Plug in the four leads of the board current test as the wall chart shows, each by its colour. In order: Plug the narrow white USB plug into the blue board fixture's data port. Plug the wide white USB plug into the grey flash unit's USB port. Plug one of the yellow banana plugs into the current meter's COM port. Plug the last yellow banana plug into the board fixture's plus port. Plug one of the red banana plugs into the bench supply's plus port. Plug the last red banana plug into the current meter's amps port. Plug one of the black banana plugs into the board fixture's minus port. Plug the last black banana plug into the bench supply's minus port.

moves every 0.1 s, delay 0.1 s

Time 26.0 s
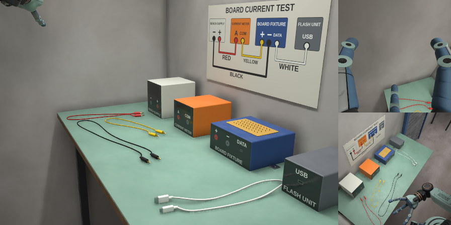C515 R378477558489507599593536507142t500418647i571541647m429541647e308435486

hold
B500499500
B501496500
B501492500
B501489500
B502485500
B503481500
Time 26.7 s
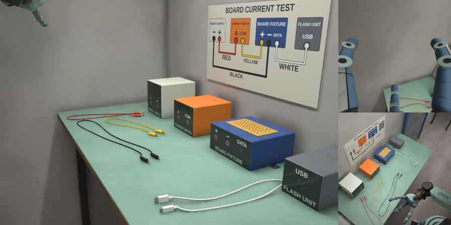C515 R381477556489507599593536507142t500418647i571541647m429541647e311435483

B503478500
B503475500
B504472500
B504470500
B504468500
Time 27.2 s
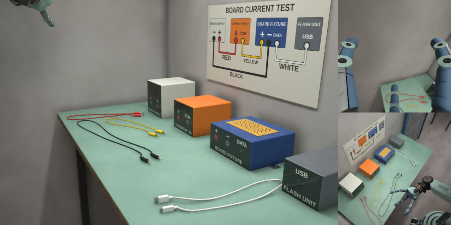C515 R392477548489507599593536507142t500418647i571541647m429541647e323435475

B505466499
B505464499
B505463500
B505462500
B505461500
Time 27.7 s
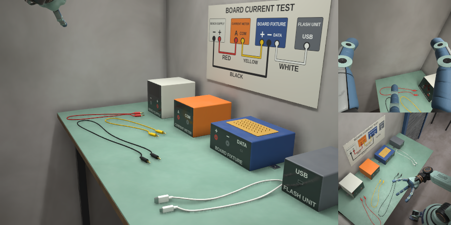C515 R408477536490507599593536507142t500418647i571541647m429541647e338435463

B505461500
B505462500
B506463500
B505463500
B505464500
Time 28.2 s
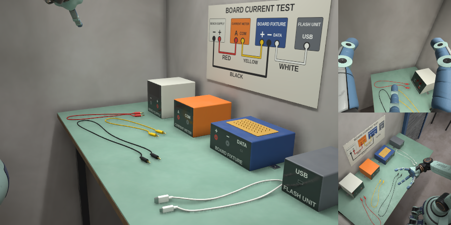C515 R424477523490507599593536507142t500418647i571541647m429541647e355435450

B505466500
B504469500
B504471500
B504474499
B503477499
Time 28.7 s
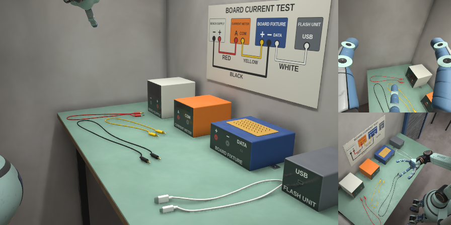C515 R438477512490507599593536507142t500418647i571541647m429541647e369435440

B502479500
B502482500
B502487500
B502490500
B501494500
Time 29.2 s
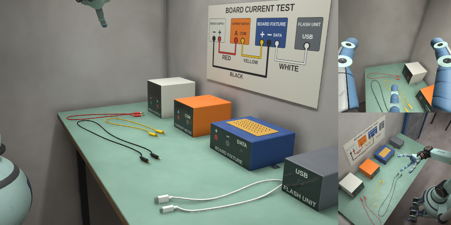C515 R447477506490507599593536507142t500418647i571541647m429541647e376435435

hold
hold
hold
hold
hold
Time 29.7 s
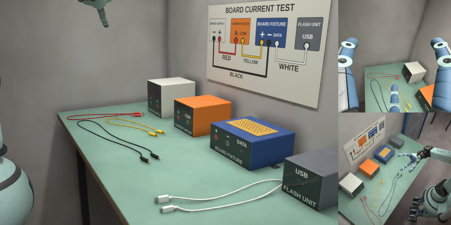C515 R447477506490507599593536507142t500418647i571541647m429541647e376435434

hold
hold
hold
Rt500505500i493496501m507496501
Rt500521505i478487505m522487505
Rt500527506i472484506m528484506
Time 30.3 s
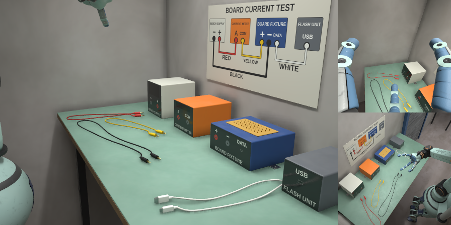C515 R447477506490507599593536507130t500426648i563536649m437536649e376435434

Rt500526504i472484503m528484503
Rt500517500i472484499m528484499
Rt500512499i473484496m527484496
Rt500510497i479488495m521488495
Rt500513495
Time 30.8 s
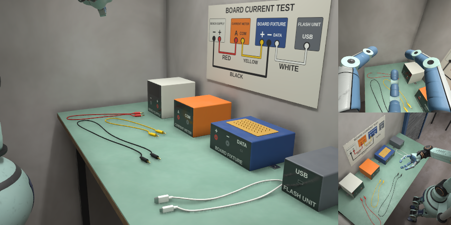C515 R447477506490507599593536507045t500456651i521512649m479512649e376435434

hold
hold
hold
R513506502496502498500
R525514501492504496500
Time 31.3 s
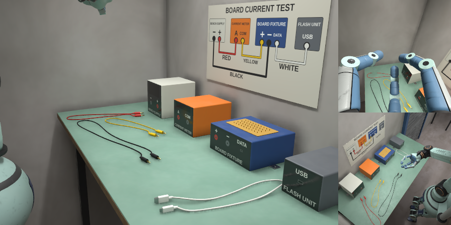C515 R449478506491509599594535505030t500466647i516509647m484509647e377435435

R530525487487506494500
R528533470482508492500
R525536460480507491500
R524536458479506492500
R524536458479504494500
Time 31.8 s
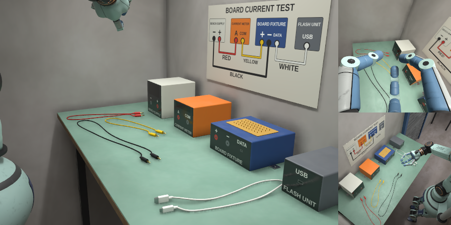C515 R464495491505539592597520486030t500466647i516509647m484509647e382435437

R523537458479502496500
R522536457479500497500
R522536457479498497500
R523537456480496497500
R523537457480495498500
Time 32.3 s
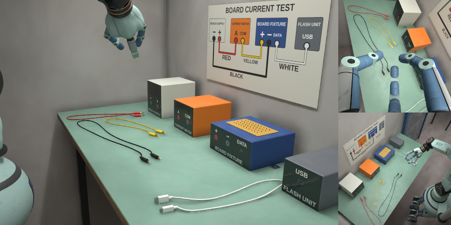C515 R477516467508569572598507482030t500466647i516509647m484509647e395435436

R523537457480494499500
R522536457481492499500
R522537457482491500500
R523538457482490500500
R523537458482489500500
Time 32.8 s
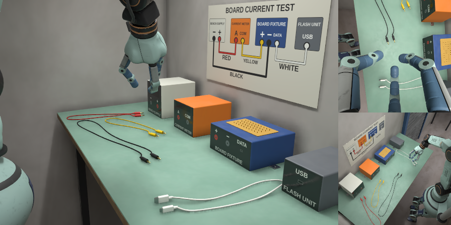C515 R489536443500589545600502496030t500466647i516509647m484509647e415440432

R522537458482488500500
R522538458483487500500
R522539457483487501500
R522539458484486501500
R521539460485486501500
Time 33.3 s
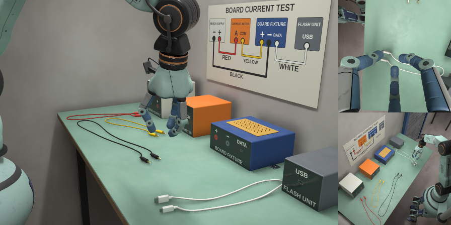C515 R501557419491598516598506519030t500466647i516509647m484509647e435450427

R520539462486486501500
R518537467488487501500
R512533478492491500500
R506528488495495500500
R502516496
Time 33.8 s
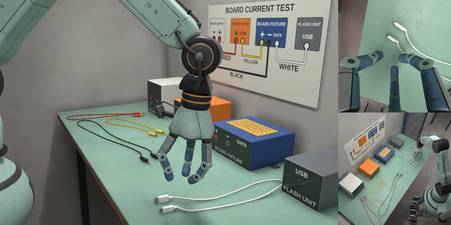C515 R509575404488599497593512535030t500466647i516509647m484509647e449461423

hold
hold
R499500500
R499502500
R497509503
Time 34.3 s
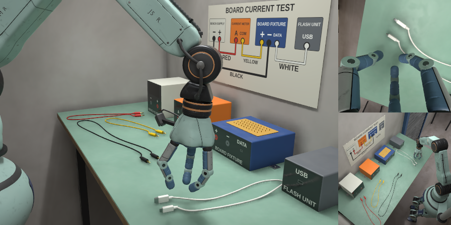C515 R509577404488599496593512536030t500466647i516509647m484509647e450462423

R494516505
R492519506
R492519506500500499500
R493518506
R493517506
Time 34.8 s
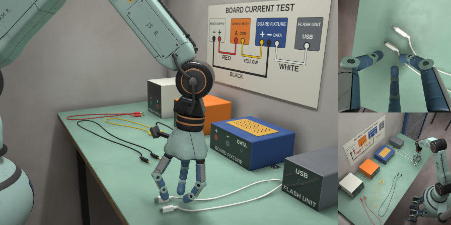C515 R505587407489599496593512536030t500466647i516509647m484509647e452464424

R495511504
hold
R500500500
hold
R500500500499501500500
R497501500499502500500
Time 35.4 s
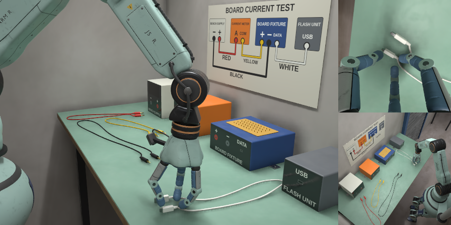C515 R504589408489599496593512535030t500466647i516509647m484509647e453465425

R495503500500504501500
R496506500
R498509500
R500509500
R500507500
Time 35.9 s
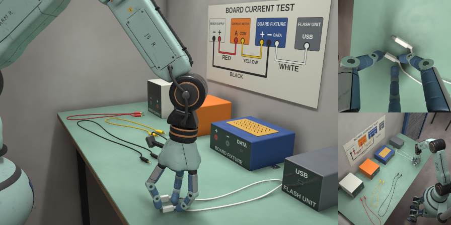C515 R502592408488599496594513532030t500466647i516509647m484509647e454466425

R500504500
Ri499500500m501500500
Ri498500500
Rt500502500m502501500
Rt500503500
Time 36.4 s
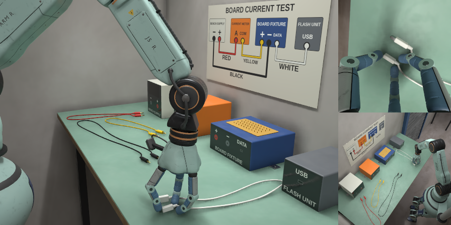C515 R502593408488599496594512532030t500465647i515508647m485508647e454466425

R499504500t500504500i499501500
R499505500i500502500
hold
hold
R500503500t500496499i502501501m498501501
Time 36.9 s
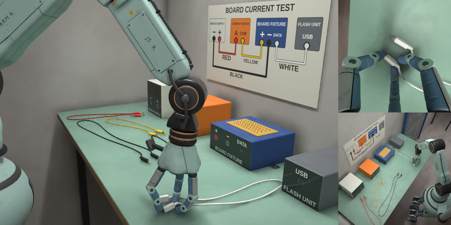C515 R502593408489599496594512532026t500468647i514508646m486508646e454466425

Rt500495500m497501502
R499502501t500495499i503501502m496501502
Rt500499500i502502502m495502502
Rt500502500m495502502
Ri503503502m495503502
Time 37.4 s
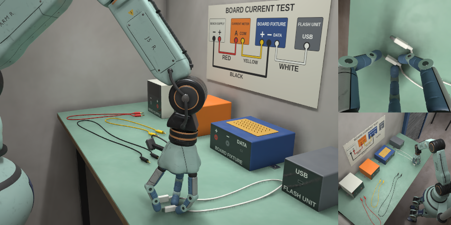C515 R502593408489599496594512532029t500465646i514508646m485508646e454466425

R500502500
R500498500
R501493500500501500500
R503492500500503500500i500499499m502499499
R504493501500505500500
R503496501500504500500
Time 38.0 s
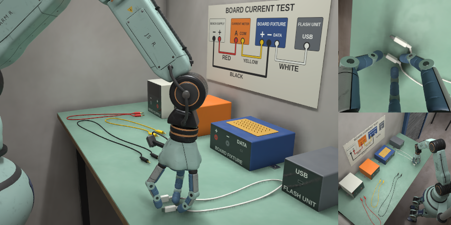C515 R503591408488599496595512529032t500466646i516510647m483510647e453465425

hold
hold
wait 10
R501504500500499500500
R501507500
R501507500500499500500
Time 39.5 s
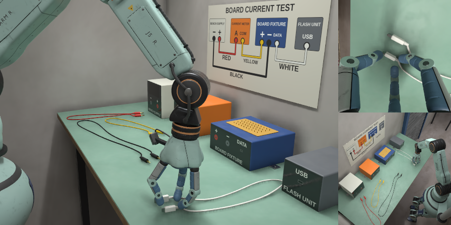C515 R504591408488599496595512527030t500466646i515509646m485509646e454466425

R500506500
R500504500
R500503500
R500502500t500501500
Rt500503501
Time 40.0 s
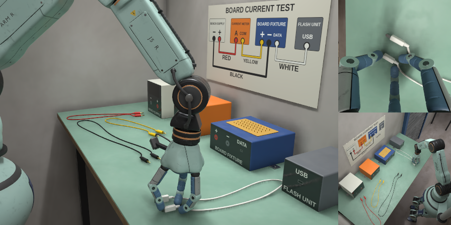C515 R504593408488599496595512528030t500465646i515509646m485509646e455467425

hold
Rt500504500
Rt500505499
hold
R500502500t500504498
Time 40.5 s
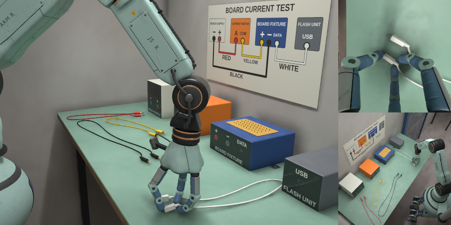C515 R504593408488599496595513528029t500467647i515509646m485509646e455467425

R499502500
Rt500502498
R500502500t500500499
Rt500498501m500500501
Rt500497502i500500501
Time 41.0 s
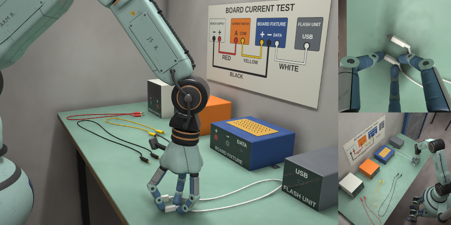C515 R503593408488599496595512528028t500468645i515508646m485509646e455467425

Rt500499502i499500501m501500501
Rt500500502i499501501
hold
Rt500502500m500501500
hold
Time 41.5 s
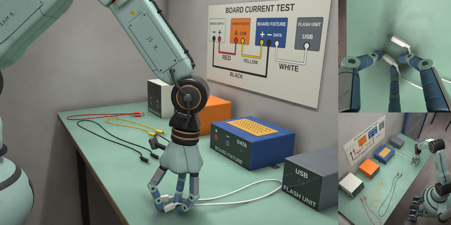C515 R503593408488599496595512528029t500465648i515508647m486508647e454467425

hold
Rt500500498i501500499m499500499
Rt500499498i496497499m504498499
Rt500498498i497498500m503498500
Rt500500499
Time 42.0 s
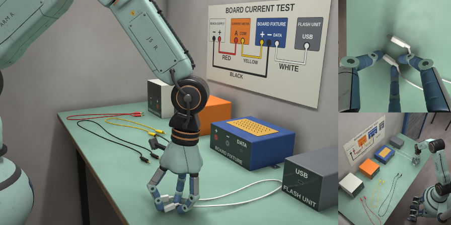C515 R503593408488599496595512528027t500465646i513507646m487508646e455467425

Rt500501500i497499500m503498500
Rt500502501i497499500
Ri497499500m503499500
Rt500502502i497499500m503499500
hold
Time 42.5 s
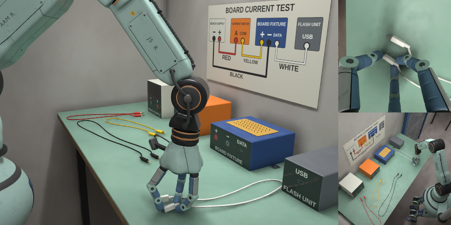C515 R503593408488599496595512528022t500466646i510506647m490505646e454467425

hold
Rt500500499
Ri498499499
Rt500499498i497498499m503499499
Rt500500498i496498498
Rt500501499i495498499m504499499
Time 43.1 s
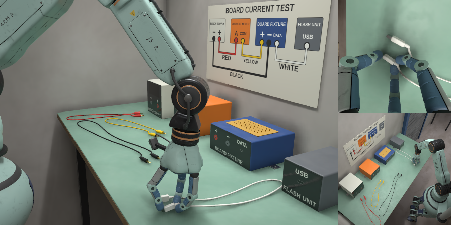C515 R504593408488599496595512528021t500465646i509505647m491505647e454467425

R500501500500500502500t500503500
R500500500499500505500t500505501i494499498m505500499
R501499500497500512500t500506502
R502499501494500519500
R503499501493500522500i495500497m506500497
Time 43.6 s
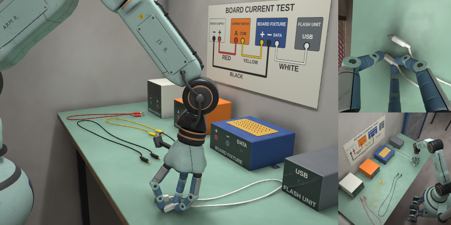C515 R503592408472596492592529527017t500470647i509505647m491505648e459473426

R504499500493499523500
R503500500493499523500
R502501501493500523500
R502502501494500522500
R502503501494500521500
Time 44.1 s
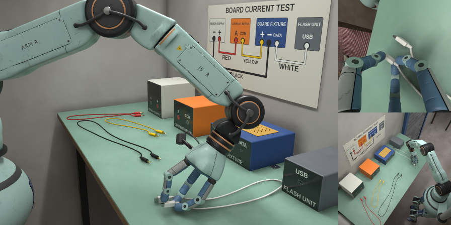C515 R504592408436574481571567521017t500471647i509506647m492506647e472498427

R502503500494500519500
R502502500495500518500
R501502500497500512500
hold
R499500500
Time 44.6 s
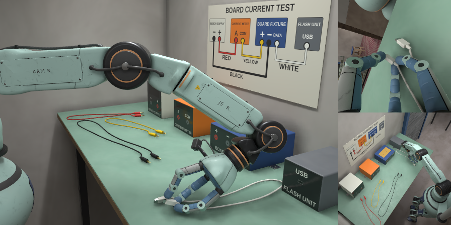C515 R504592408419554477552584515017t500471647i509506647m492506647e477519428

hold
hold
hold
hold
Rt500503499i498498500m502498500
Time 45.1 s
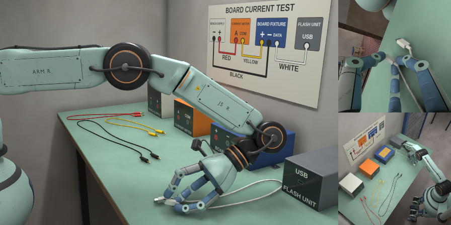C515 R504592408419554477552584515017t500471647i509506647m492506647e477519428

Rt500505502i496497500m503496500
Ri496497500m504495499
Rt500505502i495497499m506494497
Rt500505501i493497497m507495496
Rt500507500i492499496m507498496
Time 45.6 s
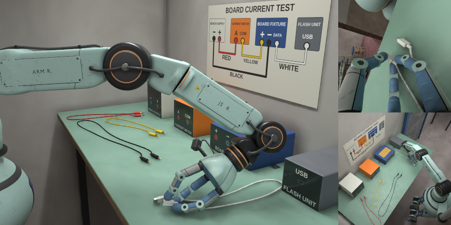C515 R504592408420554477552584515011t500477650i509503648m491502648e477519428

Rt500507499i493501497m506502497
hold
hold
hold
hold
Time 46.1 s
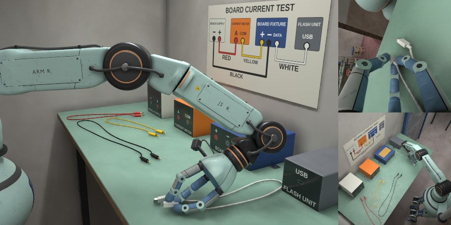C515 R504592408419554477552584516010t500481650i508506648m491505648e477519428

hold
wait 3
R500499500
R500498500
R500498500
R500497500
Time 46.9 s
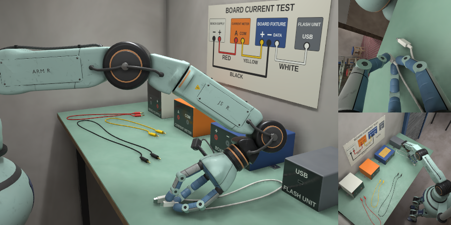C515 R504591408420555477552584515010t500482650i508506648m491505648e477519428

R500497500
hold
hold
R500500500
hold
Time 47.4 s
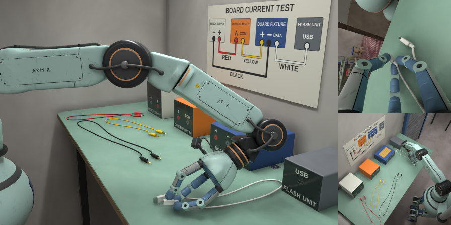C515 R504591408420554477552584515010t500482650i508506648m491505648e477518428

Rt500509496i499497498m503498499
Rt500513494i500496498m504497497
Rt500515493i499495498m506496496
Rt500513492i497495497m507496496
Rt500510494i493495496m507496496
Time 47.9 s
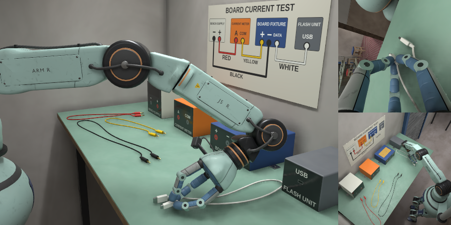C515 R504591408419554477552584515001t500495643i512503648m493504646e477518428

Rt500501499i490497495m507497496
hold
Rt500492505i495502499m500500501
Rt500487507i491504498m501501501
Rt500484507i490503497m502502501
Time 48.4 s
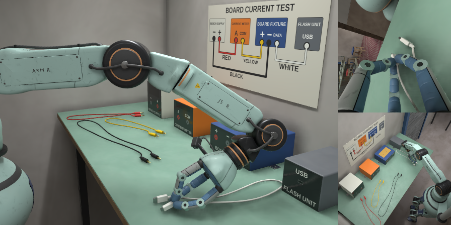C515 R504591408419554477552584515005t500489646i510504648m491504648e477518428

Rt500494502i488502496m504501499
Rt500503499i488500495m507500497
Rt500506497m508499496
hold
R500502500
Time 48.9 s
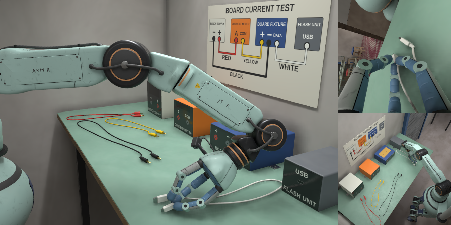C515 R504591408419554477552584515007t500487647i507506648m490506648e477518428

R500504500
R500504500
R500503500
R500502500
hold
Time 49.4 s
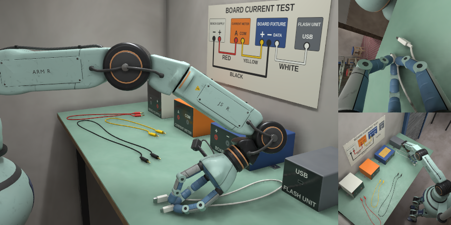C515 R504592408419554477552584515006t500488646i507506647m490505648e477519428

hold
Rt500495499i504502500m496503500
Rm496502500
Rt500495499m496502500
Rt500493500i505502500m497502500
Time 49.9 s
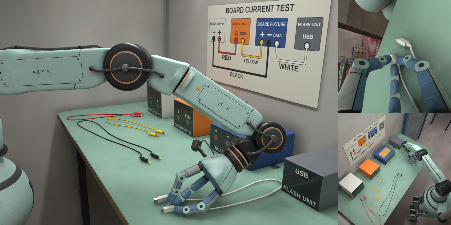C515 R504592408419554477552584515014t500483645i510508647m486507648e477519428

Rt500492500m499501499
Rt500491501
Rt500490501i502500500
Rt500490501
Rt500492501
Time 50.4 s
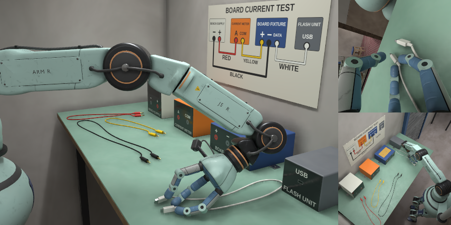C515 R504592408419554477552584515027t500469647i514508647m485508647e477519428

hold
Rt500498500
hold
R500499500
R500495500
R500491500500500498500
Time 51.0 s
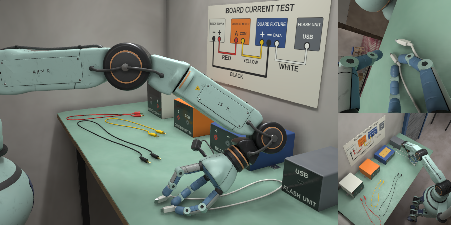C515 R504591408419554477552584515030t500464647i514508647m485508647e477519428

R499491500503500489500
R498492499506499479500
R497493499508499474500
R498496500509500472500
R498497500509500472500
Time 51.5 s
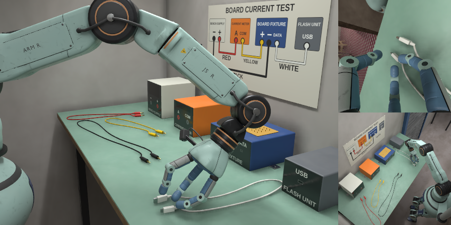C515 R504589408445582483578558524030t500464647i514508647m485508647e468488427

R498498499508500473500
R498500499508500473500
R498502499508499475500
R498502499505499484500
hold
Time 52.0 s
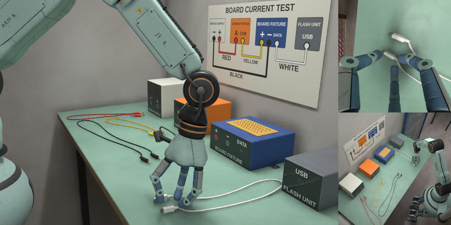C515 R504589408485599495594516530030t500464647i514508647m485508647e454466425

hold
hold
R500504500
R499509499
R499509499
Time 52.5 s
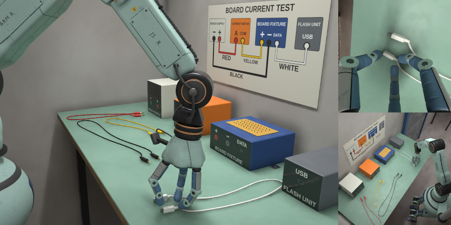C515 R504591408486599496594515530030t500464647i514508647m485508647e455467425

R500506500
R500504500
R499503500
R498503500
Ri502501499m499501499
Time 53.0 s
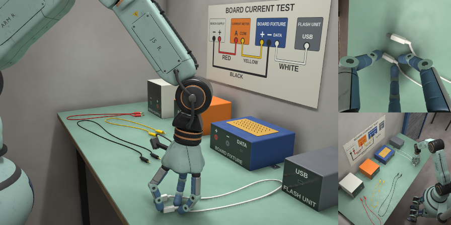C515 R504593408486599496594515530030t500464647i514508647m486508647e455468425

Rt500501499i503501499m498502499
R499503500
Rt500501499i503501501m498501501
Rt500501500i502500501m499500501
hold
R499502500500500498500
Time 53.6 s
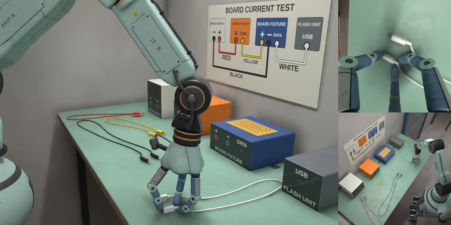C515 R503593408486599495594515530031t500465646i516509646m485509645e455468425

R499501499501500497500
hold
R499502500t500499502i498500501m500499501
Rt500498502i497499500m501499501
R500502500i496500500m502498500
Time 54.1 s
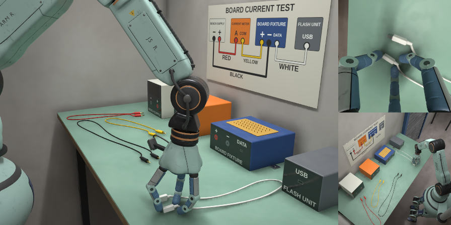C515 R503593408488599496595512530031t500464647i515509646m485509646e454467424

Ri497500500m502499500
Rt500502499i500500501
Rt500503498i502500501m500500501
Ri504500501m499501501
Rt500503498i506501501m497502501
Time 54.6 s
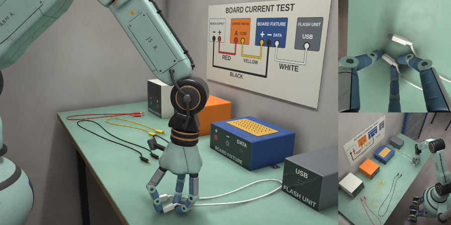C515 R503593408488599496595512530028t500465646i513508646m487507646e454467424

Ri506500501m496504502
Rt500501500i506501501m496504501
Rt500500501m495504501
hold
hold
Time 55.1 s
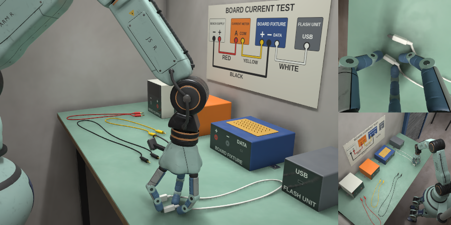C515 R503593408488599496595512530031t500466646i517508646m485509646e454467424

hold
Rt500498501i496500501m503498501
Rt500497501i496501500m502498500
Rt500497501m502498500
Ri499502500
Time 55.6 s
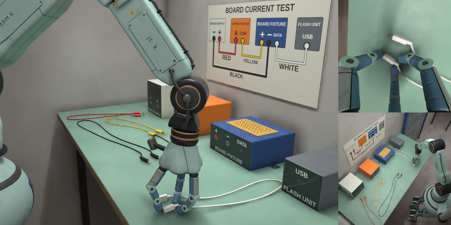C515 R503593408488599496595512530030t500463647i514508646m486508646e454467424

Ri501502501m499501501
Rt500502499i502501501m498501501
Rt500504499i503501502m497501502
hold
hold
hold
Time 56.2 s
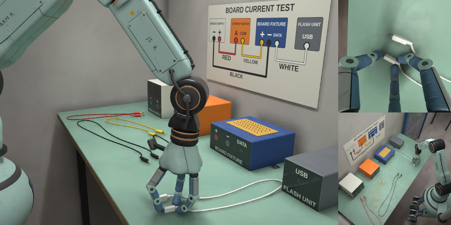C515 R503593408488599496595512530028t500465646i514508647m486508647e454467424

hold
Rt500498500i502501500m497501500
Ri503502500m497502500
Rt500497501
Ri503503500m496502500
Rt500501500i503503501m496502501
Ri503503502m496502502
hold
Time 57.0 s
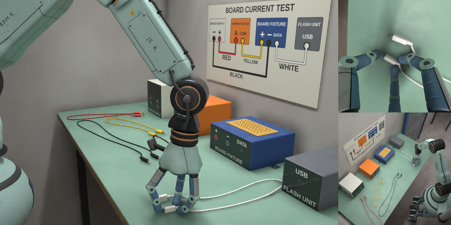C515 R503593408488599496595512530032t500463647i515509645m485509645e454467424

hold
hold
R501498500i500499501m501500501
R501495500499500501500m502499501
R502495501m502499501
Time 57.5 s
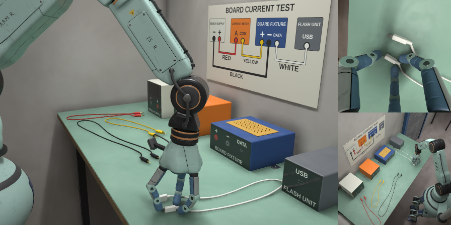C515 R503592408488599496594513530032t500464647i516509647m485509647e454466425

R503496502m501500500
R502498501
R501499500
hold
hold
R500503500501501500500
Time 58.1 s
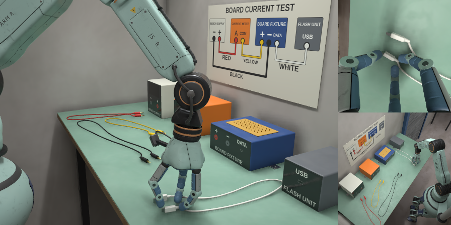C515 R504591408488599495594513530031t500464647i515508647m486509647e454466425

R501505500501502500500
R500505499
R499504499
R498503499
R498502500m499500500
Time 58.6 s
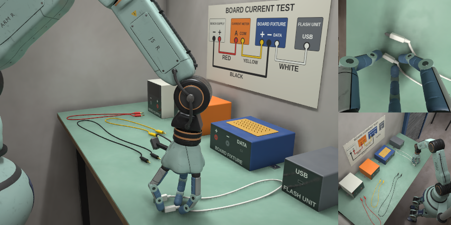C515 R504593408488599496595513529030t500464647i515508647m486509647e455467424

R498502500t500501500
Ri500501499m497499499
hold
R499502500m497499500
Ri501500500m499500501
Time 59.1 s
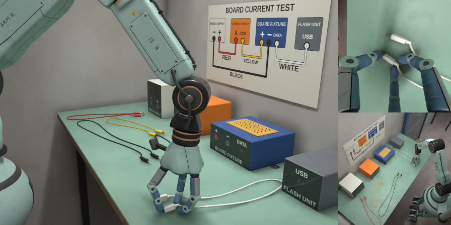C515 R503593408488599497595513529031t500465647i515509646m484508646e455467424

Rt500501499i501500501m501501501
Ri502499502m503501501
Ri501499502m504501501
Rm505502501
Rt500500501m503502501
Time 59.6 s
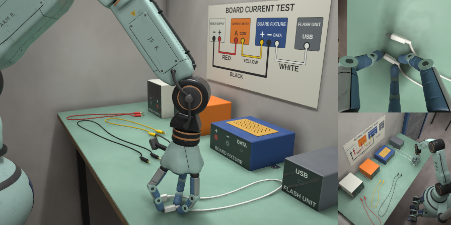C515 R504593408488599497595513529028t500465646i514508647m487508647e455467424

Rt500499502m500502501
Ri502500500m496502500
Rm495501500
Ri503501499m495500499
R500499500500500500500
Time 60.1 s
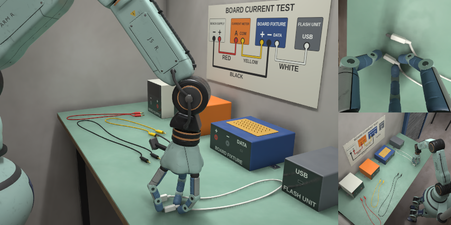C515 R504593408488599497595513529030t500463648i515508646m486509646e455467424

R501497500500500499500t500501499i500500501m499500501
R502497501t500502498i499500501
R502499501t500501498
R502501500
R500503500t500499501
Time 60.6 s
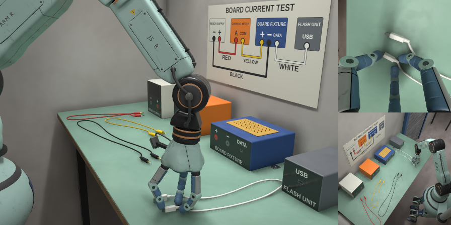C515 R504592408488599497595512529031t500465646i515509647m485509647e454467424

R499504500t500499501
Rt500499501
R499503500
Ri499500499m500500499
R498503499t500501500
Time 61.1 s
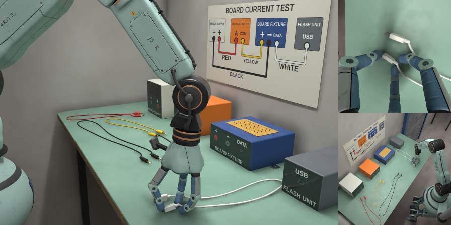C515 R504593408489599497595512529031t500464647i515509647m485509646e455467424

Rt500502500i499499499
Rt500503500i501499500
Rt500503500i502499501m499500502
hold
hold
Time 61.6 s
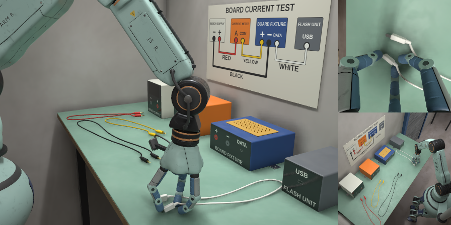C515 R504593408488599496595512529029t500465647i515508646m486509646e455467424

Rt500498500i500502501m498500501
Rt500497499m497500501
Ri494500500m503496500
Ri494501500
Rt500501500i494501500
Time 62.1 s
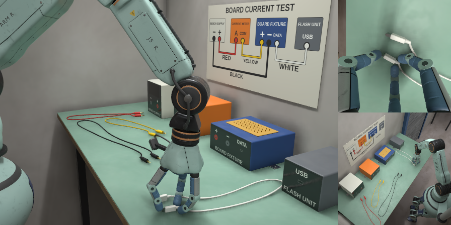C515 R504593408489599497595512529027t500462646i512507646m488506646e455467424

Ri495500500m504497500
Ri495498500m505498500
Rt500502501i497497500m505500500
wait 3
Rt500501499i502499499m499502499
Rt500502499i504499500m497505500
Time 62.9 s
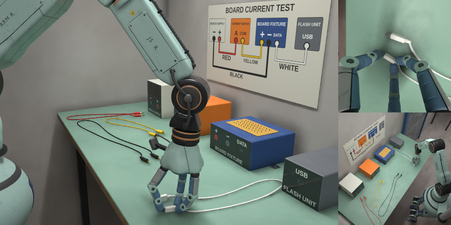C515 R504593408489599497595512529022t500464647i509506647m490504647e455467424

Rt500502498i506499500m498506500
Rt500503498i506499500m498506500
Rt500501499i505501500m497505500
Rt500498500i504503499m496503499
Rt500495502i503505500m495501500
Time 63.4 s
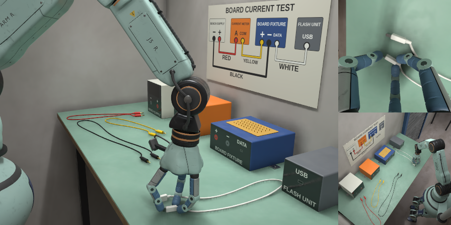C515 R504593408488599497595512529026t500465645i514505645m489509645e455467424

Rt500495502i503507500m493500500
Rt500498501i503509502m490499502
Rt500501500i502508503m491499503
hold
R500501500
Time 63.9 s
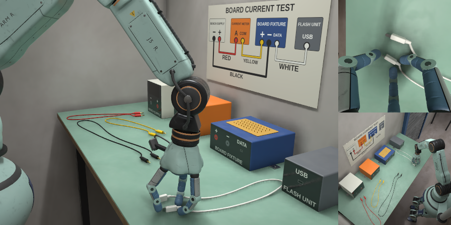C515 R504593408489599497595512529036t500462647i514512646m481507646e455467424

hold
hold
R500499500
R500496500
R502496501i500494499m506501499
R504497501i499493499m507501499
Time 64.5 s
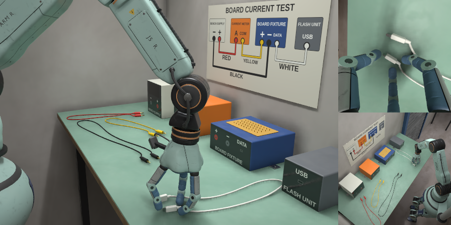C515 R504592408489599497595512529038t500462647i516514647m479508647e454466424

hold
R501500500
hold
hold
Rt500502500
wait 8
R501500500500503500500
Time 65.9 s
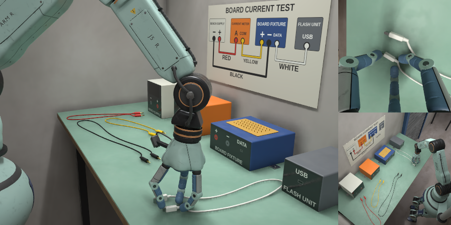C515 R505592408488599497595512529031t500464647i515509646m485508646e454466425

R502501500500504500500
R502503500500503500500
R501504500
R500504500
R500503500
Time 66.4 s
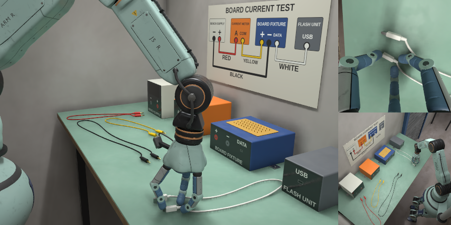C515 R505593408488599497596512524031t500464647i515509646m485508646e455468424

R499502500t500501500
R499502500t500502500
R499502500t500503500
hold
Rt500504500m500501501
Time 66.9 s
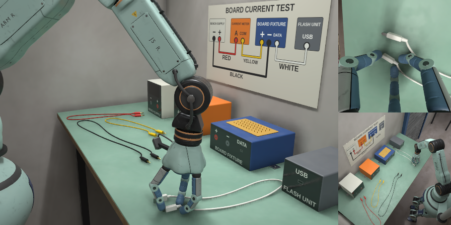C515 R505593408488599497596512524030t500464647i515509646m485508646e455467424

Rm501501501
Rt500503499m501502501
Rt500502499m501502501
Rt500501499
Rt500499499m500502501
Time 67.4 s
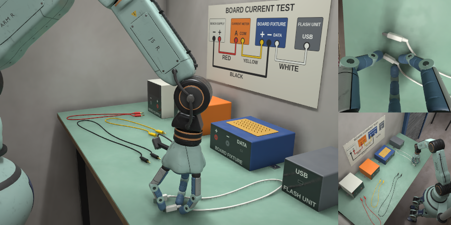C515 R505593408488599497596512524029t500466646i515509646m486508647e455467424

Rt500498500m499503501
Rt500497501
R499502500m498504500
Rt500499502m497505500
R499502500t500501501
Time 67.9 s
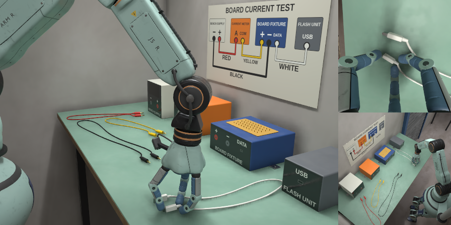C515 R505593408488599497596512524032t500462647i515509646m485509646e455467424

Rt500503501m497504501
R500501500t500505500i501500501m497502502
R501501500t500503499i502500502m499499502
Rt500502498m501496501
Rt500499499i503501502m502495501
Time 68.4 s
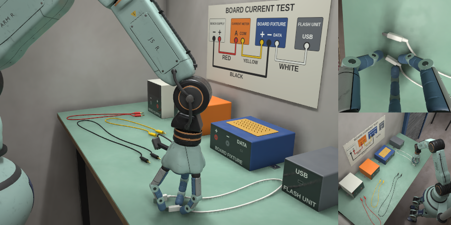C515 R505593408489599497596512524028t500467647i515507647m485509647e455467424

Rt500498500
hold
Ri502501500m496503499
Rt500499500i504502500m496503500
Ri505503500m496503499
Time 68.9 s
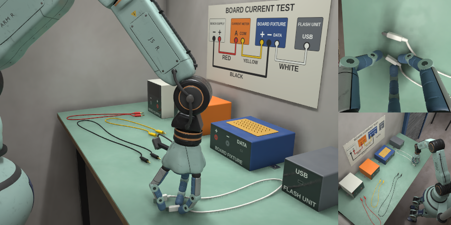C515 R505593408489599497596512524029t500465647i515507646m485507646e455467424

Ri506503501m496503500
Ri506503502m495504500
Ri504502502m494504501
Ri501500502m493505502
Ri498499501m493504503
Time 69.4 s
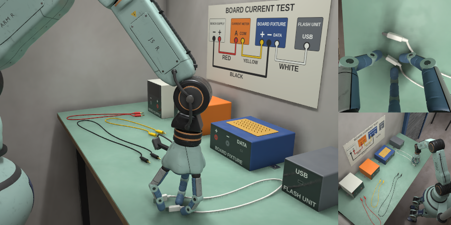C515 R505593408488599497596512524036t500464647i517509646m480511646e455467424

Ri497498501m495503502
Ri497498501m497501502
Rm500500501
Rm502498501
Ri501501500m503498501
hold
R499498500i504503500m500500499
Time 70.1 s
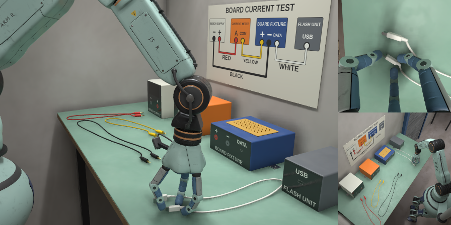C515 R505593408489599497596512524033t500464647i514506647m481510647e455467424

R500494501501501500500i503503499m498501499
R504494500501506500500i501502499m498502499
R507497499500510500500m499502500
R506499499500508500500
hold
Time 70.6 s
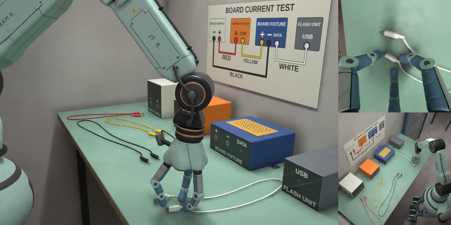C515 R507591408489599499598511515036t500464647i517509646m480511646e455467424

hold
hold
R501502500499499499500
R501504500
R500505500
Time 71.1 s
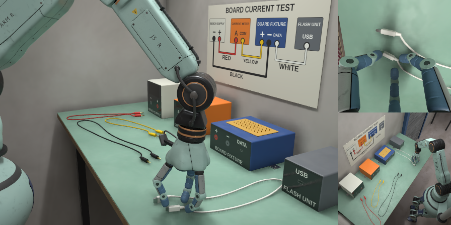C515 R507592408489599498598511515036t500464647i517509646m480511646e455467424

R500504500
R499503500
R499502500
R499502499
R499502499t500501500
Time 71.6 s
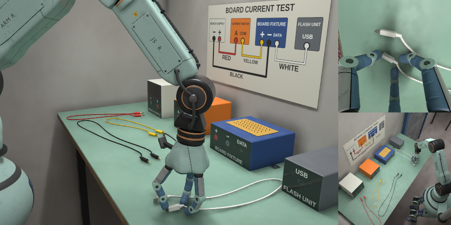C515 R507593408489599498598511515036t500464647i517509646m480511646e455468424

Rt500502500
Rt500503500
Rm501500500
Rt500503500
Rt500502500
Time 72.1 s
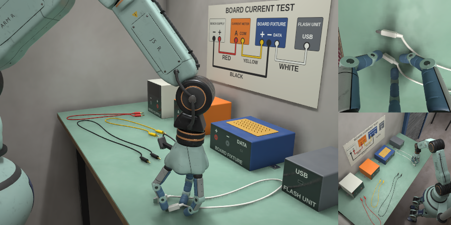C515 R506593408489599498598511515035t500465647i517509646m480511646e455468424

Rt500501500
Ri496498501m504497501
Rt500499500
Rm504497501
Ri495498500m504498501
Ri495498500m504498501
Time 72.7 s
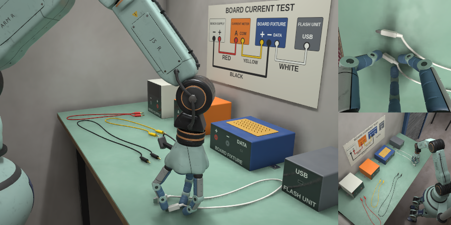C515 R507593408489599498598511515030t500464647i513507647m484509647e455468424

Rt500500499i495497499m505499500
Rt500501499i498499499m505499500
Rt500502499i499499498m507498498
Rt500503500i501500499m508498498
Rt500504501i501500499m508497497
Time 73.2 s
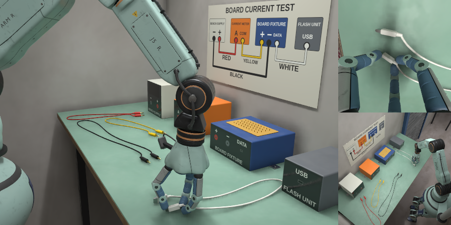C515 R507593408490599498598511515024t500464646i510506647m490506647e455468424

Rt500504501i500500499m506498497
Ri498499498m501499498
Ri496499498m497501500
hold
R501501501500499503500
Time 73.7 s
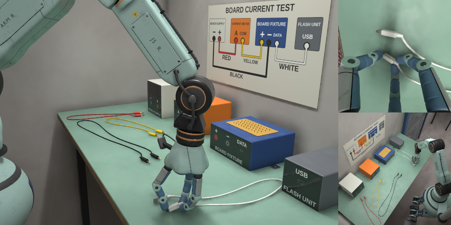C515 R506593408489599498598511515021t500466647i511506646m492505645e455468424

R501500500499499506500
R502499500498498512500t500497500i501499502m499500501
R503498501497497518500t500495499i499497501
R503498501496497521500i500498501
R503499502495497521500t500499500i500499500
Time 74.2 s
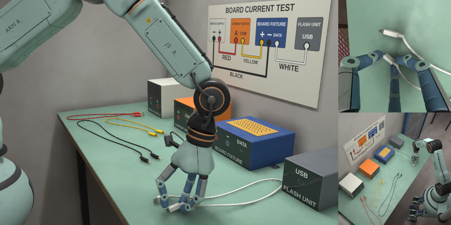C515 R507592408468595494593532518024t500463647i510505647m490506647e463479425

R503499501495497521500t500502500i500501500
R503500501496497521500
R503502502496497521500
R502502502495497520500
R502502502494497520500
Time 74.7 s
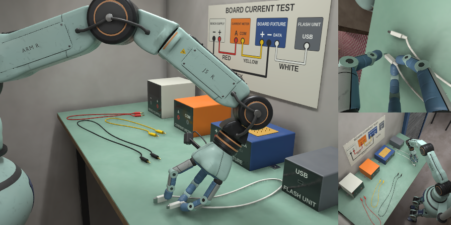C515 R507591408436575484573566518023t500464646i510506647m490506647e474503426

R502502501495497520500
R501503501497498513500
hold
hold
hold
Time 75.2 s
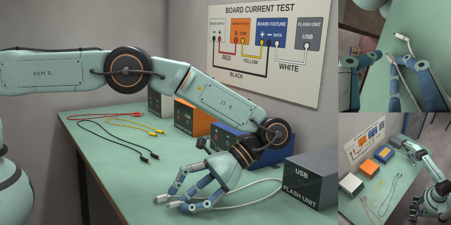C515 R507591409421557478555582515023t500464646i510506647m490506647e477521427

hold
hold
hold
Rt500507501i497498500m503498500
Rt500506502
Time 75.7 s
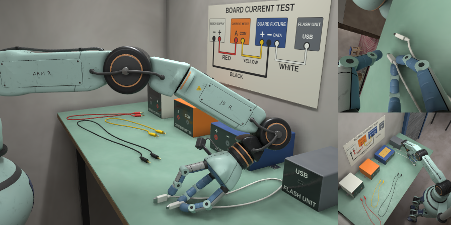C515 R507592409421557478555582515023t500465646i510506647m490506647e477521427

Rt500506501i497498499m503498499
Rt500509500i495498498m505498498
Rt500510499i493498497m507498497
Rt500508499i491498496m509498496
Ri490499496m510498496
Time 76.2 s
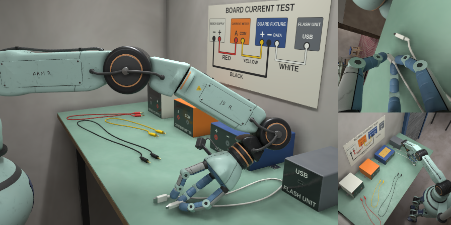C515 R507592409421557478555582515011t500478647i508503647m492504647e477521427

Ri489500496m510499496
Ri489501495
Ri502500501m498500501
hold
Rm499500500
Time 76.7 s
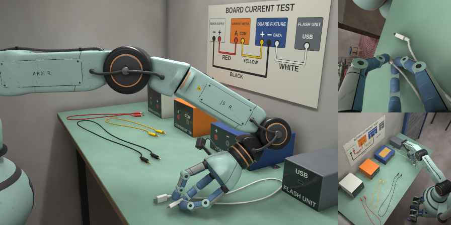C515 R507592409421558478555582515007t500480647i506504647m493504647e477521427

hold
hold
hold
hold
hold
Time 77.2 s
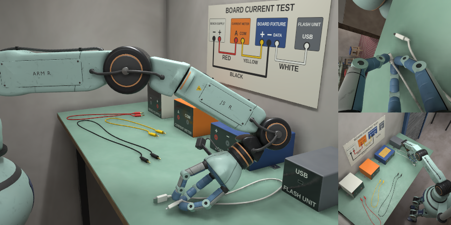C515 R507592409421558478555582515008t500480647i507504647m492504647e477521427

Rt500506500
hold
hold
Rt500505499
Rt500506498m502498498
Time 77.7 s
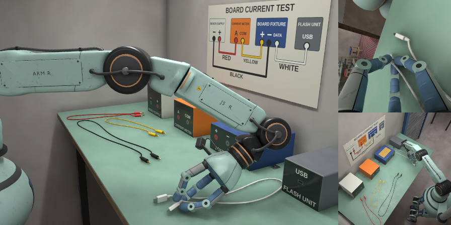C515 R507592409421558478555582515005t500486647i507504647m492505647e477521427

Rt500506498
Rm503496498
Rt500503498i500500499m504494497
Rt500501498m505493497
hold
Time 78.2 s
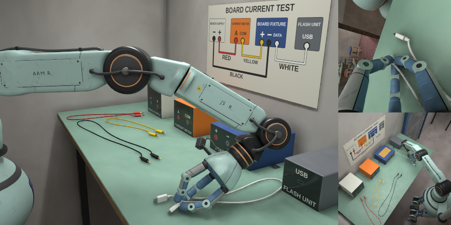C515 R507592409421558478555582515003t500487646i507504647m493505647e477521427

Rt500499500m500499500
Rt500499501
Rt500502501
Rt500505500
Rt500506500m501498499
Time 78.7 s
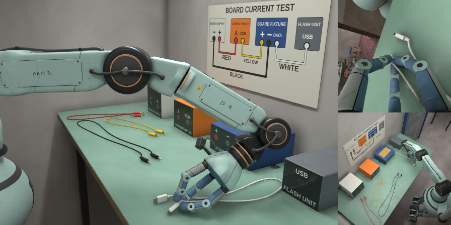C515 R507592409421558478555582515004t500487648i507504646m492505647e477521427

Rt500507499m502497498
Rt500507497m503496497
Rm504494496
hold
hold
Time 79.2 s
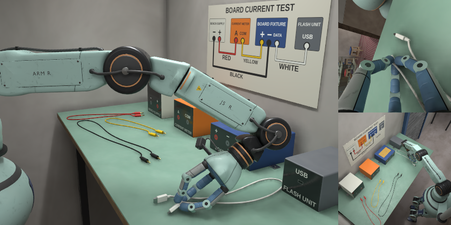C515 R507592409421557478555582515003t500490647i507504646m492506647e477521427

hold
hold
R500499500
R500498500
R500495500
R500493500
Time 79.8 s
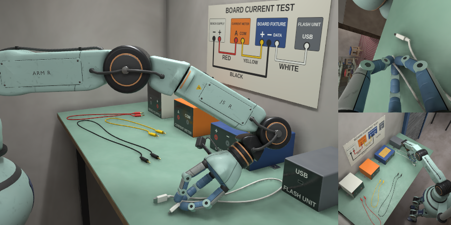C515 R507591409421558478555582515003t500490647i507504646m492506647e477520427

R500488500
R500485500
R500489500
hold
hold
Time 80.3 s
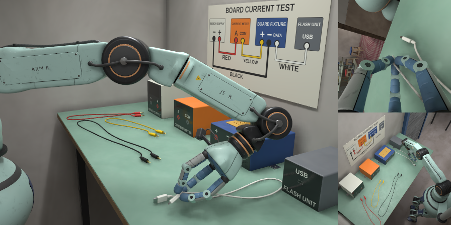C515 R507586409421558478556582515003t500490647i507504646m492506647e477516427

hold
R500489502501510496500
R499478503502521491500
R498475503502525490500
R498478504503526492500
R500482505505526493500
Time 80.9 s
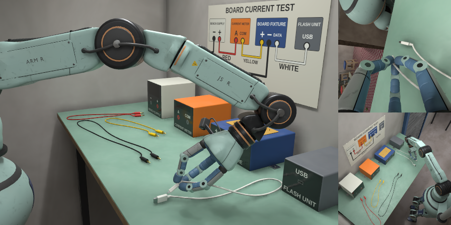C515 R507578411426567502567575499003t500490647i507504646m492506647e473502420

R501486505506526494500
R501490504506527495500
R501494504507526497500
R502496505509525498500
R503498505510525498500
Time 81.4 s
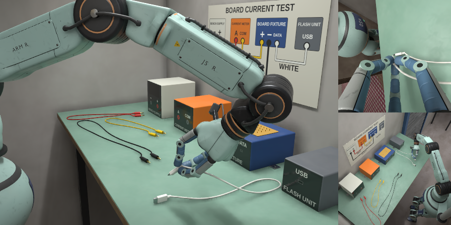C515 R508572415442570542567570475003t500490647i507504646m492506647e468491410

R504500504510526499500
R505501504510526500500
R506502504511525500500
R506501504512524500500
R506501504512524500500
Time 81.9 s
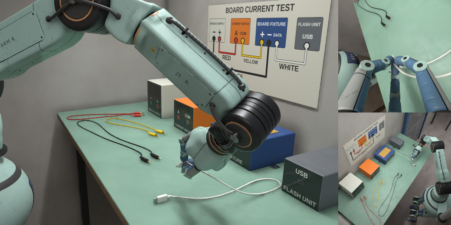C515 R511572418472558576551576461003t500490647i507504646m492506647e463487401

R507501505513524500500
R508501506513524500500
R509501507513524499500
R511501508513524498500
R513500510512524498500
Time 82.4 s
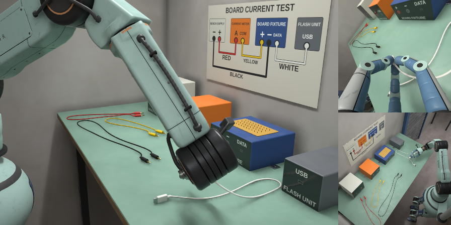C515 R517572422510537592534586462003t500490647i507504646m492506647e460485396

R515499511512524497500
R517499513511524496500
R519500513508524495500
R520501514506523494500
R521503514503522494500
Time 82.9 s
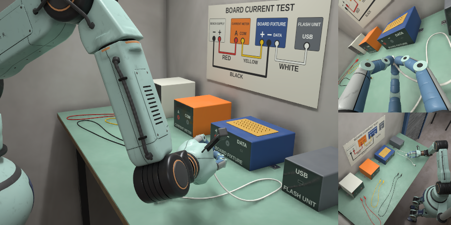C515 R527571428552517583525591466003t500490647i507504646m492506646e462484401

R521505513501521494500
R520506513500521493500
R519507513498520493500
R517509513496519494500
R514510512495519495500
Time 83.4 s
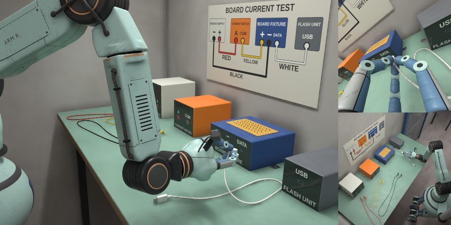C515 R539574435581508558521588458003t500490647i507504646m492506646e466486414

R511511511493519495500
R508511509492518496500
R504507505495511498500
R501503502
R500500500500501499500
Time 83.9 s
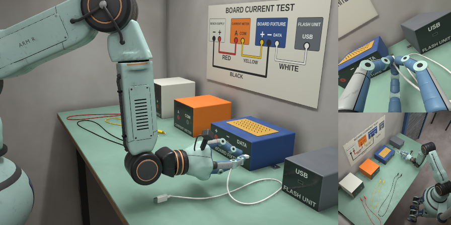C515 R543578439594507533513582444003t500490647i507504646m492506646e469489426

hold
hold
hold
hold
B501502500
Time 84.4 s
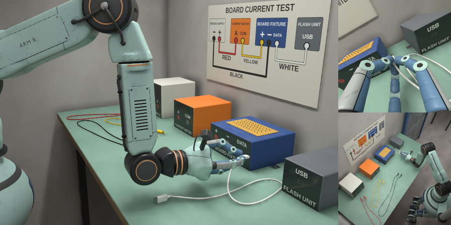C515 R543578439594506533514582444003t500490647i507504646m492506646e469490426

B503508500
B505517500
B507524500
B509528500
B509529500
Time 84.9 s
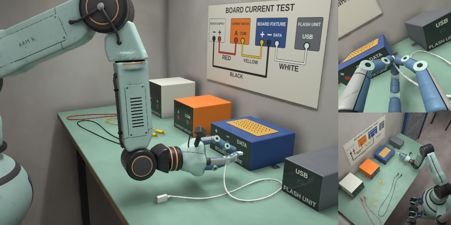C515 R539578447594506533514582445003t500490647i507504646m492506646e465490435

B508526500
B506520499
B503511499
R501501498
hold
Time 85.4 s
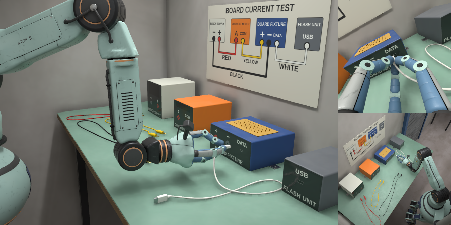C515 R534578456594506533514582444003t500490647i507504646m492506646e460490443

hold
hold
hold
hold
hold
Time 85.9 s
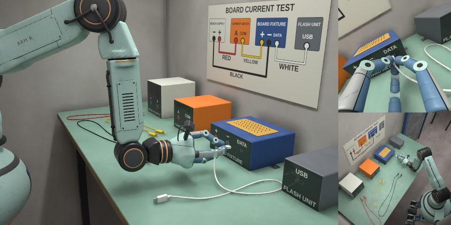C515 R535578455594506533514582444003t500490647i507504646m492506646e460490443

R508507503501500501500
R515513507502500501500
R516512507
R512507505
R507502504
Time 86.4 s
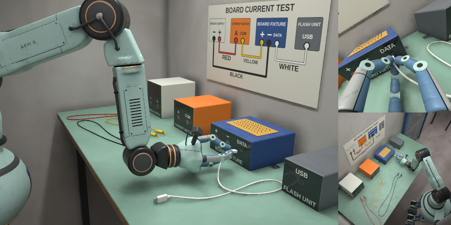C515 R541583458594507533513583446003t500490647i507504646m492506646e462495445

R504501503
hold
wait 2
R501500500
R502500500
R503500501
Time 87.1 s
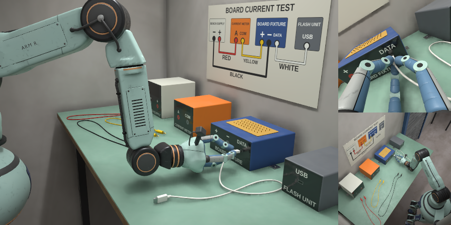C515 R542583458594507533513583446003t500490647i507504646m492506646e463495446

hold
R502500501t500498499m501498500
R503500502t500496499i499500500m502496500
Rt500496499i499500501m503495500
Rm502494500
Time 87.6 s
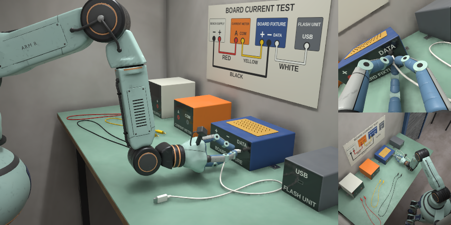C515 R543583459594507533513583446005t500486647i507504647m492505647e463495446

Rt500501499m503494499
Rt500506499i499500499m503495497
hold
hold
Rt500505499m500501499
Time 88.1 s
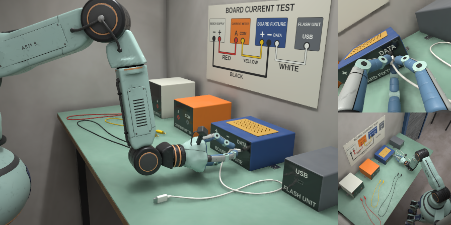C515 R543583459594507533513583446005t500486647i507505647m493504647e463495446

Rt500506500i503501500m497502500
Rt500505501i504502500m496501500
Rt500506501i504502500m496498500
Rt500507498i501501500m499495499
Rt500506496m502492498
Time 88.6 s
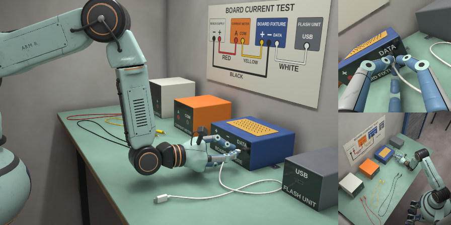C515 R543583459594507533513583446008t500491649i511506647m488508648e463495446

Rt500500498m502491499
hold
hold
hold
hold
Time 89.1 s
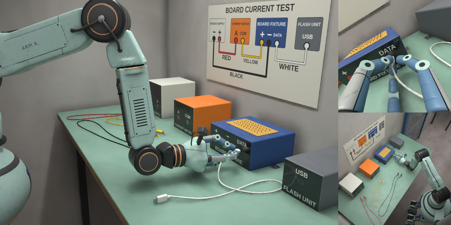C515 R543583459594507533513583446009t500489648i510506647m486503649e463495446

R494500496500500504500
R488499493500501509500
R487498493500502516500
R489498495500502523500
R491498495500503525500
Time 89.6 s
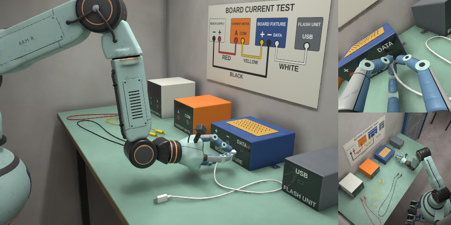C515 R539583457592523531497584446009t500489648i510506647m486503649e457483445

R493498495500503524500
R494499497500503524500
R495499498500502524500
R496501498500502522500
R498502498500502519500
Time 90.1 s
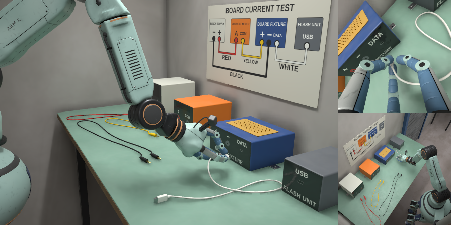C515 R535584455575561528459574447009t500489648i510506647m485503649e447469446

R499503499499502516500
R500502499499502513500
R500502500500501510500
R500502500501501509500
R500502500500501508500
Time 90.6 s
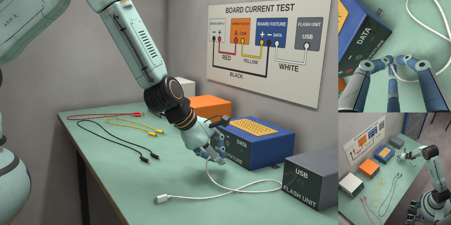C515 R534585454558578525440561448009t500489648i510506647m485503649e446468447

R500502500500501508500
R500502501500501508500
R501502500500501507500
R500502500500501507500
R500503500500501508500
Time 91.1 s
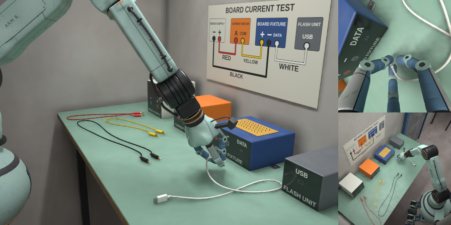C515 R534586454547585524431552450009t500489648i510506647m485503649e448469447

R500503500500501510500
R500503500500501510500
R500501499
R500500499500500502500
R500500500
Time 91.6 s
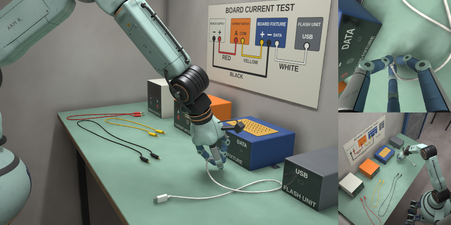C515 R534588454536590523424543450009t500489648i510506647m485503649e449471447

hold
hold
hold
Rt500495499i497498500m511502496
hold
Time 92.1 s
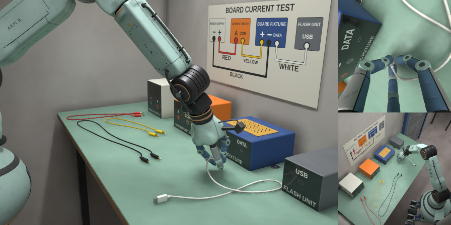C515 R534588454535591523424542450009t500487648i510506647m487504649e450471447

Rt500495499
Rt500494500m506500498
Rt500496500m505500498
Rt500500501
Rt500504500
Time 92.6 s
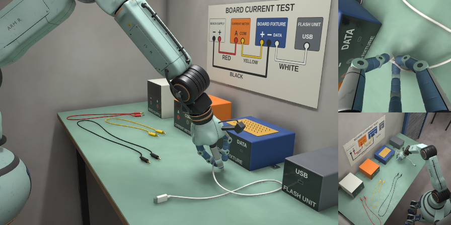C515 R534588454535591523424542450008t500480647i508505647m497506646e450471447

hold
hold
hold
Ri502501500m499504500
Ri504503500m497505500
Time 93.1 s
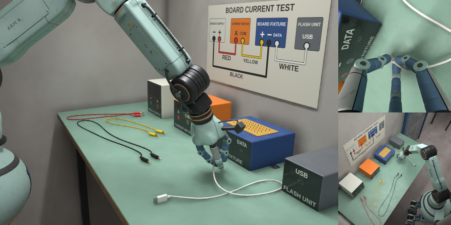C515 R534588454535591523424542450006t500484647i509505647m498507645e450471447

Rm495504501
Ri501501500m494500502
Ri499499500m495497502
Rm497496501
Rt500501500
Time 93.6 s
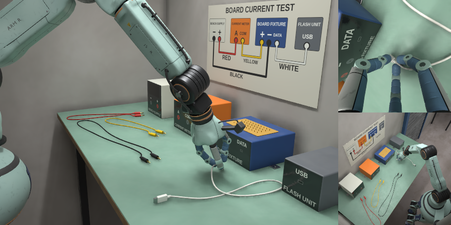C515 R534588454535591523424542450011t500484647i511506647m491508647e450471447

hold
hold
R499503498
R498507497
R498508496
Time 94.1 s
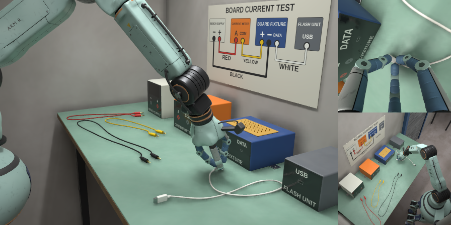C515 R533589453535591523424542450010t500485647i510506647m490506647e450472447

R498507497
R498504498m500500499
hold
hold
hold
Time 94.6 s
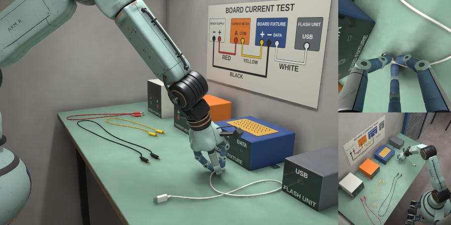C515 R533591452535591523424542450010t500485647i510506647m490506646e450473446

Rt500494500i503502500m496502501
Rt500495499
Rt500495498m497501500
Rt500494499
Rt500492500
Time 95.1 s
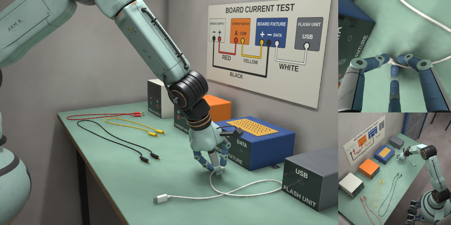C515 R533591452535591523424542450019t500478646i513508647m487508647e450473446

Rt500490501
Rt500491501
hold
hold
hold
R500500501500495500500
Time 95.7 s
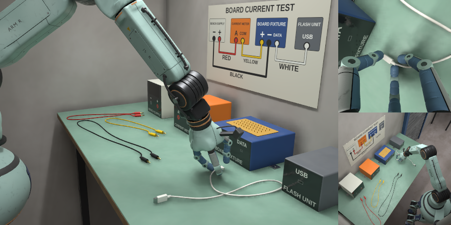C515 R533591452535591523424542450027t500467647i513508647m487508646e450473446

R499501502500491500500
R499501502500490500500
R499501502500490500500
R500503502500488500500
R502504502500487500500
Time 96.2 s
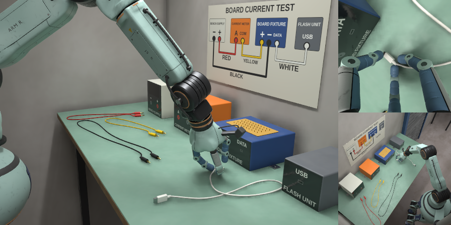C515 R532591453531591529433542439027t500466647i513508647m487508646e452475445

R502503501500491500500
hold
R499501500i501500500
Ri502501500
hold
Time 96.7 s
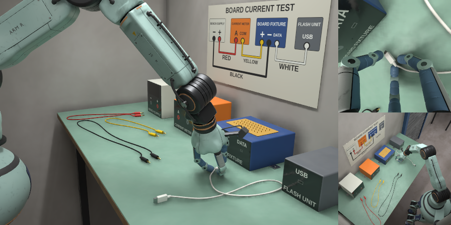C515 R533592454528591531440542432026t500466647i513507647m487507646e453476444

Ri502503500
Ri495499500m505498500
Ri495499500
hold
Ri495499500m503498500
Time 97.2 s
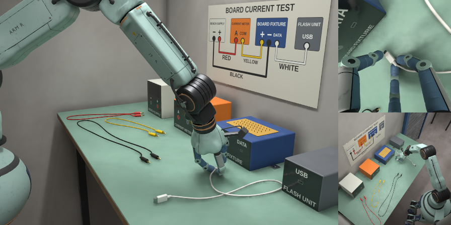C515 R533592454528591532440542432021t500466647i510506646m491506646e453476444

Ri495498500m501499500
Ri496498500
Ri497497500
Ri498498500m502500500
Ri500498499m503501499
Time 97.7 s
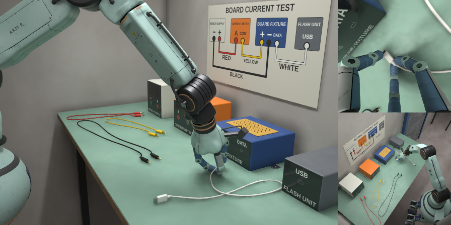C515 R533592454528591532440542432019t500466647i507504647m490504647e453476444

Ri503500499m504501499
Ri505502500m505502498
Ri504503500
Ri502503500m502501499
Ri499502500m499499501
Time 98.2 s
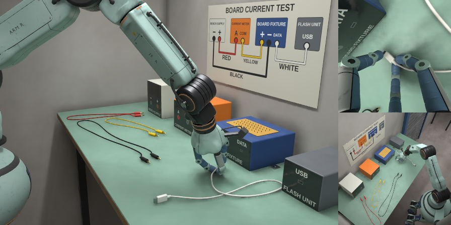C515 R533592454528591532440542432020t500466647i511505647m495506646e453476444

Ri496501500m497499501
Ri494500500
hold
Ri495499500
Ri497498500
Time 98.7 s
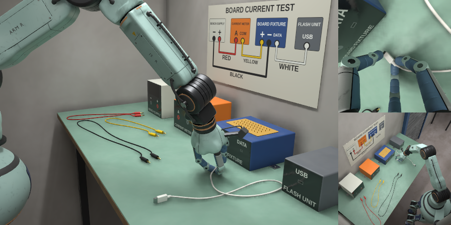C515 R533592454528591532440542432019t500466647i506505647m491505647e453476444

Ri500498500m501499500
Ri503499499m502499499
Ri506499500m503499499
R501498501i505501500m502500499
R501494502i501501500m500501500
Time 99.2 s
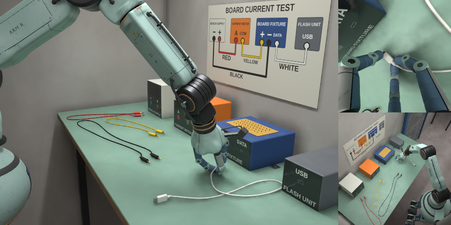C515 R533592454528591532440542432019t500466647i510504647m493504646e453476444

R502492503
R502491504i498501500
R503491504
R504492505i499500500
R504494505
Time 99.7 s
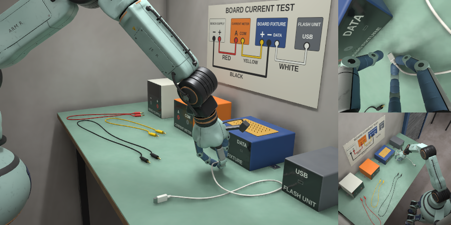C515 R534588456528591532440542432020t500466647i509505647m492505646e452474445

R503495504
hold
R500499501
hold
hold
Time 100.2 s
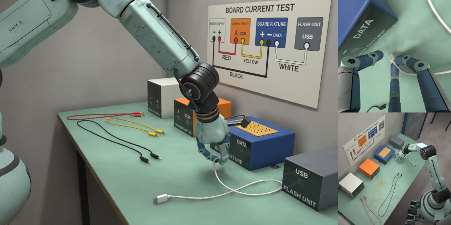C515 R535586457528591532440542432020t500466647i509505647m492505646e451474446

Rt500503500
Rt500505502
Rt500505502
Rt500506501
Rt500509499
Rt500510499
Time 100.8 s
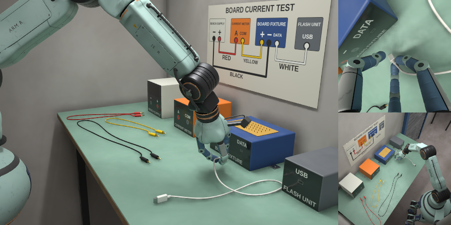C515 R535586457528591532440542432015t500473648i509505647m492505646e451474446

Rt500510498
Rt500506499
hold
hold
R500500500501507502500
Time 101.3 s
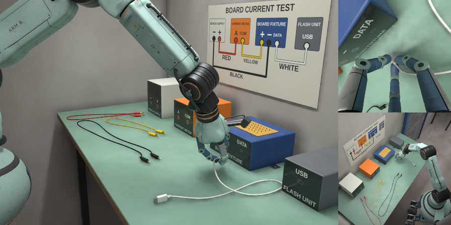C515 R535586457528591532440542432008t500484647i509505647m492505646e451474446

R500500500503514504500
R499500501503517504500
R499500501503517504500
R500500501503516504500
R500500500503516504500
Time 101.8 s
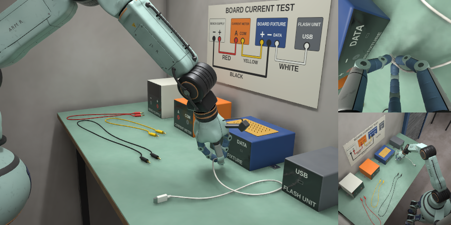C515 R534586457530591529422541452008t500484647i509505647m492505646e451473447

R499500500503517504500
R499499501503517504500
R500499501503516505500
R500500501502515504500
R500501500501510502500
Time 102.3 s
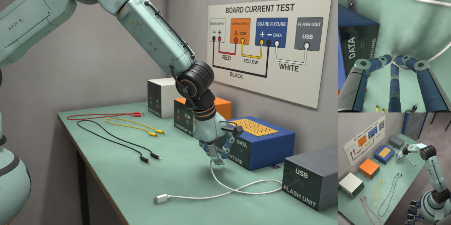C515 R534586457531592525409536481008t500484647i509505647m492505646e450472449

hold
hold
R500500500t500504500
hold
hold
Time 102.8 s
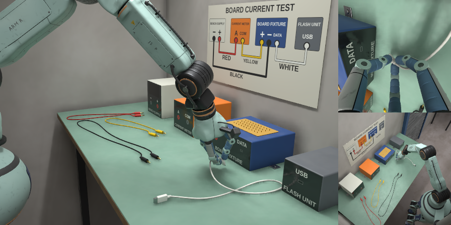C515 R534586458531592524407535486006t500487647i509505647m492506646e450472449

hold
Rm499498501
Rt500502499
Rm499497500
Rt500501500m500499500
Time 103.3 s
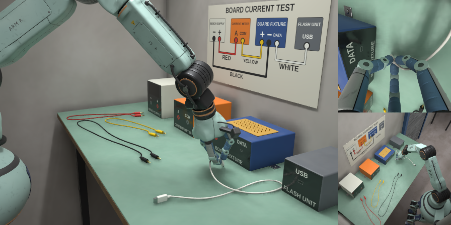C515 R534586458531592524407535486005t500489647i509505647m490504648e450472449

Rm501500499
Rm502502498
Rt500499500m502503499
Rm501501500
hold
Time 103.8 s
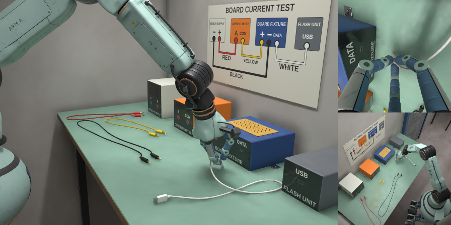C515 R534586458531592524407535486006t500488647i509505647m492506646e450472449

Rm500499500
hold
Rt500506500i495497500m504497500
Rm504497500
Rt500504500i494497500m502498500
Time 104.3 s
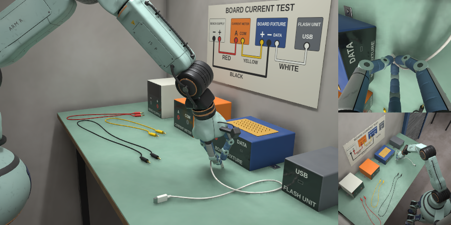C515 R534586458531592524407535486003t500490648i508504648m492505648e450472449

Rt500512494i485492491m514491492
Rt500528481i467481470m533480471
Rt500540467i456475446m544474448
R500500500t500541463i455475441m545473442
Rt500537470i460478454m541475453
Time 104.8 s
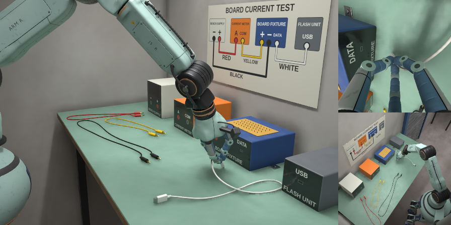C515 R534586458531592524407535486000t500492647i504501646m493505647e450472449

Rt500532477i465481464m537477463
Rt500531477i467485467m536477464
hold
hold
R500499500
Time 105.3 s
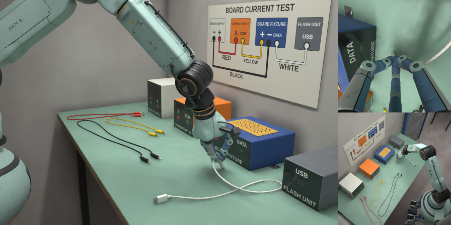C515 R534586458531592524407535486000t500492647i505498645m495507647e450472449

R500496500
R500494500
R500494500
R500496500
hold
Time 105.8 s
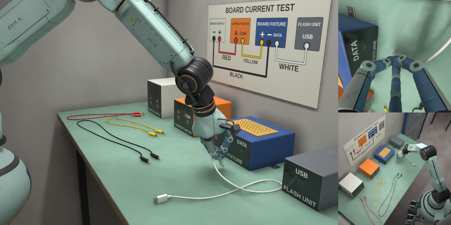C515 R534584457531592524407535486000t500492647i505497645m496507647e449471449

hold
hold
Ri464486467
Rt500532477m532475464
Rt500531478i463488468m521478473
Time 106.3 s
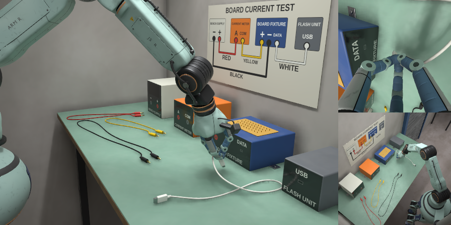C515 R534584457531592524407535486001t500492647i507494644m508505641e449470449

hold
hold
Rt500531477
hold
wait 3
R498500498501494497500
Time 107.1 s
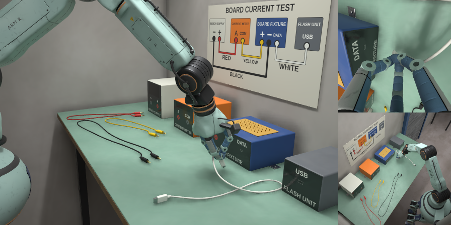C515 R534584458531592524407535486002t500492647i508494645m508506641e449470449

R495501496501488493500
R494501494501487491500
R494501494501487491500
R494502494501486490500
R494503495501486490500
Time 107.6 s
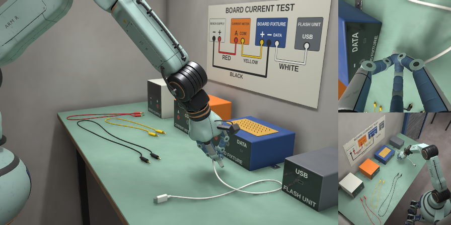C515 R532584455538587532418547468002t500492647i508494645m508506641e448469445

R495503494501486491500
R495504494501486491500
R495505494501487491500
R495504495501487490500
R495504494501486490500
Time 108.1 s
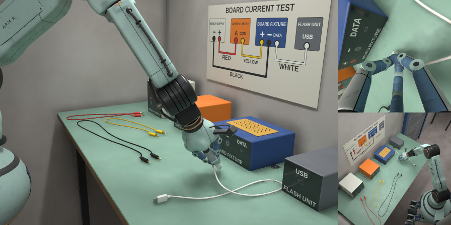C515 R529586453543579544437561451002t500492647i508494645m508506641e449471439

R494505495501487491500
R497504496501492495500
R499501499
hold
hold
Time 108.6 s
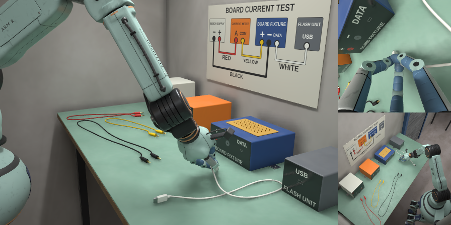C515 R527587451543574551452567443002t500492647i508494645m508506641e450473436

hold
R500502500t500530478i463487468m521480474
R500503500t500520486i472492479m512485484
Rt500499496i494505495m491498499
R500501500t500483499i513515501m473508505
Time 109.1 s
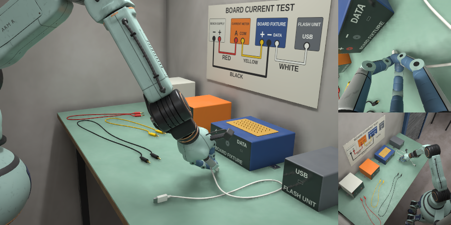C515 R527588451543574551452567443004t500490647i508494644m508507641e450473436

Rt500483500i517518503m468509506
Ri519520504m470508504
Ri509511502m486503502
Ri501504500m497499500
Ri498500500m502498500
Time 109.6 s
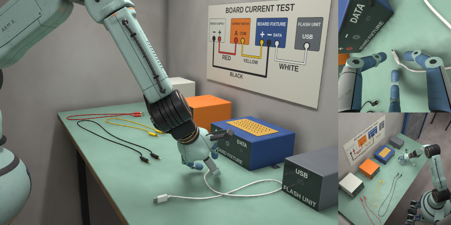C515 R527588451543574551452567443041t500473647i525515646m475515647e450473436

hold
Ri499499500
hold
Rt500498500i491495500m509495500
hold
Ri493496500m507496500
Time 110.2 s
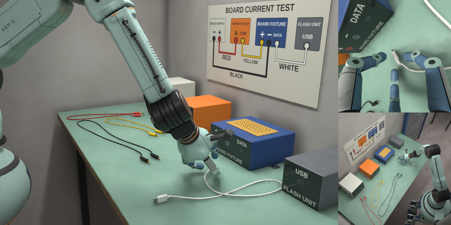C515 R527588451543574551452567443033t500472647i520512647m480512647e450473436

hold
hold
hold
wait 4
R500501501497504503500
R500502502494508507500
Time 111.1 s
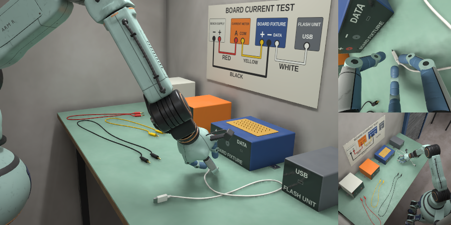C515 R527589451543576549449565444026t500471647i515509647m485509646e450473437

R500502503492510508500
R500502503492511508500
R500502503492511508500
R500502502493510508500
R501503501495506504500
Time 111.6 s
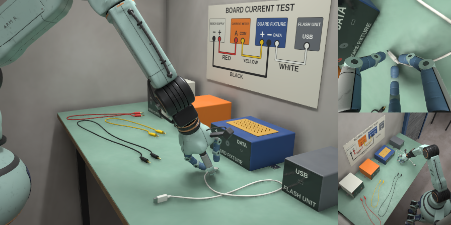C515 R527590452538587530430549448026t500471647i515509647m485509646e448470444

R500506501
R500506500
R500504500
hold
hold
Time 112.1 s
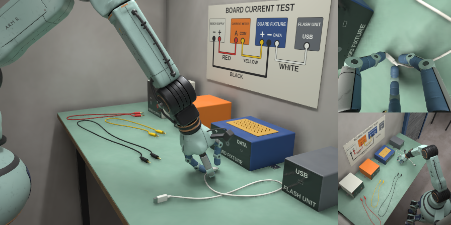C515 R527592452538588527429547448026t500471647i515508646m485508646e449471445

hold
R500501499
R499501499i500501501m500501501
hold
Ri501503502m500503502
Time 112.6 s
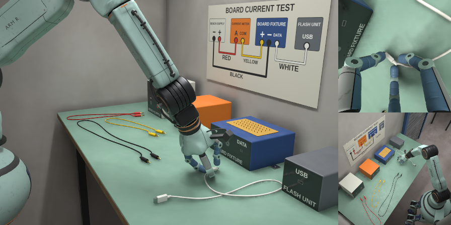C515 R527592452538588527429547448025t500471647i515508647m485508647e449470445

Ri501504501
hold
hold
Ri496498500m505498500
hold
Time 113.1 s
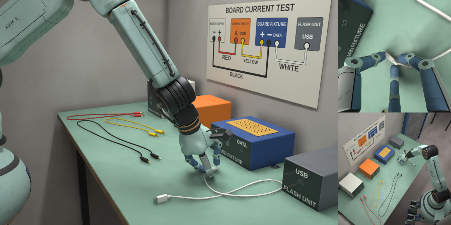C515 R527592452538588527429547448024t500471647i514508647m486507647e449470445

Rm504499500
Ri499500501m500501501
Ri501501502m498502502
Ri502500502m498501502
hold
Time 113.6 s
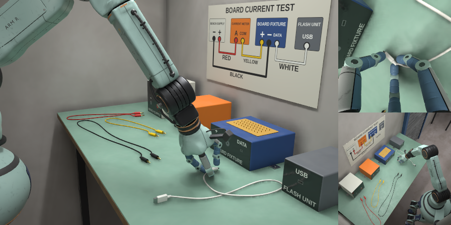C515 R527592452538588527429547448019t500472647i511506648m489505648e449470445

hold
hold
hold
R501500501
hold
Ri500500501m499501501
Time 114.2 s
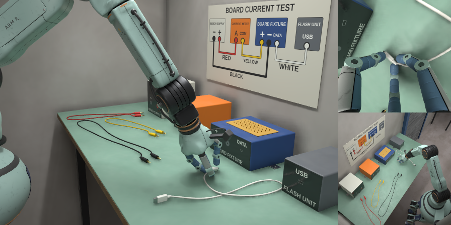C515 R527592452538588527429547448020t500472647i512506648m489505648e449470445

Ri499500500m501500500
Ri498499500m502499500
Ri497499500m503499500
hold
hold
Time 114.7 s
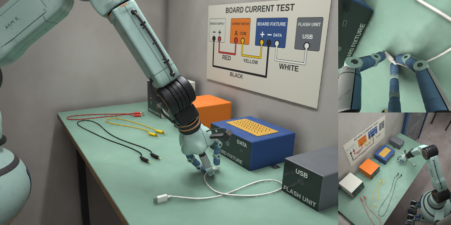C515 R527592452538588527429547448017t500472647i511504649m491504649e449470445

hold
hold
Ri498500500m502500500
Ri498499500
R500500500i497499500m503499500
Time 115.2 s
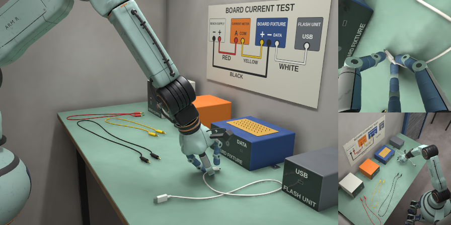C515 R527592452538588527429547448016t500472647i510504649m491504649e449470445

R500499500
hold
Ri497498499m504499499
Ri496498499
hold
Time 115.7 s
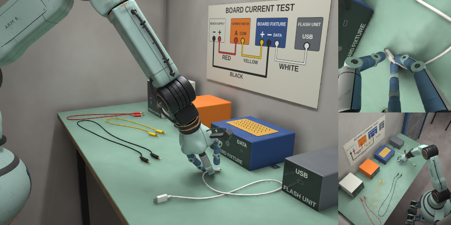C515 R527592452538588527429547448015t500472647i509503650m492503650e449470445

Rm504499499
Ri496499499
hold
R500499500502500498500m504499499
R500499500505500495500
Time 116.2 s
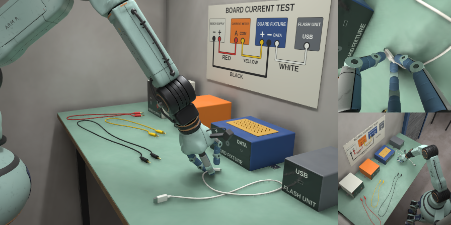C515 R527592452539588528429548448015t500472647i509503650m492503650e448470445

R499499499506501492500
R499499499507501490500
R500498500507500489500
R500499499507500489500
R500499499507500490500
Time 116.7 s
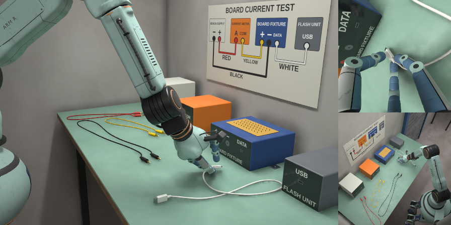C515 R527591452554575538439566456014t500471647i509503651m493503651e449471441

R500499499507500490500
R500499499505500493500
R500500500
hold
hold
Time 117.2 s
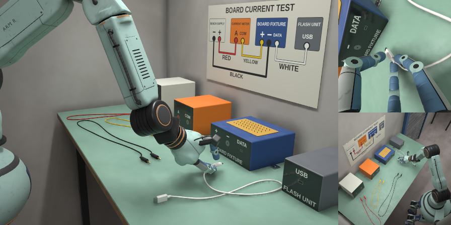C515 R527590452561567543446574461014t500471647i509503651m493503651e450472439

hold
Rt500504502
hold
Rt500505502i496498499
Rt500506501
Rt500508500
Rt500509499m505499499
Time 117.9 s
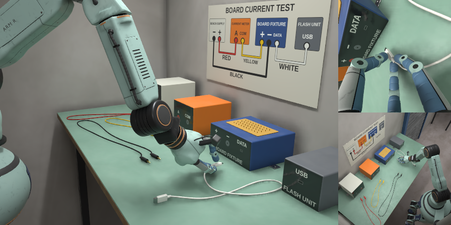C515 R527590452560567543446574461010t500478649i509502651m492502651e450472439

Rt500510497i496499499
hold
hold
Rt500503499i502505500m497504500
Rt500505499i501507500m497505500
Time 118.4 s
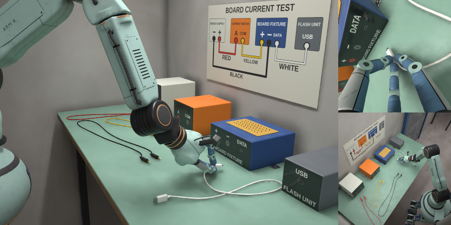C515 R527590452560567543446574461003t500488647i509503652m493503651e450472439

Rt500506499i501509500m497505500
Rt500502500i503505500m497504500
Rt500498501i505501500m495502500
Ri506499500m495501500
Ri503499499
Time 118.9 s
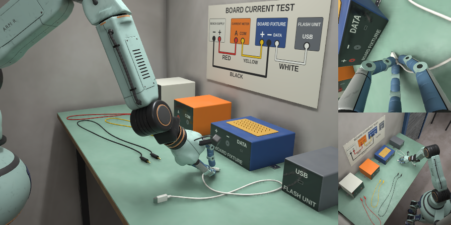C515 R527590452560567543446574461010t500492646i513510651m488509651e450472439

Rt500499500i500499499m499500499
Rt500499500i498498498m500499499
Ri497498498m501499498
Rm502498498
Ri497498498
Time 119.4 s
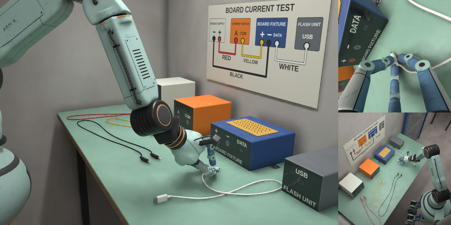C515 R527590452560567543446574461011t500490647i513508649m486508650e450472439

Rm503498498
Ri498499498
Rm502499498
hold
hold
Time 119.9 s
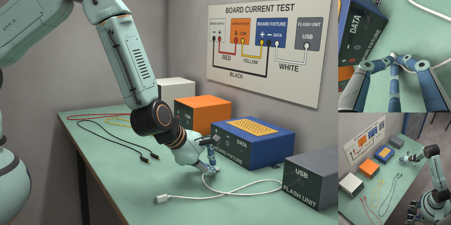C515 R527590452560567543446574461006t500490647i510506647m490506647e450472439

hold
Rt500495499i504502500m495503500
hold
Rt500495499i504502500
Rt500495499
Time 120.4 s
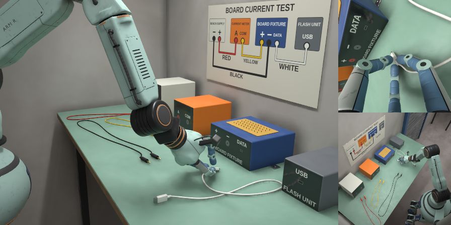C515 R527590452560567543446574461014t500486646i513507647m486508646e450472439

Rt500493499
Rt500492500
Rt500491501
Rt500489501
Rt500490501
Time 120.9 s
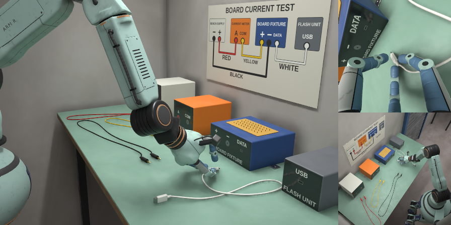C515 R527590452560567543446574461023t500475646i515508647m485509646e450472439

hold
hold
hold
R500500501496500505500
R501500502493500510500
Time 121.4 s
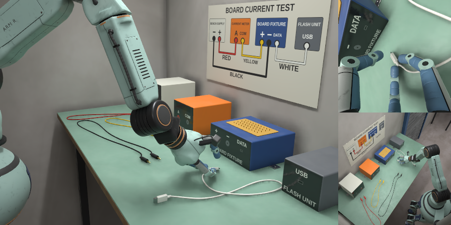C515 R527590452559569542444572459029t500467646i515508647m485509646e450472439

R501499502492500512500
R502499501491500513500
R502499502490500513500
R502499502490500513500
R502500502491500513500
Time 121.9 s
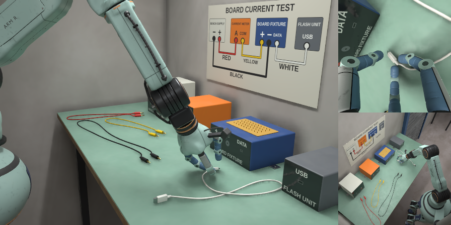C515 R528590453540587529430550449029t500467646i515508647m485509646e448469445

R502500501491500514500
R502501502490500514500
R501501501490500513500
R500504500493500508500
R500505498
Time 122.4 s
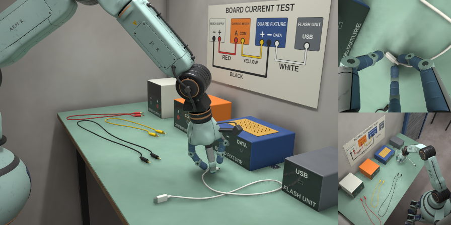C515 R528591453520597514422525443029t500467646i515508647m485509646e451473449

R500504499500500501500
hold
hold
hold
R500499501497501505500
R500498502494503509500
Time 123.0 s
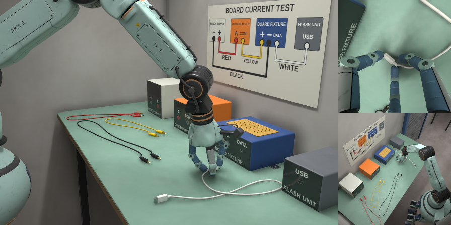C515 R528592453519597514421523443029t500467646i515508647m485509646e452475450

R501498502492503511500
R501499502492503510500
R501501501495502506500
R500503500
R499503499500500501500
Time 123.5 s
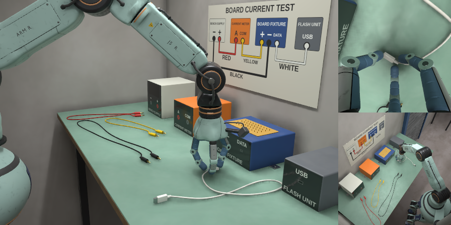C515 R528592454504600502416505445029t500467646i515508647m485509646e455480453

R500503500
hold
hold
hold
hold
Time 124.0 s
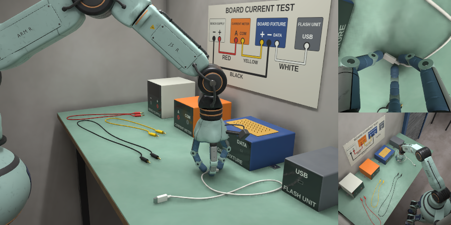C515 R528593454503600502416504445029t500466646i515508647m485509646e455480453

hold
R500500499501497498500
R500501498502495497500
R500501498501496498500
hold
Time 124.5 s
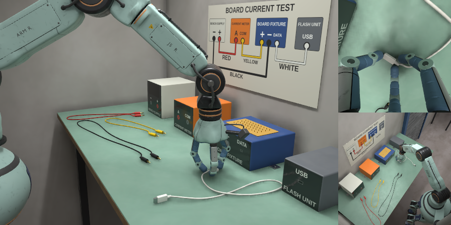C515 R528593453506600504419507442029t500466646i514508646m485509646e455479452

Ri501501500
hold
Ri497499500m502498500
Ri497499500
Rm502498500
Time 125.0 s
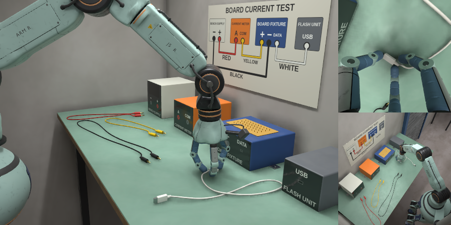C515 R528593453506600504419507441028t500466646i514508646m486508646e455479452

Ri498498500m503499500
Ri498498500m503499500
Ri498498500m503499500
Ri498498500m503499500
Ri498498500m503499500
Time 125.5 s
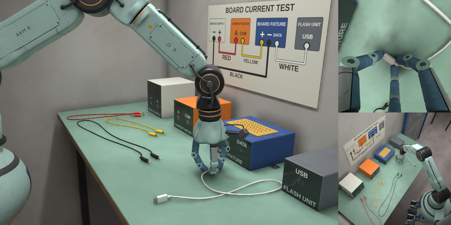C515 R528593453506600504419507441023t500466646i511506646m490506646e455479452

Ri498498500m503499500
Ri498498500m502498500
Ri498498500m502498500
Rt500501500i497498500m502497500
Rt500502500m502497499
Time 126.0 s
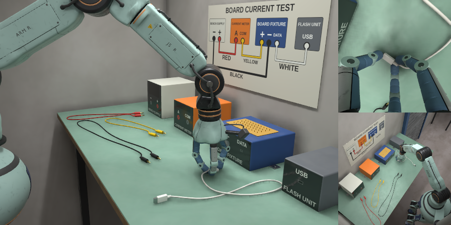C515 R528593453506600504419507441020t500466647i510505647m491505647e455479452

Rt500503500i496499499
R500500501501500499500i497499498m500499499
R500500501503500497500
R500499500506500494500t500499499i500500499m500501499
R499497499508500491500i501501499m501502499
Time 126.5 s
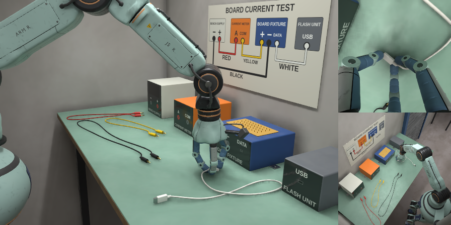C515 R528593453509599507420511441019t500467647i508505647m491504647e453477451

R499496499509500488500i502501500
R499496500510500486500t500499500i501501500
R499496500511500486500t500500501m500499500
R499497499511500486500i499500500
R499498499511500486500
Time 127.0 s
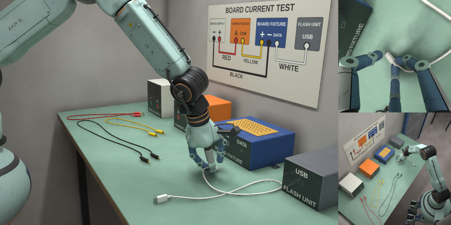C515 R529590454531592525426540446021t500466647i509505646m491506647e449471446

R500497499509500487500
R501498499506500492500
hold
R500500500501500499500m501499500
Rm502498500
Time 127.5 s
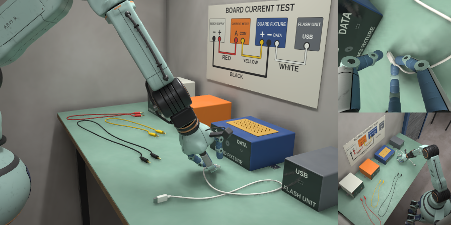C515 R529590453544583534433556451021t500466647i509505646m491506647e448470443

hold
Rm502497499
hold
Rm501499499
Rm499501499
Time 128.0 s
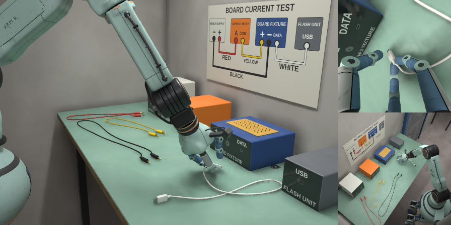C515 R529589453545583534433556451019t500466647i509505646m492503647e448470443

Rm498503500
R500500500503500496500m498504500
R499501500507500491500m500502500
R498501499510500487500m501500500
R498501498511500485500m501498500
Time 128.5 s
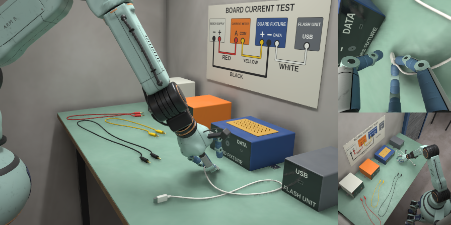C515 R529590454552576540439565456021t500466647i509505646m491507646e449471441

R499501498511500485500
R499501498511501485500
R499501499508501490500
R500500499503500496500
hold
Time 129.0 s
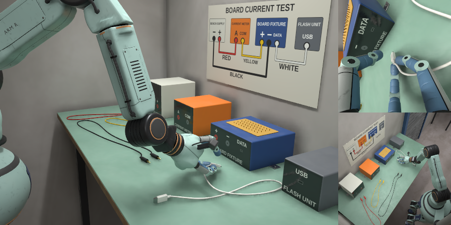C515 R528589453567555550455584469020t500466647i509505646m491505646e453477436

hold
hold
Rt500506500i497498499m503498499
Rt500503502
Rt500503502i497498499m504498499
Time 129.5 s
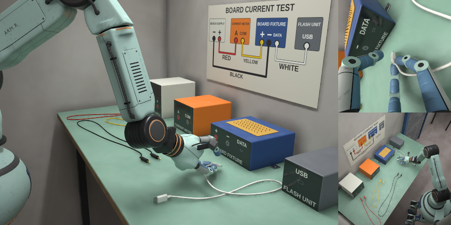C515 R528589453567554551456584468016t500469647i508504646m492504646e453477435

Rt500503502i496498499m504498499
Rm505498498
Rt500504500i495499498m506498497
Rt500506500i493499497m506499497
Ri493500497
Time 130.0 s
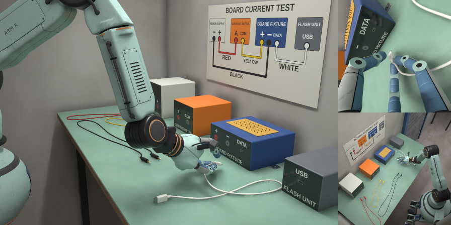C515 R528589453567555551456584468011t500474649i507503646m493503646e453477435

Rt500506499i493501497m507500497
hold
hold
Rt500509498i498499498m502499498
Ri497499498m503498498
Ri496498497m503498497
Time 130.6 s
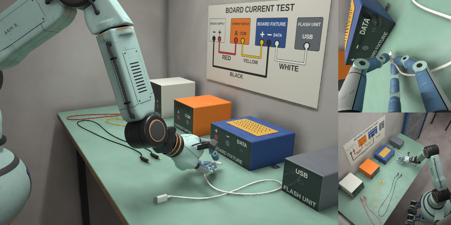C515 R528589453567555551456584468004t500484648i507503646m493504646e453477436

Rt500505499i494499497m505497497
Rt500506498i493498497m506497496
Rt500508497i492498497m507496496
hold
hold
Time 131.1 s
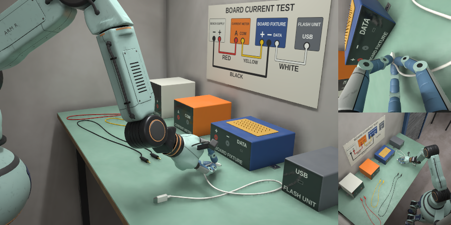C515 R528589453567555551456584468002t500488647i506504646m493504646e453477436

R501497500502501497500t500500499i499498499m503498499
R502494501504502494500i499497498m504496498
R503492501505503492500t500501498i498496498m506495498
R505491502507503490500m507495497
R507493503508504488500t500505497i495497497m508495496
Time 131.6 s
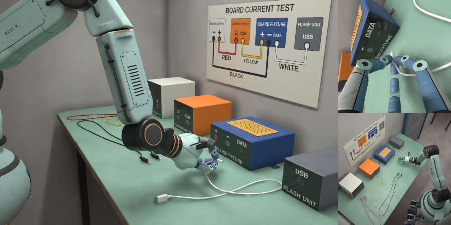C515 R530586453573545551463589475003t500486647i507502646m494503646e454479435

R509495503508504488500t500507497i493498496m508496495
R511498504508504488500
R513500505507504488500
R513502506507504489500
R512503506506503491500
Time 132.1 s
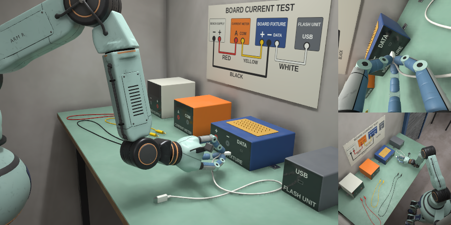C515 R536584456584520551482598490002t500487646i508503646m495503646e460490436

R509504505504503493500
R506503503503502495500
hold
hold
hold
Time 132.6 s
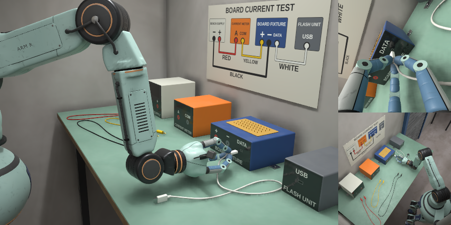C515 R539585457587510549491600497002t500487646i508503646m495503646e463496437

R502500502499500502500
R505500504499500503500
R505500504499500503500
R504501503
R502500501
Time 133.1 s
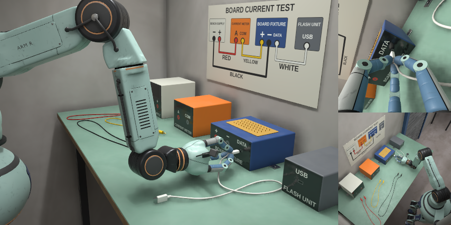C515 R541585459586513549487599496002t500487646i508503646m495503646e462494439

hold
hold
Rt500502501i496500499m500499499
Rt500503501i494501499m499499498
Rt500504500i492500498
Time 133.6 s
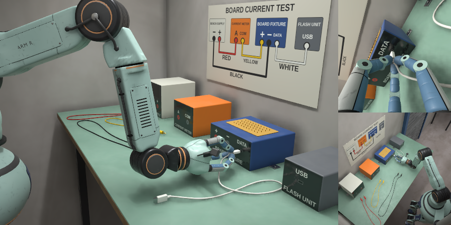C515 R541585459586514549487599496003t500487647i507504646m494504646e462494439

Rt500505499i492499497m501497497
Rt500505498i492497496m505495496
Rt500504497i494495496m508494496
hold
R501501501
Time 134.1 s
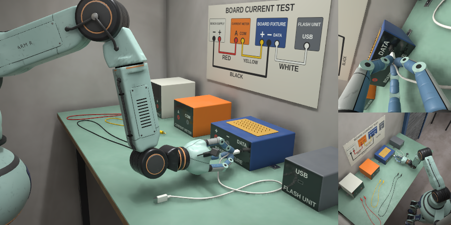C515 R541585459586513549487599496002t500488647i504504646m492504646e462494439

R502501501
R502500501t500501499i501499499m505499499
R502499501i502499498m507498498
R503500502t500502498i502499498m509498497
Rt500504498i499498498m509497497
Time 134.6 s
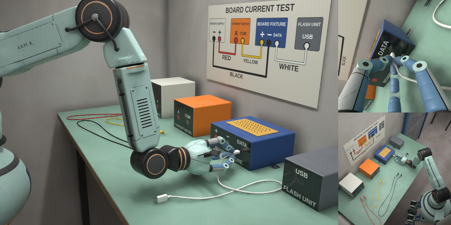C515 R542585459586514549487599496003t500487647i508504646m494504646e462495439

Rt500505498i496497498m508496497
Rt500505499i492497498m505494497
hold
hold
Rt500501499i494499498m498498498
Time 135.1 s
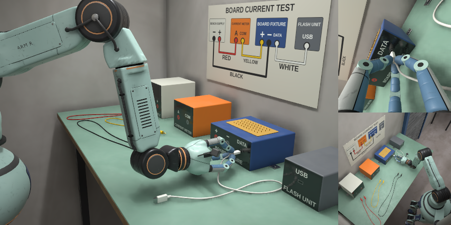C515 R541585459586514549487599496002t500488647i508503646m496504646e462495439

Rt500502499i492499497m495498499
R502499501t500502498i490498496m495498499
R500500500t500504498i491497496m498496498
R499500500t500505498i493495497m503496498
R499499499i497494498m508496498
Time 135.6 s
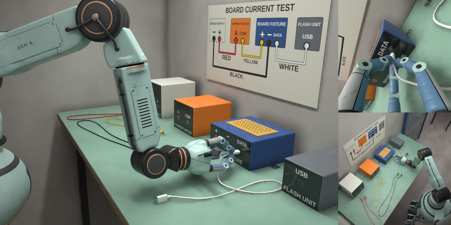C515 R542585459586514549487599496003t500488646i502504645m489503646e462495439

Rt500501500i506499501m509501499
Ri509498501m510504500
Rt500503499i509498500m512504498
Rt500504499i505499500m511501497
Rt500505498i498500500m507496496
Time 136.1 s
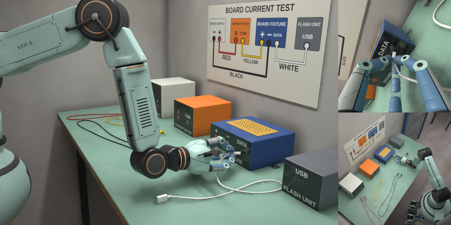C515 R541585459586514549487599496004t500488647i510502646m499508646e462494439

Ri494501500m499491497
hold
hold
Rt500500499i494500498m493493499
Ri493500497m495497500
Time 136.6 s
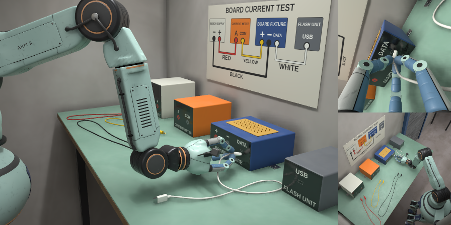C515 R541585459586514549487599496002t500488647i507504647m497506646e462494439

R499500499t500502498m495497500
R498500499t500504498i496498498m499497500
R498500499t500505498i499496498m502496499
Rt500506499i501495499m503497499
Rt500505499i502496499m504499499
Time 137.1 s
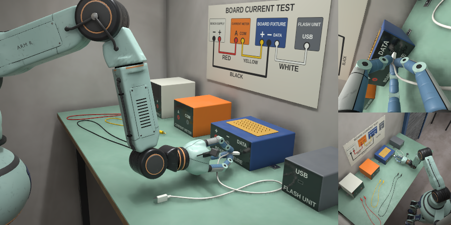C515 R541585459586514549487599496002t500487647i504505645m492503646e462494439

hold
hold
hold
R499499501505501501500t500501499i499498500m502499499
R499497502509501501500i498497499m502498498
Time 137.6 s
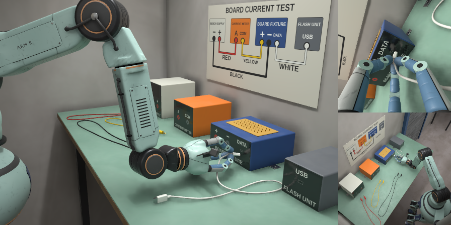C515 R541585459586513549487599496002t500488647i506504646m494504646e462494439

R500497503511501501500t500503498i498496499m503497497
R501498503510501500500t500505497i497495498m504496497
R501498502t500506496m504495497
Rt500508496i496495497m505495497
hold
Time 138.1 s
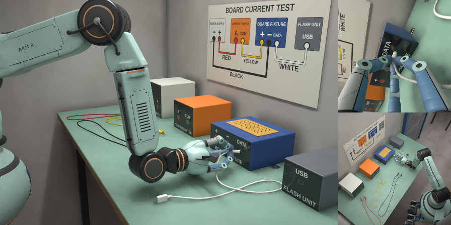C515 R541583460587507549486598511001t500486647i506503646m494503645e463496439

hold
R500500500507501504500
R500499500513501508500
R500498500514501508500
R501498500513501507500
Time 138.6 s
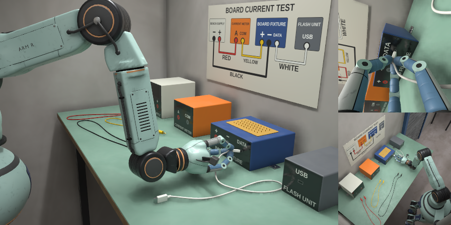C515 R541583460587507549479595523001t500486647i506503646m495503645e463496439

R501499500508501504500
hold
Rt500502500i499500500m500500501
Rt500504499i499501499m500501500
Rt500506499
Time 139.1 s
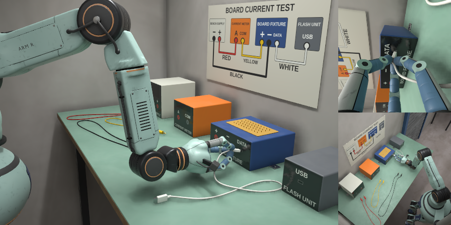C515 R541583460587507549475591532002t500486647i506503646m494503646e463496439

Rt500507498m502500499
Rt500507498i498498498m502497499
Rt500506497i497495497m503495498
hold
R501500501
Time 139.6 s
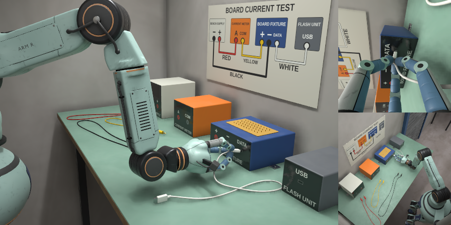C515 R541583460587507549475591532002t500489647i506506646m494505646e463496439

hold
R501501501t500499500i499497500m500498500
R502501501t500499499i499495500m501496499
Ri499494499m501495498
Rt500502498i498494499m502494498
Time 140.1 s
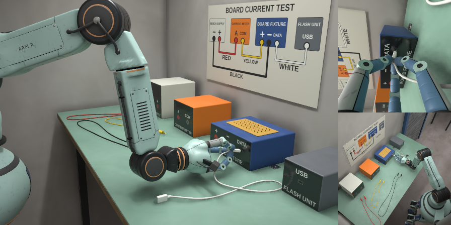C515 R541583460587507549475591532002t500486647i506503646m494503646e463496439

Rt500505497i498495498m503495497
Rt500508497i497497498m504497498
hold
hold
R500500501
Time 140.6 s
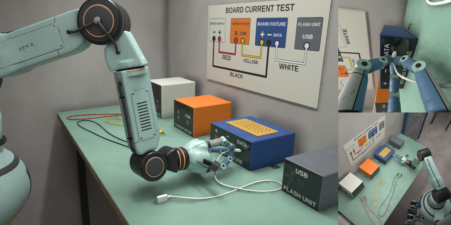C515 R541583460587507549475591532001t500486647i506502646m494502645e463496439

R500501502
R501501502
hold
hold
hold
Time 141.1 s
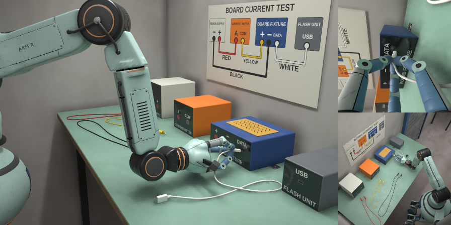C515 R541583460587507549475591532001t500486647i506502646m494503646e463496440

hold
R502501500500500501500
R502502500
R501503500499500501500
R501504500499500502500
R502503500t500504499i499501499m501501500
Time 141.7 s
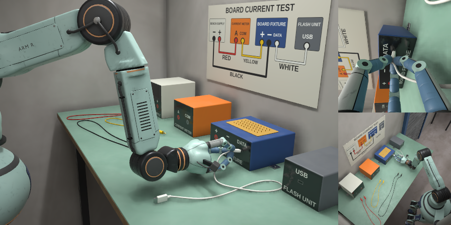C515 R541584460587509549473591532001t500486647i506503646m494503646e463496440

R502503500499500501500t500505499i499502499
R502503500499500501500t500507499m501501499
Rt500507498m502499498
R501501501i499497499m502496498
R501501501m502492497
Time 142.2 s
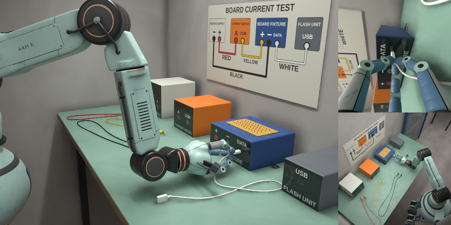C515 R541585460587510548472591531003t500490647i506507646m494507646e463496440

hold
hold
Rt500498499m502496499
R503500500t500497499m504495498
Rt500497499m505494498
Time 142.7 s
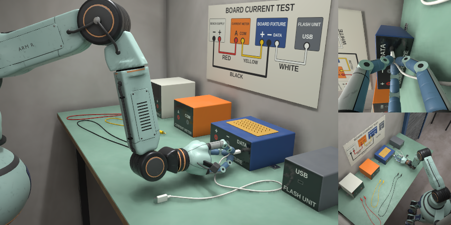C515 R542585460587510548472591531003t500487646i507505646m493503646e463496439

R503500500t500499499m506494497
R504500501t500502499m506495497
Rt500505499m505497497
hold
hold
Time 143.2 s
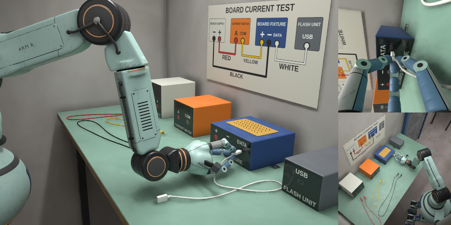C515 R542585460587510549472591531000t500487646i507504646m499500643e463496439

Rt500503500m494504502
Rt500504500m492506503
Rt500505500m491506504
Rt500505500i497495498m496503502
Rt500504499i496492497m495503501
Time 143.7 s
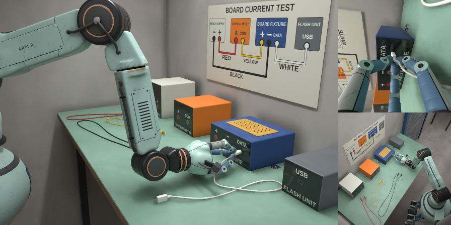C515 R542585460587510548472591531005t500489647i507507647m491506647e463496439

Ri495489496m497501500
Rt500501498i495487496
Rt500500497i495486494
Rt500499497i493486493
Rt500502497i493489494
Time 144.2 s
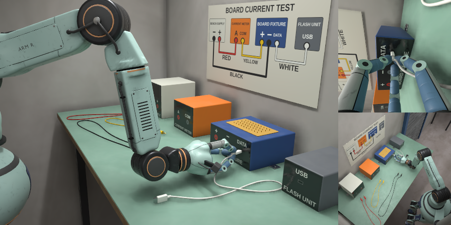C515 R542585460587510548472591531008t500485647i507501646m488507647e463496440

hold
hold
hold
hold
R501500501500502501500
R500500502499504501500
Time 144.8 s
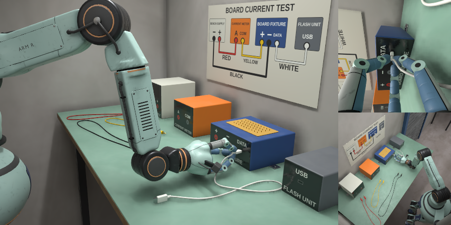C515 R542585460587510548472591531008t500483646i506500645m488507647e463496440

R500500504499506501500
R500500504499507501500
R500499504499507501500
R500500503500507501500
R501500502500506501500
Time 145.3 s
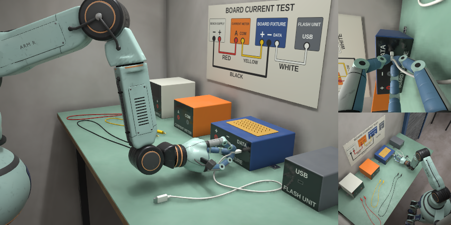C515 R542585461592512538474591533008t500483646i506500645m488507647e462494446

hold
R501500501
hold
hold
R501501501
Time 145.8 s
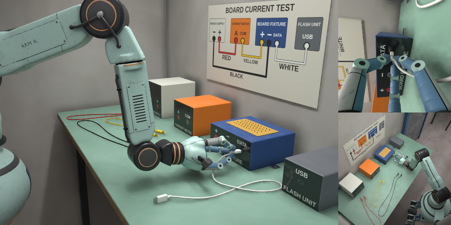C515 R542585461593513534475591534008t500483646i506499645m488507647e462493447

R501502501
R502502502
R502502502
hold
R503501502
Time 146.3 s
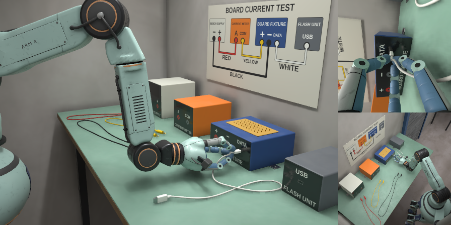C515 R542585462593513534475591534008t500483646i505499645m488507647e462494448

R504501502
R504501502
R504501502
hold
hold
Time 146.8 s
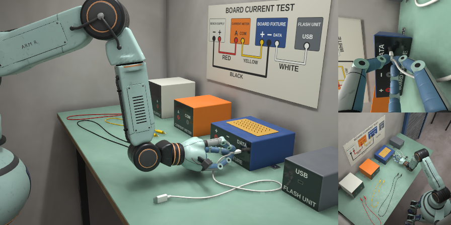C515 R542585462593513534475591534008t500483646i505499645m488507647e462494448

R505501502
R506501503
hold
R506500503t500506502i501506501m501500500
Ri501509501
Ri502510501
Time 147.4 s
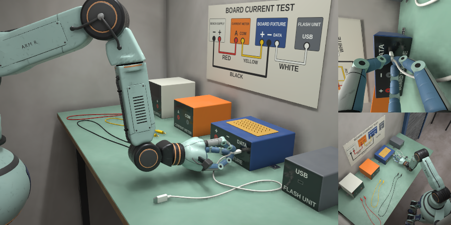C515 R543585462593513534475591534008t500484648i505504646m488507647e462494448

R502501501t500510498i501504500
Rt500510496i500496499
Rt500508495i498488498
hold
Rt500498499i498490498
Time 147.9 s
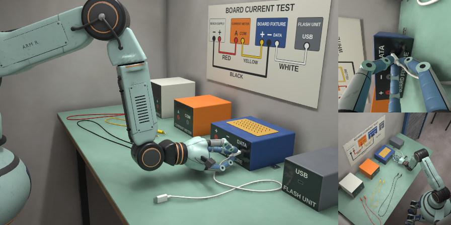C515 R544585463593513534475591534008t500490647i507510647m489507647e462494448

R499500500t500497498i496487496
R499500500t500498497i495486495
Rt500502496i495486494
Rt500508496i494489494
R499500499t500513496i493492494
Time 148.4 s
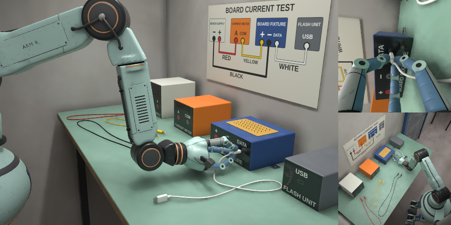C515 R544585463593513534475591534009t500481647i506500645m489507647e462494448

hold
hold
Ri500502500
Ri499502500
R500501500498499498500i499501500
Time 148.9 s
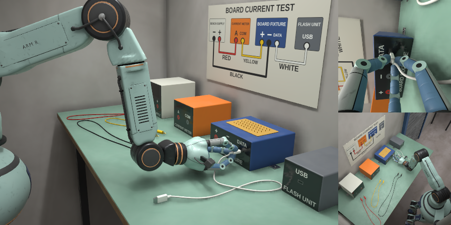C515 R544585463593513534475591534008t500486647i506505646m489507647e462494448

R501501499497498496500t500508497i497496498
R501501499497497495500t500508498i496490496
R501501499497497495500i495485494
R501500499497497496500i494481492
R502500499498498497500
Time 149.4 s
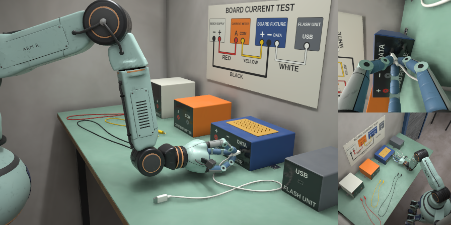C515 R544586462592508538481594528007t500489647i507507647m489507647e464498446

R502501500
Ri496497498
Ri494495496
Ri492493494
Ri490488492
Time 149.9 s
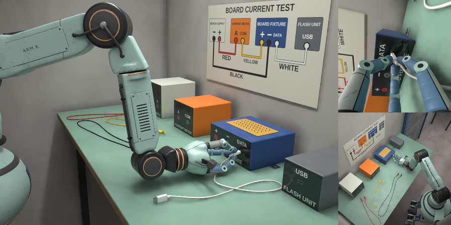C515 R544586462592506539482595527007t500489647i507508647m489507647e464499446

Ri489484490
Ri488480488
R501499500
R502498500501499501500
R502498501502499501500
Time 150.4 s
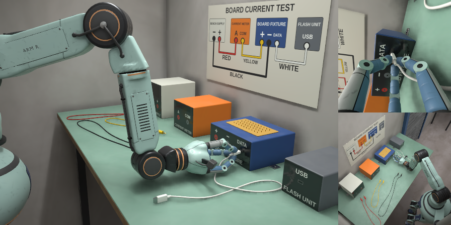C515 R544585462592506539482595527006t500487648i505505646m489507647e464498445

R502498501502499501500
R502498501
R502499501501499501500
R501500501
hold
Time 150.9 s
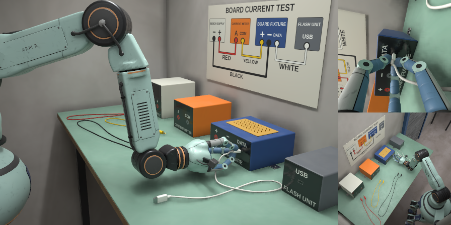C515 R544584462591506541480594529006t500486648i504504645m489507647e463497445

hold
R501501501496499499500
R502502500493499497500
R502502500491498495500
R502502500490498495500
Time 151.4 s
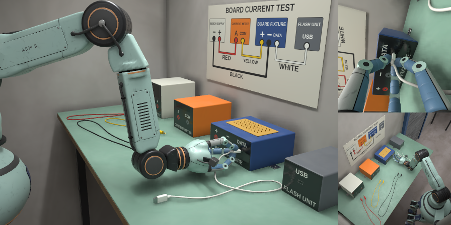C515 R544585462591506541484596521006t500485648i503503645m489507647e464498444

R502502500491498495500
R502502500492498495500
R502501500494499497500
R502501500497499499500
hold
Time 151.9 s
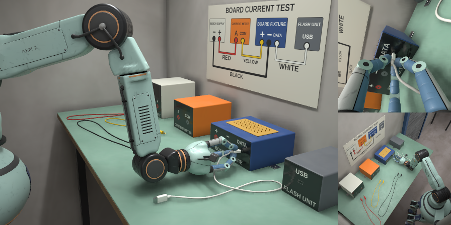C515 R544585462590504543491599509006t500485649i503503644m488507647e464499443

R502501500499500500500
hold
R501501501
hold
hold
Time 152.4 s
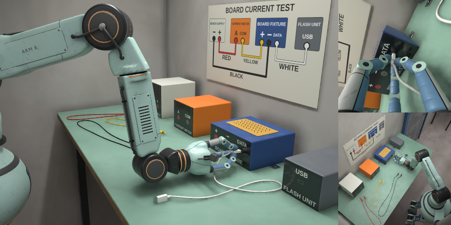C515 R544585462590504543491599508006t500485649i503503644m488507647e464499443

Ri503500501m505497500
Ri505500502
Ri506499502
Ri504493500
Ri499488498
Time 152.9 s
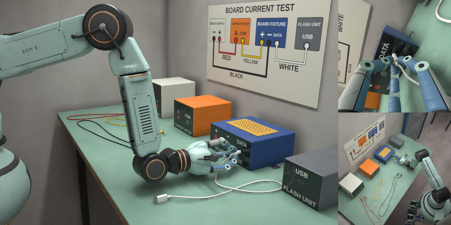C515 R544585462590505543491599508004t500491647i510508648m493505647e464499443

Ri495483494
hold
hold
hold
R501499500503500503500
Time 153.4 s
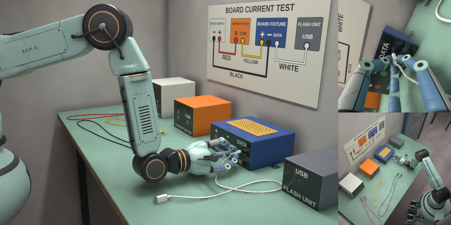C515 R544585462590505543491599508004t500489647i510505648m493504647e464499443

R501499501505500506500
R501498501506501508500i494487494
R501498501506501509500
R501498501506501508500
R502498501506501508500
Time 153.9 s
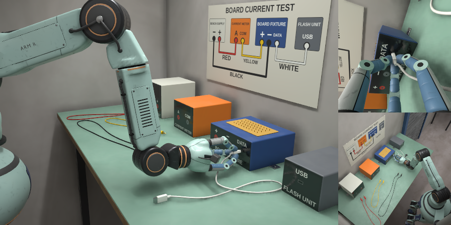C515 R544584462589512543478596519004t500489647i511504648m493504647e462495444

R502499501504501506500
R501500500502500503500
R502500501
hold
hold
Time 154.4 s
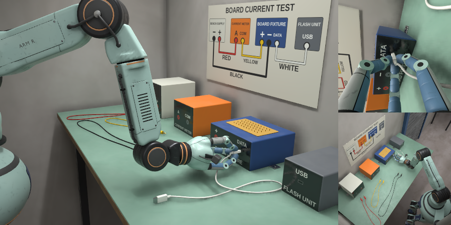C515 R544584462589515543473594523004t500489647i511504648m493504647e462493444

hold
R502500500504500502500
R502499501509501504500
R501499501511501506500
R501499501511500506500
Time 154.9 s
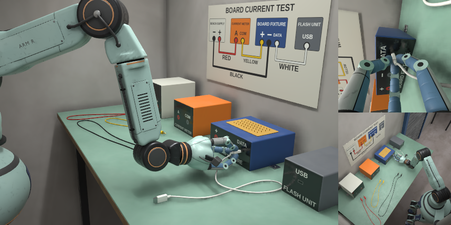C515 R544584462588516544468589532005t500489647i512504648m493504647e462493443

R502500501510500505500
R502500501508501504500
hold
hold
hold
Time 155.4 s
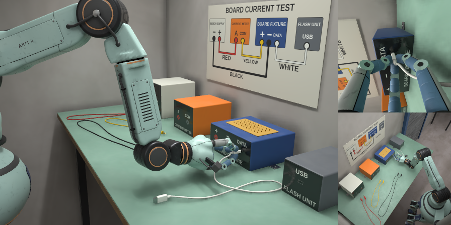C515 R544584462588516545464583542005t500489647i512504648m493504647e462493443

R502500501504500502500
R502500501507500504500
R504500502
R506500503
R507500504
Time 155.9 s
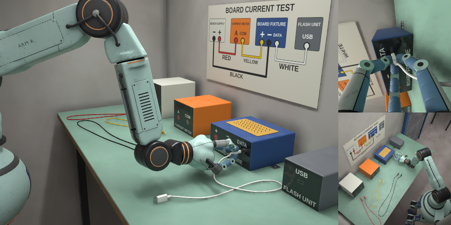C515 R544584462587516546461579547004t500490647i512504648m493504647e462493443

R507500504
hold
R502500502
hold
hold
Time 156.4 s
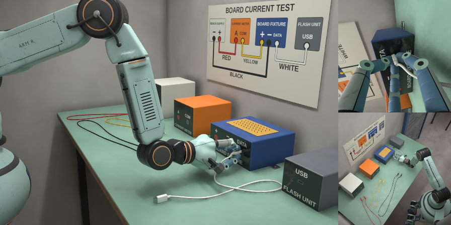C515 R546584463587516546461579547005t500490647i514502648m493504647e462493443

R501500501
R500500500
hold
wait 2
R499500500
hold
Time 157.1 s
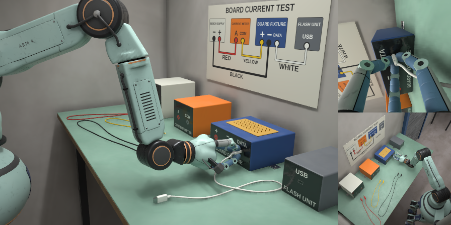C515 R545584463587516546461579547006t500490647i515502649m493504647e462493443

hold
hold
hold
R498500499
R496500498
R496500498
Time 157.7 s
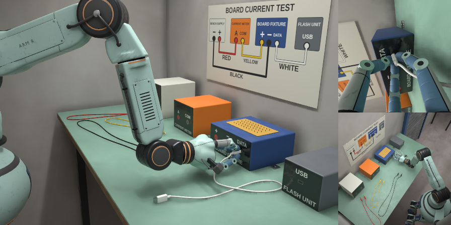C515 R544584462587516546461579547006t500490647i515501648m493504647e462492443

R496500497500499501500
R492498496495498506500
R487496494490497511500
R485496494488496513500
R487498495487495514500
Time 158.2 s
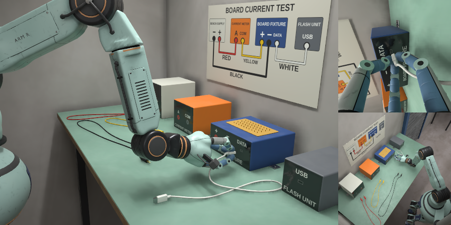C515 R539583460582532547449578536006t500490647i515501648m493504647e457483441

R489499496486495515500
R490500496487496515500
R490501497487496514500
R492501498487496514500
R493503498487496514500
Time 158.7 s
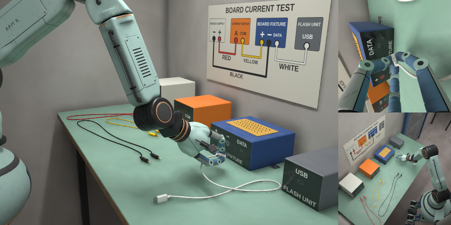C515 R533584458566563541427568513006t500490647i515501648m493504647e449470444

R494505499487495515500
R496506500487495515500
R497507500487496514500
R499508501487496514500
R500509501487496513500
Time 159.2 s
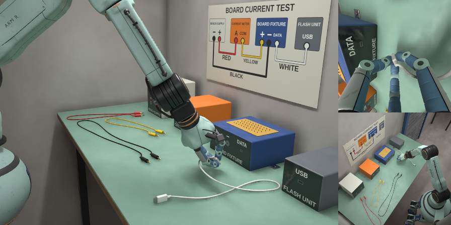C515 R531588457543586527412547492006t500490647i515501648m493504647e447469448

R500508500491498508500
R499507499
R499504499
hold
hold
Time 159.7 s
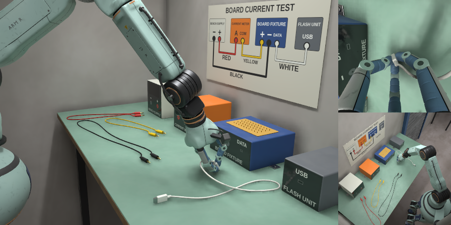C515 R531591457537591521409540487006t500490647i515501648m493504647e449471450

Rt500496499i502501499m496502500
Rt500495499i504502500
Rt500495499i504502500m496502500
Rt500494499i504503500m496502500
Rt500494499i505503500m496502500
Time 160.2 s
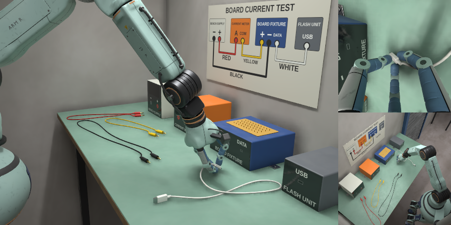C515 R531591457537591521409540487016t500484646i519503648m489506647e449471450

Rt500493500m496502500
Rt500491501m496502500
Rt500490502i500503500m496502500
Rt500490501i499504499m496502499
Ri499505499m495503500
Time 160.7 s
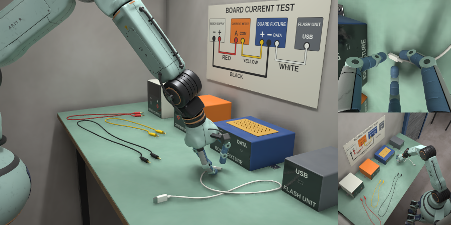C515 R531591457537591521409540487032t500470647i522507648m484509646e449471450

Rt500496500m495503500
Ri500503499
hold
hold
hold
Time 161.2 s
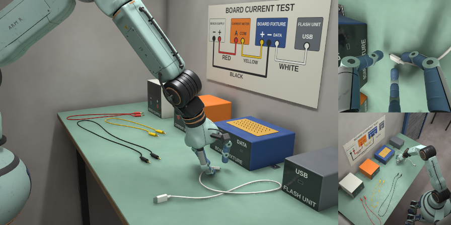C515 R531591457537591521409540487039t500466647i522512647m479512646e449471450

hold
R500500500497495503500
R500499499494491507500
R500499497492488509500
R499500496492487509500
R499501496491487509500
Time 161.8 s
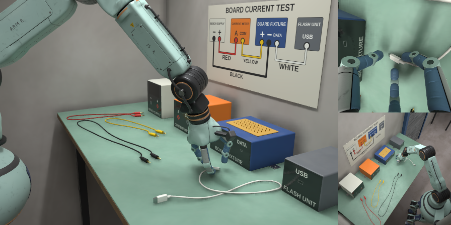C515 R530591456525595517409529471039t500466647i522512647m479512646e451473450

R499501497491487509500
R499502498491487509500
R500502500492489508500
R500503501494492506500
R499502500496495504500
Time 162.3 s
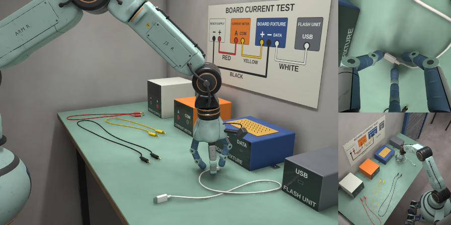C515 R529592455507600505415509449039t500466647i522512647m479512646e455479453

R499502499498497502500
R500501500
hold
hold
hold
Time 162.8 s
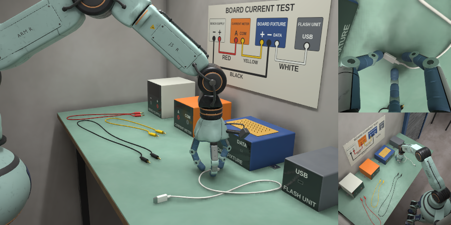C515 R529593455504600502417505445039t500466647i522512647m479512646e455480453

hold
R501500499501494500500
R502501498501490500500
R502501498500492500500
hold
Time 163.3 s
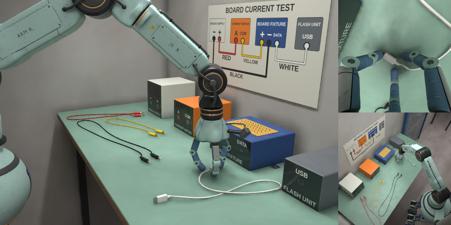C515 R529593454504600503422505438039t500466647i521512646m479512646e456481453

Ri500501500
hold
Ri497499501m503499501
hold
hold
Ri497498501m502498501
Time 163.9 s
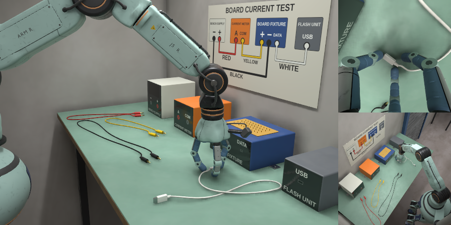C515 R529593454504600503423505437036t500466647i519511647m481511647e456481453

Rm502498501
hold
Ri498498500m502498500
Ri498498500m502498500
Ri498499500m502498500
hold
hold
R500501500
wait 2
Ri497499500m503499500
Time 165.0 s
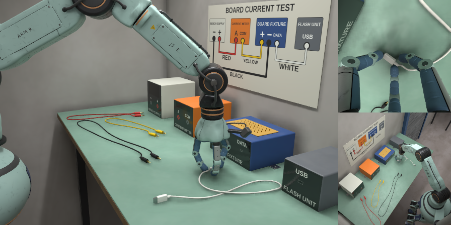C515 R529593454504600503423505437030t500466647i516509648m484508648e456481453

hold
Ri498499500
Ri500500501m500500501
Ri501500501m499501501
Ri502500501m498501501
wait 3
R500500500
R500499500
Rm500500501
R500501500i500500501m501500500
Ri499500500
Ri499500500
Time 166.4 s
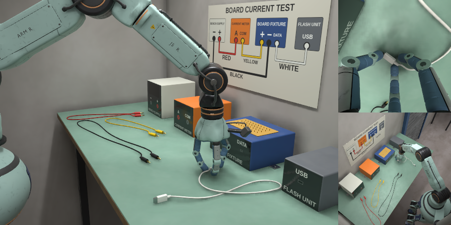C515 R529592454504600503423505437028t500466647i515508649m486508649e455481453

hold
hold
R500500500
R500498500
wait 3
Ri501501499m498501499
hold
Rm499500499
Ri499500499m501499499
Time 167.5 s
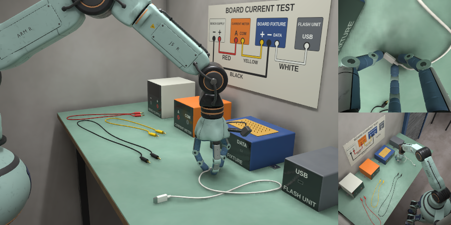C515 R529592454504600503423505437028t500466647i514508648m486508647e455480453

Ri498499499m502499499
hold
hold
Ri500500499
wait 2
R500502500
R500503500
R500503500
hold
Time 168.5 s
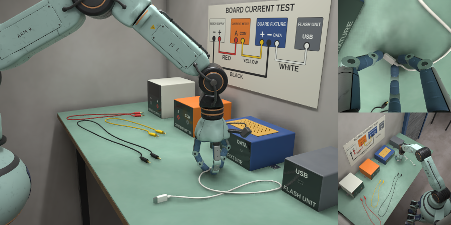C515 R529593454504600503423505437027t500466647i513508646m487508647e456481453

R500500500
Rm500500499
hold
hold
Ri497498500m503498500
hold
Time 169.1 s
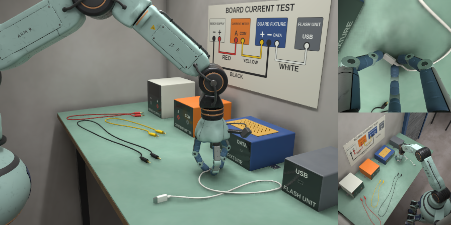C515 R529593454504600503423505437026t500466647i513508647m487507646e456481453

Ri497498500
Ri497498500m503498500
hold
Ri497498500
Ri496498499
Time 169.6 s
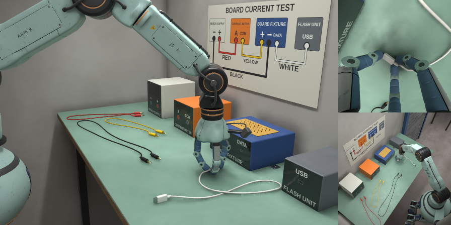C515 R529593454504600503423505437021t500466647i510506647m491505647e456481453

Ri496498499m502499500
Rt500501499i496497498m503499499
Rt500502499m504499499
Rt500503499
Rt500504499i498499498m504499498
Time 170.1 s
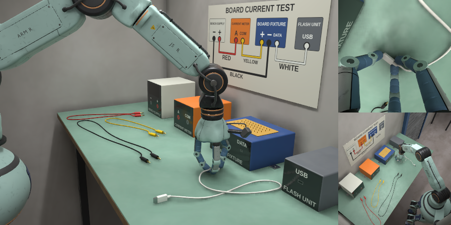C515 R529593454504600503423505437019t500466646i508504647m492505647e456481453

R500500500501500499500t500504499i499500498
R500499500504500495500
R499498500508500490500
R498497500511500487500t500497501i500501501m498500501
R499496499512500486500m495501501
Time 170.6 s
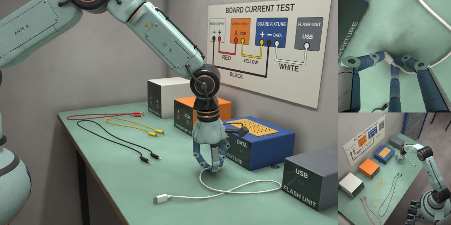C515 R529592455517598514424522438016t500469646i508504646m493505646e452476450

R499496499512501486500m495501502
R499497499512501485500m499500500
R499497499512500485500m501500500
R499497498511500487500
R500498499507500491500
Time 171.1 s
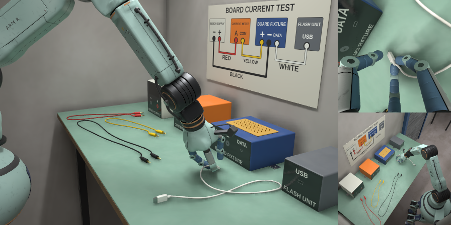C515 R529590454541585533434552447021t500466646i509505647m490505647e449471444

hold
hold
hold
hold
R500500500501497495500
R499500500502493489500
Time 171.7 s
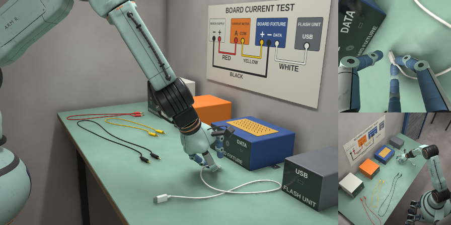C515 R530589454544582536436557448021t500466647i509506647m491505647e449471443

R499500499503492486500
R499500498503492486500
R499501499502492486500
R499501499502493486500
R499500499502494485500
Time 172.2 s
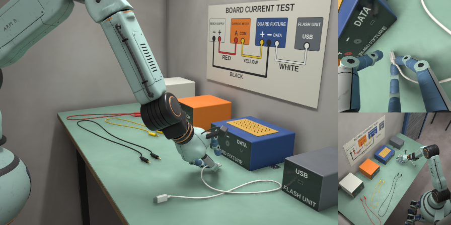C515 R529589454557568546461572443021t500466647i509506647m491505647e451473439

R499500499501494486500
R500500499500496491500
hold
hold
hold
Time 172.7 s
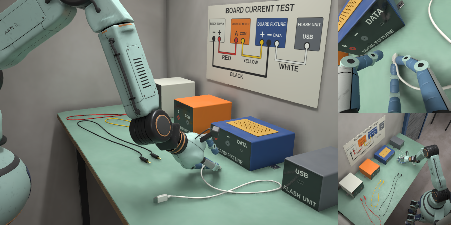C515 R529589454564558551477578441021t500466647i509506647m491505647e452476436

hold
R500500500501500500500
R500500500503503502500
R500500500506505505500
R500500501507506506500
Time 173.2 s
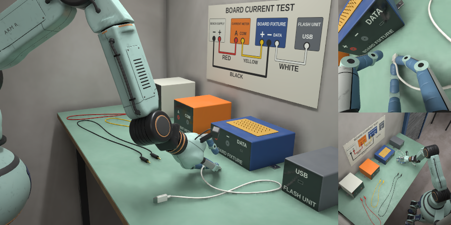C515 R529589454564557551473579445021t500466647i509506647m491505647e452476436

R500501501507506506500
R500500501505504504500
hold
hold
hold
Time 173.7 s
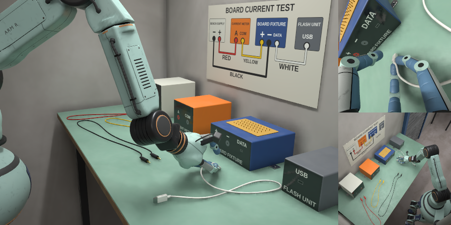C515 R529589454563558552464581454021t500466647i509506647m491505647e452476436

Rt500504502
hold
Rt500505502
Rt500508500
Rt500509499
Rt500510498
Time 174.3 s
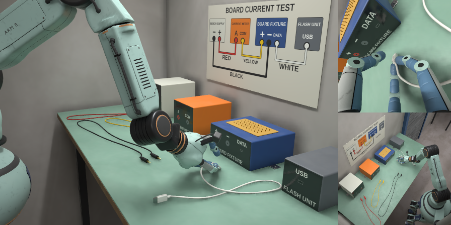C515 R529589454563558552464581454015t500474648i509506647m491505647e452476436

hold
Rt500504499
hold
hold
R501500500502503502500
R501500500504505503500
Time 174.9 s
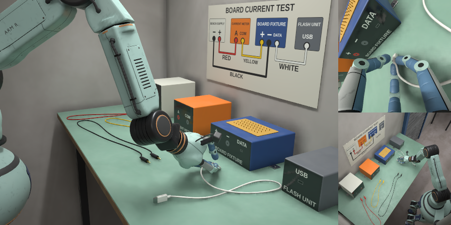C515 R529589454564558551464581454010t500482647i509506647m491505647e452476436

R500500500503503502500
hold
hold
hold
Rt500506500
hold
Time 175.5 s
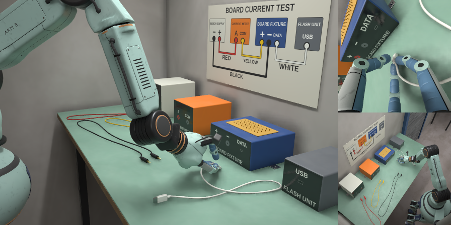C515 R530589454564557551460582458009t500484647i509506647m491505647e452476436

hold
hold
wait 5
Rt500502500i498498500m502499500
hold
hold
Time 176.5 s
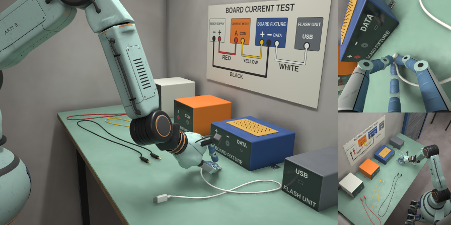C515 R530589454564557551460582458004t500489647i508505647m491505647e452476436

Ri498499499m503498499
Rt500502499i497498498m505497497
Rt500503499i496498498m506497497
Rt500504499i496497497m507497496
Ri495497497m508497496
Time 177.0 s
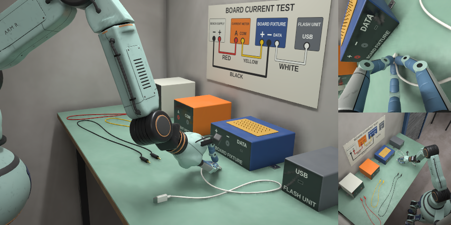C515 R530589454564557551460582458003t500490647i508504647m492504647e452476436

Rt500505498
hold
hold
R500499500
R500496500501500500500
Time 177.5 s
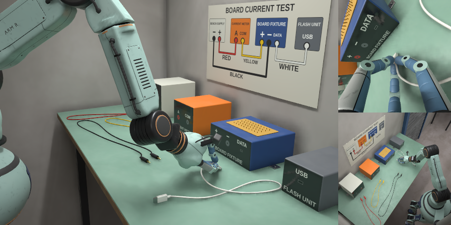C515 R530589454564557551460582458002t500490647i508505647m492504647e452476437

R502493501503501497500
R504492501504502494500
R506492502506503491500
R508491503508504488500
R510493503510505486500
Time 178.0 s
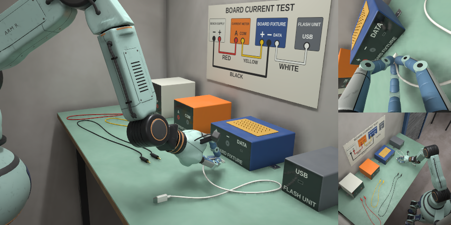C515 R532584455573544553470590468002t500490647i508505647m492504647e454478436

R510495502510506485500
R510498502510506484500
R509500502510505485500
R507502502509504487500
R505502502507503490500
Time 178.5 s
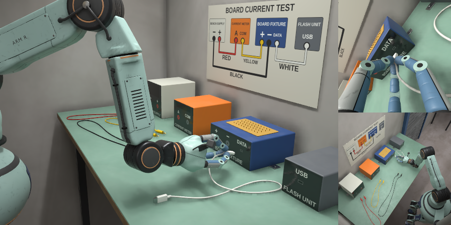C515 R538582456585513551492599487002t500490647i508505647m492504647e461492436

R503502502504502494500
R502501501
hold
hold
hold
R503500502499501499500
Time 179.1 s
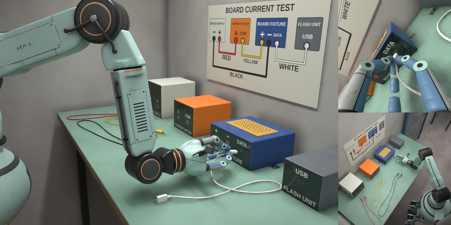C515 R539582457586507550498600491002t500490647i508505647m492504647e462495437

R506500504498501498500
R505500504498501498500
R503501503498501499500
hold
R501500500
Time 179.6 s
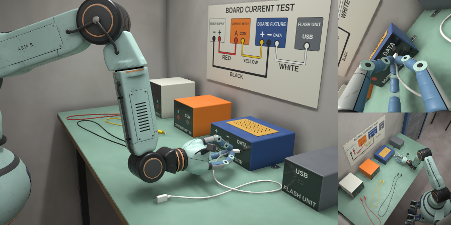C515 R541583458587506548500599487002t500490647i508505647m492504647e463496439

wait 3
R500500501
hold
R501500501
hold
R501500501
R502500501
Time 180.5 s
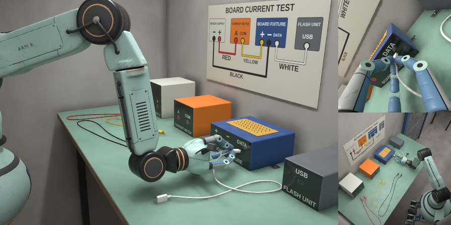C515 R541583459587506548500599487002t500490647i508505647m492504647e463496439

R502500501
R502500501
Rt500500499i498499499m501499499
Rm502499499
Ri497498499m503499498
Rt500501498i496498499m504498498
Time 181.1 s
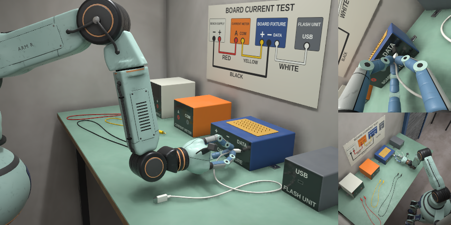C515 R541583459587506548500599487003t500489647i508504647m492504647e463496439

Rt500502498m505498498
Rt500504498m506498498
hold
R501501501
R502502501
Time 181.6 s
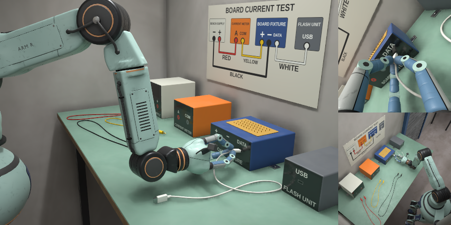C515 R541583459588506548500599487003t500489646i507504647m492504647e463496439

R502502501
R501502501
R501502501t500501501i499500499m502500499
R501502501t500502501
Rt500503501m503500498
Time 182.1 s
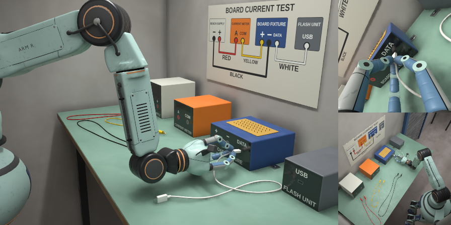C515 R541584459587506548500599487003t500489647i508504647m492504647e463497439

Ri497500498m504499497
Rt500504499i496499498
R501501501t500503498i495498498m505497497
hold
hold
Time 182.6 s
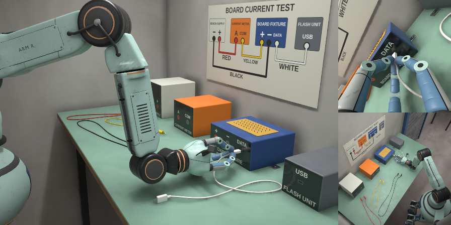C515 R541584459587506548500599487003t500490648i508505646m492505646e463497439

R502500501503500501500t500509495i492495495m508495495
R502500501505500503500t500525484i474484478m527484478
Rt500536471i461477457m539477457
R502499501t500539465i458475448m542475448
R502499502t500538466
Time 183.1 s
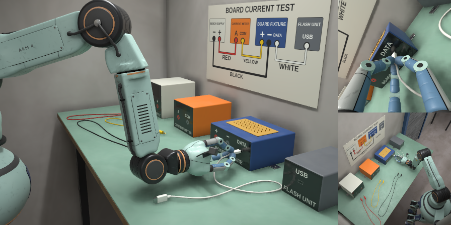C515 R542584459587507548497600492000t500493646i507505646m493505646e463497439

R503498502
R503498502501500499500t500536469
R503498502
hold
hold
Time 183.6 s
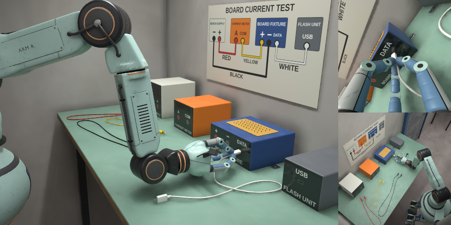C515 R542584459587507548497600492000t500495645i507506646m493507646e463498439

R504498503
R505498504
R506498504
R507498504
hold
R507498504
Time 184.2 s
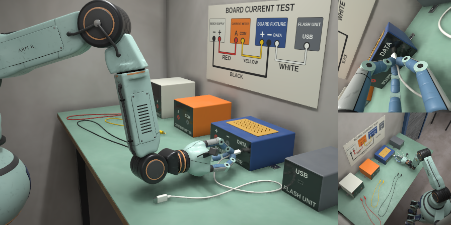C515 R542584459588507548496600492000t500495645i507506646m493507646e463498439

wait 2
R506498504
R505498503
R505498503496499497500
R504497503491499494500
R504497503488500493500
R504497504488500493500
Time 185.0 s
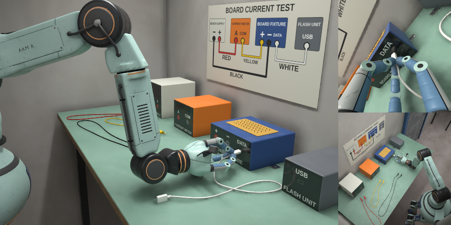C515 R542584459588507548501599483000t500495645i506506646m493507646e463497439

R504497503489499493500
R504497503490499493500
R504497503493500495500
hold
hold
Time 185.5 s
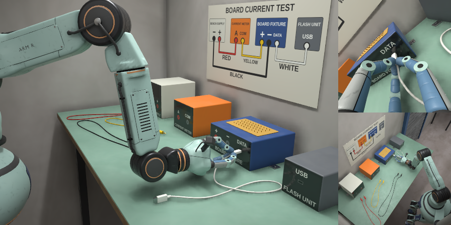C515 R542584459588507546510594466000t500495645i506507646m492507646e463497440

hold
R503497503500500500500
R503497503499500501500
R503497503499501502500
R503497503499501502500
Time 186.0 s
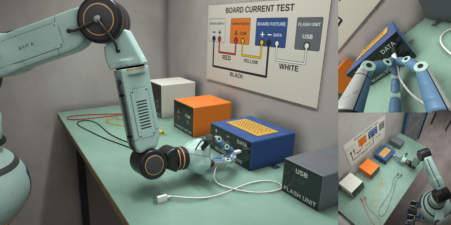C515 R542584459589511545507593465000t500495645i506507646m493507646e462495441

R504497504
R506498504
R507498505
R508498505
hold
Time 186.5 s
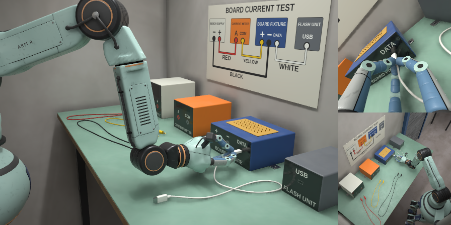C515 R543583460589512545505593464000t500495645i506507646m493507646e462494441

hold
hold
R506498504
R507499505
R508498505
R509498506
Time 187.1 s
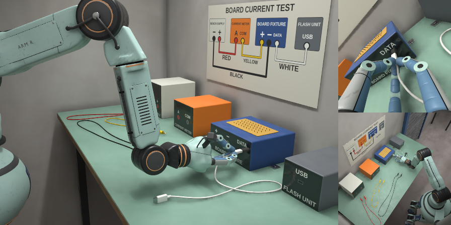C515 R543583460589512544505593464000t500495645i506507646m492507646e462494442

R510498506
R511498507
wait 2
R512499507
R513499508
R514499509
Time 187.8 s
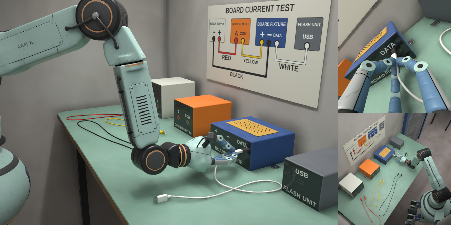C515 R543583460589513544505593464000t500495645i506507646m492507646e462494442

R515499509
R516499509
hold
R516499510
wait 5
R513499508
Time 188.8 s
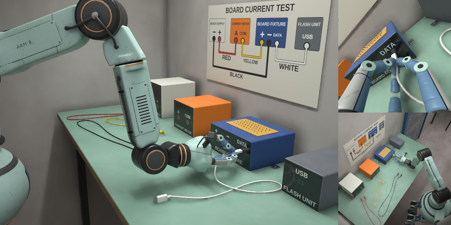C515 R543583460589513544505593464000t500495644i505507646m492507646e462494442

R510499506
R507500505
R504500503
R501500502
R498500500
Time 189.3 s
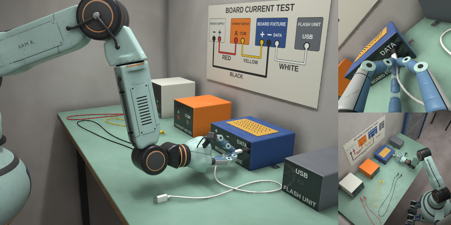C515 R543583460589512545506593464000t500495644i505507646m492507647e462494442

hold
R498500500
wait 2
Rt500506493i483488484m519488484
Rt500486496i511506499m489507499
Rt500486496
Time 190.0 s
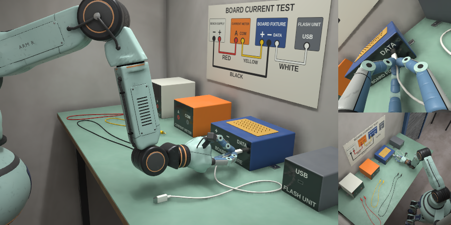C515 R543583460589511545506593464001t500494643i506507645m492506646e462494441

Rt500486495i511508498m489508498
Rt500474503i508504502m490506501
Rt500480506i502499503m496501502
Rt500487506i499496503m499499502
Rt500497503m501497501
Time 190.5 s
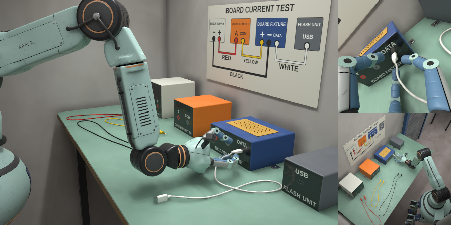C515 R542583460589511545506593465039t500463644i517513646m479514646e462494441

Rt500500502i498497500
hold
hold
hold
R490494495
R480488489499499500500
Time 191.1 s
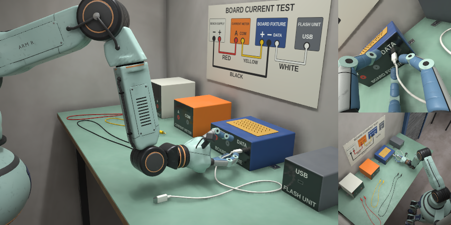C515 R542583460589511545506593465036t500462647i515509646m480512647e462493440

R472481482495494499500
R470478477491488498500
R475479476487482497500
R481483478482477495500
R486486480479475494500
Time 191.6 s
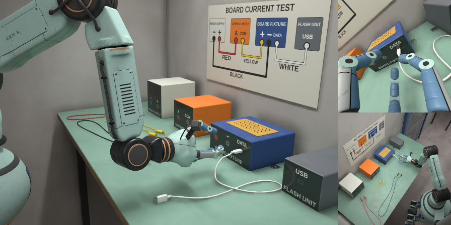C515 R528574449579517559517586452036t500462647i515509646m480512647e453481426

R487490481477475493500
R488493482477475493500
R490494483477476493500
R491496484476476493500
R491497486476476494500
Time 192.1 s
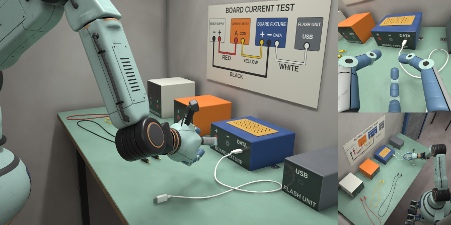C515 R520570440551538577553556437036t500462647i515509646m480512647e447474419

R491497487477477494500
R491498488477477494500
R491498488476476495500
R491499488476476496500
R491500488476476496500
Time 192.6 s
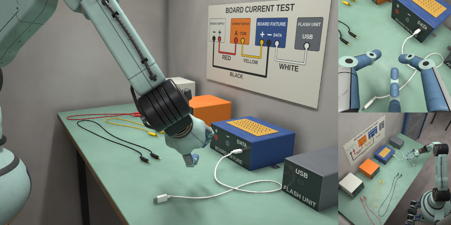C515 R515569433524568570584522450036t500462647i515509646m480512647e444469422

R490501489477475497500
R490502490477475498500
R491503489477475499500
R491504489478474500500
R491506490479473501500
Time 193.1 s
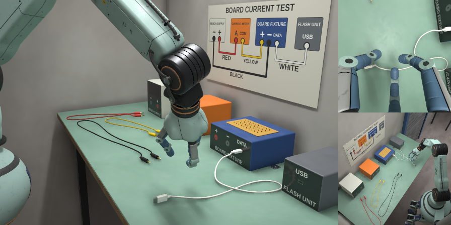C515 R509571425502592540599504488036t500462647i515509646m480512647e442465430

R490508490479473502500
R490511490480473503500
R490516490481473504500
R490523491483475505500
R493528494489483504500
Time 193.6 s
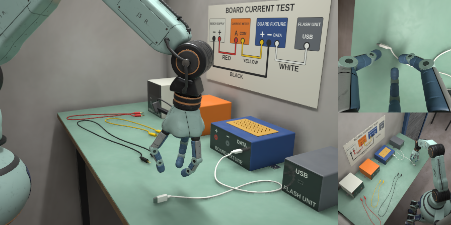C515 R504577418487599501593512535036t500462647i515509646m480512647e445466438

R496528497495492502500
R499518499
hold
hold
hold
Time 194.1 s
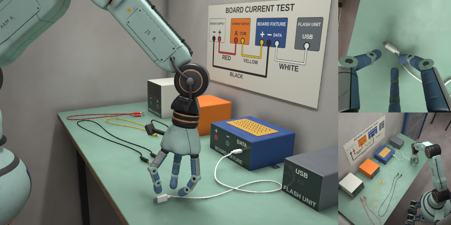C515 R502587417485598492588517545036t500462647i515509646m480512647e448469439

hold
R495504504499501501500
R492508507498502503500
R493510506499502503500
R496509504
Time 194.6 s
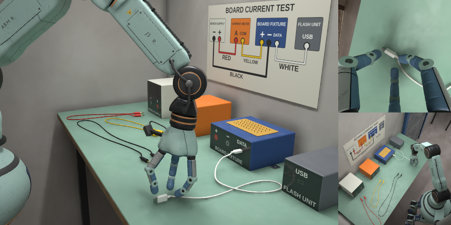C515 R500589419482598491588521543036t500462647i515509646m480512647e449471440

R498506501500501500500
R500503500
hold
hold
R500500500
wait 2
R500501500
R500502500
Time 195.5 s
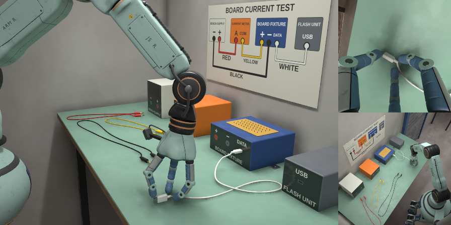C515 R499591419481598491589521542036t500462647i515509646m480512647e449471440

R499502500
R499502500
R499502499
hold
hold
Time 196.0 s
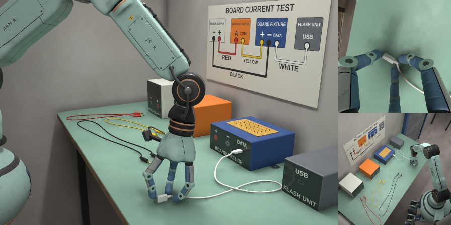C515 R499592419481598491589521542036t500462647i515509646m480512647e449472440

hold
hold
R500500501501500499500
R500500501501500498500
R500501500501500498500
R500501500501500498500
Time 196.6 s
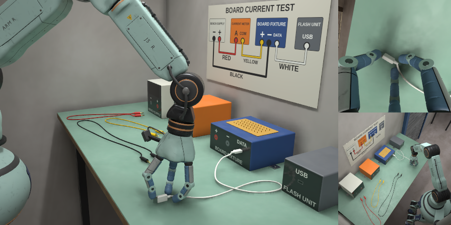C515 R499592419483598492589518542036t500462647i515509646m480512647e449471439

R500501500t500501499
R500501500500500499500
Rt500502499
hold
Rt500503500
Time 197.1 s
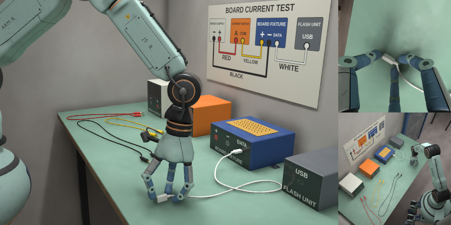C515 R499592419485599492589517542036t500462646i515509646m480512647e448470439

Rt500503501
hold
R500500500t500502501
R499501499501500499500
Rt500501500
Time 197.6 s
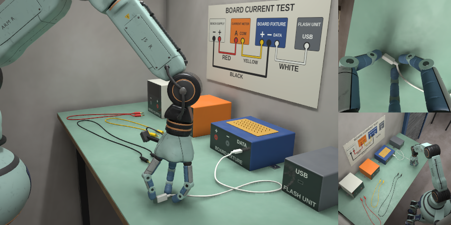C515 R499592419485599493589517542035t500463647i515509646m480512647e448470439

R498501499t500501499
R499500500500500499500t500499498
Rt500497498
R500500500
Rt500499500
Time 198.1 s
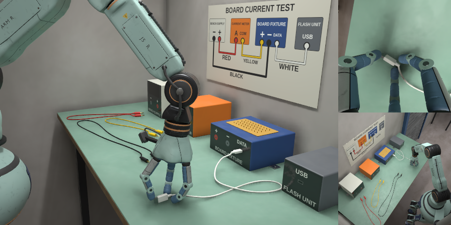C515 R498593419486599493589515542036t500461645i515509646m480512647e448470439

Rt500500501
Rt500501501
Rt500501501
R501498500
R502495500500500501500
R503496501499500502500
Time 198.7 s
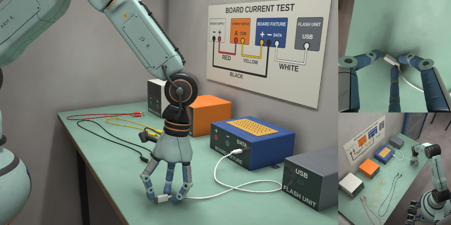C515 R499592419486599493589516542036t500462647i515509646m480512647e448469439

R504498502498500503500
hold
R501500500500500501500
hold
hold
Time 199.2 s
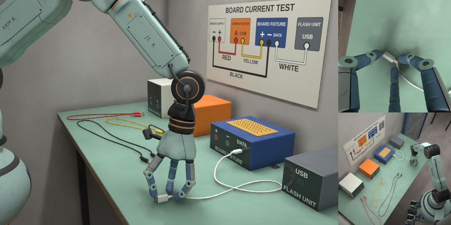C515 R500591419483598492589519542036t500462647i515509646m480511647e449471440

hold
Rt500502500
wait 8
R500501500
R500502500
R500503500
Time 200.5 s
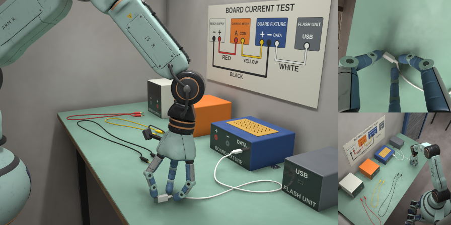C515 R500591419483598492589519542035t500464647i515509646m480511647e449471440

hold
R500502500
R499502500
hold
Rt500501500
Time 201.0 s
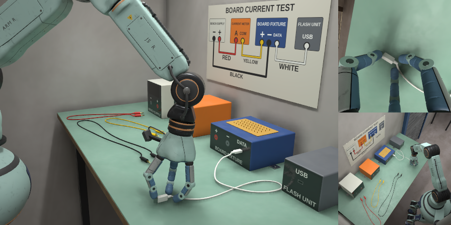C515 R499592419483598492589519542034t500464646i515509646m480511647e449471440

hold
hold
R500501499
R499501499
R499502500
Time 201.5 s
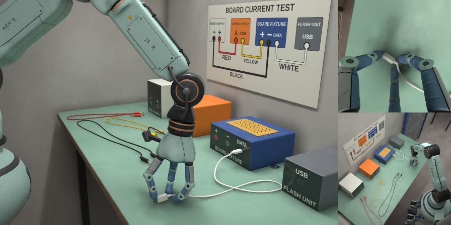C515 R499592419483598492589519542034t500465646i515509646m480511647e449471439

hold
R500501500
hold
Rt500500501
Rt500500501
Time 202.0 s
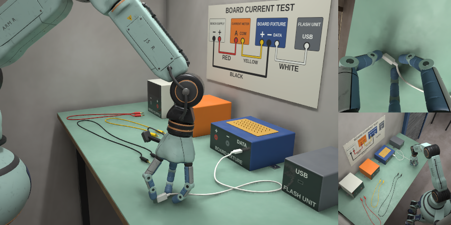C515 R499593419483598492589519542034t500464647i515509646m480511647e449471439

Rt500500499
Rt500501499
Rt500502498
Rt500502499
Rt500502500
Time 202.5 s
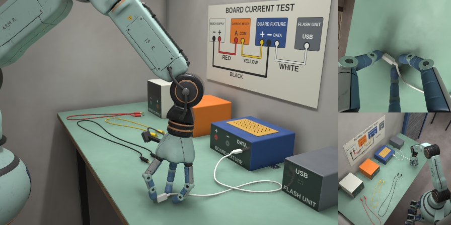C515 R499593419483598492589519542034t500465645i515509646m480511646e449471439

Rt500501501
Rt500501502i497498501m503499501
Rt500500502
hold
Ri497498499
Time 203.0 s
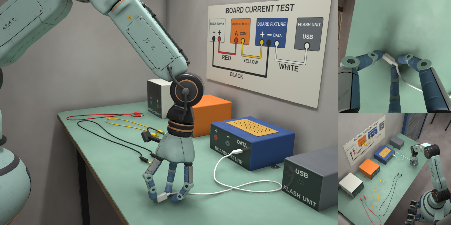C515 R499592419483598492589519542031t500464648i512508647m482510647e449471439

Rt500501499
Rt500499498
Rt500497498
Rt500498498
Rt500500499
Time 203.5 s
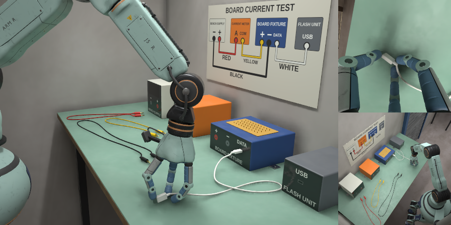C515 R499593419483598492589519542030t500462646i510506647m483509647e449471439

Rt500502500
Rt500502501
Rt500502502
Rt500503502
Rt500504501
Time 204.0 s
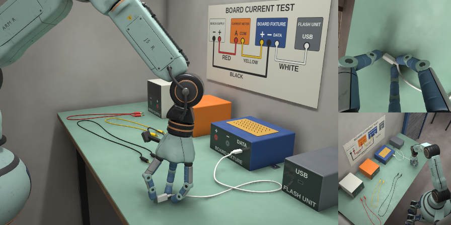C515 R499593419483598492589519542029t500463647i510506647m483510647e449471439

Rt500505500
Rt500505499
Rt500504498
Rt500501498m501500500
Rt500499498i502501500m501499499
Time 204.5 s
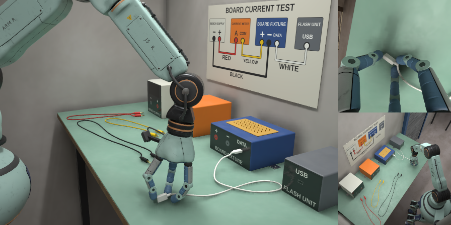C515 R499592419483598492589519542028t500466646i510506647m483510647e449471439

Rt500497499i503502500m500500499
Rt500497499m497501499
Rt500498500i503502500m498501499
Rt500500501m498501500
Rt500502502
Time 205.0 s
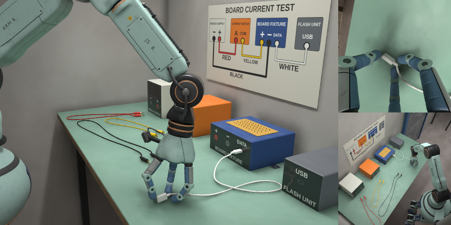C515 R499593419483598492589519542033t500463645i514509646m482510646e449471439

Rt500503502i501500500
Rt500503502
Rt500504501
hold
Rt500504498
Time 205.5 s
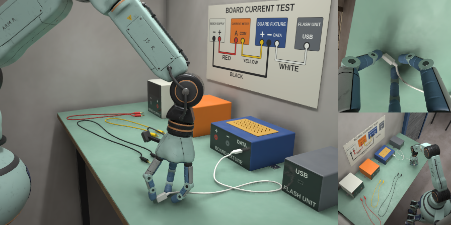C515 R499592419483598492589519542033t500465648i515509646m482511646e449471439

Rt500500498
Rt500497498
Rt500496498
R500501500501500499500
R499500499501500497500t500500499
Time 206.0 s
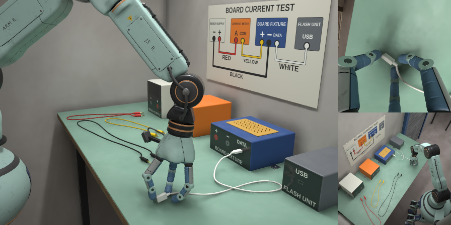C515 R499593419483598492589518542035t500462645i515509646m482510646e449471439

Rt500502501m500500501
hold
R500500500t500503502
Rt500504502
hold
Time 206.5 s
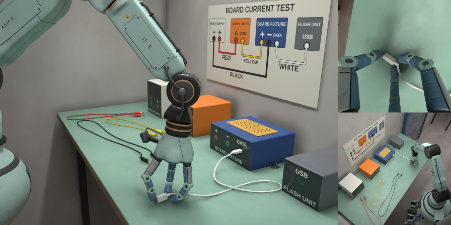C515 R499593419485599493589517542033t500464647i515509646m482510647e448470439

Rt500503500i497498500m503498500
Rt500502498
Rt500499498i497498500m503498500
Rt500497498i497498500m503498500
Rt500496498i498499500m503498500
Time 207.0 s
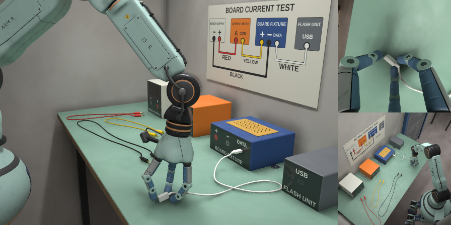C515 R499593419485599493589517542028t500464646i512507647m485508647e448470439

Rt500499500m504498500
Rt500501501m504498499
hold
hold
Rt500502501m502499500
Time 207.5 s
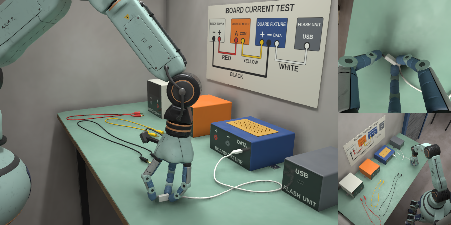C515 R499593419485599493589516542025t500463646i511506647m489506647e448470439

Rt500504501m503499500
Rt500505500m504498499
Ri499500500m504498499
Ri503502500m497502500
Rt500503498
Rt500502498i503502500
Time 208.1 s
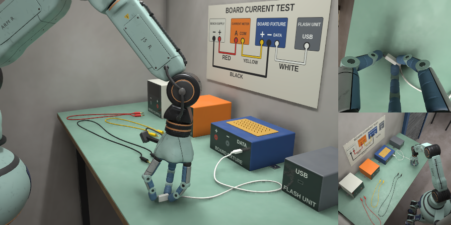C515 R499592419485599493589517542025t500466647i512507647m489507647e448470439

Rt500499499m497501500
Rt500497501m497501500
Rt500497501m496502500
hold
hold
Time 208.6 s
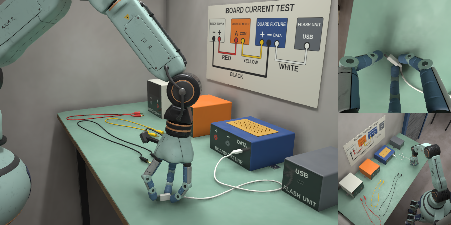C515 R499593419485599493589516542030t500465646i514508647m485509647e448470439

hold
hold
R500497500
R501494501
R503495502
R505498503m499501500
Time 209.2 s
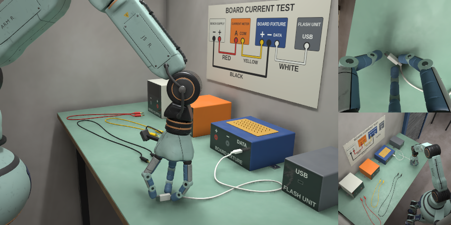C515 R499591419485599493589516542032t500464646i514508647m483510647e448470439

R504499502
hold
hold
R500500500
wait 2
R502500500501509499500
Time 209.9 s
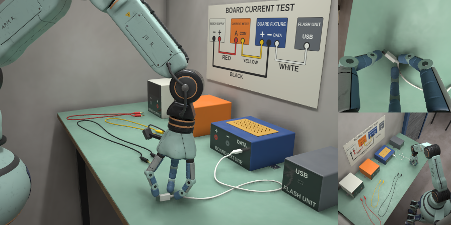C515 R500591420485599493589516542033t500464646i514508647m482511647e448470440

R504500499502517497500
R502500500502513497500
R500501501501505497500
R499501501500501497500
R500501500
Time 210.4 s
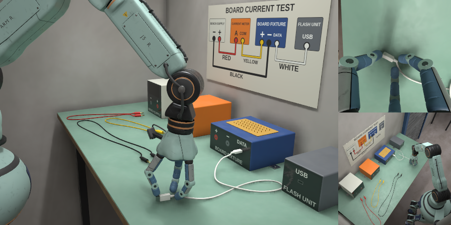C515 R501591420490599497596511527033t500464646i514508647m482511647e447469438

R500502500501500499500
R499502499
R499501498500500499500
R500501498
R501501497t500501501
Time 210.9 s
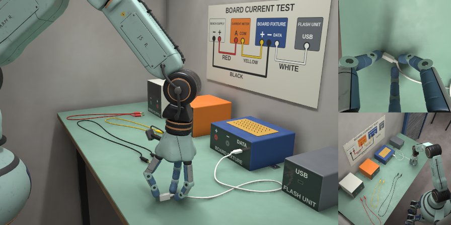C515 R501591420491600498596509526033t500464646i514508647m482511647e447469438

R501501497
R501501498
Rt500502500
Rt500502499
hold
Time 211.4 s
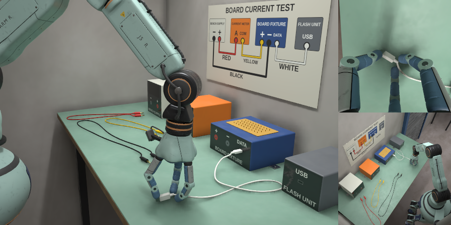C515 R501591419491600498596509526032t500465647i514508647m482511647e447469437

Rt500502499
Rt500501499
hold
Rt500500499
Rt500499500
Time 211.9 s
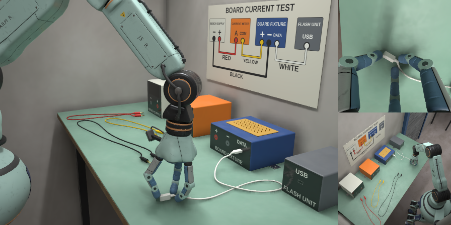C515 R501592419491600498596509526032t500465646i514508647m482511647e447469437

R500501499t500500501
R500501498t500500502
R501501497t500502502
R501501497500500499500t500502502
R501502498t500503501
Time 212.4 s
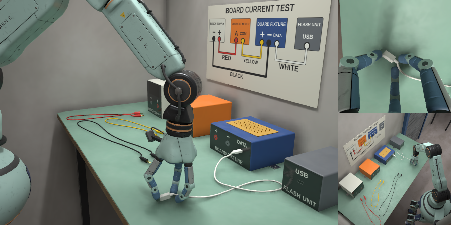C515 R502592417491600498596509527033t500464648i514508647m482511647e447469437

R501502499t500503500
R501503499501500499500t500502498
R501503499t500499498
R501503499t500497498
R501502500t500499498
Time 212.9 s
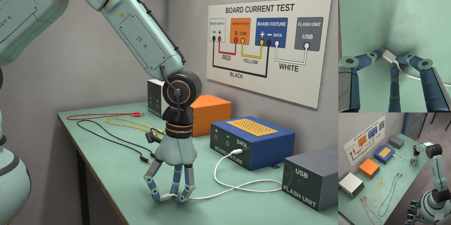C515 R502592417492600498596508527034t500462646i514508647m482511647e448470436

Rt500502499
Rt500505500
Rt500505501
Rt500504502
Rt500503502
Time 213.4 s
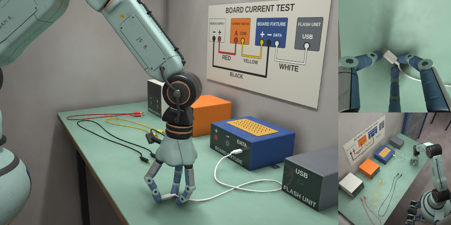C515 R502592417492600498596508527031t500466646i515509647m482511647e448470436

Rt500501502
Rt500499500i501500499
R500500500t500496499i502499499
R500498499
R501496500500503500500t500497498i501500500
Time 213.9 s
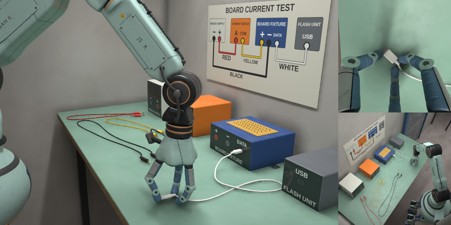C515 R502592417492600498596508527034t500464647i516508646m482511647e447469436

R502496501499507501500t500500499i499500500
R502498502499508501500t500501500
R501500502500506501500
R501501501500504500500
R501501500500502500500
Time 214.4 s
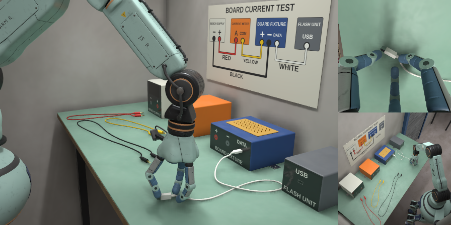C515 R503591417491600499598509516033t500464647i515508646m482511647e448470436

hold
R500500500
hold
hold
Rt500497500m498501500
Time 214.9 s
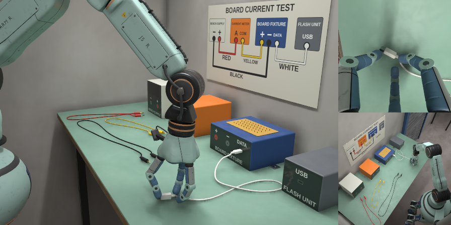C515 R503591417491600499598509516033t500464647i515508646m482511647e448470436

hold
Rt500497500
hold
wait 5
R500498500
R500496501
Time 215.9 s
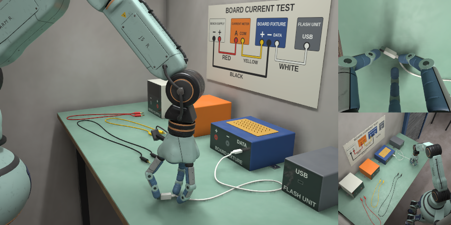C515 R503591417491600499598509516037t500461647i515508646m481512647e448470436

R501498505499498504500
R502501508499497507500
R502503507499498506500
R500503504
R500502501
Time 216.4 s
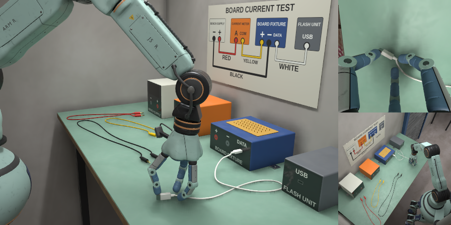C515 R503591420484599497597517518037t500461647i515508646m481512647e450472438

R499502500
R500502500
R500502500
R499502500
R498502499
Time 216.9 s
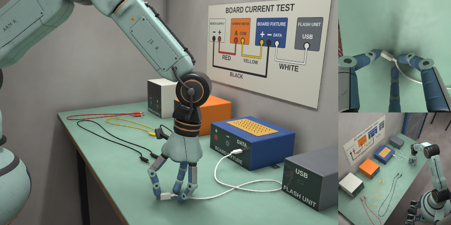C515 R503592420484599497597517518037t500461647i515508646m481512647e450473438

hold
R500501499
R500501498t500501500
R500501498
R500501498t500502500
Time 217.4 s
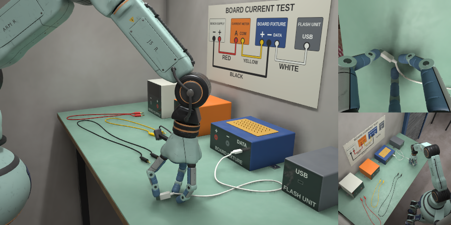C515 R502592419483599497597517518037t500460647i515508646m481512647e450473438

hold
R500501499
hold
hold
hold
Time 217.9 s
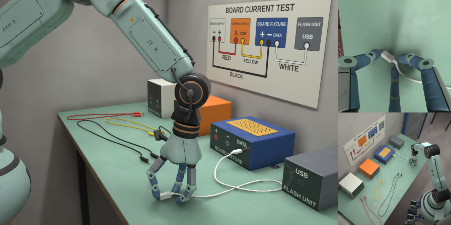C515 R502592419483599497597517518036t500461647i515508646m481512647e450473438

R499501501500496499500
R499500502501494498500t500501499
R499500501501496498500t500500499
R499501500500498499500
Rt500499500
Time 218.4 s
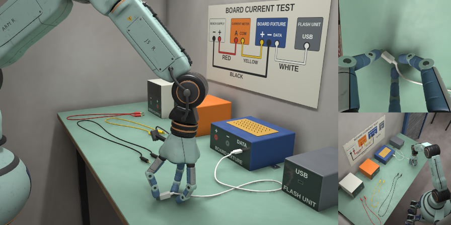C515 R502593419485599497596515524036t500461646i515508646m481512647e450472438

Rt500500501
Rt500500502m499500499
hold
Rt500501502
Rt500502500
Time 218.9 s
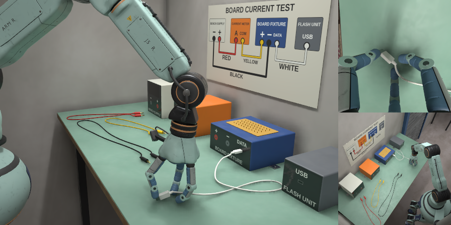C515 R502592419485599496596515524037t500460648i515508646m480512646e449472438

R501500500
R501500500500500498500t500501498
Rt500499498
Rt500499498m501500501
hold
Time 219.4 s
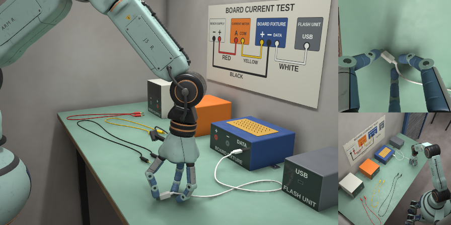C515 R502592419487599496596514524038t500460646i515508646m480512646e449471438

Rt500500499
Rt500502500i497499500m503498500
Rt500503502m503498501
Ri497498500
Rt500503502i497498500m503498500
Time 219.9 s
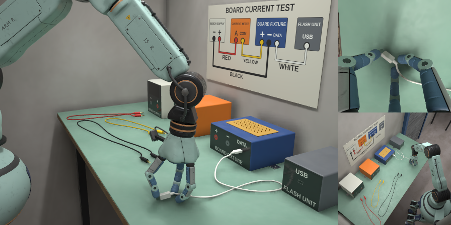C515 R502592419487599496596514524033t500461647i513507646m483510648e449471438

Rt500502501m504498500
Rm504498500
Rt500500499m504498499
Rt500500498m504497499
Rt500497498
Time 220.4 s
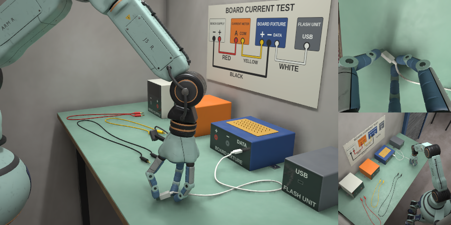C515 R502592419487599496596514524028t500461647i511506646m488507647e449471438

Rt500498498
hold
Rt500501500
Rt500501501
hold
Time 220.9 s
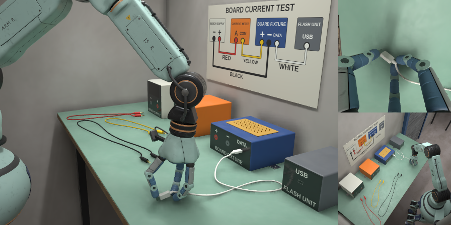C515 R502592419487599496596513524027t500459646i511506646m489506647e449471438

Rt500502501i498499500m502499500
Rt500503501
Rt500504501
Rt500505501
Ri498499500
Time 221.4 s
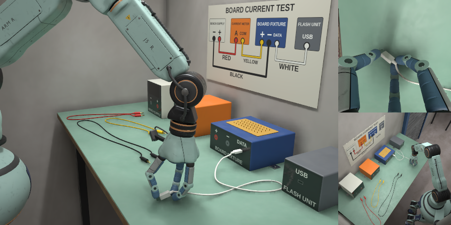C515 R502592419487599496596514524023t500462647i509505647m491505647e449471438

Rt500503499i497499500
Rt500500498i497498500
Rt500496498i497497499
Rt500496498i497496498
Rt500496499i499496498
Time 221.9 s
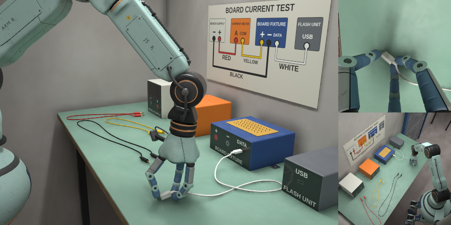C515 R502592419487599496596514524023t500460646i508504647m491505647e449471438

Rt500498500i501498499
Rt500501502i502500500
Ri501502501
Rt500502501
hold
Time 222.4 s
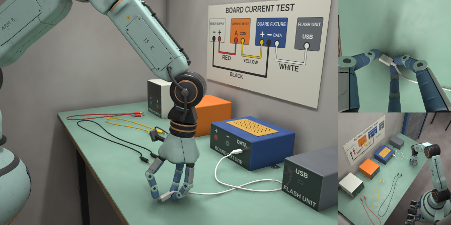C515 R502592419487599496596513524023t500460647i508504647m491505647e449471438

Ri500501500
hold
R500499500499500505500
R501498500498499510500
R502497500497498513500
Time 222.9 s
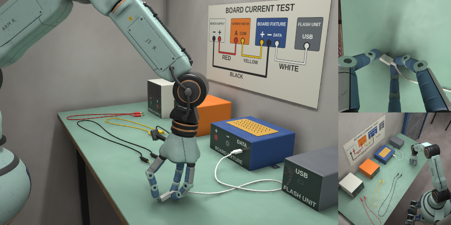C515 R502592419480598495595520525023t500460647i508505647m491505647e451474438

R501497501496497515500
R501497501495497516500
R501497500495498517500
R500497500495498516500
R500497499496498515500
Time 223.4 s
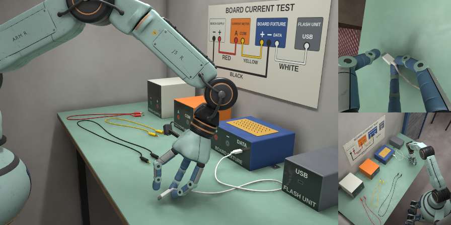C515 R502590419453587486583549526024t500460647i508505647m491505647e459488440

R500498499497498509500
R500500500499499503500
hold
hold
R501500500496501502500
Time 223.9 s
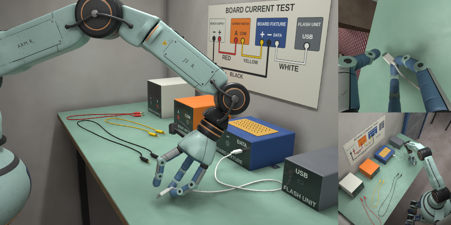C515 R501589419446583483579556526024t500460647i508505647m491505647e461493441

R501500501492503504500
R501501502489504505500
R500501501488504505500
R500501501487504505500
R501501500486504506500
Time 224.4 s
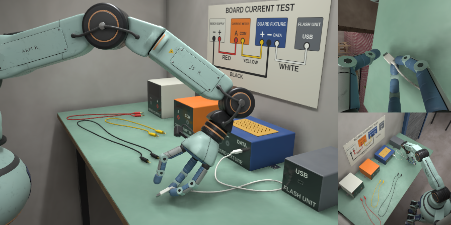C515 R501589419438573472575566508024t500460647i508505647m491505647e465501444

R501502500486504507500
R500501501486504506500
R500501501486504506500
R500501500488504506500
R500501500493503504500
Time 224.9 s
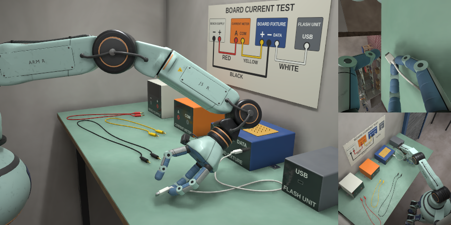C515 R501589419428557461566573485024t500460647i508505647m491505647e468517447

hold
hold
hold
Rt500504500
Rt500503502
Rt500503502
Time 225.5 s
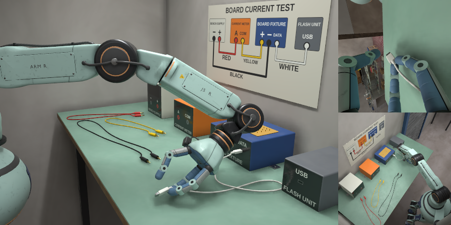C515 R501589419427555460565574483022t500462647i508505647m491505647e468519447

Rt500504502
Rt500507500
Rt500508500
Rt500508499
Rt500508499
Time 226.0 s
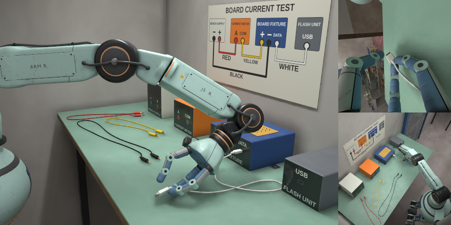C515 R501589419427556460565574483017t500471649i508505647m491505647e468519447

Rt500508499
Rt500508499
Rt500506499
hold
Rt500505500
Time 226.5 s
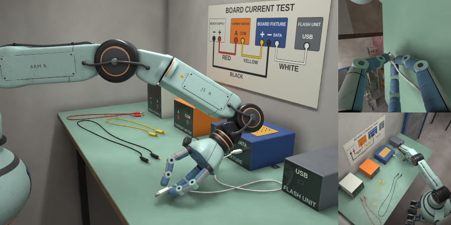C515 R501589419427556460565574483009t500482647i508505647m491505647e468519447

Rt500505500
Rt500505500
Rt500504499
Rt500506498
Rt500507497m501499499
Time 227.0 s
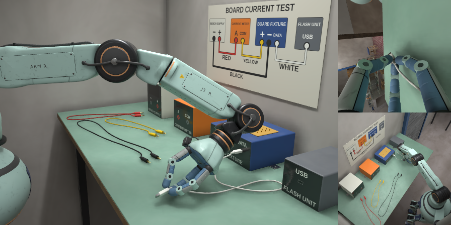C515 R501589419427556460565574483006t500487647i509505647m491506647e468519447

Rt500507496m501498498
Rm501497498
Rt500501499i500499499m502496498
Rt500498501m503494498
hold
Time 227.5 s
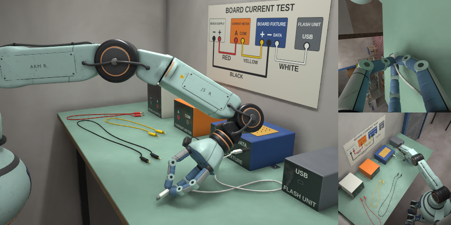C515 R501589419427556460565574483004t500491645i509505646m491505646e468519447

Rt500497502m501500500
Rt500496502m502502500
Rt500499502i498500501m505502500
Rt500501501i496499500m505502500
Rt500503499i496500500
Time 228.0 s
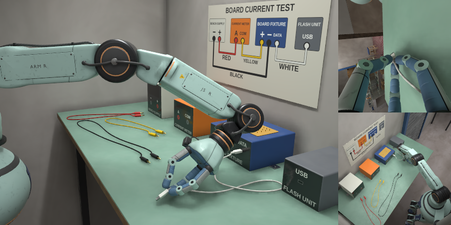C515 R501589419427556460565574483005t500487648i509505647m492506647e468519447

Ri495500500m505498499
Ri494499499m505496498
Ri494498498m504494497
Rt500502499i496499498m501494498
hold
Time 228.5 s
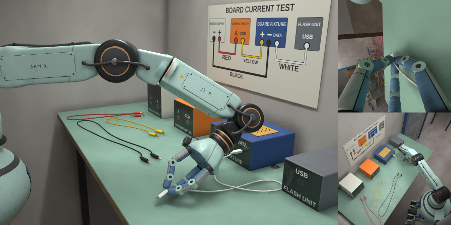C515 R501589419427556460565574483003t500488647i507505648m492504648e468519447

hold
hold
R501492499501508495500
R501483498502517491500
R501479497503521490500
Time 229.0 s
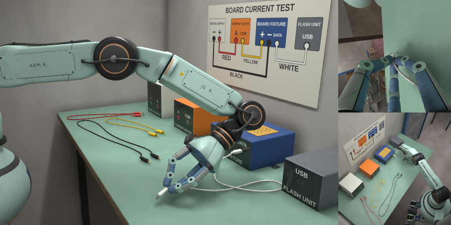C515 R502586419427561470568569476003t500488647i506505648m492503648e468514443

R501479497503522490500
R502479497503523491500
R502481497504524492500
R502485497504524492500
R503487497504524493500
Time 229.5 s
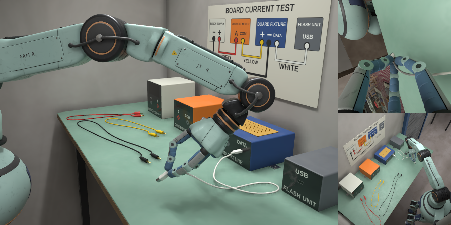C515 R503576419433574505563561451003t500488647i506505648m492503648e464503432

R503489497505524495500
R504492496506524495500
R504494495506524496500
R504496495506524497500
R505499494507524497500
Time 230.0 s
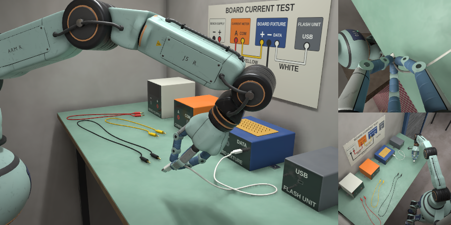C515 R505572417450576540541562433003t500488647i506505648m492503648e460497421

R506500494508523498500
R507501493508523499500
R507502492508523499500
R508502492509524498500
R508502492510523498500
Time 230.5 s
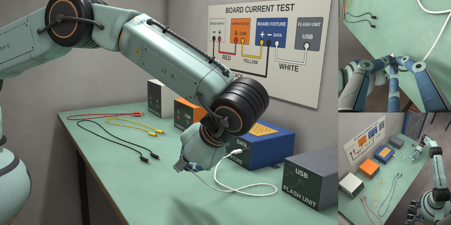C515 R510572415476569568513572432003t500488647i506505648m492503648e455495410

R510501491511523498500
R511501491511522498500
R513501492512522498500
R515501493512521496500
R517501493512521495500
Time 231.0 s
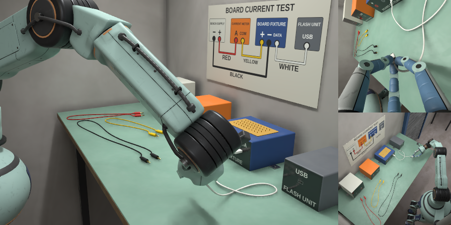C515 R517572411510552585492585448003t500488647i506505648m492503648e451495402

R519501494512522494500
R522502495512521493500
R524503496511521492500
R528505497509522492500
R530506498508522491500
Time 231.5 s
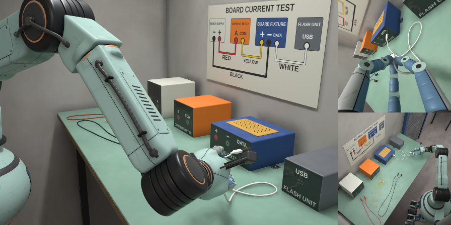C515 R531573408549530582487595472003t500488647i506505648m492503648e450497399

R532508500506522490500t500503499i504498500m501503500
R532511502503522490500t500505498i505498500m501505500
R532512504501521491500t500507497i506497500m500507500
R531513505499520492500t500506497i503497499
R528515506497519493500i498498498m500501499
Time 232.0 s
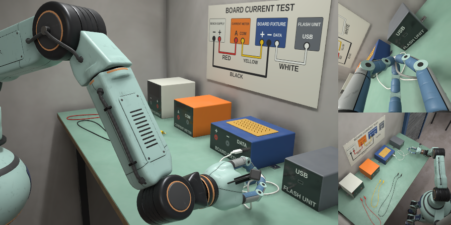C515 R549578408581515557495598482005t500494645i512503648m492510648e455502405

R525516507495519495500t500498501i493500497m501495498
R521515507495517497500t500496502i492502498m503491497
R515512506495513498500i493502499
R508507504497507499500i494503500m503492498
Ri494503500
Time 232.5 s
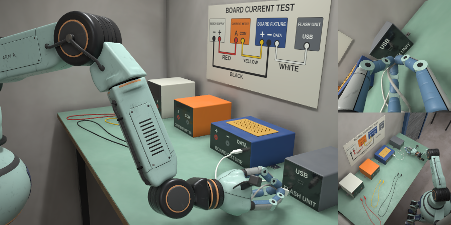C515 R559584410593513534496597476004t500491647i508504647m489503647e460504413

Ri494503499m505496498
Ri494500498m508499497
hold
hold
R500500501505502501500
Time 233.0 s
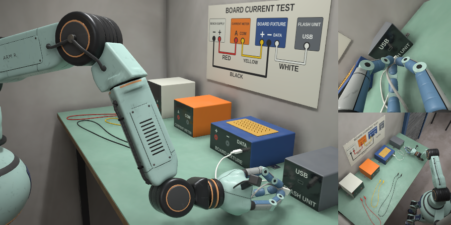C515 R559584410593513534496597476004t500490647i506507648m490502648e460504414

R500499501511504503500
R500499501516505505500
R501498501520506506500
R501498501524508506500
R501498500527509507500
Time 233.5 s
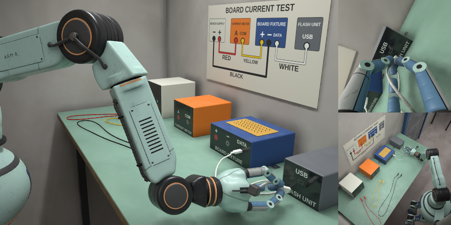C515 R560583410595511528486599509004t500490647i506507648m490502648e460503416

R500498501528510508500
R501497501529510509500
R501497501529510509500
R501497501528509508500
R500498501525509507500
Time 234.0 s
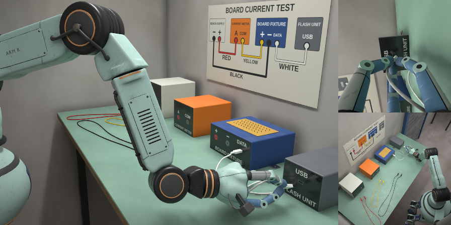C515 R560582410597514518478576561004t500490647i506507648m490502648e460499420

R501498501521508506500
R501499501517506505500
R500499500513504504500
R500499500507502502500
hold
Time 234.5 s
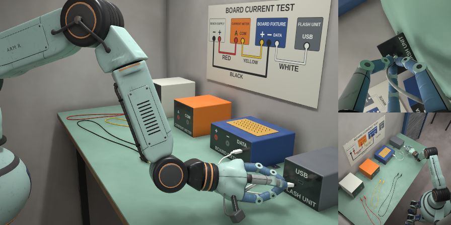C515 R560582410598518513479554582004t500490647i506507648m490502648e460496423

hold
R503500500503500501500
R505499501507500503500
R506500502508500504500
R506500502508500503500
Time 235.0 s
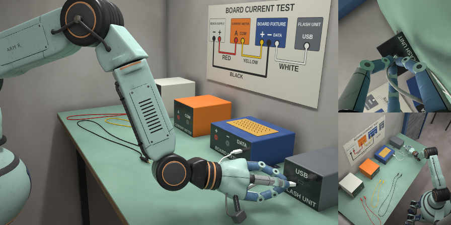C515 R562582411597520514478546586004t500490647i506507648m490502648e460496423

R506500502508500503500
R505500502506500503500
R503499501503500501500
hold
hold
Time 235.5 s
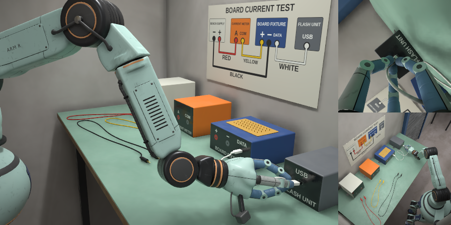C515 R564581412596522516476538590004t500490647i506507648m490502648e460496423

R500500501
R501501502
hold
R501500501
hold
hold
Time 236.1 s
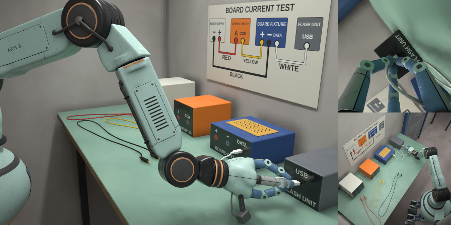C515 R565582412596522516476538590004t500490647i506507648m490502648e460496423

hold
R501500501
R502500501
R502501501
R503501502
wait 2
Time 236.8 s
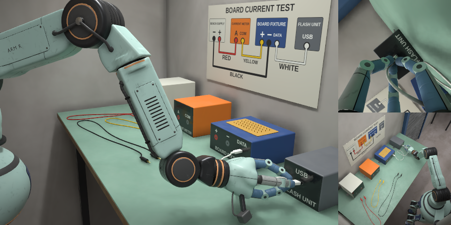C515 R565582413596522516476538590003t500490647i506507648m490501647e460497423

hold
R502500500500496500500
R502501500501492500500
R503501499501489500500i502496499m503504499
R503502499500488500500i504495499m504504499
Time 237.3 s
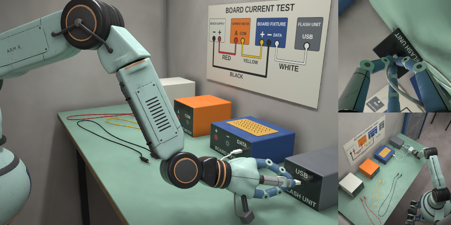C515 R565582413595522523470537588003t500490647i506507648m491501647e460499420

R503502499500487500500t500502499i504496499
R503502499500487500500i502494498m505504499
R502502500500491500500t500502499i497494498
Ri495496498m505504500
hold
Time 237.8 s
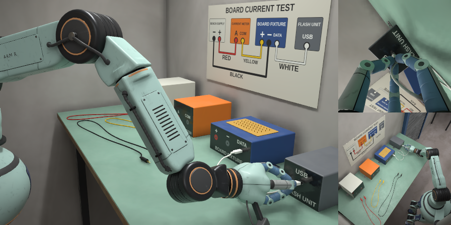C515 R566582412589522541454537581004t500492646i512502647m492504647e460504414

hold
hold
R502500501503501505500
R502500501506502510500
R502500501508503510500
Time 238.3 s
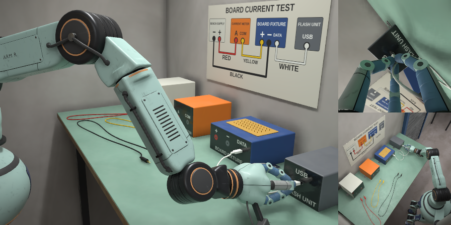C515 R566582412588525541453532582003t500492646i512502648m493505647e460502415

R502500501509503509500t500497501i493502498m500498499
Rt500496502i491502497
Rt500494503i491501497m499497499
Ri491501497m501496498
Rt500499501i491501497m504496497
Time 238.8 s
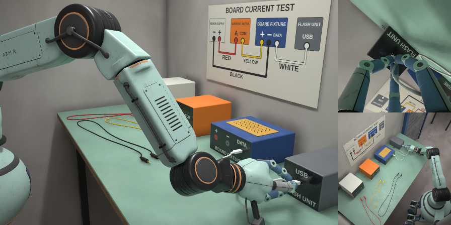C515 R566582412586529541453520586006t500487648i509503647m490504647e459501415

Rt500502499i491501497m507497497
hold
R501501501498500499500
R501501501494499496500
R501501501489499493500
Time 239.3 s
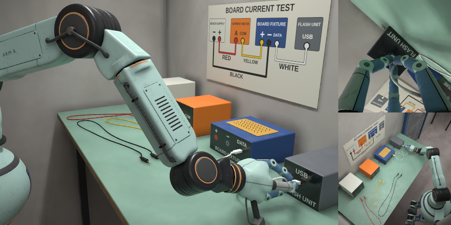C515 R566582413587529540453523585005t500488648i507503647m489503647e459501415

R501501501486499490500
R501501501485499488500
R501503501484499486500
R501503501486500485500
R501503501489500486500
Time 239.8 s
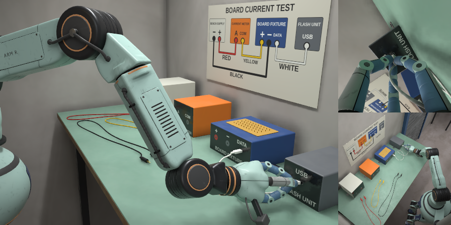C515 R566582413591520535460553575005t500488648i507504647m488502647e461504416

R501502501492500489500
hold
R501501501499501498500
hold
hold
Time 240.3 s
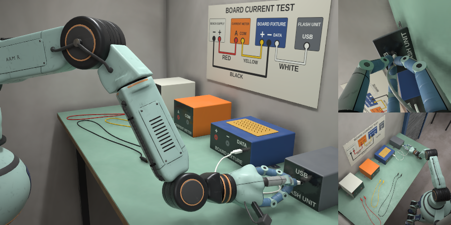C515 R566583413594511533468564570005t500488648i507504647m489501647e461507416

R500501500
R499501499501500501500
R499500499504501503500
R499499499507502506500
R499499500508502507500
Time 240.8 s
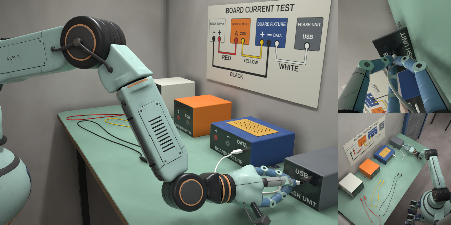C515 R565583413594513533466560572005t500488647i507504647m488502647e461505416

R500499500507501505500
R500500500504501503500
hold
hold
hold
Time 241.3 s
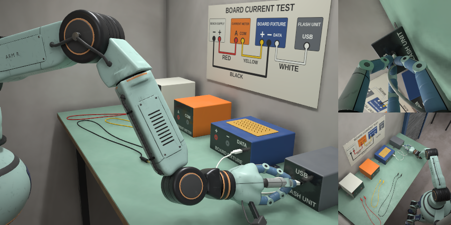C515 R565582412593516532464552578005t500488647i507504647m489502647e461504417

R501500499504500503500
R501500499507500505500
hold
R500500500501500501500
hold
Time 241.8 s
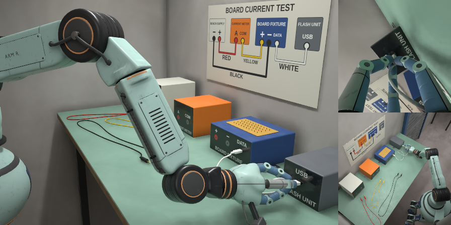C515 R565582412592518533462545581005t500488647i507504647m489502647e460503416

hold
R501501500
hold
R502500501
hold
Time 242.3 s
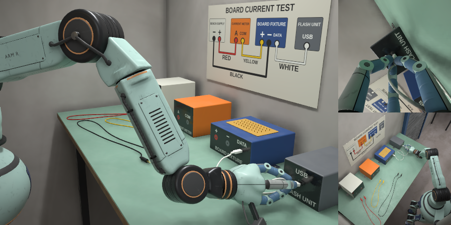C515 R566583412592518533462545581004t500488647i507504647m489501647e460503416

R503501502
R503501502
hold
Rt500504498i501500500m506500498
Rt500505498
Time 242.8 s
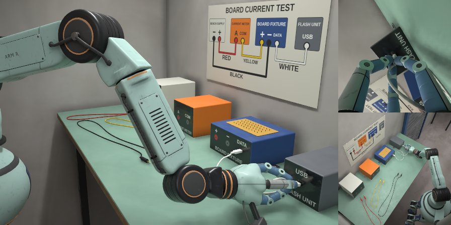C515 R566583412593518533462545581004t500489647i507504647m489501647e461503417

Rt500507497
Rt500507497i498501499
Ri494501498
Rt500502499i492501497
hold
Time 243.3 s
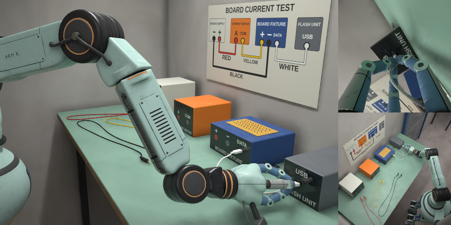C515 R566583412593518533462545581001t500494645i509506647m491502647e461503417

hold
R500500500
R498500499
R498498499
R499497499t500493503i497495499
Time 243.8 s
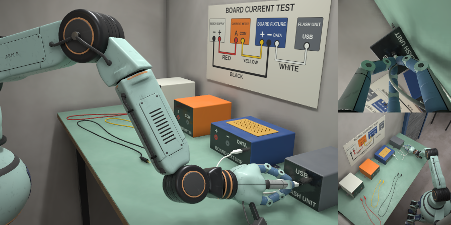C515 R565582412592518533462545581002t500494645i509507647m491502647e460503416

R499498499t500489504
Rt500489504i497494498m505500498
Rt500499500i494495497
Rt500505498i493498496m505500498
Rt500506498i491501497
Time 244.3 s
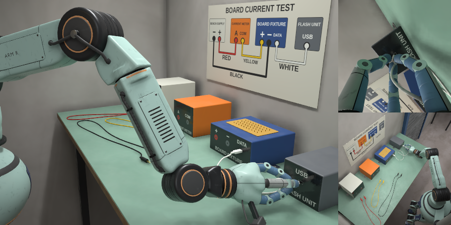C515 R565582412592518533462545581006t500486648i510501647m491502647e460502416

R500500500501500501500
R500499500506501504500
R501498500511502508500
R501498500513503510500
R501498500512503510500
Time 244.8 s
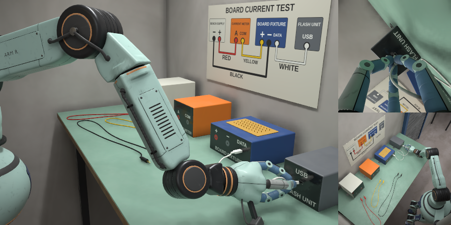C515 R565581412591523534460530587004t500489647i509503648m490502647e460500417

R500499500507501506500
hold
hold
R500500500500500500500
R500500500501501501500
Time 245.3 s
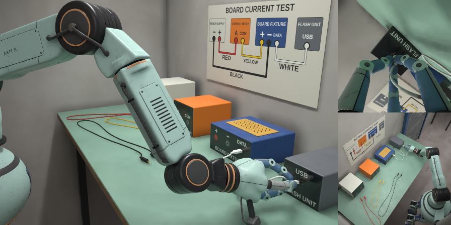C515 R565581412590525535460522589003t500489647i509503648m490502647e459499417

R500500501504504503500
R499500502507507505500
R499499502509509507500
R500500502509509507500
R500500501506506504500
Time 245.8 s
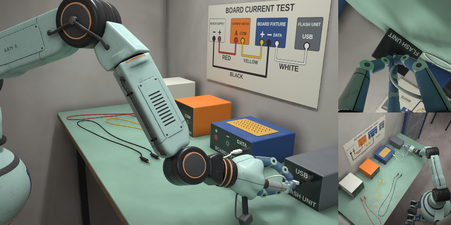C515 R565581412591530527470507595003t500489647i509503648m490502647e459495420

hold
R500500500
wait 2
R501500500
hold
R502500501
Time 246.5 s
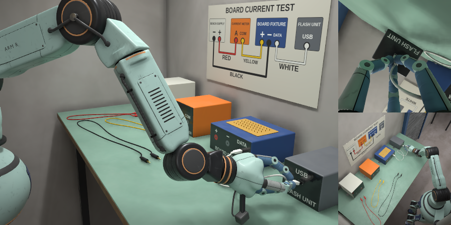C515 R566581412592531526472505596003t500489647i509503648m490502647e459495421

hold
R501500501
R502500501
hold
Rt500501500i498502499
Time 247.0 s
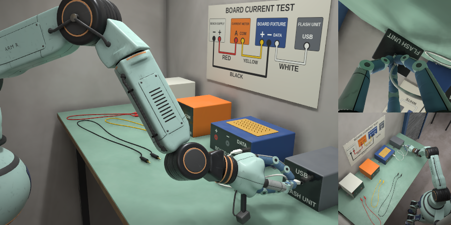C515 R566581413592531526472505596003t500489647i508503647m490502647e459495421

Ri498503499
Rt500502499i497505499
Ri495504498
R501501500499500500500i493502497
R501501500496498499500i491500497m505499498
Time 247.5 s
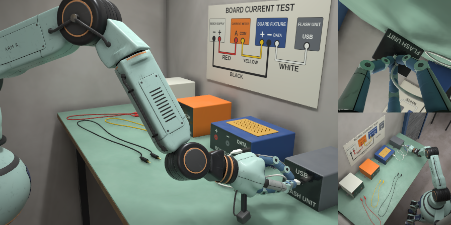C515 R566581413592531526472505596004t500491646i510506647m491503647e459495421

R501501500492496497500
R501501500489494495500
R501501500486492493500
R502501500484491491500
R502502500484490489500t500499501i498496499
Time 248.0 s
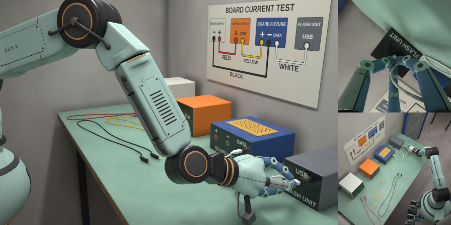C515 R566581413592528529464526590003t500491646i508507648m491502647e460498419

R501503500484489488500i497494498
R501503500483488487500t500498501i495492497
R501503499485488486500
R501503499488490487500t500501499i494496496
R502502500492494492500t500503498i493498497
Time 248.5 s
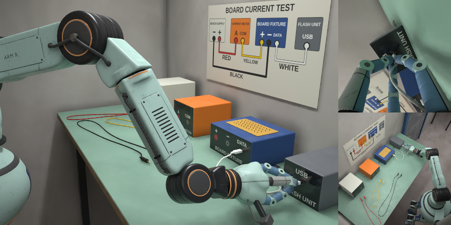C515 R566582412590517541457558569005t500488648i509503648m490501646e461507414

hold
hold
hold
Rt500506497i490495495m510500496
R502501502
R502501502501500501500
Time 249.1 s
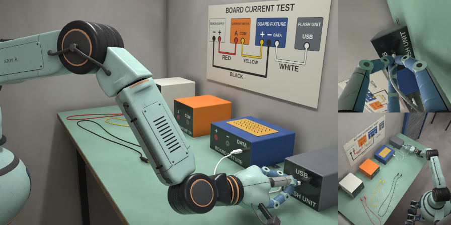C515 R566583412589515543458564565003t500489646i508504647m490501646e461508413

R503500502502500501500
R503500502503500501500
R503501503504500502500
R504501503505500503500
R504501503505500503500
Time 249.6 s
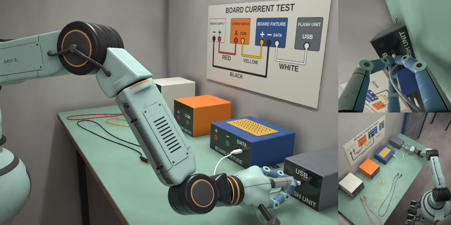C515 R566583412589515544457559568003t500490646i508504647m490501646e461509413

R504501503504500502500
hold
R504500503
hold
hold
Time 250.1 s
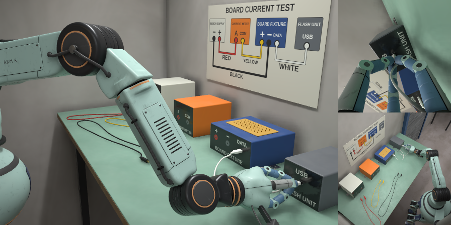C515 R567583412588515544455555571003t500490646i508504647m491501646e461509413

R504500504503500502500
R505501504506500504500
R505501504507500505500
R505501504507500505500
hold
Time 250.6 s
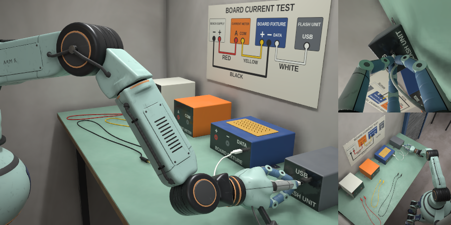C515 R567583412588516545453546575003t500490646i509503647m491501646e461509413

hold
hold
R505501505
R506501506
R507501506
R507501506
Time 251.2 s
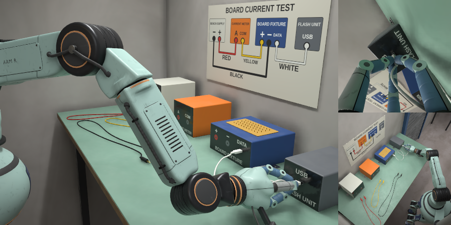C515 R567583412588516545452544576003t500490646i509503647m491501646e461509413

R508501507
Rt500507497i488495494m511498495
R508501507i487494493m512498494
Rt500508496i486494492m513497493
Rt500509496i485493492m514497493
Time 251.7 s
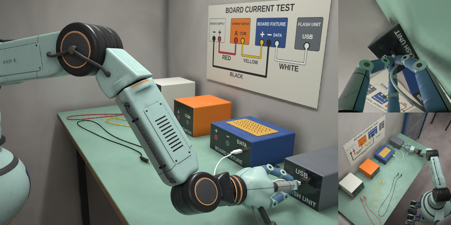C515 R567583413588516545452544576003t500490646i508503647m491500646e461509413

R508501507500499500500t500510495i485493491m516496492
Rt500511494i484492490m517496491
Ri483491489m518495490
R508502507t500512494i482491489m519495490
R508503507t500513493i481490488m520494489
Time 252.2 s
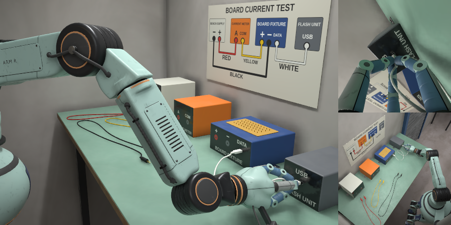C515 R567583413587516546452544576002t500491645i508504646m490500646e461510413

R508504507500500501500
Rt500514492i479489486m522493487
R507503507
Rt500514492i478486484m524495486
Ri478483483m523499487
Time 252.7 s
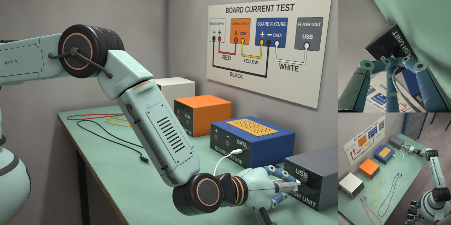C515 R568584413587517546452544576000t500494644i505506645m491494644e461510413

Rt500513493i479482483m525500486
Rt500513492i479482482m526497484
Rt500514492i479481481m527497483
Rt500515491i477483481m528496482
R506499504t500515490i478483480m529496481
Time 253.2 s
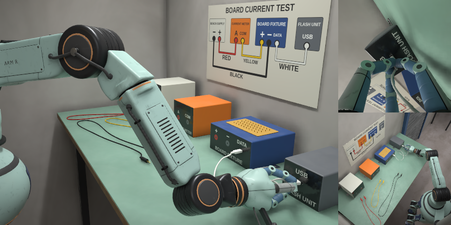C515 R568584413587517545452544576000t500496643i502506644m490492644e461510413

R506499503t500516490i477482480m530496480
R506499503t500514491i479482481m529497481
R506499503t500515490i479482480m530496480
R505498503i479481480m531496479
Rt500515489i478480478m531495478
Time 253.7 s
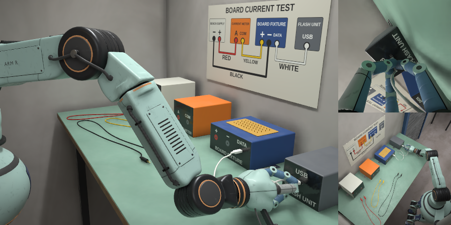C515 R568584413587517546452544576000t500497642i499508643m490492644e461511413

Rt500516489i478479478m532495477
Rt500517488i477479477m533495476
Ri477478476m533494476
Ri476481476m532491475
R502498504t500512492i482485483m526494481
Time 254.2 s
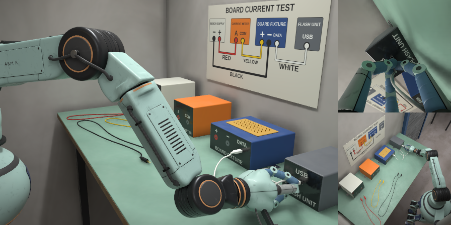C515 R569585412587517546452544576000t500498642i497508643m491491643e461511413

R500497503t500499499i498494496m511503494
R499497503t500488504i512502503m497511502
R499497504t500487505i514504504m493514504
R498498504i515503505m493515505
R497499503i513499503m497508503
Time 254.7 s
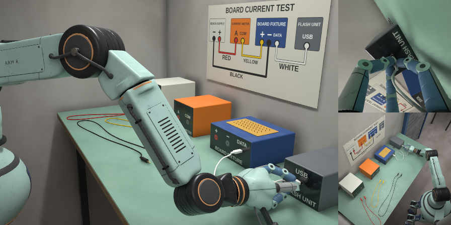C515 R568584414587517546452544576013t500486646i510511646m485502646e461510413

R497499501i505497501m501507501
R496499501i500497500m503504500
R495499500
R496499500
R498500500
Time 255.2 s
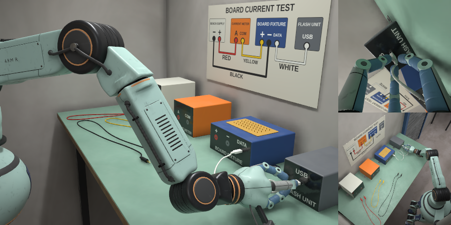C515 R566583414587517546452544576015t500485647i514508647m486508647e461508413

R499500500
hold
hold
R499500499
R498501498498499500500
R498501498492498496500
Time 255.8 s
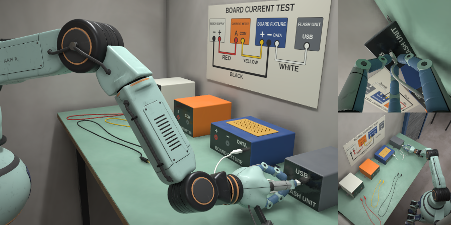C515 R565583414587518546451544575015t500485647i514508647m486508647e460508413

R499500498484497491500
R500500499477496487500
R500500500473495484500
R500501500471495482500
R500501500470495482500
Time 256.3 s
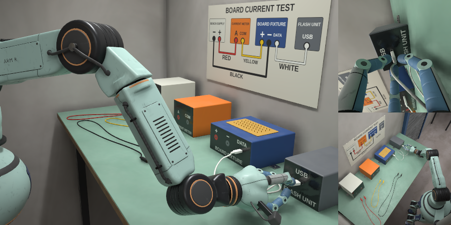C515 R565584413588515546463582544015t500485647i514508647m486508647e460509413

R500500500471495483500
R500500500472495484500
R500500500475495486500
R500500500480496488500
R500500500489498493500
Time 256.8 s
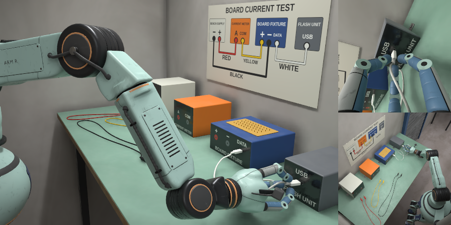C515 R565584413588513546487599498015t500485647i514508647m486508647e461510412

hold
hold
R500500500500500500500t500506499i496498500m504498500
hold
Rt500504500i495498500m504498500
Ri496498499m504497500
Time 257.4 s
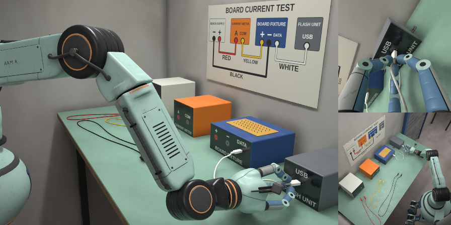C515 R565584413588512546489599494008t500489646i511506647m489507647e461510412

Rt500501500i497498499
Rm504496500
Rm505495499
Rm507494497
Rm508494495
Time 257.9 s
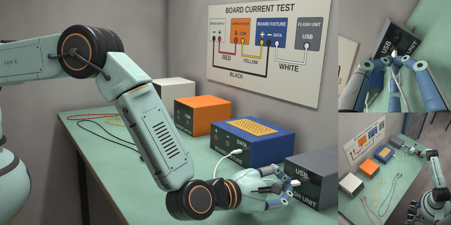C515 R565584413588512546489599494004t500489647i508504646m490506649e461510412

Rm507494496
Rm507495496
R501500500m507495496
Ri499500500m506496496
R502500499i498500500
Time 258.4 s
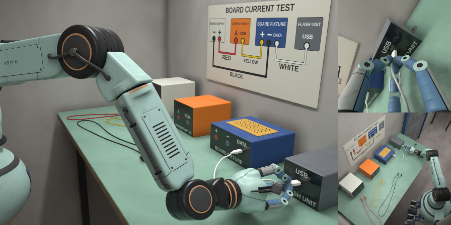C515 R565584413588512547489599495003t500489647i508504646m492504648e461510412

R503500499m505497497
R503500499i497500501
R504500500m505498497
R505500500
R505501501i499501499m506498496
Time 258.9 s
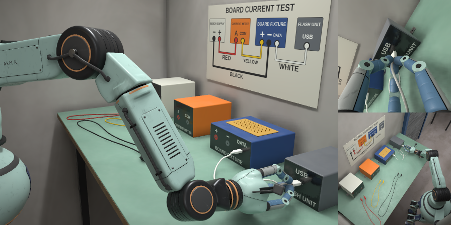C515 R565583412588512546489599495002t500489647i506504647m491504647e461511412

hold
hold
hold
Rt500506499i501500500m499500500
hold
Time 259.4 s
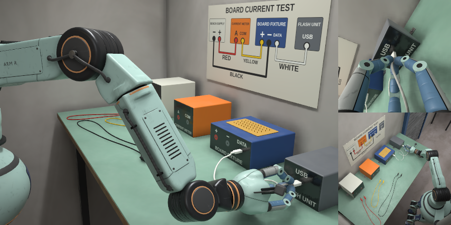C515 R566584412588512546489599495002t500489647i506504646m492505646e461511412

Rt500502499i500499500m501499500
R503500502t500516490i480488486m521487486
Rt500530478i465479466m536478466
Rt500537466i458475447m543475447
Rt500536467i459476448m542475448
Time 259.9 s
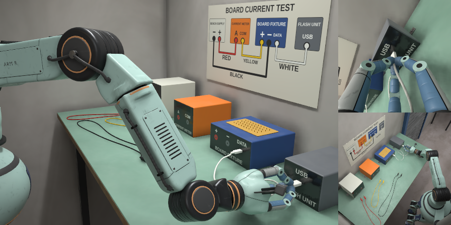C515 R566584412588512546489599494000t500494645i505504645m493505646e461512412

R503500502t500535468i459476449
Rt500535469m542475449
R503500502
R504500502
R504500503
R505500503
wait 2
R506500505
R508500506
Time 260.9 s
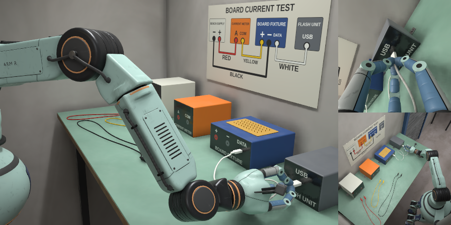C515 R566584412588512546489599495000t500494645i505503645m493505645e461512412

R509500506
R508501506
hold
hold
R509500507
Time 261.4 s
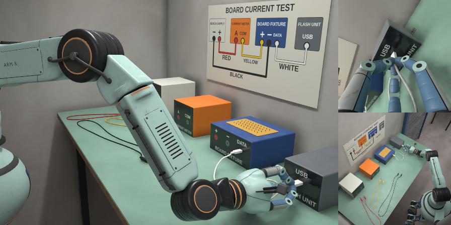C515 R567584413588512546489599495000t500494645i505503645m493505645e461512412

R510500508
R511500509
R512500510
hold
hold
R512500510
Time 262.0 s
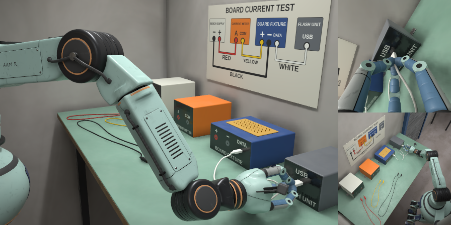C515 R567584413588512546489599495000t500494645i505504645m493505645e461512412

hold
R510500508
R506500505
R502500503
R499500500
R498500500
hold
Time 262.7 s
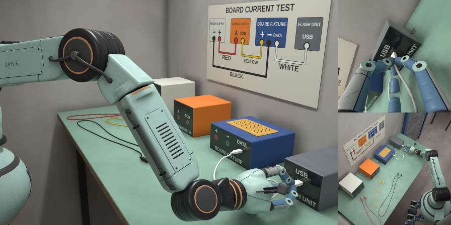C515 R567584413588512547489599494000t500494645i505503645m493504645e461512412

hold
Rt500529476i462478459m538478458
Rt500500495i489494490m513493488
Rt500486496i511507499m489506499
R498499499t500486496m489508499
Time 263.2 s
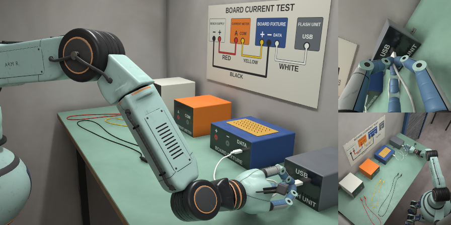C515 R567584413588512546489599494003t500488643i507502643m491504643e461512412

Rt500486494i510510499m490509498
Rt500477503i508506503m494505502
Rt500482505i502501503m500500503
Rt500488506i499498503m502498503
Rm503497502
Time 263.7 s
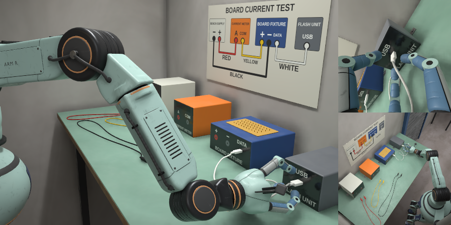C515 R566583412588512546489599494037t500461645i517511646m483511646e461512412

hold
Rt500500501
Rm501499500
R499499499
R490495495
R480489492498499500500
R471483501491494499500
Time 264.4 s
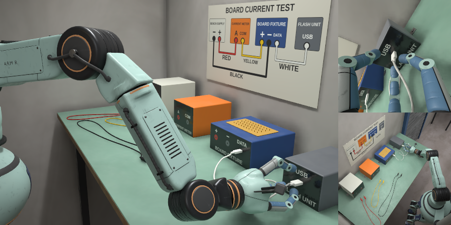C515 R563582411588512546489599494034t500461647i515509646m485509647e459507410

R466480515483487498500
R468482527478482496500
R474486534475479495500
R478490538474477493500
R480491539475476492500
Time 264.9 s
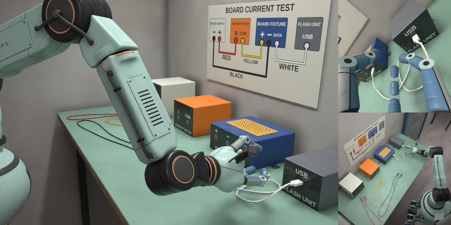C515 R547574423574527561503591458034t500461647i516509647m485508647e454489414

R482492538477476491500
R482493538477475490500
R483495537478474489500
R483496536480474489500
R484496535481474488500
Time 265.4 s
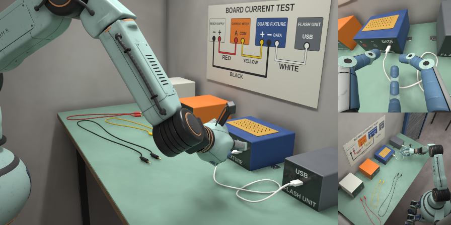C515 R537571443550544574543562434034t500461647i516509647m485508647e452479424

R484496535481473488500
R484497534482473487500
R484497533484473487500
R485498532485473487500
R485498532485472487500
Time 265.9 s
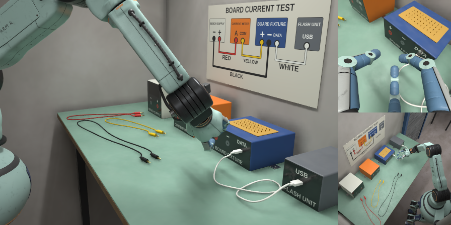C515 R527570462525561575583526451034t500461647i516509647m485508647e450473435

R485498533486472487500
R485499533487471487500
R485500532488471487500
R485500531489471487500
R485499531489470487500
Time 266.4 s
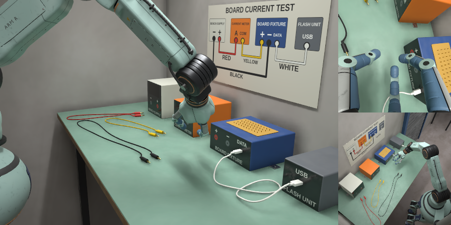C515 R518570479505575566600495499034t500461647i516509647m485508647e448469448

R485500531490470488500
R486500531491470488500
R486500531491470488500
R485501531492469488500
R485501531493469488500
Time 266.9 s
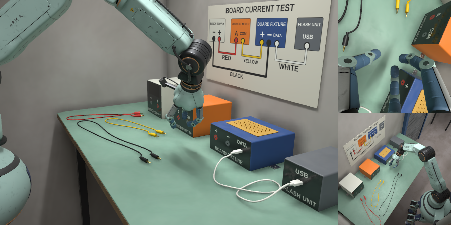C515 R510570495491587549580477555034t500461647i516509647m485508647e444467460

R485502530493469489500
R485502530493469489500
R485503531493468490500
R485503531494468490500
R485504530494468490500
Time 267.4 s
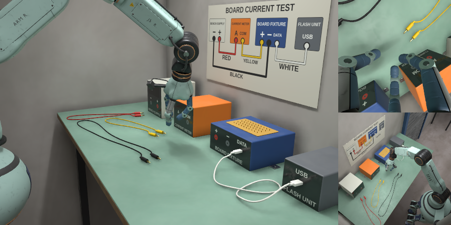C515 R502572512486595530529475592034t500461647i516509647m485508647e440466473

R485504529494468491500
R485505530494468491500
R485506530495468491500
R485507530495468492500
R485509530495468493500
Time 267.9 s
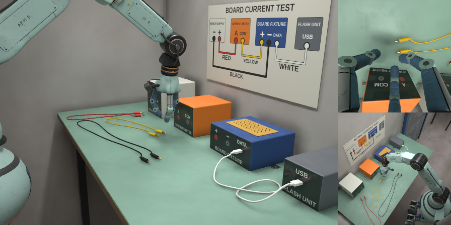C515 R494574527491599512467486593034t500461647i516509647m485508647e435468485

R484514530494468493500
R485518528495470493500
R490523518497479495500
R495525508499490497500
R499517502500497499500
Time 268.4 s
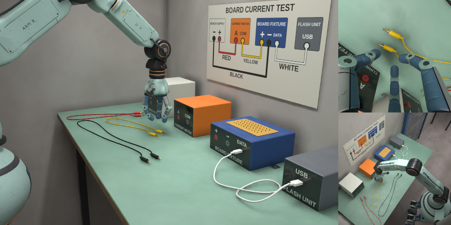C515 R487584540499600500426499567034t500461647i516509647m485508647e433473495

R500506500
hold
hold
R503504496500500500500
R504509493500499500500
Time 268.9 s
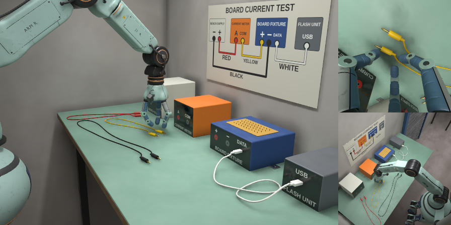C515 R487587540500600500425500566034t500461647i516509647m485508647e433474495

R503511495
R501511498
R500509500
R500506500
R500504500
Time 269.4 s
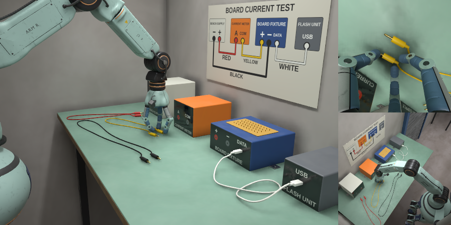C515 R488592538500600500424500565034t500460647i516509647m485508647e435476496

hold
Rt500501500
hold
Ri497498500m503499500
hold
hold
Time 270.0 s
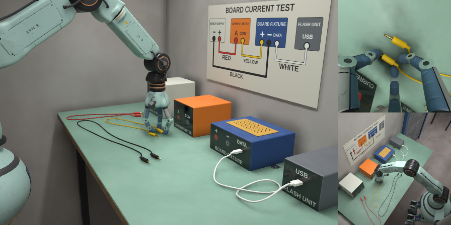C515 R488593538500600500424500565032t500461647i514508647m486508647e435477496

Ri497498500m503498500
hold
Ri497498500m503498500
Ri497498500m503498500
hold
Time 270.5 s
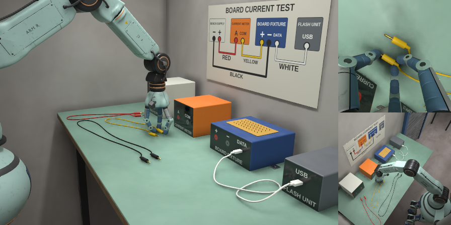C515 R488593538500600500424500565026t500461647i511506647m489506647e435477496

hold
Ri497499500
Ri496499499
Ri496499498
hold
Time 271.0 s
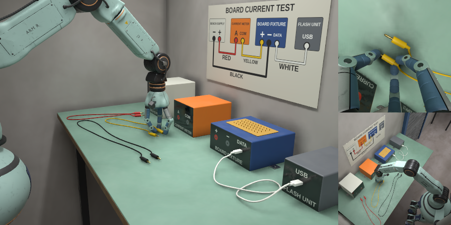C515 R488593538500600500424500565024t500461647i509505647m490505647e435477496

R499501500499500500500
R499500500497500498500i497499497
R500500501495499495500t500501500i498499498m503500499
R499499501490499489500m504500498
R498499501484500482500i499500500m505500497
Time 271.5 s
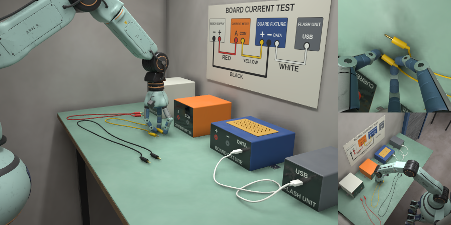C515 R488593538506600494424509564023t500461647i508504645m490505647e432476498

R497499502480500477500t500499500i500500501m506499497
R497500503478499475500
R497501504476499471500i500501501m502499499
R497501504473499468500m499500501
R498502504473499467500i499500500m497500502
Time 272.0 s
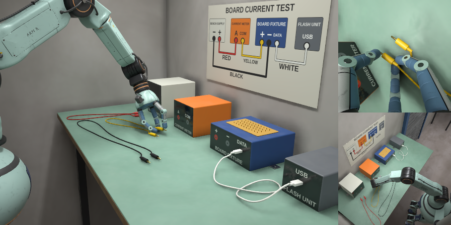C515 R488592538547578459440563550022t500461647i509505647m495505645e422486515

R498503504475499469500
R498502502485500480500
R499500500494500492500
hold
hold
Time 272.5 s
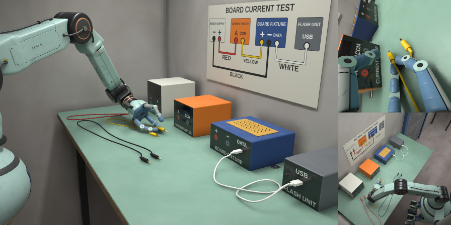C515 R487592539569542441468591528023t500461647i508505647m492505647e419501524

R500501500
hold
hold
R501501499
hold
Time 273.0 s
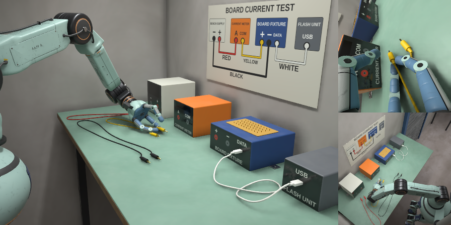C515 R488592539569542441468591527023t500461647i508505647m492505647e419501524

hold
hold
Rt500507500
Rt500504503
Rt500504503
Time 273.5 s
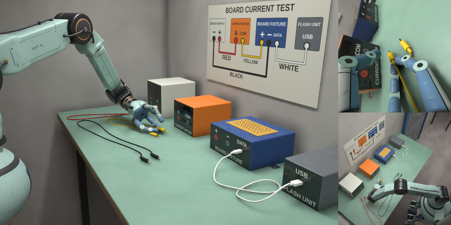C515 R488592539569542441468591527020t500465647i508504647m492505647e419501524

Rt500505502
Rt500506502
Rt500507501
Rt500509500
Rt500511498
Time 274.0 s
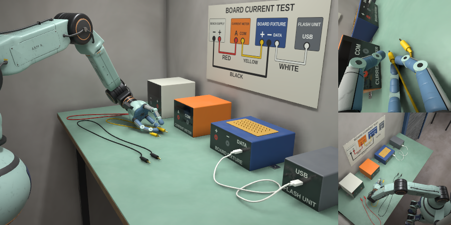C515 R488592539569542441468591527014t500473650i508504647m492505647e419501524

Rt500511498
Rt500511498
Rt500509498
Rt500510497
Rt500513495i501501499m500500499
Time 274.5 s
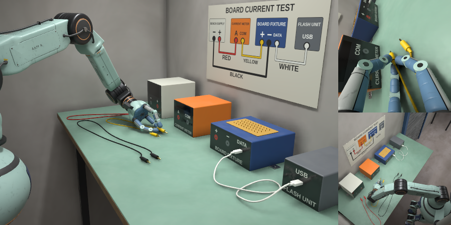C515 R488592539569542441468591527006t500487648i508505647m491506647e419501524

Rt500514493m500498498
Rt500511494
Rt500506496m503495497
R500500500t500497501i500502501m506494497
R500498500t500492504i500501501
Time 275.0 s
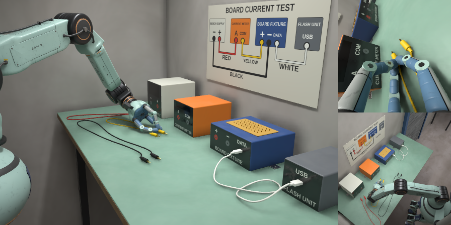C515 R488592539569542441468591527000t500499642i509505646m490503646e419501524

R500497500t500490505i499501502m505499500
R500493500t500494503i498500501m503502501
R500486500i499499499m501503500
R500486500
R500492500m499501500
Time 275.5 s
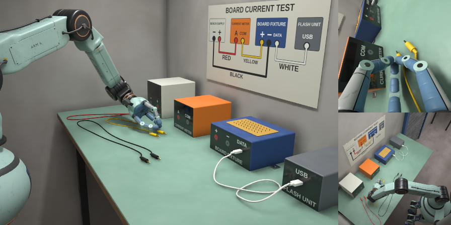C515 R488587539569542441468591527003t500490647i508505647m493504646e418497523

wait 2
Rm499500500
Rt500495499i504502500m496502500
hold
Rt500495499i504503500m496502500
Rt500494499i504503500m495503500
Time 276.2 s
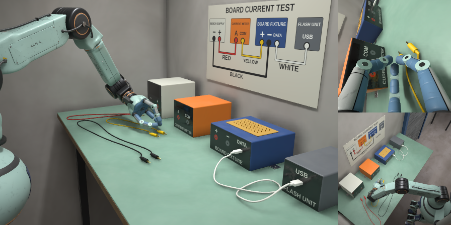C515 R488587539569542441468591527010t500486646i511506646m489506646e418497523

Rt500494499
Rt500492500
Rt500490501
Rt500489501
Rt500489501
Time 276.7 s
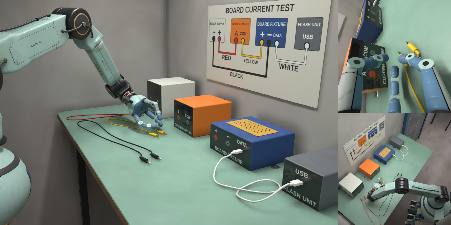C515 R488587539569542441468591527024t500474646i515509646m485509646e418497523

Rt500489500
Rt500492500
hold
hold
hold
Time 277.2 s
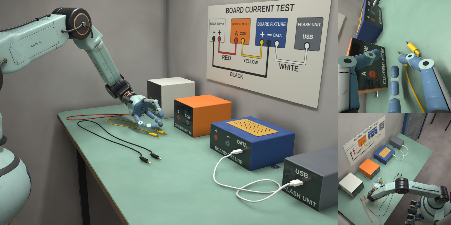C515 R488587539569542441468591527033t500461646i515509646m485509646e418497523

hold
hold
R500499501
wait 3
R500489500503502508500
R501479501507505516500
R502483500512506523500
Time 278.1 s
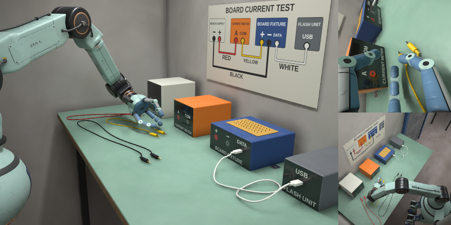C515 R488584539564549441462587531033t500461646i515509646m485509646e419491520

R502496500516506527500
R502502501519504528500
R502504502521502528500
R502505501524501526500
R503507500526500523500
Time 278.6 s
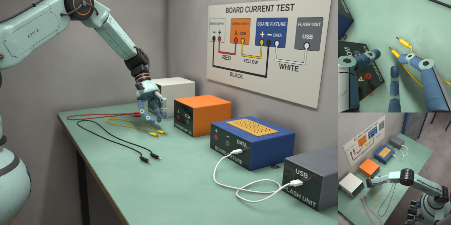C515 R487583540526588461431545556033t500461646i515509646m485509646e427479506

R502508500528500520500
R502509500527500516500
R502506499517501509500
hold
hold
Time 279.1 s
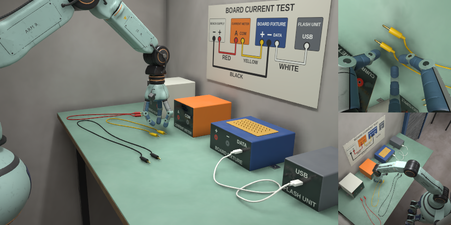C515 R488587541500600500424500565033t500461646i515509646m485509646e434475496

hold
R502504492500505500500
R505509485500509500500
R504511489500506500500
R501511496
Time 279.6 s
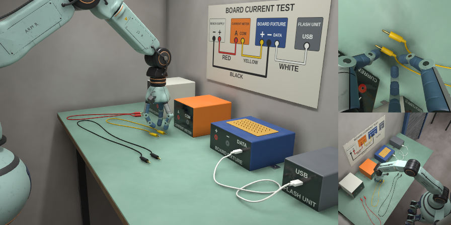C515 R489590537500600500429500571033t500461646i515509646m485509646e435476495

R500509500
R500507500
Rt500500501
Rt500501501
hold
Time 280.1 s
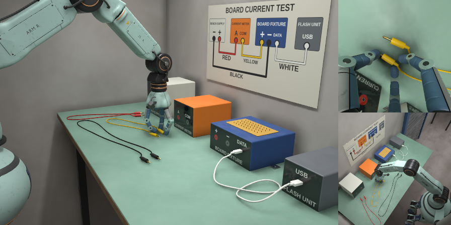C515 R489593537500600500430500571033t500461647i515509646m485509646e436477495

Rt500501501
Ri497498500m503498500
hold
Rt500500499
Ri497498500m503498500
Rt500499498i497498500
Rm503499500
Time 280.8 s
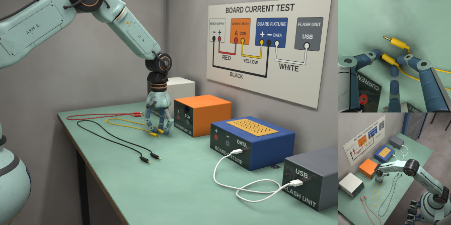C515 R489593537500600500430501571028t500461646i511507646m488507647e436477495

Ri498499500m503499500
Rt500501501i498499500
Rt500502502i497498500m502499500
hold
Rt500502502
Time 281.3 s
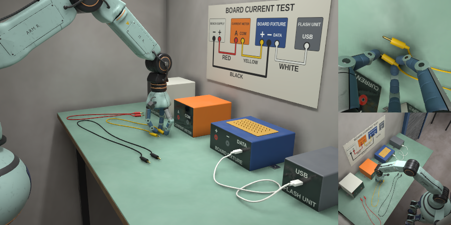C515 R489593537500600500430500571025t500461647i509505647m490506647e436477495

Rt500502501i497498498
Ri496498498
R499502500500500500500t500502499i496498497
R499501500498500498500t500502498
R499500501495500495500t500501497
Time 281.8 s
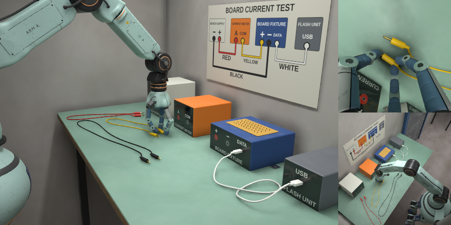C515 R489593537501600499430502571024t500461647i508505646m490505647e435477496

R498499502489500489500i498498498
R497499502483500483500t500498500i500499500m503499499
R497499503478500479500i502500501m504499498
R497500503475500476500
R498501503472500473500
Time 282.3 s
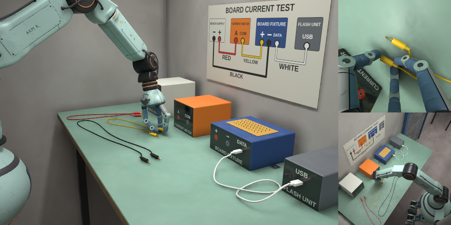C515 R489592537527592472435539565022t500461646i508503646m492505647e427480507

R498501504470499470500t500500501i500501501m499500501
R498502504471499470500
R498503504474499473500m499500501
R498502502483500483500
R499500501493500493500
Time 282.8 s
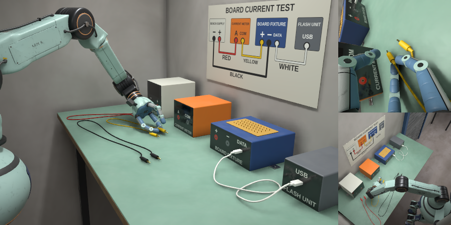C515 R489592538562546437467589533023t500461647i509505647m491505647e420503524

hold
hold
hold
Rt500508501
Rt500504503
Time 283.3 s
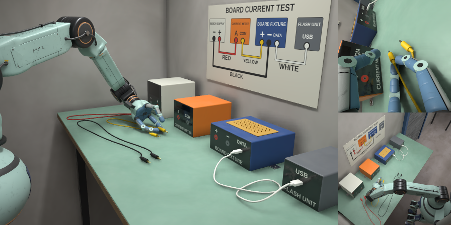C515 R489592538563542435470591530023t500461647i509505647m491505647e420504524

Rt500504503
Rt500505502
Rt500507501
Rt500508500
Rt500509499
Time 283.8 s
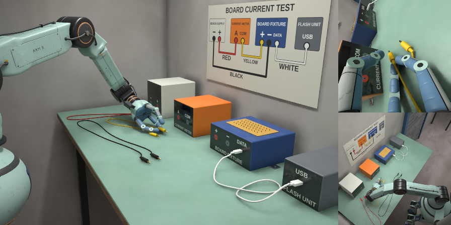C515 R489592538563542435470591530017t500471650i509505647m491505647e420504524

Rt500510499
Rt500510499
Rt500510498
Rt500509498
Rt500508497
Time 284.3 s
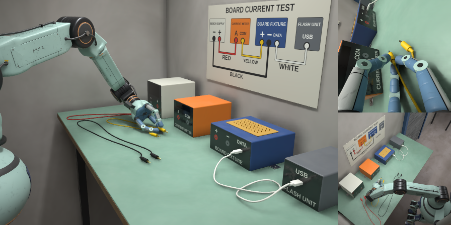C515 R489592538563542435470591530007t500485648i509505647m491505647e420504524

Rt500511496i500500499m500500499
Rt500513494i499499498m500499498
Rt500510495i499499498m500498498
Rt500506496i498498498m502496497
Rt500499500m504494498
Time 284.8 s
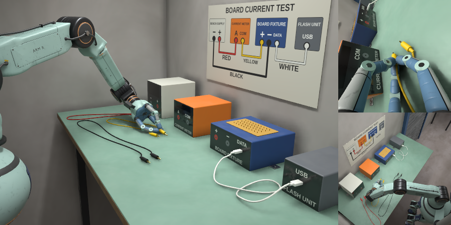C515 R489592538563542435470591530002t500496644i509506646m489507647e420504524

R500499500t500493502i497498499m504494498
R500497500
R500492500t500495502i499501501m503501500
R500486500t500498502i498502501m505504500
R500486500t500500501i497503501m506505500
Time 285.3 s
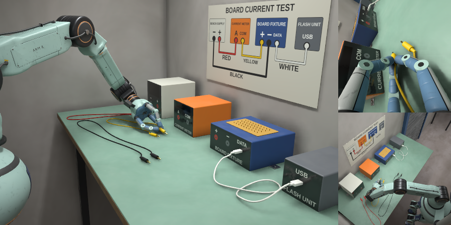C515 R489589538563542435470591530006t500489646i510504647m490504647e420501523

R500492500i495503500m507503499
Ri493501498m508500497
Ri492498496m508497496
hold
R500504500
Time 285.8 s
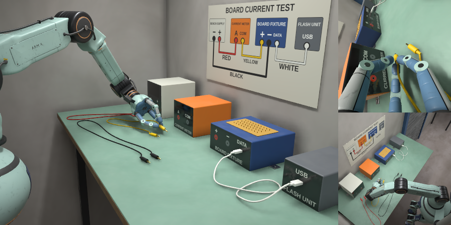C515 R489586538563542435470591530007t500489647i510507648m491508648e420500523

R500511500
R500514500
R500512500
R500508500
R500504500
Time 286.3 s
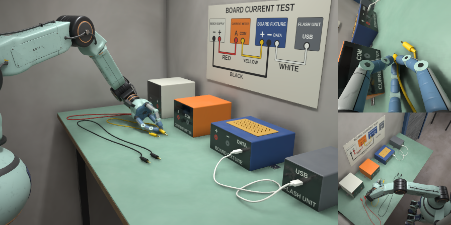C515 R489592538563542435470591530006t500489647i510506648m491507648e420504524

hold
hold
Rt500495499i504502500m496502500
hold
Rt500495499i504503500m496503500
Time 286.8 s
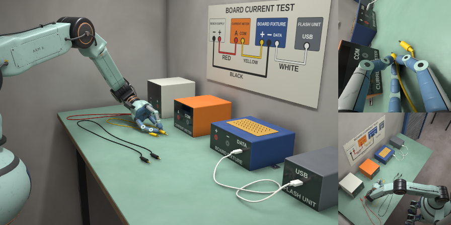C515 R489592538563542435470591530009t500487646i511506647m490507647e420504524

Rt500495499i504503501m496504500
Rt500494499i502502501m496505501
Rt500493500i500501501m496505502
Rt500491501m497506503
Rt500490501m499505502
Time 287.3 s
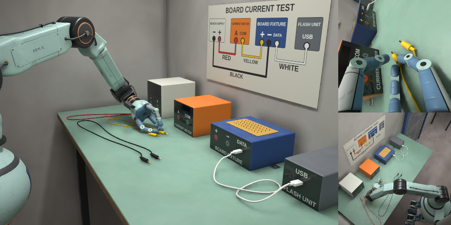C515 R489592538563543435470590530018t500478645i513507648m487508647e420504524

Rt500490501m501505502
Rt500490500m502504501
Rt500491501m503504501
Rt500494500m504504499
Rm505504498
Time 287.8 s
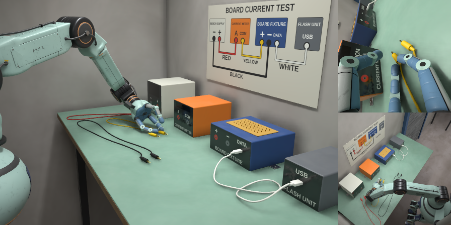C515 R489592538563543436470590531029t500463647i513507648m488509649e420504524

Rm503504498
R500501499m499504500
R500492500502501504500m497504500
R501480500505502511500m496503501
R503480499510503519500i501500500m496500501
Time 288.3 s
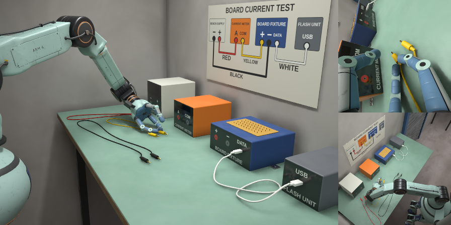C515 R488590538561547436467588533030t500461647i513507648m489512647e421499522

R503489499514503525500i502501499m497497500
R503495500518502528500i503501500
R503498501521500528500i502501499m499498499
R503500500523498525500
R504501499525498523500
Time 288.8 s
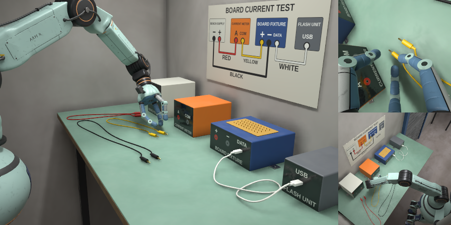C515 R489586539528585456434551555032t500461647i515508647m486509647e428483508

R504502499527498519500
R503504499529497516500
R502503499521498510500
R501501499510500504500
hold
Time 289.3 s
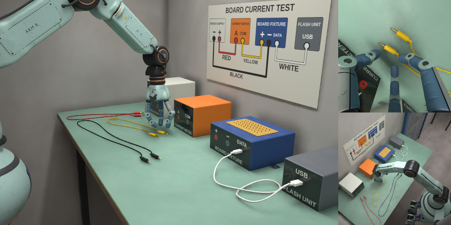C515 R490588539504600497423505563033t500461647i515508647m485509647e434475496

R500500500500500500500
hold
hold
R500504496500501500500
R499508491499503500500
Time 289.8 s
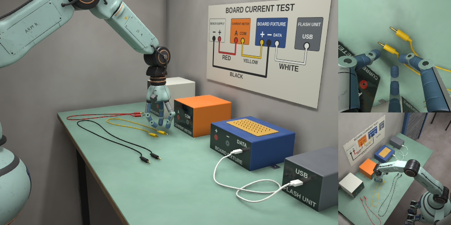C515 R490588539504600498423504564033t500461647i515508647m485509647e434475496

R499510491499503500500
R500510495
R500509499
R500508500
R500505500
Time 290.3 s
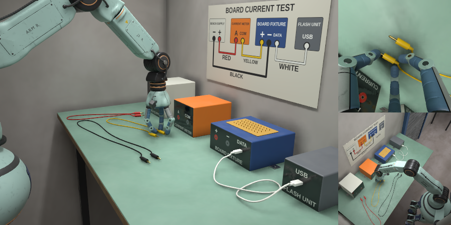C515 R490593536504600497425505566033t500461647i515508647m485508647e435477496

hold
Rm499500500
Ri500501500
Ri497499500m502499500
Rt500501500m503498500
Ri497499500
Ri497499500m503498500
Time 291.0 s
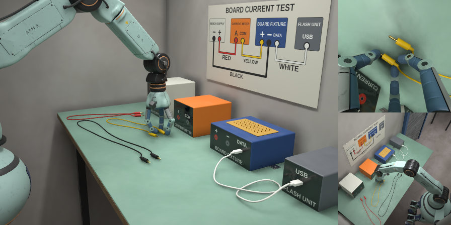C515 R490593536504600497425505566029t500461647i513507646m488507646e435477496

Ri497499500m503498500
Ri497499500
Ri497498500m503498500
hold
hold
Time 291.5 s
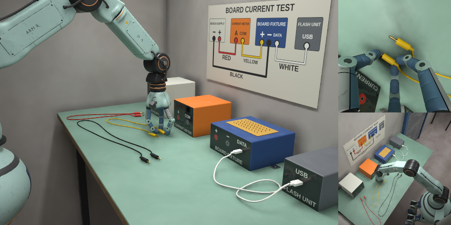C515 R490593536504600497425505566024t500461647i510506647m491505646e435477496

hold
R500501500498500498500t500499500i498498500m501500500
R499500500495500495500m502500500
R498500501489500489500i497497499
R498500501484500483500i497497499m503500500
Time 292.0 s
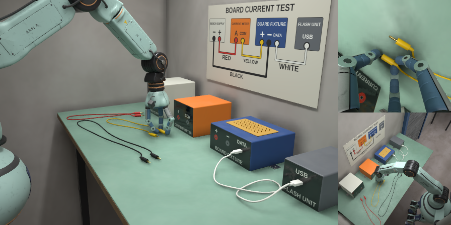C515 R490593536512599489426516565023t500460647i508504647m491505647e433476498

R497500502481500478500i498498499
R497501503479500476500i498499499m502501500
R497502503476499473500i499501499m501501500
R498502503473499469500t500501500i500503499m499502499
R498502504473499469500i501503500m498502500
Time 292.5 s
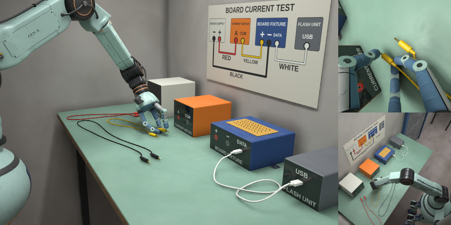C515 R490593536552571453446570547022t500460647i508504646m493505647e423487515

R498503504476499472500i501501501m498500500
R499502502485500482500m499499500
hold
hold
hold
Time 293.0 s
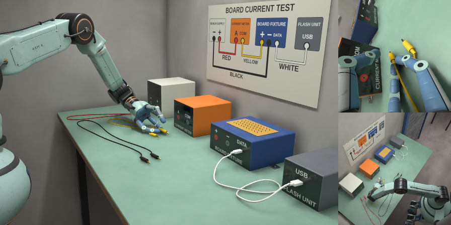C515 R489592537568543440468590528023t500461647i509505647m491505646e420501523

hold
hold
Rt500505500
Rt500504503
Rt500504503
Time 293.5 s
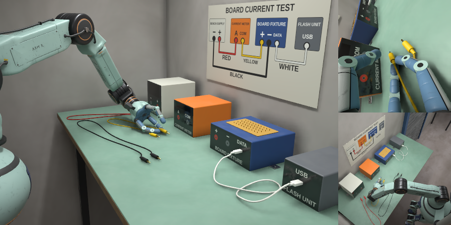C515 R489592537568542440468591528021t500464647i509505647m491505646e420501523

Rt500505502
Rt500507501
Rt500509500
Rt500509499
Rt500510499
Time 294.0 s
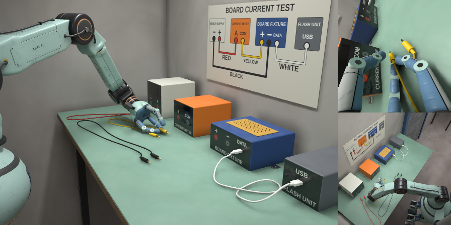C515 R489592537568542440468591528014t500474649i509505647m491505646e420501523

Rt500510498
Rt500510498
Rt500508498
hold
Rt500505498m501499500
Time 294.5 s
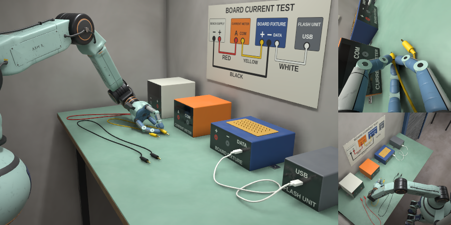C515 R489592537568542440468591528006t500487647i509505647m491505647e420501523

Rt500505498i500500499m502499500
Rt500505498m503498500
hold
R500500500t500501500m504497498
R500499500t500499501m504496497
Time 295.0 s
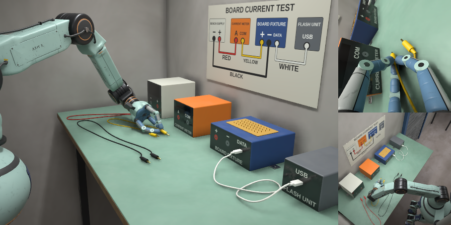C515 R489592537568542440468591528004t500490646i509505646m491506648e420501523

R500497500t500498501i499501499m502496497
R500493500t500497502i498501500
R500486500t500496501m500498498
R500485500
Rt500502498i500498500m499503501
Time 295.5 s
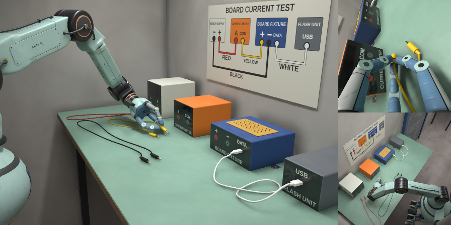C515 R489587537568543440468591528006t500486648i508506646m492503645e420497522

Rt500503499i501498501
R500500500i502497500m500502501
Ri501498500
Ri500500499
Ri499501500
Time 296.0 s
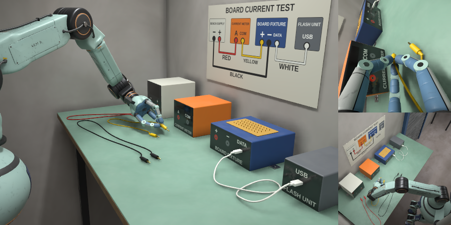C515 R489587537568542440468591528006t500488647i510504647m491506647e419497522

R500499500
R500488499502498505500
R501475498506497511500
R502474495511495518500
R502483493515493523500
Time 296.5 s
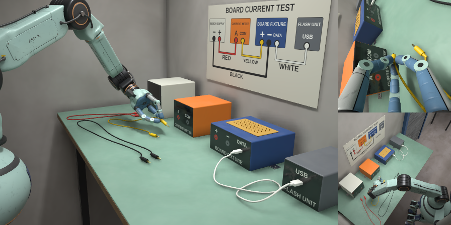C515 R490580536563557447454582533006t500488647i509505647m491506647e419484515

R502490492519491524500
R502493492522490522500
R502494491524488518500
R502495491525488514500
R502496491526488509500
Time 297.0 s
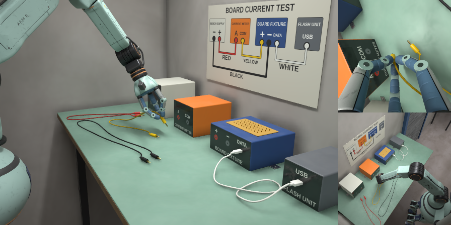C515 R490577533543590489422543545006t500488647i509505647m491506647e420461494

R502497491525489503500
R502497491523490498500
R502497491522491494500
R501498492521492491500
R500500493519494490500
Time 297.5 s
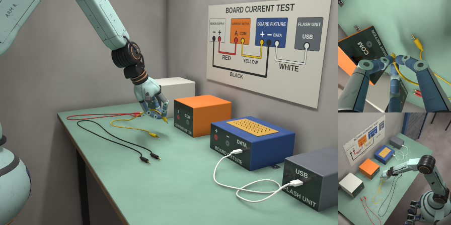C515 R491575529545583534415528544006t500488647i509505647m491506647e420453479

R501500493516495486500
R500500494513496483500
R501500494509498480500
R502500493505499477500
R502501493501500474500
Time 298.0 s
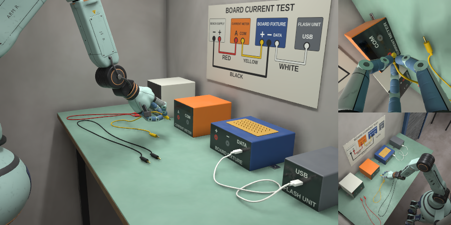C515 R492574526565555552424546546006t500488647i509505647m491506647e426458480

R502502494497501471500
R503504496493502470500
R504506496490503470500
R505509498488504471500
R506514500488505472500i499500499
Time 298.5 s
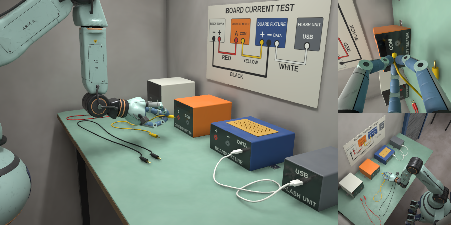C515 R495576522588521543462584538006t500488647i509505647m491506647e436476494

R509520504491504480500
R511524507496502490500i498501499
R508517505i498501499
R502507502
R500501501i498499499
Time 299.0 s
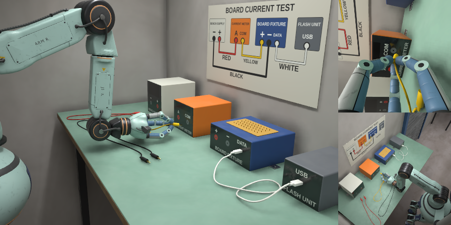C515 R499584523592507539480593532005t500489647i508506646m491505647e442493501

Ri499498500
Ri500497500
hold
Ri500498500
Ri500499500
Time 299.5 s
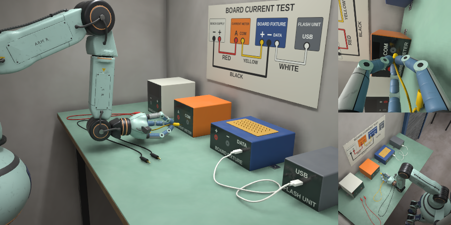C515 R499584524592507539480593532005t500488647i509504647m491505647e442493501

hold
R503499501500498500500i500501500
R506497502500496500500
R509497503500495500500i499502500
R509497503500495501500i499502499
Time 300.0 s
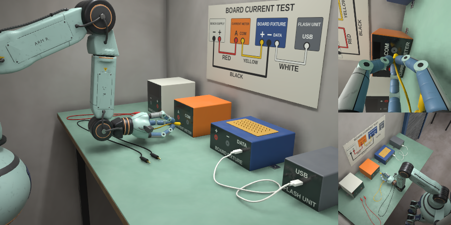C515 R501583525590507543478593531005t500489647i509505647m491505647e444492498

R507498503500496501500
R505499502i499500499
R505500503i499499499
R505500503i499497500
R504500502i499496500
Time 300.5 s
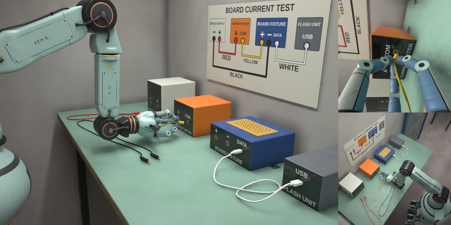C515 R504582526588507546477592530005t500488647i508506646m491505647e445491496

R503500502i500496501
R503500502m501499500
Rt500501499i502499501m502499500
Rt500502498i503502502m503499500
Rt500503497i503505502m503500500
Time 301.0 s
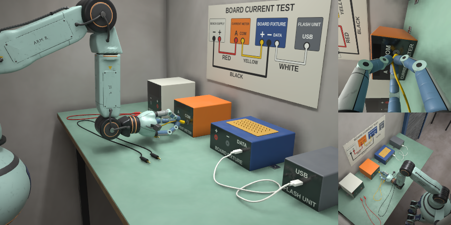C515 R505582526588508546477592530005t500487647i508502646m491504647e445491496

R502501501t500505497i503508502
R500501500t500505498i502508501m502500499
R497500499t500500501i497498498m500499499
R497499498t500499503m498498499
R498499498t500498503m497496499
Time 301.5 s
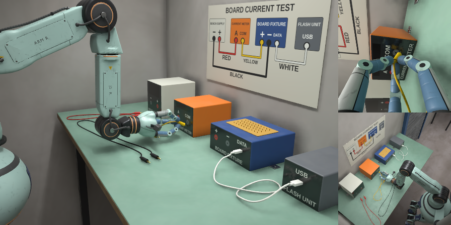C515 R505582526588508546477592530007t500488647i510507647m491506647e445491496

R499499499i497496499m498496499
Rt500501499i497496498m499497498
Rt500503497i499498499m502498498
Rt500501498m505500499
Rt500502497i501501501m507502500
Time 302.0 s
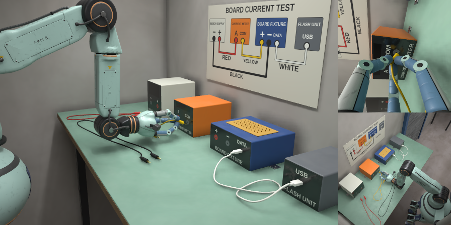C515 R504582526588508546477592530006t500487647i508504646m489504646e445491496

R500498501t500503496i502502501m508503500
R499497502t500505496i502503501m507503500
R499496502t500505498m504501499
R500496502t500504501i499501500m500497499
R500498502
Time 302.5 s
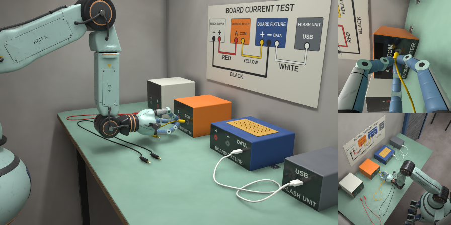C515 R504580527588507546477592530005t500491645i511507648m495509647e444489496

hold
hold
hold
R500501500
R500502500
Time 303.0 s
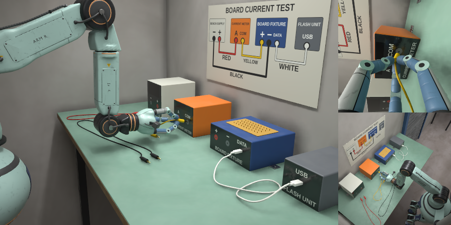C515 R504580527588508546477592530005t500491646i510508648m494508647e443489497

R501502501
R502501501
R502500501t500497501i499497499m497497500
R503500501t500495501i497495498m494495499
R504501501t500494501i496493497m493495500
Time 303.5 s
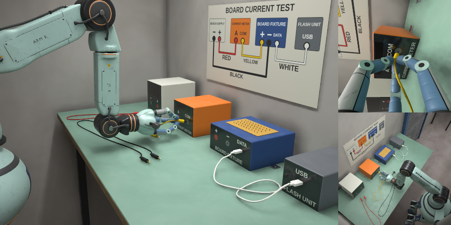C515 R504581527588508546477592530005t500488647i509505647m492505647e444490497

R503501501t500496500i497494497m493496499
Rt500500499i499497499m496499500
R501500501t500505498i501501501m501502501
Rt500507498i503505503m504503501
Rt500504499i502504502m505503500
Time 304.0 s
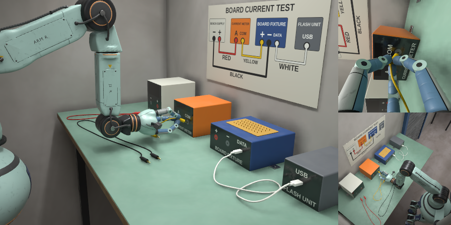C515 R505581528588508546477592530006t500488646i507502646m487504647e444490497

Rt500502500m506501499
Rt500500501m508500498
Rt500500502m508499498
Rm507497498
Rt500500501i498500499m505496498
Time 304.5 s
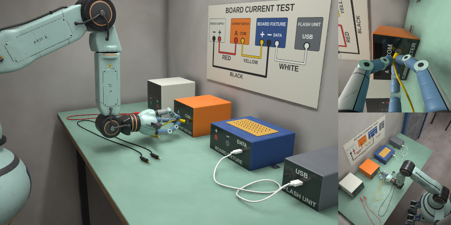C515 R505581528588508546476592530005t500488648i510505647m494506647e444490497

Rt500500499i496500498m503495497
Rt500501498i494500497m499495498
hold
Rt500503497i500499500m496502500
Rt500505497i502498501m496504501
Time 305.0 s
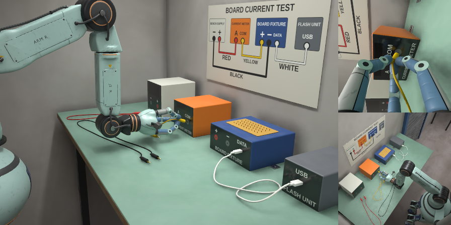C515 R505581528588508546477592530005t500487647i507506646m491504646e444490497

Rt500506497i503496502m496505502
Rt500506498i503495501m498503502
Rt500503500m502500501
Rt500499501i498501499m505496499
Rt500497502i497503499m506494498
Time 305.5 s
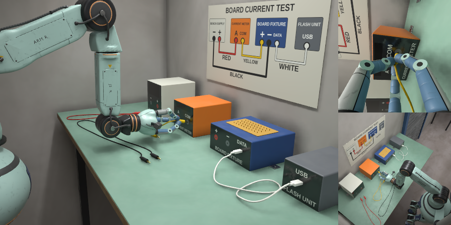C515 R505581528588508546477592530006t500492645i512502648m489508649e444490496

Rt500497501i495506498m507492496
Rt500497501i494505498m508493495
Ri492504497
Ri490502496m507499496
Ri489500496m507502497
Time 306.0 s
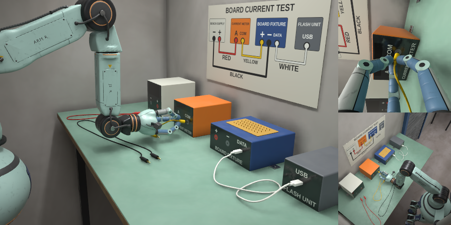C515 R505581528589508546476592530006t500488647i509508647m490502647e444490496

Ri492498497m507505497
R500501500
R501503499
R502504499
R502504499
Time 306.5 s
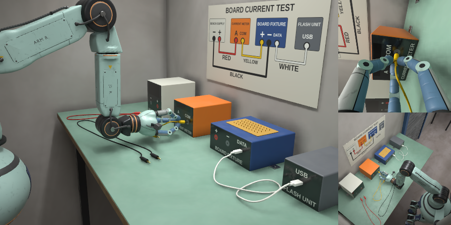C515 R505582527589508546477592530007t500488647i509509647m490505646e444491496

R501504499
R502504499i500492499m502500500
R502503499i499491499m503499501
R502503499i498490498m505499500
Ri497492498
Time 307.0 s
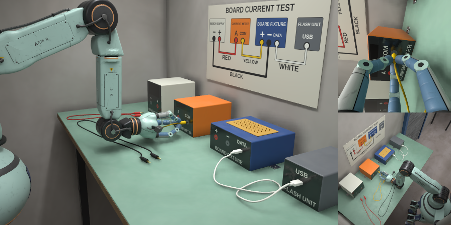C515 R506584526588508546477592530005t500488647i510502647m492504647e446493496

Ri495495497m504501499
Rt500503499i493500497m502502499
hold
hold
hold
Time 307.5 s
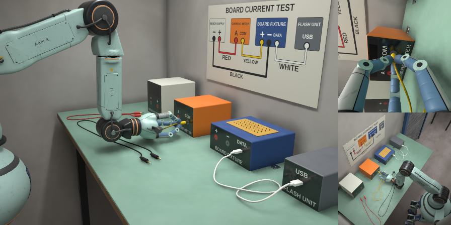C515 R506584526588507546477592530004t500488647i509503647m492506647e446493496

Rt500506497i491497495m508494495
hold
R502499501i491497496
hold
R502499501m507495496
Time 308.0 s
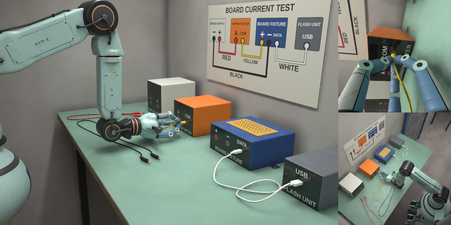C515 R506584527588507546477592530003t500490646i508503647m493505646e446493496

R503500501
R504500502
R505500502
hold
hold
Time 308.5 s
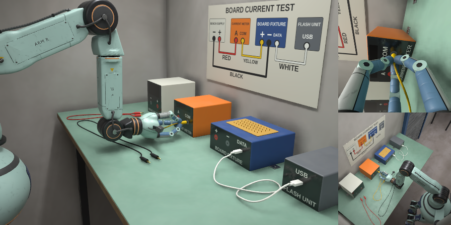C515 R507584527588508546476592530003t500490646i508503647m492505646e446493496

hold
R504499501
R505499502
R507499503
R508500503
R509500504
R510499504
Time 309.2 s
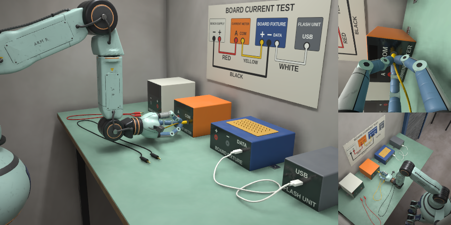C515 R507584527588508546476592530002t500490646i508503647m493505646e446493496

R511499504
R511499504
hold
hold
R511498504
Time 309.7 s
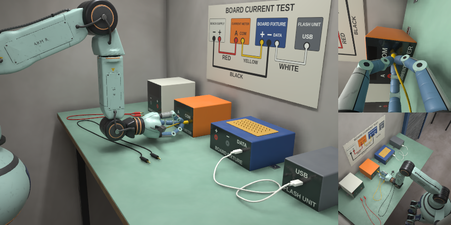C515 R508584528588508546476592530002t500490645i508503647m492506646e446493496

R514498505
hold
hold
R509499503
R505499502
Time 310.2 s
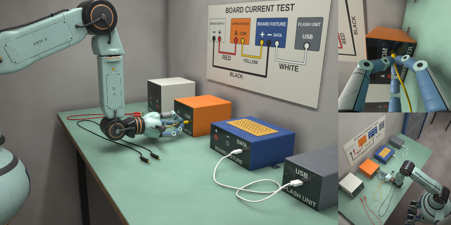C515 R508584528588508546476592530002t500491645i508504646m492506646e446493496

R501500500
R498500499
hold
hold
R499499499
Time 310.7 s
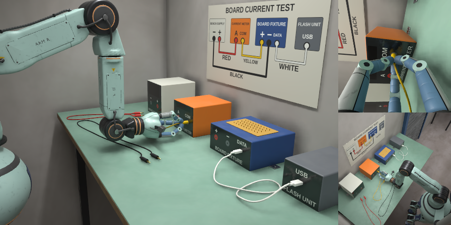C515 R508584528588508546476592530002t500490646i508503647m492506647e446493496

Rt500505498i491496495m509494495
Rt500479501i510506500m490506500
Rt500485496i512507499m489507499
Rt500486495i512506499m489507499
Rt500481499i506504500m494503500
Rt500484504i499500501m500499501
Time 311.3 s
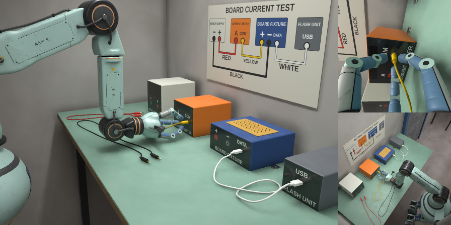C515 R508584527588508546477592530029t500474642i518509646m482512646e446493496

Rt500489504i496499501m503497501
Rt500498502
Rm503498500
hold
hold
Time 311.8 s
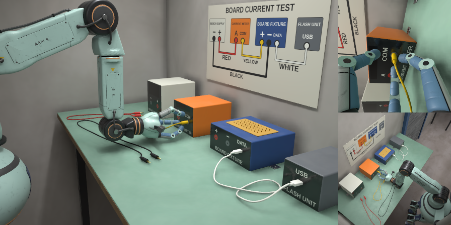C515 R508584528588508546477592530033t500461646i515508647m485509647e446493496

R490495495501500501500
R480489491502499503500
R474485491503499513500
R475486494503500523500
R478489499503501529500
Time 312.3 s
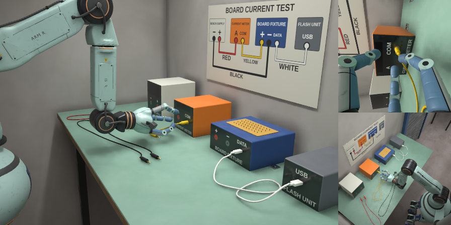C515 R498579524585522547460585533033t500461646i515508647m485509647e439479493

R483494503503503530500
R488496505502504530500
R490497505501505529500
R491497505500506527500
R491497507499507526500
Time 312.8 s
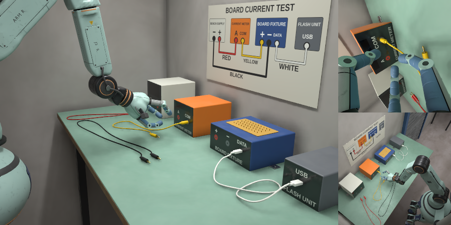C515 R490578526567561543425552541033t500461646i515508647m485509647e424458483

R492498507497507526500
R493499506495508525500
R493500507493509525500
R492500508491509524500
R492501508489510523500
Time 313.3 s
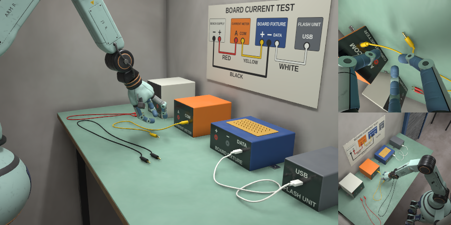C515 R486578530538589527416520551033t500461646i515508647m485509647e419454481

R492503508488511523500
R492506508485512522500
R492511507484512521500
R494520505488508514500
R497525502493504507500
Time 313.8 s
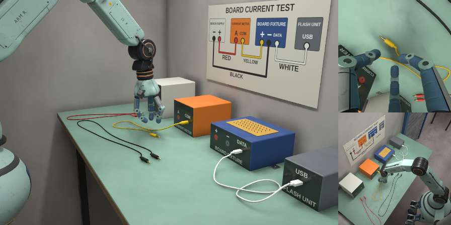C515 R481583533506600500424505565033t500461646i515508647m485509647e427464491

R498517500497502503500
hold
hold
hold
R505505493500504500500
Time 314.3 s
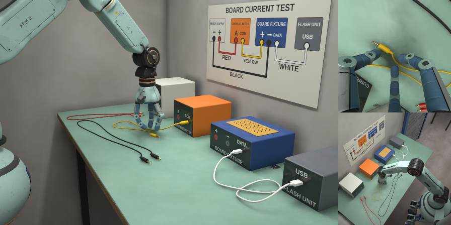C515 R480587533503600497425504566033t500461646i515508647m485509647e429468493

R509510486500507499500
R507511489501506499500
R502510496
R500508500500500500500
R500507500
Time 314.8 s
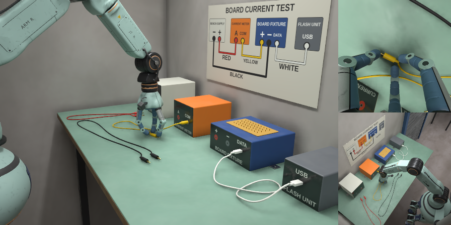C515 R483593529503600497430504571033t500461646i515508647m485509647e432470492

hold
Rt500500501
R500502500
Ri500501500m499501500
Rt500501500
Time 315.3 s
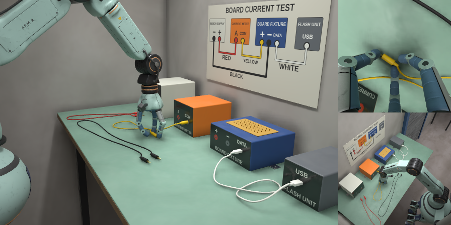C515 R483593529504600497430505571033t500460647i515508646m485508646e432470492

Ri497499500m503498500
Rt500501499m503498500
hold
Ri497499500m503498500
Rt500501499i497499500m503498500
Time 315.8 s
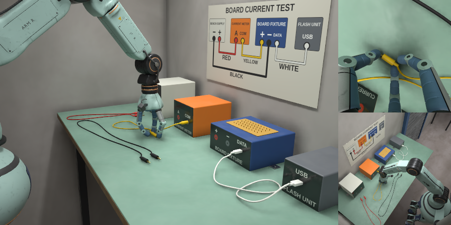C515 R483593529504600497430505571028t500461646i512507646m488507646e432470493

Ri497498500
hold
Rt500498501i497498500m503499500
Rt500499502i498498500
Rt500500502i498498500m503499500
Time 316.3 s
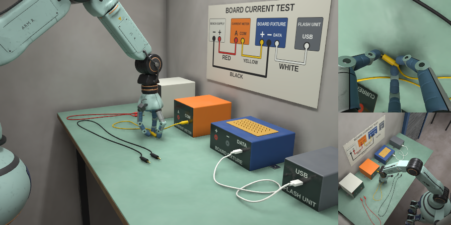C515 R483593529503600497430504571024t500460646i509505647m491505646e432470493

Rt500501502i498498500m503499500
Ri497498500
Rt500501500
hold
R500502500499500500500t500499497m501500498
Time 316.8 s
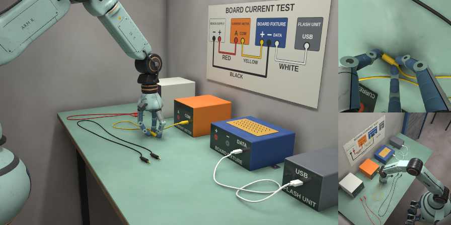C515 R483593529504600497430505571023t500461648i509505648m491505647e432470492

R500501500497500498500t500497497m500500498
R500501501492500493500t500496497
R498500502486500487500t500499500m501501499
R497500502481500482500t500502502m502501500
R498500503478499478500m503501501
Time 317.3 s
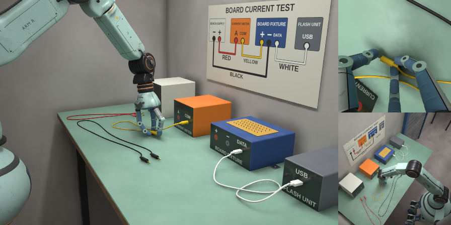C515 R483593529520596478433530568023t500459646i507504647m491505646e427472499

R498500504475499475500m505499500
R498501504472500472500m505499500
R498503504472500471500m503498500
R498503504472499472500m499499500
R498502502477499477500
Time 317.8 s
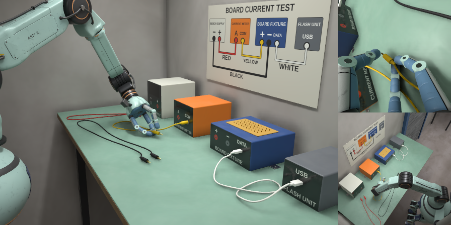C515 R483592530558555440461583539021t500460647i508503647m493505647e420491519

R499501501488499488500m498500500
Rm499500500
hold
hold
hold
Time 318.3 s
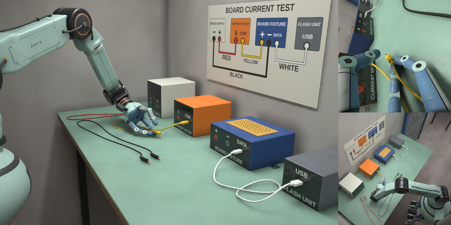C515 R483592530564542436470591530022t500460647i507503647m492505647e419497523

Rt500507501i502502499
Rt500504503
Rt500504502
Rt500505502
Rt500507501
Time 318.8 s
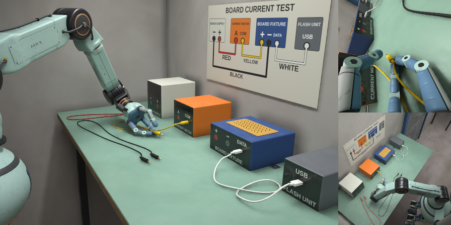C515 R483592530564542436470591530019t500466649i509505646m492505647e419497523

Rt500508501i500500501
Rt500509499
Rt500510498
Rt500511498
Rt500510498
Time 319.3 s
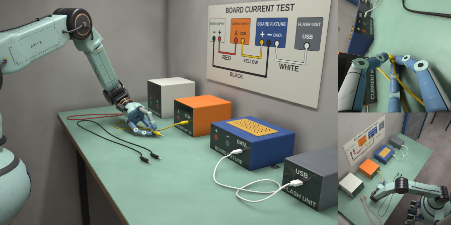C515 R483592530564543436470591530010t500481649i509505647m492505647e419497523

Rt500509498
hold
hold
Rt500503499m500500499
Rt500504499
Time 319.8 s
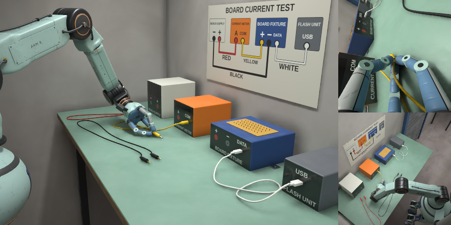C515 R483592530564543436470591530005t500489647i509505647m491505647e419497523

Rt500505499m499500499
R500499500i499499499m500500499
R500497500m501498499
R500495500t500501498m503497498
R500489500t500499499i499499499m504495498
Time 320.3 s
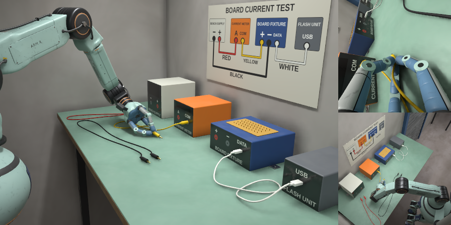C515 R483591530564543436470591530004t500492646i509505647m490506647e419497522

R500485500t500497499m505494498
R499489500t500497500m504495499
hold
hold
hold
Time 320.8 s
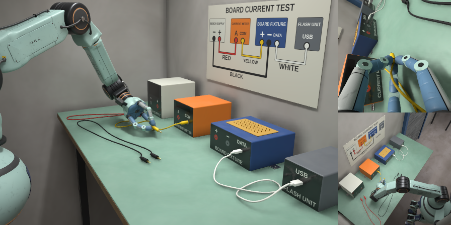C515 R482587530564543436470590530004t500488646i509504646m492502647e418493521

R502483498502499503500
R504467495504498508500
R507466488509495515500
R510475483513492520500
R513481480517489521500
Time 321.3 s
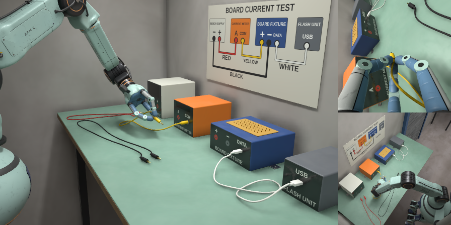C515 R485575526558562447450578537004t500488646i509505646m492502647e418473508

R514485478519487520500
R514487477521485517500
R514490477521485513500
R514492477521485508500
R514494477521485503500
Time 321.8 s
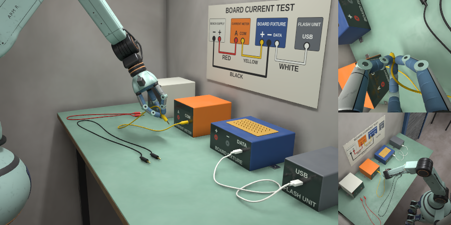C515 R493569514546588490422546542004t500488646i509505646m492502647e417453482

R514496477519486498500
R513497478517486495500
R513498479516487492500
R514499478516489489500
R514501478514490486500t500504500i500501500m499504500
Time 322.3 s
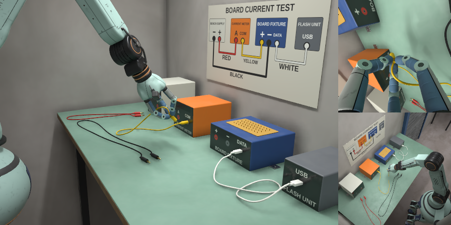C515 R500568503553580529416542535004t500488646i509505646m492502647e419448468

R514501478512491484500t500505501m498506500
R513502479510493482500i499501501m499507500
R513504479508495480500t500505501i498499501m499502500
R513505479505497477500t500503499i498497500m500498500
R513507479502498475500t500500498i497496498
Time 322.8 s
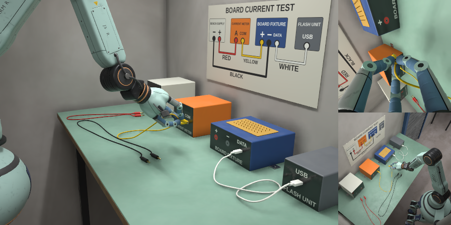C515 R508569492571551548431564534004t500493648i509506648m490508647e432456461

R514511480499500474500t500495499i497495497
R515515481496502473500t500496499i498496498
R517522486494503475500t500496499i499497498
R519528492494503480500t500499499i500500499m502499500
R516529499497501488500t500501500i501503499
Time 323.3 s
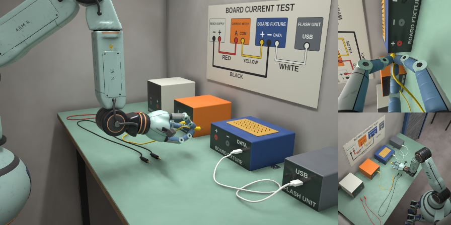C515 R517577483588519543466590529005t500487646i508502646m490506647e454479460

R512526504499500495500t500502500i501506500
R507515504t500502501i500506501
R502505503i500502501
Rt500502500i500498501m500499499
hold
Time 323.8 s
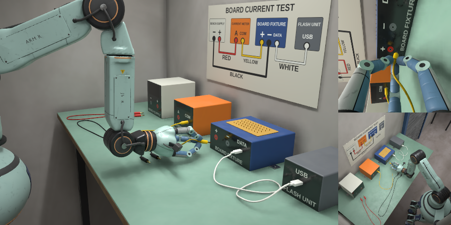C515 R521584484589516543471591528005t500489647i509507647m491506647e458488462

Rt500503499
Ri499498500
R503499501501499498500i499497499
R507496502502496496500i498497499m501498500
R510495503503495496500i498497498m501497499
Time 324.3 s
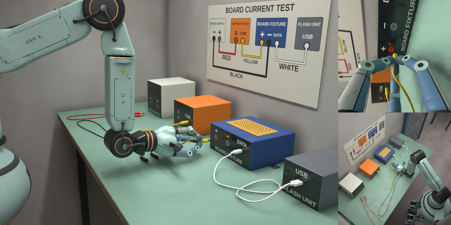C515 R522583484588513545472592528004t500491647i509505647m491506647e459490461

R510495503503494496500t500501499m502496499
R507497502502496497500t500501498i497498498m503496498
R503498500501498498500m503496498
R500499500
hold
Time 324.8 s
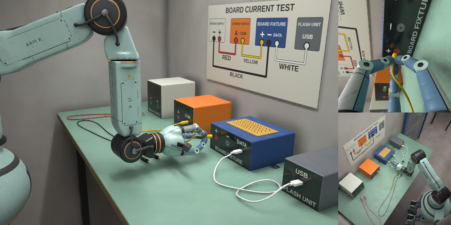C515 R525582485586507551475592530004t500489646i509504646m491504647e460492458

hold
R500501500
R500502500
R501502500
R501502500
hold
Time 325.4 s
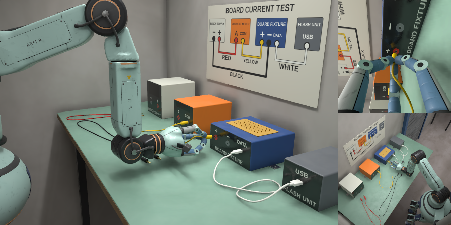C515 R525582485586507551475592530004t500489646i509504646m491504647e461492458

R500501500
hold
hold
R500501500
hold
R500501500
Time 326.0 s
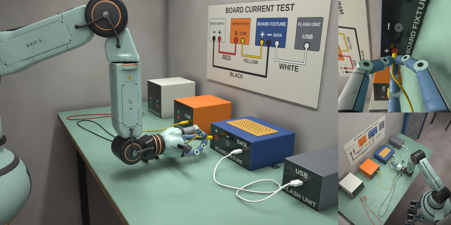C515 R525583485586507551475592530004t500489646i509504646m491504647e461493458

R501501500
R502501501
R502500501
R502500501
R502500501
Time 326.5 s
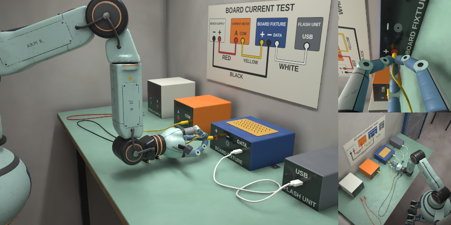C515 R526583486586507551475592530004t500489646i509504646m491504647e461493459

hold
hold
hold
R501500501500502501500
R502501502499503501500
R502501502499504501500
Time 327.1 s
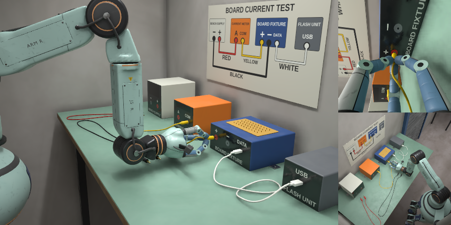C515 R526583486587508549475592530003t500489646i508504646m491504646e461493460

R502501502499504501500
Rt500501501i500502501m500502500
R502500501t500502502i500503502m501503501
Rt500503501i500504501m501504500
Rt500502501m502503500
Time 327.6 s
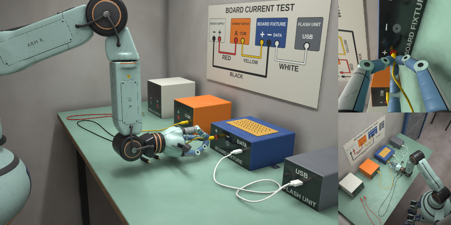C515 R527584486588509546475592530004t500491647i509506648m491506647e460492462

Rt500500501i499500499m502500500
Rt500506497i491492495m508493496
Rm508492495
R503500502i491493495
Rt500506497
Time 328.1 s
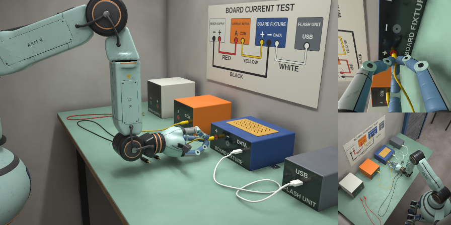C515 R527584486588509546475592530002t500493647i508506647m492506647e460492462

R504500502
R506500503i491494495
R507500503
R507500503
R508500504
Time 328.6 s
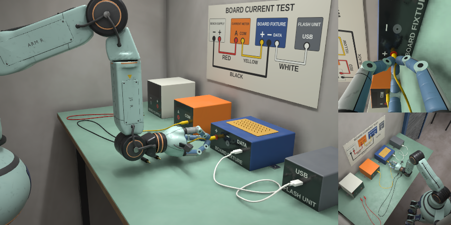C515 R528584487588509546475592530002t500493647i508506647m492506647e460493462

R509500504
R510500505
R510500505
R510500505
R512500506
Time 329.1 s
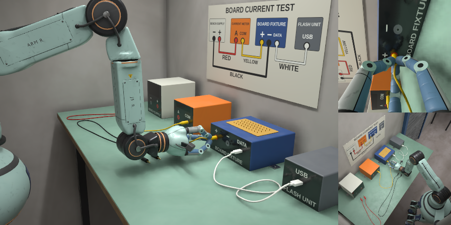C515 R529584488588509546475592530002t500494646i508506647m492507646e460493463

R513500506
R513500506
hold
hold
R509500504
R505500502
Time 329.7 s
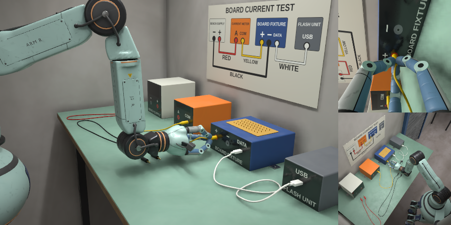C515 R529583488588510546475592530002t500494646i508506647m492507646e460492463

R501500501
R498500499
hold
hold
Rt500508496i489493494m510493494
Ri488492493
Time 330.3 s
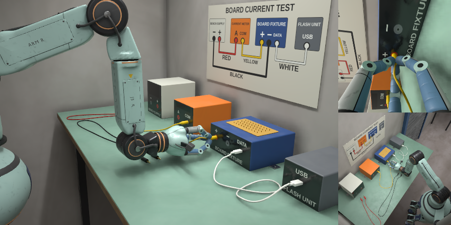C515 R529584488588509546475592530002t500493647i508506647m492506647e460492463

Rt500495500i504502500m495503500
Rt500483499i511506500m490506500
Rt500486497i511507499m488507499
Rt500485496i509505500m493504500
Rt500478500i501500500m500499500
Rt500482502i497498500
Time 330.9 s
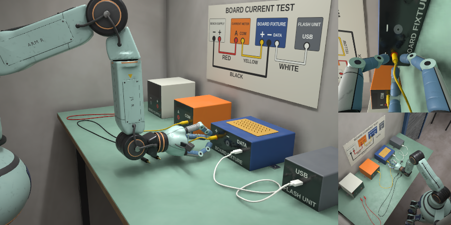C515 R529583488588509546475592530029t500475643i519512647m482512646e460492462

Rt500489503i496497500m503497500
hold
hold
hold
hold
R490494495498501499500
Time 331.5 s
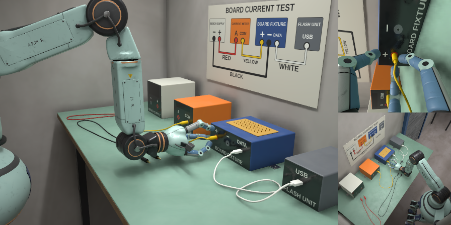C515 R529583488588509546475592530033t500460647i515509647m485509646e460492462

R479488492496502499500
R469482500495501504500
R464480513494498511500
R465480530493496516500
R467482544493494520500
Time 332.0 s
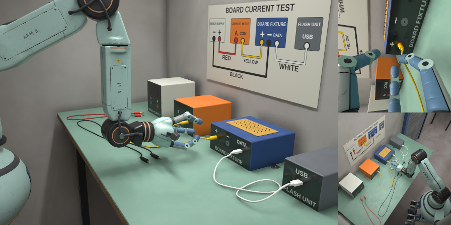C515 R515576489587521545466591522033t500460647i515509647m485509646e448474466

R469486552493494521500
R471489553493494520500
R472491554493494520500
R473493553492495519500
R472496554491495519500
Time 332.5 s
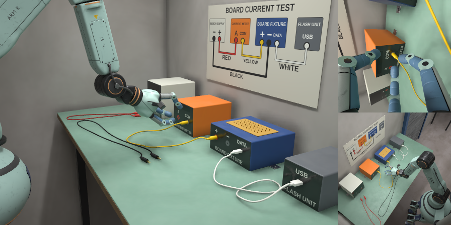C515 R498570518568556548434575506033t500460647i515509647m485509646e424454476

R472498555491496519500
R472498555490497519500
R472499555489498519500
R472501555488499518500
R471503554487500516500
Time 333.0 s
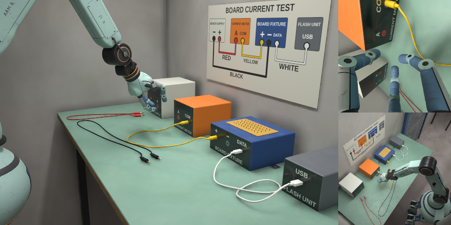C515 R482570547541583538412547491033t500460647i515509647m485509646e415454486

R472505552487500515500
R474506550488501514500
R476507546489502513500
R478508542490502511500
R480510538490502510500
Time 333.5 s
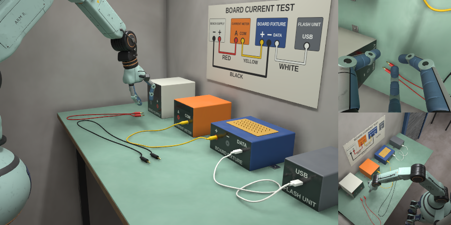C515 R468573574518597516403521485033t500460647i515509647m485509646e416468505

R482512536491502509500
R484516534493502507500
R486521529494502506500
R490525519496501504500
R496526508
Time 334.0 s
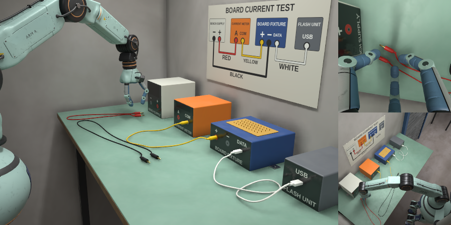C515 R458582591505600501401505487033t500460647i515509647m485509646e417490520

R500516502
hold
hold
hold
R505504496500499500500
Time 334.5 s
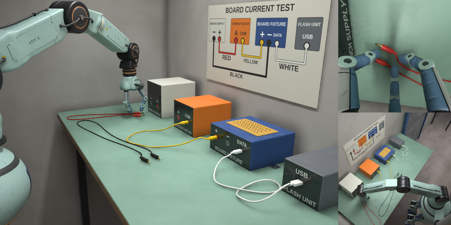C515 R458588592504600500401504487033t500460647i515509647m485509646e418492521

R509509494500497500500
R507511495
R502510499
R500508500
R500506500
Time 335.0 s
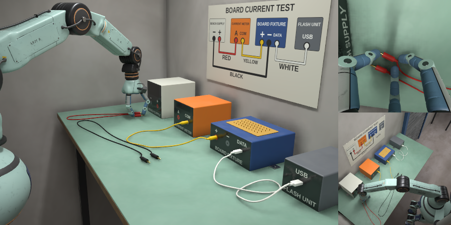C515 R460592590504600501401504484034t500460647i515509647m485509646e419494521

Rt500501500
R500503500
Rt500502500i501499500
hold
Ri502499500m500499501
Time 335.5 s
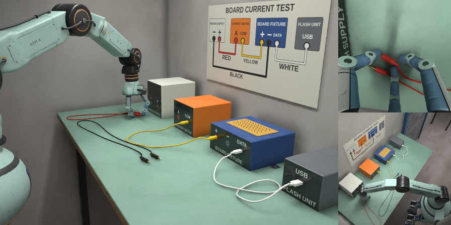C515 R460593590504600501401505484032t500462647i515509646m485509646e419494521

hold
Rt500499500m501499501
Rm500499501
Rt500497500i497499500m502498500
Rt500497500m502498500
Rm502498500
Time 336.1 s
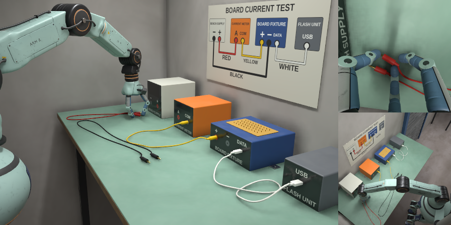C515 R460593591504600501401504484032t500460646i515508646m487508647e419494521

Ri496500500m502498500
Rt500501500i496500500m503498500
Rt500503500i496500500
Rt500504500i496500500m503498500
Rt500505500i497499500m503499500
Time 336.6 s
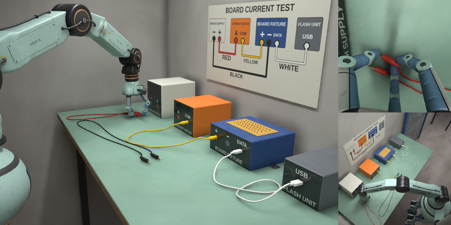C515 R460593590504600501401504484026t500460646i510507646m490505646e419494521

Ri497498500
hold
hold
Rt500497500i500498500
Rt500496500i500497499
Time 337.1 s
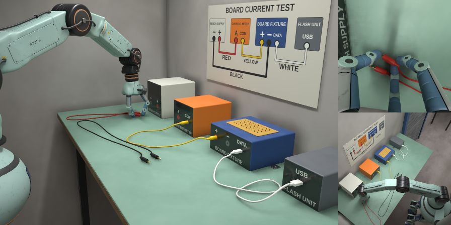C515 R460593590504600501401504484023t500462647i509506647m491505647e419494521

Rt500495500i499495499
Rt500496499i499495498
R501502499500500498500t500499500
R500500499501500495500t500503500i498498499
R499499499502500488500t500503500i498501500
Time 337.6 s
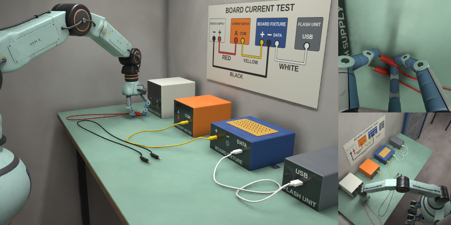C515 R460593590506600501401506484024t500458646i509502646m492505646e418493521

R497499499503500478500t500502500i497504501
R496499499503500474500i498506501
R496499499503499475500i498507501
R497500500503500477500i500506501
R497501500504500478500i502503501
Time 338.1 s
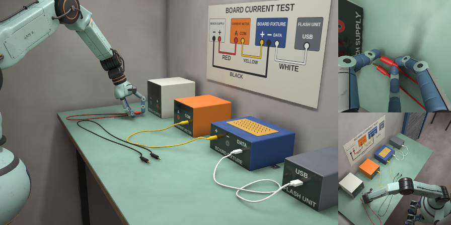C515 R460592590544590507412544485023t500460646i506508647m492505647e407483522

R497502500504500476500i504499500
R498503499504500474500i506496500
R498503500504500470500i506494500
R498503500505500466500i504494500
R498502501505499473500i499499500
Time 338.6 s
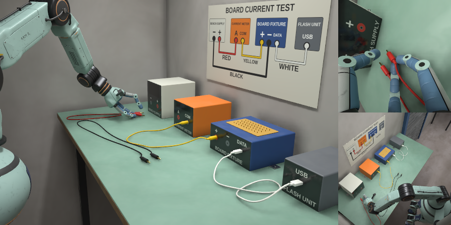C515 R459592590580559512442581490025t500460646i512503647m493505646e398491529

R499500501503499486500i496502500
R500500500
Ri493503499
Rt500502500i494504498m499500500
Rt500504503i492502497
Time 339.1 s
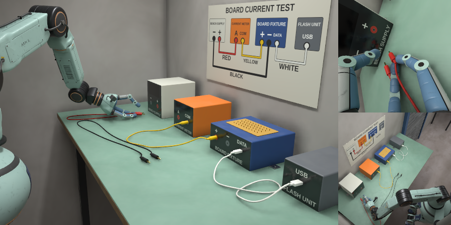C515 R459592590589542515458591493024t500460646i509506647m492505647e396495531

Rt500504503i494499498m499501500
Rt500504503i497498499
Rt500506502i501496500m501500500
Rt500507501i503498501
Rt500509500i503499501
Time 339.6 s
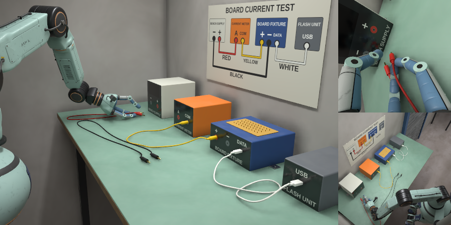C515 R459592590589542515458591493018t500467650i505504646m490505647e396495531

Rt500511499
Rt500511498i502501500
Rt500511498
Rt500511497
Rt500508498
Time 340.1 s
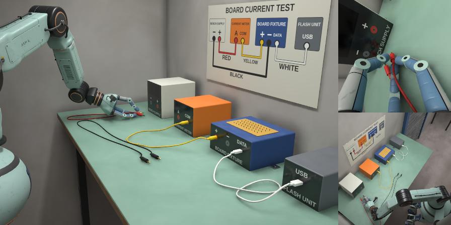C515 R459592590589542515458591493008t500484648i508505646m491505647e396495531

Rt500505499
Rt500506498
Rt500507498m500499499
Rt500507497m501498498
Rm501497497
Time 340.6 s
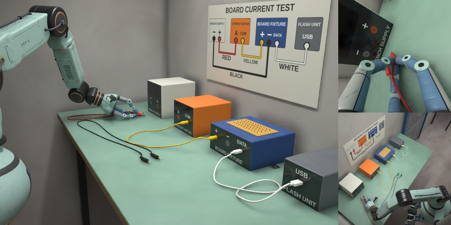C515 R459592590589542515458591493004t500492647i509505647m491506647e396495531

R500500500t500503497m502496497
R500499500t500500498i499499500m503495497
R500497500t500498499i498499500m504494498
R500495500t500496501i498498500m503495500
R500489500
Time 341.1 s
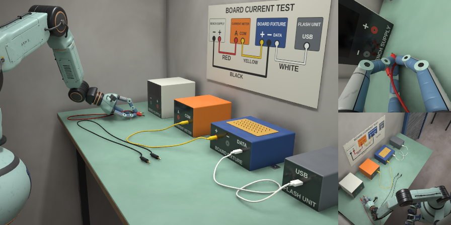C515 R459591590589542515458591493004t500490645i509505647m491504646e396494531

R500485500t500501501i500500499m501502500
R500489500t500503501i500501499m501504500
R500496500t500505501i500502499m502506500
Rt500505501m502505499
Rt500503500i498500499m502503499
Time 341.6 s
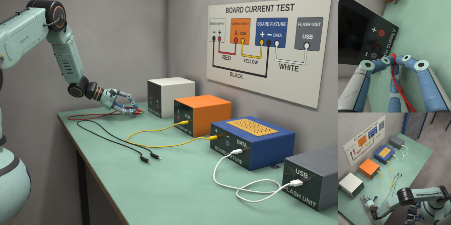C515 R459587590589542515458591493005t500492647i510506647m492507647e396491529

Rt500501498i496498498m501498498
Rt500495499i495495498m501494498
hold
R500493499500500499500
R501478498500499497500
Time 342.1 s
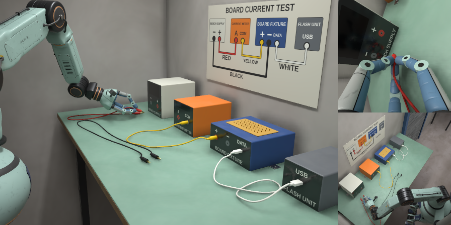C515 R459586590589542515458591493004t500489647i508504646m490505646e396490529

R503469493500496494500t500503500i501502501m502500501
R505474485500491489500t500505499i502504501m504500500
R507484480502487485500t500506499i502505501m505500500
R507492479504485486500t500505498m505499499
R509501482505486490500i499501500m504497499
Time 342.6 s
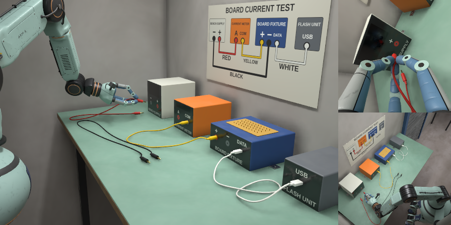C515 R462574584592525529477597490004t500492647i510508647m492506647e399482524

R513512488505488493500t500500499i497498499m502496498
R515521495504492496500
R514523501
R510518503500499499500
R504509502
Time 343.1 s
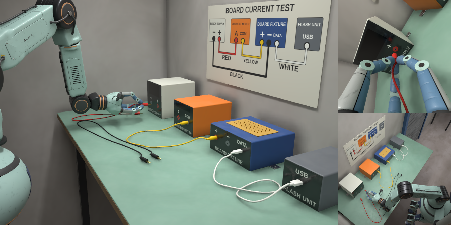C515 R468582580589515544487599494003t500491646i510507647m493505647e407491526

hold
R500500500
hold
R502500502
R505500504501501500500
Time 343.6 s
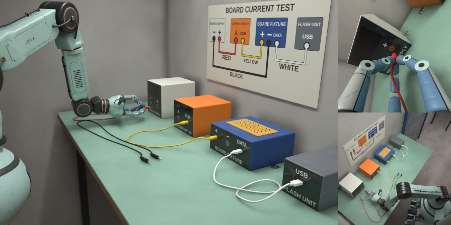C515 R469583581588514544487599493003t500491646i510507647m493505647e408492526

R508500506501502499500
R509500506501502498500
R507500505
R504500503500501500500
hold
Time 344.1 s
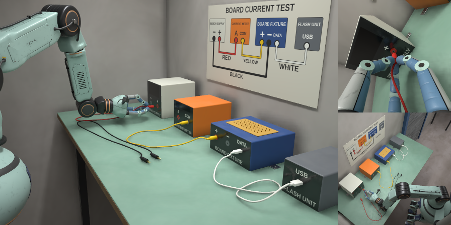C515 R473583584590512542489599495003t500491646i510507647m493505647e409495527

R499500500
hold
R500500500
hold
R501500500
R502500501
R503500501
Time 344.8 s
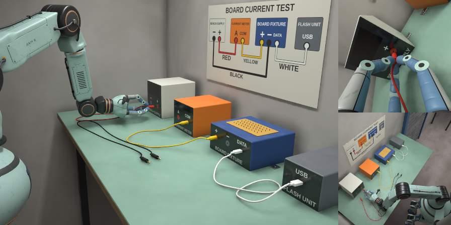C515 R473583584590512542489599495003t500491646i510507647m493505647e409495527

R502500501
R502500502
R502500502
R502500501
hold
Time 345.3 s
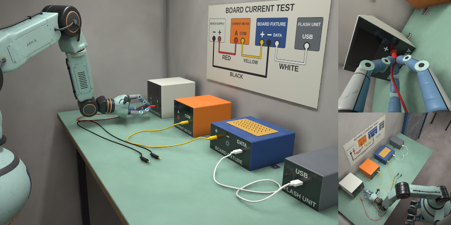C515 R474583584590512542489599495003t500491646i510507647m493505647e409495527

hold
R501501500501499499500
R503502500501497498500
R504502500501497498500
R503502500501497499500
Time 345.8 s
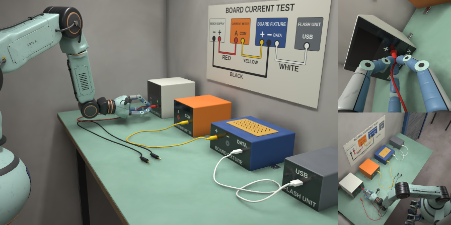C515 R475583584589510545491600496003t500491646i510507647m493505646e410497527

hold
Rt500498501i498497499m497501500
R502500501t500497501i498495498m496501500
Rt500496502i497493498m495501501
Ri496493497m498500501
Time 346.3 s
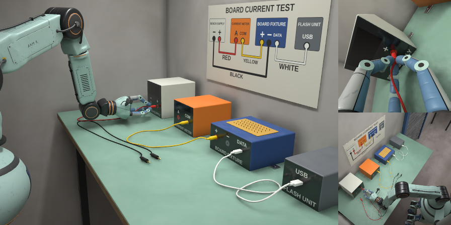C515 R475584584588509546491600496006t500489647i509505647m490505647e411497526

Rt500501500i499500500m504498500
Rm506498500
R503500501m506498499
Ri498499499m502499499
R505500502t500507497i491495495m508495495
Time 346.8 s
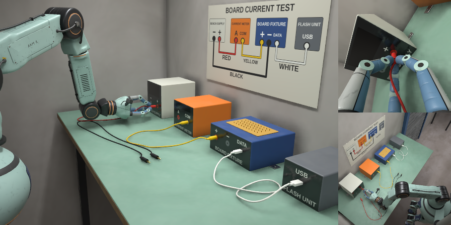C515 R475584584588509546491600496004t500490647i509505647m493504647e411497526

R506501503
R507501503
R507500503
R509500503
R510500504
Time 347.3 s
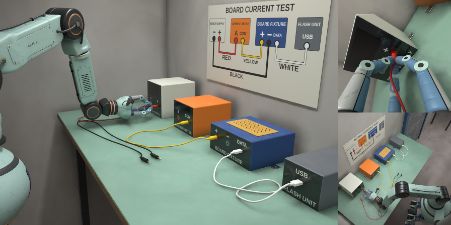C515 R477584585588509546491600496002t500491646i508506647m493504647e412497526

R512500505
R513500505
R512500504
R513499505
R514499505
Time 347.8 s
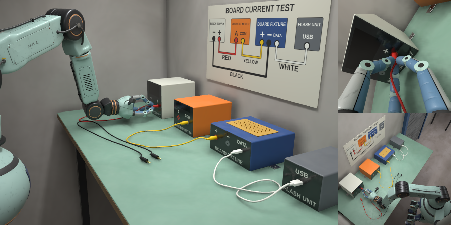C515 R478584586588510546491600496001t500492646i508507646m493505646e413498526

hold
hold
R510500503
R506500502
R502500500
R499500499
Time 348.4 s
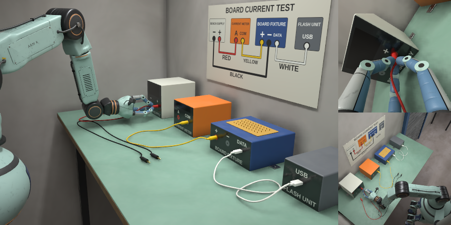C515 R478584586588510546491600496002t500492646i508507646m493505647e412497526

R499500499
hold
Rt500506497i491493495m509494494
Rt500507497i490492494m511494494
Rt500493500i505503500m495503500
Rt500483498i510506499m488507499
Rt500486496i511507499
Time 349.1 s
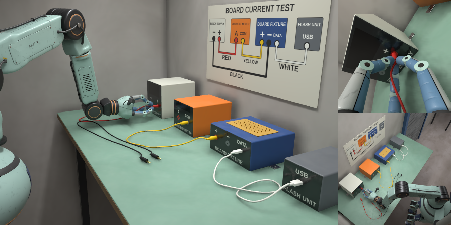C515 R477584586588509546491600496011t500485646i511508646m489506646e412497526

Rt500481498i508504500m491505500
Rt500480501i501500501m499501501
Rt500485503i498497501m502498501
Ri497497500m503498500
hold
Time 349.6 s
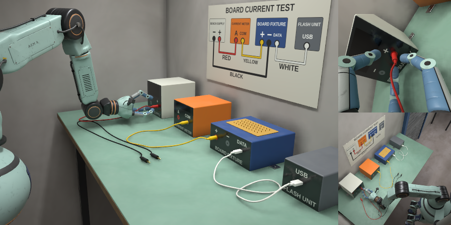C515 R477584586588510546491600496035t500460646i516510647m484509647e412497526

Rt500500501
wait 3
R490494495
R480489491499502499500
R475487494495509497500
R476488500490517497500m501499500
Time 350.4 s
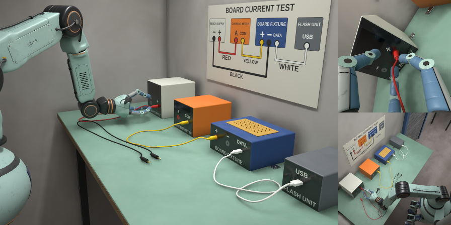C515 R472581583590509544492600495035t500460647i515509646m484510647e407494527

R480491507488522500500
R485494511489525504500
R490497512490525509500
R492498513493523515500
R493498514495521521500
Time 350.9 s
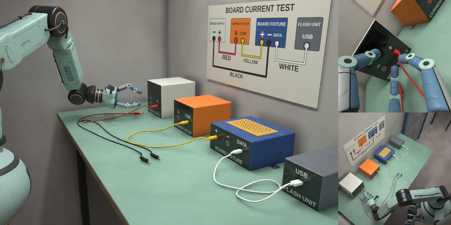C515 R464577587598522501479596481034t500460647i515509646m485509647e395497532

R494499514497518526500
R495498513499515530500
R496498513501511533500
R497499512503506534500
R496500512505502535500
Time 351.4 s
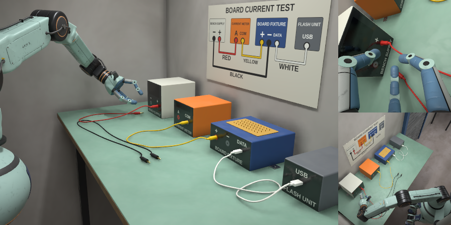C515 R460578593571567476430571490034t500460647i515509646m485509647e400499531

R497500511507498535500
R497502511509496534500
R497506510512494533500
R498511509513493531500
R499518506510494521500
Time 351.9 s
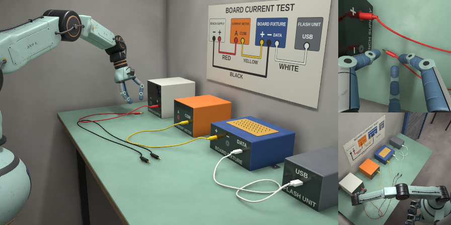C515 R456580600519598493402518490034t500460647i515509646m485509647e413499526

R499525503506497511500
R499518500
R500507499
hold
hold
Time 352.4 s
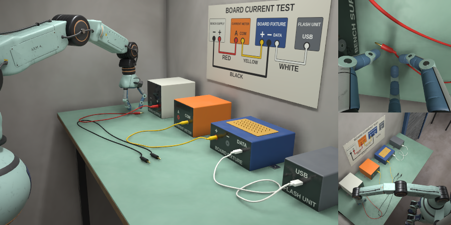C515 R456587602504600501401504487034t500460647i515509646m485509647e416503526

R506505496500498501500
R510509493500496501500
R508511495500497500500
R502510498
R500509500
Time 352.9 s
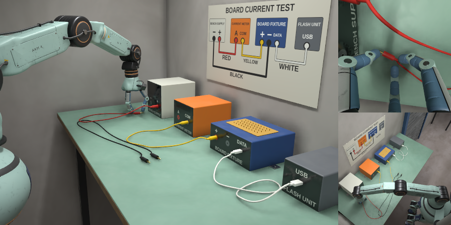C515 R459591600504600501401504483034t500460647i515509646m485509647e418504525

R500506500t500501500
R500505499t500502499
Rt500502499
Rt500503499
Rt500503500
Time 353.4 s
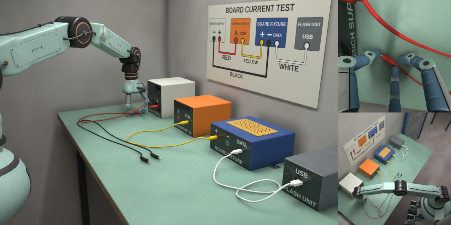C515 R459593600505600501402505483034t500460646i515509646m486509647e418504525

Rt500502501i497498500m502498500
hold
Rt500503501
Rt500503501i497498500m502497500
Ri497498500m502497500
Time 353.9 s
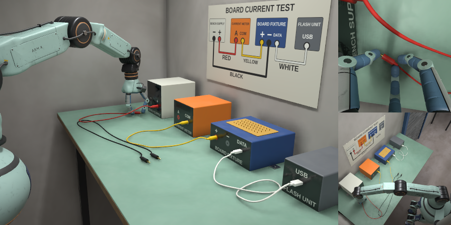C515 R459592600505600501402505483031t500461647i513507646m487509647e418504525

Rt500503501
Ri497498500m502497500
Ri498499500m503497500
Rm503498500
Rm503498500
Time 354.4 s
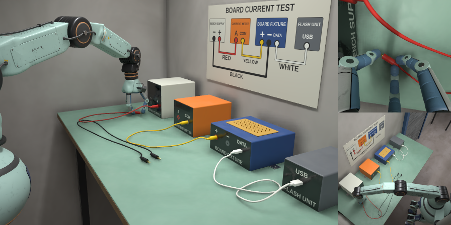C515 R459593600505600501402505483025t500462648i509505647m489506647e418504525

Ri498499500m504498499
Rm504498499
Ri497499499m505498498
Rm505498498
Ri496498498
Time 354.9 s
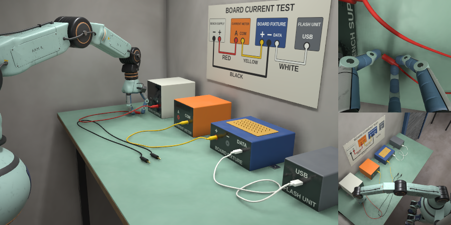C515 R459593600505600501402505483023t500462648i509505647m491505647e418504525

R499502500500500499500i496498497m505498497
R499501500500500496500
R499500499501500489500i497499498
R498500499502500481500
R497499499504500476500i496500499m503499499
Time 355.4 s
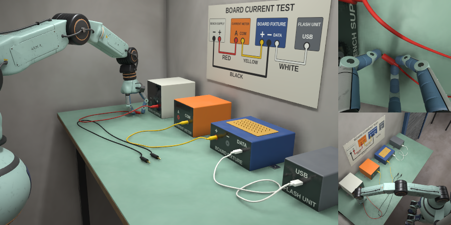C515 R459593599517599502403517484021t500463648i509504646m492504646e413497525

R496499499504500475500
R496499499504500475500
R497500500504500476500
R497501500504499475500
R497502500504499474500
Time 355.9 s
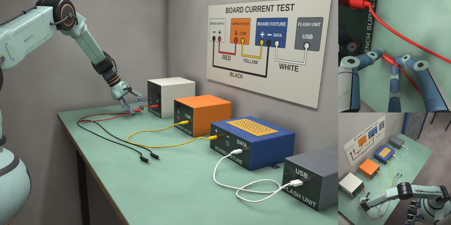C515 R459592599558581509420559487021t500463648i508505647m492504646e402490527

R497502500505500470500
R498503500506500466500
R498502501505499474500
R499501501503500488500
Ri501500500m498502501
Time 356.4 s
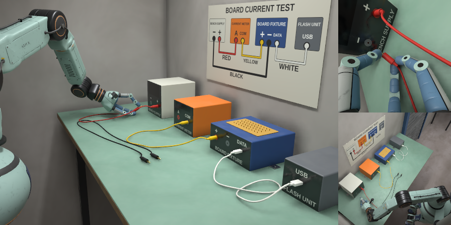C515 R458592600588544515456590493019t500463648i507505646m493504646e395500533

R501500500500500499500m498501501
hold
hold
hold
hold
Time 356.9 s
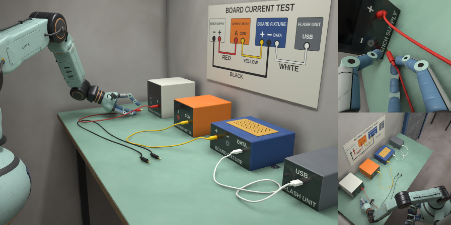C515 R458592600589543515458590493021t500463648i508505646m492505647e395500533

hold
Rt500510499
Rt500505502
Rt500505502
Rt500505502
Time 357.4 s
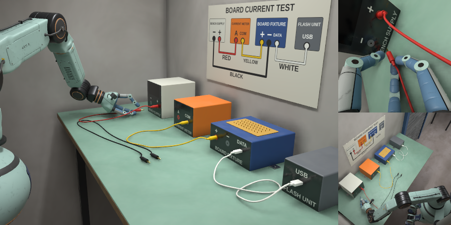C515 R458592599589543515458590493017t500469649i508505646m492505647e395500533

Rt500508500
Rt500510499
Rt500510498
Rt500510498
Rt500510498
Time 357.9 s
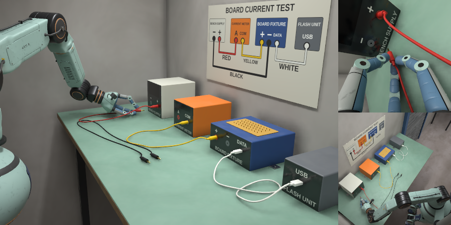C515 R458592599589543515458590493009t500483649i509505646m491505647e395500533

Rt500510497
Rt500511496i500498500m501500499
Rt500512495i499496500m502499498
Rt500510496i498496500m503498498
Rt500505498i496496499m503497498
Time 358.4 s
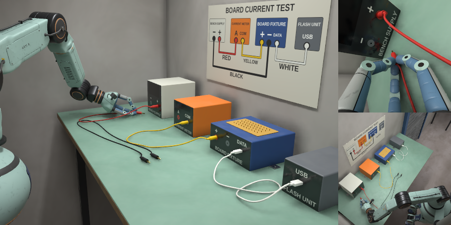C515 R458592599589543515458590493001t500497644i510504648m491506647e395500533

Rt500498501i494497497
hold
R500499500
R500498500t500494502i499505499m501502501
R500497500i499503499m501503501
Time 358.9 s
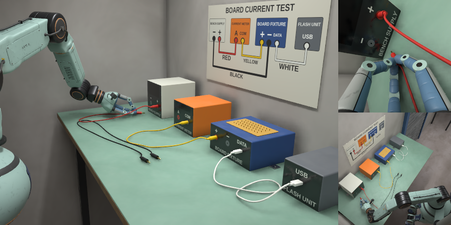C515 R458592599589543515458590493001t500494645i510503647m491504646e395500533

R500493500
R500487500
R500486500m500499500
R500492500
hold
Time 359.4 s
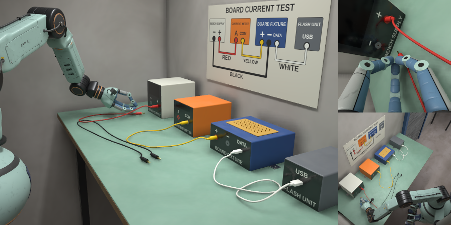C515 R458586599589543515458590493004t500490647i509505646m492506647e395496532

hold
Rt500495499i504502500m496502500
hold
Rt500495499i505503500m496502500
Rt500494499i504502501m496502500
Rt500493500
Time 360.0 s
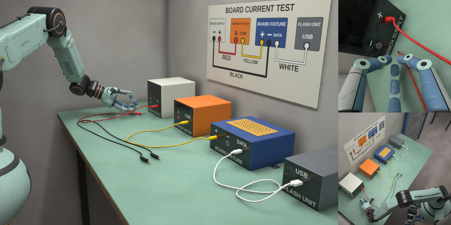C515 R458587600589543515458590493015t500484645i513508646m487508647e395496532

Rt500492500i502501500
Rt500491501
Rt500490501
Rt500489501
Rt500490501
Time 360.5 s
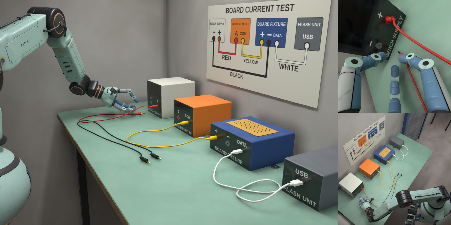C515 R458587600589543515458590493027t500469646i515509646m486509647e395496532

Rt500491500
hold
R500498500499501500500
R500489500498504503500
R501481501496507507500
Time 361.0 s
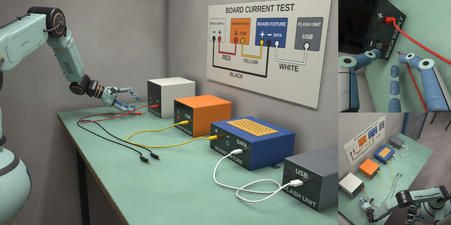C515 R458585599589544512456590493033t500460646i515509646m486509647e394495531

R502484502494511513500
R502495502492513518500
R502502502493511522500
R503504502495508525500
R503505502497506529500
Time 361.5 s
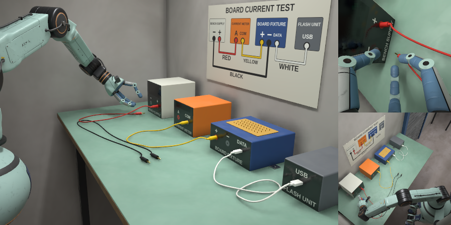C515 R459582600569572490427568494033t500460646i515509646m486509647e399497531

R503506501499503531500
R504505501502500531500
R504506501504497531500
R504507500507495531500
R503507500509494528500
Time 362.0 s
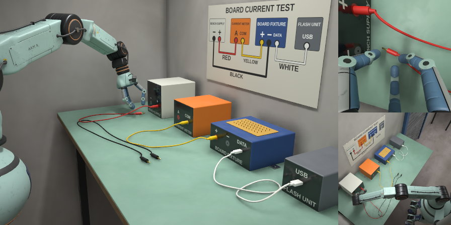C515 R459586601519598494402519493033t500460646i515509646m485509647e413502527

R502504500506496518500
R501502499
hold
hold
R502505495501494500500
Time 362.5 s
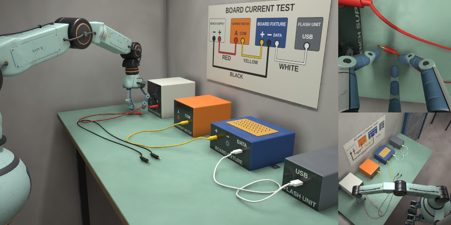C515 R459587601504600500401504490033t500460646i515509646m485509647e418505526

R504509491501489500500
R503510493
R501510498500498500500
R500509500
R500507500
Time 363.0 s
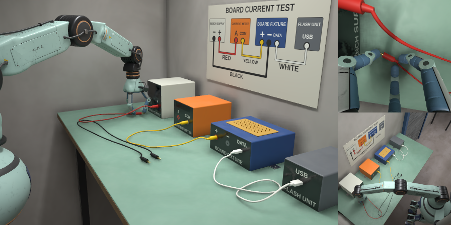C515 R460592598504600501402504480033t500460646i515509646m486509647e419503525

Rt500501500
R499503500500500500500t500502501
Rt500503501
Rt500504501
hold
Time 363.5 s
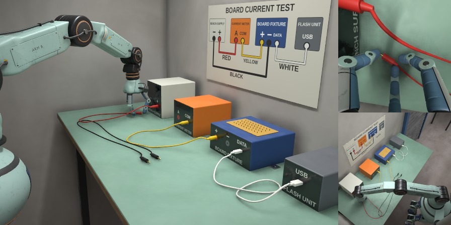C515 R461592598505600502402505480033t500461647i515509646m486509647e419503525

R499504499
Rt500503499
Rt500503498
Rt500501498i497498500m503498500
hold
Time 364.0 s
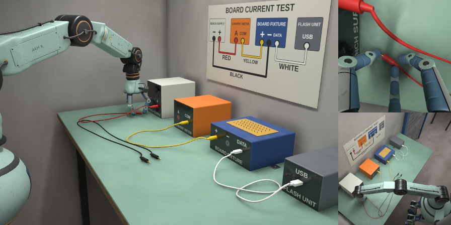C515 R461593598505600502402505480032t500460646i515508646m486508647e419503525

hold
Rt500501500i497499500m503499500
Rt500500501i497499500m503499500
Rt500500502i497499500m503499500
Ri497499500m504500500
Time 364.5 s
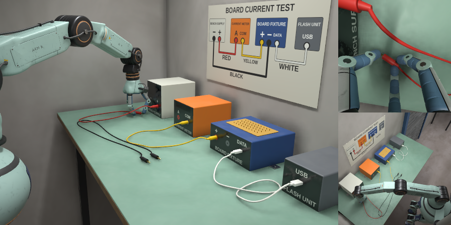C515 R460593598504600502402505480025t500461646i510506646m490506646e419503525

Rt500500502i497499500m504500500
Rt500499501m503499500
Rt500499500i497498500m503499500
hold
hold
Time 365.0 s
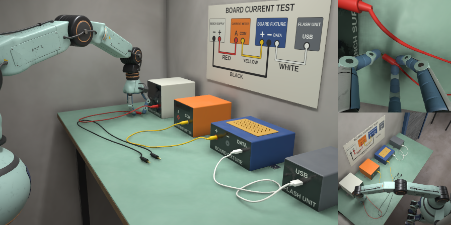C515 R460593598505600502402505480024t500461647i509505648m492505648e419503525

Rt500500499i499499499m499500500
Rt500500498m498500499
R500502500500500497500t500500498m496501500
R499500500501500493500t500500498m497501499
R498499500502500487500t500500499
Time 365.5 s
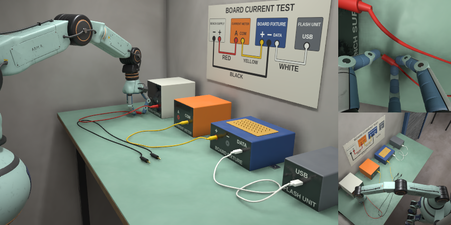C515 R460593598509600502402509480024t500461645i509505647m490505647e418500524

R498499499503500482500t500500501i499500499m501500500
R496499499504500479500m502499500
R496499499505500478500m503499500
R496500500504500479500t500500501m504499500
R497500500504500480500
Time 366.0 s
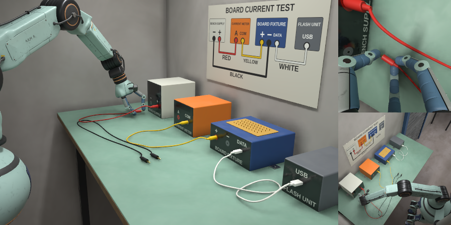C515 R460592598544589509412545482024t500461646i508505646m490505647e408489524

R497501500504500480500m505499500
R498501499504500480500
R498501499504500478500m504500499
R497502499504500476500m502501498
R497503500506500472500m498502500
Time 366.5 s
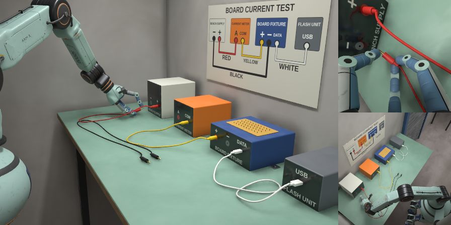C515 R459592598574565515436576487023t500461647i509505646m493505647e400491528

R498502501506500472500m496502500
R498501501504499482500i499499499
R499500501502500493500m498500500
Rm500499500
Rm501499500
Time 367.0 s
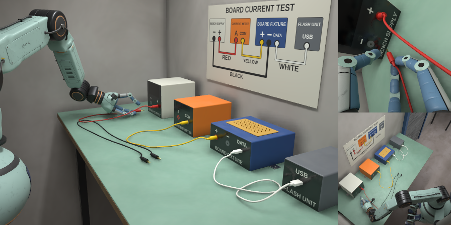C515 R458592598589542518458591492024t500461647i508505645m490506647e395499532

hold
hold
hold
R496501499
R492501498
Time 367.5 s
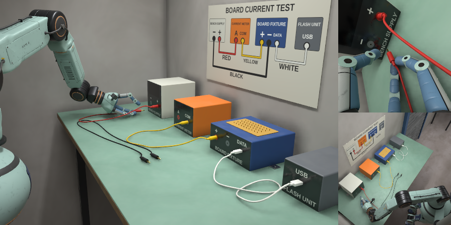C515 R458592598589542518458591492023t500461647i508505645m491505647e395499532

R493500498
Rm501500500
hold
hold
Rt500496500i505503500m496503500
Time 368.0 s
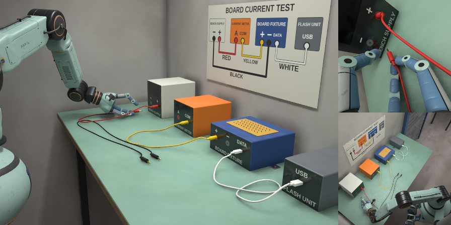C515 R456592597589542518458591492023t500461647i508505645m491505647e394498532

Ri505503501
Rt500497500i506503501
Ri507504502m496503500
Ri507504502
Ri507506502m497504500
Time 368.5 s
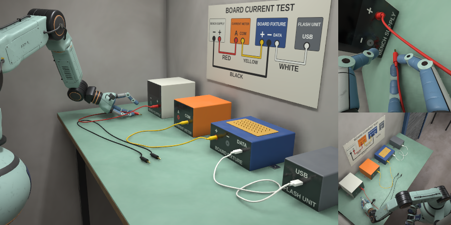C515 R456592597589542518458591492033t500457647i515507646m487507646e394498532

Ri506507502m497504500
R500502500i504508502m496505500
Ri501508502m495506501
hold
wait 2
R500491501497503502500i498499499m502499501
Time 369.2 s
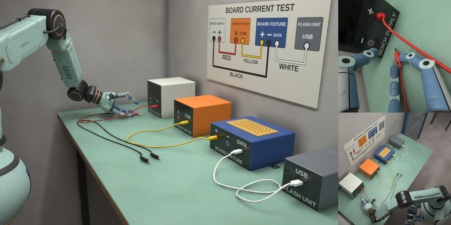C515 R456592597589542518458591492037t500457647i517509648m485508645e394498532

R500481502494507506500m503499500
R500481504493511511500m503498500
R499490503491513517500m500500501
R500496503491511522500
R501498503493508526500
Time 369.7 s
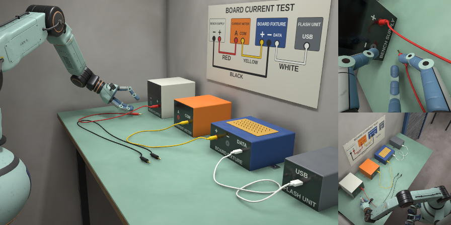C515 R456586598580561498440579490035t500457647i515509647m486508647e396495531

R501500502496506528500
R500501502498503530500
R501501502500499532500
R502501502503496533500
R502502501507494532500
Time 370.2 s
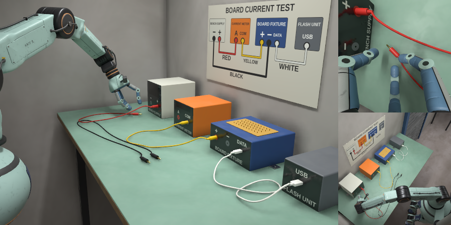C515 R455586599537593491407536489036t500457647i515509647m485509647e408497528

R501502500509493529500
R501501500506495518500
R500502499502499507500
R499501500
hold
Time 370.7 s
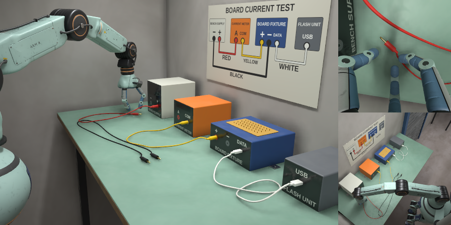C515 R454587600504600501401505484036t500457647i515509647m485509647e416498525

R501501499500501500500
R502503496500507500500
R503504494499513500500
R504504494499516500500
R504506494500516500500
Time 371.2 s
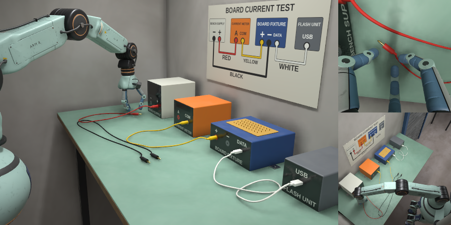C515 R455588598504600500400504497036t500457647i515509647m485509647e416498524

R502508496500510500500
R500509499
R500508500
R500506500500500500500
R500504500
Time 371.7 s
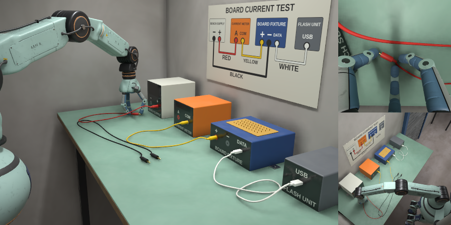C515 R456592597504600500400504509036t500457647i515509647m485509647e417500524

R499503500
Rt500501500
hold
Rt500502500
Rt500503500
hold
Ri497499500m503498500
hold
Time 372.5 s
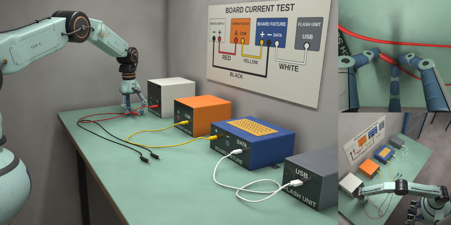C515 R456592597505600500401505509035t500457647i515508647m486509647e417500525

Ri497499500
Rt500503499i497498500m503497500
Ri497498500
Rm503497499
Rt500504500i497498500m504496499
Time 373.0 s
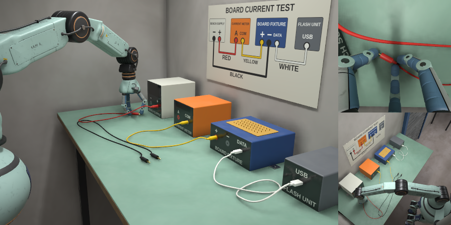C515 R456592597505600500401505509031t500457646i511506647m488508648e417500525

Ri498499500m504495498
Rt500505500m504496498
Rt500505500i498499499
Ri497498499m502497499
Rt500506500i497498498m502498499
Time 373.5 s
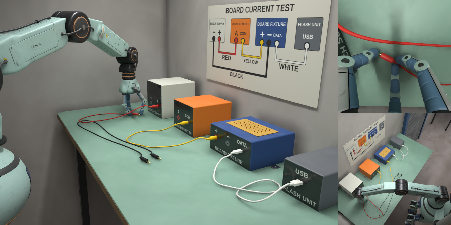C515 R456592597505600500401505509028t500457647i509505647m490507648e417500525

Ri496498498
R500502499499500500500
R500501499499500497500t500506499i496498498
R499500500499500490500
R497500500498500480500t500504498m503496498
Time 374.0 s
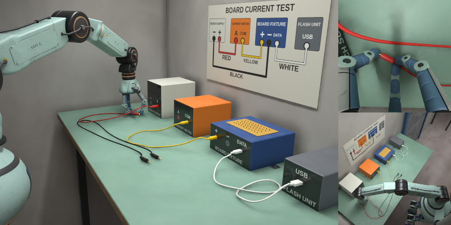C515 R457592597509600499401509509026t500459647i508505646m489508648e415498525

R496500500497500473500t500499499i498499498m505494496
R495500500497500470500t500496501i500501500m507493496
R496500501497500469500t500496501i502502501m505497498
R496501501496499467500t500497501m500501501
R496502501496499464500i501501501m498503501
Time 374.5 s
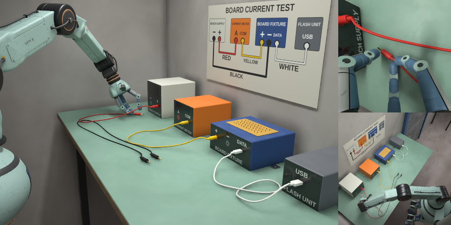C515 R456592597556583494418556508022t500458647i508504646m494501645e401496530

R495503501496499460500m498503501
R496503501497499464500
R497502501499500478500
hold
hold
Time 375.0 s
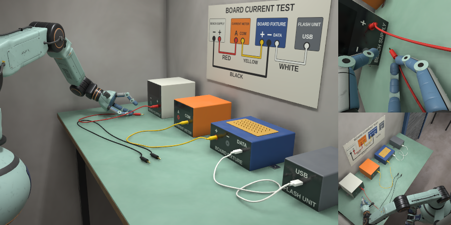C515 R455592597590543491457590504025t500457647i509505647m492504646e391510536

R500500500
hold
hold
hold
hold
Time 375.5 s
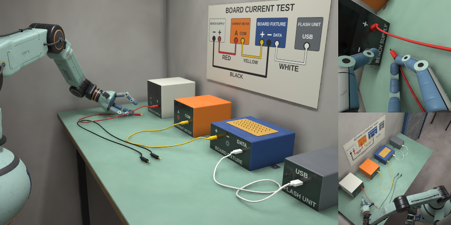C515 R455592597590542491458591504025t500457647i509505647m492504646e391510536

hold
hold
Rt500502500i502501500m498501501
Ri504502500m496503500
Rt500501500
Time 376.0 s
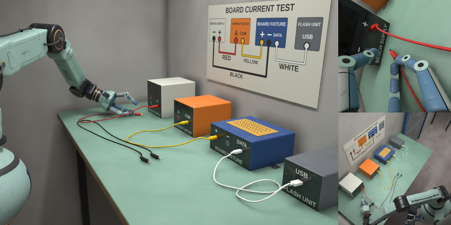C515 R455592597590542491458591504026t500458647i509505647m491505646e391510536

Ri504503500m496503500
Ri504502500m496502501
hold
Rm496502501
Rm495503500
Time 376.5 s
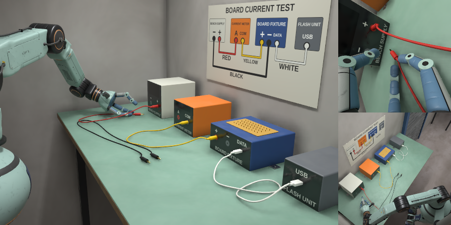C515 R455592597590542491458591504034t500459647i515508647m486508647e391510536

hold
Rm497504500
Rm498505501
Rm500505501
Rm502505502
R500499500499500501500m505503500
R501489500498502507500m505503500
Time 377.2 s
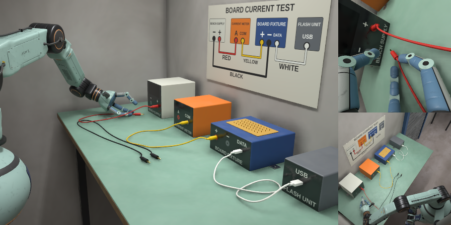C515 R455591597590543491457590504035t500459647i515508647m485510647e391509536

R502478500497505514500m505501500
R503480500496506523500m500498500
R503490500496505531500m498497500
R503497501498503534500m497498500
R503499501500500535500
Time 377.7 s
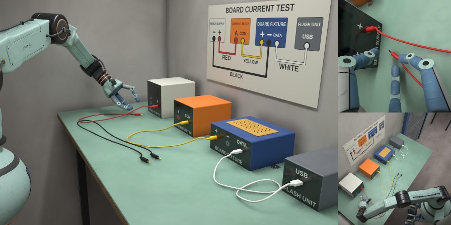C515 R455585597562577481423563504034t500459647i515508647m487509647e399500532

R503500500503496535500
R504501499507494535500m499500500
R504502498510493533500
R504502499512493529500
R503502499508496518500
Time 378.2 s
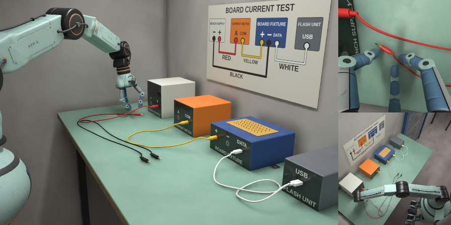C515 R456586597508600497400508497035t500458647i515508647m485509647e415497524

hold
hold
hold
hold
hold
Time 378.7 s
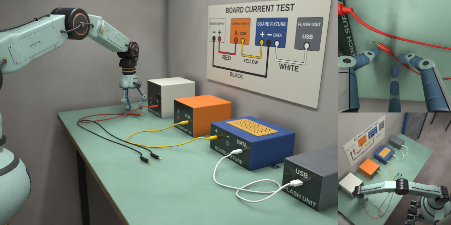C515 R456587597502600500400502496035t500458647i515508647m485509647e417497524

R506505497500502501500
R512509496501504501500
R510511497
R504510499
R500509500
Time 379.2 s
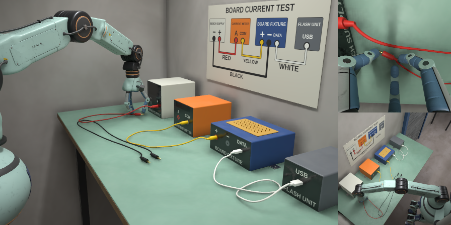C515 R459591596501600501400501500035t500458647i515508647m485509647e419500523

R500507500
hold
Rt500501499
Rt500502499
hold
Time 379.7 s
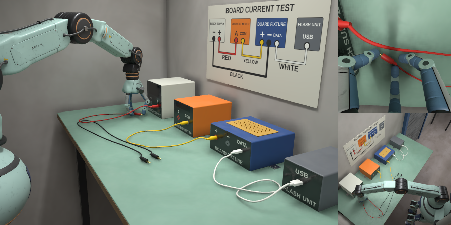C515 R459592596502600501400502499035t500458646i515508647m485509647e419501524

Rt500503500
Rt500503501
R499503499
R499504499t500503501
hold
hold
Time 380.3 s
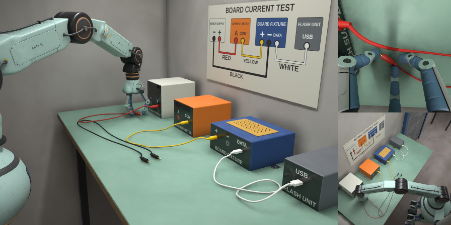C515 R460592596502600501400502499034t500459647i515508647m485509647e419500524

R499503500t500502500
R499501499t500501499
Rt500501498
Rt500500498
hold
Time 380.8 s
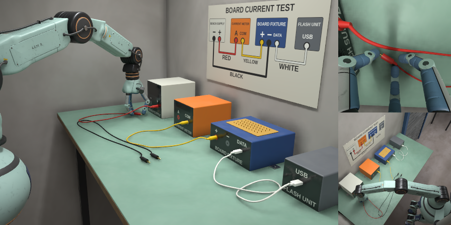C515 R459592596502600501400502499035t500459646i515508647m485509647e419500523

R500501500t500501500
Rt500502501
Rt500502502
Rt500502502
Ri497499500m503498500
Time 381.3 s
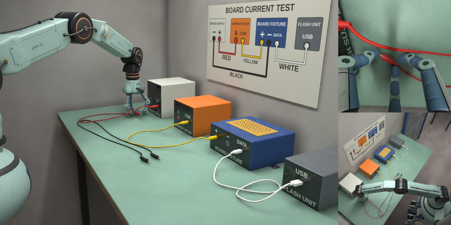C515 R459592596502600501400502499035t500459647i515508647m485509647e419500524

hold
Rt500501499
Ri497498500m502498500
Rt500499498i497498500m502497500
Rm503497500
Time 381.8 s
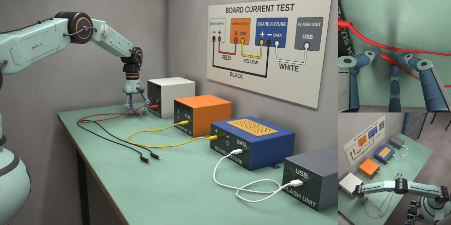C515 R459592596502600501400502499031t500459647i512507647m487509648e419500524

Ri497498500
Rt500501500i498499500m504497499
Rt500502501
Rt500503502i498499500
Ri497499499
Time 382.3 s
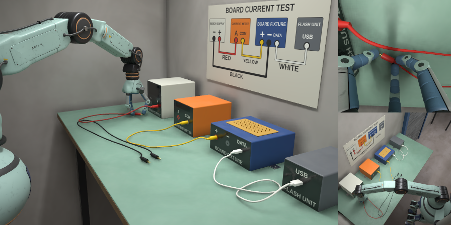C515 R459592596502600501400502499027t500458646i510505647m489507648e419500524

Rt500504502i497498499
Rt500504500i496498498
Rt500509499
Rt500509498i497498498
Ri498498498
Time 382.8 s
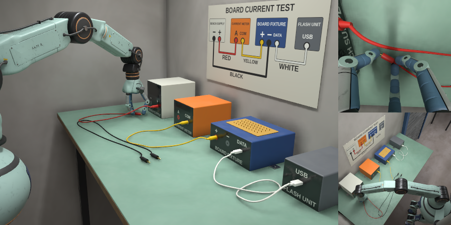C515 R460592596502600501400502499026t500460648i508505647m489507648e419500523

Rm505496497
Rt500507498i499498499m505495497
Rt500505498m506495497
hold
hold
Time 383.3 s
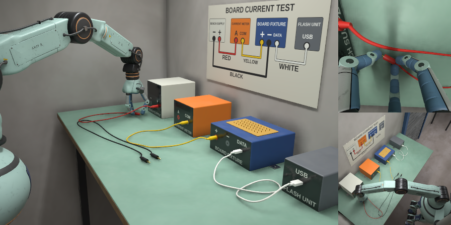C515 R459592596502600501400502499022t500465646i509505647m490505647e419500524

hold
hold
Rt500493502i503502500m497502500
Rt500490502
Rt500489502
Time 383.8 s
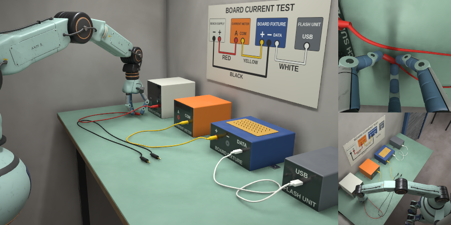C515 R459592596502600501400502499026t500461647i512505646m489506647e419500524

Rt500492501i503502500m497502500
Rt500501500m497502500
Rt500505499m498501500
Rt500507499
Rt500507499
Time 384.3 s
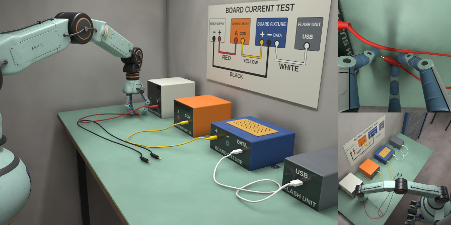C515 R459592596502600501400502499032t500460647i514507646m486508647e419501524

Rt500503500
hold
hold
R500495500
R499490500
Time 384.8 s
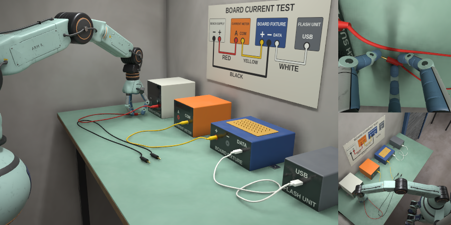C515 R459592596501600501400501499030t500463647i515507646m486508647e419500523

R495488503
R491490505i500501500
R493493504m499501500
R497498501
R500500500i501501500
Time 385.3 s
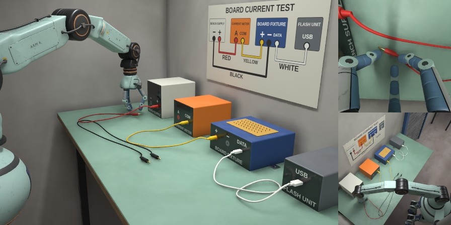C515 R457587597502600501400502499031t500463647i514508646m485508647e418498524

hold
Rt500498500
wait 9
R499504497500496498500
R498508495500493497500
R498509496500495499500
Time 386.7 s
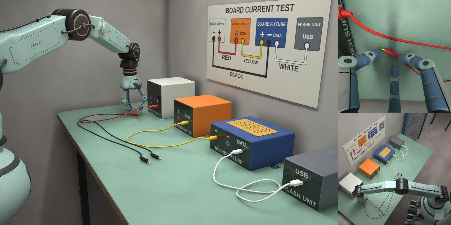C515 R457589596503600501400503496033t500461647i515508646m485509647e417496523

R499509498500498500500
R500508500
R500506500
R500504500
hold
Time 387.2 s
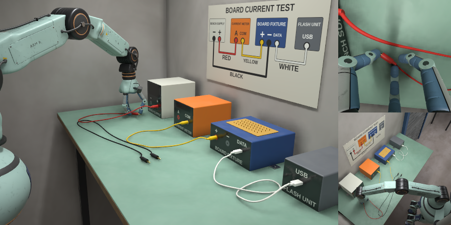C515 R456592596504600501400504492033t500461647i515508646m485508647e417497524

hold
Rt500500499
R499503499500500499500
R499504499500500497500
R499503499500500497500t500500501
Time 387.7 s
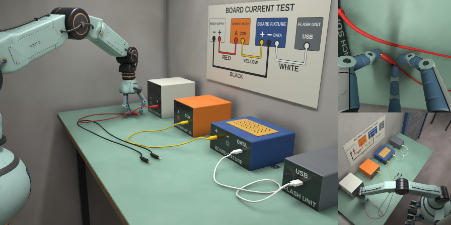C515 R456592596506600501400506492033t500461646i515508646m485509647e416496523

Rt500500502
Rt500501502
Rt500501502
hold
Rt500499500
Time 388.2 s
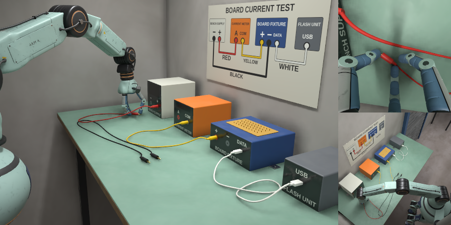C515 R456592596509600502401509492033t500461648i515508646m485509647e416495523

Rt500499498
Rt500497498
R500502500499500503500t500497498
R501501500
Rt500501500
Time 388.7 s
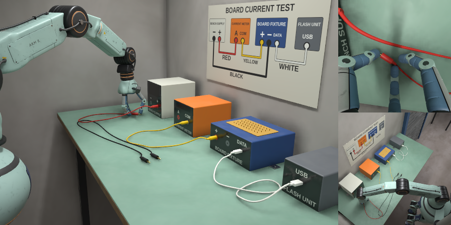C515 R456592596507600501401507492035t500458645i515508646m485508647e416497524

R500501500500501501500t500504501
Rt500502502
Rt500502502
Rt500503502
Rt500505501
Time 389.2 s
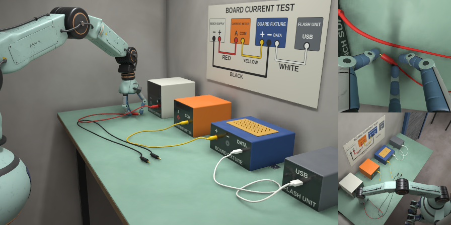C515 R456592596506600501400506493035t500459648i515508646m485509647e417497524

Rt500506499
Rt500505498
Rt500502498
Rt500498498
Rt500496498
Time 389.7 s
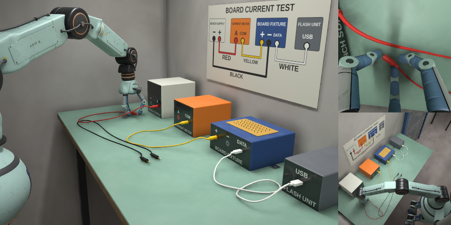C515 R456593596506600501400506493032t500463646i515508646m485509647e417497524

R500499500t500497500
R500495500t500499501
R500491500
R496489502t500501501
R492489505
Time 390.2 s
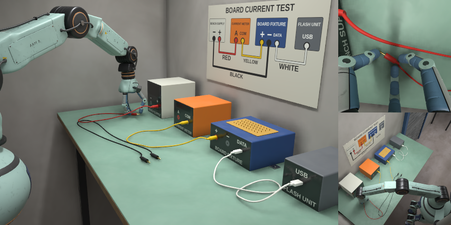C515 R456590596506600501400506493034t500460646i515508646m485509647e416495523

R493493505
hold
R500500500
hold
Rt500502500
hold
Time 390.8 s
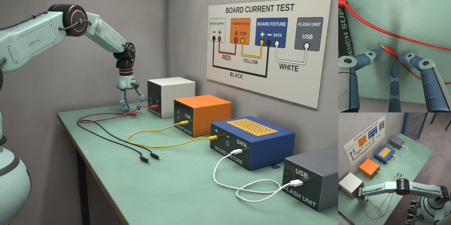C515 R454588597506600501400506493032t500462647i515508646m485509647e415495523

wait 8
R502504497500505500500
R504507495500509500500
R503509497500507500500
R501509499500503500500
R500508500
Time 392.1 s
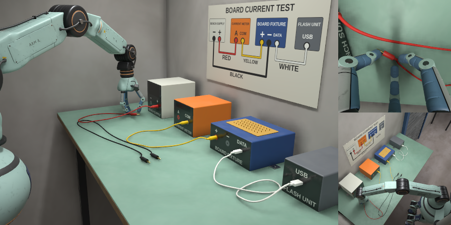C515 R455591596505600500400505502032t500462647i515508646m485509647e416496524

R500506500
hold
hold
Rt500501499
Ri497499500m503498500
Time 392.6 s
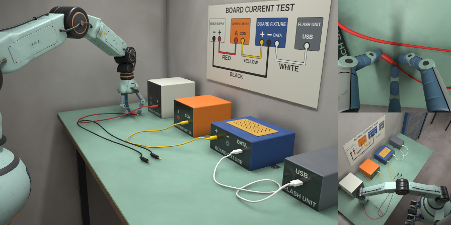C515 R455592596506600501400506502032t500462647i515508646m485509647e416496524

hold
Rt500502500
Rt500502501i497498500m503498500
Rt500503501i497498500
Rt500503501
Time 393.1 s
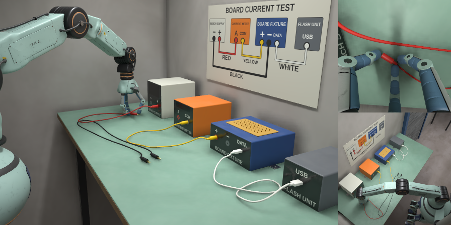C515 R455592596506600501400506502028t500462646i512507647m487508647e416496524

Rt500503501i497498500m503497499
Ri498499500m503497499
Rt500503500m503497499
Rt500503498m503497499
Rt500500498
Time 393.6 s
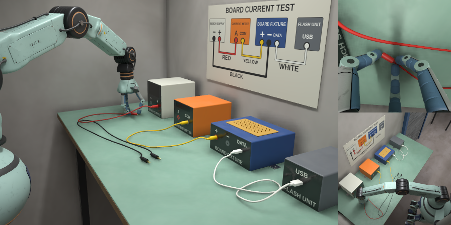C515 R455592596506600501400506502024t500463648i509505647m490508647e416496524

Rt500498498i498500499
R500503500i497500499
Ri496500499
R500501500499500498500t500499501i496500499
R499500499499500493500t500500503m503496499
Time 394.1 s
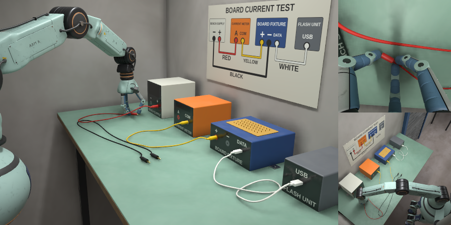C515 R455592596506600501400506502024t500462645i509505647m490507647e416496524

R498499499499500483500t500502503i496500499m505494498
R496499499499500474500i497501499m505493497
R494499500499500470500t500501500i498502500m507494496
R495500501499500470500t500499499i500501500m504499498
R495501501499499468500i502500501m500503501
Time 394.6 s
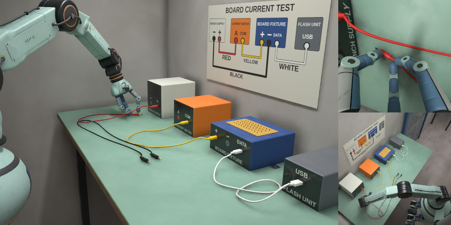C515 R454592596544590499410544502018t500463648i506506646m493500645e404490527

R495502500499499466500i502499500m498504501
R495503500499499462500
R496503501499500461500
R496502502500500473500m499501501
R498500502501499489500
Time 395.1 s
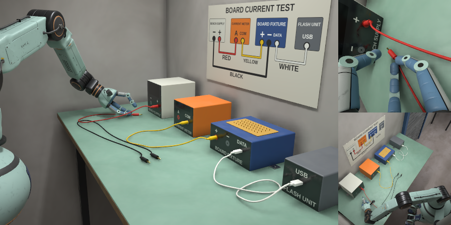C515 R453592596588547498453588501022t500462647i508505647m492504646e391504535

R500499500
hold
hold
hold
hold
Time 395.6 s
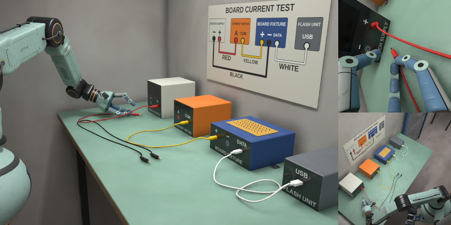C515 R453592596590543499457590501022t500462647i509505647m491505647e391504535

Rt500498500i504502500m496503500
hold
Ri504502500
Ri504503500m496502500
Ri503502500
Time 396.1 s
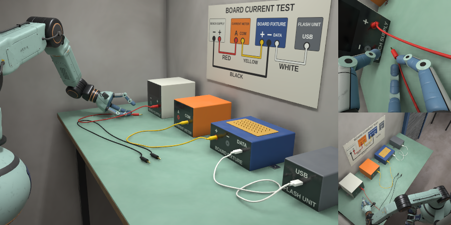C515 R453592596590543499457590501029t500460647i512507646m488507647e391504535

hold
hold
hold
hold
R501488500498504506500
R502477500496507513500
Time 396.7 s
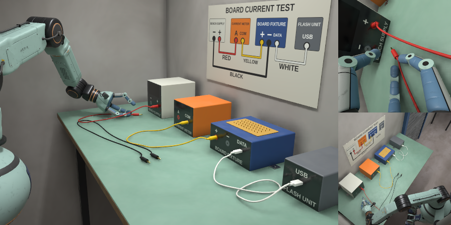C515 R453590596589545496455589501033t500460647i515509647m485508647e391503535

R502480501495508522500
R503491501495508529500
R504497501497505533500
R503500501500502535500
R503500500503499535500
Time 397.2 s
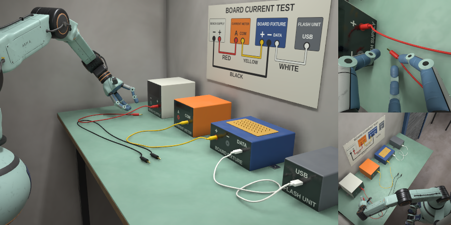C515 R454586596553583484416554502033t500460647i515509647m485508647e401496530

R504501500506497534500
R504502499509495533500
R503504499511494530500
R502502499508496518500
R501501499503499507500
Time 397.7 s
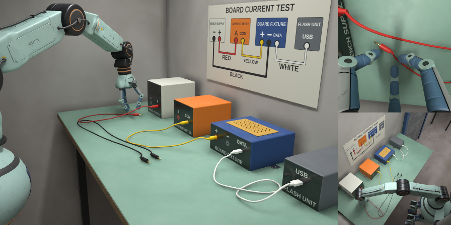C515 R454587596505600500400505498033t500460647i515509647m485508647e415494523

hold
hold
hold
hold
R500501500
R500501499
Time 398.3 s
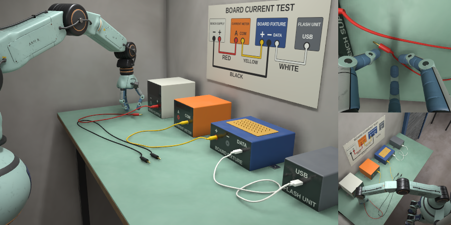C515 R454587596504600500400504498033t500460647i515509647m485508647e416494523

hold
hold
hold
R508504498500502499500
R515508497500504499500
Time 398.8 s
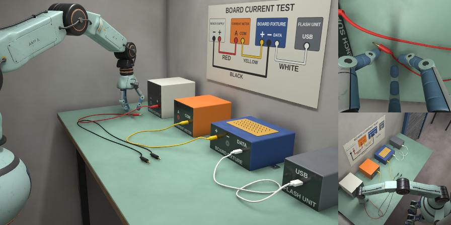C515 R454587596504600500400504498033t500460647i515509647m485508647e416494523

R512510497
R504510499500501500500
R500508500
R499506500
R500503500t500500499
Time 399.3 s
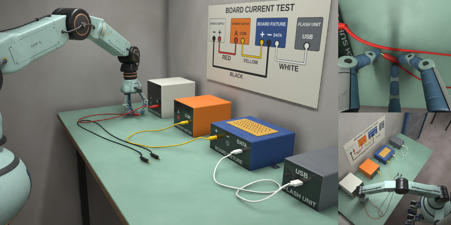C515 R458592595505600500400505502033t500460647i515509647m485508647e418498523

Rt500501499
hold
Rt500502499
hold
Rt500502500
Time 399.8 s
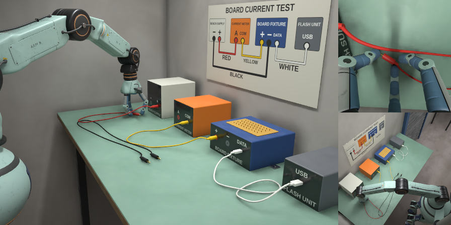C515 R458593595505600500400505502032t500461646i515509647m485508647e418498523

Rt500501501
Rt500500502
Rt500498502
Rt500497501
Rt500497500
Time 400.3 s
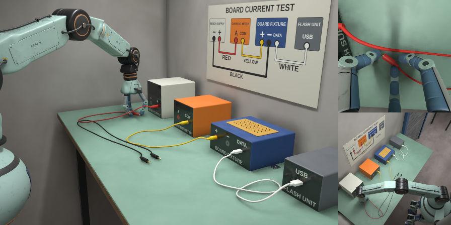C515 R458592595505600500400505502032t500461648i515509647m485508647e418498523

Rt500497499
Rt500498498
Rt500500499
Rt500502500
hold
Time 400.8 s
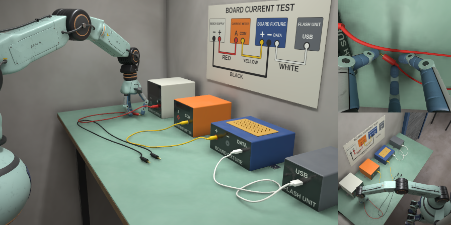C515 R458593595505600500400505502034t500459646i515509647m485508647e418498523

Ri497498500m503499500
Rt500502500
Rt500503500
Rt500503500i497498500m503498500
Ri497498500m503498500
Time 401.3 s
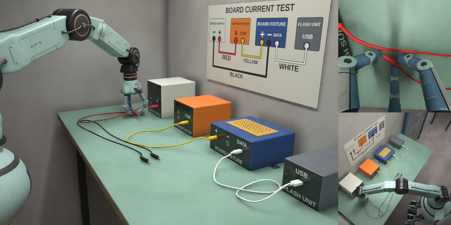C515 R458593595505600500400505502028t500462647i512507647m488507647e418498523

Rt500499500m503498500
Rt500498500i497498500m503498500
Rt500496500m504498500
Rt500496500i496499500m504498499
Ri495499499m505498498
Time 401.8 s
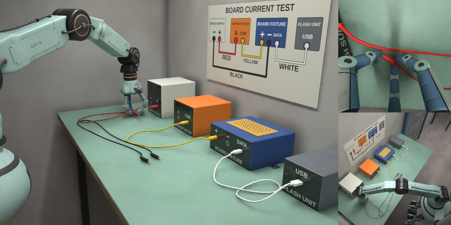C515 R458592595505600500400505502026t500460647i510505648m490505648e418498523

Rt500501500i494499498
Ri495500498m504500498
Ri497501498m503501498
R499500501500500499500i497502498
R499499501500501496500t500502500i498502499m504502498
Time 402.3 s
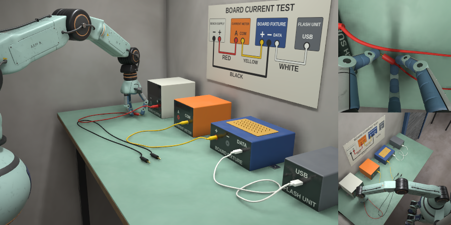C515 R458593595505600500400505502025t500460647i509505647m490505647e418498523

R498499501499501489500t500501500i498501498m505501497
R496500500499500478500i497500498m506499497
R494499500499499471500i496498497m506497497
R493499500499499469500i495496498m505496498
R495500501499500469500
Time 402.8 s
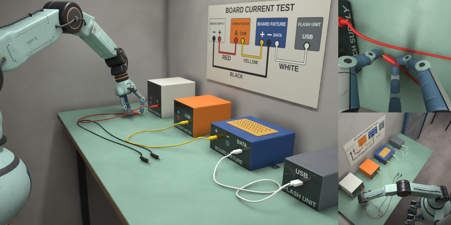C515 R457592595538593499407538502024t500461647i510506646m492506646e407491526

R495501501499500468500
R494503500499499464500
R494504500499499459500
R495503502500499464500
R497501502500499480500
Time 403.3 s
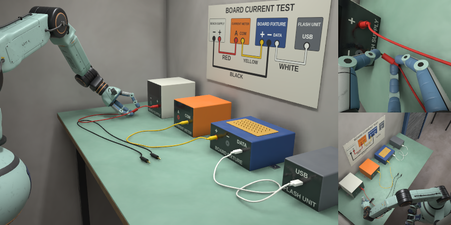C515 R456592595585552498448585501023t500461647i510503647m492503646e393503534

R499500500500500493500
hold
hold
R501500500500500508500
R502499500500500515500
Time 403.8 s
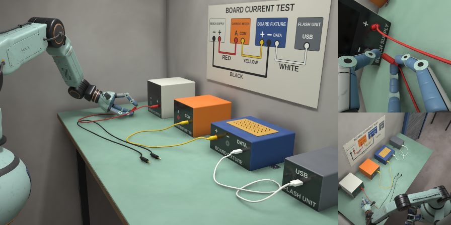C515 R455592595590543498457590501023t500461647i510503647m492503646e393503534

R502498499501501518500
R502499499500500519500
R502498500500500520500
R503498500501500519500
R503498501501500519500
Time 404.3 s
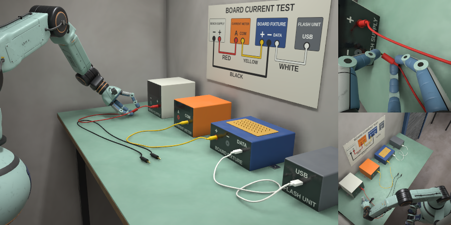C515 R456592595570571498429571501023t500461647i510503647m492503646e399493529

R503499500500500519500
R503499500500501519500
R502499500501500518500
R501499500501500511500
R501499500500500504500
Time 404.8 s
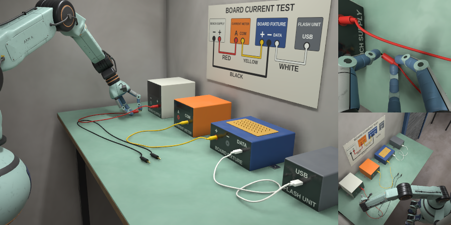C515 R457592595544590499410544502023t500461647i510503647m492503646e406490526

hold
hold
Ri499500500m498501500
Ri499500500m496502500
Ri500499500m496503500
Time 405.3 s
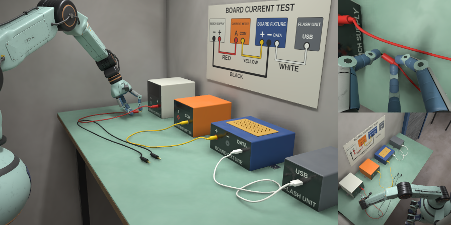C515 R457592595542591499409542502024t500461647i510504647m491504646e407490526

Rm497503500
Rm500501500
Rm502499500
Ri500501500
Rm503498500
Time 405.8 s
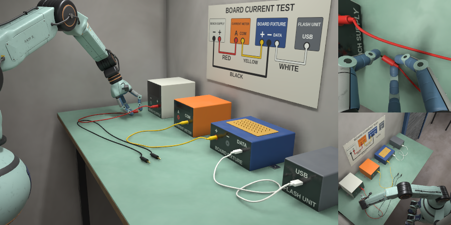C515 R457592595542591499409542502026t500461647i510503647m488505647e406490526

Rm504498499
hold
Ri499499499m501499499
hold
Ri496501499m502501500
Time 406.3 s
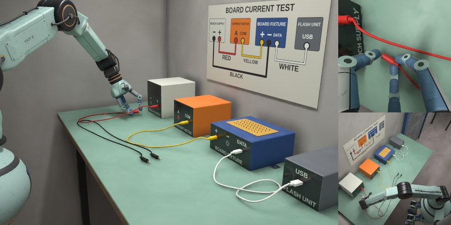C515 R457592595542591499409542502024t500461647i510503647m491504646e406490526

Ri494503499m503503501
Ri493504499m505504501
Ri494504499m506503500
Ri495501498m507500498
Ri495499498m507498496
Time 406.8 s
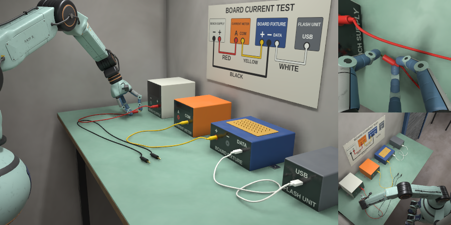C515 R457592595543591499410543502025t500461647i508507647m491507648e406490526

Ri496497497m505497497
Ri497495497m503496497
hold
hold
R499500500500500493500i500502501m500501500
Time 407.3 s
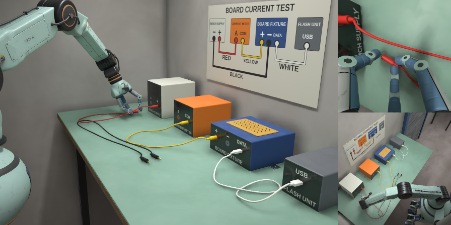C515 R457592595542591499409542502023t500461647i508503646m491504647e406490526

R498501500500500485500i500503501m501502500
R497501500499500482500i500503501m501503500
R497500500499500482500m502502499
R498500500500500482500i499501500m502500499
R498501500500500482500i498499499m503498499
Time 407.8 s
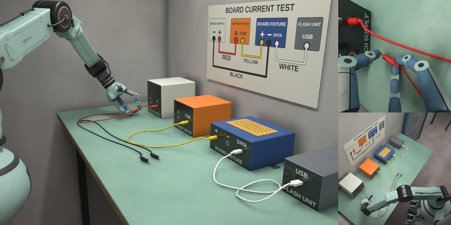C515 R456591595565576498424565502025t500461647i509506647m491507647e399493529

R498501500499500482500
R499501500499500482500
R499501501500500482500
R499501500500499483500
R499501500500499489500
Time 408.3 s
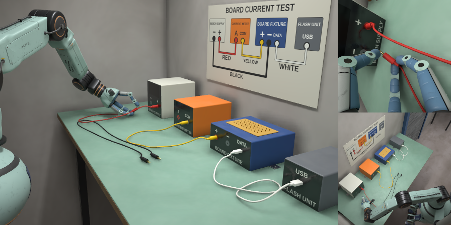C515 R456591595586551498449586502024t500461647i509506647m492505647e393502534

R499501500500500496500
hold
hold
Rt500501501i498498499m498500500
Ri498497498
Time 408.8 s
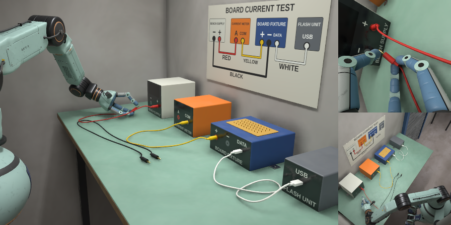C515 R456591595589545498455589501023t500461647i509506647m492505647e393503534

Rm498500500
Rt500501501i498498499
Rt500501501i500500501m501500500
Rt500502501i501501501
Rt500503500
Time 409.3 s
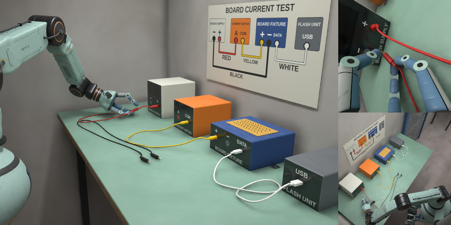C515 R456591595589545498455589501022t500463648i508504647m491505647e393503534

Rt500504500
Rt500504500i500501500
Rt500504500
Rt500504500
Rt500504500
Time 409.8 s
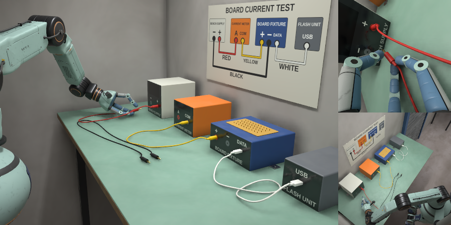C515 R456591595589545498455589501018t500469648i509505647m491505647e393503534

Rt500504500
Rt500504499
Rt500504499
Rt500504499
Rt500503500
Rt500503500
Rt500503500
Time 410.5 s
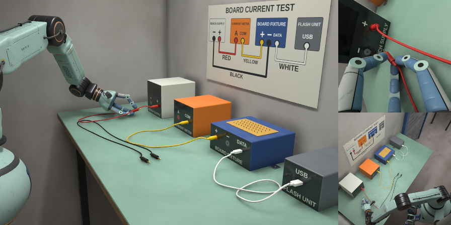C515 R456591595589545498455589501013t500477648i509505647m491505647e393503534

Rt500504499
hold
hold
hold
Rt500502501
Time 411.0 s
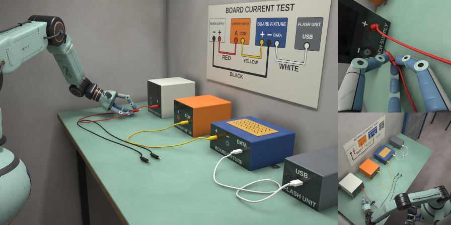C515 R456591595589545498455589501011t500480647i509505647m491505647e393503534

hold
hold
Rt500502500i499499500
Rt500503500
Rt500503499i499498499m501500500
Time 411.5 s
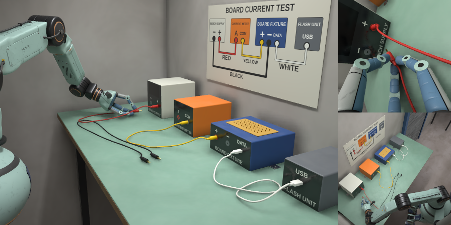C515 R456591595589545498455589501009t500482648i509505647m491505647e393503534

Rt500504499
Rt500506498i500498499
Rt500506497i500498499m502500499
Rt500506497
Rm501498499
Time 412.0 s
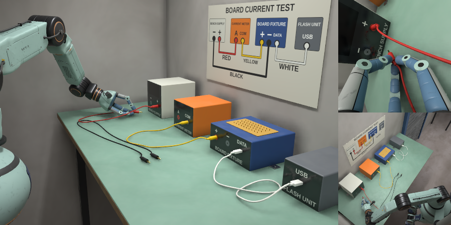C515 R456591595589545498455589501007t500487646i510505647m492507647e393503534

Ri498499499m500497499
Rt500502500m501496499
Ri498500500
Ri498501500m502496498
Rt500502500
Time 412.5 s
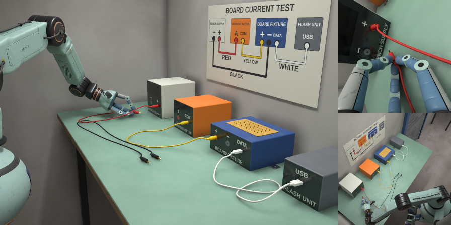C515 R456591595589545498455589501007t500487647i509505647m490505647e393503534

Ri498501499
Rt500502500i498500499
hold
hold
hold
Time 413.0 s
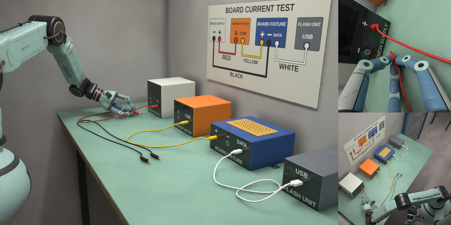C515 R456591595589545498455589501006t500487648i508506647m490504647e393503534

hold
R500497500t500506498i501498500m502501500
R500494500t500508497i501497500m503501500
Rt500509496i501496500m504501499
Rt500507496i500496499m505499498
R500500500t500503498i498497499m504497498
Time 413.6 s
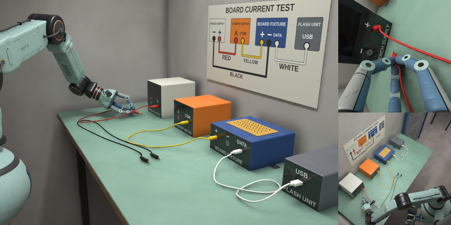C515 R456590595589545498455589501003t500494645i511504647m492507647e393502534

Rt500499500i495499498m503495497
hold
Rt500496502i498502499m499498499
Rt500494503i497504499m500498500
Rt500493504m500498500
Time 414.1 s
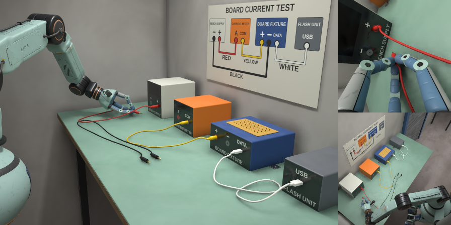C515 R456590595589545498455589501004t500491646i510503647m491505647e393502534

Rt500497501i496504499m502498499
Rt500502499i496502499m504498498
Ri497500499m505499498
Rt500503499i498496500m506500498
Rt500503499i500494500m506501498
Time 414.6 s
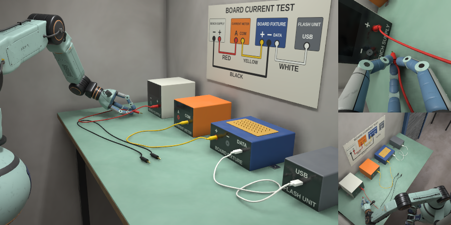C515 R456590595589545498455589501005t500489647i507508646m491504647e393502534

Rt500504499i500494500m506503499
Rt500504498i499494499
Ri498494497m502503499
Rt500503497i498495497m499501499
hold
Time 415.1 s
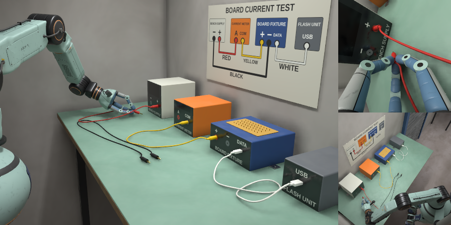C515 R456590595589545498455589501003t500491647i511504648m495507646e393502534

Rt500499500i497502499m497498501
Rt500499502i495504499
R500498500t500498503i493505499m496495502
R500495500i493504498m498497501
R500491500t500501500i499500500m501499500
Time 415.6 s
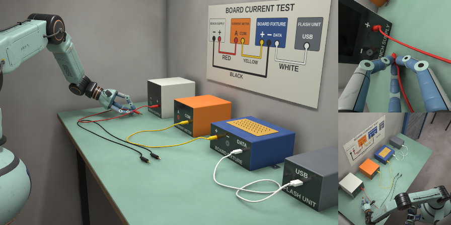C515 R456589595589545498455589501005t500489648i506508646m489505648e393501534

R500488500t500501498i503497500m502501499
R500491500
R500496500t500502498
Rt500503498i501498500
Rt500503498
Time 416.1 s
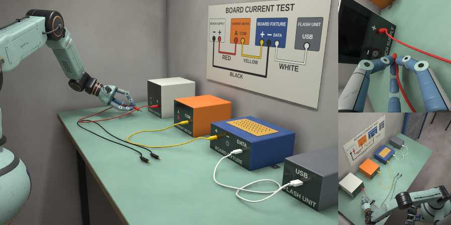C515 R456585595589545498455589501005t500490647i508506647m491505647e393498533

Rt500503498
Rt500503499i500498500
Rt500502501i500497500
Rt500501502i499496500
R500498500t500499502i498497499m502499499
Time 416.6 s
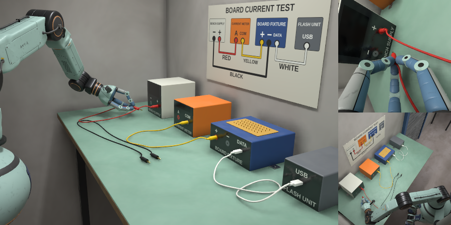C515 R456585595589545498455589501004t500492646i510505647m490505647e393498533

R501485498499500504500t500497502i497498498m503499498
R503470494499499508500t500496501i496500498m504498498
R507467487500496516500
R511473481501494525500
R513480477505492528500
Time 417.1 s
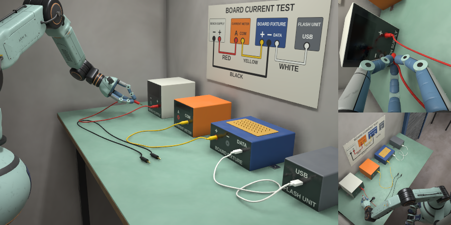C515 R458575592580560502440580498005t500488648i509503647m491505647e397479522

R514484475509491528500
R514487473513491525500
R515490473516492521500
R515493472518493516500
R515494472520495511500
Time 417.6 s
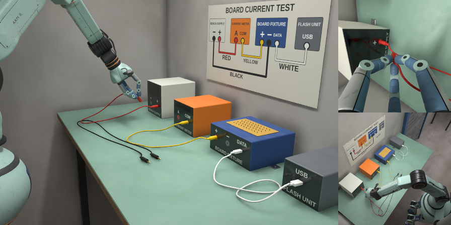C515 R465568578545585529412547499005t500487648i509503647m491505647e408458499

R514496473521497507500
R513498473521498504500
R511500473521499501500
R512501474520501497500
R512501474518503492500
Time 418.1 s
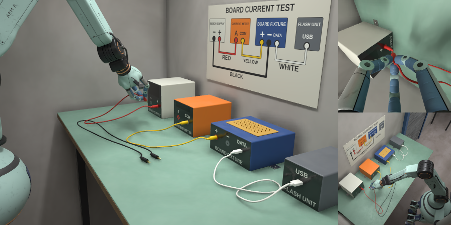C515 R472566564536570561408538511005t500487648i509503647m491505647e414453487

R512502474516506488500
R513503474513508484500
R513505475508508480500
R512506476503509476500
R511508476499511474500
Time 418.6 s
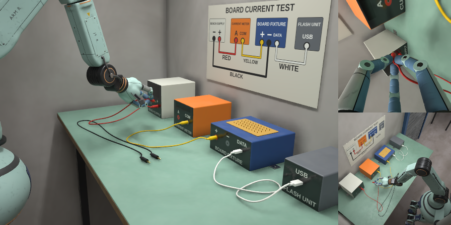C515 R479567550560542569424557531005t500487648i509503647m491505647e422460490

R511511478495512472500
R512514481493512472500
R514521486492511475500
R516527491491509478500
R515529498493506485500
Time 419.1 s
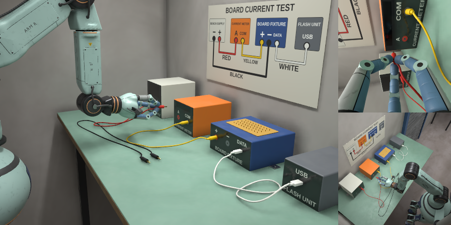C515 R487574539585513551467588534005t500487648i509503647m491505647e432483505

R512527504497504493500
R507516505499502498500
hold
hold
hold
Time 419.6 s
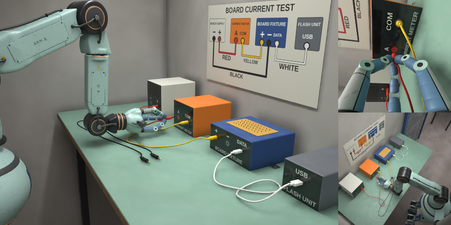C515 R492583539589506545478593530005t500487648i509503647m491505647e435493509

R503501502500499501500
R506502503
R507502503500499501500
R507501503500498500500
R504500502500499500500
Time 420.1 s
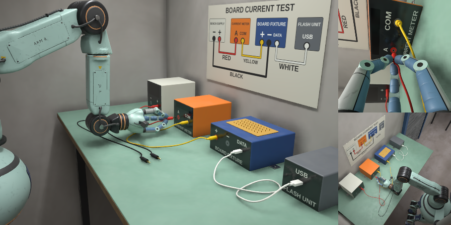C515 R494584541588507547476592530005t500487648i509503647m491505647e436493507

hold
R500500500
hold
hold
R501500501
R502500501
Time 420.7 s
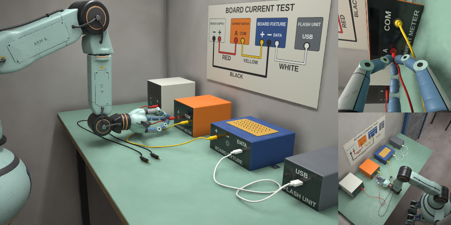C515 R495584541588507547476592530005t500487648i509503647m491505647e436493507

R502500501
R502500501
R503499501
R503499501
R502500501
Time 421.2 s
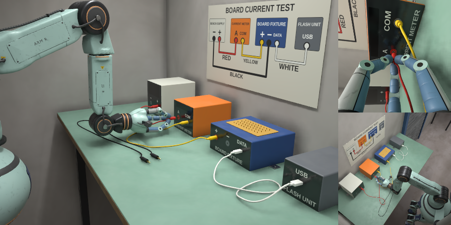C515 R496584541588507547476592530005t500487648i509503647m491505647e437493507

hold
hold
hold
R501500501
R502500501500500501500
R503501501
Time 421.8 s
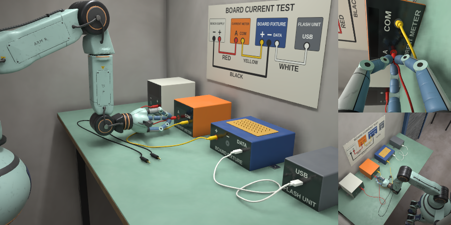C515 R497584542588508547476592530005t500487648i509503647m491505647e437493507

R503501501499501501500
hold
Rt500504497i500503500m500501500
Rt500506496i499505501m501502501
Rt500507495i499506500m501502501
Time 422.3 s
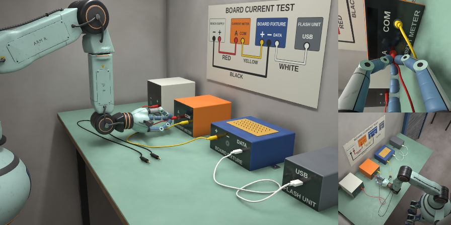C515 R497584542588509546475592529005t500489647i509504647m491505646e436492507

R501500501t500506496i498505500
Rt500502499i492493495m507494495
hold
R502500501t500501500i492492495
Rt500503499i491493495m508495496
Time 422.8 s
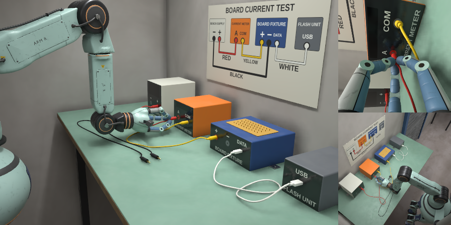C515 R497584542588509547475592529002t500493645i509506647m492505646e436492507

R503500502t500504498i490493494m509495495
R505500502t500505497i489492493m510494494
R507500503t500506497i488492492m511494493
R508500503
R507501503t500508496i486491491m513493492
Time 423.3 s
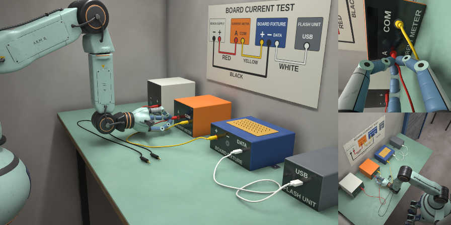C515 R499584543588509547475592529001t500493644i508506646m493504645e437492506

R508500504t500509496i485490491m514492492
R510500504i484490490m515492491
R511500504t500510495i483489489m515491490
R513500505t500509496i484490490m515492491
R514500506t500505498i489493494m509495495
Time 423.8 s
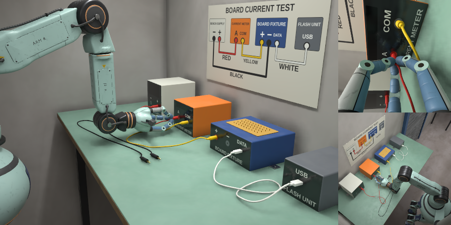C515 R499584543588509547475592529001t500493644i508506646m493504645e437492506

R513501505t500504499i491493495m508495496
Rt500502500i493495497m505497498
hold
hold
R509500503
R505500502
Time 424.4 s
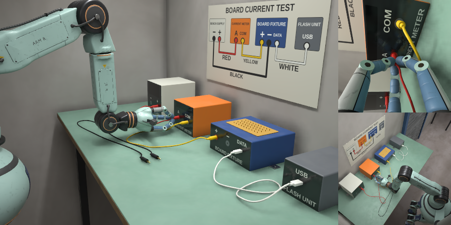C515 R500584544588509547475592529001t500493645i508506646m492505645e437492506

R501501500
R499501499
R499501500t500503498i492494495m507496496
Rt500505497i491493494m509495495
Rt500506497i489493493m510495494
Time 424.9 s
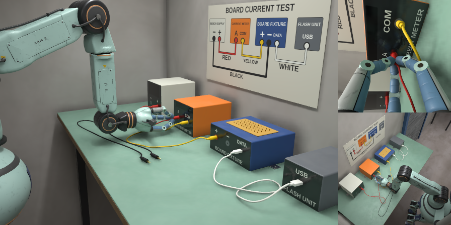C515 R500584544588509546475592529001t500492645i508505647m492504646e437492507

R499500499t500507497i488492493m511494494
Rt500508496i487492492m512494493
Ri486491491m513493492
Rt500481500i508505500m489507499
Rt500486496i512507499
Rt500485496i511507499m489507499
Rt500477500i506504501m493504501
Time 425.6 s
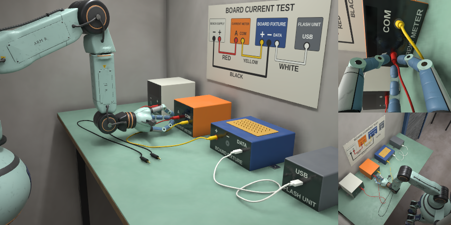C515 R499584543588509546475592529024t500478642i516510646m484509645e437492507

Rt500482504i499499501m500500502
Rm503499502
Rm504498501
Rt500500501
Ri499499500
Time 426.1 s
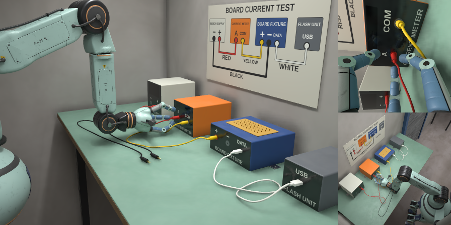C515 R499584543588509546475592529034t500460647i515509647m485509646e437492507

hold
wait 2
R491495496502499501500
R483489489503498504500
R479486480502500511500
R480487472500502519500
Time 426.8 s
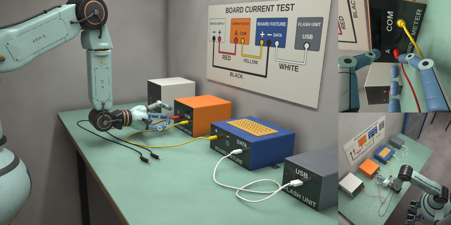C515 R493580539587515548468589532033t500460647i515509647m485509646e434485504

R484489467500504525500
R490492465500506529500
R494495466500508529500
R496497467500509528500
R498498469499510527500
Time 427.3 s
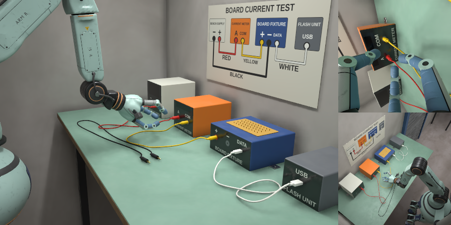C515 R488578521574555539433564538033t500461647i515509647m485509646e425459485

R499497470499511526500
R499498470498511525500
R500499471496511523500
R500499477496509519500
R499499484497507514500
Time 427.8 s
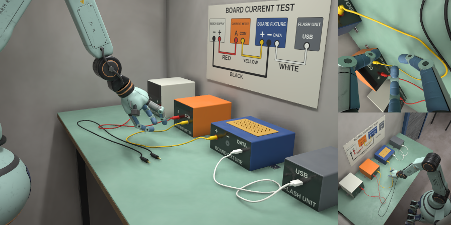C515 R487578505550583524421533551033t500461647i515509647m485509646e418449472

R501500484496507512500
R501500484496507511500
R500501482496508515500
R500502477495510520500
R501505472493513523500
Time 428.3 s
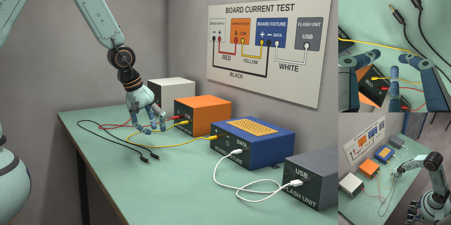C515 R486578495529595511422516561033t500461647i515509647m485509646e420449469

R501510469490514524500
R500517476491511519500
R500523488494506510500
R499520496497502504500
hold
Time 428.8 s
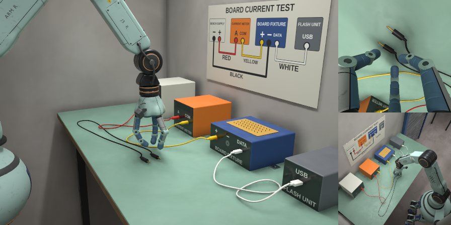C515 R486587484502600497430504572033t500461647i515509647m485509646e432458470

hold
R500501499
R501504495500504499500
R501508492500508499500
R500510494500506499500
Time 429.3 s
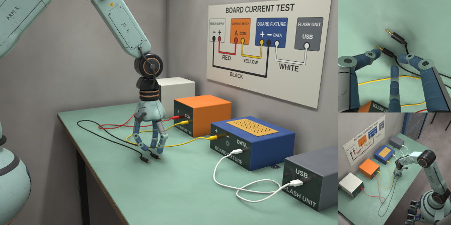C515 R486589482503600497435504576033t500461647i515509647m485509646e433458470

R500510498
R500507500
R500505501
R500503500
R500502500
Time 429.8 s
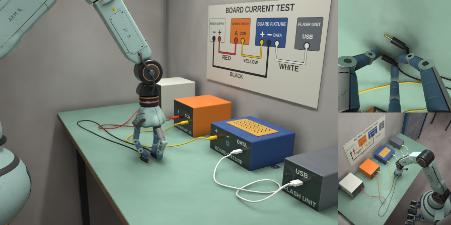C515 R486593482503600497436505577033t500460647i515509647m485509646e435460470

Rt500501500
hold
R500500500t500502500
R500496500
R500491501t500502499
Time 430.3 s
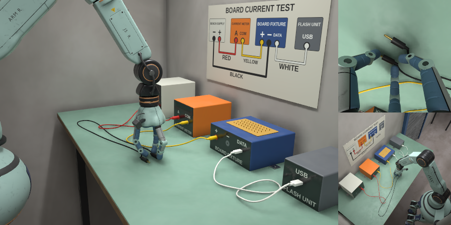C515 R486592482503600497436505577032t500461647i515509647m485509646e434460470

R501489506t500500499
R502490510t500499500
R502494507t500498501
R501498502
hold
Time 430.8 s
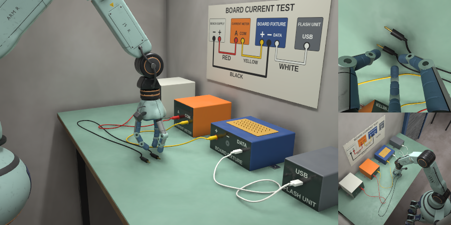C515 R486588485503600497436505577033t500460647i515509647m485509646e432458471

hold
R500503496
R500506493
R500509495
R500509498
R500508500
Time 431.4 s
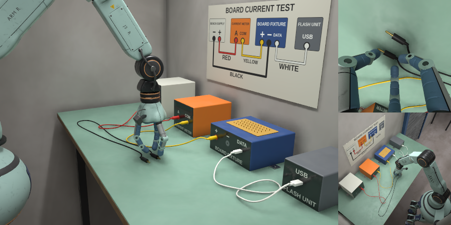C515 R486591483503600497436505577033t500460647i515509647m485509646e434460471

R500506500
hold
R500501500t500501499
hold
Rt500502499
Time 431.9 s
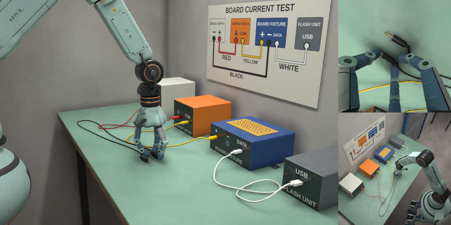C515 R486593483503600497436505577033t500460646i515509647m485509646e435461471

hold
Rt500502500
Rt500501501
hold
Rt500499502
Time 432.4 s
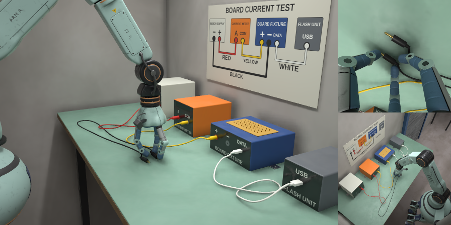C515 R486593483503600497436505577032t500462646i515509647m485509646e435461471

Rt500498501
Rt500497500
R500502500t500497499
Rt500498498
Rt500500499
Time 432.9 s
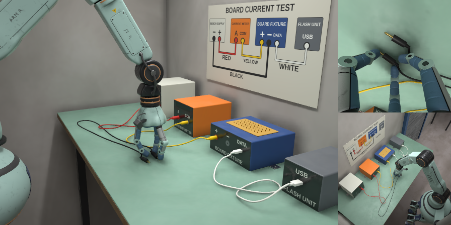C515 R486593483503600497436505577034t500459647i515509647m485509646e435461471

Rt500502499
Rt500502500i501500500
Rt500501501m500500501
hold
Rt500501501
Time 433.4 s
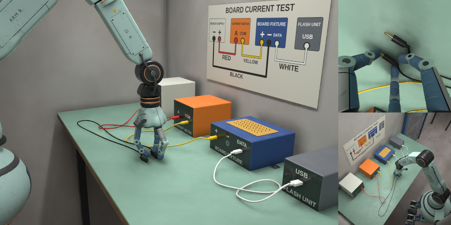C515 R486593483503600497436505577033t500460646i515509646m485509647e435461471

Rt500502501m499500501
Rt500502500i497499500m503498500
hold
Rt500501498
Ri497498500m502497500
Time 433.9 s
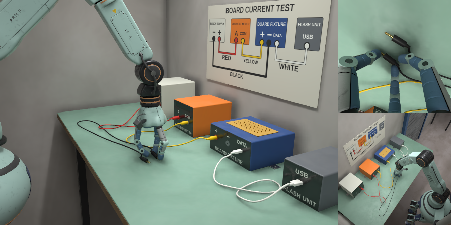C515 R487593483503600497436505577029t500462647i513508647m488507647e435461471

Rt500499498i497498500m502497500
Rt500498500m502497500
R500501500t500499501i497498500m503498500
Rm503499500
Ri497498500m504500500
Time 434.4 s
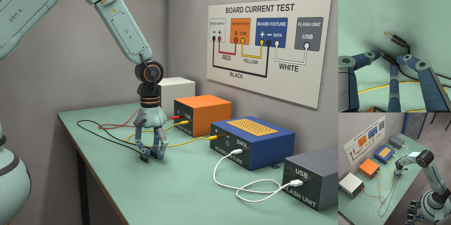C515 R486593483503600497436505577025t500461646i511506647m490504647e435461471

Rt500500501m505501499
Ri496498500
hold
Rm500500499
Rt500500499m499501499
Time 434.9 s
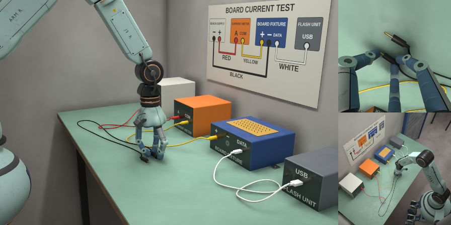C515 R486593483503600497436505577024t500460647i510505648m491505647e435461471

R500501500498500498500t500501499m499502499
R500500500495500496500m502502499
R500500501491500493500m504502499
R499500502489500491500t500499500m507502498
R498500502488500490500m506502499
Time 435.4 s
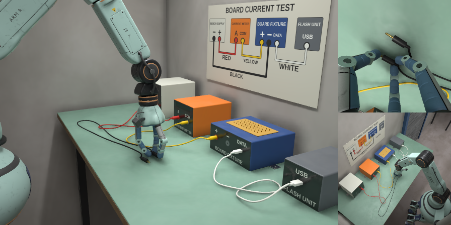C515 R486593483511599487437516576024t500461646i508505648m490506647e432460475

R498500501488500490500m505502500
R499500501487500489500m504501500
R499500501485500488500m505500499
R499501502482500486500m505498498
R499501502480500483500i497499499m505497497
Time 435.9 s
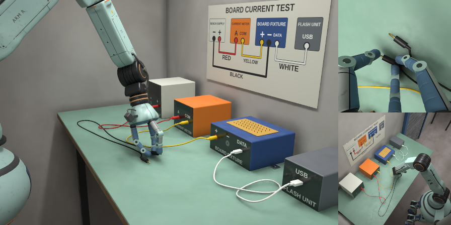C515 R486592483530588464443547568025t500460646i509505649m491506648e430463485

R499501503478499481500m503497498
R499502503477499480500m502497498
R499503503476500479500
R499503503478500480500
R499502502486500488500
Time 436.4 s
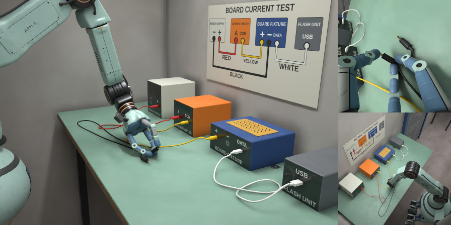C515 R486592484555551434467586539024t500460646i510504649m491503647e431481505

R499500500495500496500
hold
hold
hold
hold
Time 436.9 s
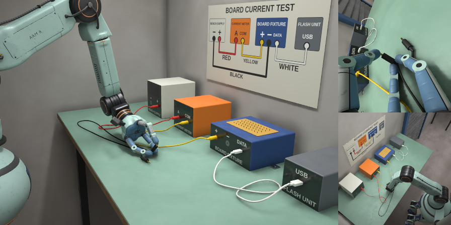C515 R486592484559542431473591532024t500460646i510504649m491503646e431484507

hold
Rt500505501m500502500
Rt500504501m501504500
Rt500504501i497499499m501505500
Rt500505500m502505500
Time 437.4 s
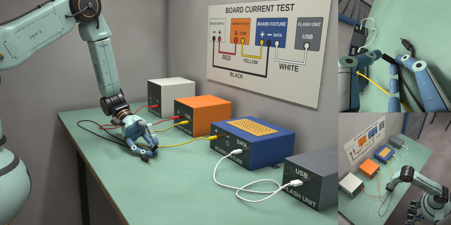C515 R486592484558542431473591532022t500464647i509505649m490505647e431484507

Rt500506500m503503500
Rt500506500m504501500
Rt500506500m504499500
hold
hold
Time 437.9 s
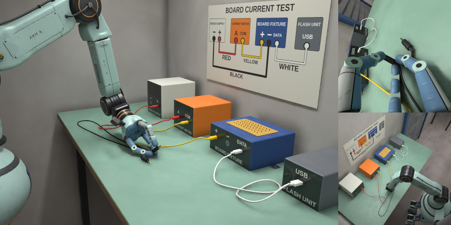C515 R486592484558542431473591533017t500472647i510504649m491507648e431484507

hold
hold
Rt500504499m497498500
R500499499t500505499i497499499
hold
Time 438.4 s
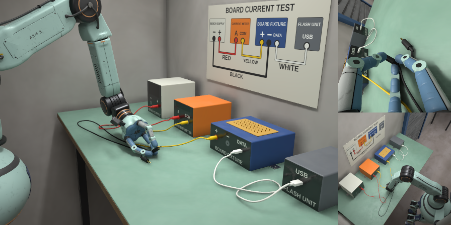C515 R486592484558542431473591533015t500475647i510504649m490506648e431484506

Rt500501500m499500500
Rt500498500m501501499
Ri498499500m502501499
Rt500501501m504501499
Rt500501501m505500498
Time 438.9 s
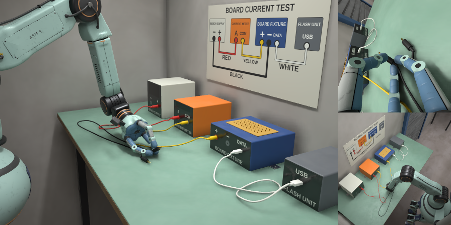C515 R486592484558542431473591533014t500476646i508503649m489506648e431484506

hold
Rt500503499
Rm504500498
Rm504499498
hold
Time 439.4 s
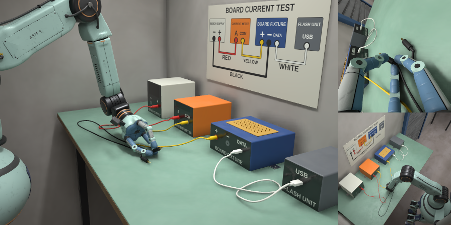C515 R486592484558542431473591533011t500479646i509503649m490506647e431484506

hold
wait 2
Rt500501501i500503500m498500500
hold
Ri500503500m498500500
Rt500501500i501502500
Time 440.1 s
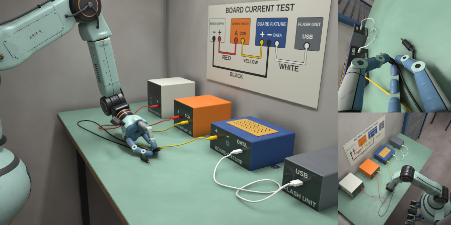C515 R486592484558542431473591533013t500480647i509505649m488506647e431484506

Ri502501500m501499499
Ri502500500m502499499
Ri502500500
Rm501500500
Ri502501500
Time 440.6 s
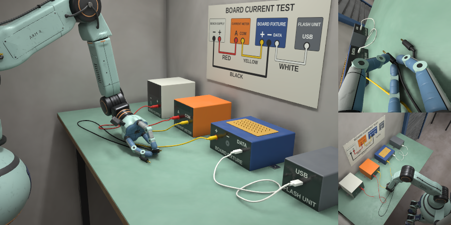C515 R486592484558542431473591533013t500481647i511506649m489506647e431484506

hold
hold
Ri501501500
hold
R500499500i500500499
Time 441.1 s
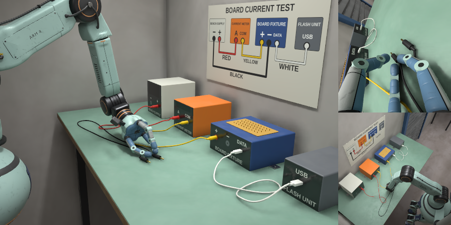C515 R486592484558542431473591533014t500481647i512507649m490506647e431484506

R500497500
R500495500i499499499
Ri499499499
Ri498499499
Ri498499499
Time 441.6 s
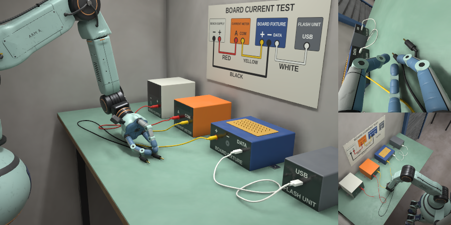C515 R486591484558542431473591533013t500481647i511506648m490506647e430482506

hold
Rt500496499i503502500m497502500
Ri503502500
hold
Rt500495500i503502500m497502500
Rt500495500
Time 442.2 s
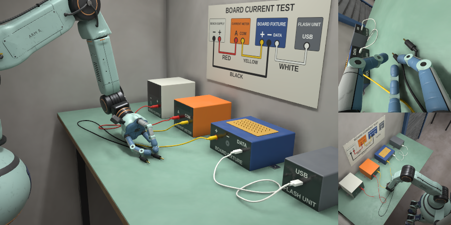C515 R486591484558542431473591533020t500476646i513508647m486508647e430482506

Rt500494500i502501499
Rt500494500
Rt500493500
Rt500493500
Rt500494500
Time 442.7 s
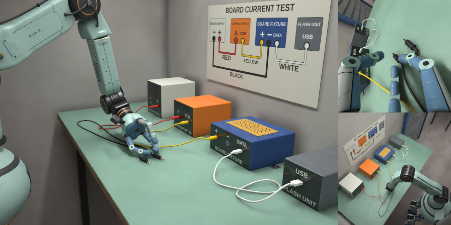C515 R486591484558542431473591533030t500466646i515509646m485509647e430482506

hold
hold
hold
R501488500502503507500
R502477500505506514500
R502481500509508521500
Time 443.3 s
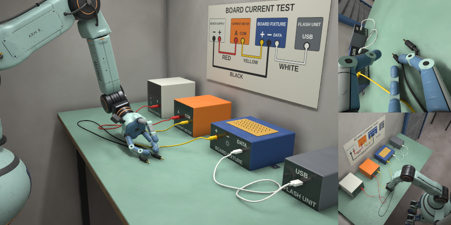C515 R486587484553547430468588535032t500462646i515509646m485509647e429476502

R502492500513508527500
R503498500518505528500
R504501500522502527500
R503502499524498523500
R502502499526495520500
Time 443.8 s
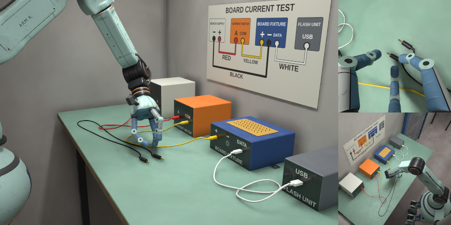C515 R486585484517583447438551560032t500462646i515509646m485509647e431464485

R501502498526493515500
R502503499526492510500
R501504499524491506500
R501504499520491502500
R501503499512494500500
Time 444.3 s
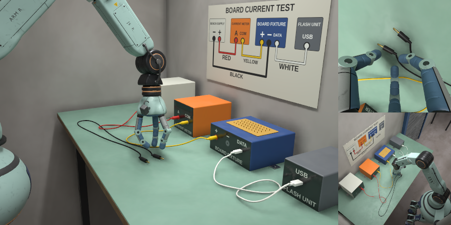C515 R487587484502600491422508562032t500462646i515509646m485509647e432459471

R500501499505498500500
hold
hold
R500505495500503500500
R500510491499505500500
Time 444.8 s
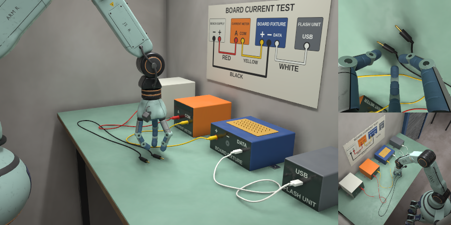C515 R487588484503600498420503560032t500462646i515509646m485509647e433458470

R500512493499504500500
R500510498
R500508500
R500506500
Rt500501501
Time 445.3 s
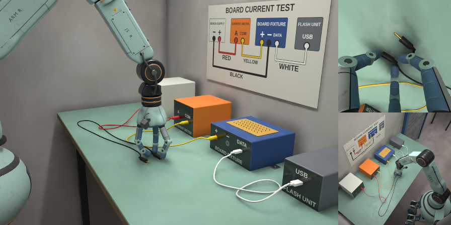C515 R487593482503600497423504564033t500462646i515509646m485509647e435461470

R500503500t500502501
Rt500503501
hold
Rt500502499m499499500
Rt500501499m499499501
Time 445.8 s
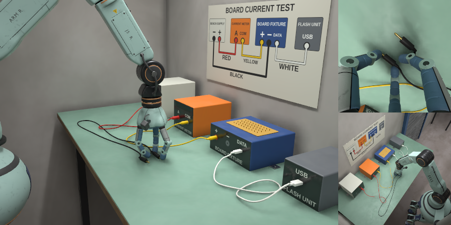C515 R487593482503600497423504564031t500464647i515509646m485509646e436461470

Rt500500498i497498500m502497500
Rt500498499
Rt500497499m502498500
Rt500497500i497498500m503498500
Rt500499501m503499500
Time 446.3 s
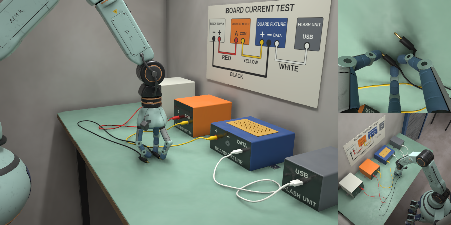C515 R487593482503600498423504564029t500462645i513507646m487506646e436461470

Ri497499500m504500500
Rt500501501i497499500m504500500
Rt500502501i497499500m504500500
Rt500504501m504500500
hold
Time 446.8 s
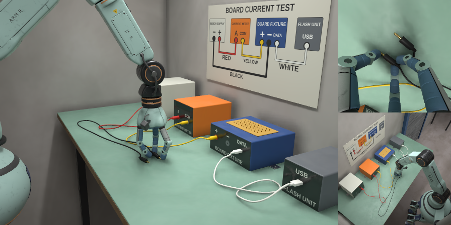C515 R487593482503600497423504564025t500462647i510506647m491506647e436461470

hold
hold
Rt500499498i497497499m500498499
R499502500499500499500t500498497i495496498m500497498
R499501500497500497500t500497497i494495498m500496498
R500500501494500494500t500499499i494495498
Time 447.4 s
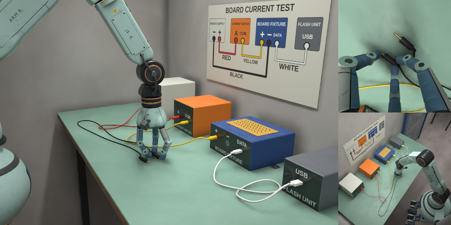C515 R487593482504600496423506564023t500462645i508505647m490504646e435461471

R499500501492500491500t500501501m503500499
R499500501491500489500t500502502i497499499m505503500
R499499502491500489500i500502499m507505501
R499499502491500490500i503505500m507505500
R499500501492500490500i502506500m507505500
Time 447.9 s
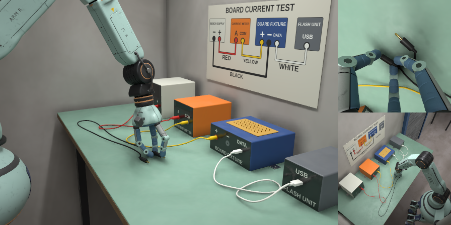C515 R487593482521596482426528562021t500462646i508504647m492504647e431460477

R498501500491500489500i501506500m505504499
R498501500490500488500i499503499m501502499
R498501500488500487500i497501499m496501500
R499502501485500484500i496497500m493498500
R499502502483500480500i497495500m492496500
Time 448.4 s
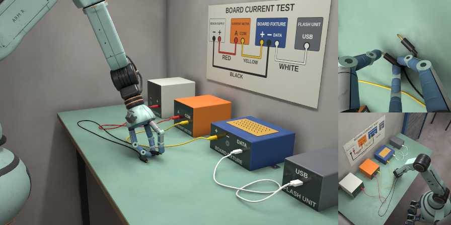C515 R486593482541584465435554554023t500462647i509508646m494507646e429463486

R499502502482499478500i498493500m492496500
R499502502482499477500i500495500m499498500
R499502502482500477500i501500500m503501500
R499502502486500482500i501503500m505502500
R499501501492500491500m505501500
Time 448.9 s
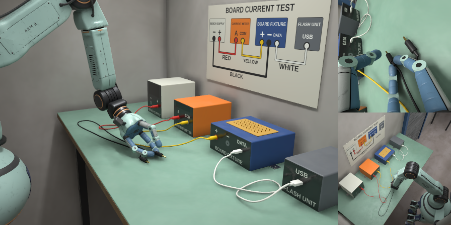C515 R487593483568547444464588531023t500462647i508502647m488504647e430480504

Ri500504500m506501500
Ri499505500m507501499
Rm507500498
Ri496502499m506498497
Ri494500498m504496497
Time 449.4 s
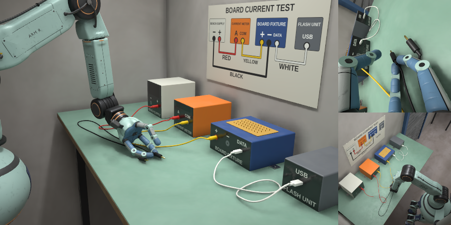C515 R487593483569542442468591527024t500462647i511507647m493507647e431482505

R500501499i492497497m502496497
Rm499496498
hold
hold
hold
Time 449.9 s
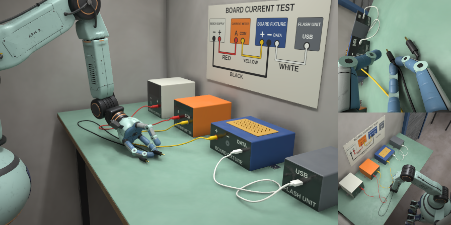C515 R487593482569542442468591527020t500462647i506505646m491501645e431482505

hold
Rt500504500i503500501m501504502
Rt500507501i506501501m502507502
Rt500507501i508501502m503507502
Rt500507501i503501501m501502501
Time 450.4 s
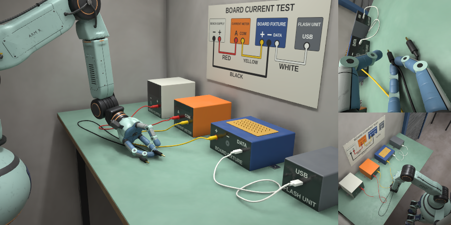C515 R487593482569542442468591527019t500467647i509505646m492506647e431482505

Rt500509500i499500500m500501500
R500501499t500509499i497500500m499499499
Rm497499499
Ri497500499m496499499
Rm497499499
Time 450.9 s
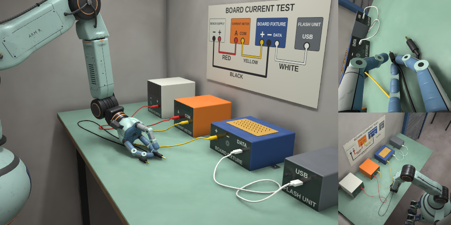C515 R487593482569542442468591527012t500479647i510505647m491505647e431482505

Rm499499500
Ri500501500m502500500
hold
hold
Rm503501500
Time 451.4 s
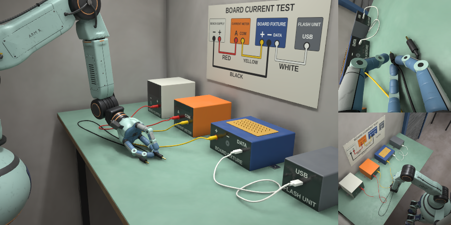C515 R487593482569542442468591527012t500479647i509504647m490504646e431482505

Ri499501500m504501500
R500500501i498501500m506501500
Rm506501500
Ri496501499
R500500500i494501498m504500498
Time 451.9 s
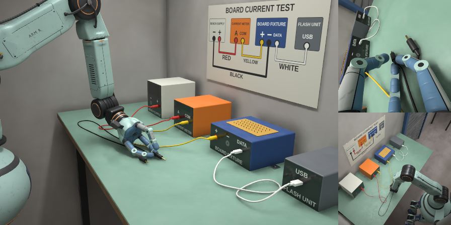C515 R487593483569542442468591527012t500479647i510505648m493506648e431482505

Ri493501497m500500499
R500499500i496500498m498501500
Ri496500498
R500499500
Ri497499499
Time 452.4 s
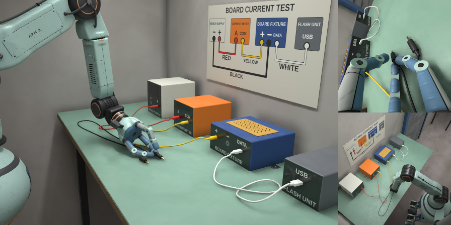C515 R487593483569542442468591527012t500479647i508506646m490507648e431482505

Ri498499499
Ri500498500m499500500
hold
Rt500501501i501500501
hold
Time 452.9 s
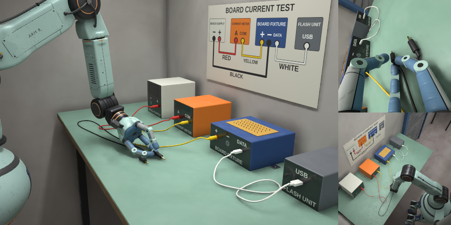C515 R487592483569542442468591527012t500479647i508504646m489507648e431482505

Rt500502501i500501500
hold
hold
Rt500502501
Rt500502500
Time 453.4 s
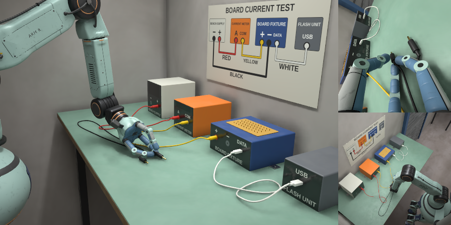C515 R487592482569542442468591527011t500482648i508505647m489507648e431482505

Rt500502500
Rt500503500
hold
Rt500503500
Rt500504499
Rt500505499
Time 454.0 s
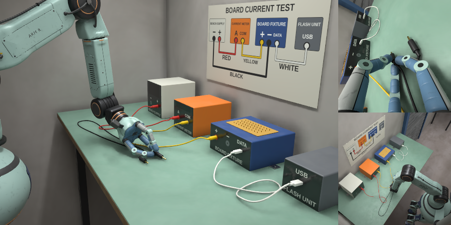C515 R487592482569542442468591527008t500487648i508505647m489507648e431482505

Rm502498499
Rt500502499
hold
Rm502498499
hold
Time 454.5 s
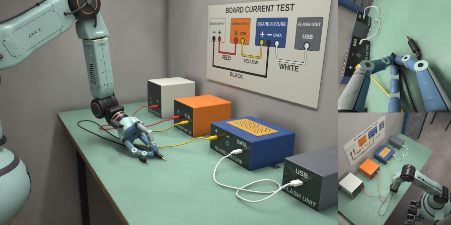C515 R487592482569542442468591527005t500490647i508505647m490506648e431482505

Rm502498499
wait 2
Rm502499499
hold
Rt500501499
Rm502500499
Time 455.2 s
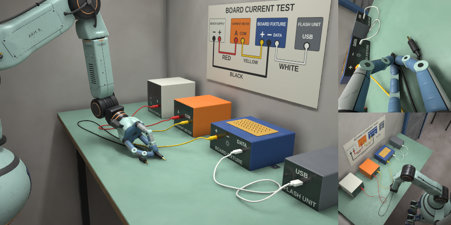C515 R487592482569542442468591527004t500490647i509505647m491505648e431482505

hold
Ri500499500m502499498
R500499500t500501500i500499499
R500497500t500501501i499499499m502497498
R500495500m502497498
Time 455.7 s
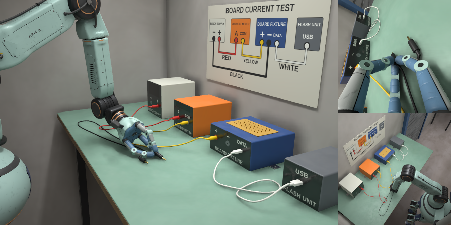C515 R487592483569542442468591527004t500490646i509505647m491506647e430481505

R500493500t500500501i498499499m503497498
R500489500m503497498
R500485500t500500499i497500500m503497499
R500490500t500501498m503498500
R500496500
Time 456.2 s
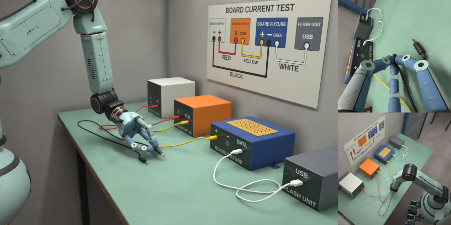C515 R487586483569542442468591527004t500489647i509505647m491504646e428476503

hold
hold
R503486499503501504500
R506473498507502510500
R510475494512502516500
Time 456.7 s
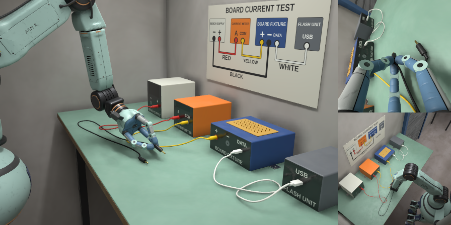C515 R487582482567547442464588530004t500490646i509505647m492504647e426468497

R514485492517500521500
R516491492521496521500
R517493492524492518500
R517494492524489513500
R517495492523487508500
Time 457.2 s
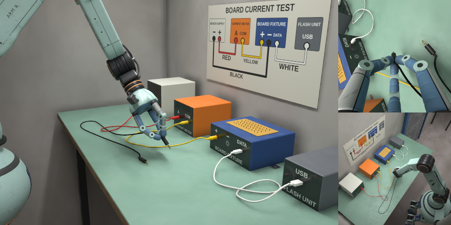C515 R495576479548583470435556551004t500490646i509505647m492504647e422452474

R517496492522486502500
R515498492520485499500
R512499493517486496500
R512499494515488494500
R513499494514489492500
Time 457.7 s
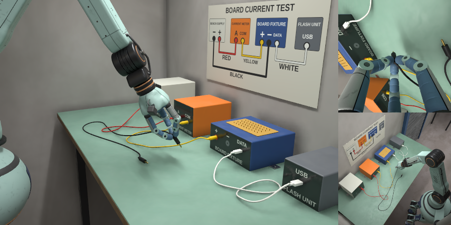C515 R503575476549586513421537549004t500490646i509505647m492504647e424450461

R514500494514489488500
R514501493514488484500
R516500492511489479500
R516500493508491476500
R516502494505493473500
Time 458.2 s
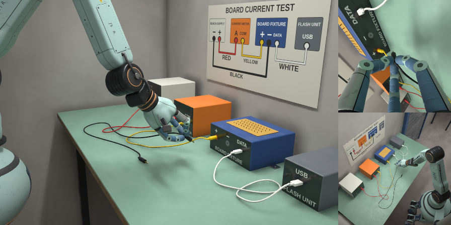C515 R511574473565563542424550542004t500490646i509505647m492504647e436457451

R517503494501495471500
R517505494497498470500
R517508495494500470500
R518513498492502470500
R518517501492502475500
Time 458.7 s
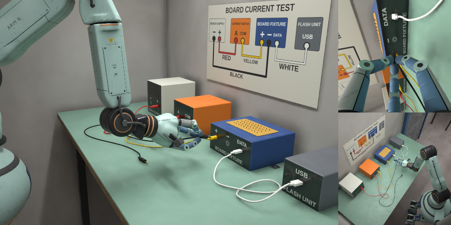C515 R521576469586524545458584535004t500490646i509505647m492504647e454479449

R515522504495502485500
R511522506498501494500
R506513504
R502503502
hold
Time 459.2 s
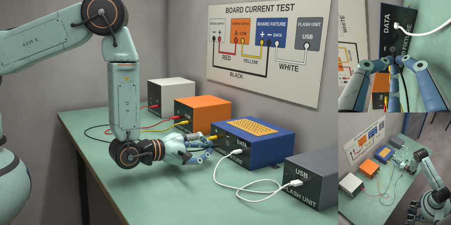C515 R528584471590510542476592530004t500490646i509505647m492504647e461492451

hold
R503500501501498499500
R507500502501495498500
R508501502501494498500
R507500501501494499500
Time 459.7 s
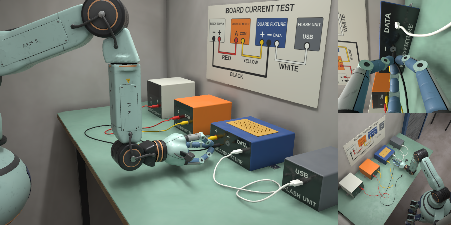C515 R529584472588508546476592530004t500490646i509505647m492504647e462494449

R505500501
hold
hold
hold
R501500501
R502500502
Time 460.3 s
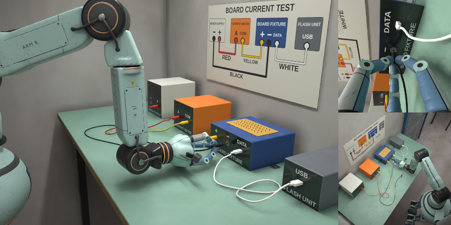C515 R531584472586507550475592529004t500490646i509505647m492504647e462494448

R502500502
R502500501
R503500501
R503500501
R502500501
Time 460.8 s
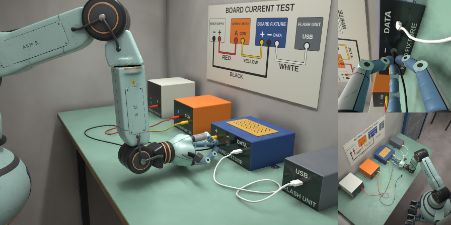C515 R532584473586507550475592529004t500490646i509505647m492504647e462495449

hold
hold
R502500501500501500500
R502500501500502500500
R503500501499503501500
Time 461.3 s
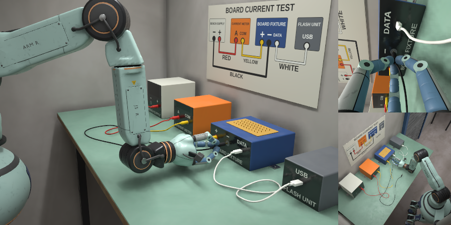C515 R533584473587507549476592530003t500490646i509505647m492504647e462495449

R503500501499503501500
R502500501
hold
hold
R502500501t500514492i480488486m520489486
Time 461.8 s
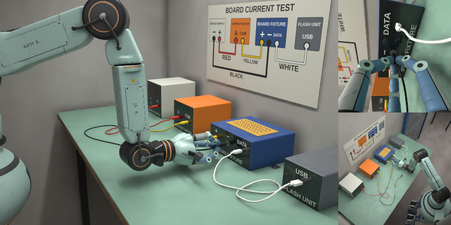C515 R533584473588508546476592530003t500490646i508505647m492504647e462494451

Rt500528481i464479466m536480466
R503500501t500536468i457475445m543476445
R503500501t500535469i458475446m543477447
R504500501i458476447
R506499502t500533471
R507498502
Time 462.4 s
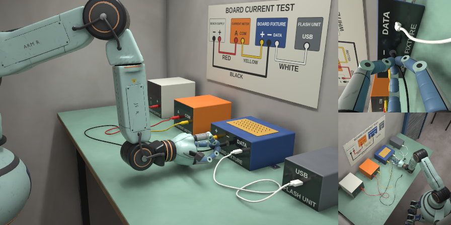C515 R534584474588509547475592529000t500494644i507504646m493503646e462494451

R508498503
R510498503
R510498504
R512498505
R510499504
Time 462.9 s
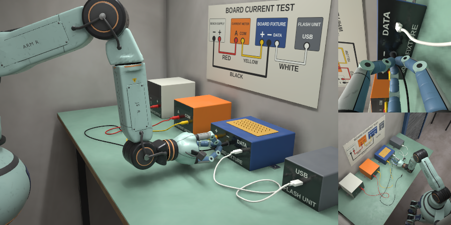C515 R536584475588509547475592529000t500494644i507504646m494503646e462494451

R513499505
R514499506
hold
hold
R510499504
R506499502
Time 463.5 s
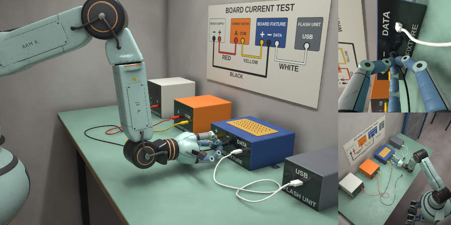C515 R536584475588510547474592529000t500494644i507504646m494503646e462494452

R501500500
R497501499
hold
R497500499
hold
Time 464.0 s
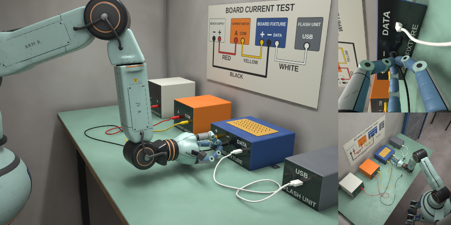C515 R536584475588509546475592529000t500494644i507504646m494503646e462494452

hold
hold
Rt500513489i472484475m527485475
Rt500486497i504502497m496503497
Rt500486495i511507499m489507499
Rt500486495i510509499m490509499
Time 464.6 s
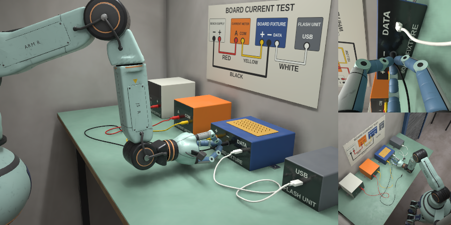C515 R535584475588509546475592529009t500484640i510505644m490504644e462494451

Rt500476500i512509500m489509501
R500500500t500482506i503502502m497503502
Rt500489507i499498502m501499502
Ri496497502
Ri497497501
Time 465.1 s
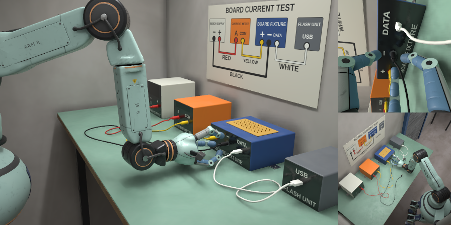C515 R535584474588508546476592530035t500462646i517510646m484510646e462494451

Rt500500501
Ri499499500
hold
R498499499
R490494495498502499500
R479489491495504501500
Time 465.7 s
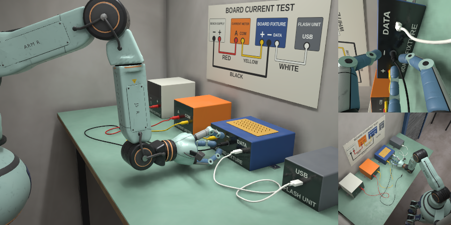C515 R533583473589509545476593529032t500462646i515509647m485509646e462493451

R469486492494505510500
R462486495495506520500
R460489500496509526500
R462493503497511529500
R465496506498512530500
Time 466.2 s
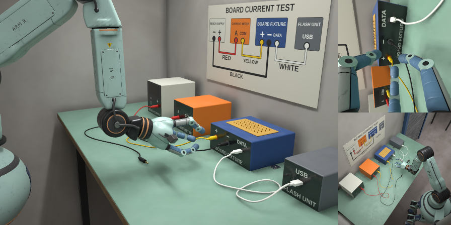C515 R514578471585543531449582527032t500462646i515509647m485509646e445466457

R467496506499513529500
R468497507500514528500
R470498508500515528500
R471498508501517528500
R470498508502518528500
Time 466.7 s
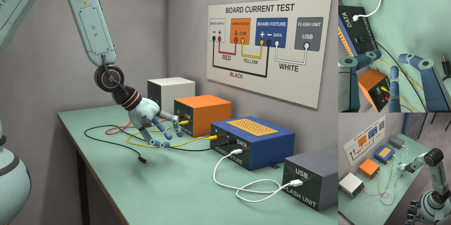C515 R496578474558580512424548545032t500462646i515509647m485509646e423449462

R470500509502520529500
R471502508500521529500
R472505508498521529500
R475510508498520528500
R483519506499514521500
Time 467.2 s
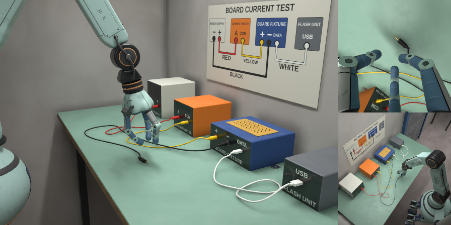C515 R479581478513599499432510573032t500462646i515509647m485509646e422449466

R491525503500507511500
R496517501500503505500
R499506500
hold
hold
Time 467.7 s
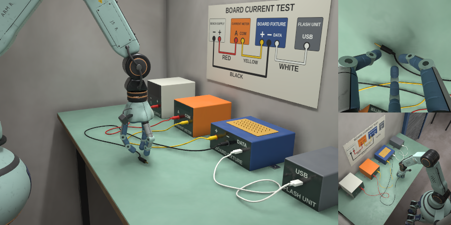C515 R477588478502600498437503577032t500462646i515509647m485509646e428454468

R502504495500501499500
R502507490500502499500
R501509492
R500510497
R500509500
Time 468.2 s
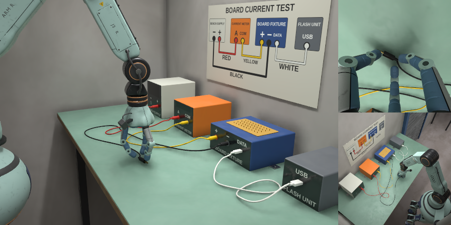C515 R477592475503600498438503578032t500462646i515509647m485509646e431456467

R500506501
R500503500
R499503500
Rt500501501
R499502500500500501500t500502501
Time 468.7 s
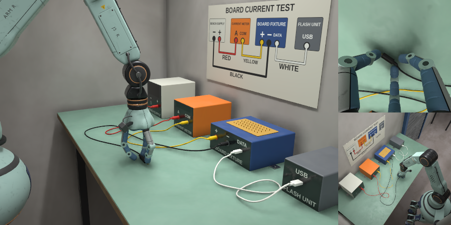C515 R478593476503600497438504578032t500462646i515509647m485508646e431457467

R499502500m500501501
Rt500503500
Rt500505500
Rt500506499
Rt500507498
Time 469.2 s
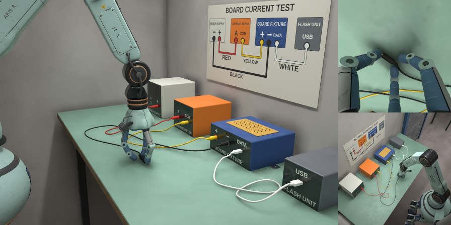C515 R478593475503600497438504578032t500463647i515509647m484509647e431457467

Rt500508498
Rt500504499
Rt500499500
Rt500493501
Rt500490502i499500500m501500500
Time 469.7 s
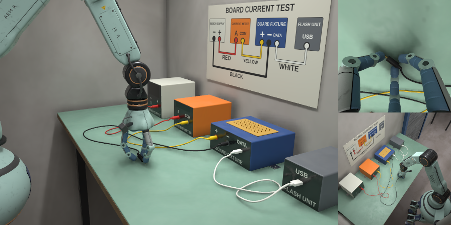C515 R477593476502600497438503578029t500468646i515509647m485509647e432457468

Rt500494501
Rt500499500
Rt500502500i499501499m501500500
Rt500502500
Ri500501500
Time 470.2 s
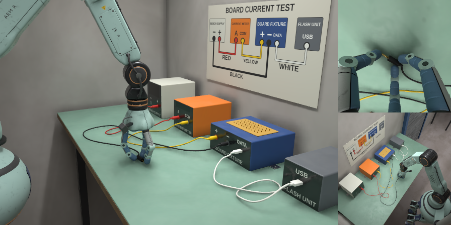C515 R477593476502600498438503578030t500463647i514509646m486508646e432457467

Rt500501500i501500501m499501501
hold
Rm498501500
Rm497501500
Rm497501500
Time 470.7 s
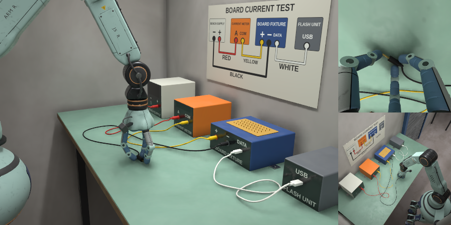C515 R477593476502600498438503578031t500464647i515509647m485509647e432457467

Ri501499500m499500500
Rm501500500
R500495500i502498499
R500489501m502499500
R498488508i501500500m501499500
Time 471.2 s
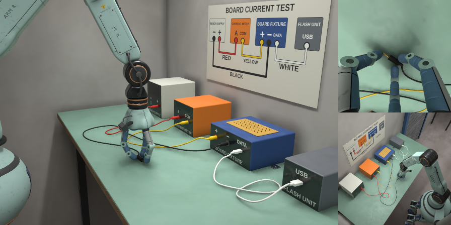C515 R477591476502600498438503578031t500464647i516507646m485509647e430455467

R496490516i499501501
R496494514
R498498506i499501500
hold
hold
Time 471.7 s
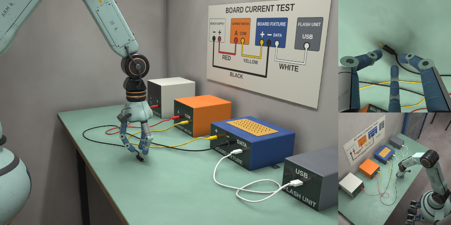C515 R476588481502600497438503578031t500464647i515508647m485508646e428454469

Rt500498500
hold
hold
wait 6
R500503496500506500500
R499507493500511500500
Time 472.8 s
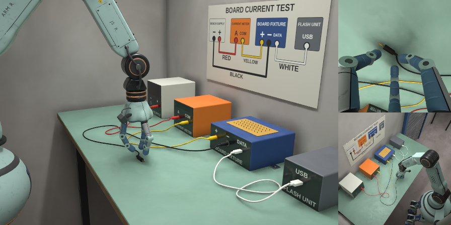C515 R476589480502600498441503580032t500462647i515509646m485508646e428454469

R499509494500508500500
R499509498500503500500
R500508500
R500507500
hold
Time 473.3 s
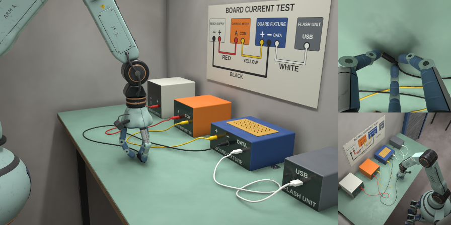C515 R476593479502600497447503585032t500462647i515509646m485508646e431456469

Rt500501500
hold
Rt500502500
Rt500502500
hold
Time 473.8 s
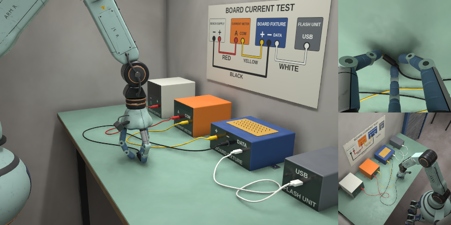C515 R476593478502600497447503585031t500463647i515509646m485508646e431457469

hold
Rt500499500
Rt500498500
Rt500497500
Rt500497500i497498500m503499500
Rt500497500
Rm503499500
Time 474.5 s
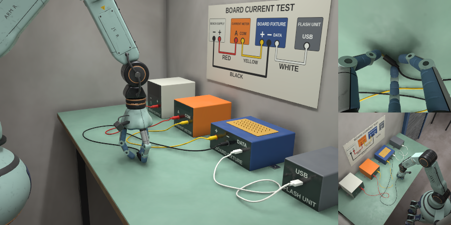C515 R476593478502600497447503585031t500461646i514508647m486508647e431457469

Rt500501500i497499500m503498500
Rt500503501i497499500m503498500
Rt500505501i497498500
Rt500506500i497498500m503498500
hold
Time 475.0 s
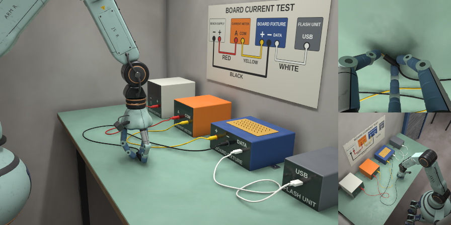C515 R476593478502600497447503585025t500463647i511506647m489506647e431457469

Rt500504499i497498500
Rt500502498i496497499m503497499
Rt500500498m504497498
Rt500498499i495496497m505496498
Rt500496500m506497497
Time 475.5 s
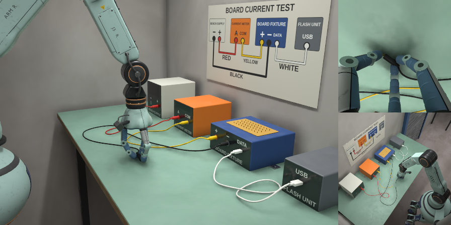C515 R476593478502600497447503585022t500464646i509505648m490505647e431457469

hold
hold
Rt500502501i500501500m499502500
Rt500504502i499502500m499504501
Rt500503502m499506501
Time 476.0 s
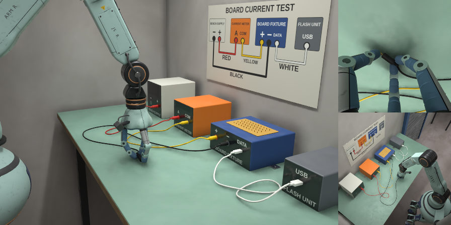C515 R476593478502600497447503585023t500461646i509505647m491503646e431457469

Rt500505501i499502499m500506501
R500501500499500500500t500504499i499499498m500505500
R500500501496500498500t500502498i499496498m501502499
R499499502493500496500t500499498i499493498m502499499
R499499502491500494500t500496498i498490498m502496499
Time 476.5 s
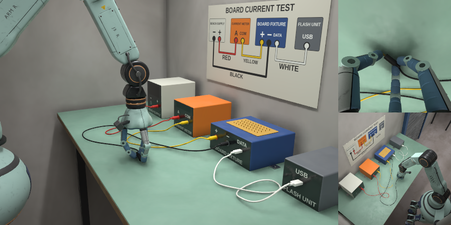C515 R476593478504600493447508584022t500466646i509507646m491508647e430456471

R499499501489500493500t500496500i498492499m502495499
R499499501488500493500t500498501i499500501m500497500
R499500502487500492500i500505501m500500501
R499500502484500490500i501508502
R499500502481500488500i501504501m500501500
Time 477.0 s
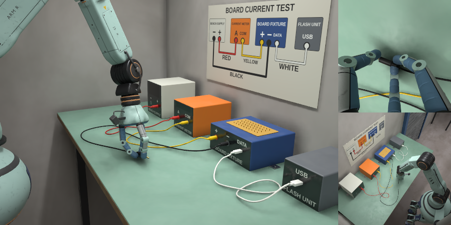C515 R475593479517594472450533580021t500462646i508503646m491505647e427458479

R499500502478500486500
R499501502476500484500
R500502503475500483500
R500502503474500483500
R499503503473500483500
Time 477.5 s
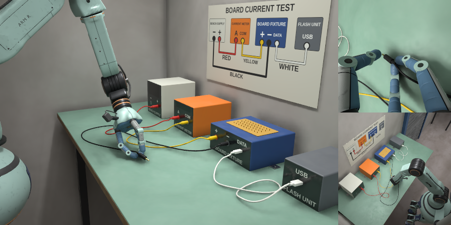C515 R475592479540566437465575556023t500462646i509505647m491505647e428472499

R498502502478499487500
R499501501489499493500
hold
hold
hold
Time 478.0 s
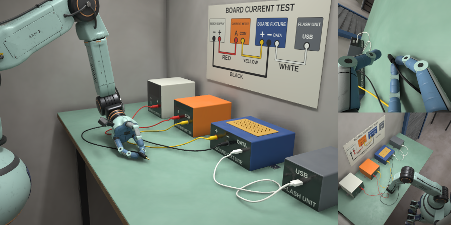C515 R475592479549542424478591536023t500462646i509505647m491505647e429483508

hold
Rt500508500
Rt500507502
Rt500507501
Rt500508500
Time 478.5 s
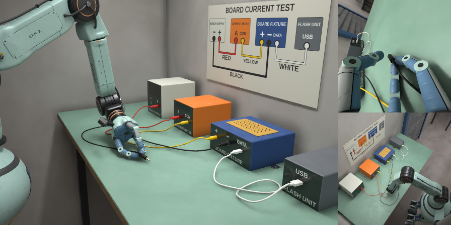C515 R475592479549542424478591536018t500469648i509505647m491505647e429483508

Rt500510499
hold
hold
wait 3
R500499500
hold
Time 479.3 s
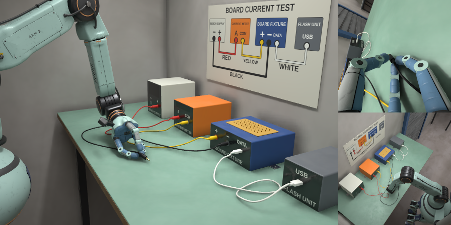C515 R475592479549542424478591536011t500479647i509505647m491505647e429483508

hold
hold
Rt500502501
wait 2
Rt500502501
hold
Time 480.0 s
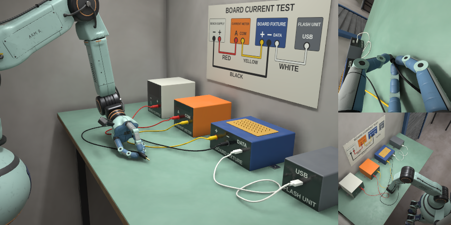C515 R475592479549542424478591536010t500481648i509505647m491505647e429483508

hold
Rt500503500
hold
Rt500504499
Rt500504499
Rt500504499
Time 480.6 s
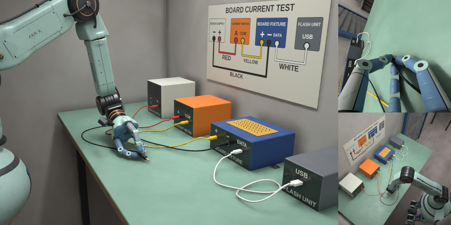C515 R475592479549542424478591536007t500486648i509505647m491505647e429483508

Rt500504499
hold
Rt500503499m500499500
Rt500503498i500499499
Rt500504498m501498499
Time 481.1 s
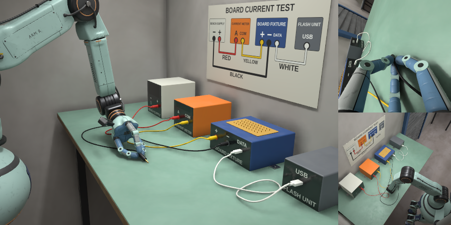C515 R475592479549542424478591536005t500490647i509506647m491506647e429483508

Rm501497499
Ri499498499
Rm502497499
Rt500502499i499498500
hold
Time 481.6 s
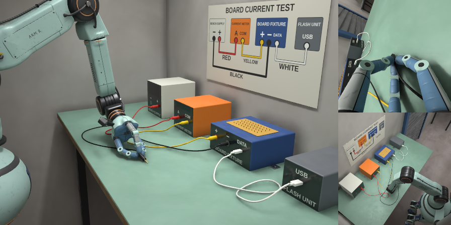C515 R475592479549542424478591536004t500490646i509505647m491505647e429483508

hold
Rt500502500i498500500
hold
hold
hold
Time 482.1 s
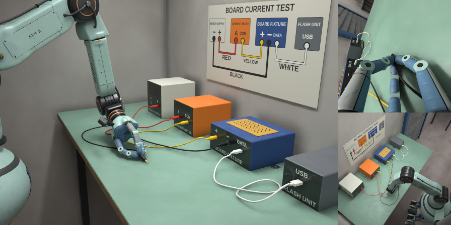C515 R475592479549542424478591536004t500490647i509505647m491505647e429483508

R500499499t500500499i500500499m501500499
R500497499
R500495500t500500498
R500493500i499500498m502499498
R500489500
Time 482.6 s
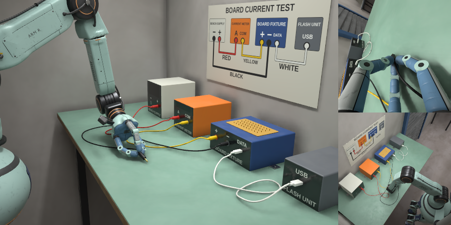C515 R475590479549542424478591536005t500490646i509505646m491505646e428481507

R500486500t500501500i498499499
R500489500t500502501i497499500m502498500
Rt500503501i496498500
Rt500503501i496498500m503497500
hold
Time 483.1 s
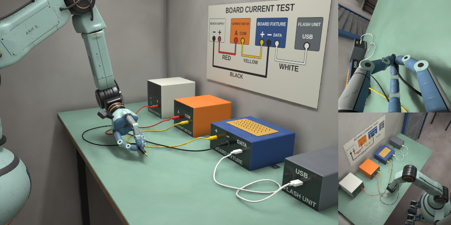C515 R475586479549542424478591536004t500491647i509505647m491505647e427478505

R499498502m504497499
R498486509499496500500
R496474519497490501500
R493477535496483501500
R490486548495477500500
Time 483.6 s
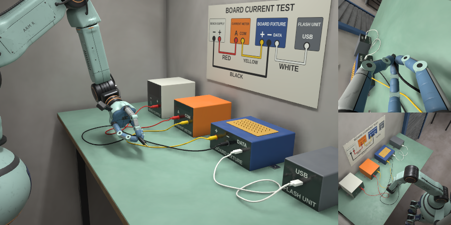C515 R474578488559540430472591529003t500490648i509505648m491505648e420472506

R489492555495474499500
R489495556496474499500
R490497556497475498500
R490498555497477497500
R490499556498478497500
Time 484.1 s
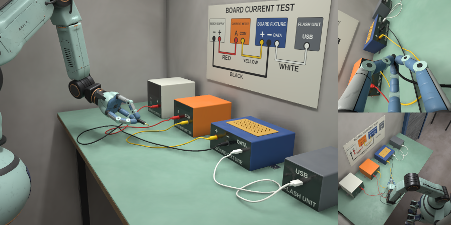C515 R469575519586533461467594507003t500490648i509505648m491505648e406473514

R490499557499479496500
R490499556500480496500
R490499556501480495500
R491499556501481495500
R491500557502482495500
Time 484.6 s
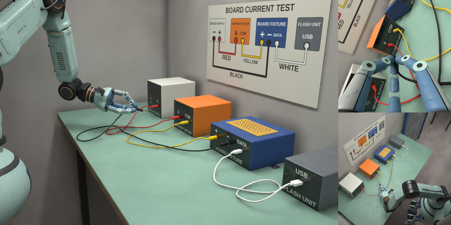C515 R463574551597525495474597496003t500490648i509505648m491505648e399478521

R492501557503484494500
R492502557503484493500
R493504556503484493500
R495506556504485494500
R498510552504488494500
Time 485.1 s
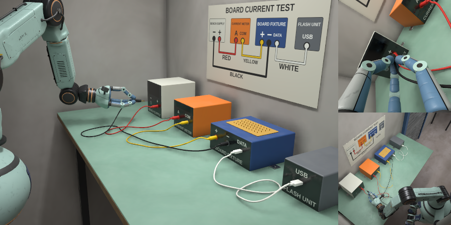C515 R459574583596513523487599495003t500490648i509505648m491505648e395489529

R502516546504490494500
R507521530503493496500
R511523514
R509515504
hold
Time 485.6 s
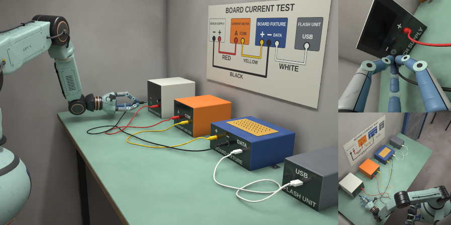C515 R461583597594507533494600498003t500490648i509505648m492505648e397504534

hold
hold
R504500502
R506500504500501500500
R506501504
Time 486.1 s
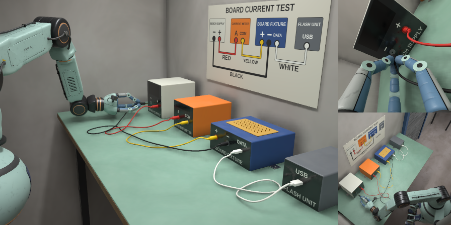C515 R463583598594507533494600498003t500490648i509505648m492505648e398505534

R506501504500501500500
hold
hold
hold
R501499501
R503499502
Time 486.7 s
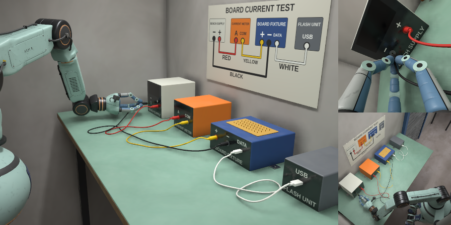C515 R464583599595507532494600498003t500490648i509505648m492505648e398506534

R504499502
R503500501
R503500501
R503500502
hold
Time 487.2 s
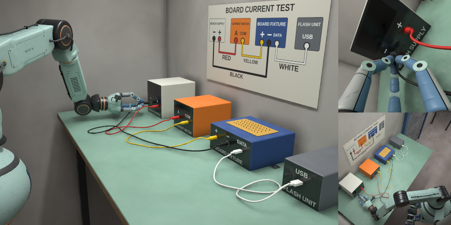C515 R466583600595507532494600498003t500490648i509505648m492505648e399506534

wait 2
R502500501
R504500501
R504500501500496501500
R504501500501491502500t500498498i501501499m498502499
R505501500501489502500t500496499i503502500m496503500
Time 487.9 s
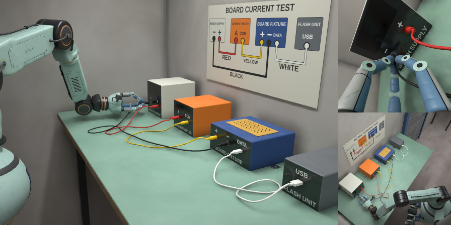C515 R466583600593507536493600498003t500490648i509505648m492504648e401504533

R505502499500490502500t500496499i503503500
R503501500500493501500t500498499i501501499m497502500
Rt500501499i498499498m501499499
Rt500503500i497498499
Ri496497499m503498499
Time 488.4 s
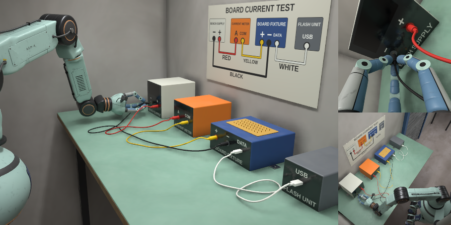C515 R468584600588509547491600498010t500487646i511507647m489507647e404502531

Rt500506497i492495495m509494495
Rt500520487i474485479m527484479
Rt500528479i466480467m535480467
R501500501t500524483i470483473m531482472
R502499502t500522485i471484475m530483474
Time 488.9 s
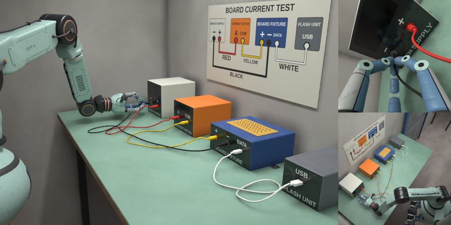C515 R468584600588509547491600498000t500493644i507503644m492504645e404502531

R504499502t500522485i471483474m531483473
R505499502t500523484i470483472m531482471
R506499503t500523483i469483471m532482470
R507499503t500524483i469482470m533482469
R509499504t500524482i468482469m533481468
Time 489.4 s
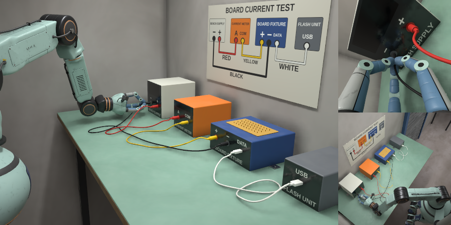C515 R469584601588509547491600498000t500493644i507503644m492504645e405502531

R510499505t500525482i467482468m534481467
R510499505t500526481i467481467m535481466
R511499505t500526480i466481466m535480465
R513499506i465480465m536480464
R515498507t500527479i465480464m536480462
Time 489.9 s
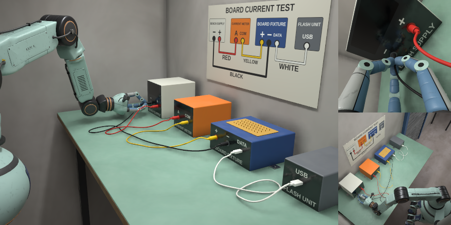C515 R470584601588509547491600497000t500493643i507504644m492504645e405503531

Rt500528478i464480462m537479461
hold
Rt500529477i463479460m538479459
Rt500529476i463479459m538478458
R514499507i462479458m539478457
R511499505t500530475i462478457m539478455
R507499503t500531474i461478455m540478454
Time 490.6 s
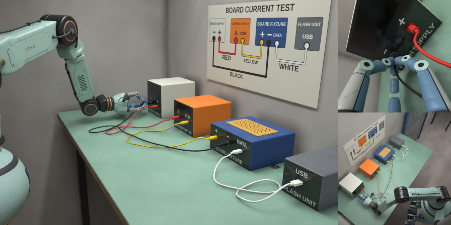C515 R470584601588510547491600497000t500493643i507504644m492504645e405503531

R503500501
R499500499t500531473i461478454m540477452
R499500499
hold
hold
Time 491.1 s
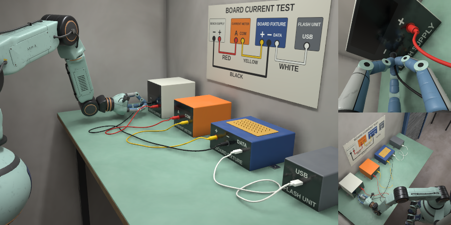C515 R470584601588509547491600498000t500494643i506503644m492504645e405503531

Rt500502495i486492487m517491485
Rt500483498i511506499m489506499
Rt500486496i511507499
Rt500482498i510508498m489508498
Rt500496503i511508503m490507501
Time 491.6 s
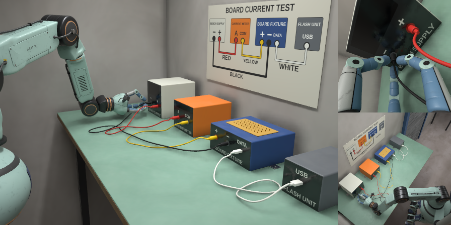C515 R469584601588509547491600498023t500478640i515509642m483509643e405503531

Rt500501506i505503504m497503503
Rt500505505i502500504m500500503
Rt500503503i498498502m503499502
hold
hold
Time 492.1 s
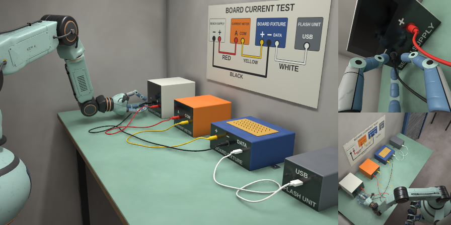C515 R469584601588509547491600498027t500479646i519511646m481511646e405503531

Rm501499501
hold
R498499499t500493500i506504500m494503500
R490495495t500483500i514508500m486508500
R481488490501502501500
R475481487504509507500
R473477487508516514500t500497500
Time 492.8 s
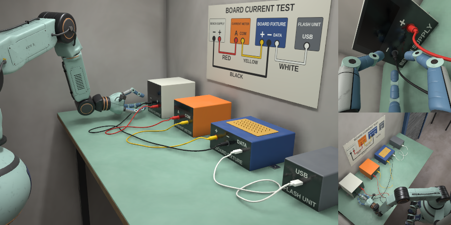C515 R464581598589510545489599499054t500464646i530517646m470517647e400496530

R477478490511520519500
R483481493514522521500
R487483495515522523500
R489484496516521524500
R491484497517520524500
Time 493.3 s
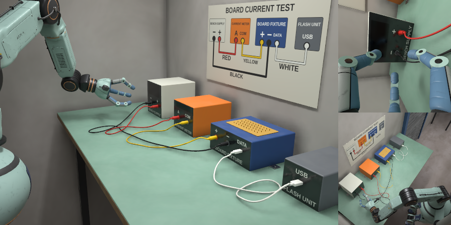C515 R454571593591537517459586531058t500463646i532519646m468519647e391481525

R492485497517519523500
R493487496517519523500
R494487496517518523500
R494487496517518524500
R494487495517519524500
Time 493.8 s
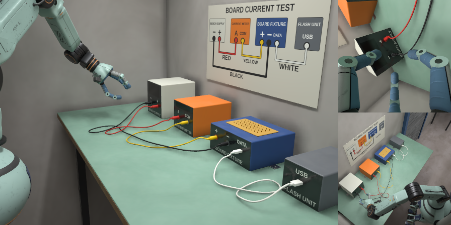C515 R449564590571570506448547571059t500463646i532519646m468519647e394469516

R494487495518519523500
R494487495518519522500
R494487494518519522500
R493487494517519522500
R493486495517520522500
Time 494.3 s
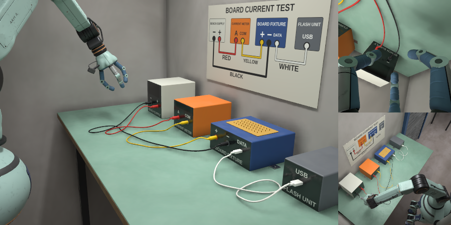C515 R444558588539591514468499595059t500463646i532519646m468519647e399459504

R494485495517520521500
R494480495515518519500
R495477496512515516500
R497485498507509509500
R499495499
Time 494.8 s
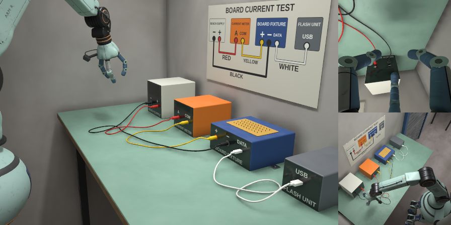C515 R441547586515594531505468595059t500463646i532519646m468519647e400452494

hold
hold
R500500500
hold
hold
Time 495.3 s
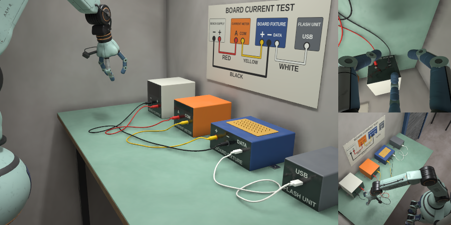C515 R441547586515594532506467594059t500463646i532519646m468519647e400452494

hold
hold
hold
hold
hold
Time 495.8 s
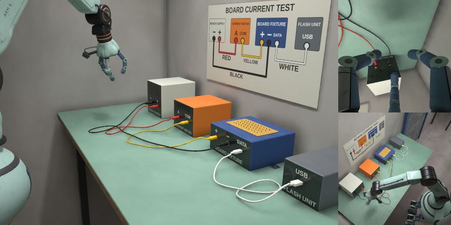C515 R441547586515594531506467594059t500463646i532519646m468519647e400452494

done
